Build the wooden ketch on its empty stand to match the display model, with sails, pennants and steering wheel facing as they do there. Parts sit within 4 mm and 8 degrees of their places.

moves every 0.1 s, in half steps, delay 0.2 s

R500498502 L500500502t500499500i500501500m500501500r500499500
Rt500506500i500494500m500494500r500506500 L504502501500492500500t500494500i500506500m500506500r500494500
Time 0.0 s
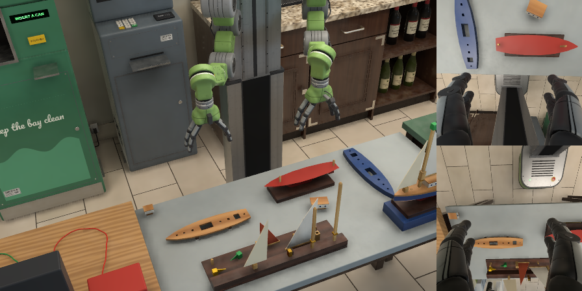C537 R472747590500600500594500535126t518426647i518574647m482574647r482426647e487710661 L571747614500600500406500465126t518574647i518426647m482426647r482574647e579705688

Rt500512500i500489500m500489500r500511500 L512508500500478500500t500488500i500512500m500512500r500488500
Rt500511500i500489500m500489500r500511500 L524518498500458500500t500489500i500511500m500511500r500489500
Rt500509499i500490499m500490499r500510499 L534526495500440500500t500491500i500511500m500511500r500489500
Rt500506500i500489500m500489500r500511500 L540532494500428500500t500494500i500511500m500511500r500489500
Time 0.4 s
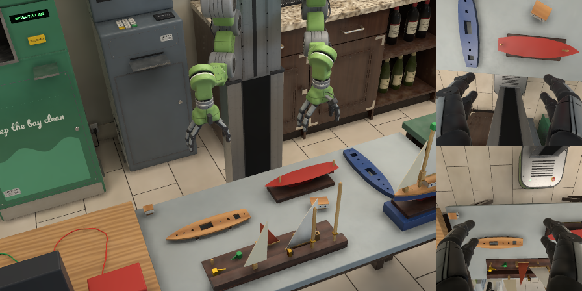C537 R472747590500600500594500535108t518438647i518562647m482562647r482438647e487710661 L575749613500600501415500447107t518561647i518439647m482439647r482561647e579707687

Rt500505500i500491500m500491500r500509500 L543534493500424500500t500495500i500504500m500504500r500496500
Rt500505500i500495500m500495500r500505500 L543534493498424498500t500495500i500504500m500504500r500496500
Rt500503500i500499500m500499500r500501500 L542532494498424498500t500499500i500501500m500501500r500499500
Rt500503501i500488500m500488500r500512500 L540532494500424500500t500497501i500514500m500514500r500486500
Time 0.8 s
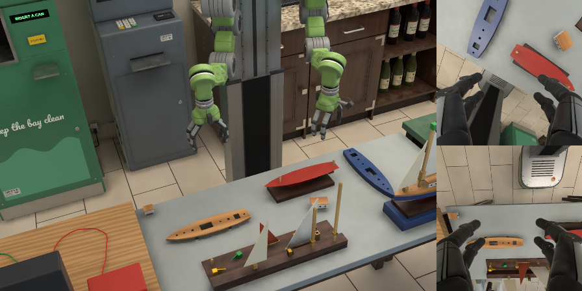C537 R472747590500600500594500535092t518445647i518552647m482552647r482448647e487710661 L582755612500600500448500414093t518555647i518445647m482445647r482555647e581713686

Rt500499500i500499500m500499500r500501500 L542532494500424500500t500501500i500502500m500502500r500498500
Rt500501500i500498500m500498500r500502500 L543534493500424498500t500499500i500502500m500502500r500498500
Rt500502500i500505500m500505500r500495500 L542534494500424498500t500497499i500496499m500496499r500504499
Rt500503500 L542532494500424498500
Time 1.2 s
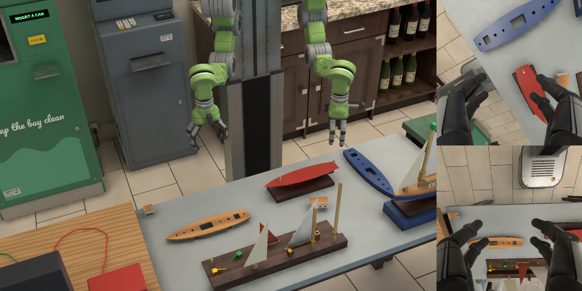C537 R472747590500600500594500535086t518446647i518548647m482548647r482452647e487710661 L591763610500600500500500400087t518554647i518451647m482451647r482549647e582719684

L542532494500424500500i500498500m500498500r500502500
L542532494498424500500
L542532494498424498500
L542532494500424498500
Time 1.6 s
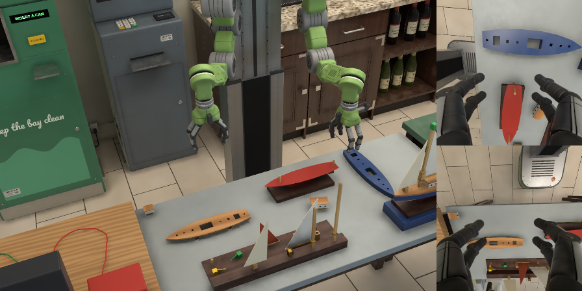C537 R472747590500600500594500535086t518449647i518551647m482551647r482449647e487710661 L599769608499600500551501414086t518551647i518449647m482449647r482551647e584723682

L542532494500424500500
L541534492500424500500
L541534492500424498500
L542532494500424498500
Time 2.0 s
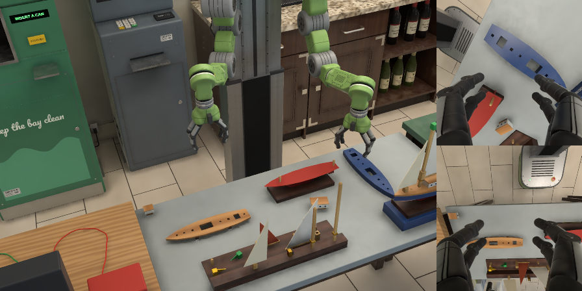C537 R472747590500600500594500535086t518449647i518551647m482551647r482449647e487710661 L609778606499600501591501459086t518551647i518449647m482449647r482551647e586725679

L542532494498422498500
L542530494498426498500
L540530494500430498500
L530524495500444500500
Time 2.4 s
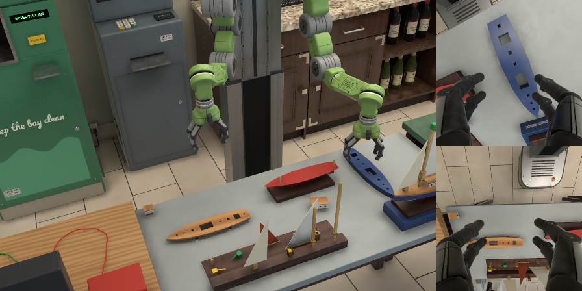C537 R472747590500600500594500535086t518449647i518551647m482551647r482449647e487710661 L616784604500600500600500505086t518551647i518449647m482449647r482551647e589726676

L520516497498462500500
L510506500498480500500
L504500501500492498500
hold
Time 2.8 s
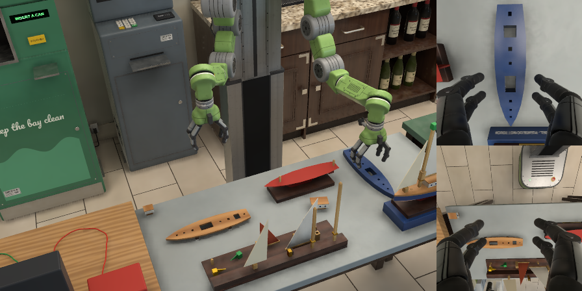C537 R472747590500600500594500535086t518449647i518551647m482551647r482449647e487710661 L621788603499600500594501534086t518551647i518449647m482449647r482551647e591726674

hold
hold
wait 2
R501498504
L501498504
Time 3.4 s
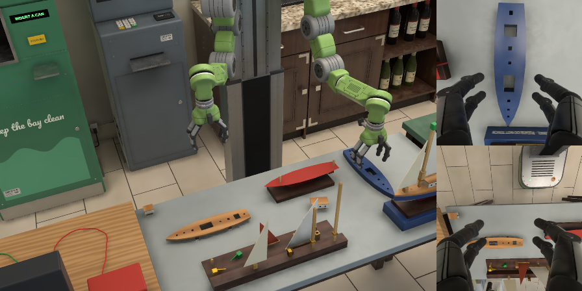C537 R472747590500600500594500535086t518449647i518551647m482551647r482449647e487710661 L621787603500600500594500535086t518551647i518449647m482449647r482551647e591726674

hold
hold
hold
L498514502t500497500i500503500m500503500r500497500
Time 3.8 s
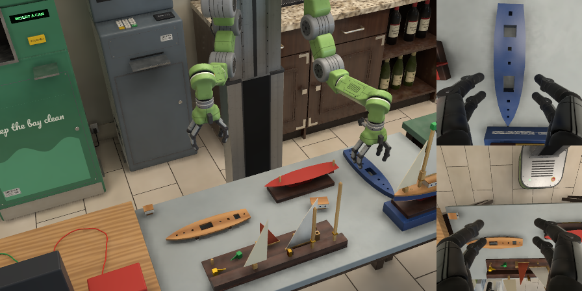C537 R472746591500600500594500535086t518449647i518551647m482551647r482449647e487710662 L621787604500600500594500535086t518551647i518449647m482449647r482551647e591727675

L498530502i500504500m500504500r500496500
L498544502498498500500t500490500i500513500m500513500r500487500
L500548502t500501500i500502500m500502500r500498500
L500542502t500495500i500510500m500510500r500490500
L500530502t500503500i500496500m500496500r500504500
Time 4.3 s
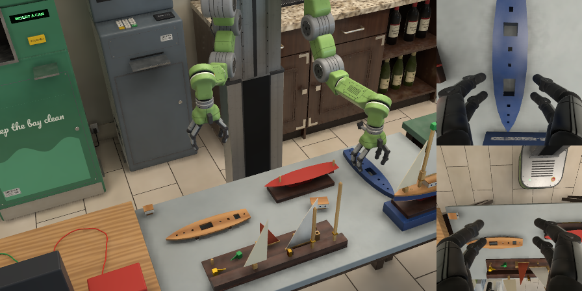C537 R472746590500600500594500535086t518449647i518551647m482551647r482449647e487710661 L621795604500600500593500536071t518544647i518457647m482457647r482543647e591727675

L498514502
Li500494500m500494500r500506500
hold
L500500502i500499500
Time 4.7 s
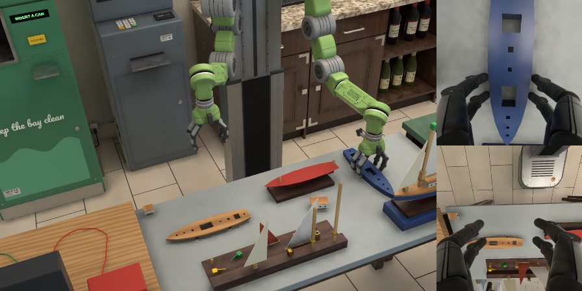C537 R472746590500600500594500535086t518449647i518551647m482551647r482449647e487710662 L621799604500600500593500536077t518547647i518454647m482454647r482546647e591728675

hold
Lt500497500i500502500m500502500r500498500
Lt500491500i500508500m500508500r500492500
L500500502t500489500i500511500m500511500r500489500
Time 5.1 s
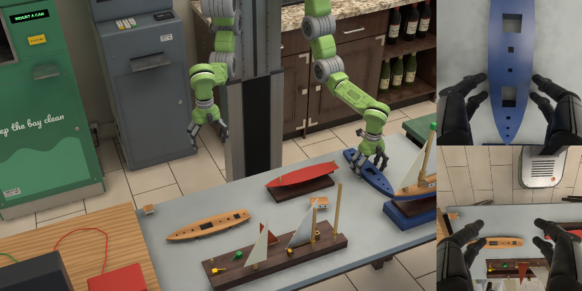C537 R472746591500600500594500535086t518449647i518551647m482551647r482449647e487710662 L621800604500600500593500536078t518547647i518453647m482453647r482547647e591728675

Lt500498500i500504500m500504500r500496500
Lt500494499i500510499m500509499r500491499
Lt500487498i500519497m500519497r500482497
Lt500484497i500524495m500523495r500478495
Li500523496m500522496r500479496
hold
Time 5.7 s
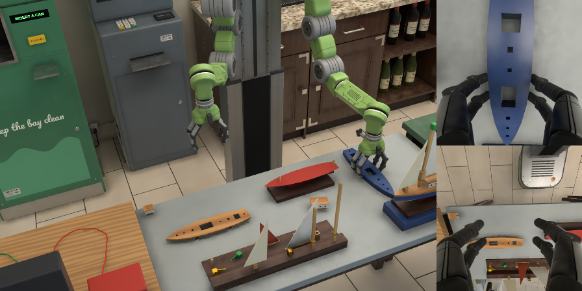C537 R472746590500600500594500535086t518449647i518551647m482551647r482449647e487710662 L621800604500600500593500536064t518540646i518460647m482460646r482539646e591728675

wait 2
L500490502
L500478502
L500466500
L498460500
L500464502
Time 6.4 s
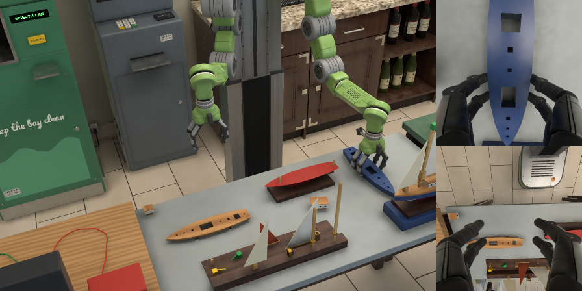C537 R472746590500600500594500535086t518449647i518551647m482551647r482449647e487710662 L621795604500600499593500536064t518540646i518460647m482460646r482539646e591728675

L500474502
hold
hold
hold
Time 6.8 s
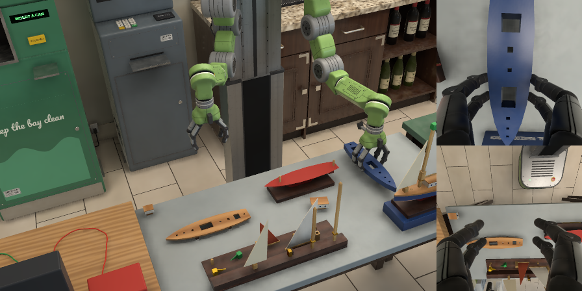C537 R472746591500600500594500535086t518449647i518551647m482551647r482449647e487710662 L621791604500600499593500536064t518540646i518460647m482460646r482539646e591727675

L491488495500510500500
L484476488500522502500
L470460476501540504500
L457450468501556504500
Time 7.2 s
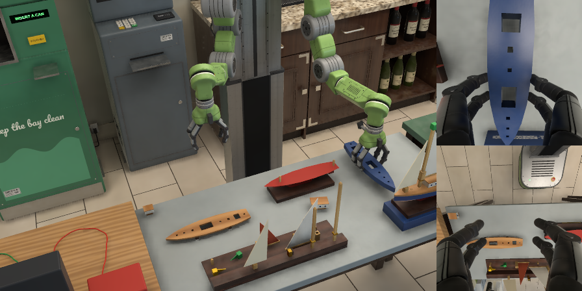C537 R472746590500600500594500535086t518449647i518551647m482551647r482449647e487710662 L620789602500600500596500529064t518540646i518460647m482460646r482539646e590727674

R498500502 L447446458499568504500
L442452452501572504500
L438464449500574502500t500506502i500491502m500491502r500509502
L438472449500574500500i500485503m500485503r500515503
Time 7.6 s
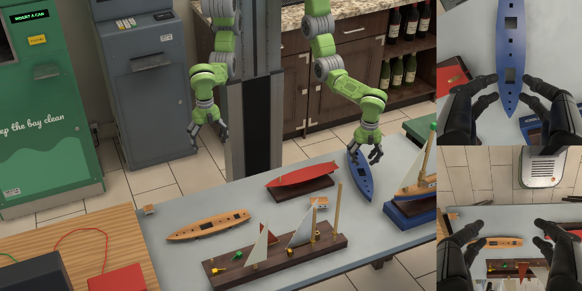C537 R472747591500600500594500535086t518449647i518551647m482551647r482449647e487710662 L608779593497600501598503479030t518526644i518480643m482480643r482520643e590723668

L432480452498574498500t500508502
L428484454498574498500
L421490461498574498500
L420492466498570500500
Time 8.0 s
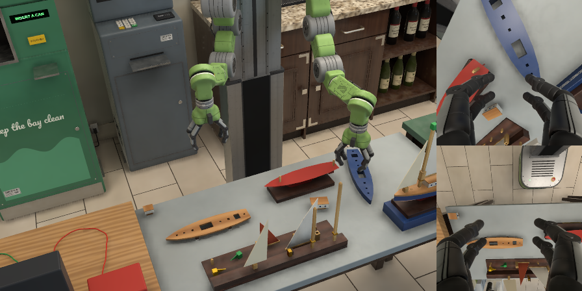C537 R472747590500600500594500535086t518449647i518551647m482551647r482449647e487710662 L596775584499600502578502437053t518535647i518466646m482465646r482535646e586719659

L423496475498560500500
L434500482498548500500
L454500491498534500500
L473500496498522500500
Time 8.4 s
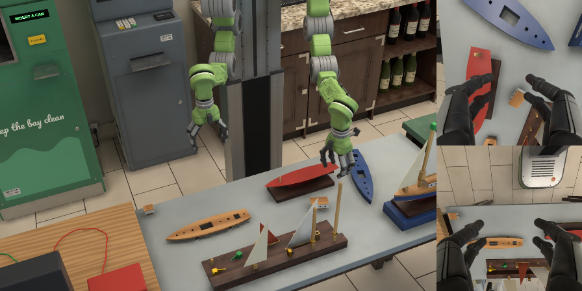C537 R472747590500600500594500535086t518449647i518551647m482551647r482449647e487710662 L579775577500600501541501409054t518535647i518465646m482465646r482535646e581716654

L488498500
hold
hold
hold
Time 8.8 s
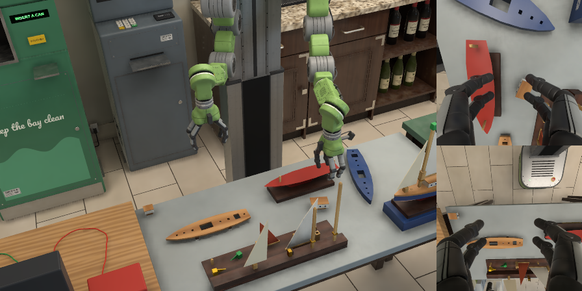C537 R472747590500600500594500535086t518449647i518551647m482551647r482449647e487710662 L577775577500600501535500406054t518535647i518465646m482465646r482535646e579716654

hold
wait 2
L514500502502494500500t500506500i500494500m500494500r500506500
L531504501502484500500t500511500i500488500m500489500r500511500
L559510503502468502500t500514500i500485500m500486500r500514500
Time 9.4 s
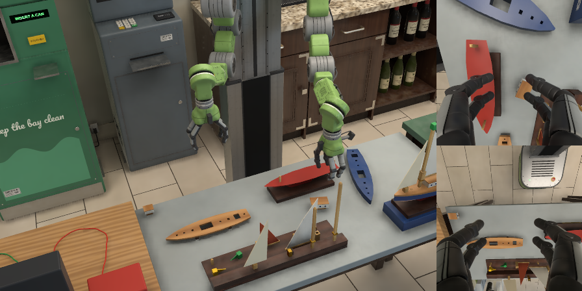C537 R472747591500600500594500535086t518449647i518551647m482551647r482449647e487710662 L578775577500600501536501407057t518537647i518464646m482463646r482537646e579716653

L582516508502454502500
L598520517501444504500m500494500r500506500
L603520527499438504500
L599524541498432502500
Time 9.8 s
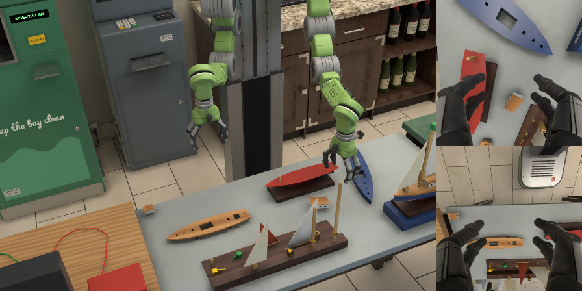C537 R472747590500600500594500535086t518449647i518551647m482551647r482449647e487710662 L593778578498600502562503421084t518550647i518450646m482450646r482550646e585716653

L591524551498430500500
L568526562498430498500
L545524568499430496500
L520522568501438496500
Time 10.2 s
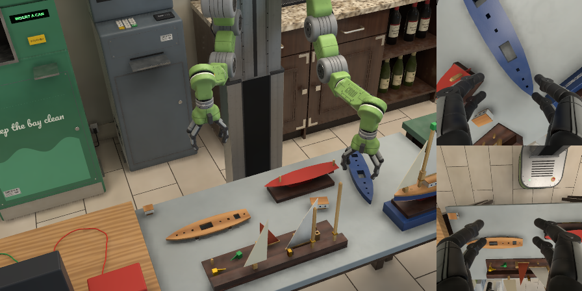C537 R472747591500600500594500535086t518449647i518551647m482551647r482449647e487710662 L612784589496600499594503465085t518551647i518449646m482449646r482551646e591721662

L507518560503448495500
L498512543503464495500
L496508527504478497500
L496502513
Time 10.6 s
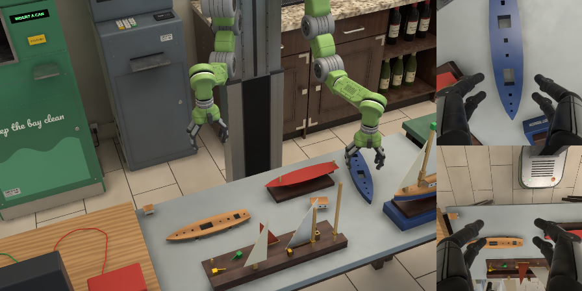C537 R472747591500600500594500535086t518449647i518551647m482551647r482449647e487710662 L613787600500600500600500498085t518551647i518449646m482449646r482551646e589726672

hold
L500498500500500500500
L500500502
hold
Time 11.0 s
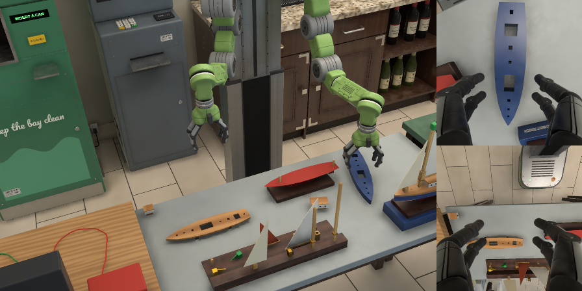C537 R472747590500600500594500535086t518449647i518551647m482551647r482449647e487710661 L613787600500600500600500500085t518551647i518449646m482449646r482551646e589726673

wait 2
L500512502t500496500i500503500m500503500r500497500
L501528504500500498500t500492500i500509500m500508500r500491500
L499544504t500498500i500502500m500502500r500498500
L499552504t500496500i500506500m500506500r500494500
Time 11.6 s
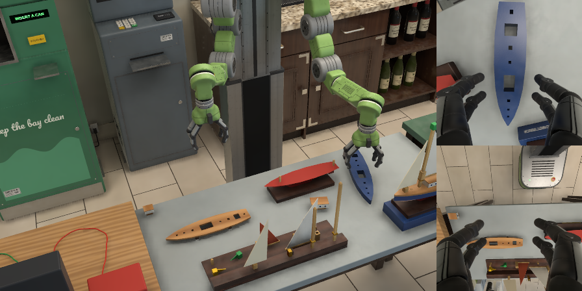C537 R472747591500600500594500535086t518449647i518551647m482551647r482449647e487710662 L613789601500600501600500500082t518548647i518451646m482451646r482549646e589726674

L499544504498500500500t500502500i500498500m500498500r500502500
L500530502
hold
L500504502m500499500
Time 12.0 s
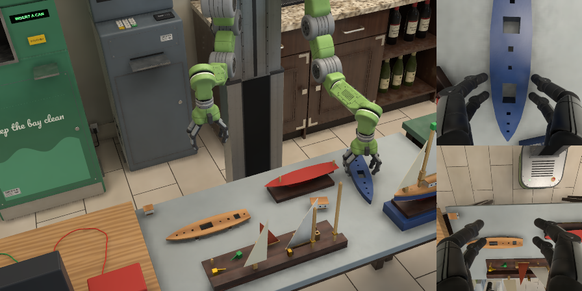C537 R472747590500600500594500535086t518449647i518551647m482551647r482449647e487710662 L613799601500600500600500500075t518546647i518455646m482454647r482545646e589727674

hold
hold
L500500502t500497500i500503500m500503500r500497500
Lt500492500i500509500m500509500r500491500
Lt500499500i500502500m500502500r500498500
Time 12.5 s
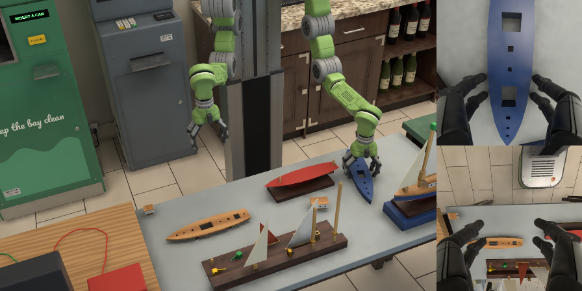C537 R472747591500600500594500535086t518449647i518551647m482551647r482449647e487710662 L613800601500600500600500500077t518546647i518453646m482453647r482547646e589727674

Lt500495500i500509500m500508500r500491500
Lt500488499i500517498m500517498r500484498
L500500502t500481497i500526495m500526495r500475495
Lr500476495
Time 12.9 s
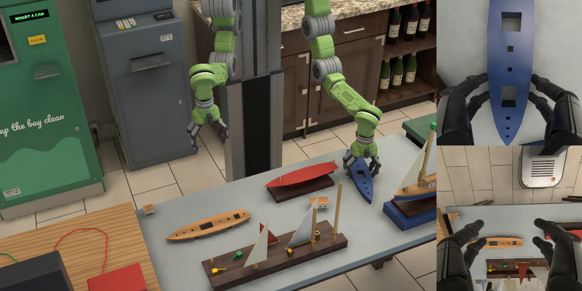C537 R472747591500600500594500535086t518449647i518551647m482551647r482449647e487710662 L613800601500600500600500500065t518541647i518459647m482460647r482540647e589727674

Lt500484497
hold
L500498502
L498490502
L498478502
L500466500
L500460500
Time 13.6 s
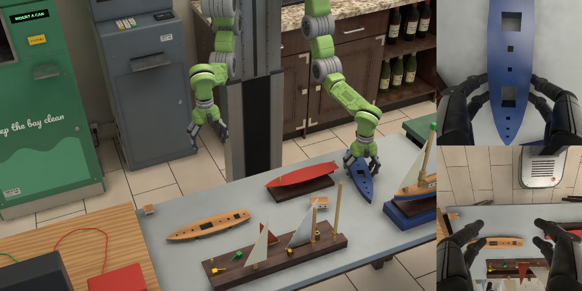C537 R472747590500600500594500535086t518449647i518551647m482551647r482449647e487710662 L613798601500600500600500500064t518540647i518460646m482460646r482539646e589727674

L500464502
L498476502
L500488502
L500494500
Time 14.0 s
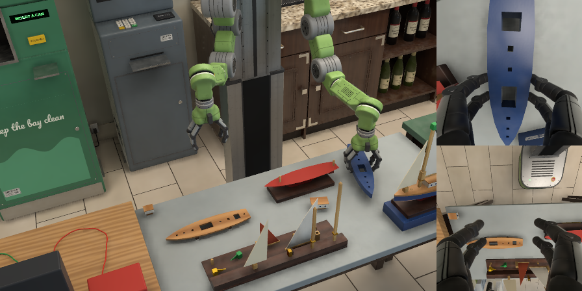C537 R472747591500600500594500535086t518449647i518551647m482551647r482449647e487710662 L613792601500600500600500500064t518540647i518460646m482460646r482539646e588727675

hold
hold
L500492490500508500500
L502484473498518502500
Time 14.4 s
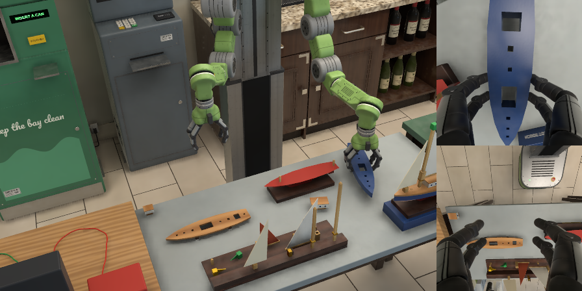C537 R472747590500600500594500535086t518449647i518551647m482551647r482449647e487710662 L613792601500600500600500500064t518540647i518460646m482460646r482539646e589727674

L498470450497536505500
L490460433497552505500
L471456432497564505500
L451458445496572503500
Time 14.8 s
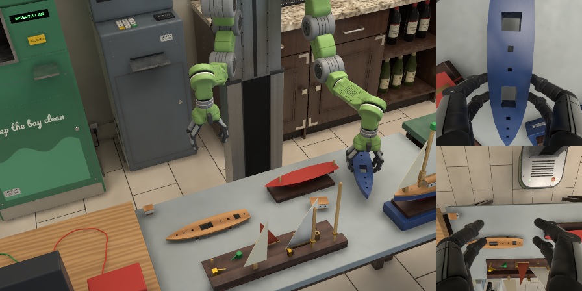C537 R472747591500600500594500535086t518449647i518551647m482551647r482449647e487710662 L613787591498600499597502477064t518540647i518460646m482460646r482539646e591723666

L431460462496574503500
L417462472496574501500
L406468478498572498500
L400474481499568496500
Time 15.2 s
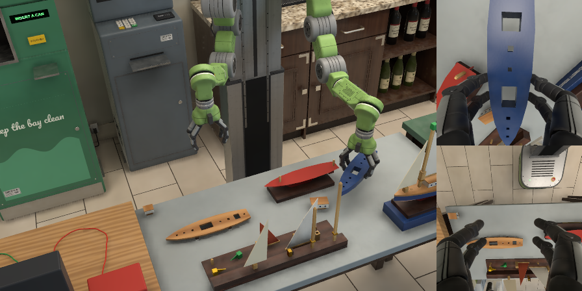C537 R472747590500600500594500535086t518449647i518551647m482551647r482449647e487710662 L600779582496600499573502432064t518540647i518460646m482460646r482539646e588719659

L410482483499554494500
L425488485501540496500
L448492490501526496500
L467494495500514498500
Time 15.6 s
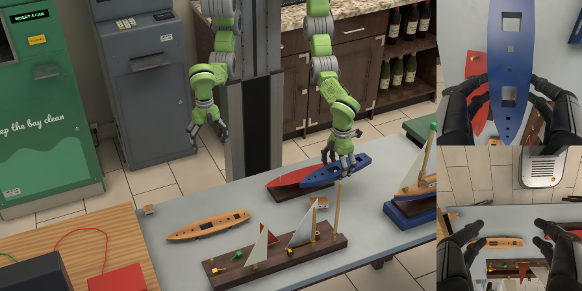C537 R472747591500600500594500535086t518449647i518551647m482551647r482449647e487710662 L582776578499600500541500409064t518540647i518460646m482460646r482539646e581717655

L484496502
L496496503
hold
L502498502500500500500
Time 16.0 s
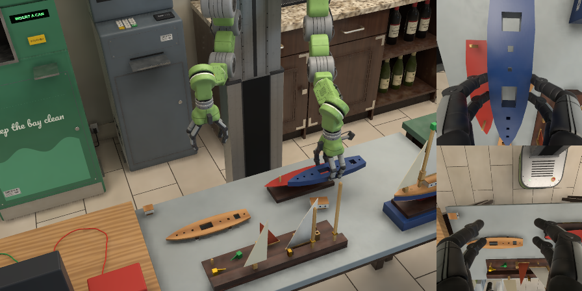C537 R472747590500600500594500535086t518449647i518551647m482551647r482449647e487710662 L577775577500600500535500406064t518540647i518460646m482460646r482539646e579716654

hold
hold
hold
L489498510
L476498518
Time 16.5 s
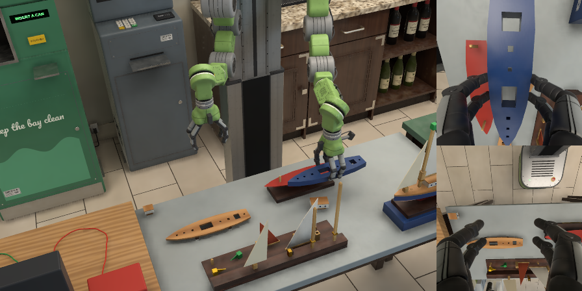C537 R472747590500600500594500535086t518449647i518551647m482551647r482449647e487710662 L577775577500600500535500406064t518540647i518460646m482460646r482539646e579716654

L461498526
L452498532
L449498534
L447498534
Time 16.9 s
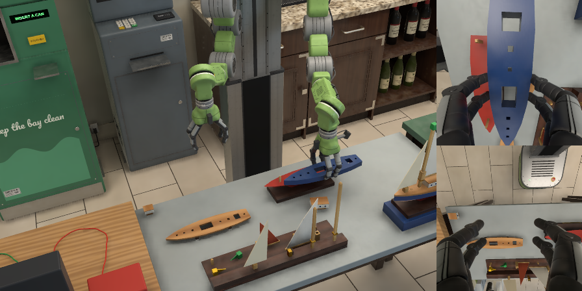C537 R472747590500600500594500535086t518449647i518551647m482551647r482449647e487710662 L572775580500600500535500406064t518540647i518460646m482460646r482539646e577718658

L449502534
L454504529
L469508521
L482512513
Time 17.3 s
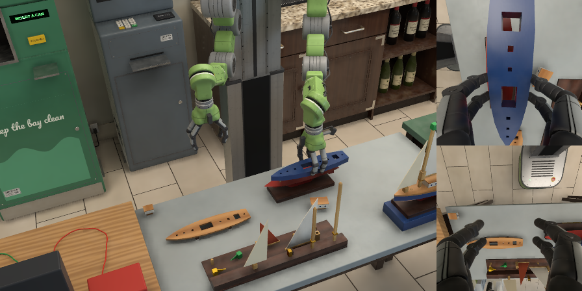C537 R472747590500600500594500535086t518449647i518551647m482551647r482449647e487710662 L561776587501600500535500406064t518540647i518460646m482460646r482539646e574720663

L493510507
L499506504
L502504502
L503506504
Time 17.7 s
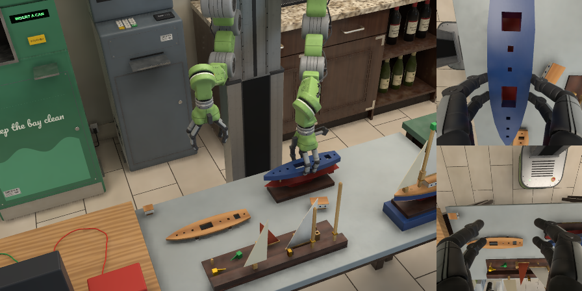C537 R472747590500600500594500535086t518449647i518551647m482551647r482449647e487710662 L557778589501600500535500406064t518540647i518460646m482460646r482539646e573721664

L500508502
L500508502
L500504502
hold
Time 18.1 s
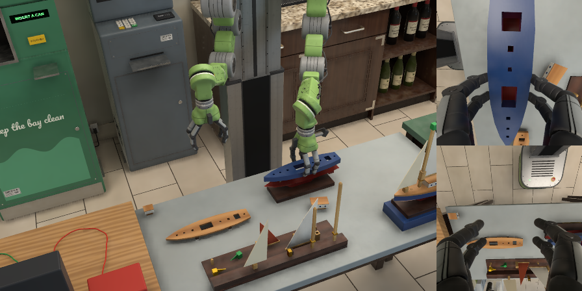C537 R472747590500600500594500535086t518449647i518551647m482551647r482449647e487710662 L557780589500600500535500406064t518540647i518460646m482461646r482539646e573721664

hold
L501508504
L501516504
L501520504
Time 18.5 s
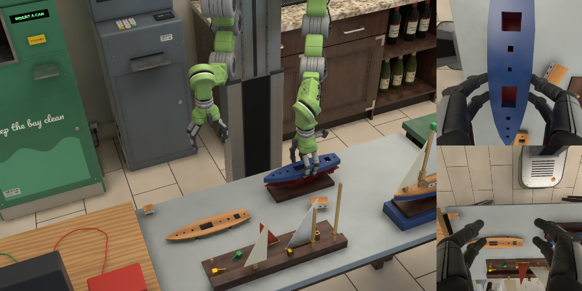C537 R472747590500600500594500535086t518449647i518551647m482551647r482449647e487710662 L557781589500600500535500406064t518540647i518460646m482461646r482539646e573721664

L500516502
L502514502
L500508502
L500504502
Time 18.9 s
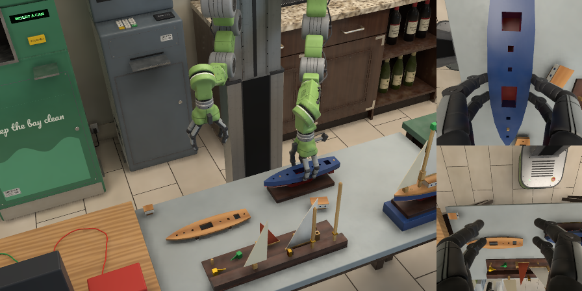C537 R472747590500600500594500535086t518449647i518551647m482551647r482449647e487710662 L557785589500600500535500406064t518540646i518460646m482460646r482539646e573722664

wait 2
Lt500488498i500518497m500518497r500482497
L501500504t500496500i500506500m500506500r500494500
Lt500501500i500499500m500499500r500501500
Lt500501500i500499500m500499500r500501500
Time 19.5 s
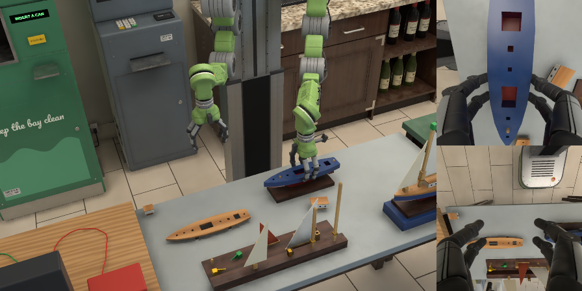C537 R472747590500600500594500535086t518449647i518551647m482551647r482449647e487710661 L557785589500600500535500406067t518542647i518459646m482459646r482541646e573722664

Lt500501500i500498500m500498500r500501500
Lt500502500i500498500m500498500r500502500
Lt500505500i500495500m500495500r500506500
Lt500507500i500494500m500494500r500507500
Lt500504500m500495500r500505500
hold
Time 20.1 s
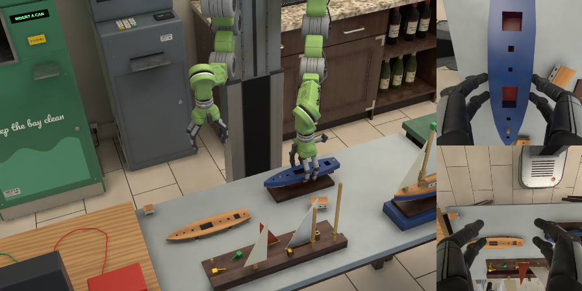C537 R472747590500600500594500535086t518449647i518551647m482551647r482449647e487710662 L557785589500600500535500406074t518546647i518455646m482456646r482545646e573722664

R502502498500496500500 L502492502
R500510490500488500500 L502476502
R500522474500472500500 L500456502
R499538452498454500500 L500438502
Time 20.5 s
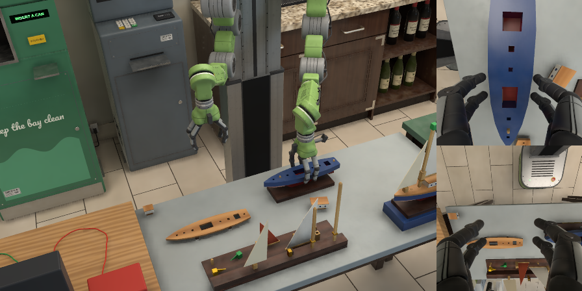C537 R472748589500600501592500538086t518449647i518551647m482551647r482449647e487710660 L557783589500600500535500406081t518549647i518452646m482452646r482548646e573722664

R498552434498440500500 L507428503500498500500
R498560423498430500500 L523424507502490500500
R500562421498426500500e490508437 L543426514502478500500e507488495
R500562421498426500500 L566428522502466498500
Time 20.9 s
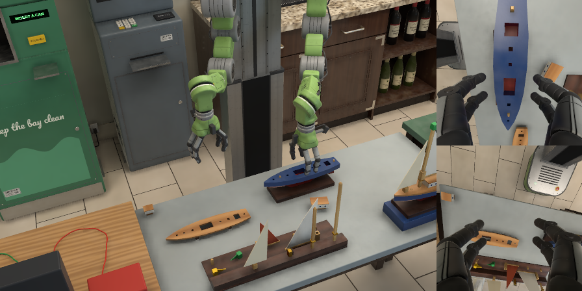C537 R472756579500600501576499565086t518449647i518551647m482551647r482449647e485714650 L558772589500600499536499407081t518548647i518452646m482452646r482548646e574720664

R500562421496426501500 L583432528502458498500
R500562421496424501500 L596438530504452499500
R500562423496426499500 L602448529504450499500
R498560423496426499500 L605458528502450500500
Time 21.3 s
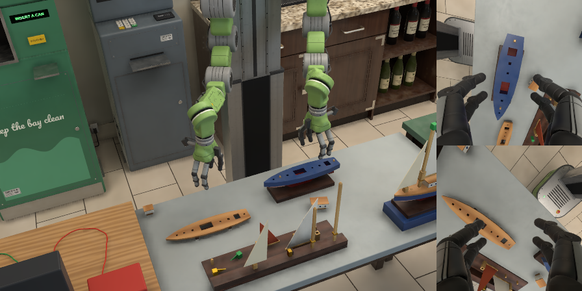C537 R471771560500600502526498597086t518449647i518551647m482551647r482449647e483714635 L574756594501600500561500421081t518548647i518452646m482452646r482548646e578717667

R499556427496432501500 L607464528502450500500
R499548438496442501500 L610470530502448500500
R499536454496456501500 L612474529502448500500
R500522472496470501500 L612474529502448500500
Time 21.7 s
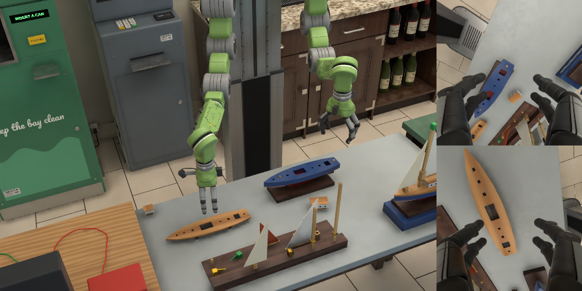C537 R471782547500600502484498599086t518449647i518551647m482551647r482449647e482711620 L593749598500600500582500443081t518548647i518452646m482452646r482548646e585713670

R502510486496484501500 L612474529500448500500
R501504496 L610474530500450500500
R500500500498498500500 L603474527500452498500
L588476521500460498500
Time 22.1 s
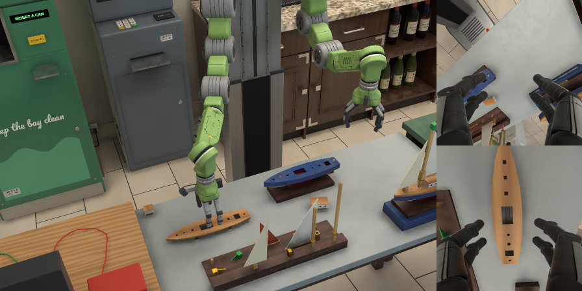C537 R471786541500600501466499594086t518449647i518551647m482551647r482449647e481710616 L615744604499600500597501477081t518548647i518452646m482452646r482548646e592708671

L567480516499468496500
L544486509500478498500
L523492507500488498500
L509496505
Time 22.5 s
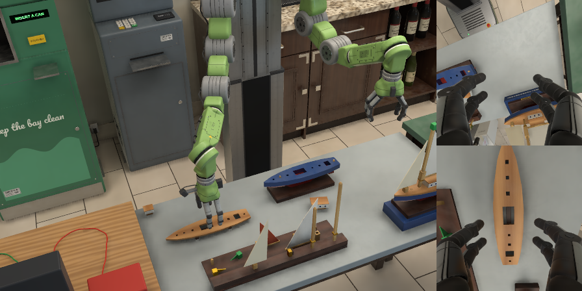C537 R471787541500600500465499594086t518449647i518551647m482551647r482449647e481710616 L632739607500600500600501503081t518548647i518452646m482452646r482548646e597705670

hold
hold
hold
R500512502t500503500i500496500m500496500r500504500
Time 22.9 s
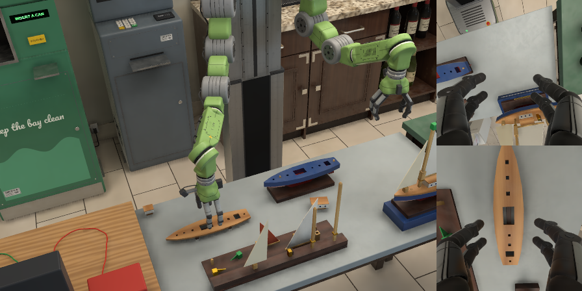C537 R471787541500600500465500594086t518449647i518551647m482551647r482449647e481710616 L633739608500600500600500506081t518548647i518452646m482452646r482548646e597705670

R500528502498500498500t500506500i500493500m500494500r500506500
R500544502t500502500i500499500m500499500r500501500
R500550502t500502500i500496500m500496500r500504500
R500542502t500508499i500487499m500486499r500514499
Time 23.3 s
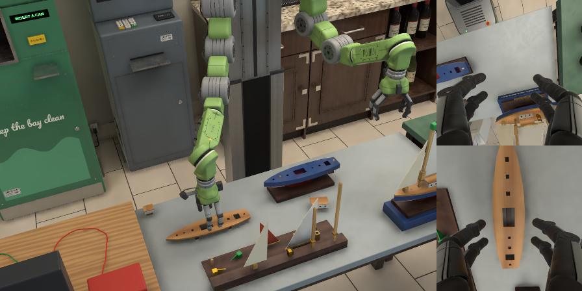C537 R471793541501600500465500594078t518453647i518547647m482548647r482452647e481711615 L633739608500600500600500506081t518548647i518452646m482452646r482548646e597705670

R501530504t500499500i500498500m500498500r500502500
R500512502t500497500i500504500m500504500r500496500
R501506504i500507500m500507500r500492500
Rm500504500
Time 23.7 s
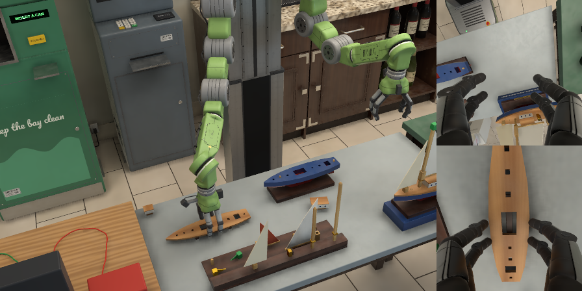C537 R471799541501600500465500594074t518454647i518544647m482544647r482456647e481711614 L633739608500600500600500506081t518548647i518452646m482452646r482548646e597705670

Ri500502500r500498500
Rt500503500i500497500m500497500r500503500
R500498502t500505500i500495500m500492500r500509500
R500500502m500495500r500505500
Rt500504500i500495500m500495500r500505500
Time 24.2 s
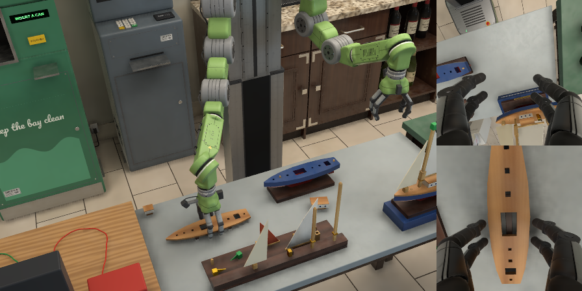C537 R471799541500600500465501594076t518454647i518546647m482546647r482453647e481712614 L633739608500600500600500506081t518548647i518452646m482452646r482548646e597705670

Rt500504500i500495500m500500499r500501500
Rt500500499i500495500
Rt500505499i500491499m500490499r500510499
Rt500512498i500482497m500480498r500519497
Rt500518497i500475495m500474496r500526495
Ri500476496
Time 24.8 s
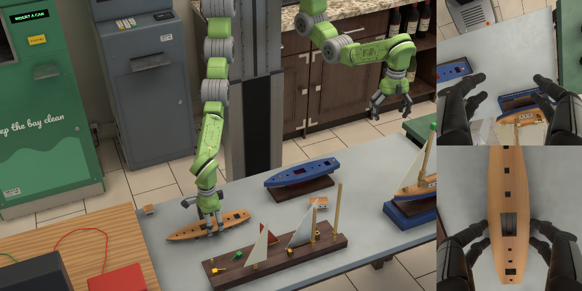C537 R471799541501600500465501594065t518459646i518540646m482541646r482459646e481711614 L633739608500600500600500506081t518548647i518452646m482452646r482548646e597705670

R500496502t500516498i500477496m500476496
R500488502t500515498i500479496m500478496r500523496
R501478504i500480497m500479497r500522497
R501466504t500514498r500521497
R500460502i500481497m500480497
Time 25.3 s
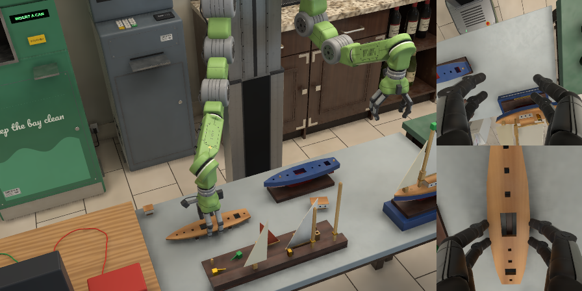C537 R471797541501600499465501594065t518459646i518540646m482541646r482459646e481712614 L633739608500600500600500506081t518548647i518452646m482452646r482548646e597705670

R500466502
R498476502
hold
R500494502
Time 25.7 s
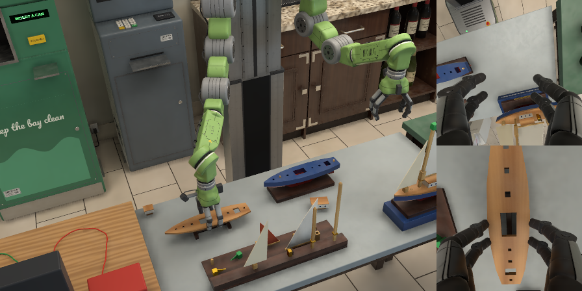C537 R471791541500600499465501594065t518459646i518540646m482541646r482459646e481711616 L633739608500600500600500506081t518548647i518452646m482452646r482548646e597705670

hold
hold
R515492506t500513498i500482497m500481497r500520497 Lt500493500i500506500m500506500r500494500
R534484509 Lt500488500i500512500m500511500r500488500
R563472515498502502500 Lt500488500i500512500m500512500r500488500
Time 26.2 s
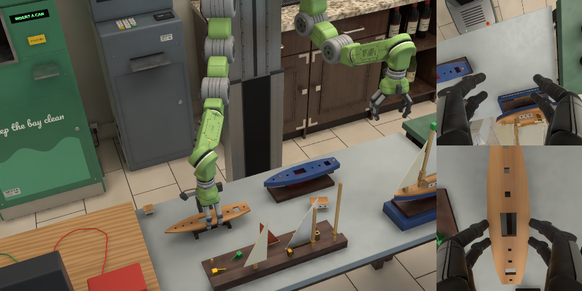C537 R471791541500600500465501594065t518459646i518540646m482541646r482459646e481711616 L633739608500600500600500506080t518548647i518452646m482452646r482548646e597705670

R588462519 Lt500489500i500512500m500512500r500488500
R605458526498504500500 Lt500489500i500512500m500512500r500488500
R607460528 Lt500488500i500512500m500512500r500488500
R608464532500504500500 Lt500488500i500512500m500512500r500488500
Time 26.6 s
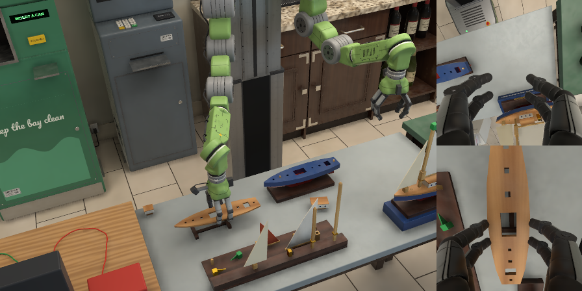C537 R488784544499600498467502594065t518459646i518540646m482541646r482459646e488713623 L633739608500600500600500506047t518531647i518468646m482468647r482532646e597705670

R608464534502504502500 Lt500497499i500504499m500504499r500496499
R607468538504506499500 Lt500492498i500511497m500512497r500489497
R607470538504506499500 Lt500498500i500503500m500503500r500497500
R606476543504506499500 Lt500496499i500505499m500505499r500495499
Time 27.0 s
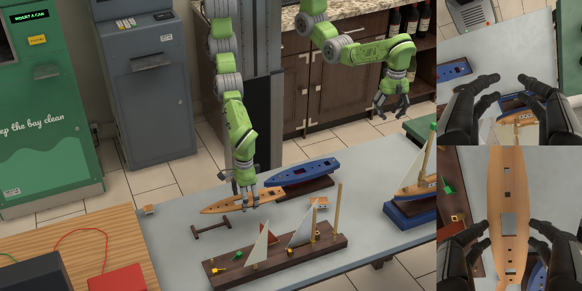C537 R510777551498600498470501595065t518459646i518540646m482541646r482459646e495714628 L634739608500600500600500506026t518521646i518479645m482479645r482521645e597705670

R608478542504504499500 Lt500501501i500498502m500498502r500502502
R608486544 Lt500497499i500504499m500504499r500497499
R608490544504500497500 Lt500493498i500510497m500511497r500490497
R606500545504498497500 Lt500502501i500499501m500498501r500501501
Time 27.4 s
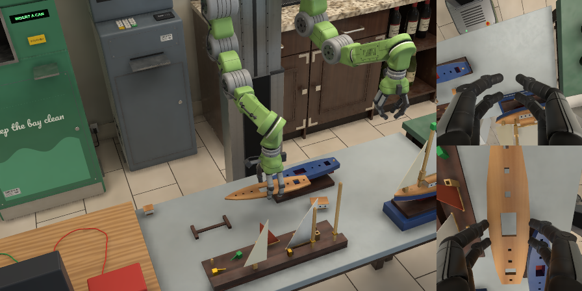C537 R532773559498600500473499596065t518459646i518540646m482541646r482459646e503713630 L634739608500600500600500506020t518518646i518482646m482482646r482519646e597705670

R604508543502494498500 Lm500495502
R593516538499492496500 Lm500493502
R578518533497490494500
R552516524
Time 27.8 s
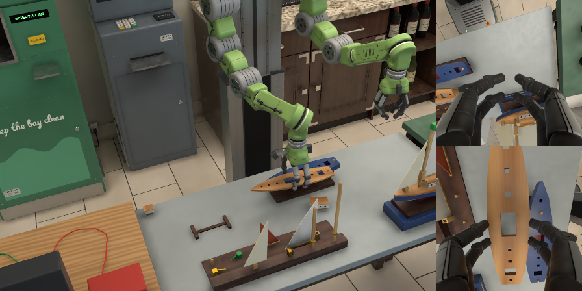C537 R553774568499600501470498595065t518459646i518540646m482541646r482459646e510713631 L634739608500600500600500506021t518519647i518482647m482482646r482519647e597705670

R531512516497494496500
R513504506
hold
hold
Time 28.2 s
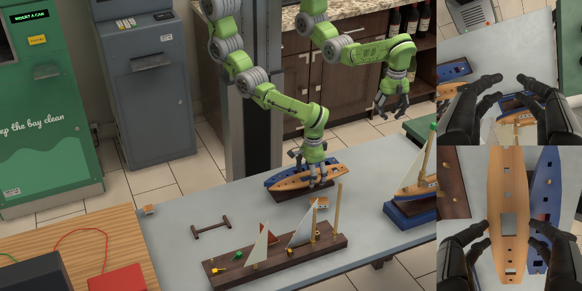C537 R561777571500600500466500594065t518459646i518540646m482541646r482459646e513714632 L634739608500600500600500506022t518520647i518481647m482481647r482519647e597705670

hold
hold
hold
hold
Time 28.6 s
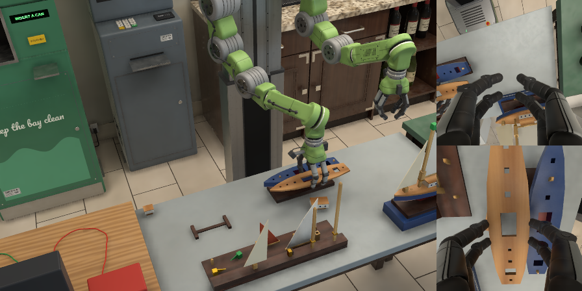C537 R561777571501600500465500594065t518459646i518540646m482541646r482459646e513714632 L634739608500600500600500506022t518520647i518481647m482481647r482519647e597705670

hold
hold
R496498503
L496498503
hold
R498498500
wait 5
R495498517
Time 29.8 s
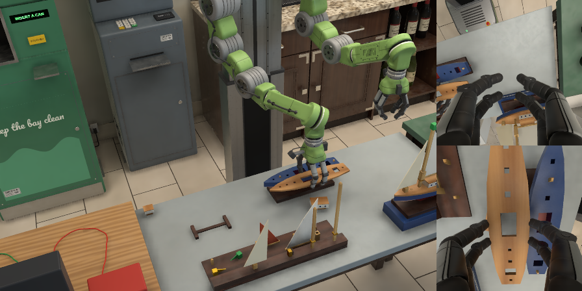C537 R561777571501600500465500594065t518459646i518540646m482541646r482459646e513714632 L634739608500600500600500506022t518520647i518481647m482481647r482519647e597705670

R491498532
R487500550
R485498559
R483502563
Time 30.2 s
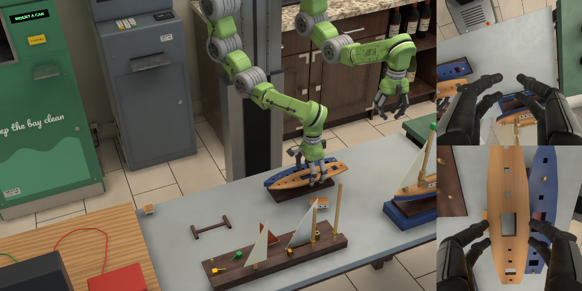C537 R559777578501600500465501594065t518459646i518540646m482541646r482459646e510716637 L634739608500600500600500506022t518520647i518481647m482481647r482519647e597705670

R487506559
R490512542 L498498500
R494514525
R498512510
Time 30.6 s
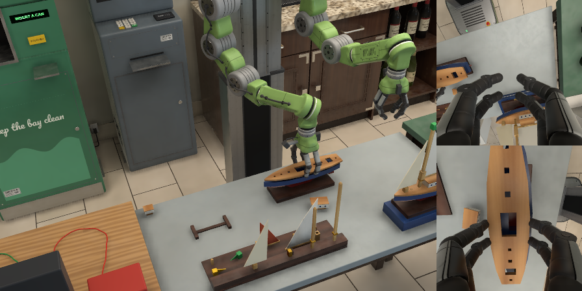C537 R557778588501600499465501594065t518459646i518540646m482541646r482459646e505719645 L633739608500600500600500506022t518520647i518481647m482481647r482519647e597704670

R499508504
R498506500
R498506500
R498510502
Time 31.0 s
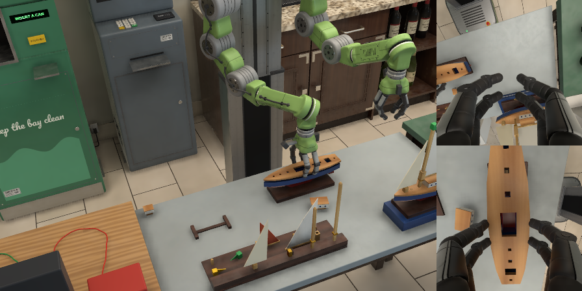C537 R557781589501600500465500594065t518459646i518540646m482541646r482459646e505720646 L633739608500600500600500506022t518520647i518481647m482481647r482519647e597704670

R498512502
hold
hold
hold
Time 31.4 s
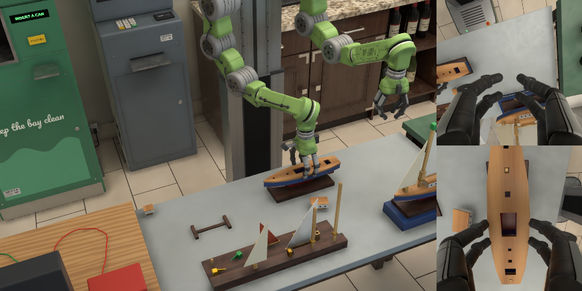C537 R557782589501600500465500594065t518459646i518540646m482541646r482459646e505720646 L633739608500600500600500506022t518520647i518481647m482481647r482519647e597704670

Rt500509499i500486498m500485498r500515498
Rt500503500i500495500m500495500r500505500
Rt500499500i500501500m500501500r500499500
R498500500t500499500i500501500m500501500r500499500
R498498500t500498500i500501500m500501500r500498500
R498494502t500498500i500502500m500502500r500498500
R498482502t500495500i500506500m500505500r500495500
R498468502t500495500m500505500r500495500
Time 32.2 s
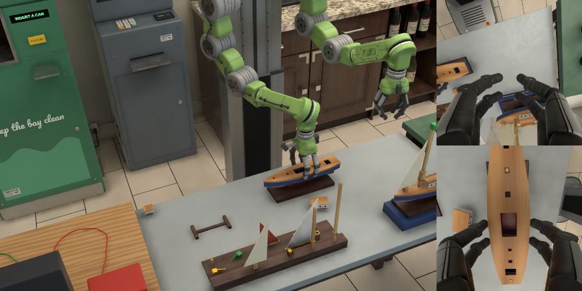C537 R557782589501600500465500594070t518456646i518543646m482544646r482456646e505720646 L633739608500600500600500506022t518520647i518481647m482481647r482519647e597705670

R498452500
R498448502
R498456502
R498472502
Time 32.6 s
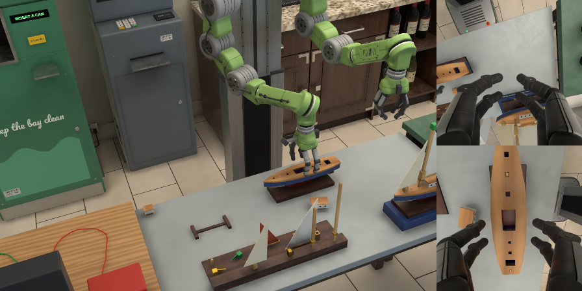C537 R557774589501600500465501594080t518452646i518548646m482548646r482452646e505718646 L633739608500600500600500506022t518520647i518481647m482481647r482519647e597704670

hold
hold
R498498500
hold
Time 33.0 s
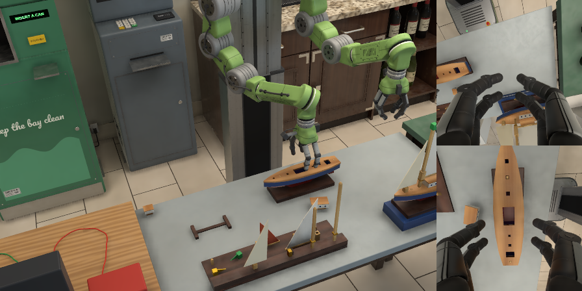C537 R557770589501600500466501594081t518452646i518548646m482548646r482452646e505717646 L633739608500600500600500506022t518520647i518481647m482481647r482519647e597704670

R496498501t500504500i500497500m500496500r500503500
R484500498500504500500t500510500i500491500m500491500r500509500
R465498493498510500500t500513500i500487500m500487500r500513500
R433498486498520502500t500511500i500487500m500488500r500512500
R408498480498526502500t500502500i500495500m500495500r500505500
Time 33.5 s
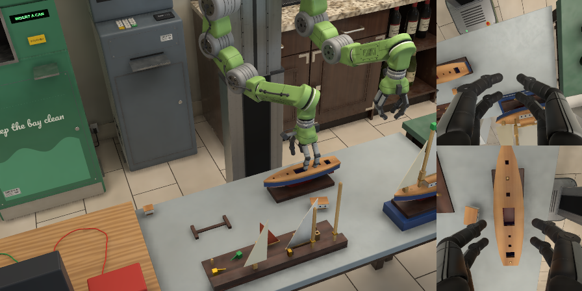C537 R554770588501600499468501595064t518461646i518541646m482540646r482459646e503717646 L634739608500600500600500506022t518520647i518481647m482481647r482519647e597704670

R391502476498530502500t500508499i500488498m500488498r500512498e461502522
R385502475496534503500t500500501i500499500m500499500r500501500e463500522
R383504477498536502500t500506499i500491499m500492499r500509499e469502521
R385506477498536502500t500499500i500503501m500503501r500498501e474506516
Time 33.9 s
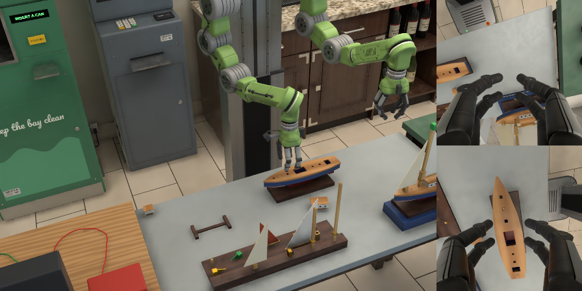C537 R537770584500600498485502599046t518468646i518530645m482530645r482469646e496718651 L633739608500600500600500506022t518520647i518481647m482481647r482519647e597704670

R385508477498536502500t500499500e479506511
R385510477498538502500t500498501e483504507
R383512477498538502500e484504500
R383514477498540500500e485504494
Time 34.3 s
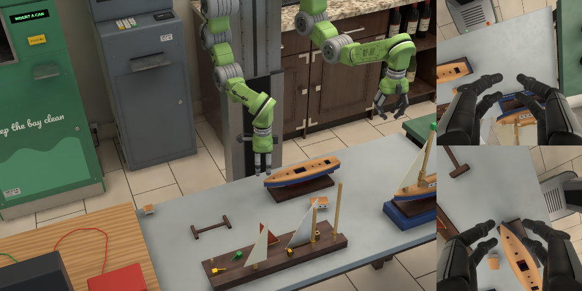C537 R513772579499600497511503599048t518468646i518531646m482532646r482469646e491719654 L633739608500600500600500506022t518520647i518481647m482481647r482519647e597704670

R384516479500540500500
R384516479500540500500
R386518479498540500500
R386518479498542498500
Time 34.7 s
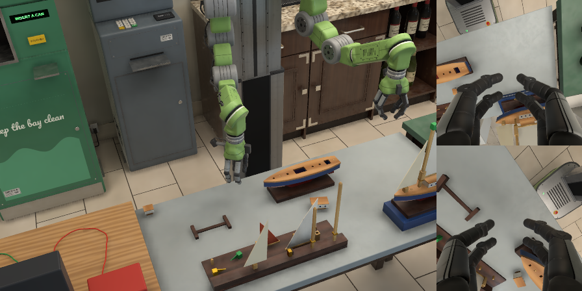C537 R490775574499600498538502593049t518468647i518532646m482533646r482468646e488720652 L633739608500600500600500506022t518520647i518481647m482481647r482519647e597704670

R384518481498542500500
R386516481500542500500
R386516479500540500500
R385514477500540500500
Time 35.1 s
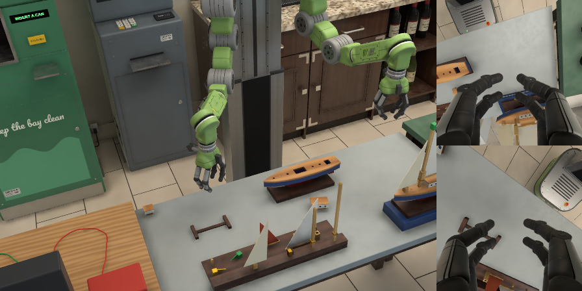C537 R467779570500600497563502578049t518468647i518532646m482533646r482468646e483720645 L633739608500600500600500506022t518520647i518481647m482481647r482519647e597704670

R385514477500540502500
R385512477500540502500
R385510477500538502500
R389508476500536502500
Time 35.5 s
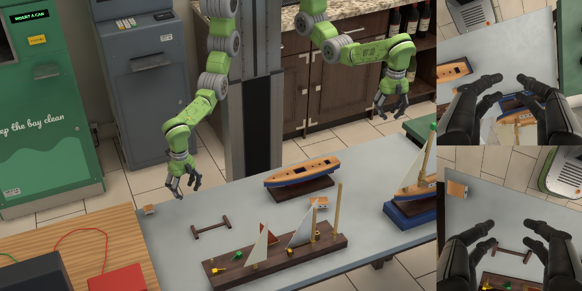C537 R443782565500600498582501557049t518468647i518532646m482533646r482468646e473718635 L633739608500600500600500506022t518520647i518481647m482481647r482519647e597704670

R400506479502532502500
R416504482502528502500
R441502487500520502500
R465500493500512502500
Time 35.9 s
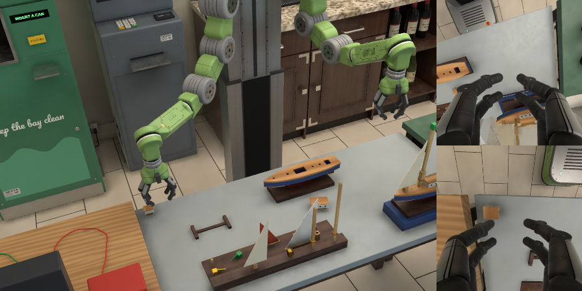C537 R420784560500600500594499534049t518468647i518532646m482533646r482468646e461712624 L633739608500600500600500506022t518520647i518481647m482481647r482519647e597704670

R486498498
R498496500498502500500
hold
hold
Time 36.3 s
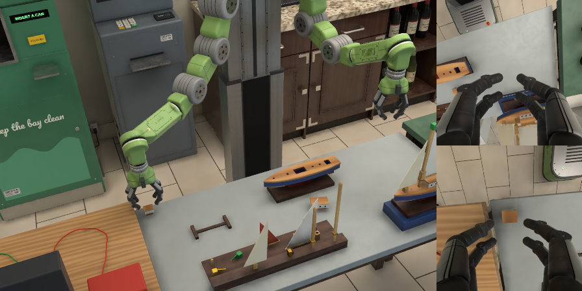C537 R415785558500600501596500529049t518468647i518532646m482533646r482468646e458710621 L633739608500600500600500506022t518520647i518481647m482481647r482519647e597704670

R500498502
hold
hold
hold
hold
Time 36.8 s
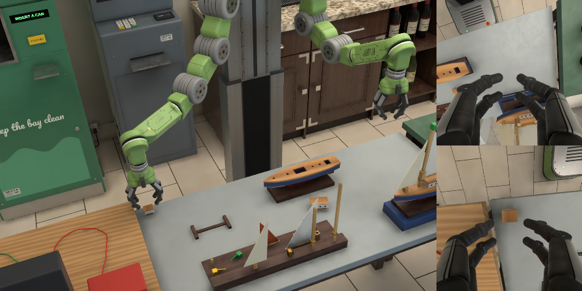C537 R415785558500600500596500528049t518468647i518532646m482533646r482468646e458710622 L633739608500600500600500506022t518520647i518481647m482481647r482519647e597704670

hold
R503498504
R505498503
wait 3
R502512502500496500500t500501500i500499500m500499500r500501500
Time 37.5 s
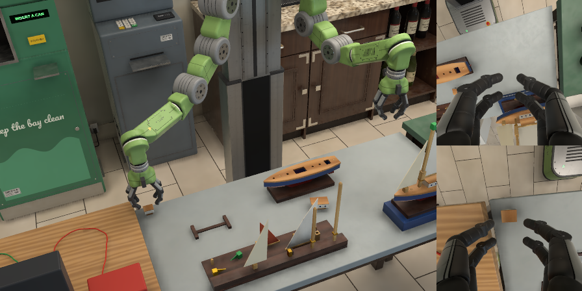C537 R416785558500600500596500528049t518468647i518532646m482533646r482468646e459710622 L633739608500600500600500506022t518520647i518481647m482481647r482519647e597704670

R504526501500494500500t500505499i500493499m500493499r500507499
R506542501500494500500t500502500i500498500m500498500r500502500
R504548499t500504499i500496499m500496499r500505499
R502544502t500509499i500489498m500489498r500511498
R500528502t500500501i500500501m500500501r500499501
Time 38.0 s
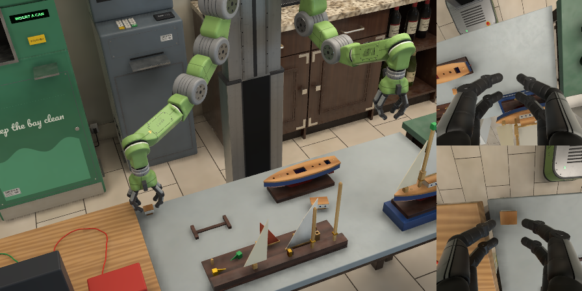C537 R416791558500600500595499532042t518471646i518529646m482529646r482472646e458711620 L633739608500600500600500506022t518520647i518481647m482481647r482519647e597704670

R501512504t500497501r500496501
Rt500495500i500505501
R500500502t500498500r500494501
R498500502500500500500i500501500r500494501
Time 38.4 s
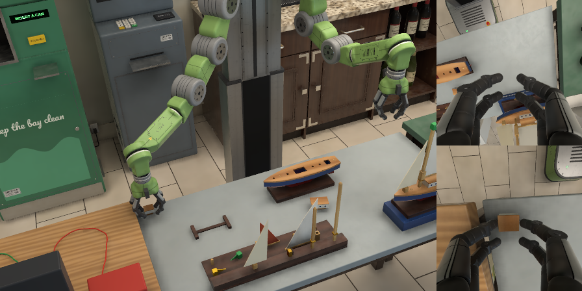C537 R417797558500600500595500532040t518472647i518528647m482527647r482476646e457711620 L633739608500600500600500506022t518520647i518481647m482481647r482519647e597704670

Rr500493501
Rt500503500i500497500m500497500r500500501
Rt500505500i500495500m500495500r500504500
R498500500t500505500i500495500m500495500r500505500
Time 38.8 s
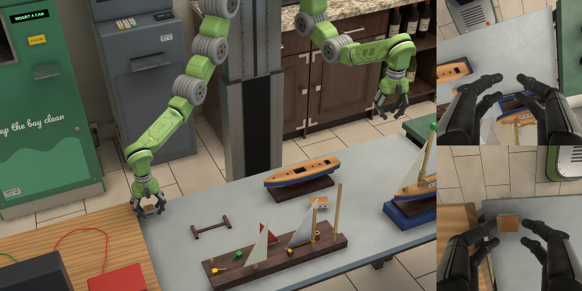C537 R417797558500600500595500532040t518472647i518528647m482527647r482475647e458711620 L633739608500600500600500506022t518520647i518481647m482481647r482519647e597704670

R500500502t500505500i500495500m500495500r500505500
Rt500505500i500495500m500495500
Rt500502499i500496499m500497499r500503499
Rt500506498i500490497m500492497r500508497
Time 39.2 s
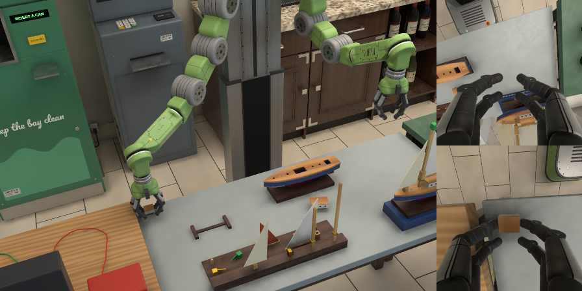C537 R416797558500600500595500532032t518477647i518524647m482522647r482480647e457711619 L633739608500600500600500506022t518520647i518481647m482481647r482519647e597704670

Rt500510496i500484494m500487495r500514495
Rt500511496i500484494m500487495r500513495
Rt500513496i500483495m500490497r500510497
Rm500495499r500504499
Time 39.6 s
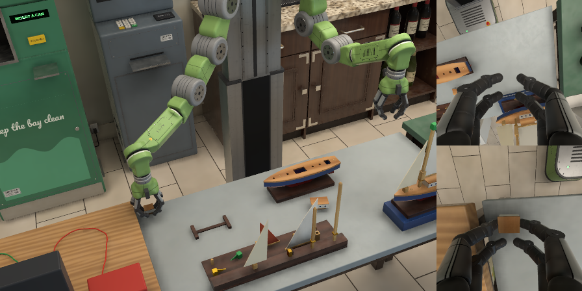C537 R416797558500600500595500532029t518477646i518522646m482510642r482492642e457711619 L633739608500600500600500506022t518520647i518481647m482481647r482519647e597704670

R500488502m500498500
R502478502t500510497i500484495m500499500r500501500
R502466502t500509497i500486495m500501500r500499500
R503462504t500508498i500487497m500502501r500498501
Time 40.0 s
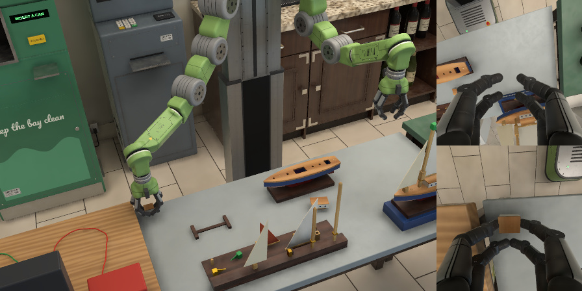C537 R416795558500600500595500532029t518478646i518523646m482508642r482494642e458711620 L633739608500600500600500506022t518520647i518481647m482481647r482519647e597704670

R500466502t500507498i500488497m500503501r500497501
R501478504i500489497
R500488502t500507498m500502501r500498501
Rm500502501r500498501
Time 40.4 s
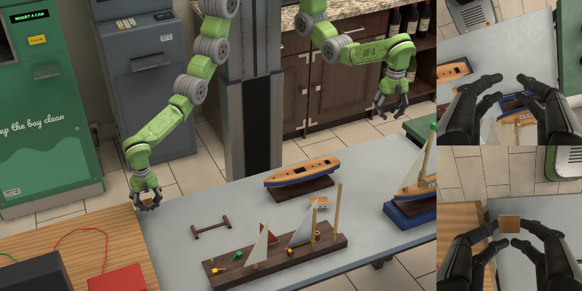C537 R416789558500600500595500532029t518478646i518523647m482510643r482491643e458711621 L633739608500600500600500506022t518520647i518481647m482481647r482519647e597704670

hold
Ri500490497
R505496503500498500500
R517496505500494500500
R535494507500488500500
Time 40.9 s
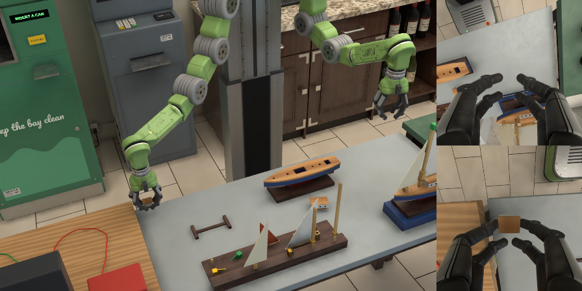C537 R416789558500600500595500532029t518478646i518523647m482512644r482490644e458711621 L633739608500600500600500506022t518520647i518481647m482481647r482519647e597704670

R564492510498480500500
R590488517498474498500
R607484522500470498500
R611480524500468498500
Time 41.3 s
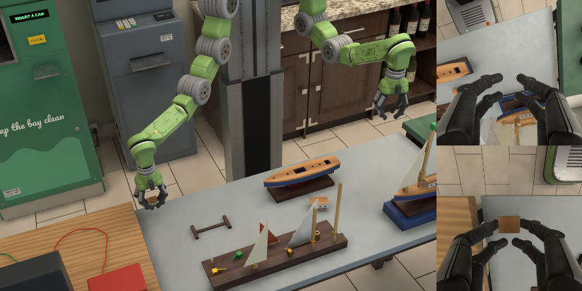C537 R425788559500600500591500542029t518478646i518523647m482512644r482490644e466715627 L633739608500600500600500506022t518520647i518481647m482481647r482519647e597704670

R613478525502468498500
R611478526501468496500
R609476526501470496500
R609474528504470497500
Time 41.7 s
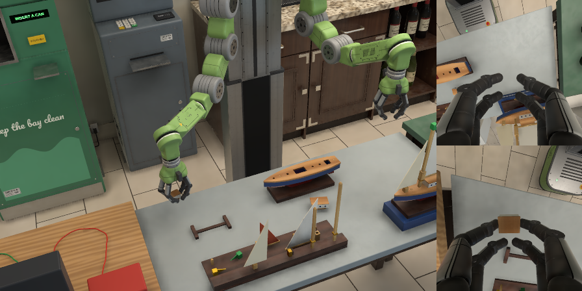C537 R448784564501600500580500561029t518478646i518523647m482512644r482490644e477719637 L633739608500600500600500506022t518520647i518481647m482481647r482519647e597704670

R609472528504470497500
R610472530504472497500
R608472530502472498500
R608470530502472498500
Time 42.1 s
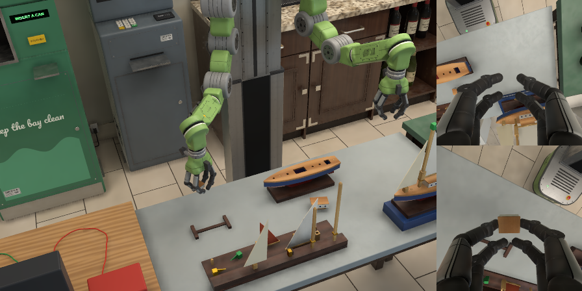C537 R470779569502600501565498576029t518478646i518523647m482512644r482490644e484720645 L633739608500600500600500506022t518520647i518481647m482481647r482519647e597704670

R608468532504474497500
R608468532504474497500
R606468532504474499500
R606470532504474499500
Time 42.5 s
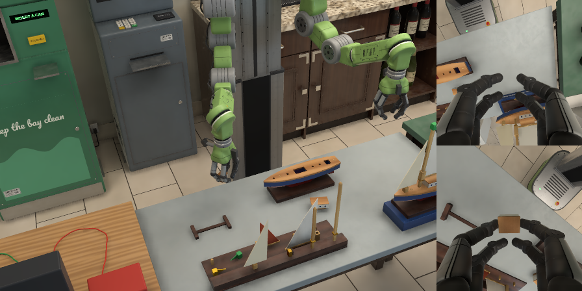C537 R492773575501600503550497587029t518478646i518523647m482512644r482490644e489719651 L633739608500600500600500506022t518520647i518481647m482481647r482519647e597704670

R608474532502474498500
R610476532502472498500
R610480532502472500500
R610484532502472500500
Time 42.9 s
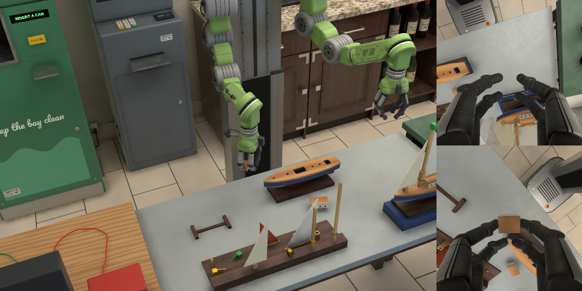C537 R516766582500600504531496595029t518478646i518523647m482512644r482490644e492717652 L633739608500600500600500506022t518520647i518481647m482481647r482519647e597704670

R610490532502470498500
R612492531500470498500e534486483 Le502502498
R612498531500470498500
R612504529500468498500
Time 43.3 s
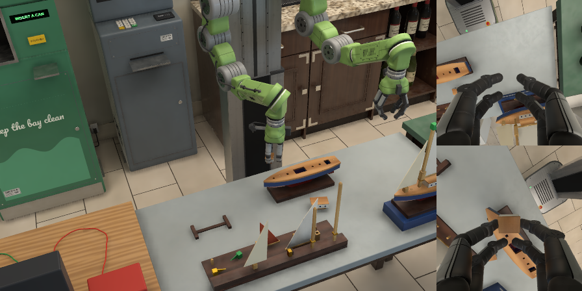C537 R539764589498600505510495599029t518478646i518523647m482512644r482490644e498716649 L633739608500600500600500506022t518520647i518481647m482481647r482519647e597705670

R612512529498468498500
R612516529497468496500
R609522528497466496500
R605528526495466497500
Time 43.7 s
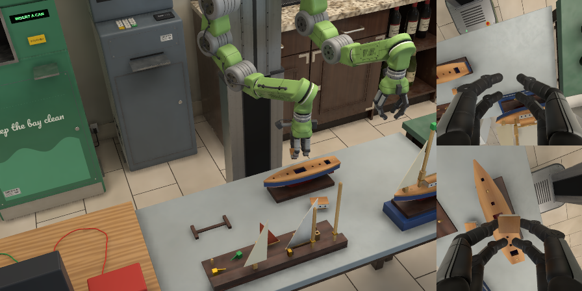C537 R561766594497600503488496599029t518478646i518523647m482512644r482490644e508715645 L633739608500600500600500506022t518520647i518481647m482481647r482519647e597705670

R590530523495472495500
R574528519497476494500
R550522513497482494500
R532514509497488496500
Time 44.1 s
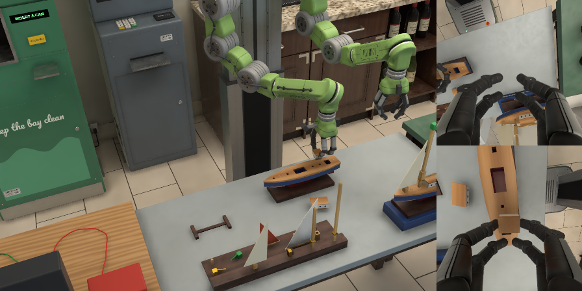C537 R578772598498600501470498595029t518478646i518523647m482512644r482490644e518714643 L634739608500600500600500506022t518520647i518481647m482481647r482519647e597705670

R513506504
hold
hold
hold
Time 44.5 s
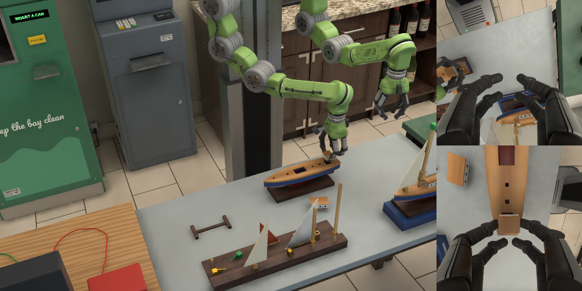C537 R585774600499600500463500593029t518478646i518523647m482512644r482490644e521714643 L634739608500600500600500506022t518520647i518481647m482481647r482519647e597705670

hold
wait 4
R494500501
hold
hold
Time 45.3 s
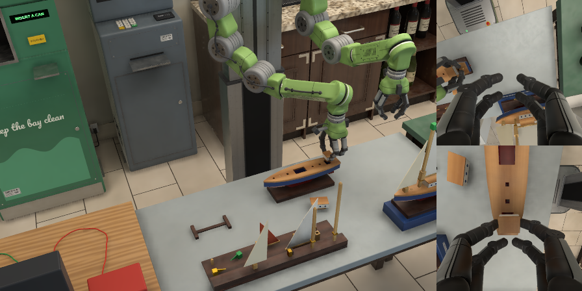C537 R585774600499600500463500593029t518478646i518523647m482512644r482490644e520714643 L634739608500600500600500506022t518520647i518481647m482481647r482519647e597704670

R498498500
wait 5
R498500498
R499502496
R497504496
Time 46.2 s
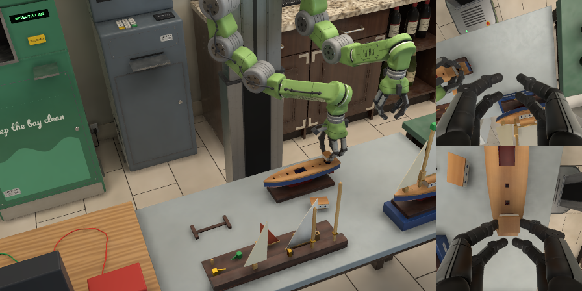C537 R584775600499600500463500593029t518478646i518523647m482512644r482490644e520714643 L634739608500600500600500506022t518520647i518481647m482481647r482519647e597704670

R498504498
R498506500
R498506502
R496508503
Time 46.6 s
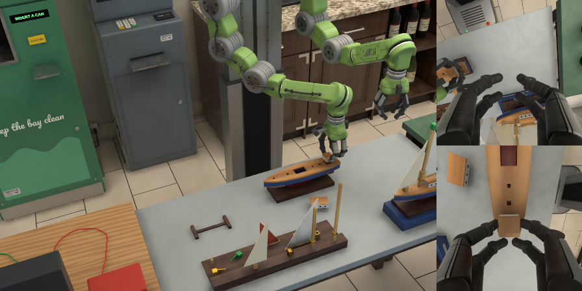C537 R584776599499600500463500593029t518478646i518523647m482512644r482490644e521714642 L634739608500600500600500506022t518520647i518481647m482481647r482519647e597705670

R498508502
R498506500
hold
hold
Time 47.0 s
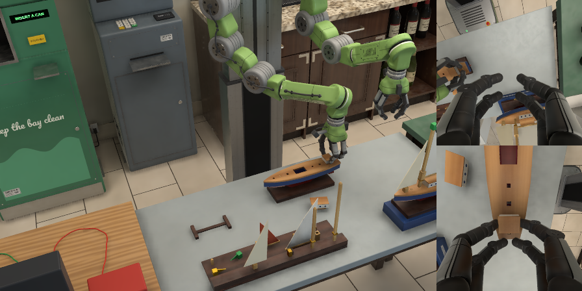C537 R584778599499600500463500593029t518478646i518523647m482512644r482490644e521715642 L634739608500600500600500506022t518520647i518481647m482481647r482519647e597705670

hold
R498500502
R498502502
R498506502
R496508501
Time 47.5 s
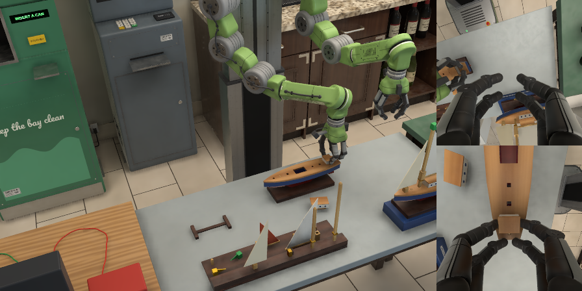C537 R584778599499600500463500593029t518478646i518523647m482512644r482490644e521715642 L634739608500600500600500506022t518520647i518481647m482481647r482519647e597704670

hold
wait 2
Rt500503499i500494499
R498498502t500501500i500500501
Rt500499500i500501500m500501500r500499500
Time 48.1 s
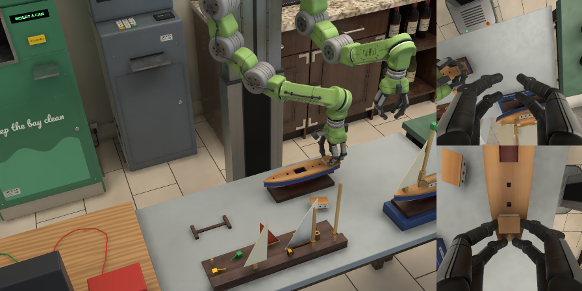C537 R584779599499600500463500593033t518476647i518525647m482512644r482489644e520715642 L634739608500600500600500506022t518520647i518481647m482481647r482519647e597705670

Rt500498500i500501500m500502500r500498500
R498498500t500498500i500502499m500503500r500497500
R498492500t500497499i500503499m500504500r500496500
R498478500t500493500i500507500m500513502r500486502
R498464502t500496500m500514502r500485502
R498454502i500503500r500488502
R496450503i500499500m500506501r500493501
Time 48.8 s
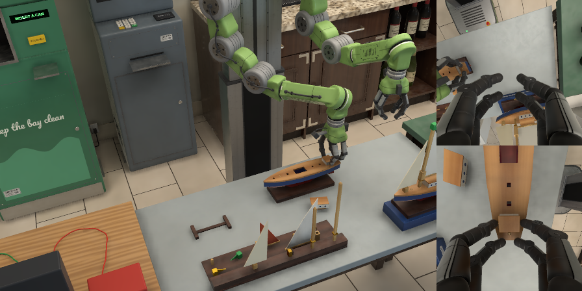C537 R584777599500600500463500593043t518471646i518529647m482521645r482480645e520714642 L634739608500600500600500506022t518520647i518481647m482481647r482519647e597704670

R496458501i500499500
R498472500
R498486500m500501500
hold
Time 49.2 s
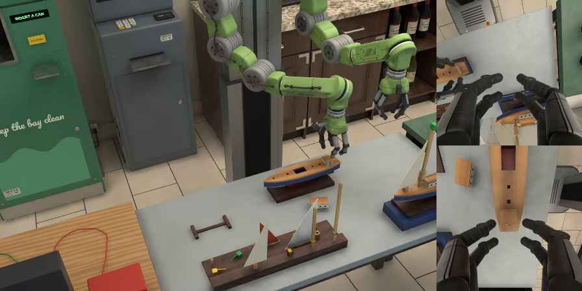C537 R584768599500600500463500593044t518470647i518530647m482529647r482471646e521712642 L634739608500600500600500506022t518520647i518481647m482481647r482519647e597704670

hold
hold
B501497503
B502489511
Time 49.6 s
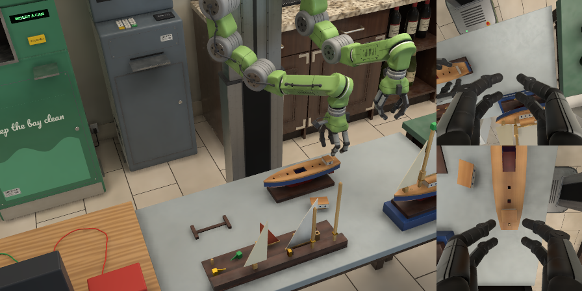C537 R584767599499600500463500593044t518470647i518530647m482530647r482471646e521712642 L634739608500600500600500506022t518520647i518481647m482481647r482519647e597704670

B505478523
B508466536
B511455546
B514446555
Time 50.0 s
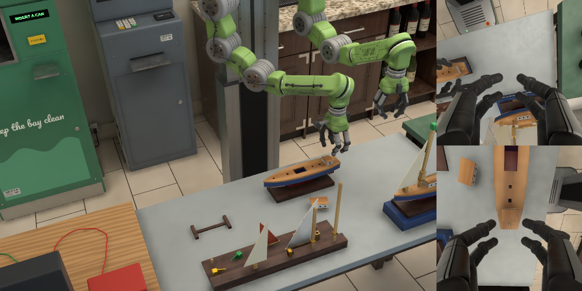C537 R584767598499600500458500591044t518470647i518530647m482530647r482471646e517712637 L633739610500600499599500512022t518520647i518481647m482481647r482519647e592704670

B516440563
B517436568
L502500502 B518434569
R503500504 B518434569
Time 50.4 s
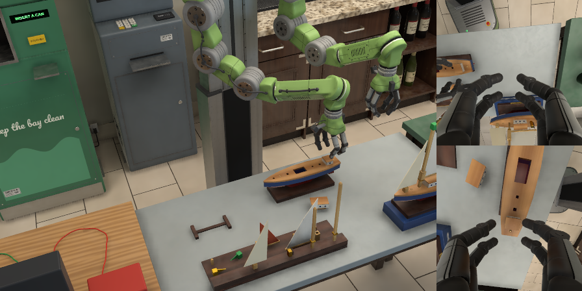C537 R580767594500600500443500582044t518470647i518530647m482530647r482471646e509712622 L626739614500600500596500529022t518520647i518481647m482481647r482519647e577704667

B517437566
B515442561
B514449553
B511458544
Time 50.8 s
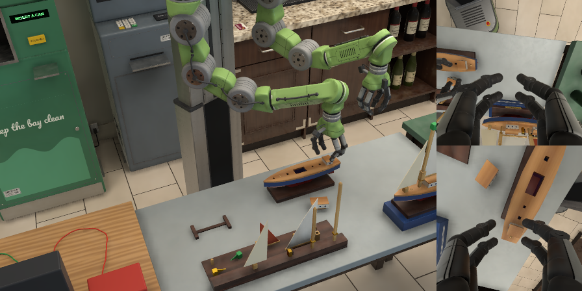C537 R578767590500600500429500570044t518470647i518530647m482530647r482471646e503712604 L619739618500600500589500546022t518520647i518481647m482481647r482519647e561704660

B507469532
B504482520
hold
hold
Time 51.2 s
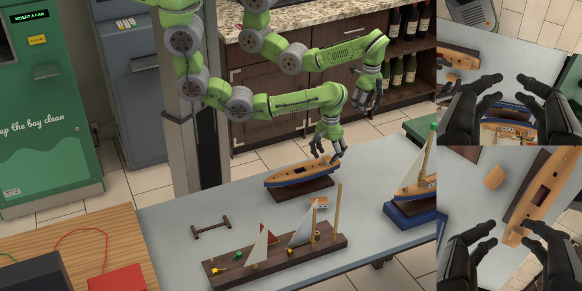C537 R577767586500600500422500563044t518470647i518530647m482530647r482471646e501712594 L615739619500600500584500555022t518520647i518481647m482481647r482519647e553705656

hold
hold
hold
hold
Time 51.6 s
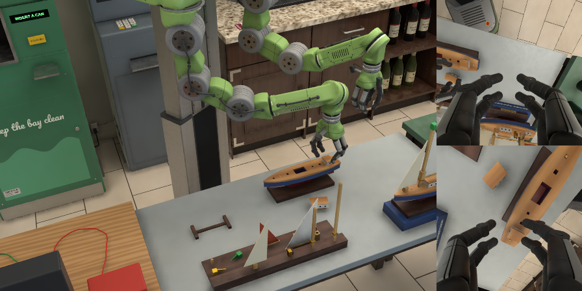C537 R578767588499600499422500562044t518470647i518530647m482530647r482471646e501712594 L616739621500600499584500555022t518520647i518481647m482481647r482519647e553704656

R486498488500506500500t500504500i500496500m500496500r500504500
R475494480500516500500t500505500i500495500m500495500r500505500
R454492463498530502500t500505500i500495500m500495500
R437490445499544504500t500501500i500498500m500499500r500501500
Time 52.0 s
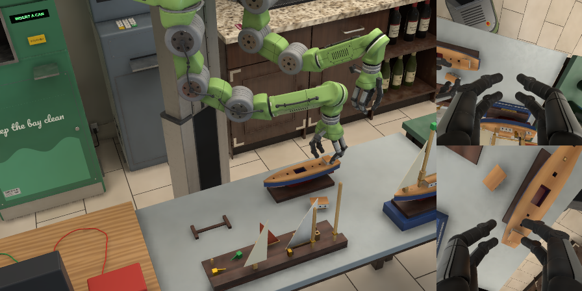C537 R575767586499600500425500566038t518473646i518527647m482527646r482473646e499713593 L616739620500600500584500555022t518520647i518481647m482481647r482519647e553704656

R423490433499552506500t500504499i500494499m500494499r500506499
R418490426501556506500t500502500i500498500m500498500r500502500
R417492420501558506500t500503499i500496499m500496499r500504499
R421492417501560506500t500507498i500490497m500490497r500509497
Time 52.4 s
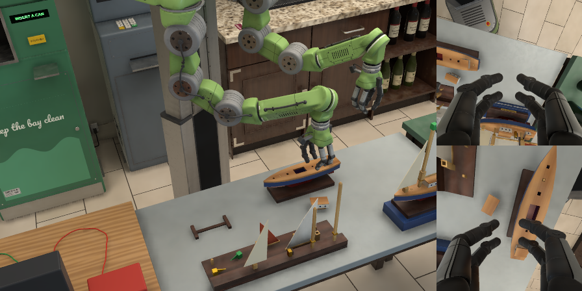C537 R562765573497600500451498587029t518477646i518522646m482522646r482478646e489715590 L616739620500600500584500555022t518520647i518481647m482481647r482519647e553704656

R423494417501562506500t500500501i500500501m500501501r500499501
R425496416501562506500i500503501
R428498412501562504500m500505502r500495502
R432500409502562502500
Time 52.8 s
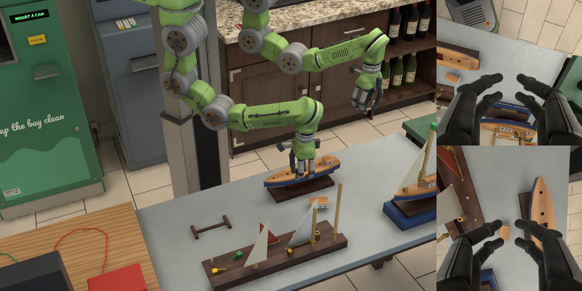C537 R546763556495600503492496600025t518479646i518520646m482521646r482479646e481716587 L616739620500600500584500555022t518520647i518481647m482481647r482519647e553704656

R435504405502564502500t500499500
R443508402502566500500
R454514398500564498500
R466520396498564498500
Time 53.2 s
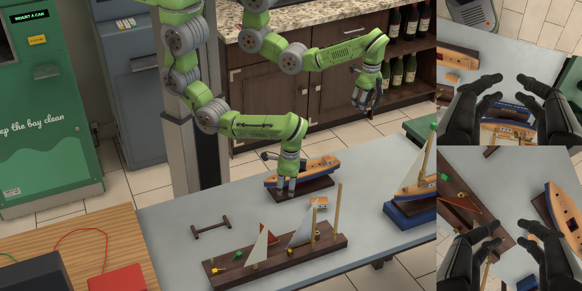C537 R533764537497600508536494593029t518477647i518522646m482522647r482478647e478717582 L616739620500600500584500555022t518520647i518481647m482481647r482519647e553704656

R480526396496564499500
R494530396494564501500
R507534400492558501500
R518536406490554502500
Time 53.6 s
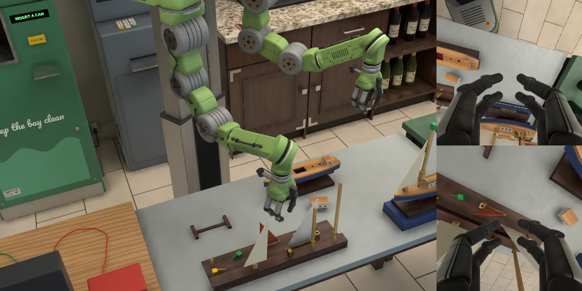C537 R529770513501600507577495564029t518477647i518522646m482522647r482478647e481719571 L616739620500600500584500555022t518520647i518481647m482481647r482519647e553704656

R524534421490546502500
R525528438492536501500
R518520459494522501500
R513512476494514501500
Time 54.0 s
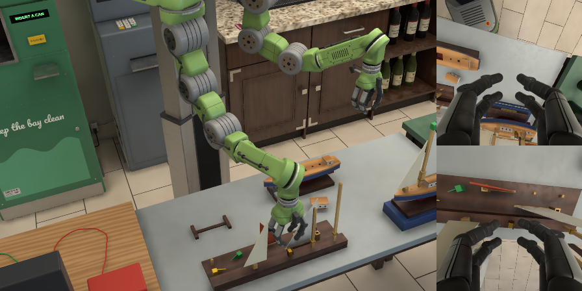C537 R533777499501600503591498541029t518477647i518522646m482522647r482478647e488716560 L616739620500600500584500555022t518520647i518481647m482481647r482519647e553704656

R507504491
hold
hold
hold
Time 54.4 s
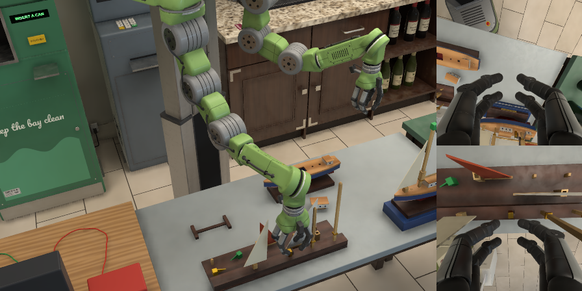C537 R535779495500600500594500535029t518477647i518522646m482522647r482478647e489714558 L616739620500600500584500555022t518520647i518481647m482481647r482519647e553704656

hold
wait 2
R500498502
R501498504
hold
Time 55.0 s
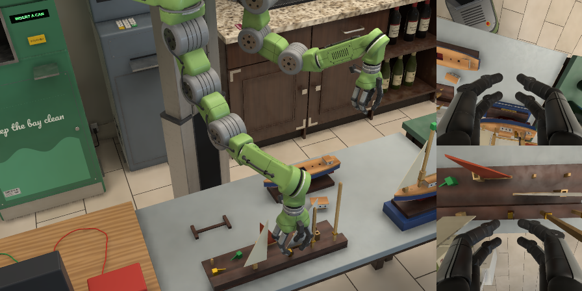C537 R535779495500600500594500535029t518477647i518522646m482522647r482478647e489714558 L616739620500600500584500555022t518520647i518481647m482481647r482519647e553704656

hold
hold
R501512504t500501500m500498500r500501500
R503528506t500505498i500494498m500493498r500507498
R503544506t500503500i500498500m500497500r500502500
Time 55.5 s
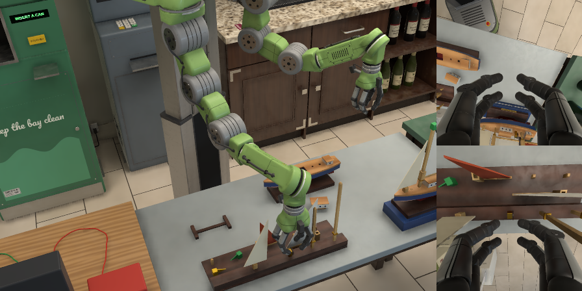C537 R536779496500600500594500535029t518477647i518522646m482522647r482478647e490715558 L616739620500600500584500555022t518520647i518481647m482481647r482519647e553704656

R502548502t500502499i500498499m500497499r500503499
R500542502t500506499i500493499m500492498r500508498
R498528502t500501500i500500501m500499500r500501500
R498512502t500503499i500496499m500496499r500504499
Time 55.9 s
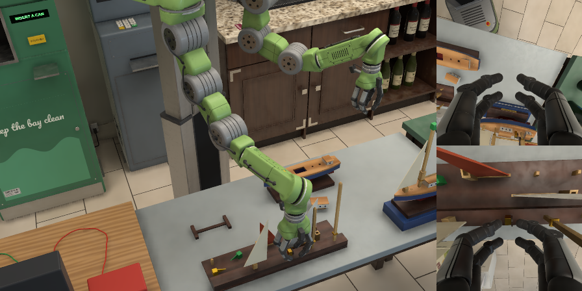C537 R536789496500600501594500535020t518482646i518518645m482516645r482483645e491715557 L616739620500600500584500555022t518520647i518481647m482481647r482519647e553704656

Rt500497501i500503501m500505501r500496501
Rm500505501r500496501
hold
Rt500501501i500499501m500499501r500500501
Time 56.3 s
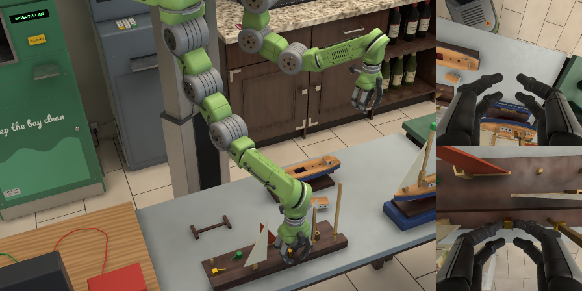C537 R536791496500600500594500535020t518482646i518518646m482517646r482483646e490715557 L616739620500600500584500555022t518520647i518481647m482481647r482519647e553704656

R498500502t500504500i500496500m500496500r500504500
Rt500505500r500504500
R498500502t500505500i500495500m500495500r500505500
Rt500505500i500496500m500496500r500504500
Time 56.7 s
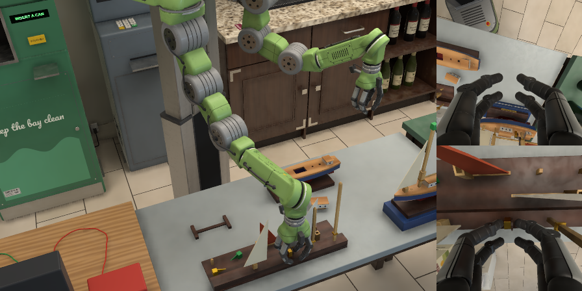C537 R536791496500600500594500535015t518485647i518516646m482515646r482484646e490715558 L616739620500600500584500555022t518520647i518481647m482481647r482519647e553704656

Rt500499500i500499500m500496500r500504500
Rt500503499i500497499m500498499r500502499
Rt500508497i500490496m500493497r500507497
Rt500512495i500485493m500488494r500512494
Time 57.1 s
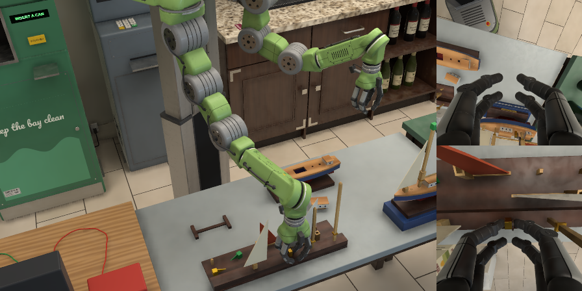C537 R536791496500600500594500535012t518486647i518514647m482511646r482489646e490715557 L616739620500600500584500555022t518520647i518481647m482481647r482519647e553704656

Rt500513494i500483493m500487494r500513494
hold
R498488502
R498476502
R500462500t500512495
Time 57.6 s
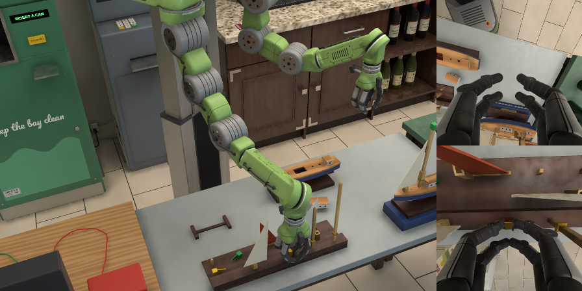C537 R536791496500600500594500535010t518487646i518513646m482506643r482494643e490715558 L616739620500600500584500555022t518520647i518481647m482481647r482519647e553704656

R500454502
R498460502
R498472502
R498484500
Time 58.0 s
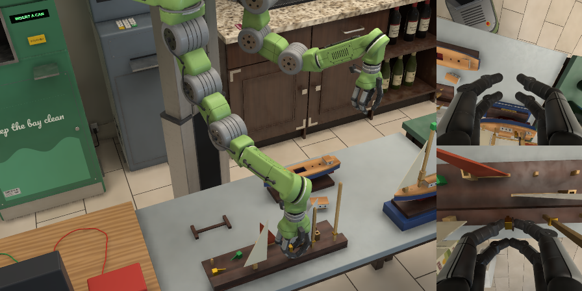C537 R536783496500600500594500535010t518488646i518513646m482506643r482494643e490715558 L616739620500600500584500555022t518520647i518481647m482481647r482519647e553704656

hold
hold
hold
R492492515
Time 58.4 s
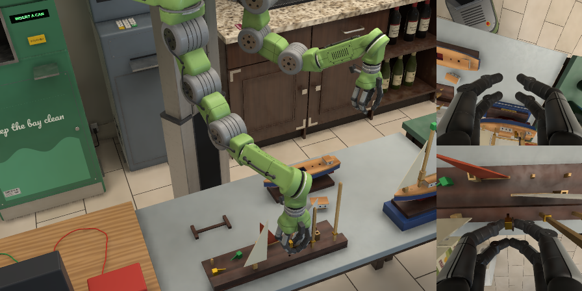C537 R536781496500600500594500535010t518488646i518513646m482506643r482494643e490715558 L616739620500600500584500555022t518520647i518481647m482481647r482519647e553704656

R484482531498498500500
R475468559498496500500
R472458579498496498500
R476456597500496498500
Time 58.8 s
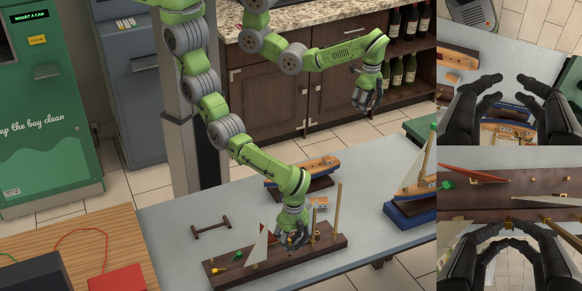C537 R534779500500600499593500536010t518488646i518513646m482506643r482494643e486718564 L616739620500600500584500555022t518520647i518481647m482481647r482519647e553704656

R488456605500496500500
R502460609
R516466607
R532472604502500500500
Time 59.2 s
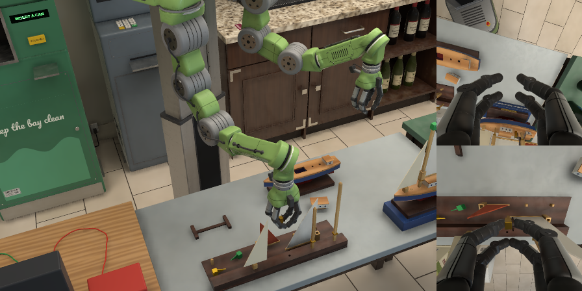C537 R531770519502600497592500538010t518488646i518513646m482506643r482494643e478722579 L616739620500600500584500555022t518520647i518481647m482481647r482519647e553704656

R542476603502502500500
R552480601504504499500
R558484600504504499500
R561490598504504499500
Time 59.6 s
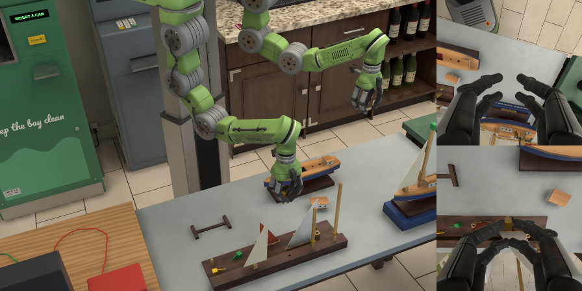C537 R539764543502600498593499537010t518488646i518513646m482506643r482494643e477723586 L616739620500600500584500555022t518520647i518481647m482481647r482519647e553704656

R561494598
R561500596504504499500
R561504596
R561512596
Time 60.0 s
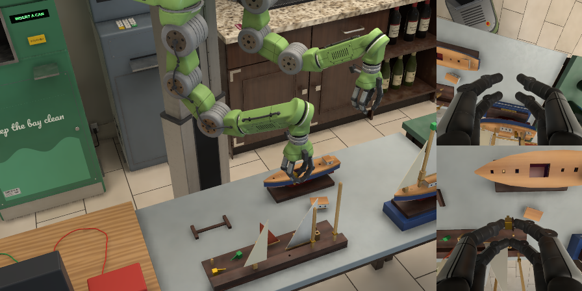C537 R550763560501600498594499535010t518488646i518513646m482506643r482494643e481723589 L616739620500600500584500555022t518520647i518481647m482481647r482519647e553704656

R559518594504500499500
R549522584
R541522571504500499500
R528520550
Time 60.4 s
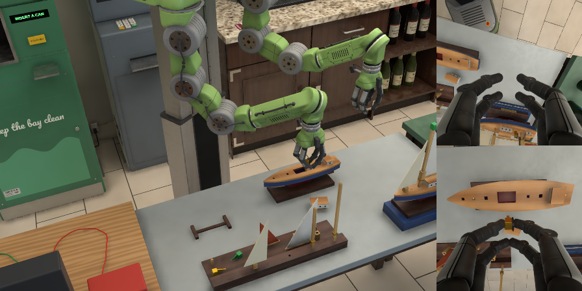C537 R563766581501600500594499534010t518488646i518513646m482506643r482494643e489723593 L616739620500600500584500555022t518520647i518481647m482481647r482519647e553704656

R517514532
hold
R501500504
hold
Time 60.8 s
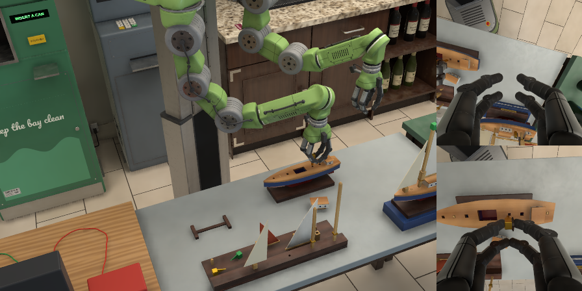C537 R567769588500600501594499534010t518488646i518513646m482506643r482494643e492723594 L616739620500600500584500555022t518520647i518481647m482481647r482519647e553704656

hold
hold
hold
hold
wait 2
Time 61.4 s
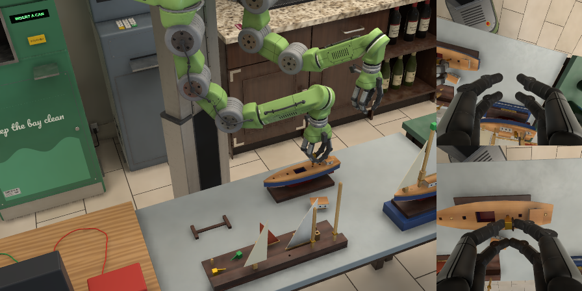C537 R568769588501600501594499534010t518488646i518513646m482506643r482494643e492723594 L616739620500600500584500555022t518520647i518481647m482481647r482519647e553704656

R496498499
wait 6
R498502498
R498504498
R496504499
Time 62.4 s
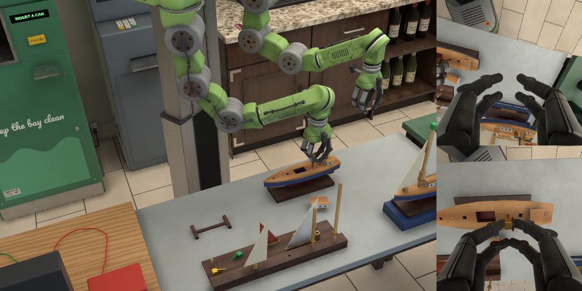C537 R568769588501600501594499534010t518488646i518513646m482506643r482494643e492723594 L616739620500600500584500555022t518520647i518481647m482481647r482519647e553704656

R496504501
R496508501
R498508500
R498508500
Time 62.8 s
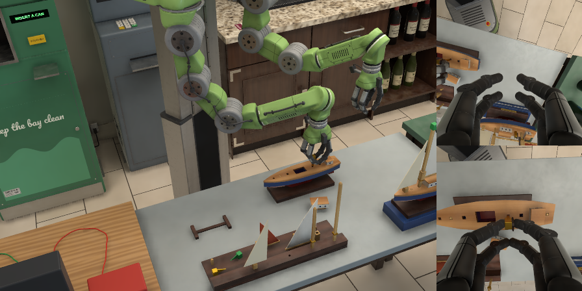C537 R567771588501600501594499534010t518488646i518513646m482506643r482494643e491724594 L616739620500600500584500555022t518520647i518481647m482481647r482519647e553704656

R498508500
R496506501
hold
hold
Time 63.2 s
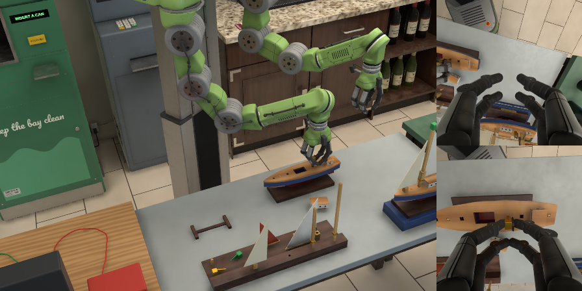C537 R567773588501600501594499534010t518488646i518513646m482506643r482494643e491724594 L616739620500600500584500555022t518520647i518481647m482481647r482519647e553704656

hold
R498506500
R498516500
R498520500
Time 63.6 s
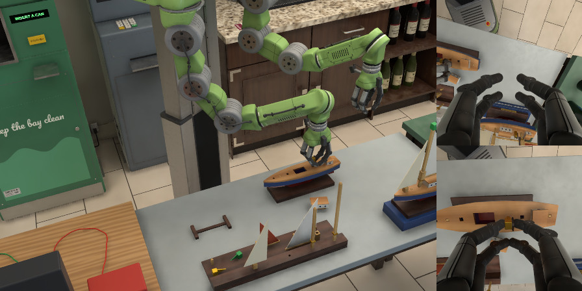C537 R567774588501600501594499534010t518488646i518513646m482506643r482494643e491724594 L616739620500600500584500555022t518520647i518481647m482481647r482519647e553704656

R498516500
R498512500
R498510498i500482492
hold
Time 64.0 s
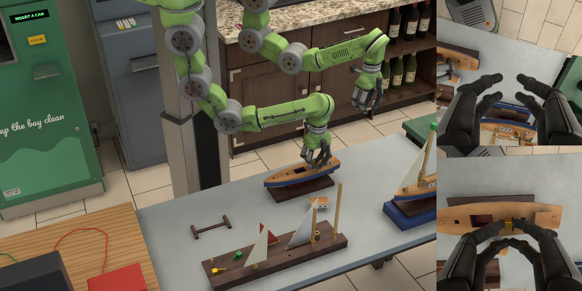C537 R567778588501600501594499534010t518488646i518513646m482506643r482494643e491725594 L616739620500600500584500555022t518520647i518481647m482481647r482519647e553704656

hold
Rt500509497i500487495m500493497r500507497
R498500500t500503499i500495498m500498499r500502499
Rt500499500i500501500m500501500r500499500
Rt500499500i500501500m500501500r500499500
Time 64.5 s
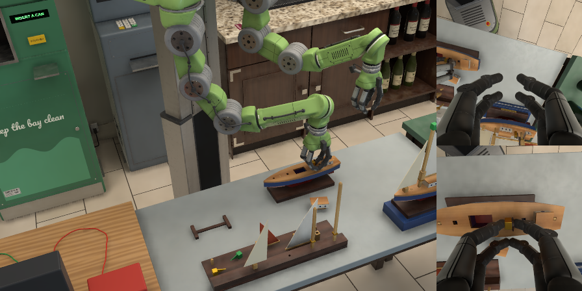C537 R567778588501600501594499534010t518487647i518513646m482506644r482494643e491725594 L616739620500600500584500555022t518520647i518481647m482481647r482519647e553704656

R496500501t500498500i500502500m500502500r500498500
Rt500498500i500502500m500502500r500498500
Rt500495500i500505500m500507501r500494501
Ri500504500m500509502r500492502
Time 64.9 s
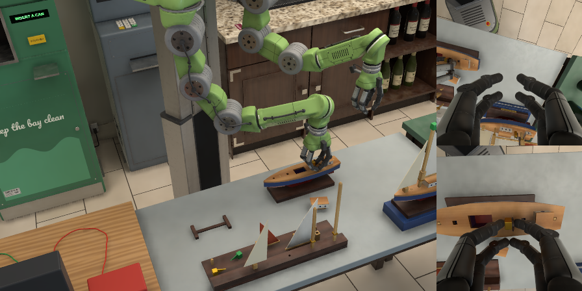C537 R567778588501600501594499534015t518485647i518516646m482508644r482491644e490725594 L616739620500600500584500555022t518520647i518481647m482481647r482519647e553704656

Rm500509502r500492502
R498496500r500494502
R498484500t500494500i500506500m500509501r500490501
R498468500t500488500i500512501m500514501r500486501
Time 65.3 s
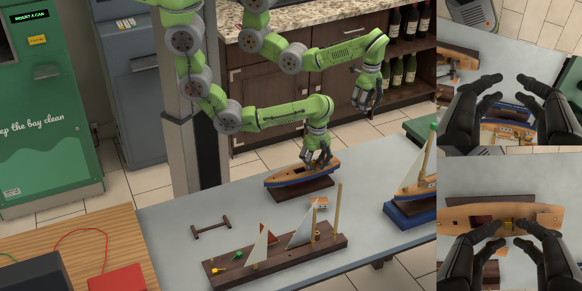C537 R567778588501600501594499534023t518480647i518520646m482517646r482484646e490725594 L616739620500600500584500555022t518520647i518481647m482481647r482519647e553704656

R498448498t500488499i500513500m500514500r500486500
R498432498500498500500t500492500
R499430492500490500500
R504438483500478502500t500499500m500502500
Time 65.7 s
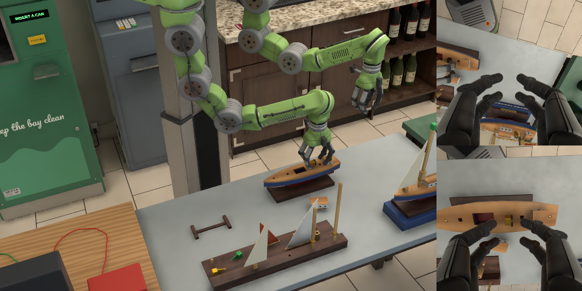C537 R567768588501600501594498534048t518468646i518532647m482532646r482468647e492723594 L616739620500600500584500555022t518520647i518481647m482481647r482519647e553704656

R509454466503458504500
R513468452503442504500
R511494438501432504500
R506520434498430502500e517478477 Le502502500
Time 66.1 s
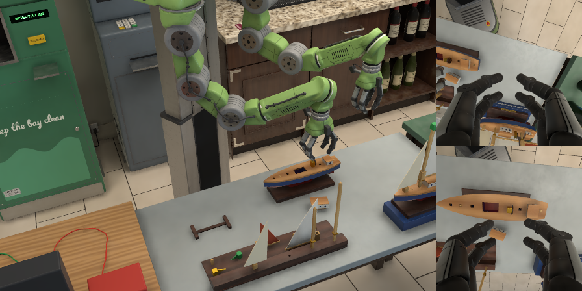C537 R569759583500600502585499553051t518467647i518534646m482533646r482467646e496718591 L616739620500600500584500555022t518520647i518481647m482481647r482519647e553704656

R500546433498428500500
R494566436498430498500
R488580445498432498500
R487580457497434496500
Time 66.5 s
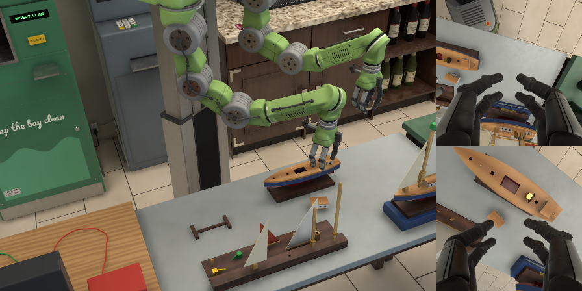C537 R570764569497600502549500587051t518467646i518534646m482533646r482467646e498716587 L616739620500600500584500555022t518520647i518481647m482481647r482519647e553704656

R486572472497442494500
R487558484499454494500
R489540492499470494500
R491524497499482496500
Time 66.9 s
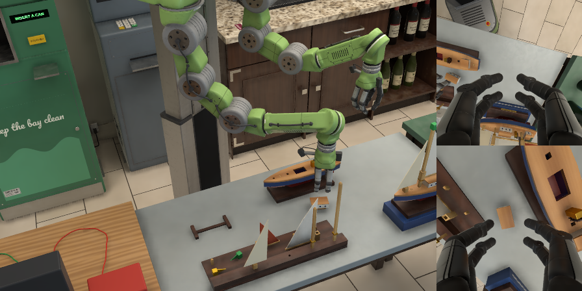C537 R568780561498600500508500600051t518467646i518534646m482533646r482467646e496719586 L616739620500600500584500555022t518520647i518481647m482481647r482519647e553704656

R494512499500490498500
hold
hold
hold
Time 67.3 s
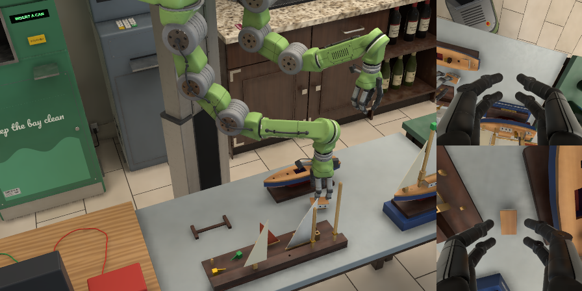C537 R567785560500600500495500600051t518467646i518534646m482533646r482467646e494720586 L616739620500600500584500555022t518520647i518481647m482481647r482519647e553704656

hold
R498512500500502500500i500499500m500499500r500501500
R498528500t500504499i500494499m500494499r500506499
R498544500t500502500i500498500m500498500r500502500
R500550500t500502500i500497500m500497500r500503500
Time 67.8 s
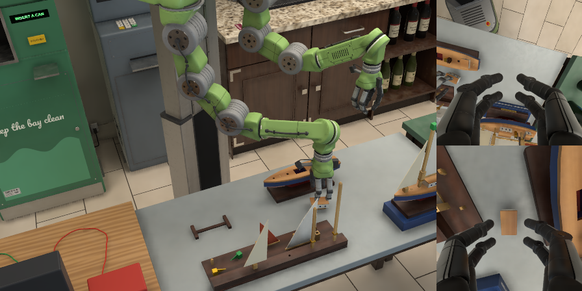C537 R567788560500600500496500600049t518468646i518532646m482532646r482468646e494720586 L616739620500600500584500555022t518520647i518481647m482481647r482519647e553704656

R498544500t500507499i500491499m500491499r500509499
R498528500t500501500i500498500m500499500r500502500
R498514500i500502501m500502501r500498501
Rt500497501m500504501r500496501
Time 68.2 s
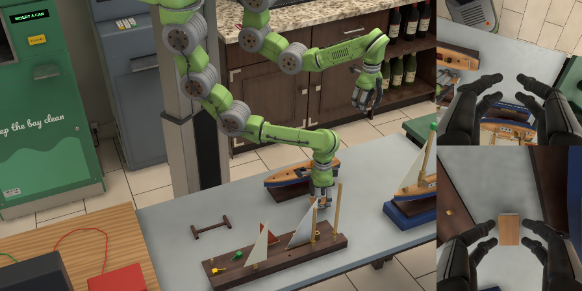C537 R568796560499600500496500600038t518473646i518526646m482526646r482474646e496721585 L616739620500600500584500555022t518520647i518481647m482481647r482519647e553704656

R498498500
Ri500501500
Rt500503500i500496500m500497500r500503500
R498500500t500505500i500494500m500495500r500505500
Rt500505500m500495500r500505500
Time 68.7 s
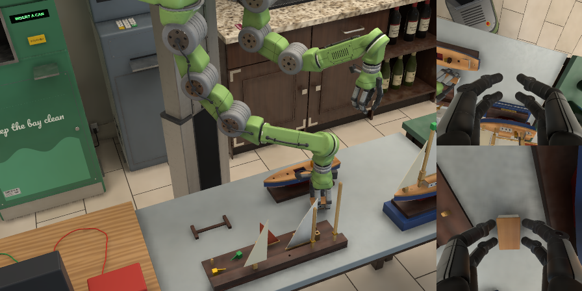C537 R567797560500600500496500600044t518470647i518530647m482530647r482470647e495721585 L616739620500600500584500555022t518520647i518481647m482481647r482519647e553704656

R498500500t500505500i500494500m500495500r500505500
Rt500505500m500495500r500505500
Rt500503499i500495498m500496499r500504499
Rt500507498i500489496m500490497r500510497
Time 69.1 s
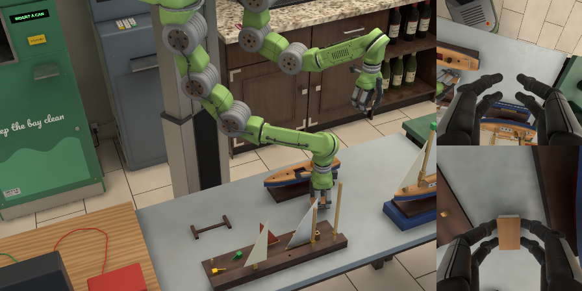C537 R567797560500600500496500600033t518476647i518524647m482525647r482476647e495721585 L616739620500600500584500555022t518520647i518481647m482481647r482519647e553704656

Rt500511496i500482494m500483494r500517494
Rt500512496r500517494
hold
R498496500
R498488500
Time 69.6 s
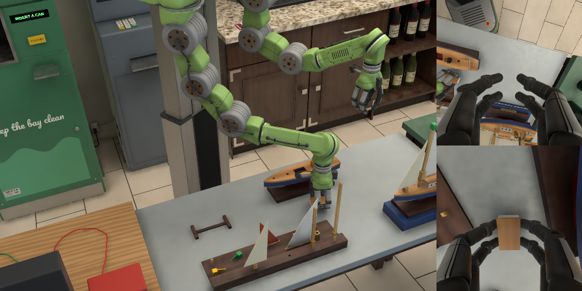C537 R567797560500600500496500600031t518476646i518523646m482523646r482477646e495721585 L616739620500600500584500555022t518520647i518481647m482481647r482519647e553704656

R498478500
R498468500
R496464501
R498468500
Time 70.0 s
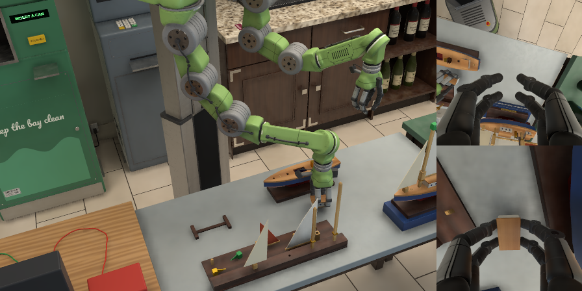C537 R568793560500600500496500600031t518476646i518523646m482523646r482477646e495721585 L616739620500600500584500555022t518520647i518481647m482481647r482519647e553704656

R498478500
R498488500
hold
hold
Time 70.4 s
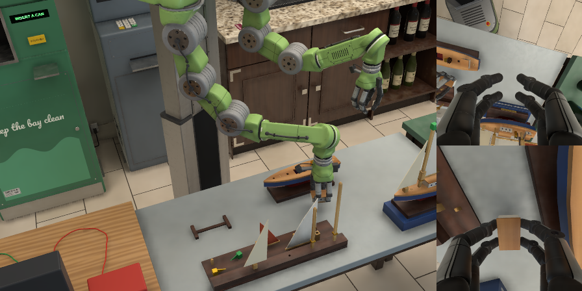C537 R568789560500600500496500600031t518476646i518523646m482523646r482477646e494720586 L616739620500600500584500555022t518520647i518481647m482481647r482519647e553704656

hold
R494484503500502500500
R489464508
R482436517500500498500
R472418527498496498500
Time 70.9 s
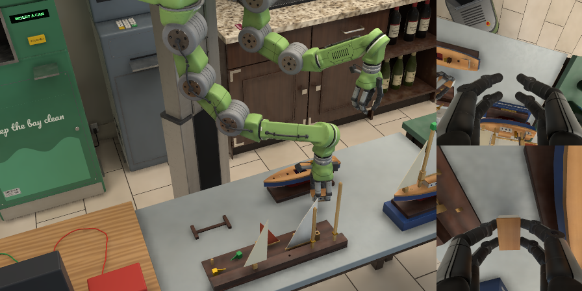C537 R567786561500600500497500600031t518476646i518523646m482523646r482477646e493720586 L616739620500600500584500555022t518520647i518481647m482481647r482519647e553704656

R466418542498490498500
R464434554498482500500
R464466568498472500500
R463492578500466502500
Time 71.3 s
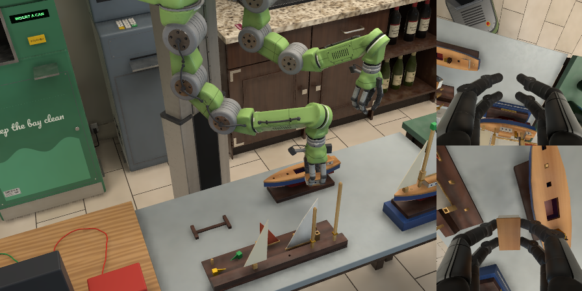C537 R560769570502600498488502599031t518476646i518523646m482523646r482477646e486720590 L616739620500600500584500555022t518520647i518481647m482481647r482519647e553704656

R467516578501468504500
R474522567503474504500
R481524547503482504500
R490516530502490502500
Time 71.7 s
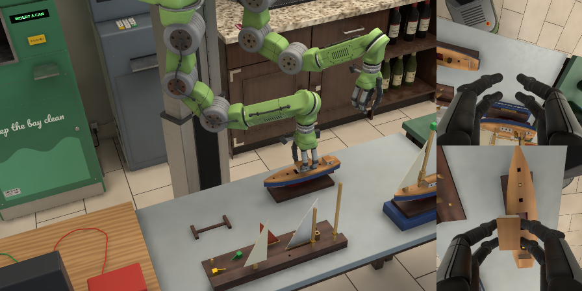C537 R555772583501600498470502595031t518476646i518523646m482523646r482477646e479722595 L616739620500600500584500555022t518520647i518481647m482481647r482519647e553704656

R494508515
R497502505
hold
hold
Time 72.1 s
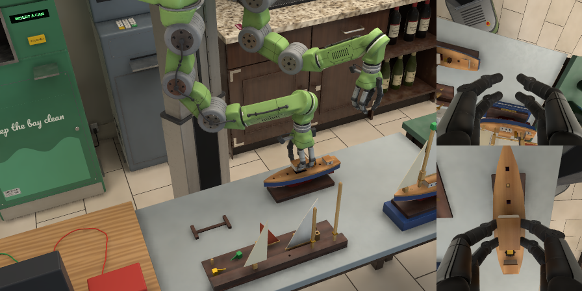C537 R553774587500600499465501594031t518476646i518523646m482523646r482477646e477723595 L616739620500600500584500555022t518520647i518481647m482481647r482519647e553704656

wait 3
R498500500
R498502500
R498506500
R498508500
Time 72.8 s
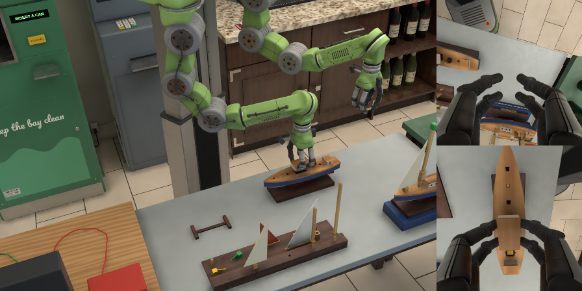C537 R554774587500600499466501594031t518476646i518523646m482523646r482477646e477723595 L616739620500600500584500555022t518520647i518481647m482481647r482519647e553704656

R498508500
R498506502
R498508502
R498510500
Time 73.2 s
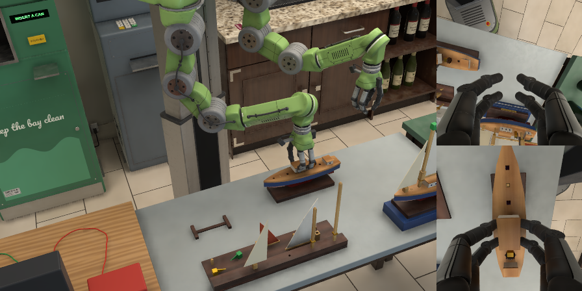C537 R554776587500600499466501594031t518476646i518523646m482523646r482477646e477723595 L616739620500600500584500555022t518520647i518481647m482481647r482519647e553704656

hold
R498504500
hold
hold
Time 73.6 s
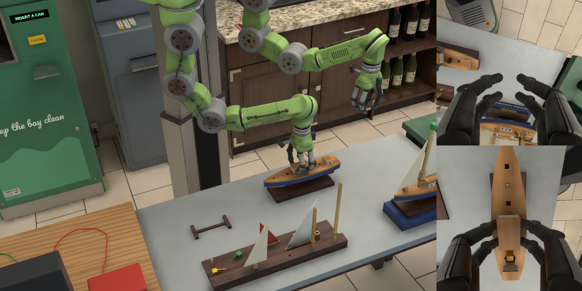C537 R554778587500600499466501594031t518476646i518523646m482523646r482477646e477723595 L616739620500600500584500555022t518520647i518481647m482481647r482519647e553704656

R498500500
R498502500
R498506500
R498508500
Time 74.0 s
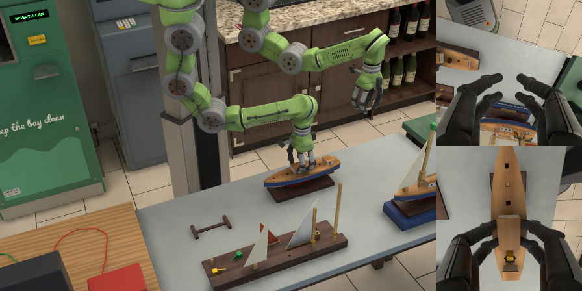C537 R554778587500600499466501594031t518476646i518523646m482523646r482477646e477723595 L616739620500600500584500555022t518520647i518481647m482481647r482519647e553704656

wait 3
Rt500506498i500492498m500492498r500508498
R498498500t500499500i500499500m500499500r500501500
Ri500501500m500501500r500499500
Rt500499500i500501500m500501500r500499500
Rt500498500i500502500m500502500r500498500
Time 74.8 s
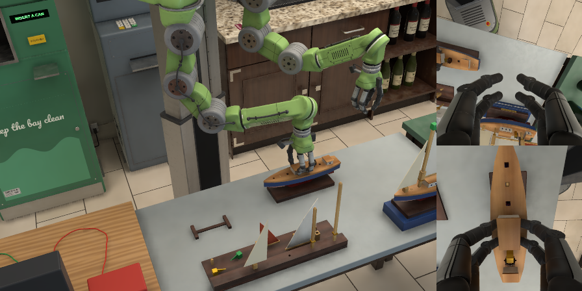C537 R554779587500600499466500594034t518475646i518525647m482525646r482475647e477724595 L616739620500600500584500555022t518520647i518481647m482481647r482519647e553704656

Rt500497500i500503500m500502500r500498500
Rt500495500i500506500m500505500r500495500
Ri500505500
hold
R498494500 L495496495
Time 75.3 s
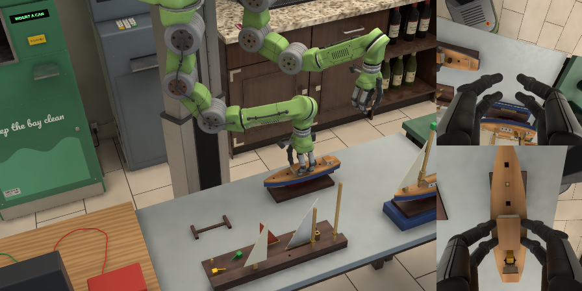C537 R554779587500600499466501594044t518470647i518530647m482529647r482471647e477724595 L616739620500600500584500555022t518520647i518481647m482481647r482519647e553704656

R498480500 L491494481500502498500
R498460500e504498499 L484490460497504496500e496492486
R498440500e506502499 L471484432497506494500e492484477
R495432495500502500500e510504498 L464478408495506495500e491478469
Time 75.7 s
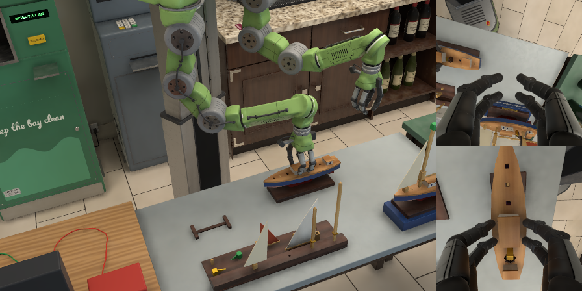C537 R554773587500600499466501594046t518469647i518531647m482531647r482469647e477723595 L614738614502600499585499553022t518520647i518481647m482481647r482519647e553704655

R491438479500508502500e512504498 L458474397495508493500e492476463
R482448458501518504500e511502494 L457474393493508493500e492474461
R473452431499530506500e509500495 L455476393493508493500e493482457
R466456412497540507500 L454478396491508493500
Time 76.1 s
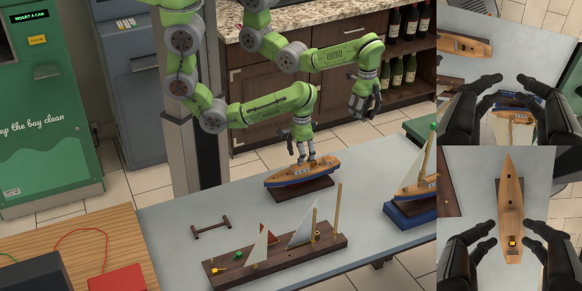C537 R551762582500600499473500596046t518469647i518531647m482531647r482469647e479724594 L606733593506600496587497549022t518520647i518481647m482481647r482519647e551699648

R463460402497544507500 L452478396491508493500
R457464401497544509500 L450478398489508494500
R454466400497546507500 L448480399489508494500
R454470400497548505500 L446482401487508494500
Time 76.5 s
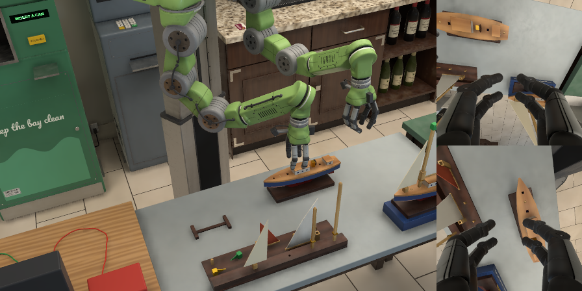C537 R544754562495600499503501600046t518469647i518531647m482531647r482469647e479717590 L597729572510599490590496544022t518520647i518481647m482481647r482519647e550697638

R454472400497548505500 L444484401485508494500
R453476402494550503500 L441486404483510495500
R451480402492552501500 L437488406483510496500
R449482403492552499500 L437488408481508497500
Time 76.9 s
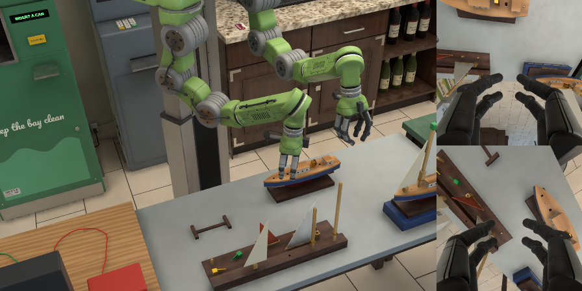C537 R534749541493600499537504593046t518469647i518531647m482531647r482469647e479710585 L586727551513597480592496539022t518520647i518481647m482481647r482519647e547697628

R445480405494552499500 L439490406481508497500
R445474407495550497500 L447494403481508497500
R444470409497548494500 L456498399483506496500
R447466417499542492500 L469504400486504498500
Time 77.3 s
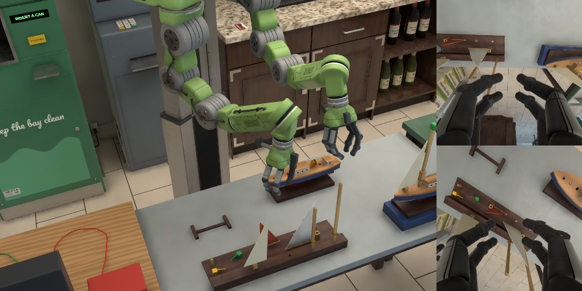C537 R524744521494600499568505573046t518469647i518531647m482531647r482469647e479708578 L574725530514594469594498534022t518520647i518481647m482481647r482519647e543697619

R453466430501534492500 L486508409488502500500
R464470449501526494500 L499508427490500500500
R477478467499518496500 L507506454
R487486484500510498500 L511504476494498499500
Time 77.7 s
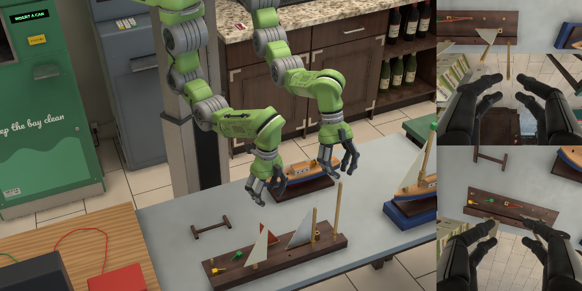C537 R515739508499600501582500557046t518469647i518531647m482531647r482469647e478703570 L571727513514592464594499533022t518520647i518481647m482481647r482519647e543691608

R493492497
L505498503498500500500
R499496504498500500500
hold
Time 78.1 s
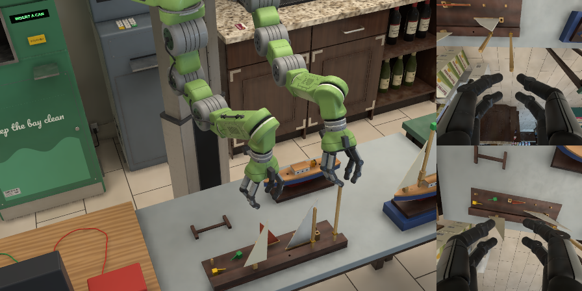C537 R514737506500600501585499553046t518469647i518531647m482531647r482469647e478702568 L572727510514591462594500534022t518520647i518481647m482481647r482519647e543689606

hold
hold
hold
hold
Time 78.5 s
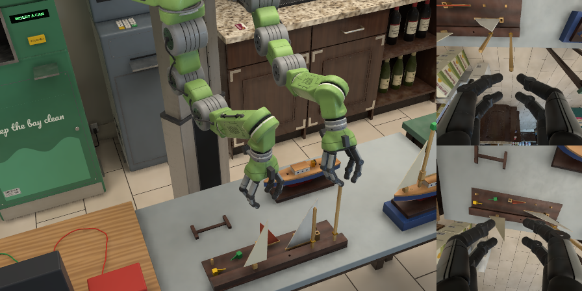C537 R514737506500600500585500553046t518469647i518531647m482531647r482469647e478702568 L572727510514591462594500534022t518520647i518481647m482481647r482519647e543689606

hold
hold
R501498506 L501498506
R503498508 L503500508
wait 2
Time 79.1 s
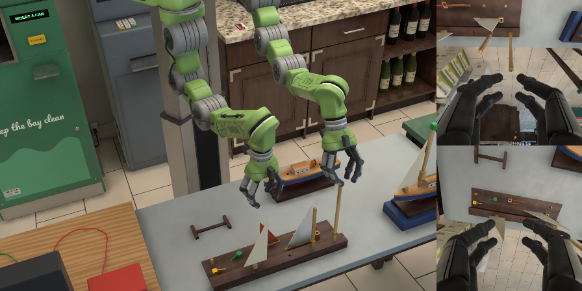C537 R514737506500600500585500553046t518469647i518531647m482531647r482469647e478702569 L573727510514591462594500534022t518520647i518481647m482481647r482519647e543689606

hold
L501510506t500496500i500503500m500503500r500497500
L501522508498498500500t500495498i500507498m500506498r500493498
L501538508t500498500i500502500m500502500r500498500
L501546506t500497499i500505499m500504499r500495499
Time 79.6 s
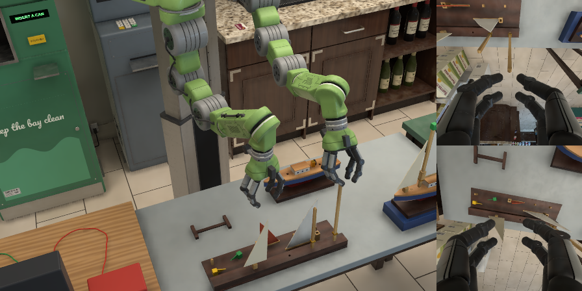C537 R514737506500600500585500553046t518469647i518531647m482531647r482469647e478702569 L573730511514591462594500534017t518516646i518484646m482483646r482517646e543691607

L501552504t500493498i500510497m500510497r500490497
L501550504t500500501i500499501m500500501r500501501
L501550504i500495501
L499548504t500504502i500493502r500506502
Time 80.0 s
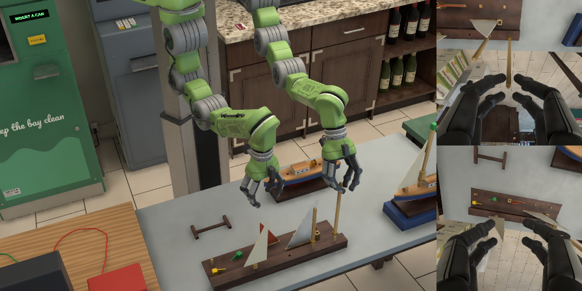C537 R514737506500600500585500553046t518469647i518531647m482531647r482469647e478702569 L573740511514591461594500535007t518512645i518490645m482490645r482510645e543695609

L499536504t500502500i500497500
L499522504i500499500
L501510504m500499500
hold
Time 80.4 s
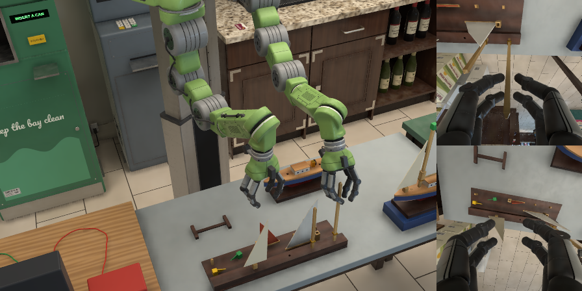C537 R514737506500600500585500553046t518469647i518531647m482531647r482469647e478702569 L573748511514591462594500535016t518516647i518484646m482485647r482516647e543697610

hold
hold
L498500502t500496500i500504500m500505500r500495500
Lt500495500r500494500
Lt500495500i500505500m500505500r500494500
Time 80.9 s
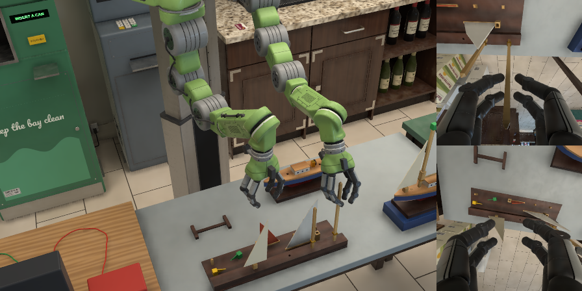C537 R514737506500600500585500553046t518469647i518531647m482531647r482469647e478702569 L574748511514591461594500535016t518516647i518484646m482484647r482516647e543697610

Lt500495500i500505500m500506500r500494500
Lt500495500i500505500m500505500r500494500
Lt500500499i500500499m500506500r500495500
Lt500497499i500505498m500504498r500496498
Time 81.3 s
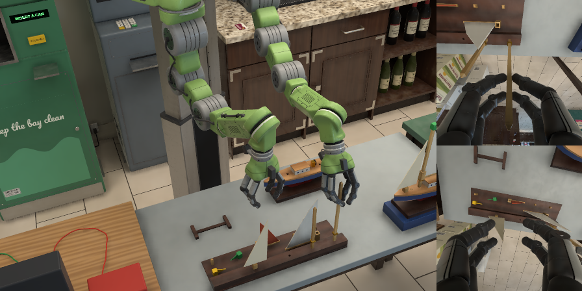C537 R514737506500600500585500553046t518469647i518531647m482531647r482469647e478702569 L573749511514591461594500535005t518510647i518489647m482492647r482507647e543697610

Lt500492497i500512495m500510495r500490495
Lt500488495i500517492m500515491r500484491
L501496504i500517492
L501486504t500488494i500517492m500515492
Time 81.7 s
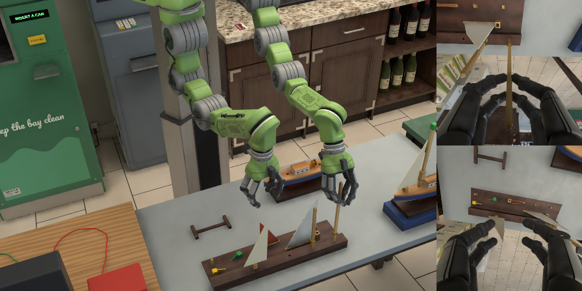C537 R514737506500600500585500553046t518469647i518531647m482531647r482469647e478702569 L573749511514591461594500535003t518509647i518490646m482494646r482505646e543697610

L499474504r500485492
L499462504m500515493
L499456504
L500462502
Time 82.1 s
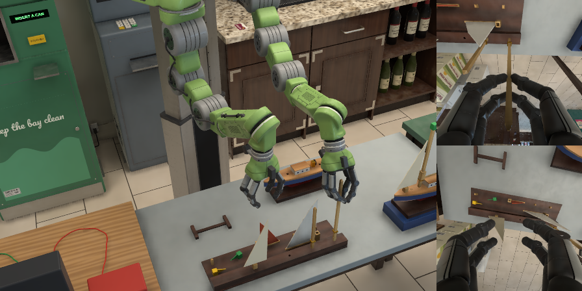C537 R514737506500600500585500553046t518469647i518531647m482531647r482469647e478702569 L573743511514591461594500535002t518508646i518490646m482494646r482505646e543696610

L500472502
L501484504
hold
hold
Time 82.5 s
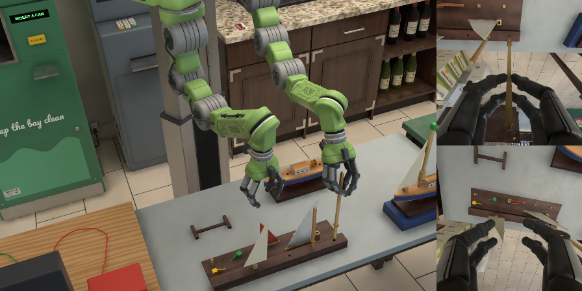C537 R514737506500600500585500553046t518469647i518531647m482531647r482469647e478702569 L573739511514591461594500535002t518508646i518490646m482494646r482505646e543695609

hold
L494492515
L486486530500502498500
L476474554500506498500
L467466576502506498500
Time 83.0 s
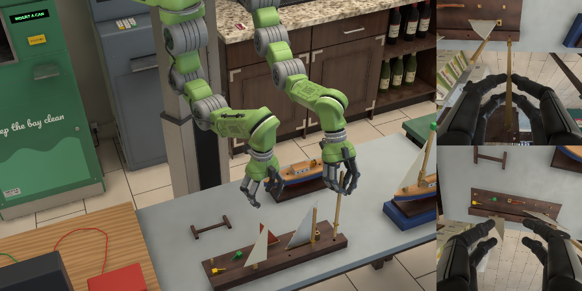C537 R514737506500600500585500553046t518469647i518531647m482531647r482469647e478702569 L573738512514591461594500535002t518508646i518490646m482494646r482505646e542697611

L459460589502506500500
L454460594502506500500
L451462592500506500500
L449464593
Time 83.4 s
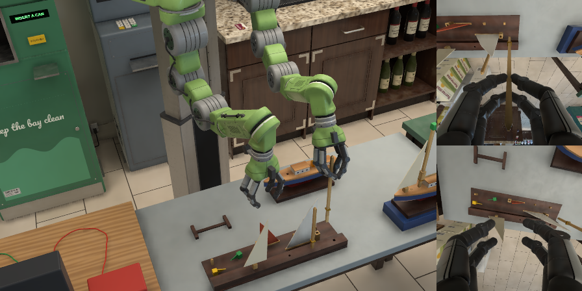C537 R514737506500600500585500553046t518469647i518531647m482531647r482469647e478702569 L566731527514591460595499531002t518508646i518490646m482494646r482505646e538705623

L447466591500500500500
L445470591500500500500
L446478595500498500500
L450488599500496500500
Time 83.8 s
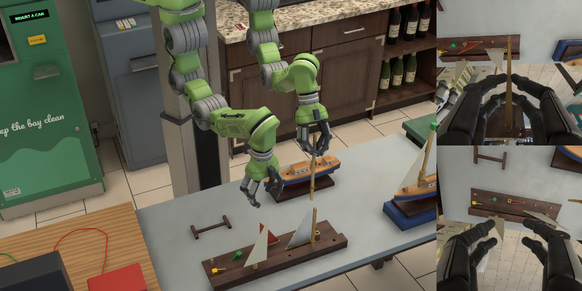C537 R514737506500600501585500553046t518469647i518531647m482531647r482469647e478702568 L555724545514590459596499529002t518508646i518490646m482494646r482505646e532710637

L459502601502496502500
L467514600504494501500
L477522590504494501500
L487526575506494501500
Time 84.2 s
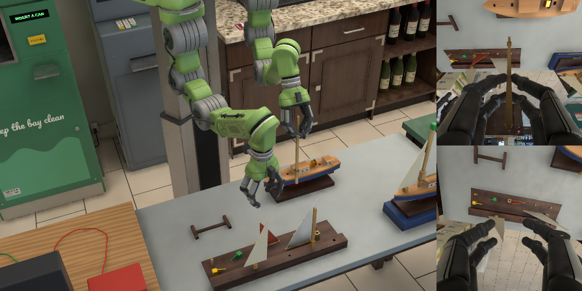C537 R514737506500600500585500553046t518469647i518531647m482531647r482469647e478702568 L545723567515590459595499532002t518508646i518490646m482494646r482505646e527714654

L494522552
L497516531504496501500
L498508516
hold
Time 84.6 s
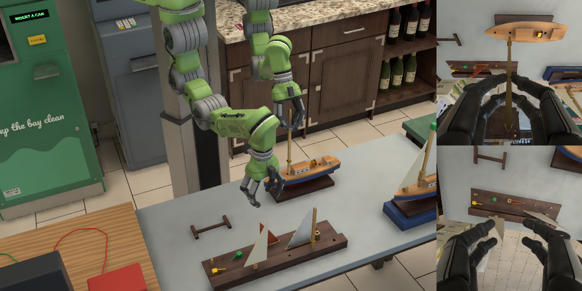C537 R514737506500600500585500553046t518469647i518531647m482531647r482469647e478702568 L543727579515591461594499534002t518508646i518490646m482494646r482505646e526716664

hold
hold
hold
hold
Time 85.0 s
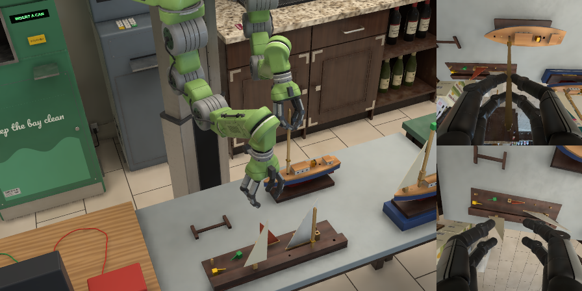C537 R514737506500600500585500553046t518469647i518531647m482531647r482469647e478702568 L543727579515591462594499535002t518508646i518490646m482494646r482505646e526716665

hold
hold
hold
L498500500
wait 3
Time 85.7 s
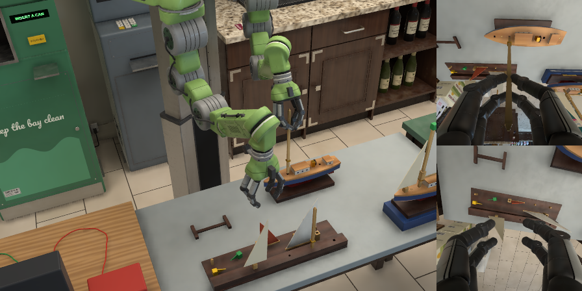C537 R514737506500600500585500553046t518469647i518531647m482531647r482469647e478702568 L543728579515591462594499535002t518508646i518490646m482494646r482505646e526716665

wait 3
L500500502
L502504502
L503506504
L501506504
L498506502
L498508502
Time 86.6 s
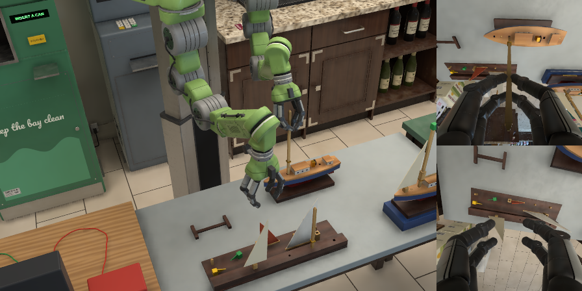C537 R514737506500600500585500553046t518469647i518531647m482531647r482469647e478702568 L544729579515591462594499535002t518508646i518490646m482494646r482505646e526717665

L498510502
L499510504
hold
hold
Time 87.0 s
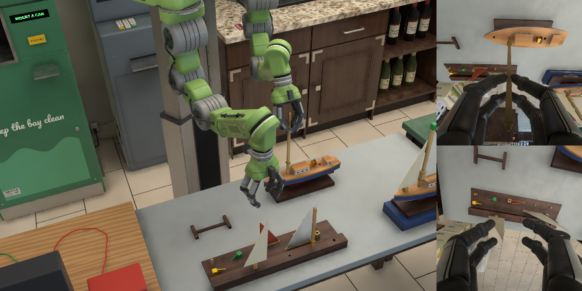C537 R514737506500600500585500553046t518469647i518531647m482531647r482469647e478702568 L543731579515591462594499535002t518508646i518490646m482494646r482505646e526718666

L500500502
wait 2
L498506502
L498514502
L499518504
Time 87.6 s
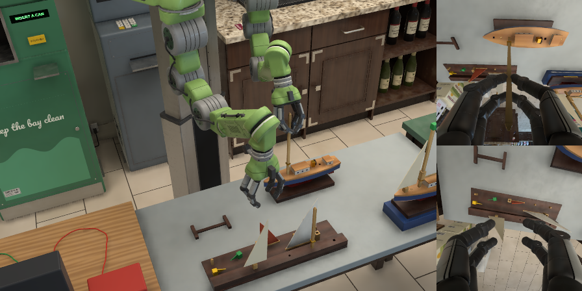C537 R514737506500600500585500553046t518469647i518531647m482531647r482469647e478702568 L543732579515591462594499535002t518508646i518490646m482494646r482505646e525718666

L501518504
L500516502
L500510502
hold
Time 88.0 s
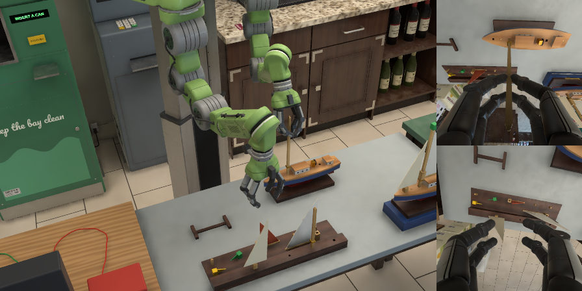C537 R514737506500600500585500553046t518469647i518531647m482531647r482469647e478702568 L543735579515591462594499535002t518508646i518490646m482494646r482505646e525720667

L499504504
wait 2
L500502502t500491496i500513495m500512494r500488494
Lt500497499i500504499m500504499r500496499
Lt500501500i500499500m500499500r500501500
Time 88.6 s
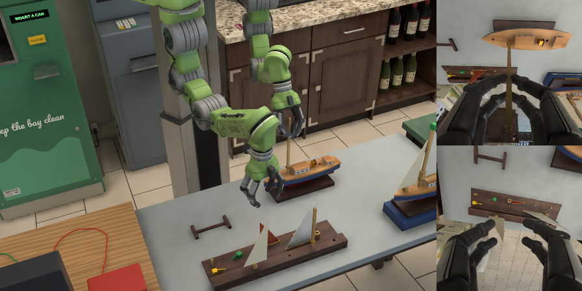C537 R514737506500600500585500553046t518469647i518531647m482531647r482469647e478702568 L543736579515591462594499535003t518509646i518490646m482494646r482505646e525720667

L498500502t500501500i500499500m500499500r500501500
L498500502t500502500i500499500m500498500r500502500
Lt500502500i500498500m500498500
Lt500506500i500494500m500493500r500507500
Lm500492500r500509500
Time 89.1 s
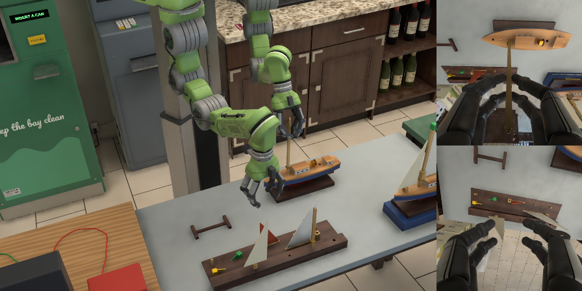C537 R514737506500600500585500553046t518469647i518531647m482531647r482469647e478702568 L543736579515591462594499535007t518511647i518488647m482492646r482507647e525720667

Li500497500
hold
R504498501t500504500i500495500m500496500r500505500 L500492502
R516498502498502498500t500510500i500490500m500490500r500510500e506500497 L500478502
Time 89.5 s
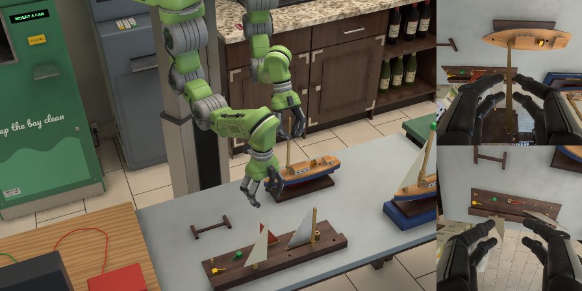C537 R514737506500600500585500553046t518469647i518531647m482531647r482469647e478702568 L543736579515591462594499535018t518516647i518483647m482484646r482516647e525720668

R535498501495506497500t500502499i500496499m500497499r500504499e514498498 L500458502e501492494
R562498499491512495500t500506499i500491498m500491498r500509498 L498432502
R585500499489514494500t500504500i500496500m500497500r500503500 L498416502
R599498497487516492500t500503501m500497501r500503501 L500416502
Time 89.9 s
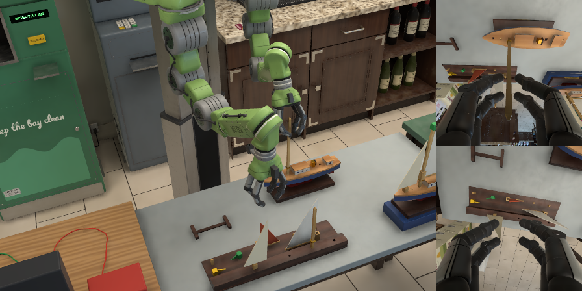C537 R519737506501600498586500551034t518475646i518524646m482525646r482476646e481703567 L543730579515591461594499535018t518517647i518483647m482484646r482517647e526717665

R603502496486516490500t500499501i500501501m500501501r500499501 L508430501
R603510496486516490500t500504499i500493498m500493498r500507498 L526444496498494500500
R593520500487514492500t500501500i500499500m500499500r500501500 L549460489498486502500
R575530501487510496500t500505499i500494499m500495499r500506499 L578474480497480505500
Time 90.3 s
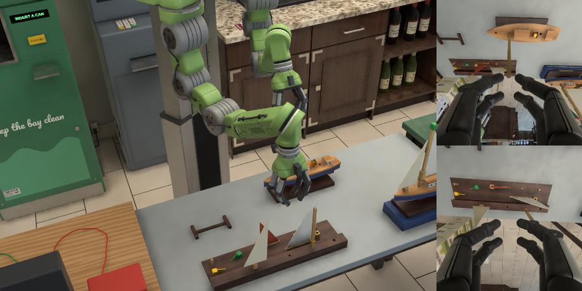C537 R539738504505599490591499541027t518478647i518521647m482521646r482479647e491707564 L544714579515591462594499535018t518517647i518483647m482483646r482517647e527708659

R553534500490506498500t500500501i500502501m500502501r500498501 L600486479497474505500
R533528501m500501501 L610502489497470505500
R514518502495502497500 L606516508501468504500
L600530531505468505500
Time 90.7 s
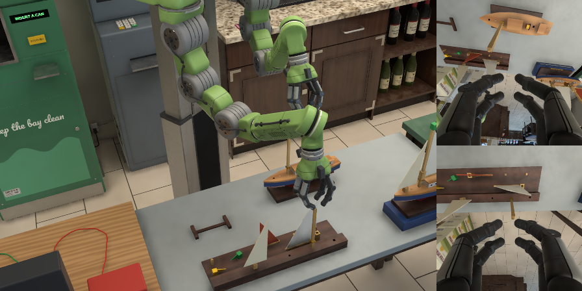C537 R554744504506598482594500535020t518481647i518517646m482518646r482483646e497709564 L561710575518591463587503549018t518517647i518483647m482483646r482517647e533705651

R499500504 L590540549509468507500
L584546560509468509500
L577552565511470508500
L573554570511472508500
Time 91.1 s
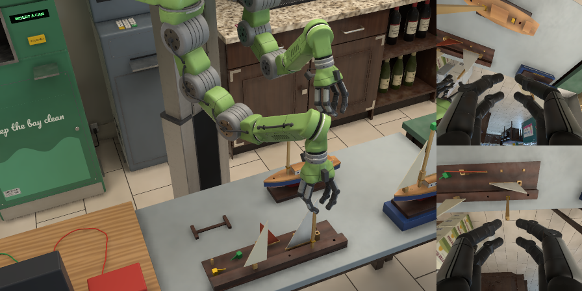C537 R555746504507598481594500534023t518480647i518519647m482519647r482481646e496710565 L582717581521594471574505567018t518517647i518483647m482483646r482517647e538707651

L568554575514472510500
L565550579512472510500
L563544583512472510500
L560538590510472511500
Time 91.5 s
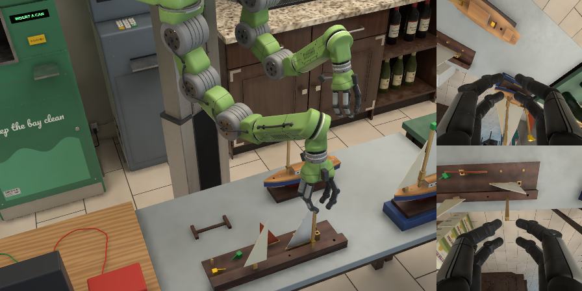C537 R555746504507598481594499534023t518480647i518519647m482519647r482481647e496710565 L597728596518597483558504581018t518517647i518483647m482483646r482517647e542709655

L559530592510470511500
L557524596508470511500
L557518598507470509500
L554514601507470509500
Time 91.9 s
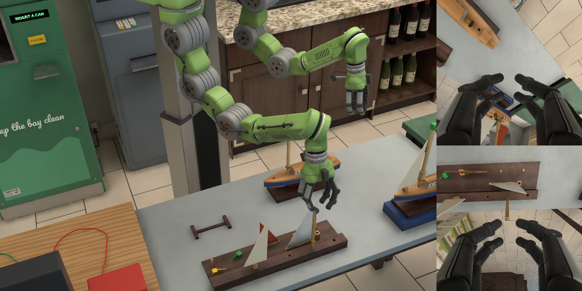C537 R555746504507598481594499534023t518480647i518519647m482519647r482481647e496710565 L609736614512599492541502591018t518517647i518483647m482483646r482517647e546709659

L552510601505470509500
L550504602503470510500
L545500598503472508500
L538498589505476507500
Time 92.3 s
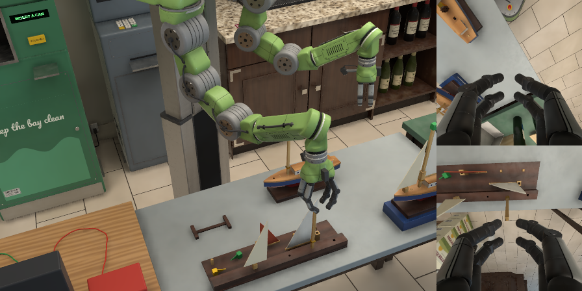C537 R555746504507598481594499534023t518480647i518519647m482519647r482481647e496710565 L620739635505600497520502598018t518517647i518483647m482483646r482517647e552706663

L529496570503480506500
L517494548502486502500
L508496527502492500500
L502496512
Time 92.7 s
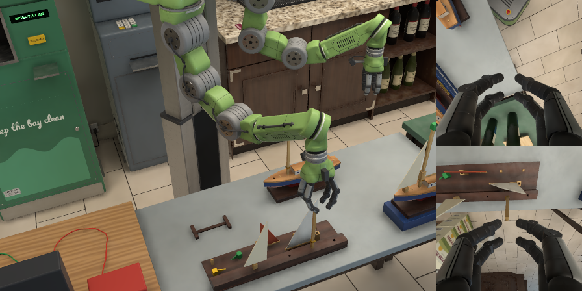C537 R555746504507598481594500534023t518480647i518519647m482519647r482481647e496710565 L628738652500600499504501600018t518517647i518483647m482483646r482517647e557703667

hold
hold
hold
hold
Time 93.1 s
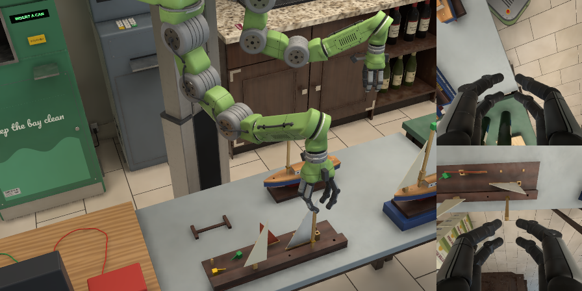C537 R555746504507598481594500534023t518480647i518519647m482519647r482481647e496710565 L629738654500600500502500600018t518517647i518483647m482483646r482517647e557703667

hold
R496498499 L496498499
R495500497
hold
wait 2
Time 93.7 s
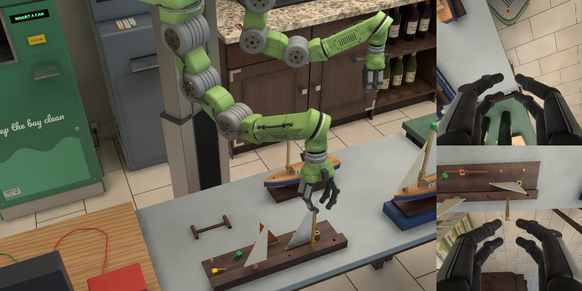C537 R555746504507598481594500534023t518480647i518519647m482519647r482481647e496710565 L628738654500600500502500600018t518517647i518483647m482483646r482517647e557703667

R496508499498498500500t500501500i500499500m500499500e504514497
R493522497t500505498i500494498m500494498r500506498e502518500
R493538497t500503500i500498500m500498500r500502500e496516503
R496544499t500503499i500497499m500497499r500503499
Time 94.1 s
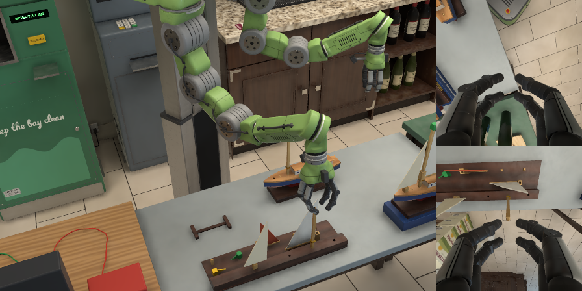C537 R554749503507598480594500535017t518483646i518516646m482516646r482483646e496713565 L629738654500600500502500600018t518517647i518483647m482483646r482517647e557704667

R496552501t500506498i500492497m500492497r500508497
R498550500t500501500i500499500m500499500r500501500
R498550500t500503499i500496499m500496499r500504499
R498546500t500497501i500504502m500504502r500496502
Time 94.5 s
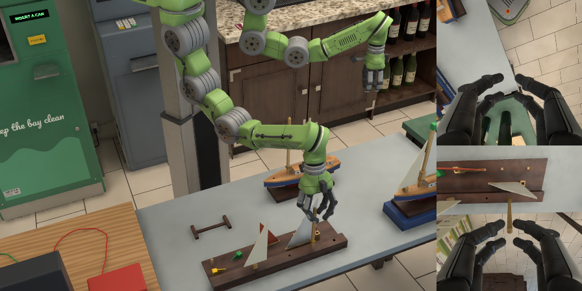C537 R554758503507598481594500535009t518487645i518512644m482512644r482488644e494715566 L628738654500600500502500600018t518517647i518483647m482483646r482517647e557703667

R496538503t500497501
R496524503
R498512502
R498502500
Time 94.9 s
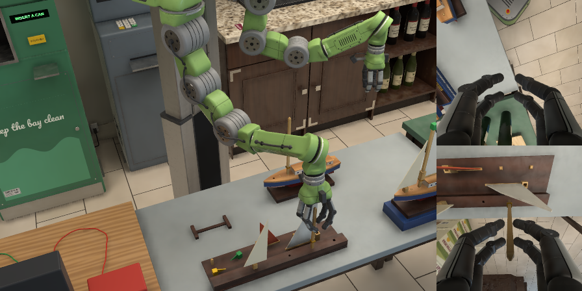C537 R554766503507598480594500535015t518484646i518515646m482515646r482485646e493717567 L629738654500600500502500600018t518517647i518483647m482483646r482517647e557703667

hold
hold
R498500500t500502500i500498500m500498500r500502500
R498502500t500505500i500496500m500496500r500504500
Rm500496500
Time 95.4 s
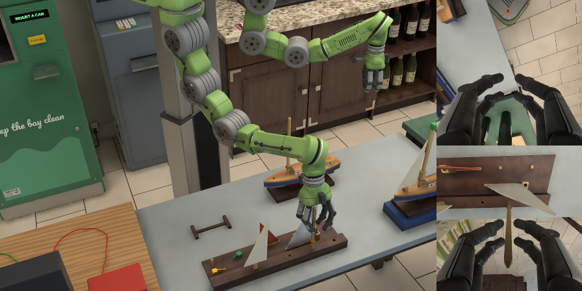C537 R554767503507598480594500535015t518484646i518515646m482516646r482484646e493717567 L628738654500600500502500600018t518517647i518483647m482483646r482517647e557703667

Rt500505500i500496500m500496500r500504500
Rt500505500i500496500m500496500r500504500
Rt500502500i500499500m500496500r500504500
Rt500499500i500501500m500496500r500504500
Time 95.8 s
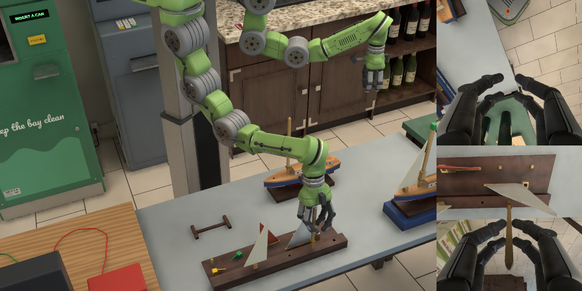C537 R554767503507598480594500535006t518490647i518512646m482511646r482489646e493717567 L628738654500600500502500600018t518517647i518483647m482483646r482517647e557703667

Rm500495500r500504500
Rr500504500
R498496500t500506498i500493498m500495498r500505498
R498488502t500510496i500486495m500489494r500511494
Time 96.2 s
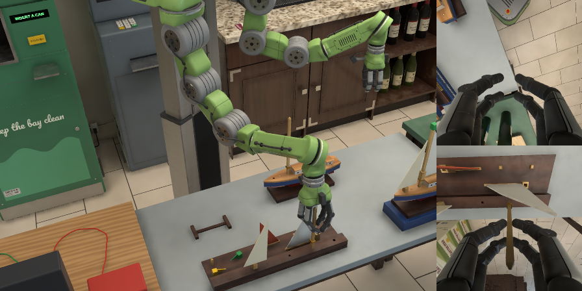C537 R554767503507598480594500535008t518489647i518513647m482507647r482493647e493717567 L628738654500600500502500600018t518517647i518483647m482483646r482517647e557703667

R498476502t500513494i500482492m500485491r500515491
R496462503t500512495
R498454500r500514493
R498462500m500486493
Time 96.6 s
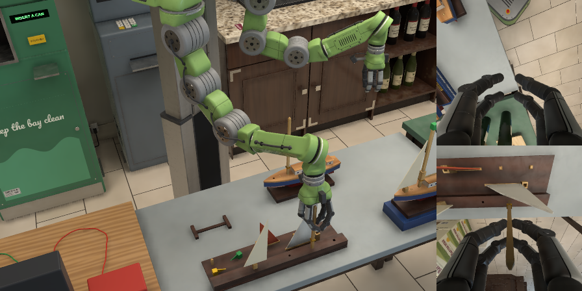C537 R554764503507598480594500535003t518492646i518510646m482505645r482494645e494717567 L629738654500600500502500600018t518517647i518483647m482483646r482517647e557703667

R498474500
R498486500
hold
hold
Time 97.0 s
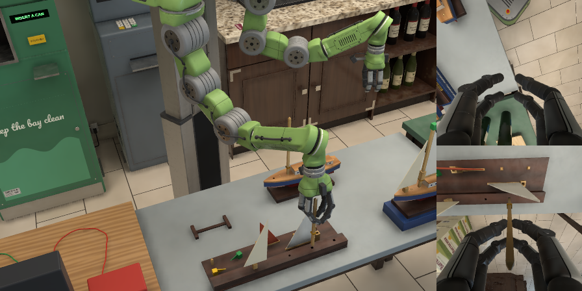C537 R554757503507598480594500535003t518492646i518511646m482505645r482494645e494715566 L628738654500600500502500600018t518517647i518483647m482483646r482517647e557703667

hold
R507490507500502502500
R520478513500506502500
R541460528498510500500
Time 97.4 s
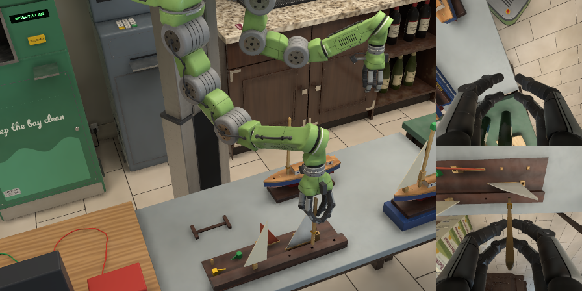C537 R554757503507598480594500535003t518492646i518511646m482505645r482494645e495715566 L628738654500600500502500600018t518517647i518483647m482483646r482517647e557703667

R553450542498514502500
R560442560498514502500
R559442570498512502500
R551450583500510502500
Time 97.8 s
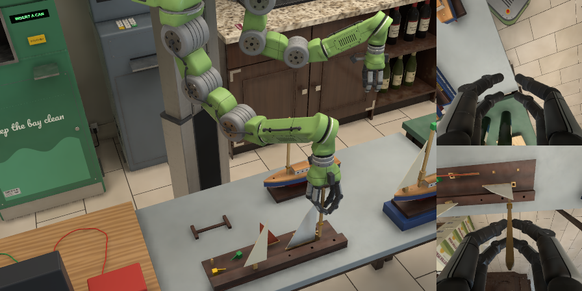C537 R565747511504598479596502526003t518492646i518511646m482505645r482494645e502710567 L628738654500600500502500600018t518517647i518483647m482483646r482517647e557703667

R542458591
R531472598502504502500
R522480602502500502500
R512488605502496500500
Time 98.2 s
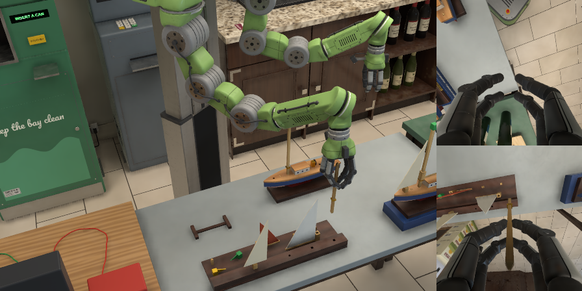C537 R573739526502598478598503522003t518492646i518511646m482505645r482494645e508706574 L629738654500600500502500600018t518517647i518483647m482483646r482517647e557703667

R504496609502494500500
R500502609504494499500
R498504608504492501500
R496508608502490500500
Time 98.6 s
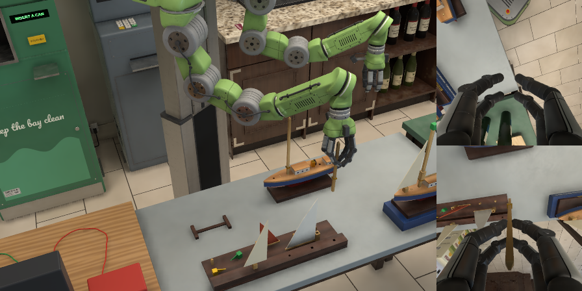C537 R576738548502598479597503524003t518492646i518510646m482505645r482494645e507708584 L629738654500600500502500600018t518517647i518483647m482483646r482517647e557703667

R492512608502490500500
R490518607502492500500
R489520601502492500500
R490522591500490498500
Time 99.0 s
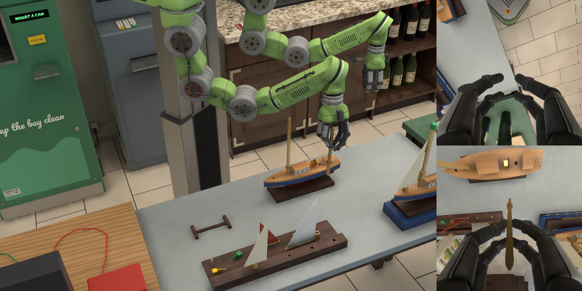C537 R576740571504598480595502530003t518492646i518510646m482505645r482494645e503710593 L629738654500600500502500600018t518517647i518483647m482483646r482517647e557703667

R489520574499492496500
R489518550500494498500
R492510529
R496504513
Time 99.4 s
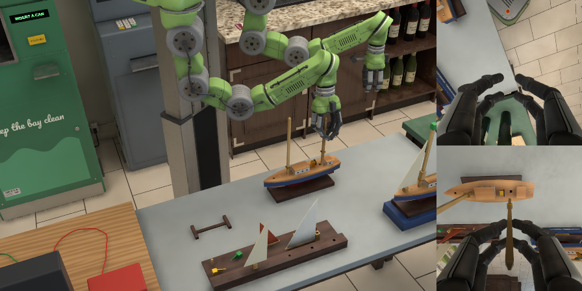C537 R574744588507598480594501535003t518492646i518511646m482505645r482494645e499714599 L629738654500600500502500600018t518517647i518483647m482483646r482517647e557703667

Re486472500
hold
hold
Re486470498
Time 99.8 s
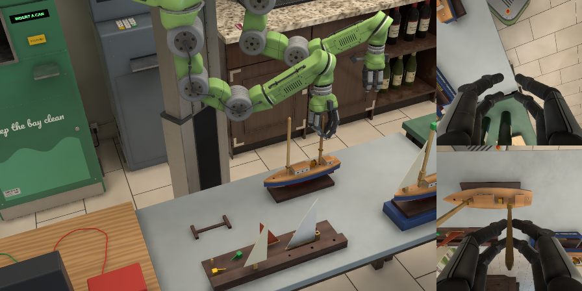C537 R574745591507598480593501536003t518492646i518510646m482505645r482494645e499715599 L629738654500600500502500600018t518517647i518483647m482483646r482517647e557703667

Re486470498
Re486470498
Re486470498
Re486470498
Re486470498
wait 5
R497500496
R497502496
R497506496
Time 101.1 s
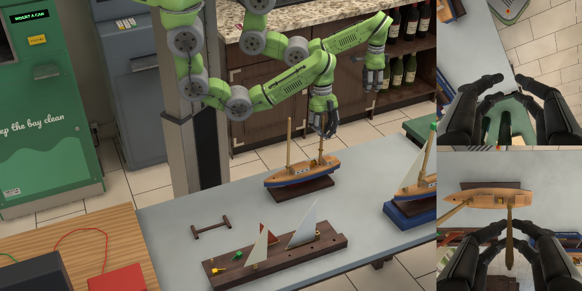C537 R574745590507598480593501536003t518492646i518510646m482505645r482494645e499715599 L629738654500600500502500600018t518517647i518483647m482483646r482517647e557703667

R498508498e498502498
R498508498e498502498
R496508501e498502500
R496510501e496504501
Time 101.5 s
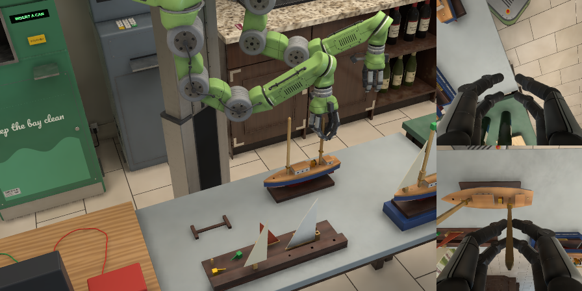C537 R574747590507598480593501536003t518492646i518510646m482505645r482494645e499715599 L629738654500600500502500600018t518517647i518483647m482483646r482517647e557703667

R496510501
hold
R498500500500500498500
hold
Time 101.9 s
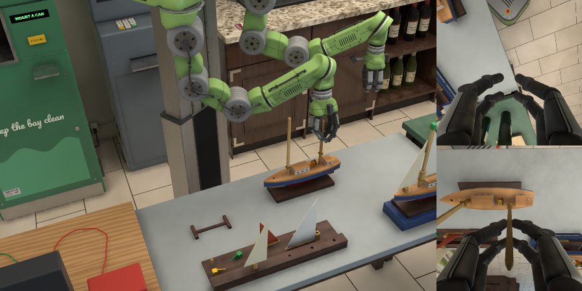C537 R574749590507598480593501536003t518492646i518510646m482505645r482494645e498716599 L629738654500600500502500600018t518517647i518483647m482483646r482517647e557703667

hold
R496506499
R496514499
R498518498
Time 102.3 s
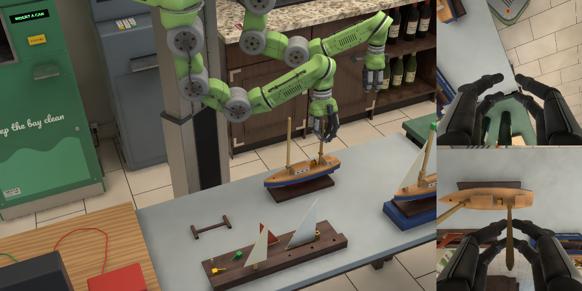C537 R574749590507598480593501536003t518492646i518511646m482505645r482494645e498716599 L629738654500600500502500600018t518517647i518483647m482483646r482517647e557703667

R498518500
R496514501
R496510501
hold
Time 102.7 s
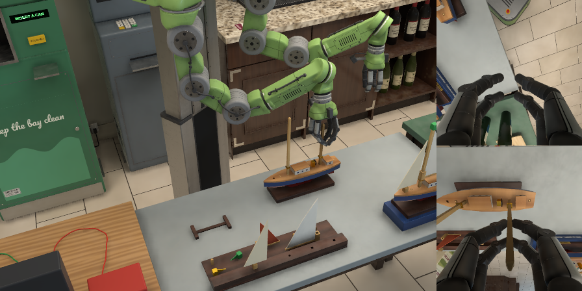C537 R574753590507598480593501536003t518492646i518511646m482505645r482494645e497718599 L629738654500600500502500600018t518517647i518483647m482483646r482517647e557703667

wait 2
Rt500509496i500488495m500489495r500511495
Rt500503499i500496499m500496499r500504499
R498498498t500499500i500501500m500501500r500499500
Rt500499500i500501500r500499500
Rt500498499i500501499m500502499r500498499
Rt500498500i500502500r500498500
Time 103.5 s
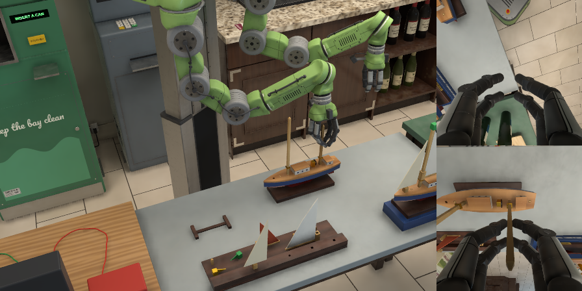C537 R574754590507598480593501536006t518490647i518513647m482507646r482492646e497718599 L629738654500600500502500600018t518517647i518483647m482483646r482517647e557703667

Rt500494500i500506500m500507500r500494500
Rt500494500m500508501r500493501
Ri500503500m500507501r500493501
R496496501m500504501
R496484501t500499500m500503500r500497500
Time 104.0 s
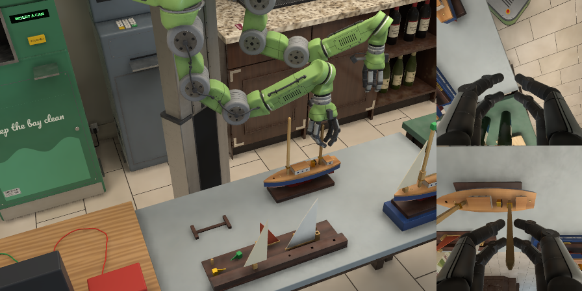C537 R574754590507598480593501536017t518484646i518517646m482514646r482487646e497718599 L629738654500600500502500600018t518517647i518483647m482483646r482517647e557703667

R498466500m500502500r500498500
R498440500
R496418501
R496414501
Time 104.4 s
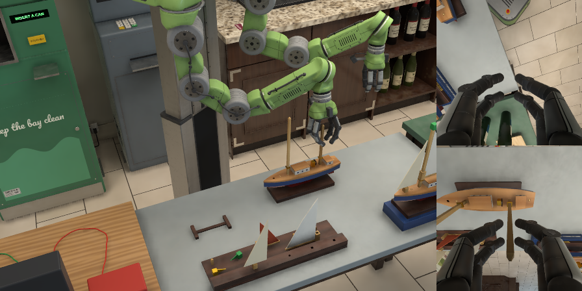C537 R574747590507598480593501536019t518483646i518518646m482517646r482483646e498716599 L629738654500600500502500600018t518517647i518483647m482483646r482517647e557703667

R495424497
R499440478500510502500
R501454453501524504500
R502470421499538504500
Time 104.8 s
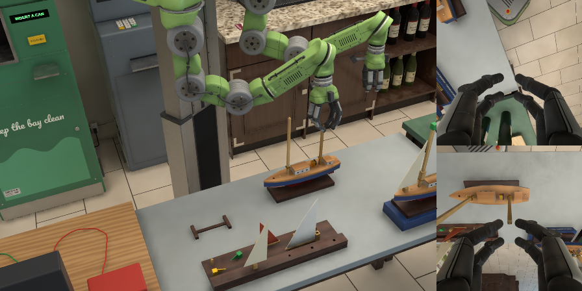C537 R574733589508598480593500536019t518483646i518518647m482517646r482483646e500704599 L629738654500600500502500600018t518517647i518483647m482483646r482517647e557703667

R502480396499550504500
R503490384501556506500
R500494381501558504500
R492500382500560502500
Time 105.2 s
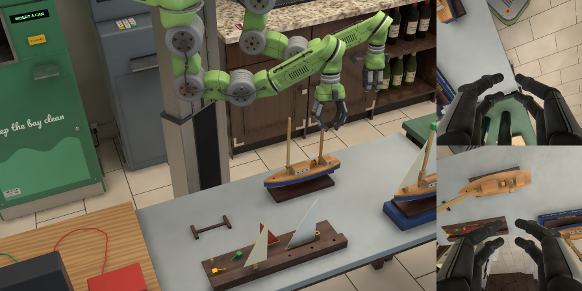C537 R575728573498598479600504508019t518483646i518518646m482517646r482483646e506694591 L629738654500600500502500600018t518517647i518483647m482483646r482517647e557703667

R482504383502560500500
R471512387504560499500
R463518390503560495500
R452528396503562493500
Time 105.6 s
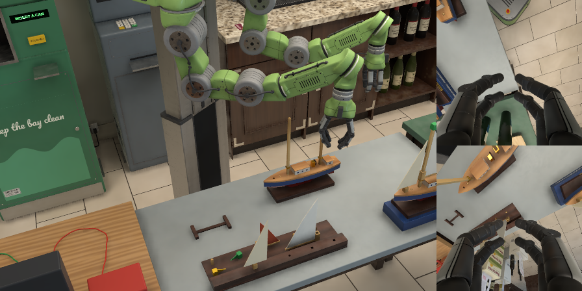C537 R572729546487598486592507461019t518483646i518518646m482517646r482483646e511690579 L629738654500600500502500600018t518517647i518483647m482483646r482517647e557703667

R443534402502562490500
R436546413500560490500
R435556429498558490500
R440562450499552492500
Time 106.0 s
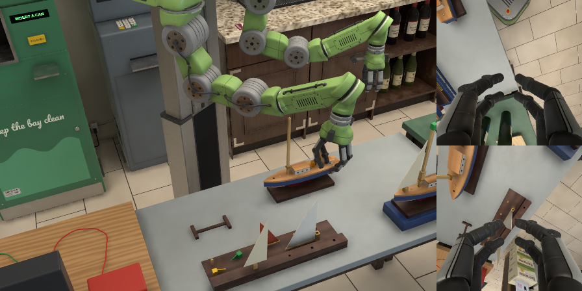C537 R564735528487599493571504430019t518483646i518518646m482517646r482483646e507697569 L629738654500600500502500600018t518517647i518483647m482483646r482517647e557703667

R447558470497544494500
R461544486497530496500
R477528495498518498500
R488512500
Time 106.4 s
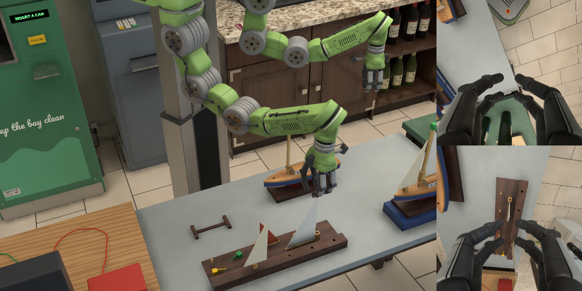C537 R553747518490599496543501409019t518483646i518518646m482517646r482483646e500709566 L628738654500600500502500600018t518517647i518483647m482483646r482517647e557703667

hold
R498498502500500500500
Re493464507
Re493466507
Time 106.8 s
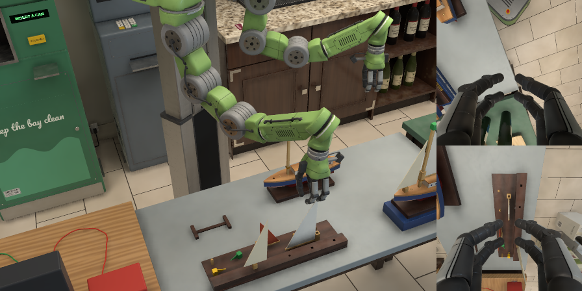C537 R551750518491599496538500407019t518483646i518518646m482517646r482483646e499710567 L629738654500600500502500600018t518517647i518483647m482483646r482517647e557703667

Re491466505
Re491466505
Re491464507
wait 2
R496512501500504500500t500502500i500498500m500499500r500502500
R494526501500506500500t500501500m500498500
R494542501500506500500t500505499i500492498m500493498r500508498e495516505
R496548501t500502500i500498500m500497500r500502500
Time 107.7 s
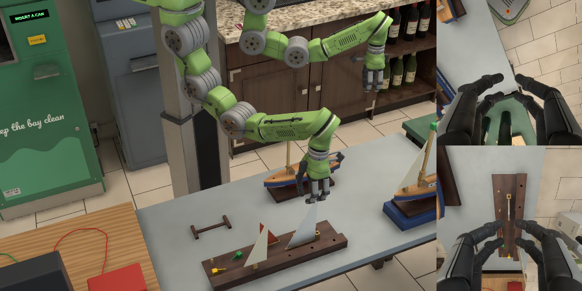C537 R551751518490599496536500407017t518484646i518517646m482517646r482483646e499712567 L628738654500600500502500600018t518517647i518483647m482483646r482517647e557703667

R496554501t500503499i500495499m500496499r500505499
R498552500t500500501i500501501m500501501r500498501
R498542500t500502499i500497499m500498499r500503499
R498526500t500499501i500502501m500501501r500498501
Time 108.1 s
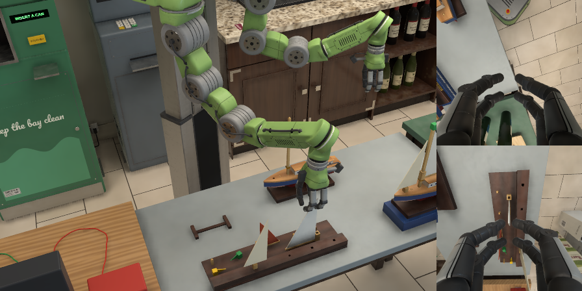C537 R550763518490599497534501406009t518487646i518512646m482513646r482488646e498716568 L628738654500600500502500600018t518517647i518483647m482483646r482517647e557703667

R496512501
Rm500502501
hold
hold
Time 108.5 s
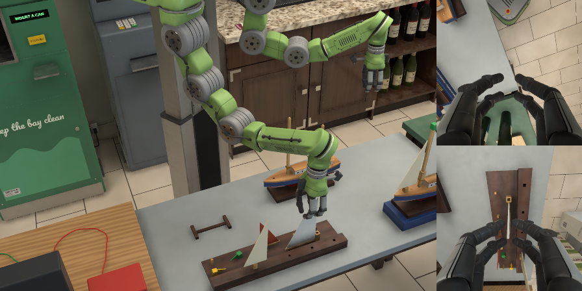C537 R550767518490599497534500406011t518486647i518513647m482513646r482487646e497717568 L629738654500600500502500600018t518517647i518483647m482483646r482517647e557703667

Rt500503500i500497500m500498500r500503500
R498500500t500506500i500495500m500495500r500505500
Ri500495500r500505500
Rt500506500i500495500m500495500r500505500
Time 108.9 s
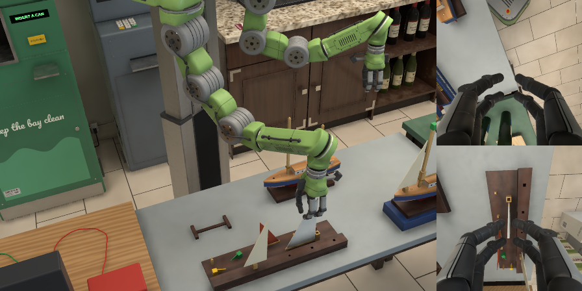C537 R550767518490599497534500406007t518489647i518511647m482512647r482489647e497717568 L628738654500600500502500600018t518517647i518483647m482483646r482517647e557703667

Rt500505500i500495500m500495500r500505500
Rt500501500i500499500m500495500
Rt500503498i500494497m500497498r500504498
Rt500508496i500488494m500491495r500510495
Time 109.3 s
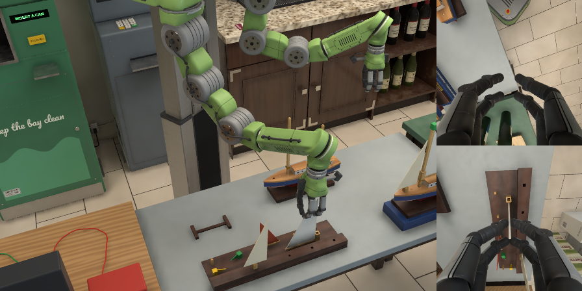C537 R550767518490599497534500406000t518493648i518509648m482507647r482493647e497717568 L628738654500600500502500600018t518517647i518483647m482483646r482517647e557703667

Rt500512494i500483492m500486492r500515492
Rt500512494i500483492m500485493r500515492
R498490500t500512494
R498478502
R496466501
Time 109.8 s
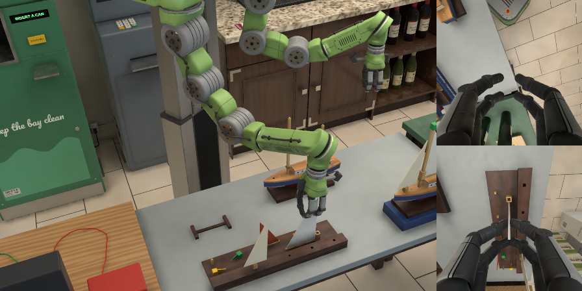C537 R550766518490599497534500406000t518494646i518507646m482506646r482495646e497717568 L629738654500600500502500600018t518517647i518483647m482483646r482517647e557703667

R496462501
R498466500
R498478500
R498488500
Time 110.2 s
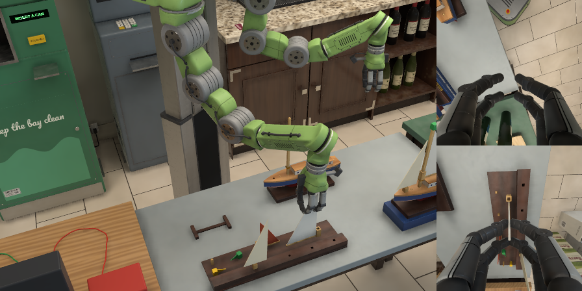C537 R550760518491599496535500406000t518494646i518507646m482506646r482495646e497715568 L628738654500600500502500600018t518517647i518483647m482483646r482517647e557703667

hold
hold
hold
R503490506500492500500
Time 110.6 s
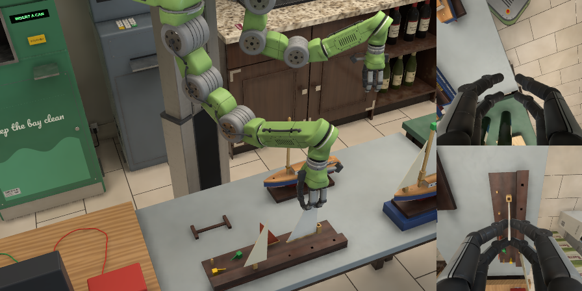C537 R550758518490599497534500406000t518494646i518507646m482506646r482495646e498714567 L629738654500600500502500600018t518517647i518483647m482483646r482517647e557703667

R509478509500480500500
R521460517502460500500
R532448523502444500500
R543438528502432498500
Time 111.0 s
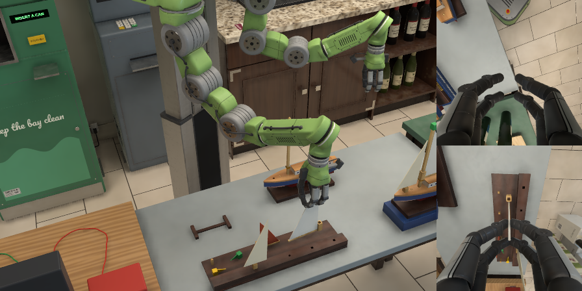C537 R554753520491600495552501415000t518494646i518507646m482506646r482495646e499712568 L628738654500600500502500600018t518517647i518483647m482483646r482517647e557703667

R547438531502428500500
R547438531502428502500
R547440531500428502500
R549440531500428500500
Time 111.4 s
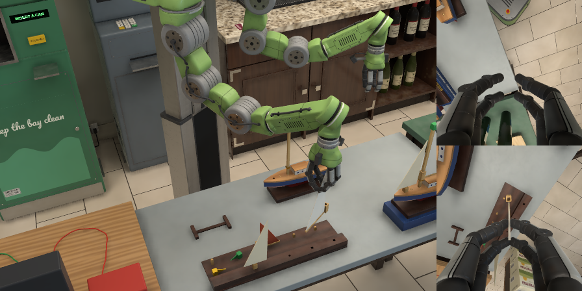C537 R564741526494600493587502450000t518494646i518507646m482506646r482495646e504705569 L629738654500600500502500600018t518517647i518483647m482483646r482517647e557703667

R549442531500428500500
R549442531500430498500
R547442529500432498500
R542448526500438498500
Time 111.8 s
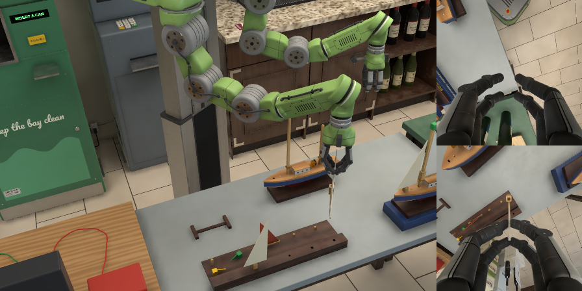C537 R573731532498600490600501492000t518494646i518507646m482506646r482495646e510696571 L629738654500600500502500600018t518517647i518483647m482483646r482517647e557703667

R536456521500448498500
R523472517500464498500
R512480510500476498500
R503490504
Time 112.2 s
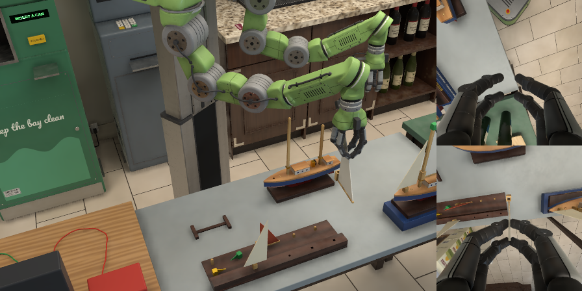C537 R581722536502599490596501529000t518494646i518507646m482506646r482495646e515689572 L629738654500600500502500600018t518517647i518483647m482483646r482517647e557703667

hold
hold
hold
hold
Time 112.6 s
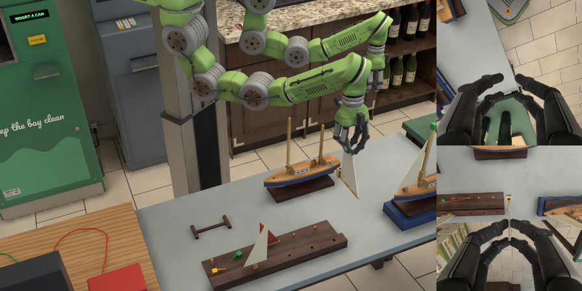C537 R582721537503599490594500534000t518494646i518507646m482506646r482495646e515688573 L629738654500600500502500600018t518517647i518483647m482483646r482517647e557703667

hold
R496500499
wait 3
R496498501 B497500500
B489498500
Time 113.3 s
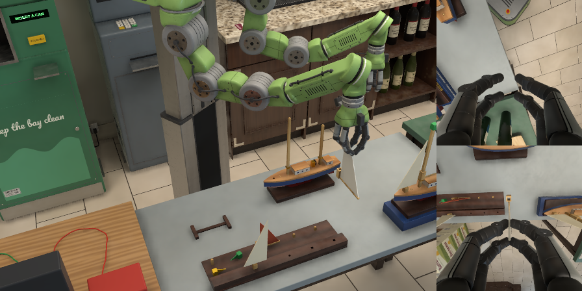C537 R582721536503599490594500534000t518494646i518507646m482506646r482495646e515688572 L629738654500600500502500600018t518517647i518483647m482483646r482517647e557703667

B477494501
B464490501
B453487501
B445485501
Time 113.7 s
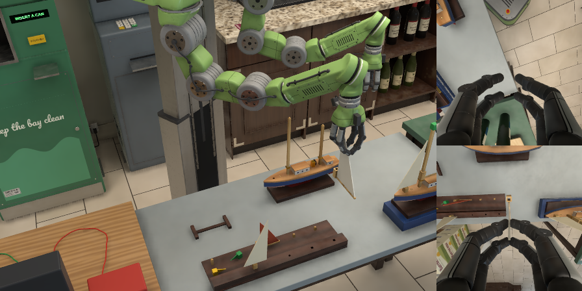C537 R576722540503600490594501534000t518494646i518507646m482506646r482495646e507688576 L623739657500600500502500600018t518517647i518483647m482483646r482517647e549703671

B438483502
B435482502
B434482502
B436483502
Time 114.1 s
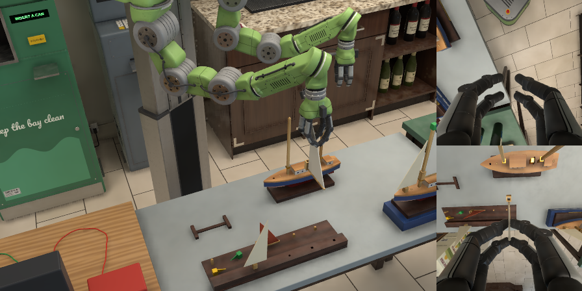C537 R551721552503599490594500534000t518494646i518507646m482506646r482495646e484688587 L597738669500600500501500600018t518517647i518483647m482483646r482517647e526703682

B439484502
B446486501
B455488501
B466491501
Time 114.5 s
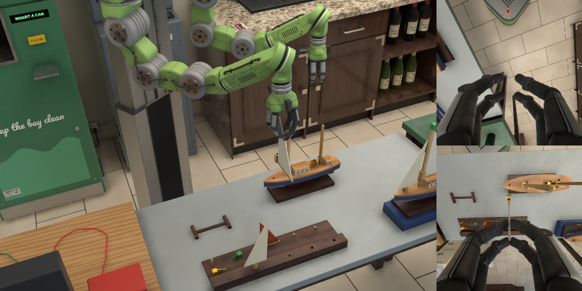C537 R529721563503599490594500535000t518494646i518507646m482506646r482495646e462688598 L574738681500600500501500600018t518517647i518483647m482483646r482517647e503703692

B478494501
hold
hold
hold
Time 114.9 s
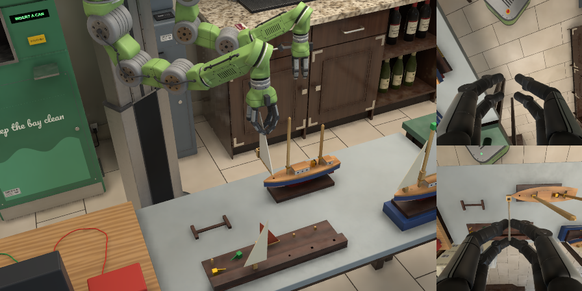C537 R519721567504599490594500535000t518494646i518507646m482506646r482495646e453688602 L564738685501600500501500600018t518517647i518483647m482483646r482517647e494703697

hold
hold
hold
hold
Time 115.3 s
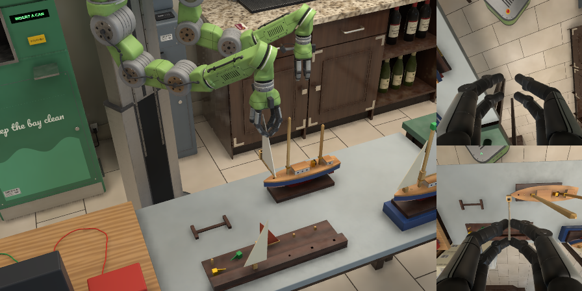C537 R521722567503599490594501535000t518494646i518507646m482506646r482495646e453688602 L566739684500600500501500600018t518517647i518483647m482483646r482517647e494703697

hold
hold
hold
hold
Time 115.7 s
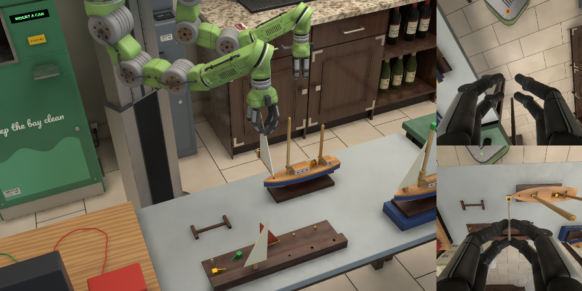C537 R520721567503599490594500535000t518494646i518507646m482506646r482495646e453688602 L565738685500600500501500600018t518517647i518483647m482483646r482517647e494703697

R504488499502492500500
R512474498504480499500e513466492 Le502502500
R530452495504460499500
R545436491506444501500
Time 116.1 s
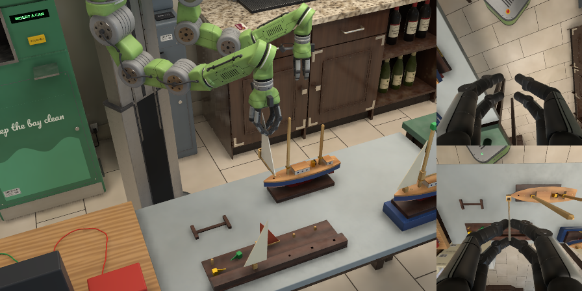C537 R522719567504600492591500540000t518494646i518507646m482506646r482495646e454685601 L565738685500600500501500600018t518517647i518483647m482483646r482517647e494703697

R556426485504432501500
R562422482500428500500
R562422484495426497500
R557422491493426495500
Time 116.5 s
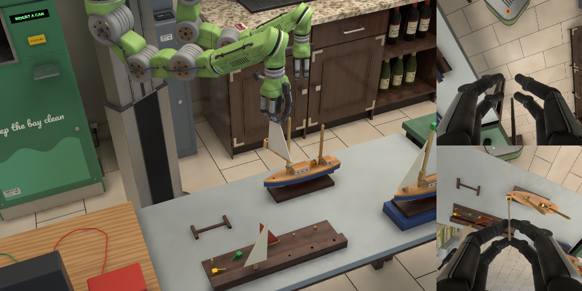C537 R533706564505600496565500576000t518494646i518507646m482506646r482495646e463668597 L565738685500600500501500600018t518517647i518483647m482483646r482517647e494704697

R552428508495426495500
R547434527497426494500
R542444548499426494500
R538452561499428494500e523454519 Le504502499
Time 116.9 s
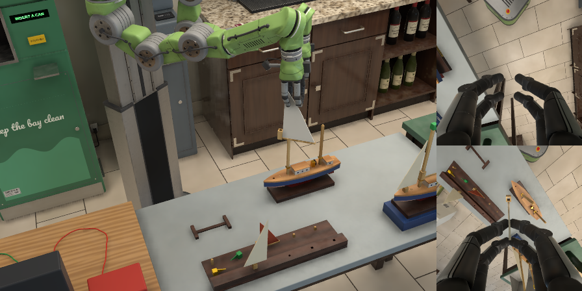C537 R545692565508600497519501598000t518494646i518507646m482506646r482495646e471651596 L565738685500600500501500600018t518517647i518483647m482483646r482517647e494704697

R530464564501438496500
R521472558502450498500e519480519 Le504502499
R511482543502466500500
R502490528502480500500
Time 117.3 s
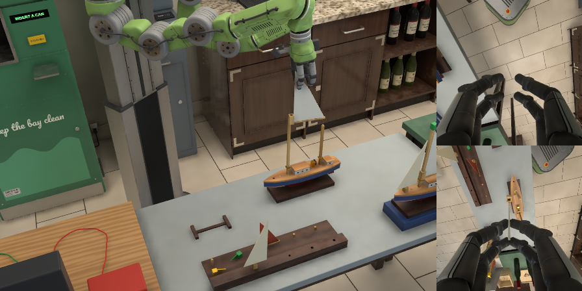C537 R553684578510599502475500597000t518494646i518507646m482506646r482495646e475643600 L565738685500600500501500600018t518517647i518483647m482483646r482517647e494704697

R498494514
R495498505
hold
hold
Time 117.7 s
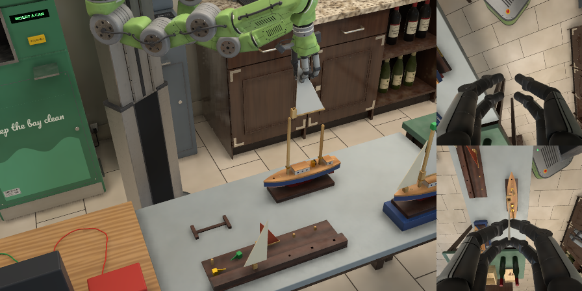C537 R554682582510599504466500594000t518494646i518507646m482506646r482495646e476641602 L565738685500600500501500600018t518517647i518483647m482483646r482517647e494704697

hold
hold
hold
hold
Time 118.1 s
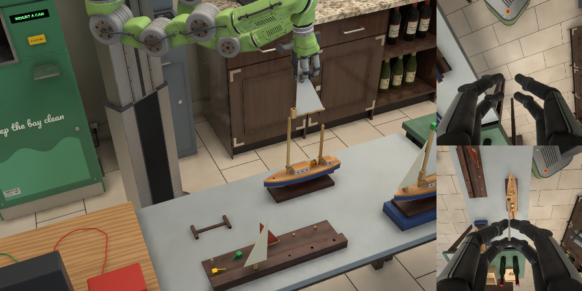C537 R554683581510599504466500594000t518494646i518507646m482506646r482495646e476641601 L565738685500600500501500600018t518517647i518483647m482483646r482517647e494704697

hold
R490498500
hold
hold
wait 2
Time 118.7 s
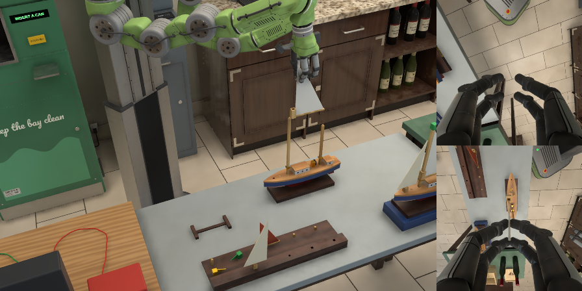C537 R553683581510599504466499594000t518494646i518507646m482506646r482495646e476642601 L565738685500600500501500600018t518517647i518483647m482483646r482517647e494704697

hold
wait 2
R489500510
R483502521
R481506523
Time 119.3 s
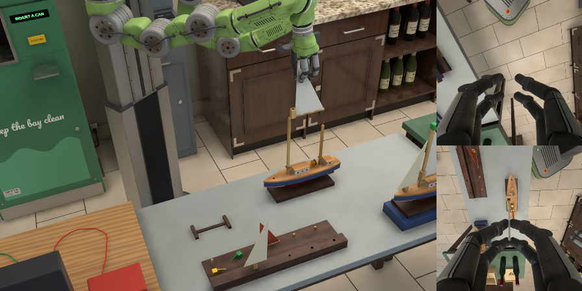C537 R553683581510599504466500594000t518494646i518507646m482506646r482495646e475642602 L565738685500600500501500600018t518517647i518483647m482483646r482517647e494704697

R484508517
R489510508
R492508503
R496506501
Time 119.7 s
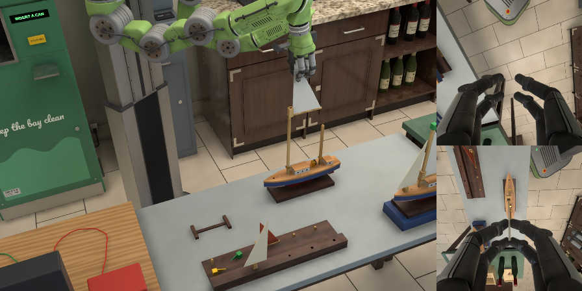C537 R551684585510599504466500594000t518494646i518507646m482506646r482495646e474646604 L565738685500600500501500600018t518517647i518483647m482483646r482517647e494704697

R496506499
R496508499
R494512501
R494520501
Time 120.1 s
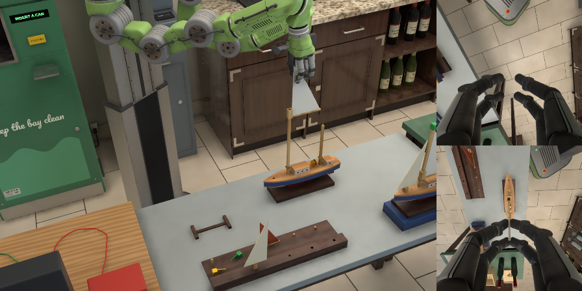C537 R551686585510599504466499594000t518494646i518507646m482506646r482495646e474648604 L565738685500600500501500600018t518517647i518483647m482483646r482517647e494704697

R494528501
R494530499
R496528499
R496518499
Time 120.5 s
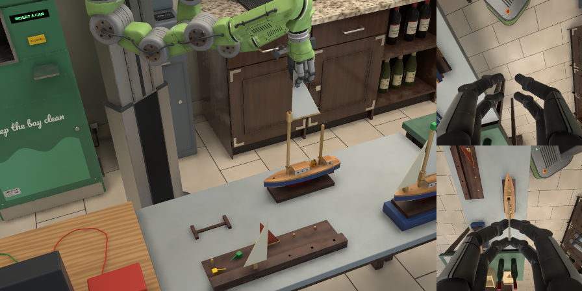C537 R551691585510599504466499594000t518494646i518507646m482506646r482495646e473652604 L565738685500600500501500600018t518517647i518483647m482483646r482517647e494704697

hold
hold
hold
hold
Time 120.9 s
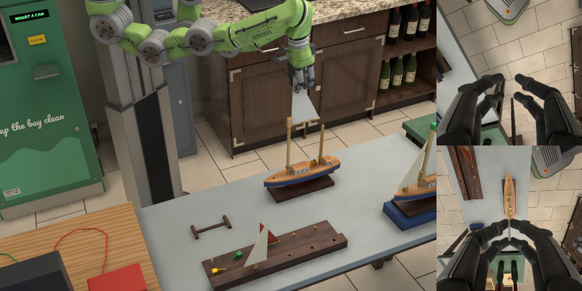C537 R551694585510599504466500594000t518494646i518507646m482506646r482495646e473654604 L565738685500600500501500600018t518517647i518483647m482483646r482517647e494704697

R494514501
R494532501
R494558501
R496576501
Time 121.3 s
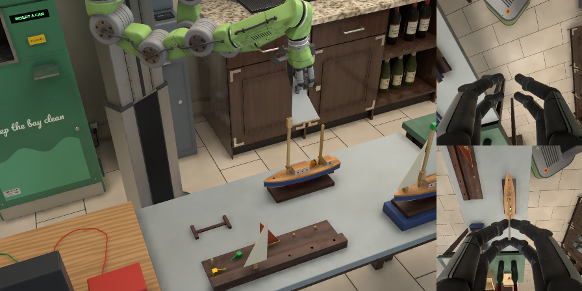C537 R551697585510599504466499594000t518494646i518507646m482506646r482495646e473657604 L565738685500600500501500600018t518517647i518483647m482483646r482517647e494704697

R496590501
R496588501
R496588501
R494588501
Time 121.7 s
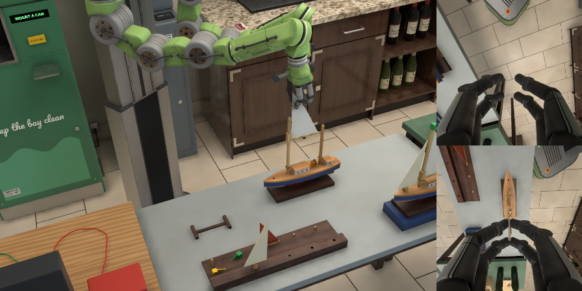C537 R551714585510599504466499594000t518494646i518507646m482506646r482495646e472669604 L565738685500600500501500600018t518517647i518483647m482483646r482517647e494704697

R494586501
R496580501
R496562501
R496542501
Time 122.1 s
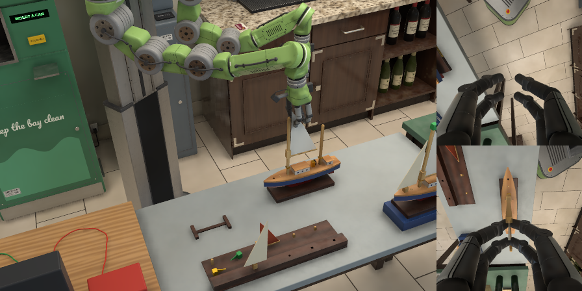C537 R551732586510599504466499594000t518494646i518507646m482506646r482495646e471678605 L565738685500600500501500600018t518517647i518483647m482483646r482517647e494704697

R496526501
R496516499
hold
hold
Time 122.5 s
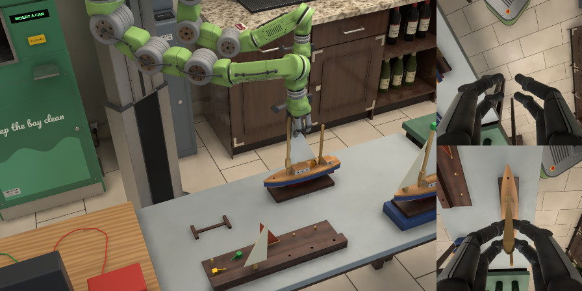C537 R551738586510599504466500594000t518494646i518507646m482506646r482495646e470681605 L565738685500600500501500600018t518517647i518483647m482483646r482517647e494704697

R494504501
hold
Rt500508497i500487494m500489495r500511495
R496502499t500503499i500495498m500496498r500504498
Rt500499500i500501500m500501500r500499500
Rt500499500i500501500m500501500r500499500
Rt500498500i500502500m500502500r500498500
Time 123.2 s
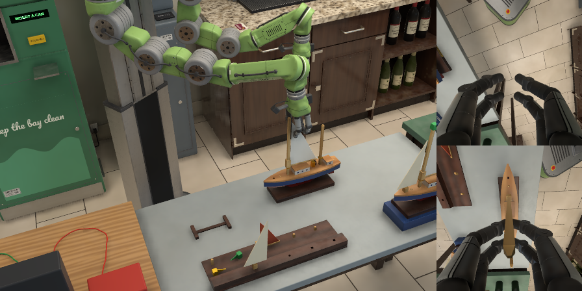C537 R551738586510599504466500594000t518493647i518508647m482507646r482494646e470681605 L565738685500600500501500600018t518517647i518483647m482483646r482517647e494704697

Rt500498500i500502500m500502500r500498500
Rt500494500i500505500m500505500r500494500
Rt500494500i500505500m500505500r500494500
R496496501m500505501r500495501
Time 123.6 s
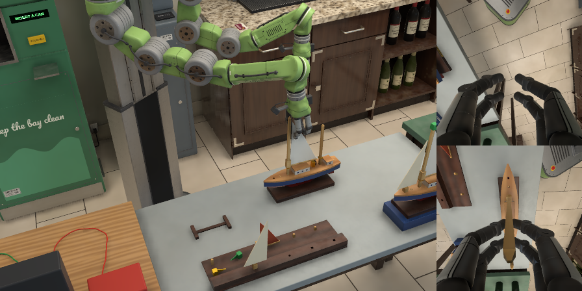C537 R551739586510599504466499594004t518491647i518510647m482509646r482492646e470682605 L565738685500600500501500600018t518517647i518483647m482483646r482517647e494704697

R496494501
R498494500r500498500
Rm500501500
hold
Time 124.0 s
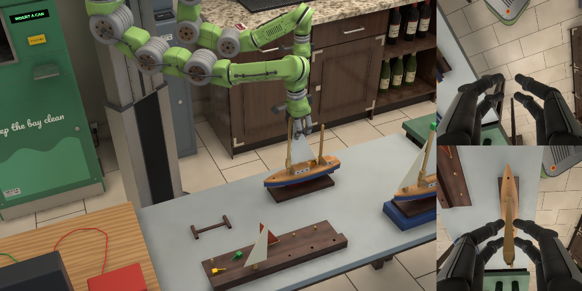C537 R551739586510599504466500594013t518485647i518515647m482514647r482486647e470681605 L565738685500600500501500600018t518517647i518483647m482483646r482517647e494704697

hold
R494482501t500498500i500502500m500502500r500498500
R496464501t500497500i500503500m500503500r500497500
R496438501
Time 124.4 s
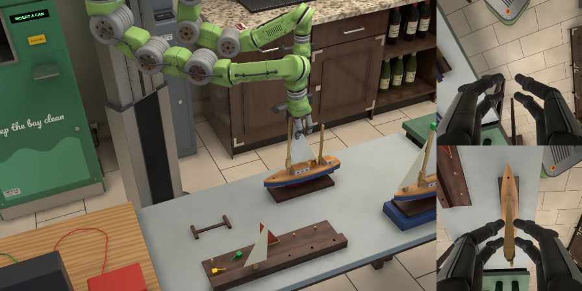C537 R551736586510599504466500594015t518484647i518516647m482516647r482484646e470681605 L565738685500600500501500600018t518517647i518483647m482483646r482517647e494704697

R494418499
R490404498
R481402497
R468412491
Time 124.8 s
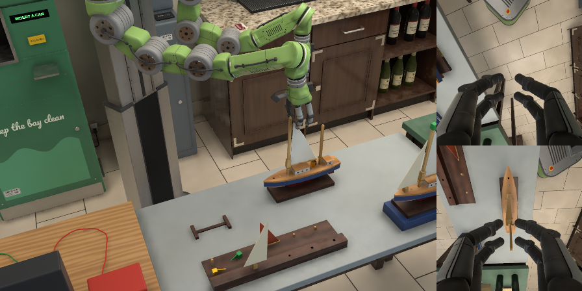C537 R551720586511599504466500594019t518482647i518518647m482518647r482482646e471675605 L565738685500600500501500600018t518517647i518483647m482483646r482517647e494704697

R455430483
R437462469
R423494459498500500500
R416528450
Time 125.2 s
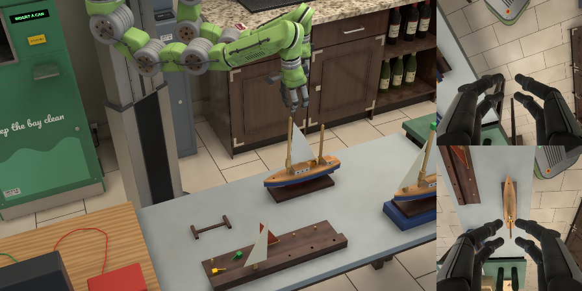C537 R543708582511599504466500594019t518482647i518518647m482518647r482482646e466671603 L565738685500600500501500600018t518517647i518483647m482483646r482517647e494704697

R419552448498500502500
R429574446499500504500
R442586450
R450594453500498502500
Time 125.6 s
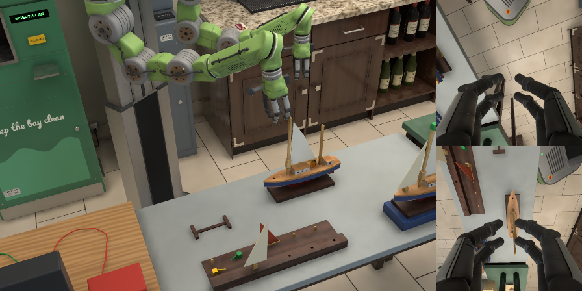C537 R528717572511599502466502594019t518482647i518518647m482518647r482482646e455682601 L565738685500600500501500600018t518517647i518483647m482483646r482517647e494704697

R457596458
R462586463
R469574468502500500500
R479552479
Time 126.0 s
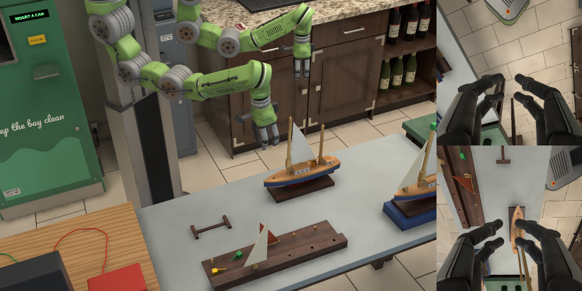C537 R520736563510599503465501594019t518482647i518518647m482518647r482482646e448694598 L565738685500600500501500600018t518517647i518483647m482483646r482517647e494704697

R486532488500500500500
R493512495
R496502499
hold
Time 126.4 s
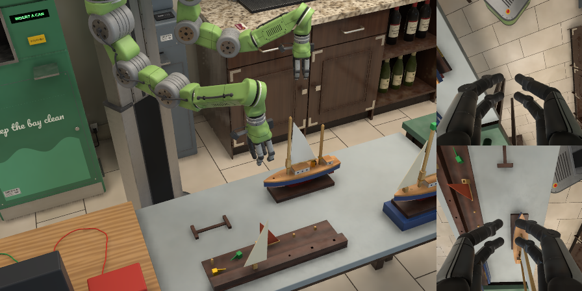C537 R517744560510599504465500594019t518482647i518518647m482518647r482482646e446698597 L565738685500600500501500600018t518517647i518483647m482483646r482517647e494704697

hold
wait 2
R498500500
hold
R498500500
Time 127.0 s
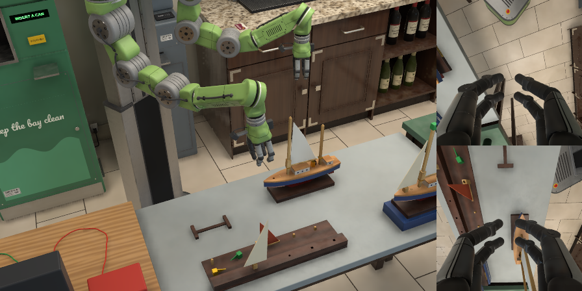C537 R517745560510599504465500594019t518482647i518518647m482518647r482482646e446698597 L565738685500600500501500600018t518517647i518483647m482483646r482517647e494704697

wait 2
B502501500
B510503500
B521506500
B533509500
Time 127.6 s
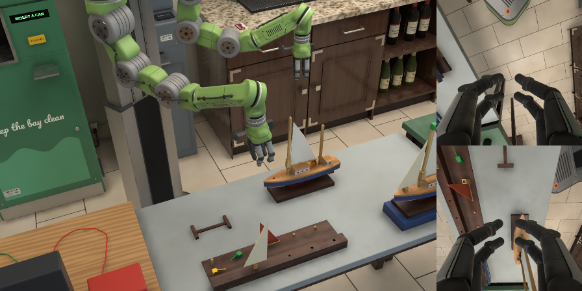C537 R518744560510599504465500594019t518482647i518518647m482518647r482482646e447698597 L566738685501600500501500600018t518517647i518483647m482483646r482517647e495704696

B542511500
B547513500
B549514500
B549514499
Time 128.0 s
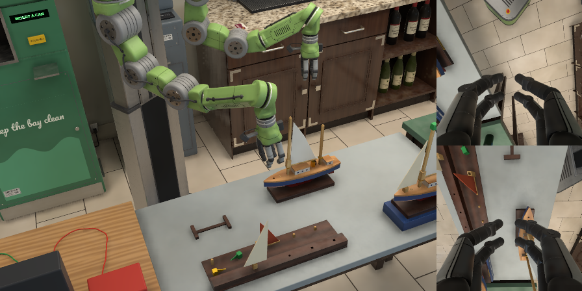C537 R530744554511599504465500594019t518482647i518518647m482518647r482482646e462698590 L578738679501600500501500600018t518517647i518483647m482483646r482517647e510704690

B545512499
B538510500
B529508500
B519505500
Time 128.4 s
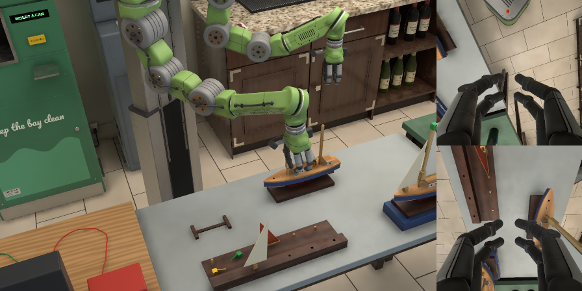C537 R550745546510599504466500594019t518482647i518518647m482518647r482482646e479698583 L598739670500600500501500600018t518517647i518483647m482483646r482517647e527704682

hold
hold
hold
hold
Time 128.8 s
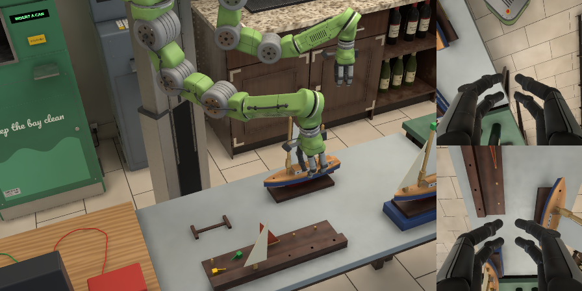C537 R556745543510599504465500594019t518482647i518518647m482518647r482482646e483698581 L604739667500600500501500600018t518517647i518483647m482483646r482517647e532704680

hold
hold
hold
hold
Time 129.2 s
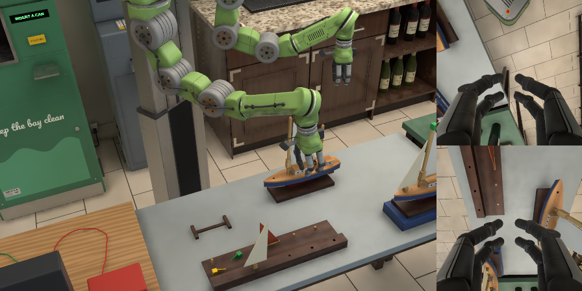C537 R554744543510599504466500594019t518482647i518518647m482518647r482482646e484698580 L603738668500600500501500600018t518517647i518483647m482483646r482517647e532704680

hold
hold
R483504493
R471514482
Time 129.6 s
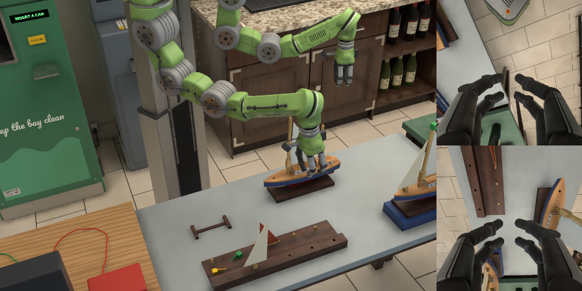C537 R555745543510599504466500594019t518482647i518518647m482518647r482482646e484698580 L603738668500600500501500600018t518517647i518483647m482483646r482517647e532704680

R450530465
R434542451
R420550441
R416550440
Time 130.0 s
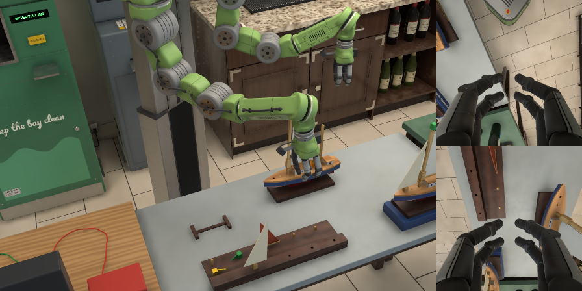C537 R548749538510599504465500594019t518482647i518518647m482518647r482482646e478702579 L603738668500600500501500600018t518517647i518483647m482483646r482517647e532704680

R414550442
R417548444
R425544449
R439536457498500500500
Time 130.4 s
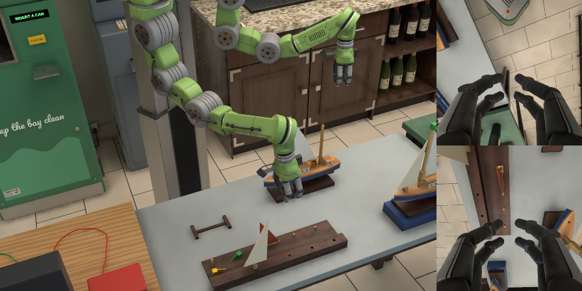C537 R532759526511599504465500594019t518482647i518518647m482518647r482482646e469707577 L603738668500600500501500600018t518517647i518483647m482483646r482517647e532704680

R457526470
R473516482
R487506492
hold
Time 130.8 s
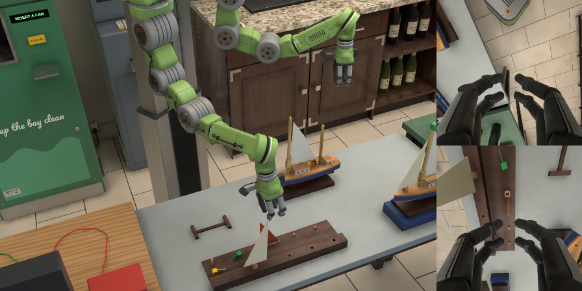C537 R521766518510599504465500594019t518482647i518518647m482518647r482482646e465709575 L603738668500600500501500600018t518517647i518483647m482483646r482517647e532704680

hold
hold
hold
hold
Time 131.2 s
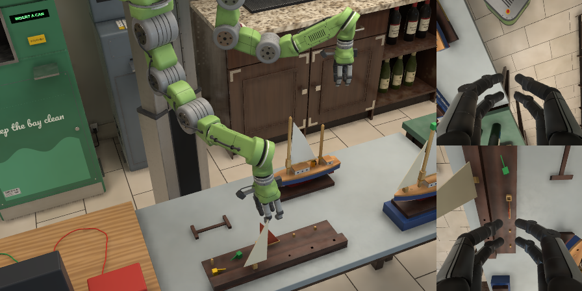C537 R520767517510599503465500594019t518482647i518518647m482518647r482482646e464709575 L603738668500600500501500600018t518517647i518483647m482483646r482517647e532704680

hold
hold
R500498502
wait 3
R496512499t500501500i500498500m500499500r500501500
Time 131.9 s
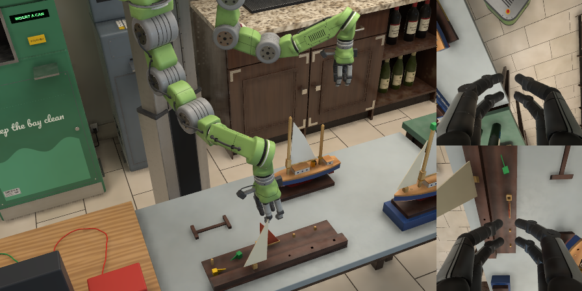C537 R520767517510599503465500594019t518482647i518518647m482518647r482482646e465709575 L603738668500600500501500600018t518517647i518483647m482483646r482517647e532704680

R494526499t500505498i500493498m500493498r500506498
R494542499t500503500i500497500m500498500r500502500
R494550501500502500500t500502499i500497499m500497499r500502499
R496554501t500506498i500492497m500492497r500507498
R498550500t500501500i500499500m500499500r500500501
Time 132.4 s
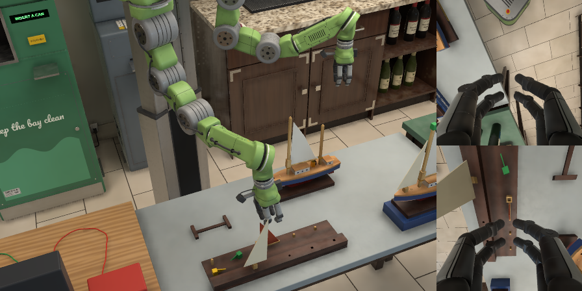C537 R520773517510599504465500594012t518486646i518514646m482514646r482485646e464711575 L603738668500600500501500600018t518517647i518483647m482483646r482517647e532704680

R498540500t500503500i500496499m500496499r500504499
R498528502t500497502i500505502m500504502r500497502
R498512502r500498501
hold
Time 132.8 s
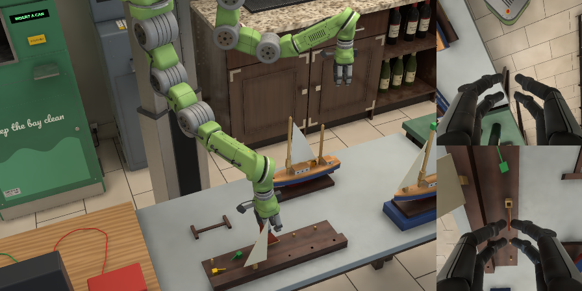C537 R519783517510599504466500594005t518489646i518510645m482510645r482489645e465713574 L603738668500600500501500600018t518517647i518483647m482483646r482517647e532704680

Rt500499500
hold
Rt500504500i500497500m500498500r500502500
R498500500t500505500i500495500m500496500r500504500
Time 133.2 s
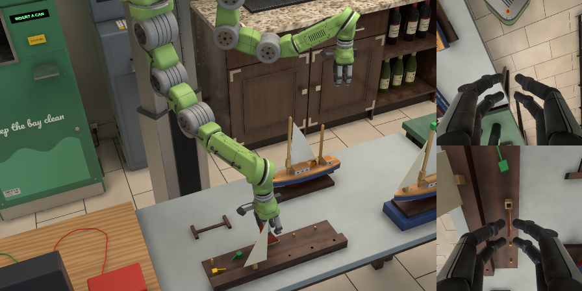C537 R519784517510599503466500594012t518486647i518514646m482514646r482486646e464713575 L603738668500600500501500600018t518517647i518483647m482483646r482517647e532704680

R498502500t500505500m500495500r500505500
Rt500505500i500495500m500495500r500505500
Rt500505500i500495500m500495500r500505500
Rt500502500i500498500m500495500r500505500
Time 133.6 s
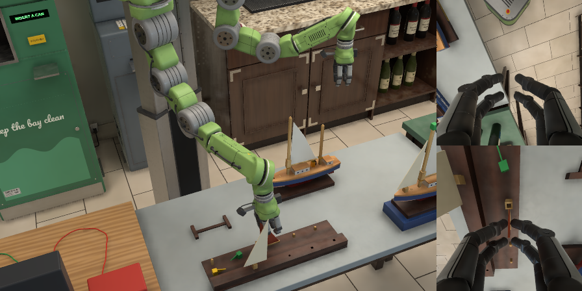C537 R519784517510599503466500594001t518492647i518509647m482509647r482491647e465713575 L603738668500600500501500600018t518517647i518483647m482483646r482517647e532704680

Rt500503498i500495497m500496498r500504498
Rt500507496i500489494m500491495r500509495
Rt500512494i500483492m500485492r500515492
hold
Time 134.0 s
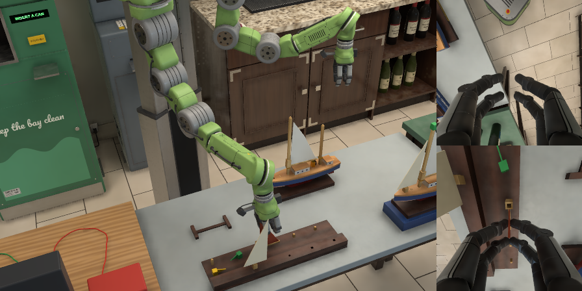C537 R519784517510599503466500594000t518494646i518507646m482506646r482494646e464713575 L603738668500600500501500600018t518517647i518483647m482483646r482517647e532704680

R498496500
R498486500m500486493r500514493
R498474500
R498460502
R498454502
R498460500
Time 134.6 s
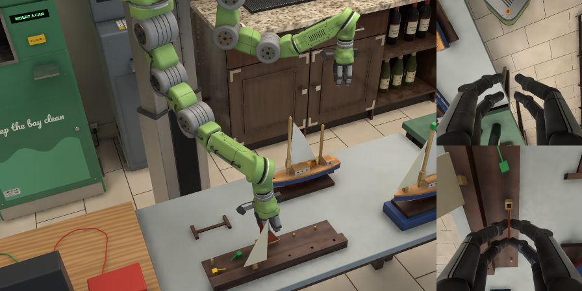C537 R519780517510599503466500594000t518494646i518507646m482506646r482494646e464712575 L603738668500600500501500600018t518517647i518483647m482483646r482517647e532704680

R498472500
R498484500
hold
hold
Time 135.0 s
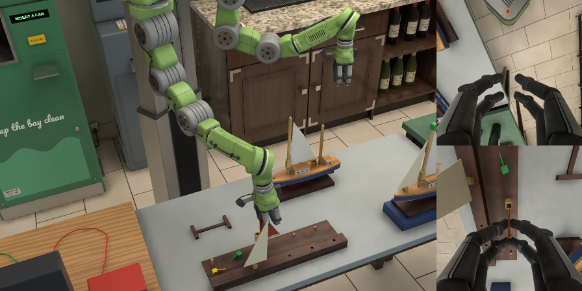C537 R519774517510599503466501594000t518494646i518507646m482506646r482494646e464711575 L603738668500600500501500600018t518517647i518483647m482483646r482517647e532704680

hold
R505490509
R517478522500500498500
R536460539498498498500
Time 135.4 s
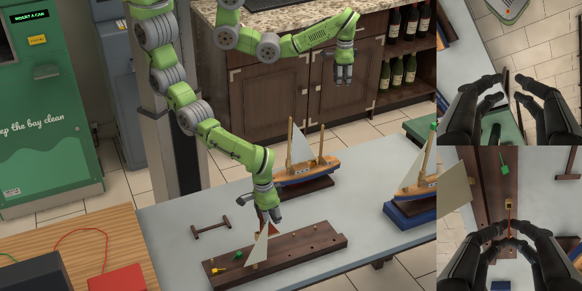C537 R520773517510599503466500594000t518494646i518507646m482506646r482494646e464711575 L603738668500600500501500600018t518517647i518483647m482483646r482517647e532704680

R551448553497498496500
R560438564
R561438568500500498500
R565436569500498498500
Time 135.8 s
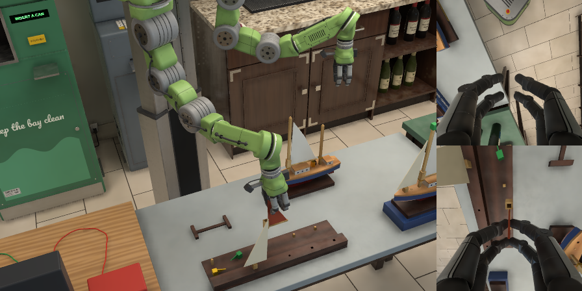C537 R531762529512599502466503594000t518494646i518507646m482506646r482494646e467710580 L603738668500600500501500600018t518517647i518483647m482483646r482517647e532704680

R565440569500498498500
R565440569500498498500
R563442569500498498500
R563442571
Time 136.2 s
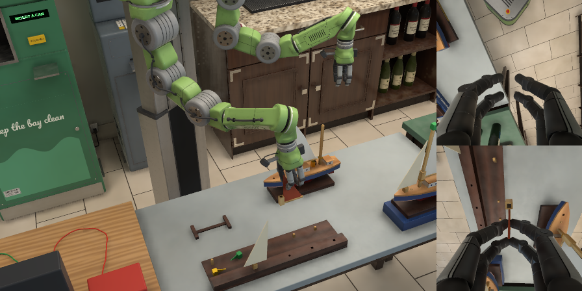C537 R543751541513599501465504593000t518494646i518507646m482506646r482494646e473706584 L603738668500600500501500600018t518517647i518483647m482483646r482517647e532704680

R564446573502498500500
R566446573502496502500
R566448573
R564450575502496502500
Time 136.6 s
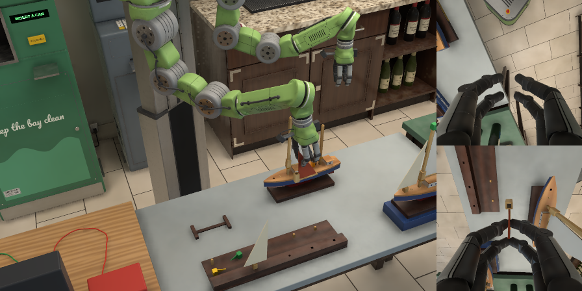C537 R557740556513599501463504593000t518494646i518507646m482506646r482494646e482700587 L603738668500600500501500600018t518517647i518483647m482483646r482517647e532704680

R564450577
R562450577502498502500
R560450578
R556448578502502500500
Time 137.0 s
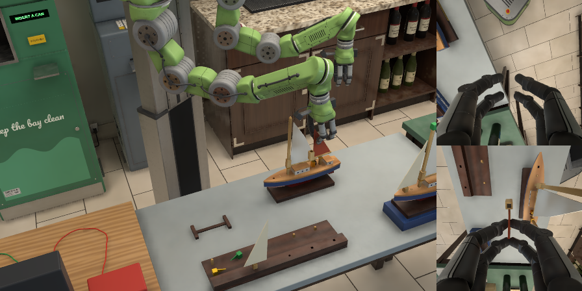C537 R570730571511599502461502592000t518494646i518507646m482506646r482494646e493692592 L603738668500600500501500600018t518517647i518483647m482483646r482517647e532704680

R553450579502504500500
R543454572502504500500
R534462562502504500500
R519472544502504498500
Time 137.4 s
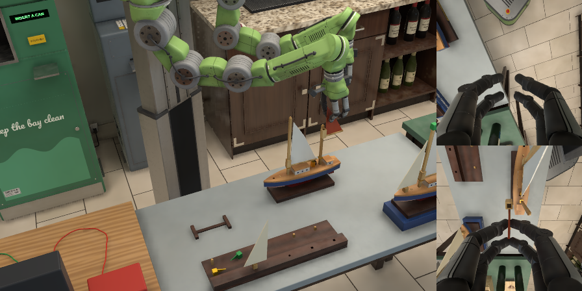C537 R582721587510599503463501593000t518494646i518507646m482506646r482494646e503683598 L603738668500600500501500600018t518517647i518483647m482483646r482517647e532704680

R508482529502504498500
R500490512
hold
hold
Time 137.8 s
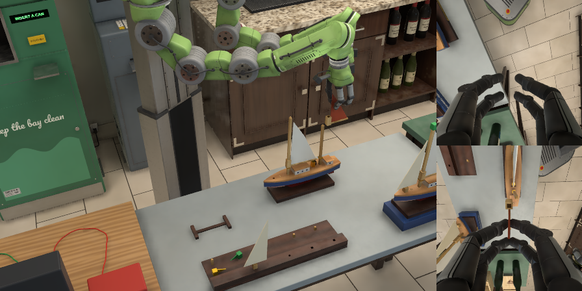C537 R585717594511599503466500594000t518494646i518507646m482506646r482494646e506679601 L603738668500600500501500600018t518517647i518483647m482483646r482517647e532704680

hold
hold
hold
hold
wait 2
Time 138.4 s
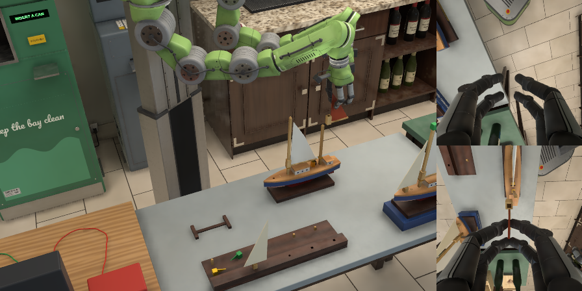C537 R585717594511599504466500594000t518494646i518507646m482506646r482494646e506680601 L603738668500600500501500600018t518517647i518483647m482483646r482517647e532704680

hold
R494498499
hold
R496498499
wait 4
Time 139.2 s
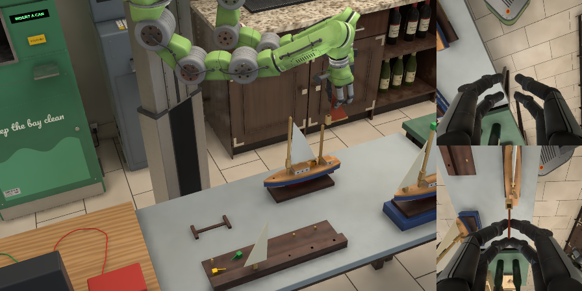C537 R585717594511599504466500594000t518494646i518507646m482506646r482494646e506680601 L603738668500600500501500600018t518517647i518483647m482483646r482517647e532704680

hold
R487500510
R478502517
R477506520
R482510515
R489510508
R494508501
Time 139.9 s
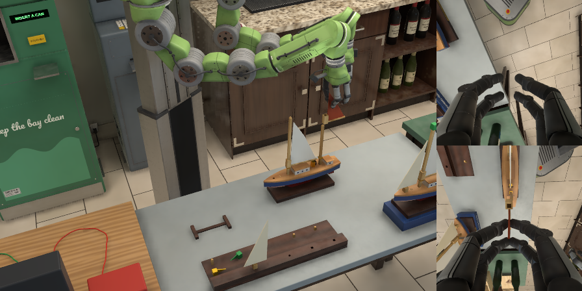C537 R582718597511599504466500594000t518494646i518507646m482506646r482494646e503683602 L603738668500600500501500600018t518517647i518483647m482483646r482517647e532704680

R496506499
R496508499
R496508501
R496510501
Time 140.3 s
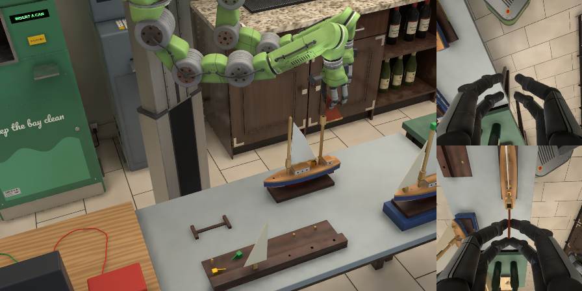C537 R582720597511599504465500594000t518494646i518507646m482506646r482494646e502684603 L603738668500600500501500600018t518517647i518483647m482483646r482517647e532704680

R496518501
R496526501e498510498
R496530499e498512498
R496530499e496512499
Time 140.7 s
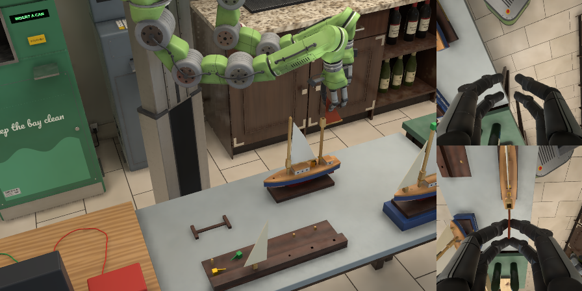C537 R582723598511599504466500594000t518494646i518507646m482506646r482494646e502686603 L603738668500600500501500600018t518517647i518483647m482483646r482517647e532704680

R496520499
hold
hold
R496512501
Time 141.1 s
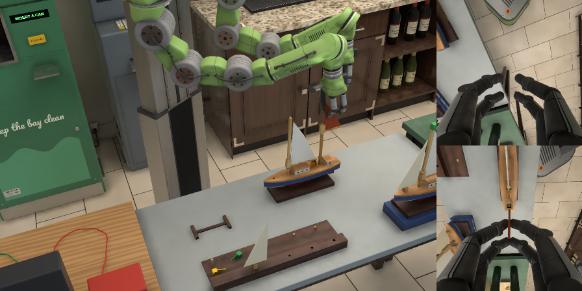C537 R582728597511599504466500594000t518494646i518507646m482506646r482494646e501688603 L603738668500600500501500600018t518517647i518483647m482483646r482517647e532704680

R496532501
R496560501
R498578498
R498588498
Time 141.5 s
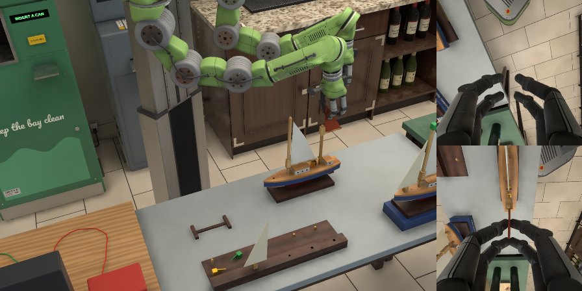C537 R582733598511599504465500594000t518494646i518507646m482506646r482494646e500691603 L603738668500600500501500600018t518517647i518483647m482483646r482517647e532704680

R496582499
R496566501
R496546501
R496528501
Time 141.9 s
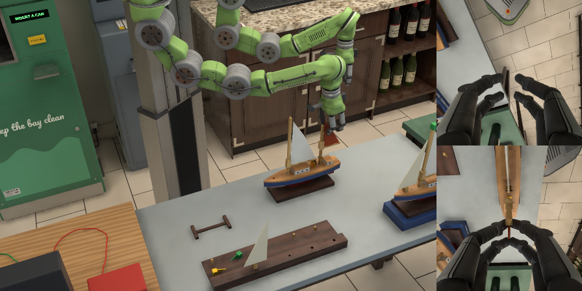C537 R582750597510599504465500594000t518494646i518507646m482506646r482494646e498698603 L603738668500600500501500600018t518517647i518483647m482483646r482517647e532704680

R496518499e502516498
Re504512499
hold
hold
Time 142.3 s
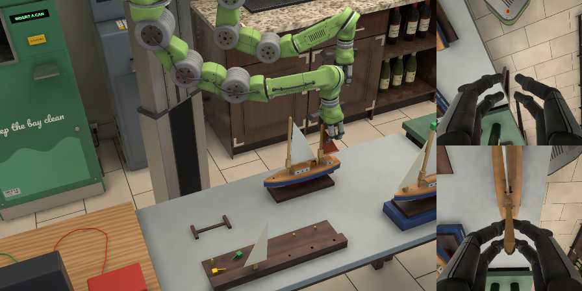C537 R582756598511599504465500594000t518494646i518507646m482506646r482494646e498701603 L603738668500600500501500600018t518517647i518483647m482483646r482517647e532704680

hold
Rt500508496i500488494m500489495r500511495
R496498501t500503499i500496499m500496499r500504499
Rt500499500i500501500m500501500r500499500
Rt500499500i500501500m500501500r500499500
Rt500498500i500502500m500502500r500498500
Rt500498500i500502500m500502500r500498500
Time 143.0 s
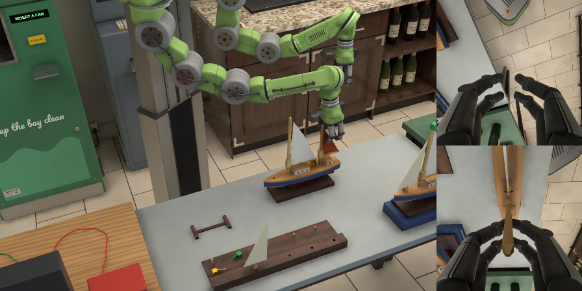C537 R582756598511599504466500594001t518492647i518509647m482507646r482493646e498701603 L603738668500600500501500600018t518517647i518483647m482483646r482517647e532704680

Rt500494500i500505500m500505500r500495500
Rt500494500m500506500r500494500
hold
R496496501t500499500
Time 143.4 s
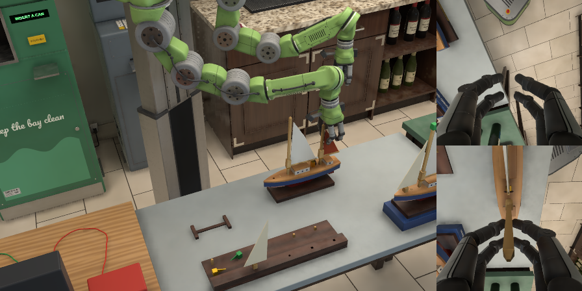C537 R582756598511599504466500594011t518486647i518513647m482512646r482488646e498701603 L603738668500600500501500600018t518517647i518483647m482483646r482517647e532704680

R496484499t500497500i500504500m500504500r500496500
R496466499
R498438498
R496416501i500501500
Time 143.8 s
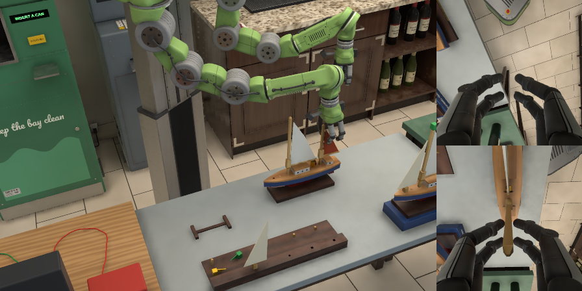C537 R581753597511599504466500594017t518484647i518517647m482516646r482484646e498700603 L603738668500600500501500600018t518517647i518483647m482483646r482517647e532704680

R492402499
R485398496
R476406489500498502500
R465418481499498504500
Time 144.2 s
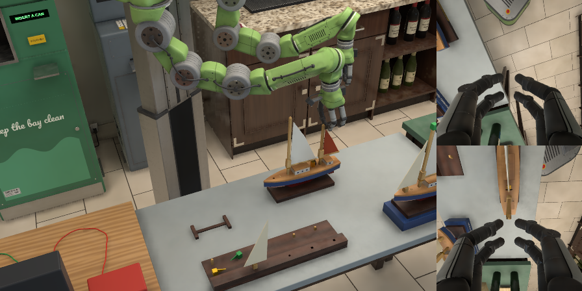C537 R581735597511599504466501594019t518483647i518517647m482517646r482483646e499694603 L603738668500600500501500600018t518517647i518483647m482483646r482517647e532704680

R449442457498500502500
R433462433
R425480416
R422490411500502502500
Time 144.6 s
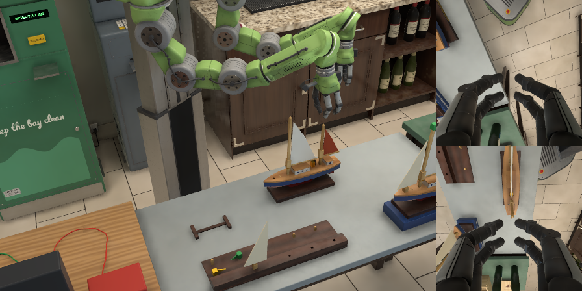C537 R572722589511599503465501594019t518483647i518517647m482517646r482483646e494690599 L603738668500600500501500600018t518517647i518483647m482483646r482517647e532704680

R423498407
R423502407498502500500
R425506406498502500500
R425508406498504500500
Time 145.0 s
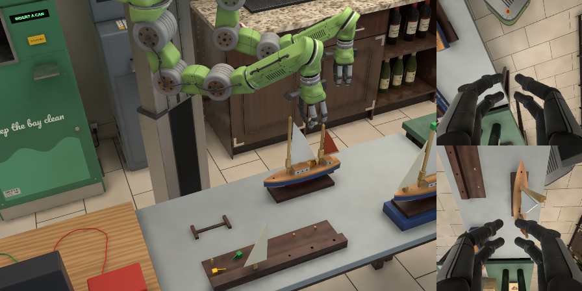C537 R557721571512599503466502594019t518483647i518517647m482517646r482483646e483691593 L603738668500600500501500600018t518517647i518483647m482483646r482517647e532704680

R425510406
R423510407498502500500
R425512406498502500500
R427512406500504498500
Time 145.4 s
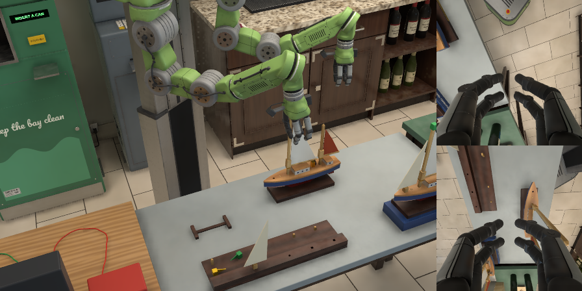C537 R542723552513599502468502595019t518483647i518517647m482517646r482483646e474693587 L603738668500600500501500600018t518517647i518483647m482483646r482517647e532704680

R427514408
R427516408498502498500
R430520410
R430524410
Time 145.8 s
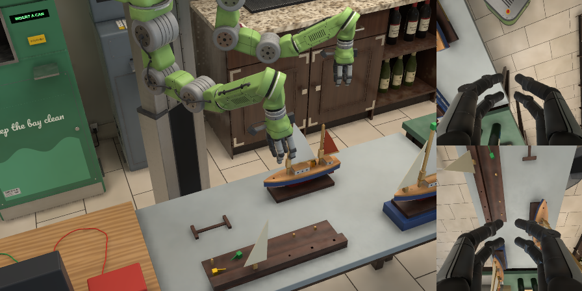C537 R528726533514599502470503595019t518483647i518517647m482517646r482483646e467694580 L603738668500600500501500600018t518517647i518483647m482483646r482517647e532704680

R432530409500502498500
R434536411
R436544413500500498500
R441552416
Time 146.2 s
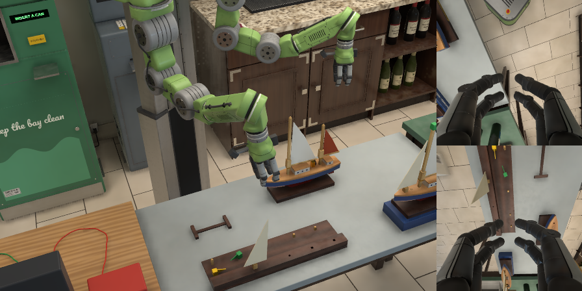C537 R515732514515599502471503596019t518483647i518517647m482517646r482483646e463696572 L603738668500600500501500600018t518517647i518483647m482483646r482517647e532704680

R445562419500498498500
R450572425500498498500
R460584435501496496500
R470592446501496496500
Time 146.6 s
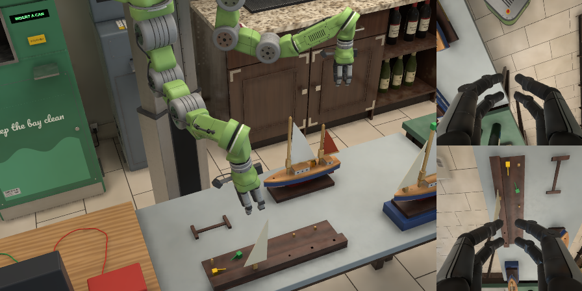C537 R503744497516599504469502595019t518483647i518517647m482517646r482483646e459699563 L603738668500600500501500600018t518517647i518483647m482483646r482517647e532704680

R482590458502496498500
R490580471500496498500
R498560486500496498500
R499540496
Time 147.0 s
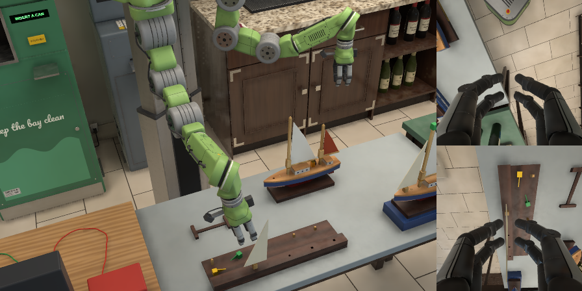C537 R499762488518598507466499594019t518483647i518517647m482517646r482483646e458701555 L603738667500600500501500600018t518517647i518483647m482483646r482517647e532704680

R502518500
hold
hold
hold
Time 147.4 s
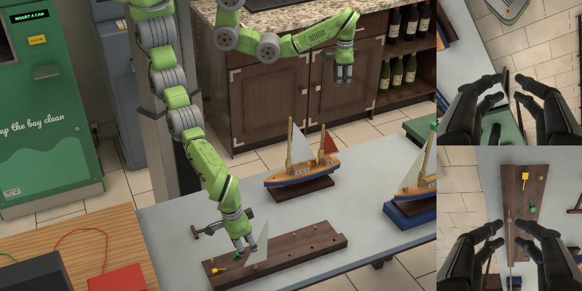C537 R499768487518598507465500594019t518483647i518517647m482517646r482483646e459701554 L603738668500600500501500600018t518517647i518483647m482483646r482517647e532704680

hold
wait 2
R501498504
R501498506
Re505472495
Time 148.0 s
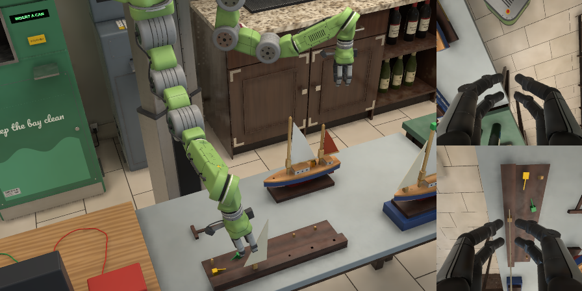C537 R499768487518598507465500594019t518483647i518517647m482517646r482483646e459702554 L603738668500600500501500600018t518517647i518483647m482483646r482517647e532704680

Re505470493
Re505472493
hold
hold
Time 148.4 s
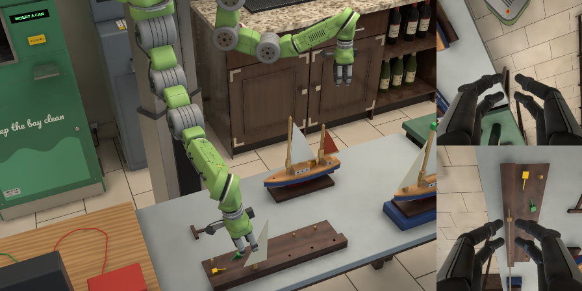C537 R500768487518598507465500594019t518483647i518517647m482517646r482483646e459701554 L603738668500600500501500600018t518517647i518483647m482483646r482517647e532704680

R505506503t500503500i500498500m500499500r500501500
R513514506t500502499i500497499m500498499r500502499
R522524511t500506498i500491497m500492498r500508498
R526530514t500501500i500499500m500500501r500500501
R530532514t500503499i500496499m500496499r500504499
R528528512t500499501i500502501m500501501r500499501
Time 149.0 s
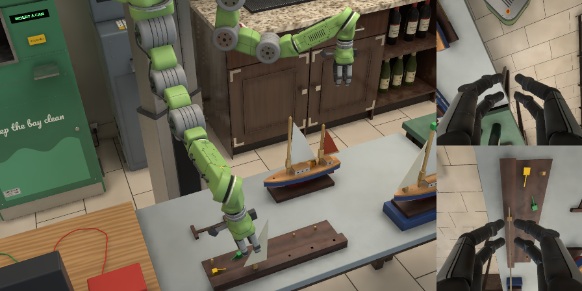C537 R503772488518598507465500594009t518487645i518512645m482513645r482487645e461702554 L603738668500600500501500600018t518517647i518483647m482483646r482517647e532704680

R520522509t500502500i500497500m500496499r500504499
R513514508t500498501i500502501m500501501r500499501
hold
Re507480493
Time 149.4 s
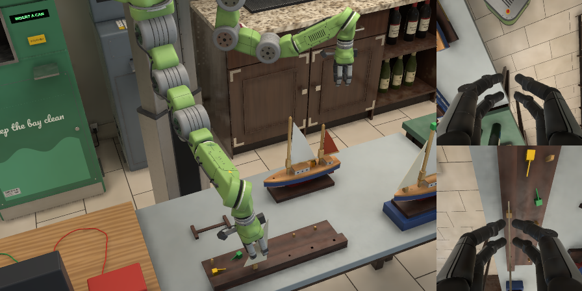C537 R508778490518598507465500594008t518488646i518512646m482512646r482488646e463702554 L603738668500600500501500600018t518517647i518483647m482483646r482517647e532704680

hold
Rm500501500r500499500
Rt500503500i500498500m500498500r500502500
R500500502t500505500i500496500m500495500r500505500
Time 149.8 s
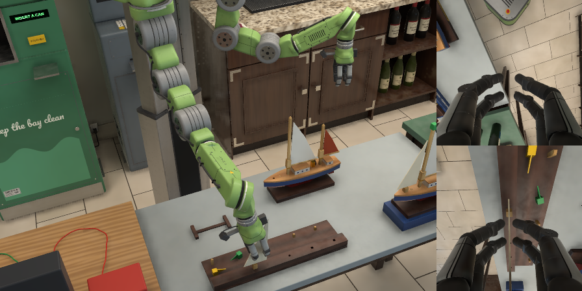C537 R509778490518598507465500594012t518486646i518514646m482513646r482487646e463702554 L603738668500600500501500600018t518517647i518483647m482483646r482517647e532704680

Rt500505500
Rt500505500i500496500m500495500r500505500e507486493
Rt500505500i500496500m500495500r500505500
Rt500504500i500496500m500495500r500505500
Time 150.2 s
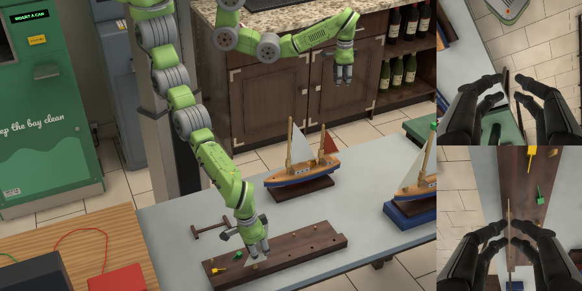C537 R509778490518598507465500594002t518492647i518510646m482509647r482491647e464701554 L603738668500600500501500600018t518517647i518483647m482483646r482517647e532704680

Rt500502499i500498499m500497499r500503499
Rt500506497i500492496m500491495r500509495
Rt500510495i500486493m500485492r500515492
Rt500511494i500484492m500483491r500516491
R498496502
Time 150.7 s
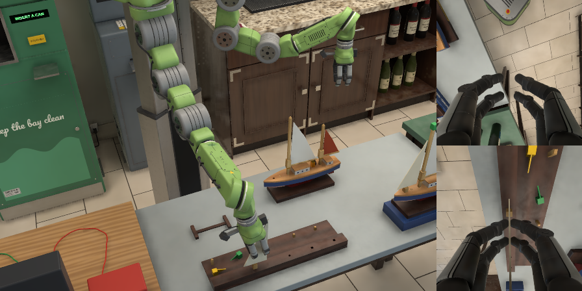C537 R509778490518598507465500594000t518494647i518508646m482507647r482493646e464701554 L603738668500600500501500600018t518517647i518483647m482483646r482517647e532704680

R498486502r500515492
R498474502
R498462502
R498456502
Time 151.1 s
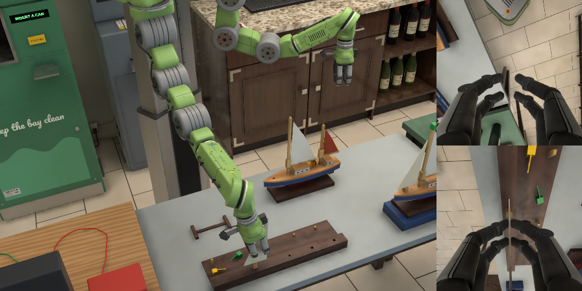C537 R509776490518598507465500594000t518494646i518508646m482507646r482494646e463701555 L603738668500600500501500600018t518517647i518483647m482483646r482517647e532704680

R498462502
R498472502
R498486502
hold
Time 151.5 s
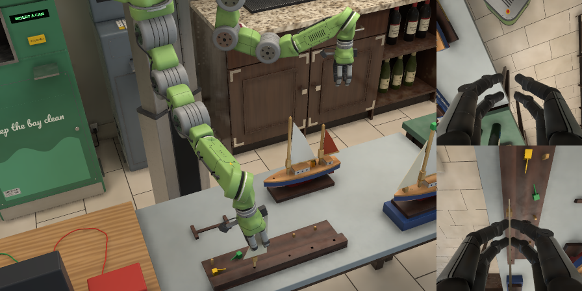C537 R509769491518598506465500594000t518494646i518508646m482507646r482494646e463700556 L603738668500600500501500600018t518517647i518483647m482483646r482517647e532704680

hold
hold
R502492516
R505486536
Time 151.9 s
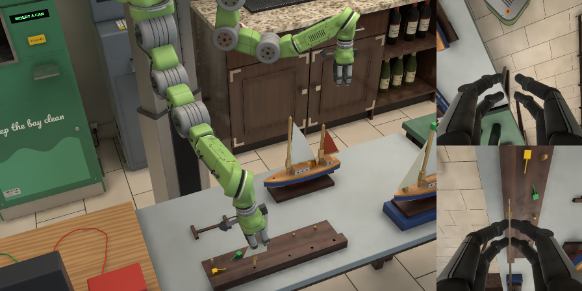C537 R509768490518598507465500594000t518494646i518508646m482507646r482494646e463699555 L603738668500600500501500600018t518517647i518483647m482483646r482517647e532704680

R512476563
R517468586
R521464600502502500500
R524464608
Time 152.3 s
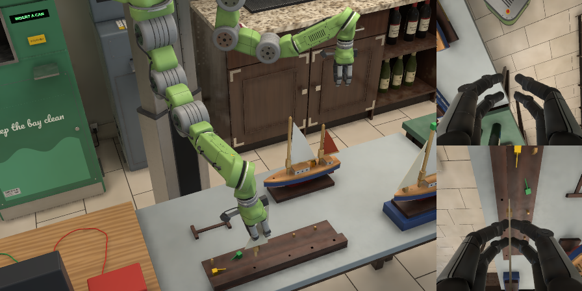C537 R511764501518598506465501594000t518494646i518508646m482507646r482494646e461704565 L603738668500600500501500600018t518517647i518483647m482483646r482517647e532704680

R526466607
R526470607502502500500
R526474607
R528474607504504501500
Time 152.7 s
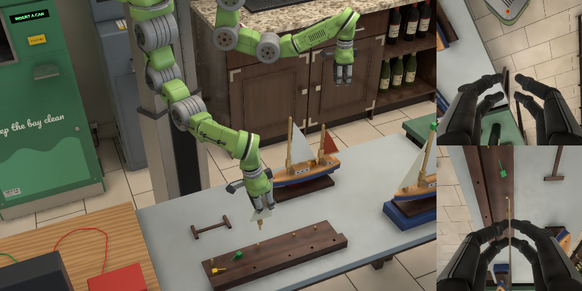C537 R516757523519598506467501594000t518494646i518508646m482507646r482494646e458708580 L603738668500600500501500600018t518517647i518483647m482483646r482517647e532704680

R529476609
R531480609504504501500
R531486609
R531490609502502502500
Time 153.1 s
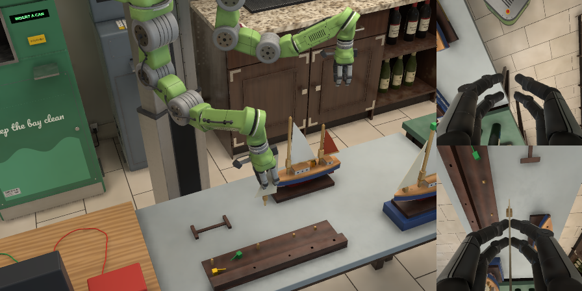C537 R522753544518598506470500595000t518494646i518508646m482507646r482494646e456710591 L603738668500600500501500600018t518517647i518483647m482483646r482517647e532704680

R529500609502498502500
R526508607502496500500
R522518594502492498500
R515522575501490496500
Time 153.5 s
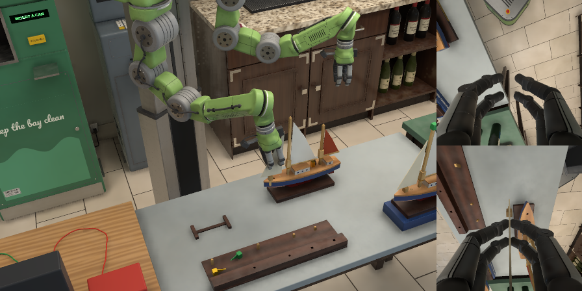C537 R528752566517598507469499595000t518494646i518508646m482507646r482494646e453713599 L603738668500600500501500600018t518517647i518483647m482483646r482517647e532704680

R510520551501490496500
R505516530
R500508514
hold
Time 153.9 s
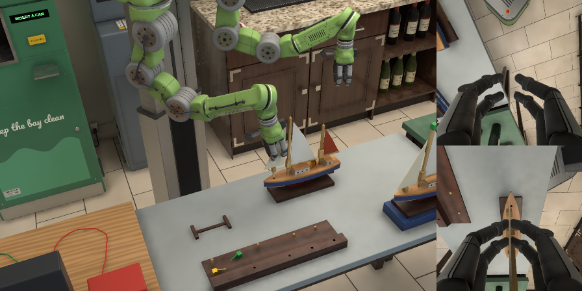C537 R531756578519598508464500593000t518494646i518508646m482507646r482494646e451715603 L603738668500600500501500600018t518517647i518483647m482483646r482517647e532704680

hold
hold
R496500501500498500500
hold
hold
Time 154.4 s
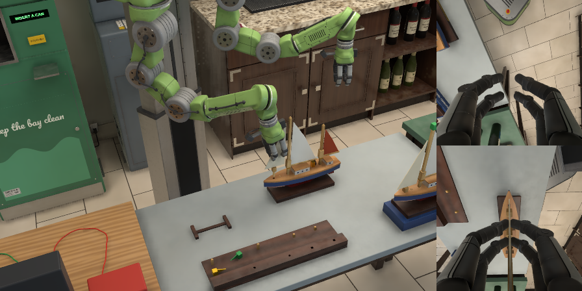C537 R531757579519598508464499593000t518494646i518508646m482507646r482494646e451716603 L603738668500600500501500600018t518517647i518483647m482483646r482517647e532704680

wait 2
R498498498
Re494480503
hold
Re494484503
hold
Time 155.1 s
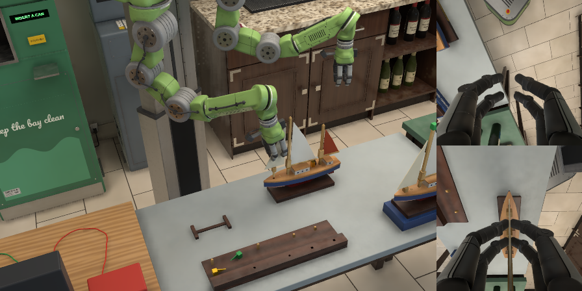C537 R531757578519598508463499593000t518494646i518508646m482507646r482494646e451714603 L603738668500600500501500600018t518517647i518483647m482483646r482517647e532704680

hold
R498500498
hold
hold
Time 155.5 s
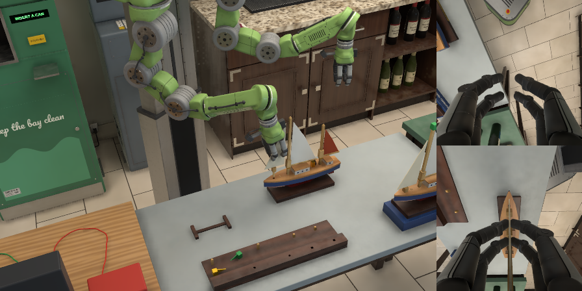C537 R531757578519598508463499593000t518494646i518508646m482507646r482494646e451714603 L603738668500600500501500600018t518517647i518483647m482483646r482517647e532704680

hold
R496500501
R496502501
R496504501
R498506500
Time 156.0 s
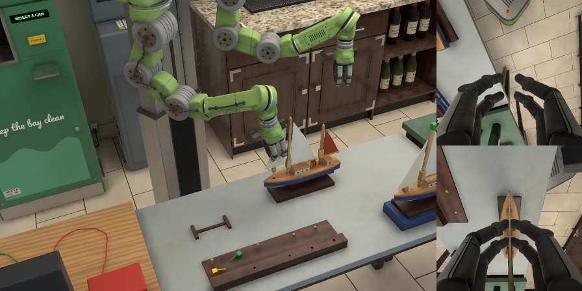C537 R531757578519598508463499593000t518494646i518508646m482507646r482494646e450714603 L603738668500600500501500600018t518517647i518483647m482483646r482517647e532704680

R498506500
R498508500
R496508501
R496510501
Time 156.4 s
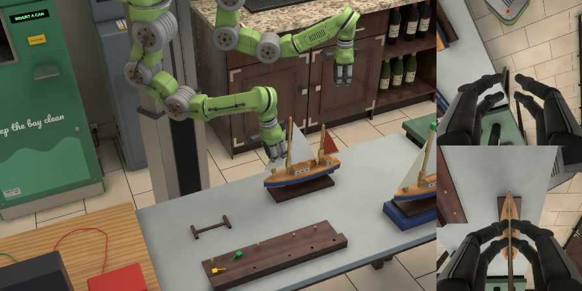C537 R531759578519598508463499593000t518494646i518508646m482507646r482494646e450714603 L603738668500600500501500600018t518517647i518483647m482483646r482517647e532704680

hold
R498502500
hold
hold
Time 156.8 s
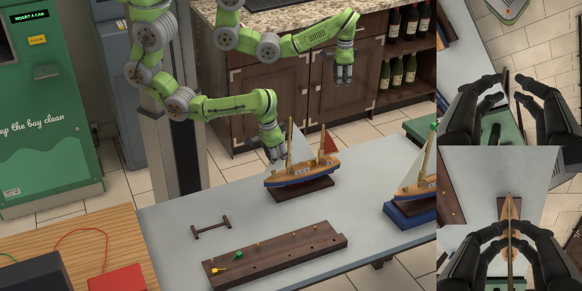C537 R531760578519598508463499593000t518494646i518508646m482507646r482494646e450715603 L603738668500600500501500600018t518517647i518483647m482483646r482517647e532704680

R498506500
R498514500
R496518501
R496518501
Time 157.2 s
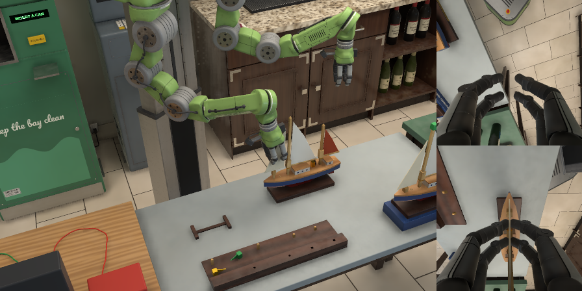C537 R531762578519598508463499593000t518494646i518508646m482507646r482494646e450715603 L603738668500600500501500600018t518517647i518483647m482483646r482517647e532704680

R498514500
R498510498
hold
hold
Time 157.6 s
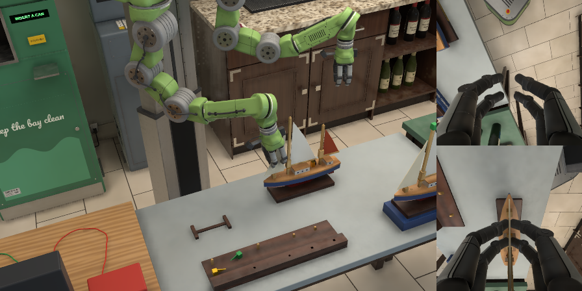C537 R531765578519598508463499593000t518494646i518508646m482507646r482494646e449716604 L603738668500600500501500600018t518517647i518483647m482483646r482517647e532704680

R498500500
hold
Rt500507497i500488495m500488494r500511495
Rt500502499i500496498m500496498r500504498
R496498501t500499500i500501500m500501500r500499500
Rt500499500m500501500r500499500
Rt500499500i500502500m500502500r500499500
Rt500498500i500502500m500502500r500498500
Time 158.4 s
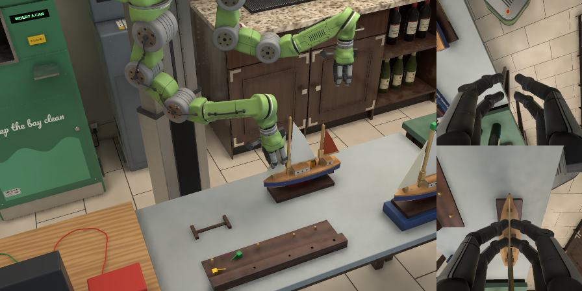C537 R531765578519598508463499593000t518493646i518509646m482508646r482492646e449716604 L603738668500600500501500600018t518517647i518483647m482483646r482517647e532704680

Rt500494500i500506500m500506500r500494500
Rt500494500
Ri500503500
R498498498t500498500
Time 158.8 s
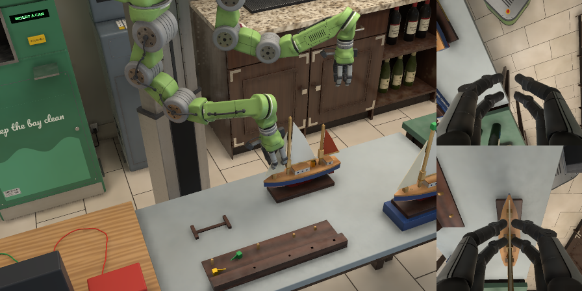C537 R531765578519598508463499593012t518487646i518514646m482514646r482487646e449716604 L603738668500600500501500600018t518517647i518483647m482483646r482517647e532704680

R489490496
R479478493r500499500
R460460488
R447448482
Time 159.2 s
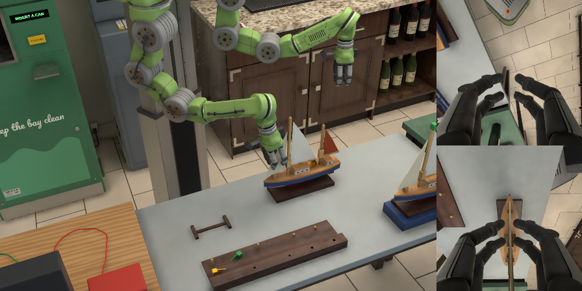C537 R529763578519598508463499593013t518485646i518515646m482515646r482486646e448716604 L603738668500600500501500600018t518517647i518483647m482483646r482517647e532704680

R446448476496504503500
R451458471493508507500
R459474456485518519500
R462492437476530528500
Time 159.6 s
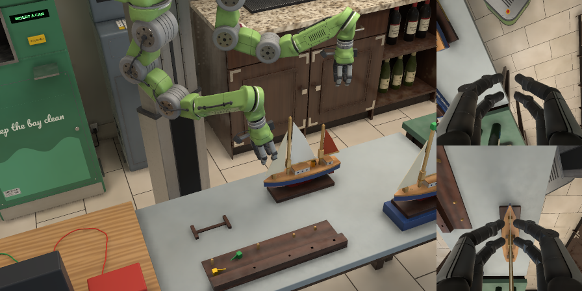C537 R519753573518598505466501594013t518485646i518515646m482515646r482485646e443713605 L603738668500600500501500600018t518517647i518483647m482483646r482517647e532704680

R462512423474534530500
R458528413478532526500e518492485
R454538410480528517500e512502486
R450544411484524513500e506510487
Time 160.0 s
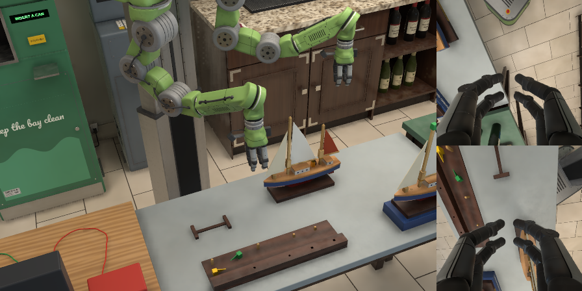C537 R511755558499599488485511598013t518485646i518515646m482515646r482485646e447710603 L603738668500600500501500600018t518517647i518483647m482483646r482517647e532704680

R448548411485516508500e504516485
R450546411487508506500
R450544411489500506500
R450542409489494506500
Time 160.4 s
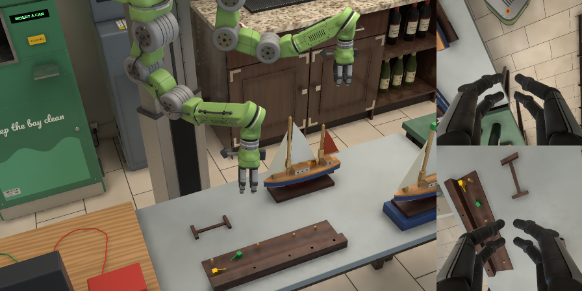C537 R501764539491598480496520598013t518485646i518515646m482515646r482485646e448713600 L603738668500600500501500600018t518517647i518483647m482483646r482517647e532704680

R448542409488488504500
R448542409490484503500
R446540409490482502500
R448538409490480502500
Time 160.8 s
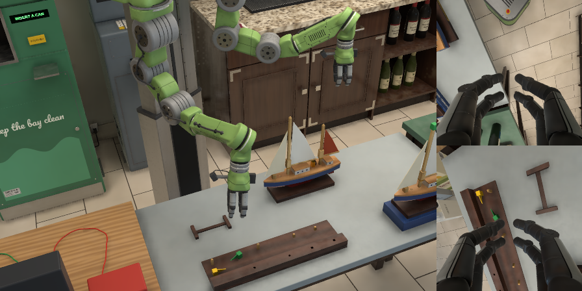C537 R491773521489596474488525596013t518485646i518515646m482515646r482485646e448716596 L603738668500600500501500600018t518517647i518483647m482483646r482517647e532704680

R446538411490478502500
R448536411492476501500
R453532420492476501500
R461526431492480501500
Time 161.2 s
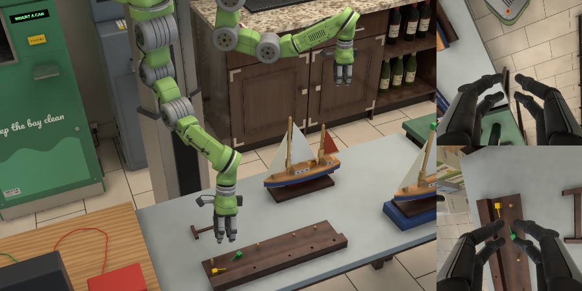C537 R481781502492594468474529592013t518485646i518515646m482515646r482485646e448718589 L603738668500600500501500600018t518517647i518483647m482483646r482517647e532704680

R470520452494484501500
R479510471496490501500
R490504487
hold
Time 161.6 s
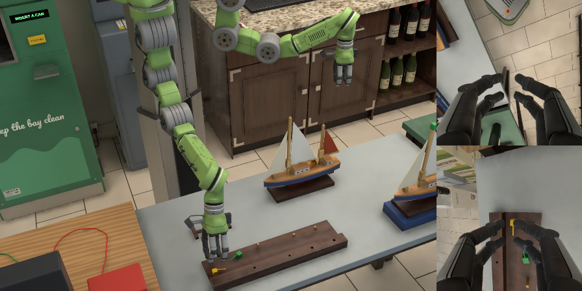C537 R475785491495593465463531588013t518485646i518515646m482515646r482485646e447718584 L603738668500600500501500600018t518517647i518483647m482483646r482517647e532704680

hold
hold
hold
hold
R498514500496504499500t500502500i500499500m500498500r500502500
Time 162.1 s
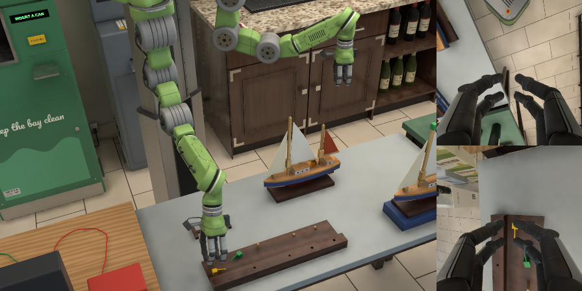C537 R475785491496593464463532587013t518485646i518515646m482515646r482485646e447718584 L603738668500600500501500600018t518517647i518483647m482483646r482517647e532704680

R498530500494506499500t500501500
R500544502496506499500t500505498i500493497m500492497r500507497
R500544502496504499500t500500501i500500501m500499500r500500501
R498540502t500503499i500496499m500495499r500505499
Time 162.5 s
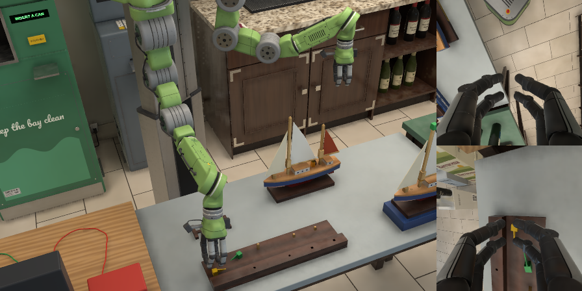C537 R475791491495592462466535587009t518487646i518513645m482512646r482488646e448719584 L603738668500600500501500600018t518517647i518483647m482483646r482517647e532704680

R498530500t500500501i500502502m500502502r500499502
R498516500t500502499i500498499m500498499r500503499
Rt500499501i500501501m500502501r500498501
hold
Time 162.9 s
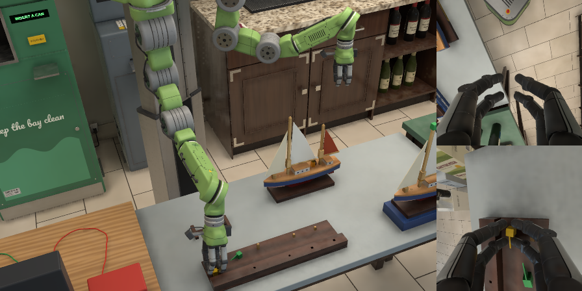C537 R475797491495592461467536587006t518489646i518511646m482509646r482490646e448721584 L603738668500600500501500600018t518517647i518483647m482483646r482517647e532704680

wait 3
Rt500506500i500495500m500495500r500505500
R500500500
Rt500506500i500495500m500495500r500506500
R498500502t500502500m500499500r500502500
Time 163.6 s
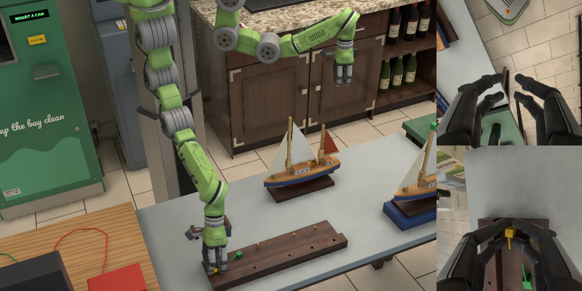C537 R475797490495592461467536587000t518493647i518509647m482508647r482491647e448721584 L603738668500600500501500600018t518517647i518483647m482483646r482517647e532704680

Rt500503498i500495497m500494497r500506497
Rt500507496i500489495m500488494r500512494
Rt500511494i500484492m500483491r500517491
hold
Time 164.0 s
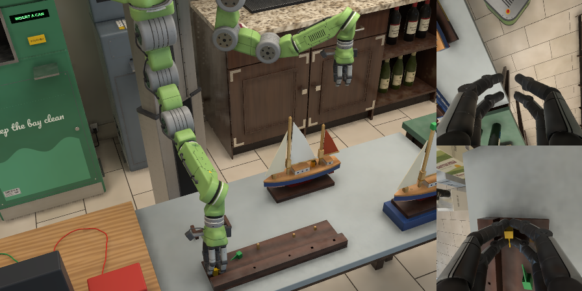C537 R475798491495592461467536587000t518494647i518507646m482507647r482493647e448721584 L603738668500600500501500600018t518517647i518483647m482483646r482517647e532704680

hold
hold
R498490500
R498478500
R498466500
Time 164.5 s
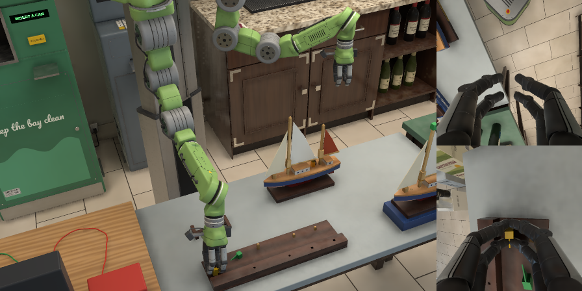C537 R475797491495592461467536587000t518495646i518506646m482507646r482493646e448721584 L603738668500600500501500600018t518517647i518483647m482483646r482517647e532704680

R498464502
R498468502
R500476502
hold
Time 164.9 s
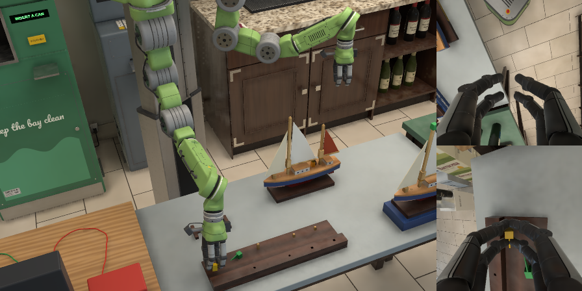C537 R475790490495592460467536587000t518495646i518506646m482507646r482493646e447720585 L603738668500600500501500600018t518517647i518483647m482483646r482517647e532704680

hold
hold
R498498500
R500496502
R509488509502502498500
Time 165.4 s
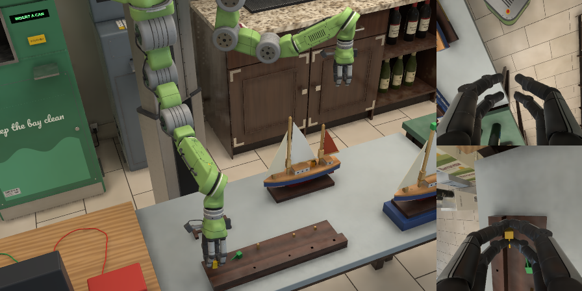C537 R475789491495592460467536587000t518495646i518506646m482507646r482493646e447720585 L603738668500600500501500600018t518517647i518483647m482483646r482517647e532704680

R525476520503502495500
R548458533507502493500
R563448545509500493500
R571440552509500495500
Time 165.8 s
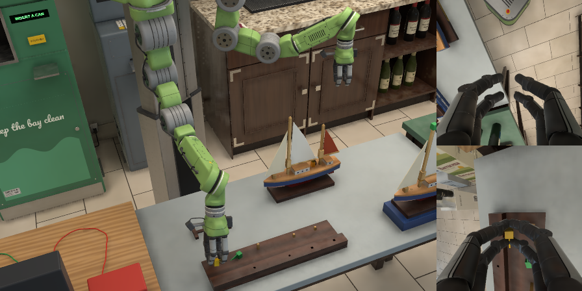C537 R479786493496592462468535588000t518495646i518506646m482507646r482493646e448719586 L603738668500600500501500600018t518517647i518483647m482483646r482517647e532704680

R574440558509500495500
R576440561511500494500
R574442562512500496500e523476503
R574442562510500497500
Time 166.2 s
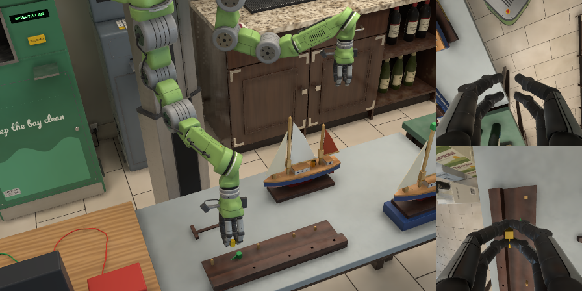C537 R494774504500595467470531590000t518495646i518506646m482507646r482493646e451716589 L603738668500600500501500600018t518517647i518483647m482483646r482517647e532704680

R574442564510500497500
R573446566512498498500
R573444566512498498500
R573446566510498500500
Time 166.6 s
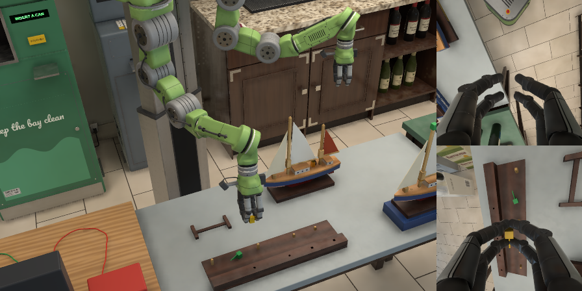C537 R511761519502597474471525592000t518495646i518506646m482507646r482493646e456711589 L603738668500600500501500600018t518517647i518483647m482483646r482517647e532704680

R573446568510498500500
R573446568510498500500
R571446568510498500500
R571446568508498501500
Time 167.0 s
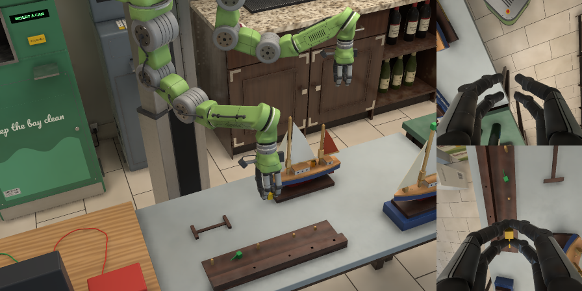C537 R526751532502598481469519593000t518495646i518506646m482507646r482493646e464706589 L603738668500600500501500600018t518517647i518483647m482483646r482517647e532704680

R571446570508498501500
R572450572510498502500
R572452572510498502500
R570454572510498500500
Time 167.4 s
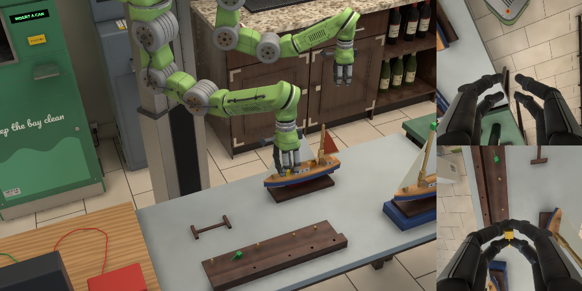C537 R539741545502599485468514594000t518495646i518506646m482507646r482493646e474698590 L603738668500600500501500600018t518517647i518483647m482483646r482517647e532704680

R570458574508498501500
R568462577508498499500
R569466579508498499500
R569472581508498499500e555460518 Le502502500
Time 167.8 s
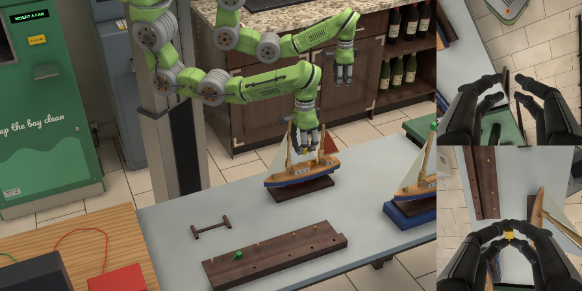C537 R554733560500600491467508594000t518495646i518506646m482507646r482493646e486690592 L603738668500600500501500600018t518517647i518483647m482483646r482517647e532704680

R569478583508498499500
R568488587508500497500
R562496586508500497500
R550506575
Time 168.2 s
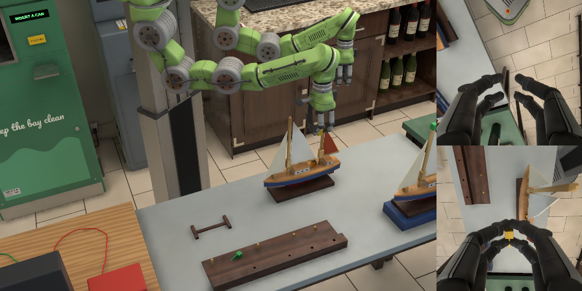C537 R569728577500600496466503594000t518495646i518506646m482507646r482493646e497683597 L603738668500600500501500600018t518517647i518483647m482483646r482517647e532704680

R538512561503498495500
R523514543 L496498499
R510510525501500496500
R502504510
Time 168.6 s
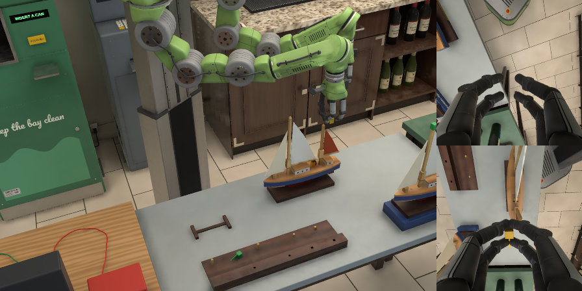C537 R580730593501600499465501594000t518495646i518506646m482507646r482493646e504682602 L603738668500600500501500600018t518517647i518483647m482483646r482517647e532704680

hold
R496500499
hold
hold
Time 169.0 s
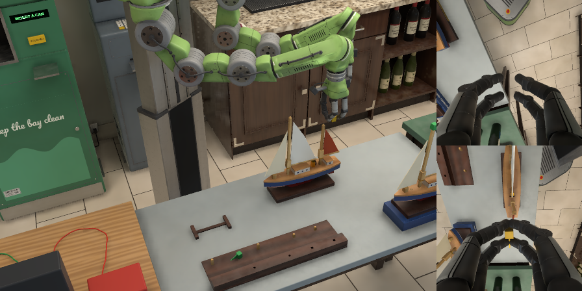C537 R581730594502600500466501594000t518495646i518506646m482507646r482493646e504683602 L603738668500600500501500600018t518517647i518483647m482483646r482517647e532704680

hold
hold
hold
hold
R496498499
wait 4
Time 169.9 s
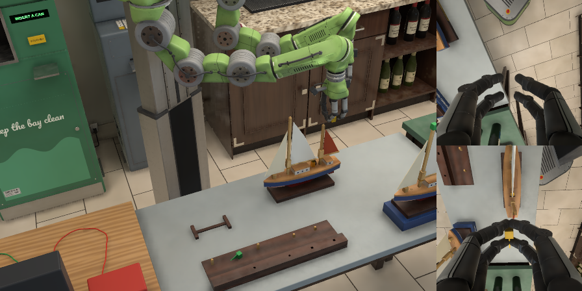C537 R581730594502600500466501594000t518495646i518506646m482507646r482493646e504683602 L603738668500600500501500600018t518517647i518483647m482483646r482517647e532704680

hold
R486498500
R476498502
R464502501
R460506502
R468510501
R482510501
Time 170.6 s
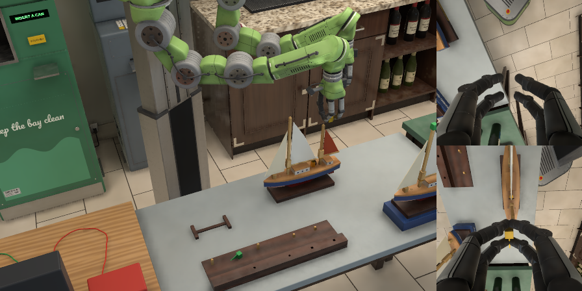C537 R575731594502600500466501594000t518495646i518506646m482507646r482493646e498687603 L603738668500600500501500600018t518517647i518483647m482483646r482517647e532704680

R492510501
R496508501
R498506500
R498506498
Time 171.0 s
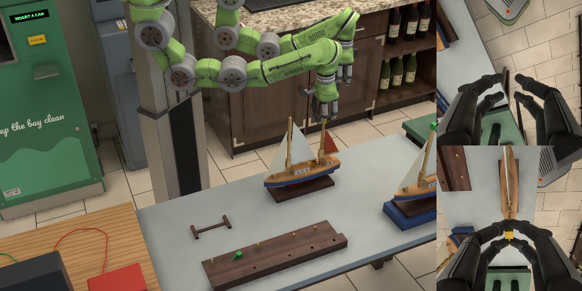C537 R573733595502600500466501594000t518495646i518506646m482507646r482493646e497689603 L603738668500600500501500600018t518517647i518483647m482483646r482517647e532704680

R496510499
R496512499
hold
R496502501
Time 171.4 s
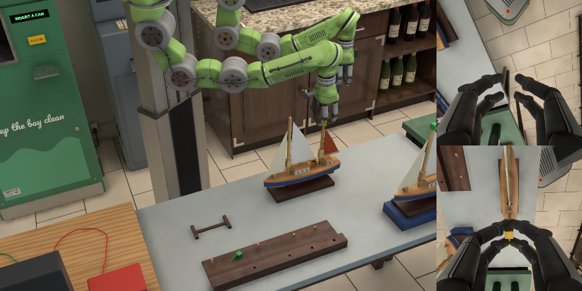C537 R573735594502600500466501594000t518495646i518506646m482507646r482493646e497690603 L603738668500600500501500600018t518517647i518483647m482483646r482517647e532704680

hold
hold
R496502499
R496506499
R496508499
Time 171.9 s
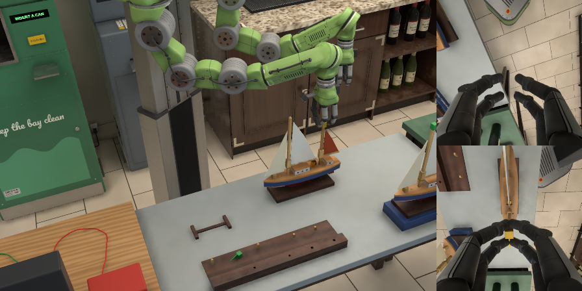C537 R573736595502600500466501594000t518495646i518506646m482507646r482493646e496690603 L603738668500600500501500600018t518517647i518483647m482483646r482517647e532704680

R496506499
hold
hold
hold
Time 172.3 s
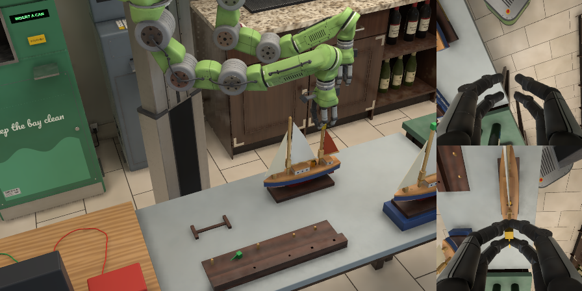C537 R573738594502600500466501594000t518495646i518506646m482507646r482493646e496691603 L603738668500600500501500600018t518517647i518483647m482483646r482517647e532704680

R496498501t500509495i500486493m500485492r500515492
R496496501t500504498i500492496m500491496r500509496
Rt500497500i500501499m500501499r500499499
Rt500493501i500506501m500506501r500494501
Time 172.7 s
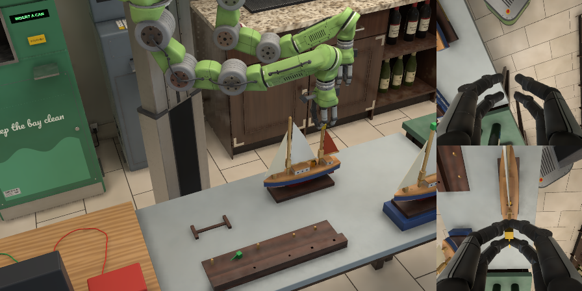C537 R573738594502600500466501594000t518495646i518506646m482507646r482493646e496691603 L603738668500600500501500600018t518517647i518483647m482483646r482517647e532704680

Ri500506501m500506500r500494500
Ri500505501m500505501
R496496499t500498500
R496482499t500493499i500507500m500507500r500493500
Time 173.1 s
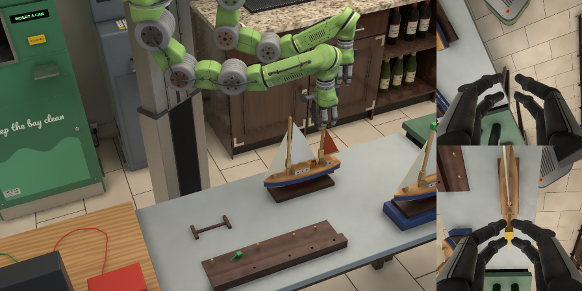C537 R573738594502600500466501594008t518488647i518512646m482512646r482488646e496691603 L603738668500600500501500600018t518517647i518483647m482483646r482517647e532704680

R496466501t500490500i500510500m500509500r500491500
R498446500
R496436499500502500500
R488442486500510500500
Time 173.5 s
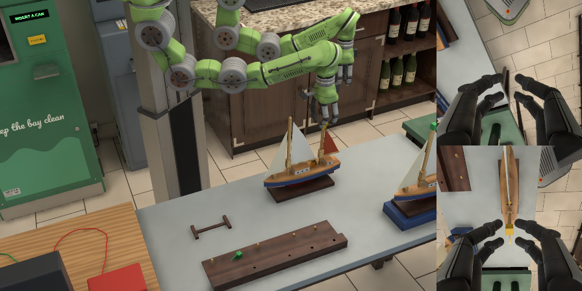C537 R573730594502600500466501594027t518478647i518521647m482521647r482479646e497688603 L603738668500600500501500600018t518517647i518483647m482483646r482517647e532704680

R475462469502522500500
R459484444502542500500
R446496421502558498500
R437506408502568498500
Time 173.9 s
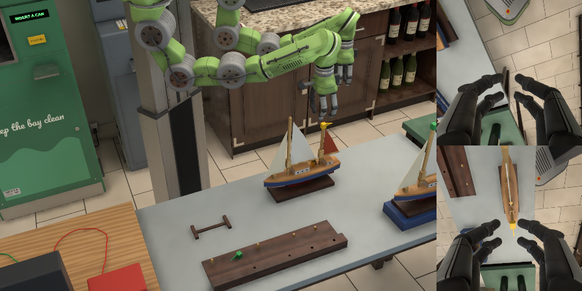C537 R567723586503600500486501599028t518478647i518522647m482522647r482478646e494685600 L603738668500600500501500600018t518517647i518483647m482483646r482517647e532704680

R435510405502570498500
R435516405502572498500
R433522407500572498500
R432530413497572496500
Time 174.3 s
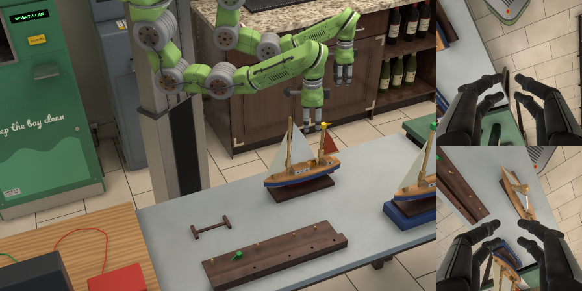C537 R557725569505600499529499596028t518478647i518522647m482522647r482478646e485691593 L603738668500600500501500600018t518517647i518483647m482483646r482517647e532704680

R432536415495570495500
R431546419493568493500
R432552425489566494500
R431562434487562494500
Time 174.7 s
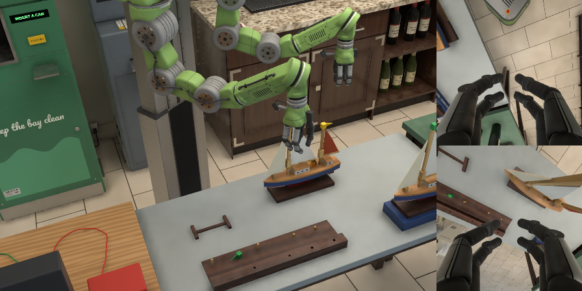C537 R542734550508599493575499566028t518478647i518522647m482522647r482478646e476702588 L603738668500600500501500600018t518517647i518483647m482483646r482517647e532704680

R432568440485558494500
R433574445483556496500
R436576449482556499500
R436576449484556498500
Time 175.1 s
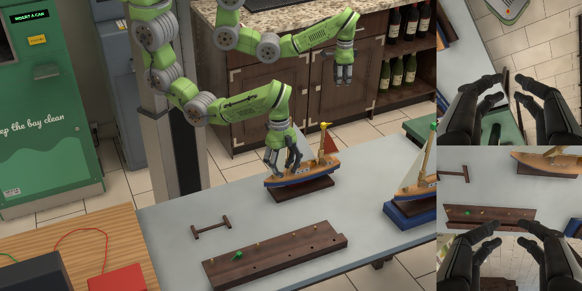C537 R530746538507598481594500534028t518478647i518522647m482522647r482478646e466715589 L603738668500600500501500600018t518517647i518483647m482483646r482517647e532704680

R435574447486558500500
R433570443488558500500
R432568440490558502500
R432566438492560501500
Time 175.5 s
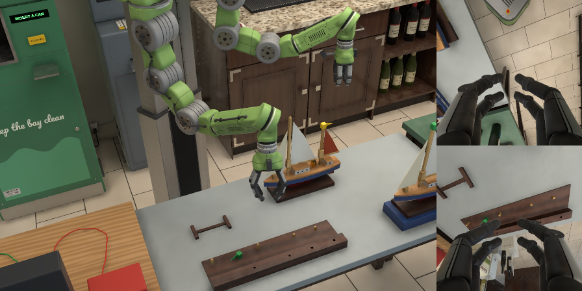C537 R517761527497596471600502494028t518478647i518522647m482522647r482478646e460722591 L603738668500600500501500600018t518517647i518483647m482483646r482517647e532704680

R432564438494560501500
R432562438496560501500
R434558437496558501500
R443548446496550499500
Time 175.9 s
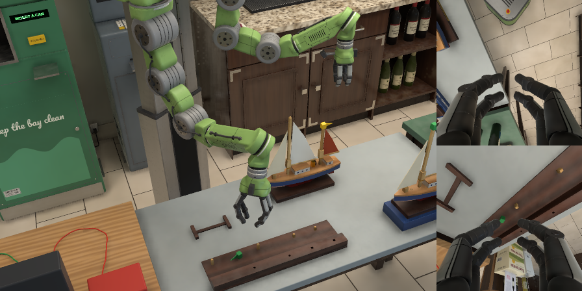C537 R501777513482594473586501449028t518478647i518522647m482522647r482478646e459724587 L603738668500600500501500600018t518517647i518483647m482483646r482517647e532704680

R453538457496540499500
R467526471498528500500
R479514481500518500500
R489506492
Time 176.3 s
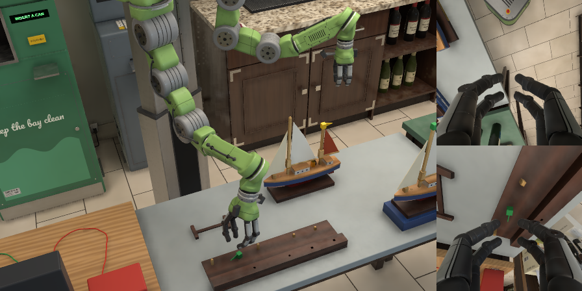C537 R493784505476594476571500429028t518478647i518522647m482522647r482478646e460723580 L603738668500600500501500600018t518517647i518483647m482483646r482517647e532704680

hold
hold
hold
hold
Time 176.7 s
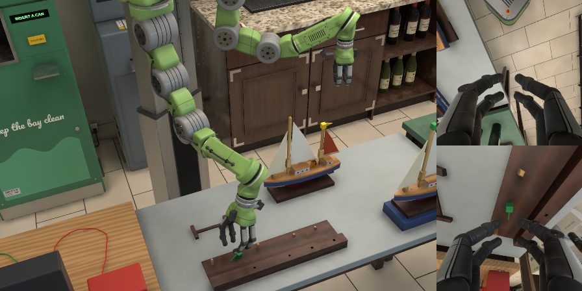C537 R491785504475594477568500427028t518478647i518522647m482522647r482478646e460722579 L603738668500600500501500600018t518517647i518483647m482483646r482517647e532704680

hold
hold
R502498502
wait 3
R498512502498508500500t500501500i500499500m500499500
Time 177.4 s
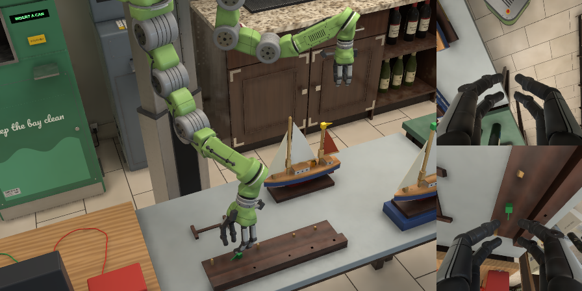C537 R492785504475594477568500427028t518478647i518522647m482522647r482478646e460722579 L603738668500600500501500600018t518517647i518483647m482483646r482517647e532704680

R498526502498514500500t500505498i500494498m500493498r500506498
R500542502500514500500t500503500i500498500m500497500r500501500
R500548500500510498500t500502499i500497499m500497499r500502500
R498542502t500506499i500492498m500492498r500507499
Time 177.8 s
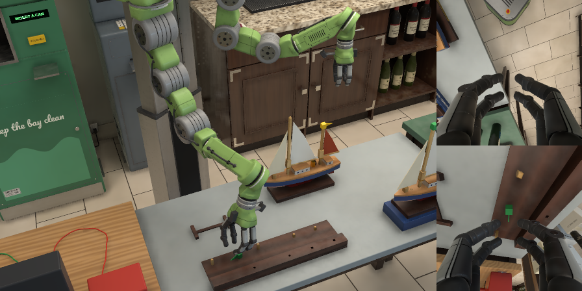C537 R492788504473594478564500423023t518481646i518519646m482519646r482481645e461722578 L603738668500600500501500600018t518517647i518483647m482483646r482517647e532704680

R498528502t500500501i500500501m500500501r500499500
R498512500t500503499i500496499m500496499r500504499
R498504502t500497501i500504502m500504502r500497502
Ri500503501m500503501r500498501
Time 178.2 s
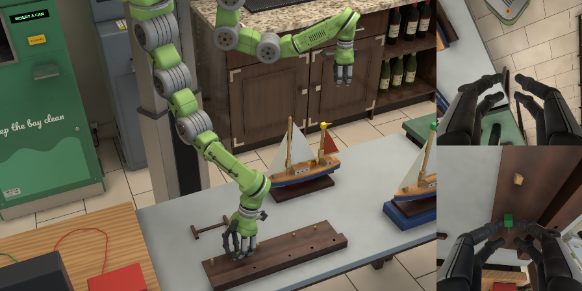C537 R492796504473594479561500421017t518483646i518516646m482515646r482483645e462721577 L603738668500600500501500600018t518517647i518483647m482483646r482517647e532704680

Rm500504501r500498501
Rt500502500i500498500m500497500r500502500
R498500500t500505500i500495500m500495500r500505500
Rt500505500m500495500
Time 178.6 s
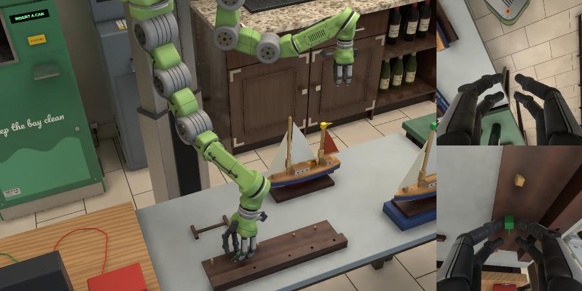C537 R492796504473594479561500421020t518482647i518518647m482517647r482482647e462721577 L603738668500600500501500600018t518517647i518483647m482483646r482517647e532704680

R498500500t500505500i500495500m500495500r500505500
Rt500500499i500499500r500505500
Rt500504498i500493497m500494497r500505498
Rt500508496i500487494m500490495r500510495
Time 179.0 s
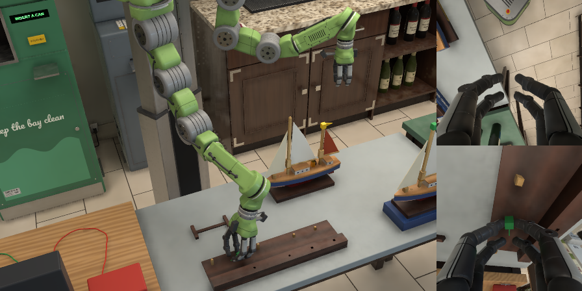C537 R492796504473594479561500421013t518486647i518515647m482511647r482488647e462721577 L603738668500600500501500600018t518517647i518483647m482483646r482517647e532704680

Rt500512495i500483492m500486493r500513493
Ri500485493m500490495r500510495
Ri500485494
hold
R498490502
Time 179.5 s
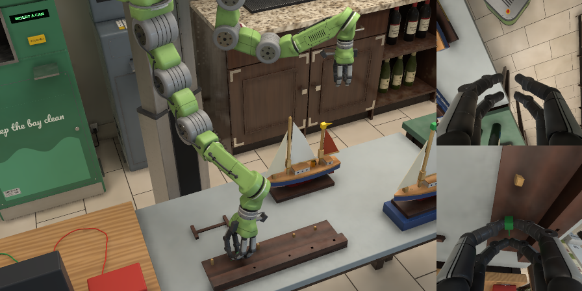C537 R492797504473594479561500421010t518487646i518513646m482505643r482493644e462721577 L603738668500600500501500600018t518517647i518483647m482483646r482517647e532704680

R498478502
R498466500
R498462502
R498468500
R498478502
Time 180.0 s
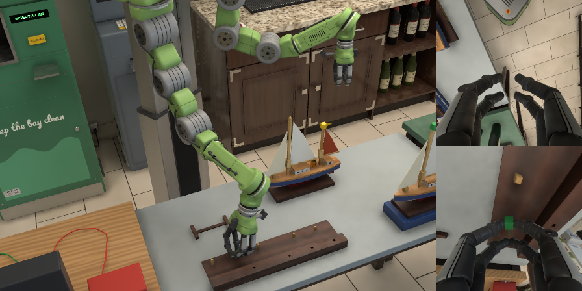C537 R492792504474594479561499421010t518487646i518513646m482505643r482493644e461722578 L603738668500600500501500600018t518517647i518483647m482483646r482517647e532704680

hold
R498496500
hold
hold
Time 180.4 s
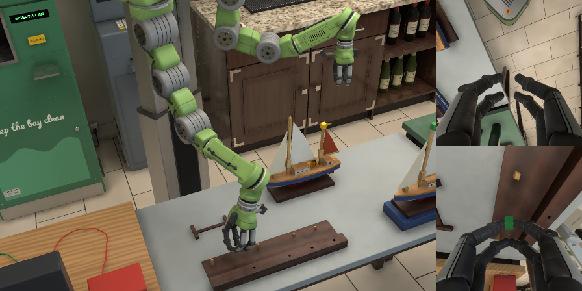C537 R492788504474594479561499421010t518487646i518513646m482505643r482493644e461722578 L603738668500600500501500600018t518517647i518483647m482483646r482517647e532704680

R506492513500492500500
R516482526502482500500
R533464546504464499500
R545446558506450501500
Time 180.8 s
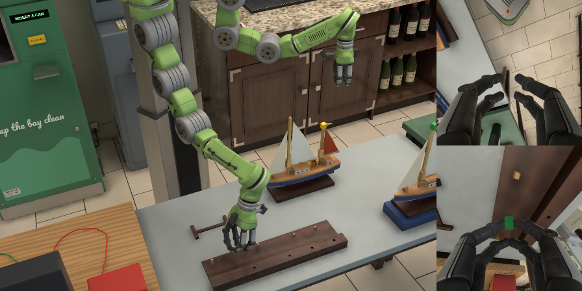C537 R493787505474594478564500423010t518487646i518513646m482505643r482493644e461722580 L603738667500600500501500600018t518517647i518483647m482483646r482517647e532704680

R555436569506438501500
R559430570504432501500
R559424568504428501500
R558420564504426501500
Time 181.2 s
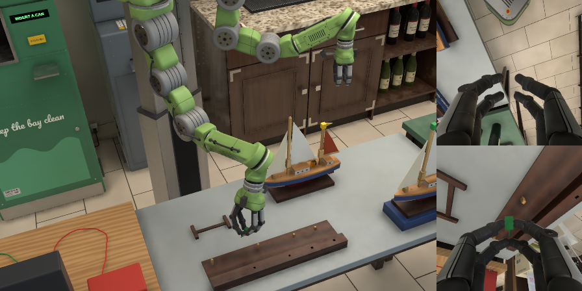C537 R505775519485595472590502457010t518487646i518513646m482505643r482493644e458724589 L603738668500600500501500600018t518517647i518483647m482483646r482517647e532704680

R560418560504426501500
R559416558502424502500
R557412556502424500500
R557410554502424500500
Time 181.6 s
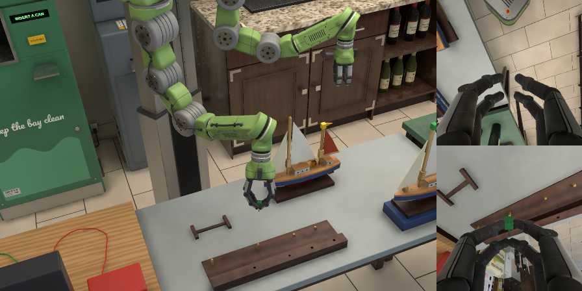C537 R516760530497595470600503501010t518487646i518513646m482505643r482493644e458723593 L603738668500600500501500600018t518517647i518483647m482483646r482517647e532704680

R556410550502422498500
R556408548502422498500
R556408546504422497500
R554408548504422497500
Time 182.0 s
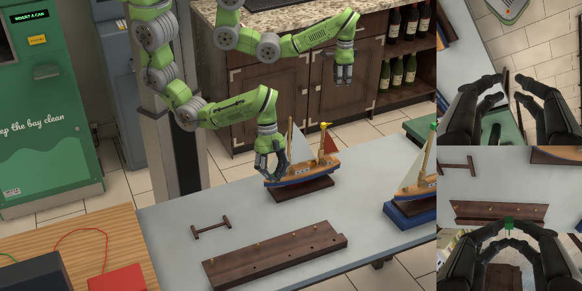C537 R528742541514595473585503553010t518487646i518513646m482505643r482493644e462717594 L603738668500600500501500600018t518517647i518483647m482483646r482517647e532704680

R551412553502420498500
R549418559502420498500
R546424566502422498500
R542432575502422498500
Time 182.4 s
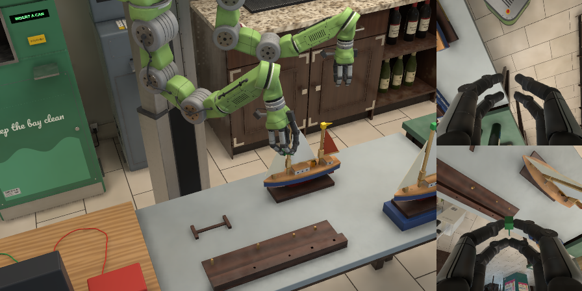C537 R540724552527595486544501590010t518487646i518513646m482505643r482493644e468707591 L603738668500600500501500600018t518517647i518483647m482483646r482517647e532704680

R532446588501424496500
R523462598501430496500
R510482594499444496500
R500498581499460496500
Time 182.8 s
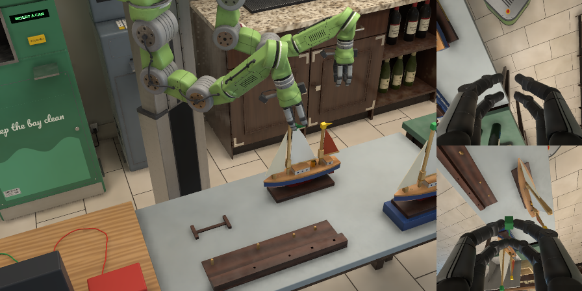C537 R548712568531595503492500600010t518487646i518513646m482505643r482493644e472697594 L603738668500600500501500600018t518517647i518483647m482483646r482517647e532704680

R493508558500476498500
R493508535500486498500
R494504515
hold
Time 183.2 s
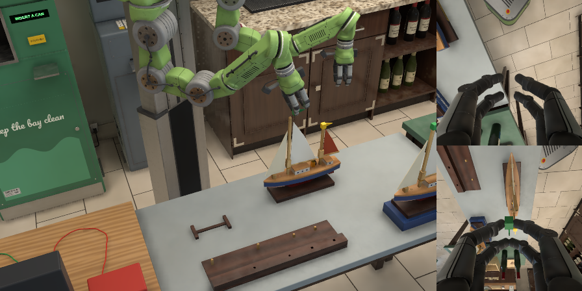C537 R549712584531594510467502594010t518487646i518513646m482505643r482493644e470698598 L603738668500600500501500600018t518517647i518483647m482483646r482517647e532704680

hold
Re486470504
Re486470504
Re486470504
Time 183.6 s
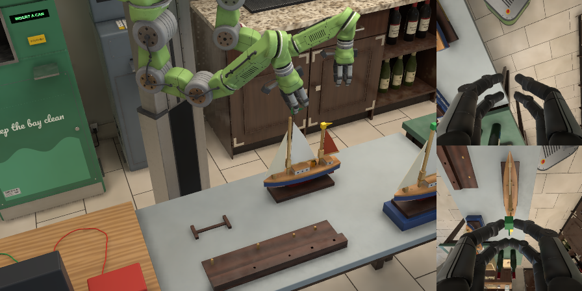C537 R549712585532594510465502594010t518487646i518513646m482505643r482493644e470698598 L603738668500600500501500600018t518517647i518483647m482483646r482517647e532704680

Re486470504
Re486470504
Re486470504
Re486470504
Re486470504
hold
R496498501
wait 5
R488500498
R479502497
R480506499
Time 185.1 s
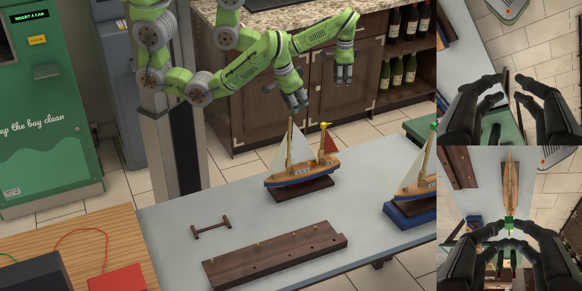C537 R549712585532594510465502594010t518487646i518513646m482505643r482493644e469698598 L603738668500600500501500600018t518517647i518483647m482483646r482517647e532704680

R486508500e488500502
R492510499e492498501
R496508499e492496501
R498508500e496498501 Le502502500
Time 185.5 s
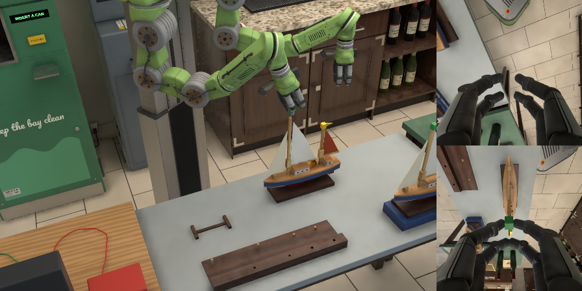C537 R546713584532594510465502594010t518487646i518513646m482505643r482493644e466699599 L603738668500600500501500600018t518517647i518483647m482483646r482517647e532704680

R496506501e496498501
R496510501
R496512501
hold
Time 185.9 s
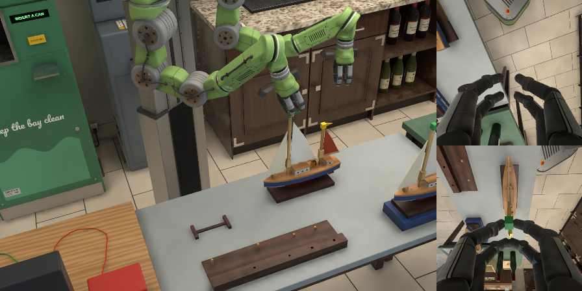C537 R546715584531594510465501594010t518487646i518513646m482505643r482493644e465699599 L603738668500600500501500600018t518517647i518483647m482483646r482517647e532704680

hold
hold
R492502499
R488506498
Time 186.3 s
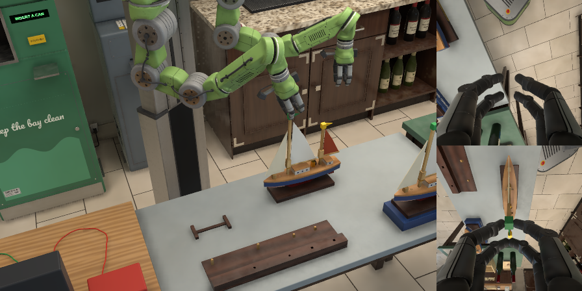C537 R546717584532594510465502594010t518487646i518513646m482505643r482493644e465700599 L603738668500600500501500600018t518517647i518483647m482483646r482517647e532704680

R486506498
R488504498
R492502499
R496502501
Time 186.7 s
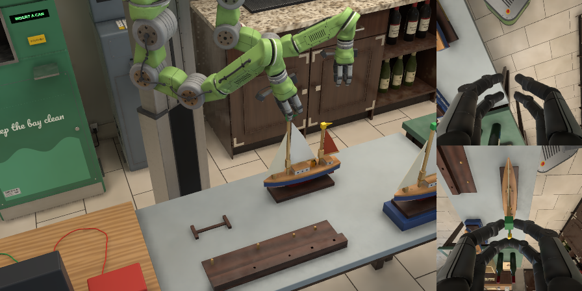C537 R544718584532594510465502594010t518487646i518513646m482505643r482493644e463701600 L603738668500600500501500600018t518517647i518483647m482483646r482517647e532704680

R502502502
R509502503
R507500503
hold
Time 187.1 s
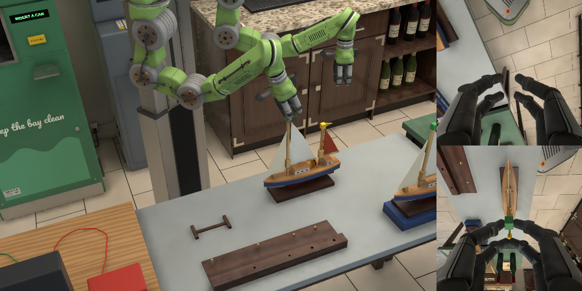C537 R545719584532594510465502594010t518487646i518513646m482505643r482493644e464701599 L603738668500600500501500600018t518517647i518483647m482483646r482517647e532704680

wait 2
Rt500506498i500492497m500496498r500504498
R496498501t500501500i500499500m500499500r500501500
Rt500499500i500501500m500501500r500499500
Rt500498500i500501500m500502500r500498500
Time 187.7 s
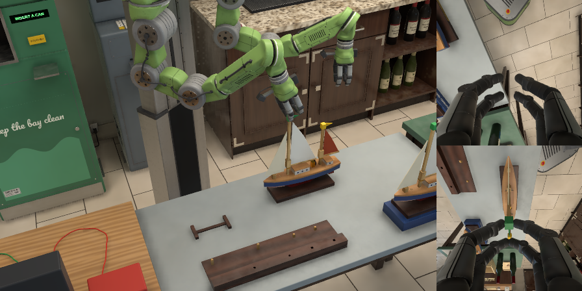C537 R545719584532594510465502594011t518487646i518513646m482505643r482493644e464701600 L603738668500600500501500600018t518517647i518483647m482483646r482517647e532704680

Ri500502500m500502500r500498500
Rt500498500i500503500m500503500r500497500
Rt500497500i500504500m500503500r500497500
Rm500508501r500494501
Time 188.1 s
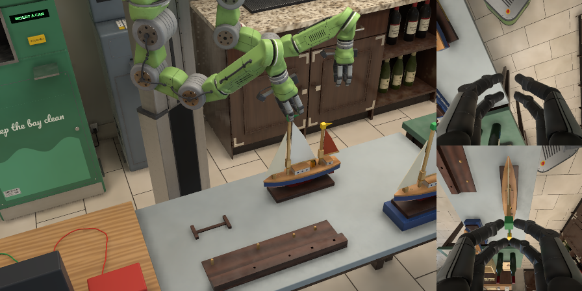C537 R545718585532594510465502594015t518484646i518516646m482508644r482491644e464701600 L603738668500600500501500600018t518517647i518483647m482483646r482517647e532704680

Rt500498500m500509502r500493502
R498496498m500508502r500493502
R498480498t500499500i500501500
R496462501m500503501
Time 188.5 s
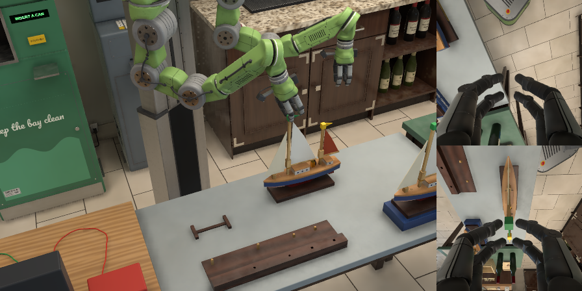C537 R545718585532594510465502594022t518481646i518519646m482517645r482483646e464701599 L603738668500600500501500600018t518517647i518483647m482483646r482517647e532704680

R496442501
R499432504
R510438515
R525456533500498500500
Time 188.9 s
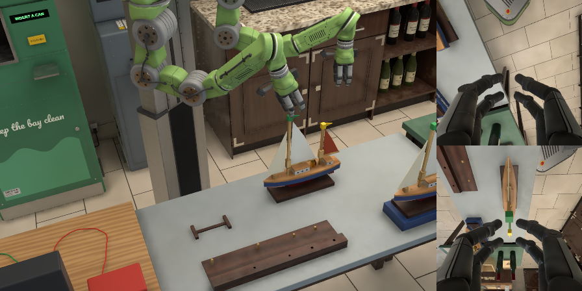C537 R545710584532594510465502594023t518481646i518520646m482519646r482481646e466694599 L603738668500600500501500600018t518517647i518483647m482483646r482517647e532704680

R545480558498496500500
R557498582498496498500
R548510600498490498500
R527516609497484496500
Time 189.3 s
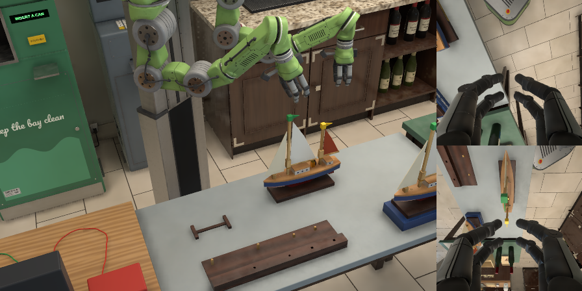C537 R552703593531595510463502593023t518481646i518520646m482519646r482481646e474690602 L603738668500600500501500600018t518517647i518483647m482483646r482517647e532704680

R495518612497476496500
R470516608500470498500
R455506590504468499500
R452498570506470501500
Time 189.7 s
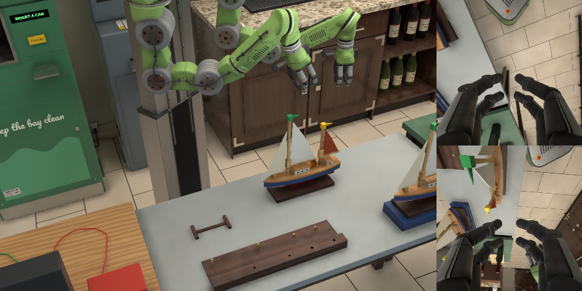C537 R555707618530594513449505586023t518481646i518520646m482519646r482481646e474694609 L604738668500600500501500600018t518517647i518483647m482483646r482517647e532704680

R461494546505476503500
R474496526503484504500
R488496512
hold
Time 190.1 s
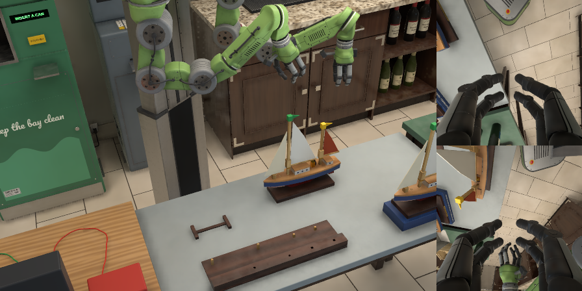C537 R548706628527594519436502577023t518481646i518520646m482519646r482481646e469693612 L603738668500600500501500600018t518517647i518483647m482483646r482517647e532704680

hold
hold
hold
hold
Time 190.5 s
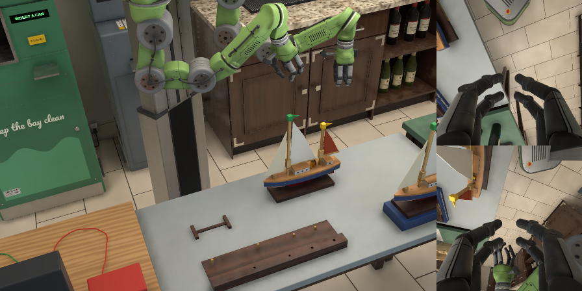C537 R547706629526594520435501576023t518481646i518520646m482519646r482481646e469693612 L603738668500600500501500600018t518517647i518483647m482483646r482517647e532704680

hold
hold
hold
hold
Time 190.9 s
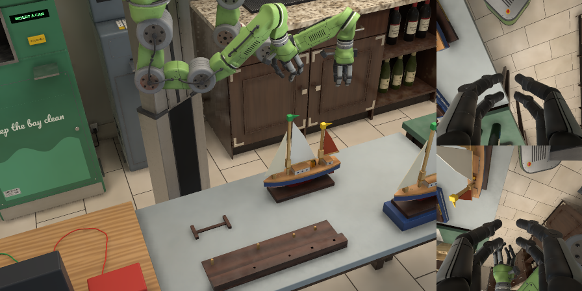C537 R547706629526594520435501576023t518481646i518520646m482519646r482481646e469693612 L603738668500600500501500600018t518517647i518483647m482483646r482517647e532704680

hold
hold
hold
hold
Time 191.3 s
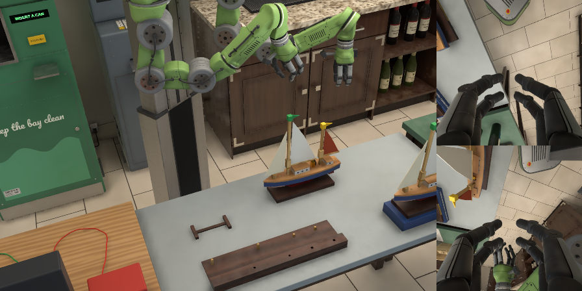C537 R547706629526594520435501576023t518481646i518520646m482519646r482481646e469693612 L603738668500600500501500600018t518517647i518483647m482483646r482517647e532704680

done
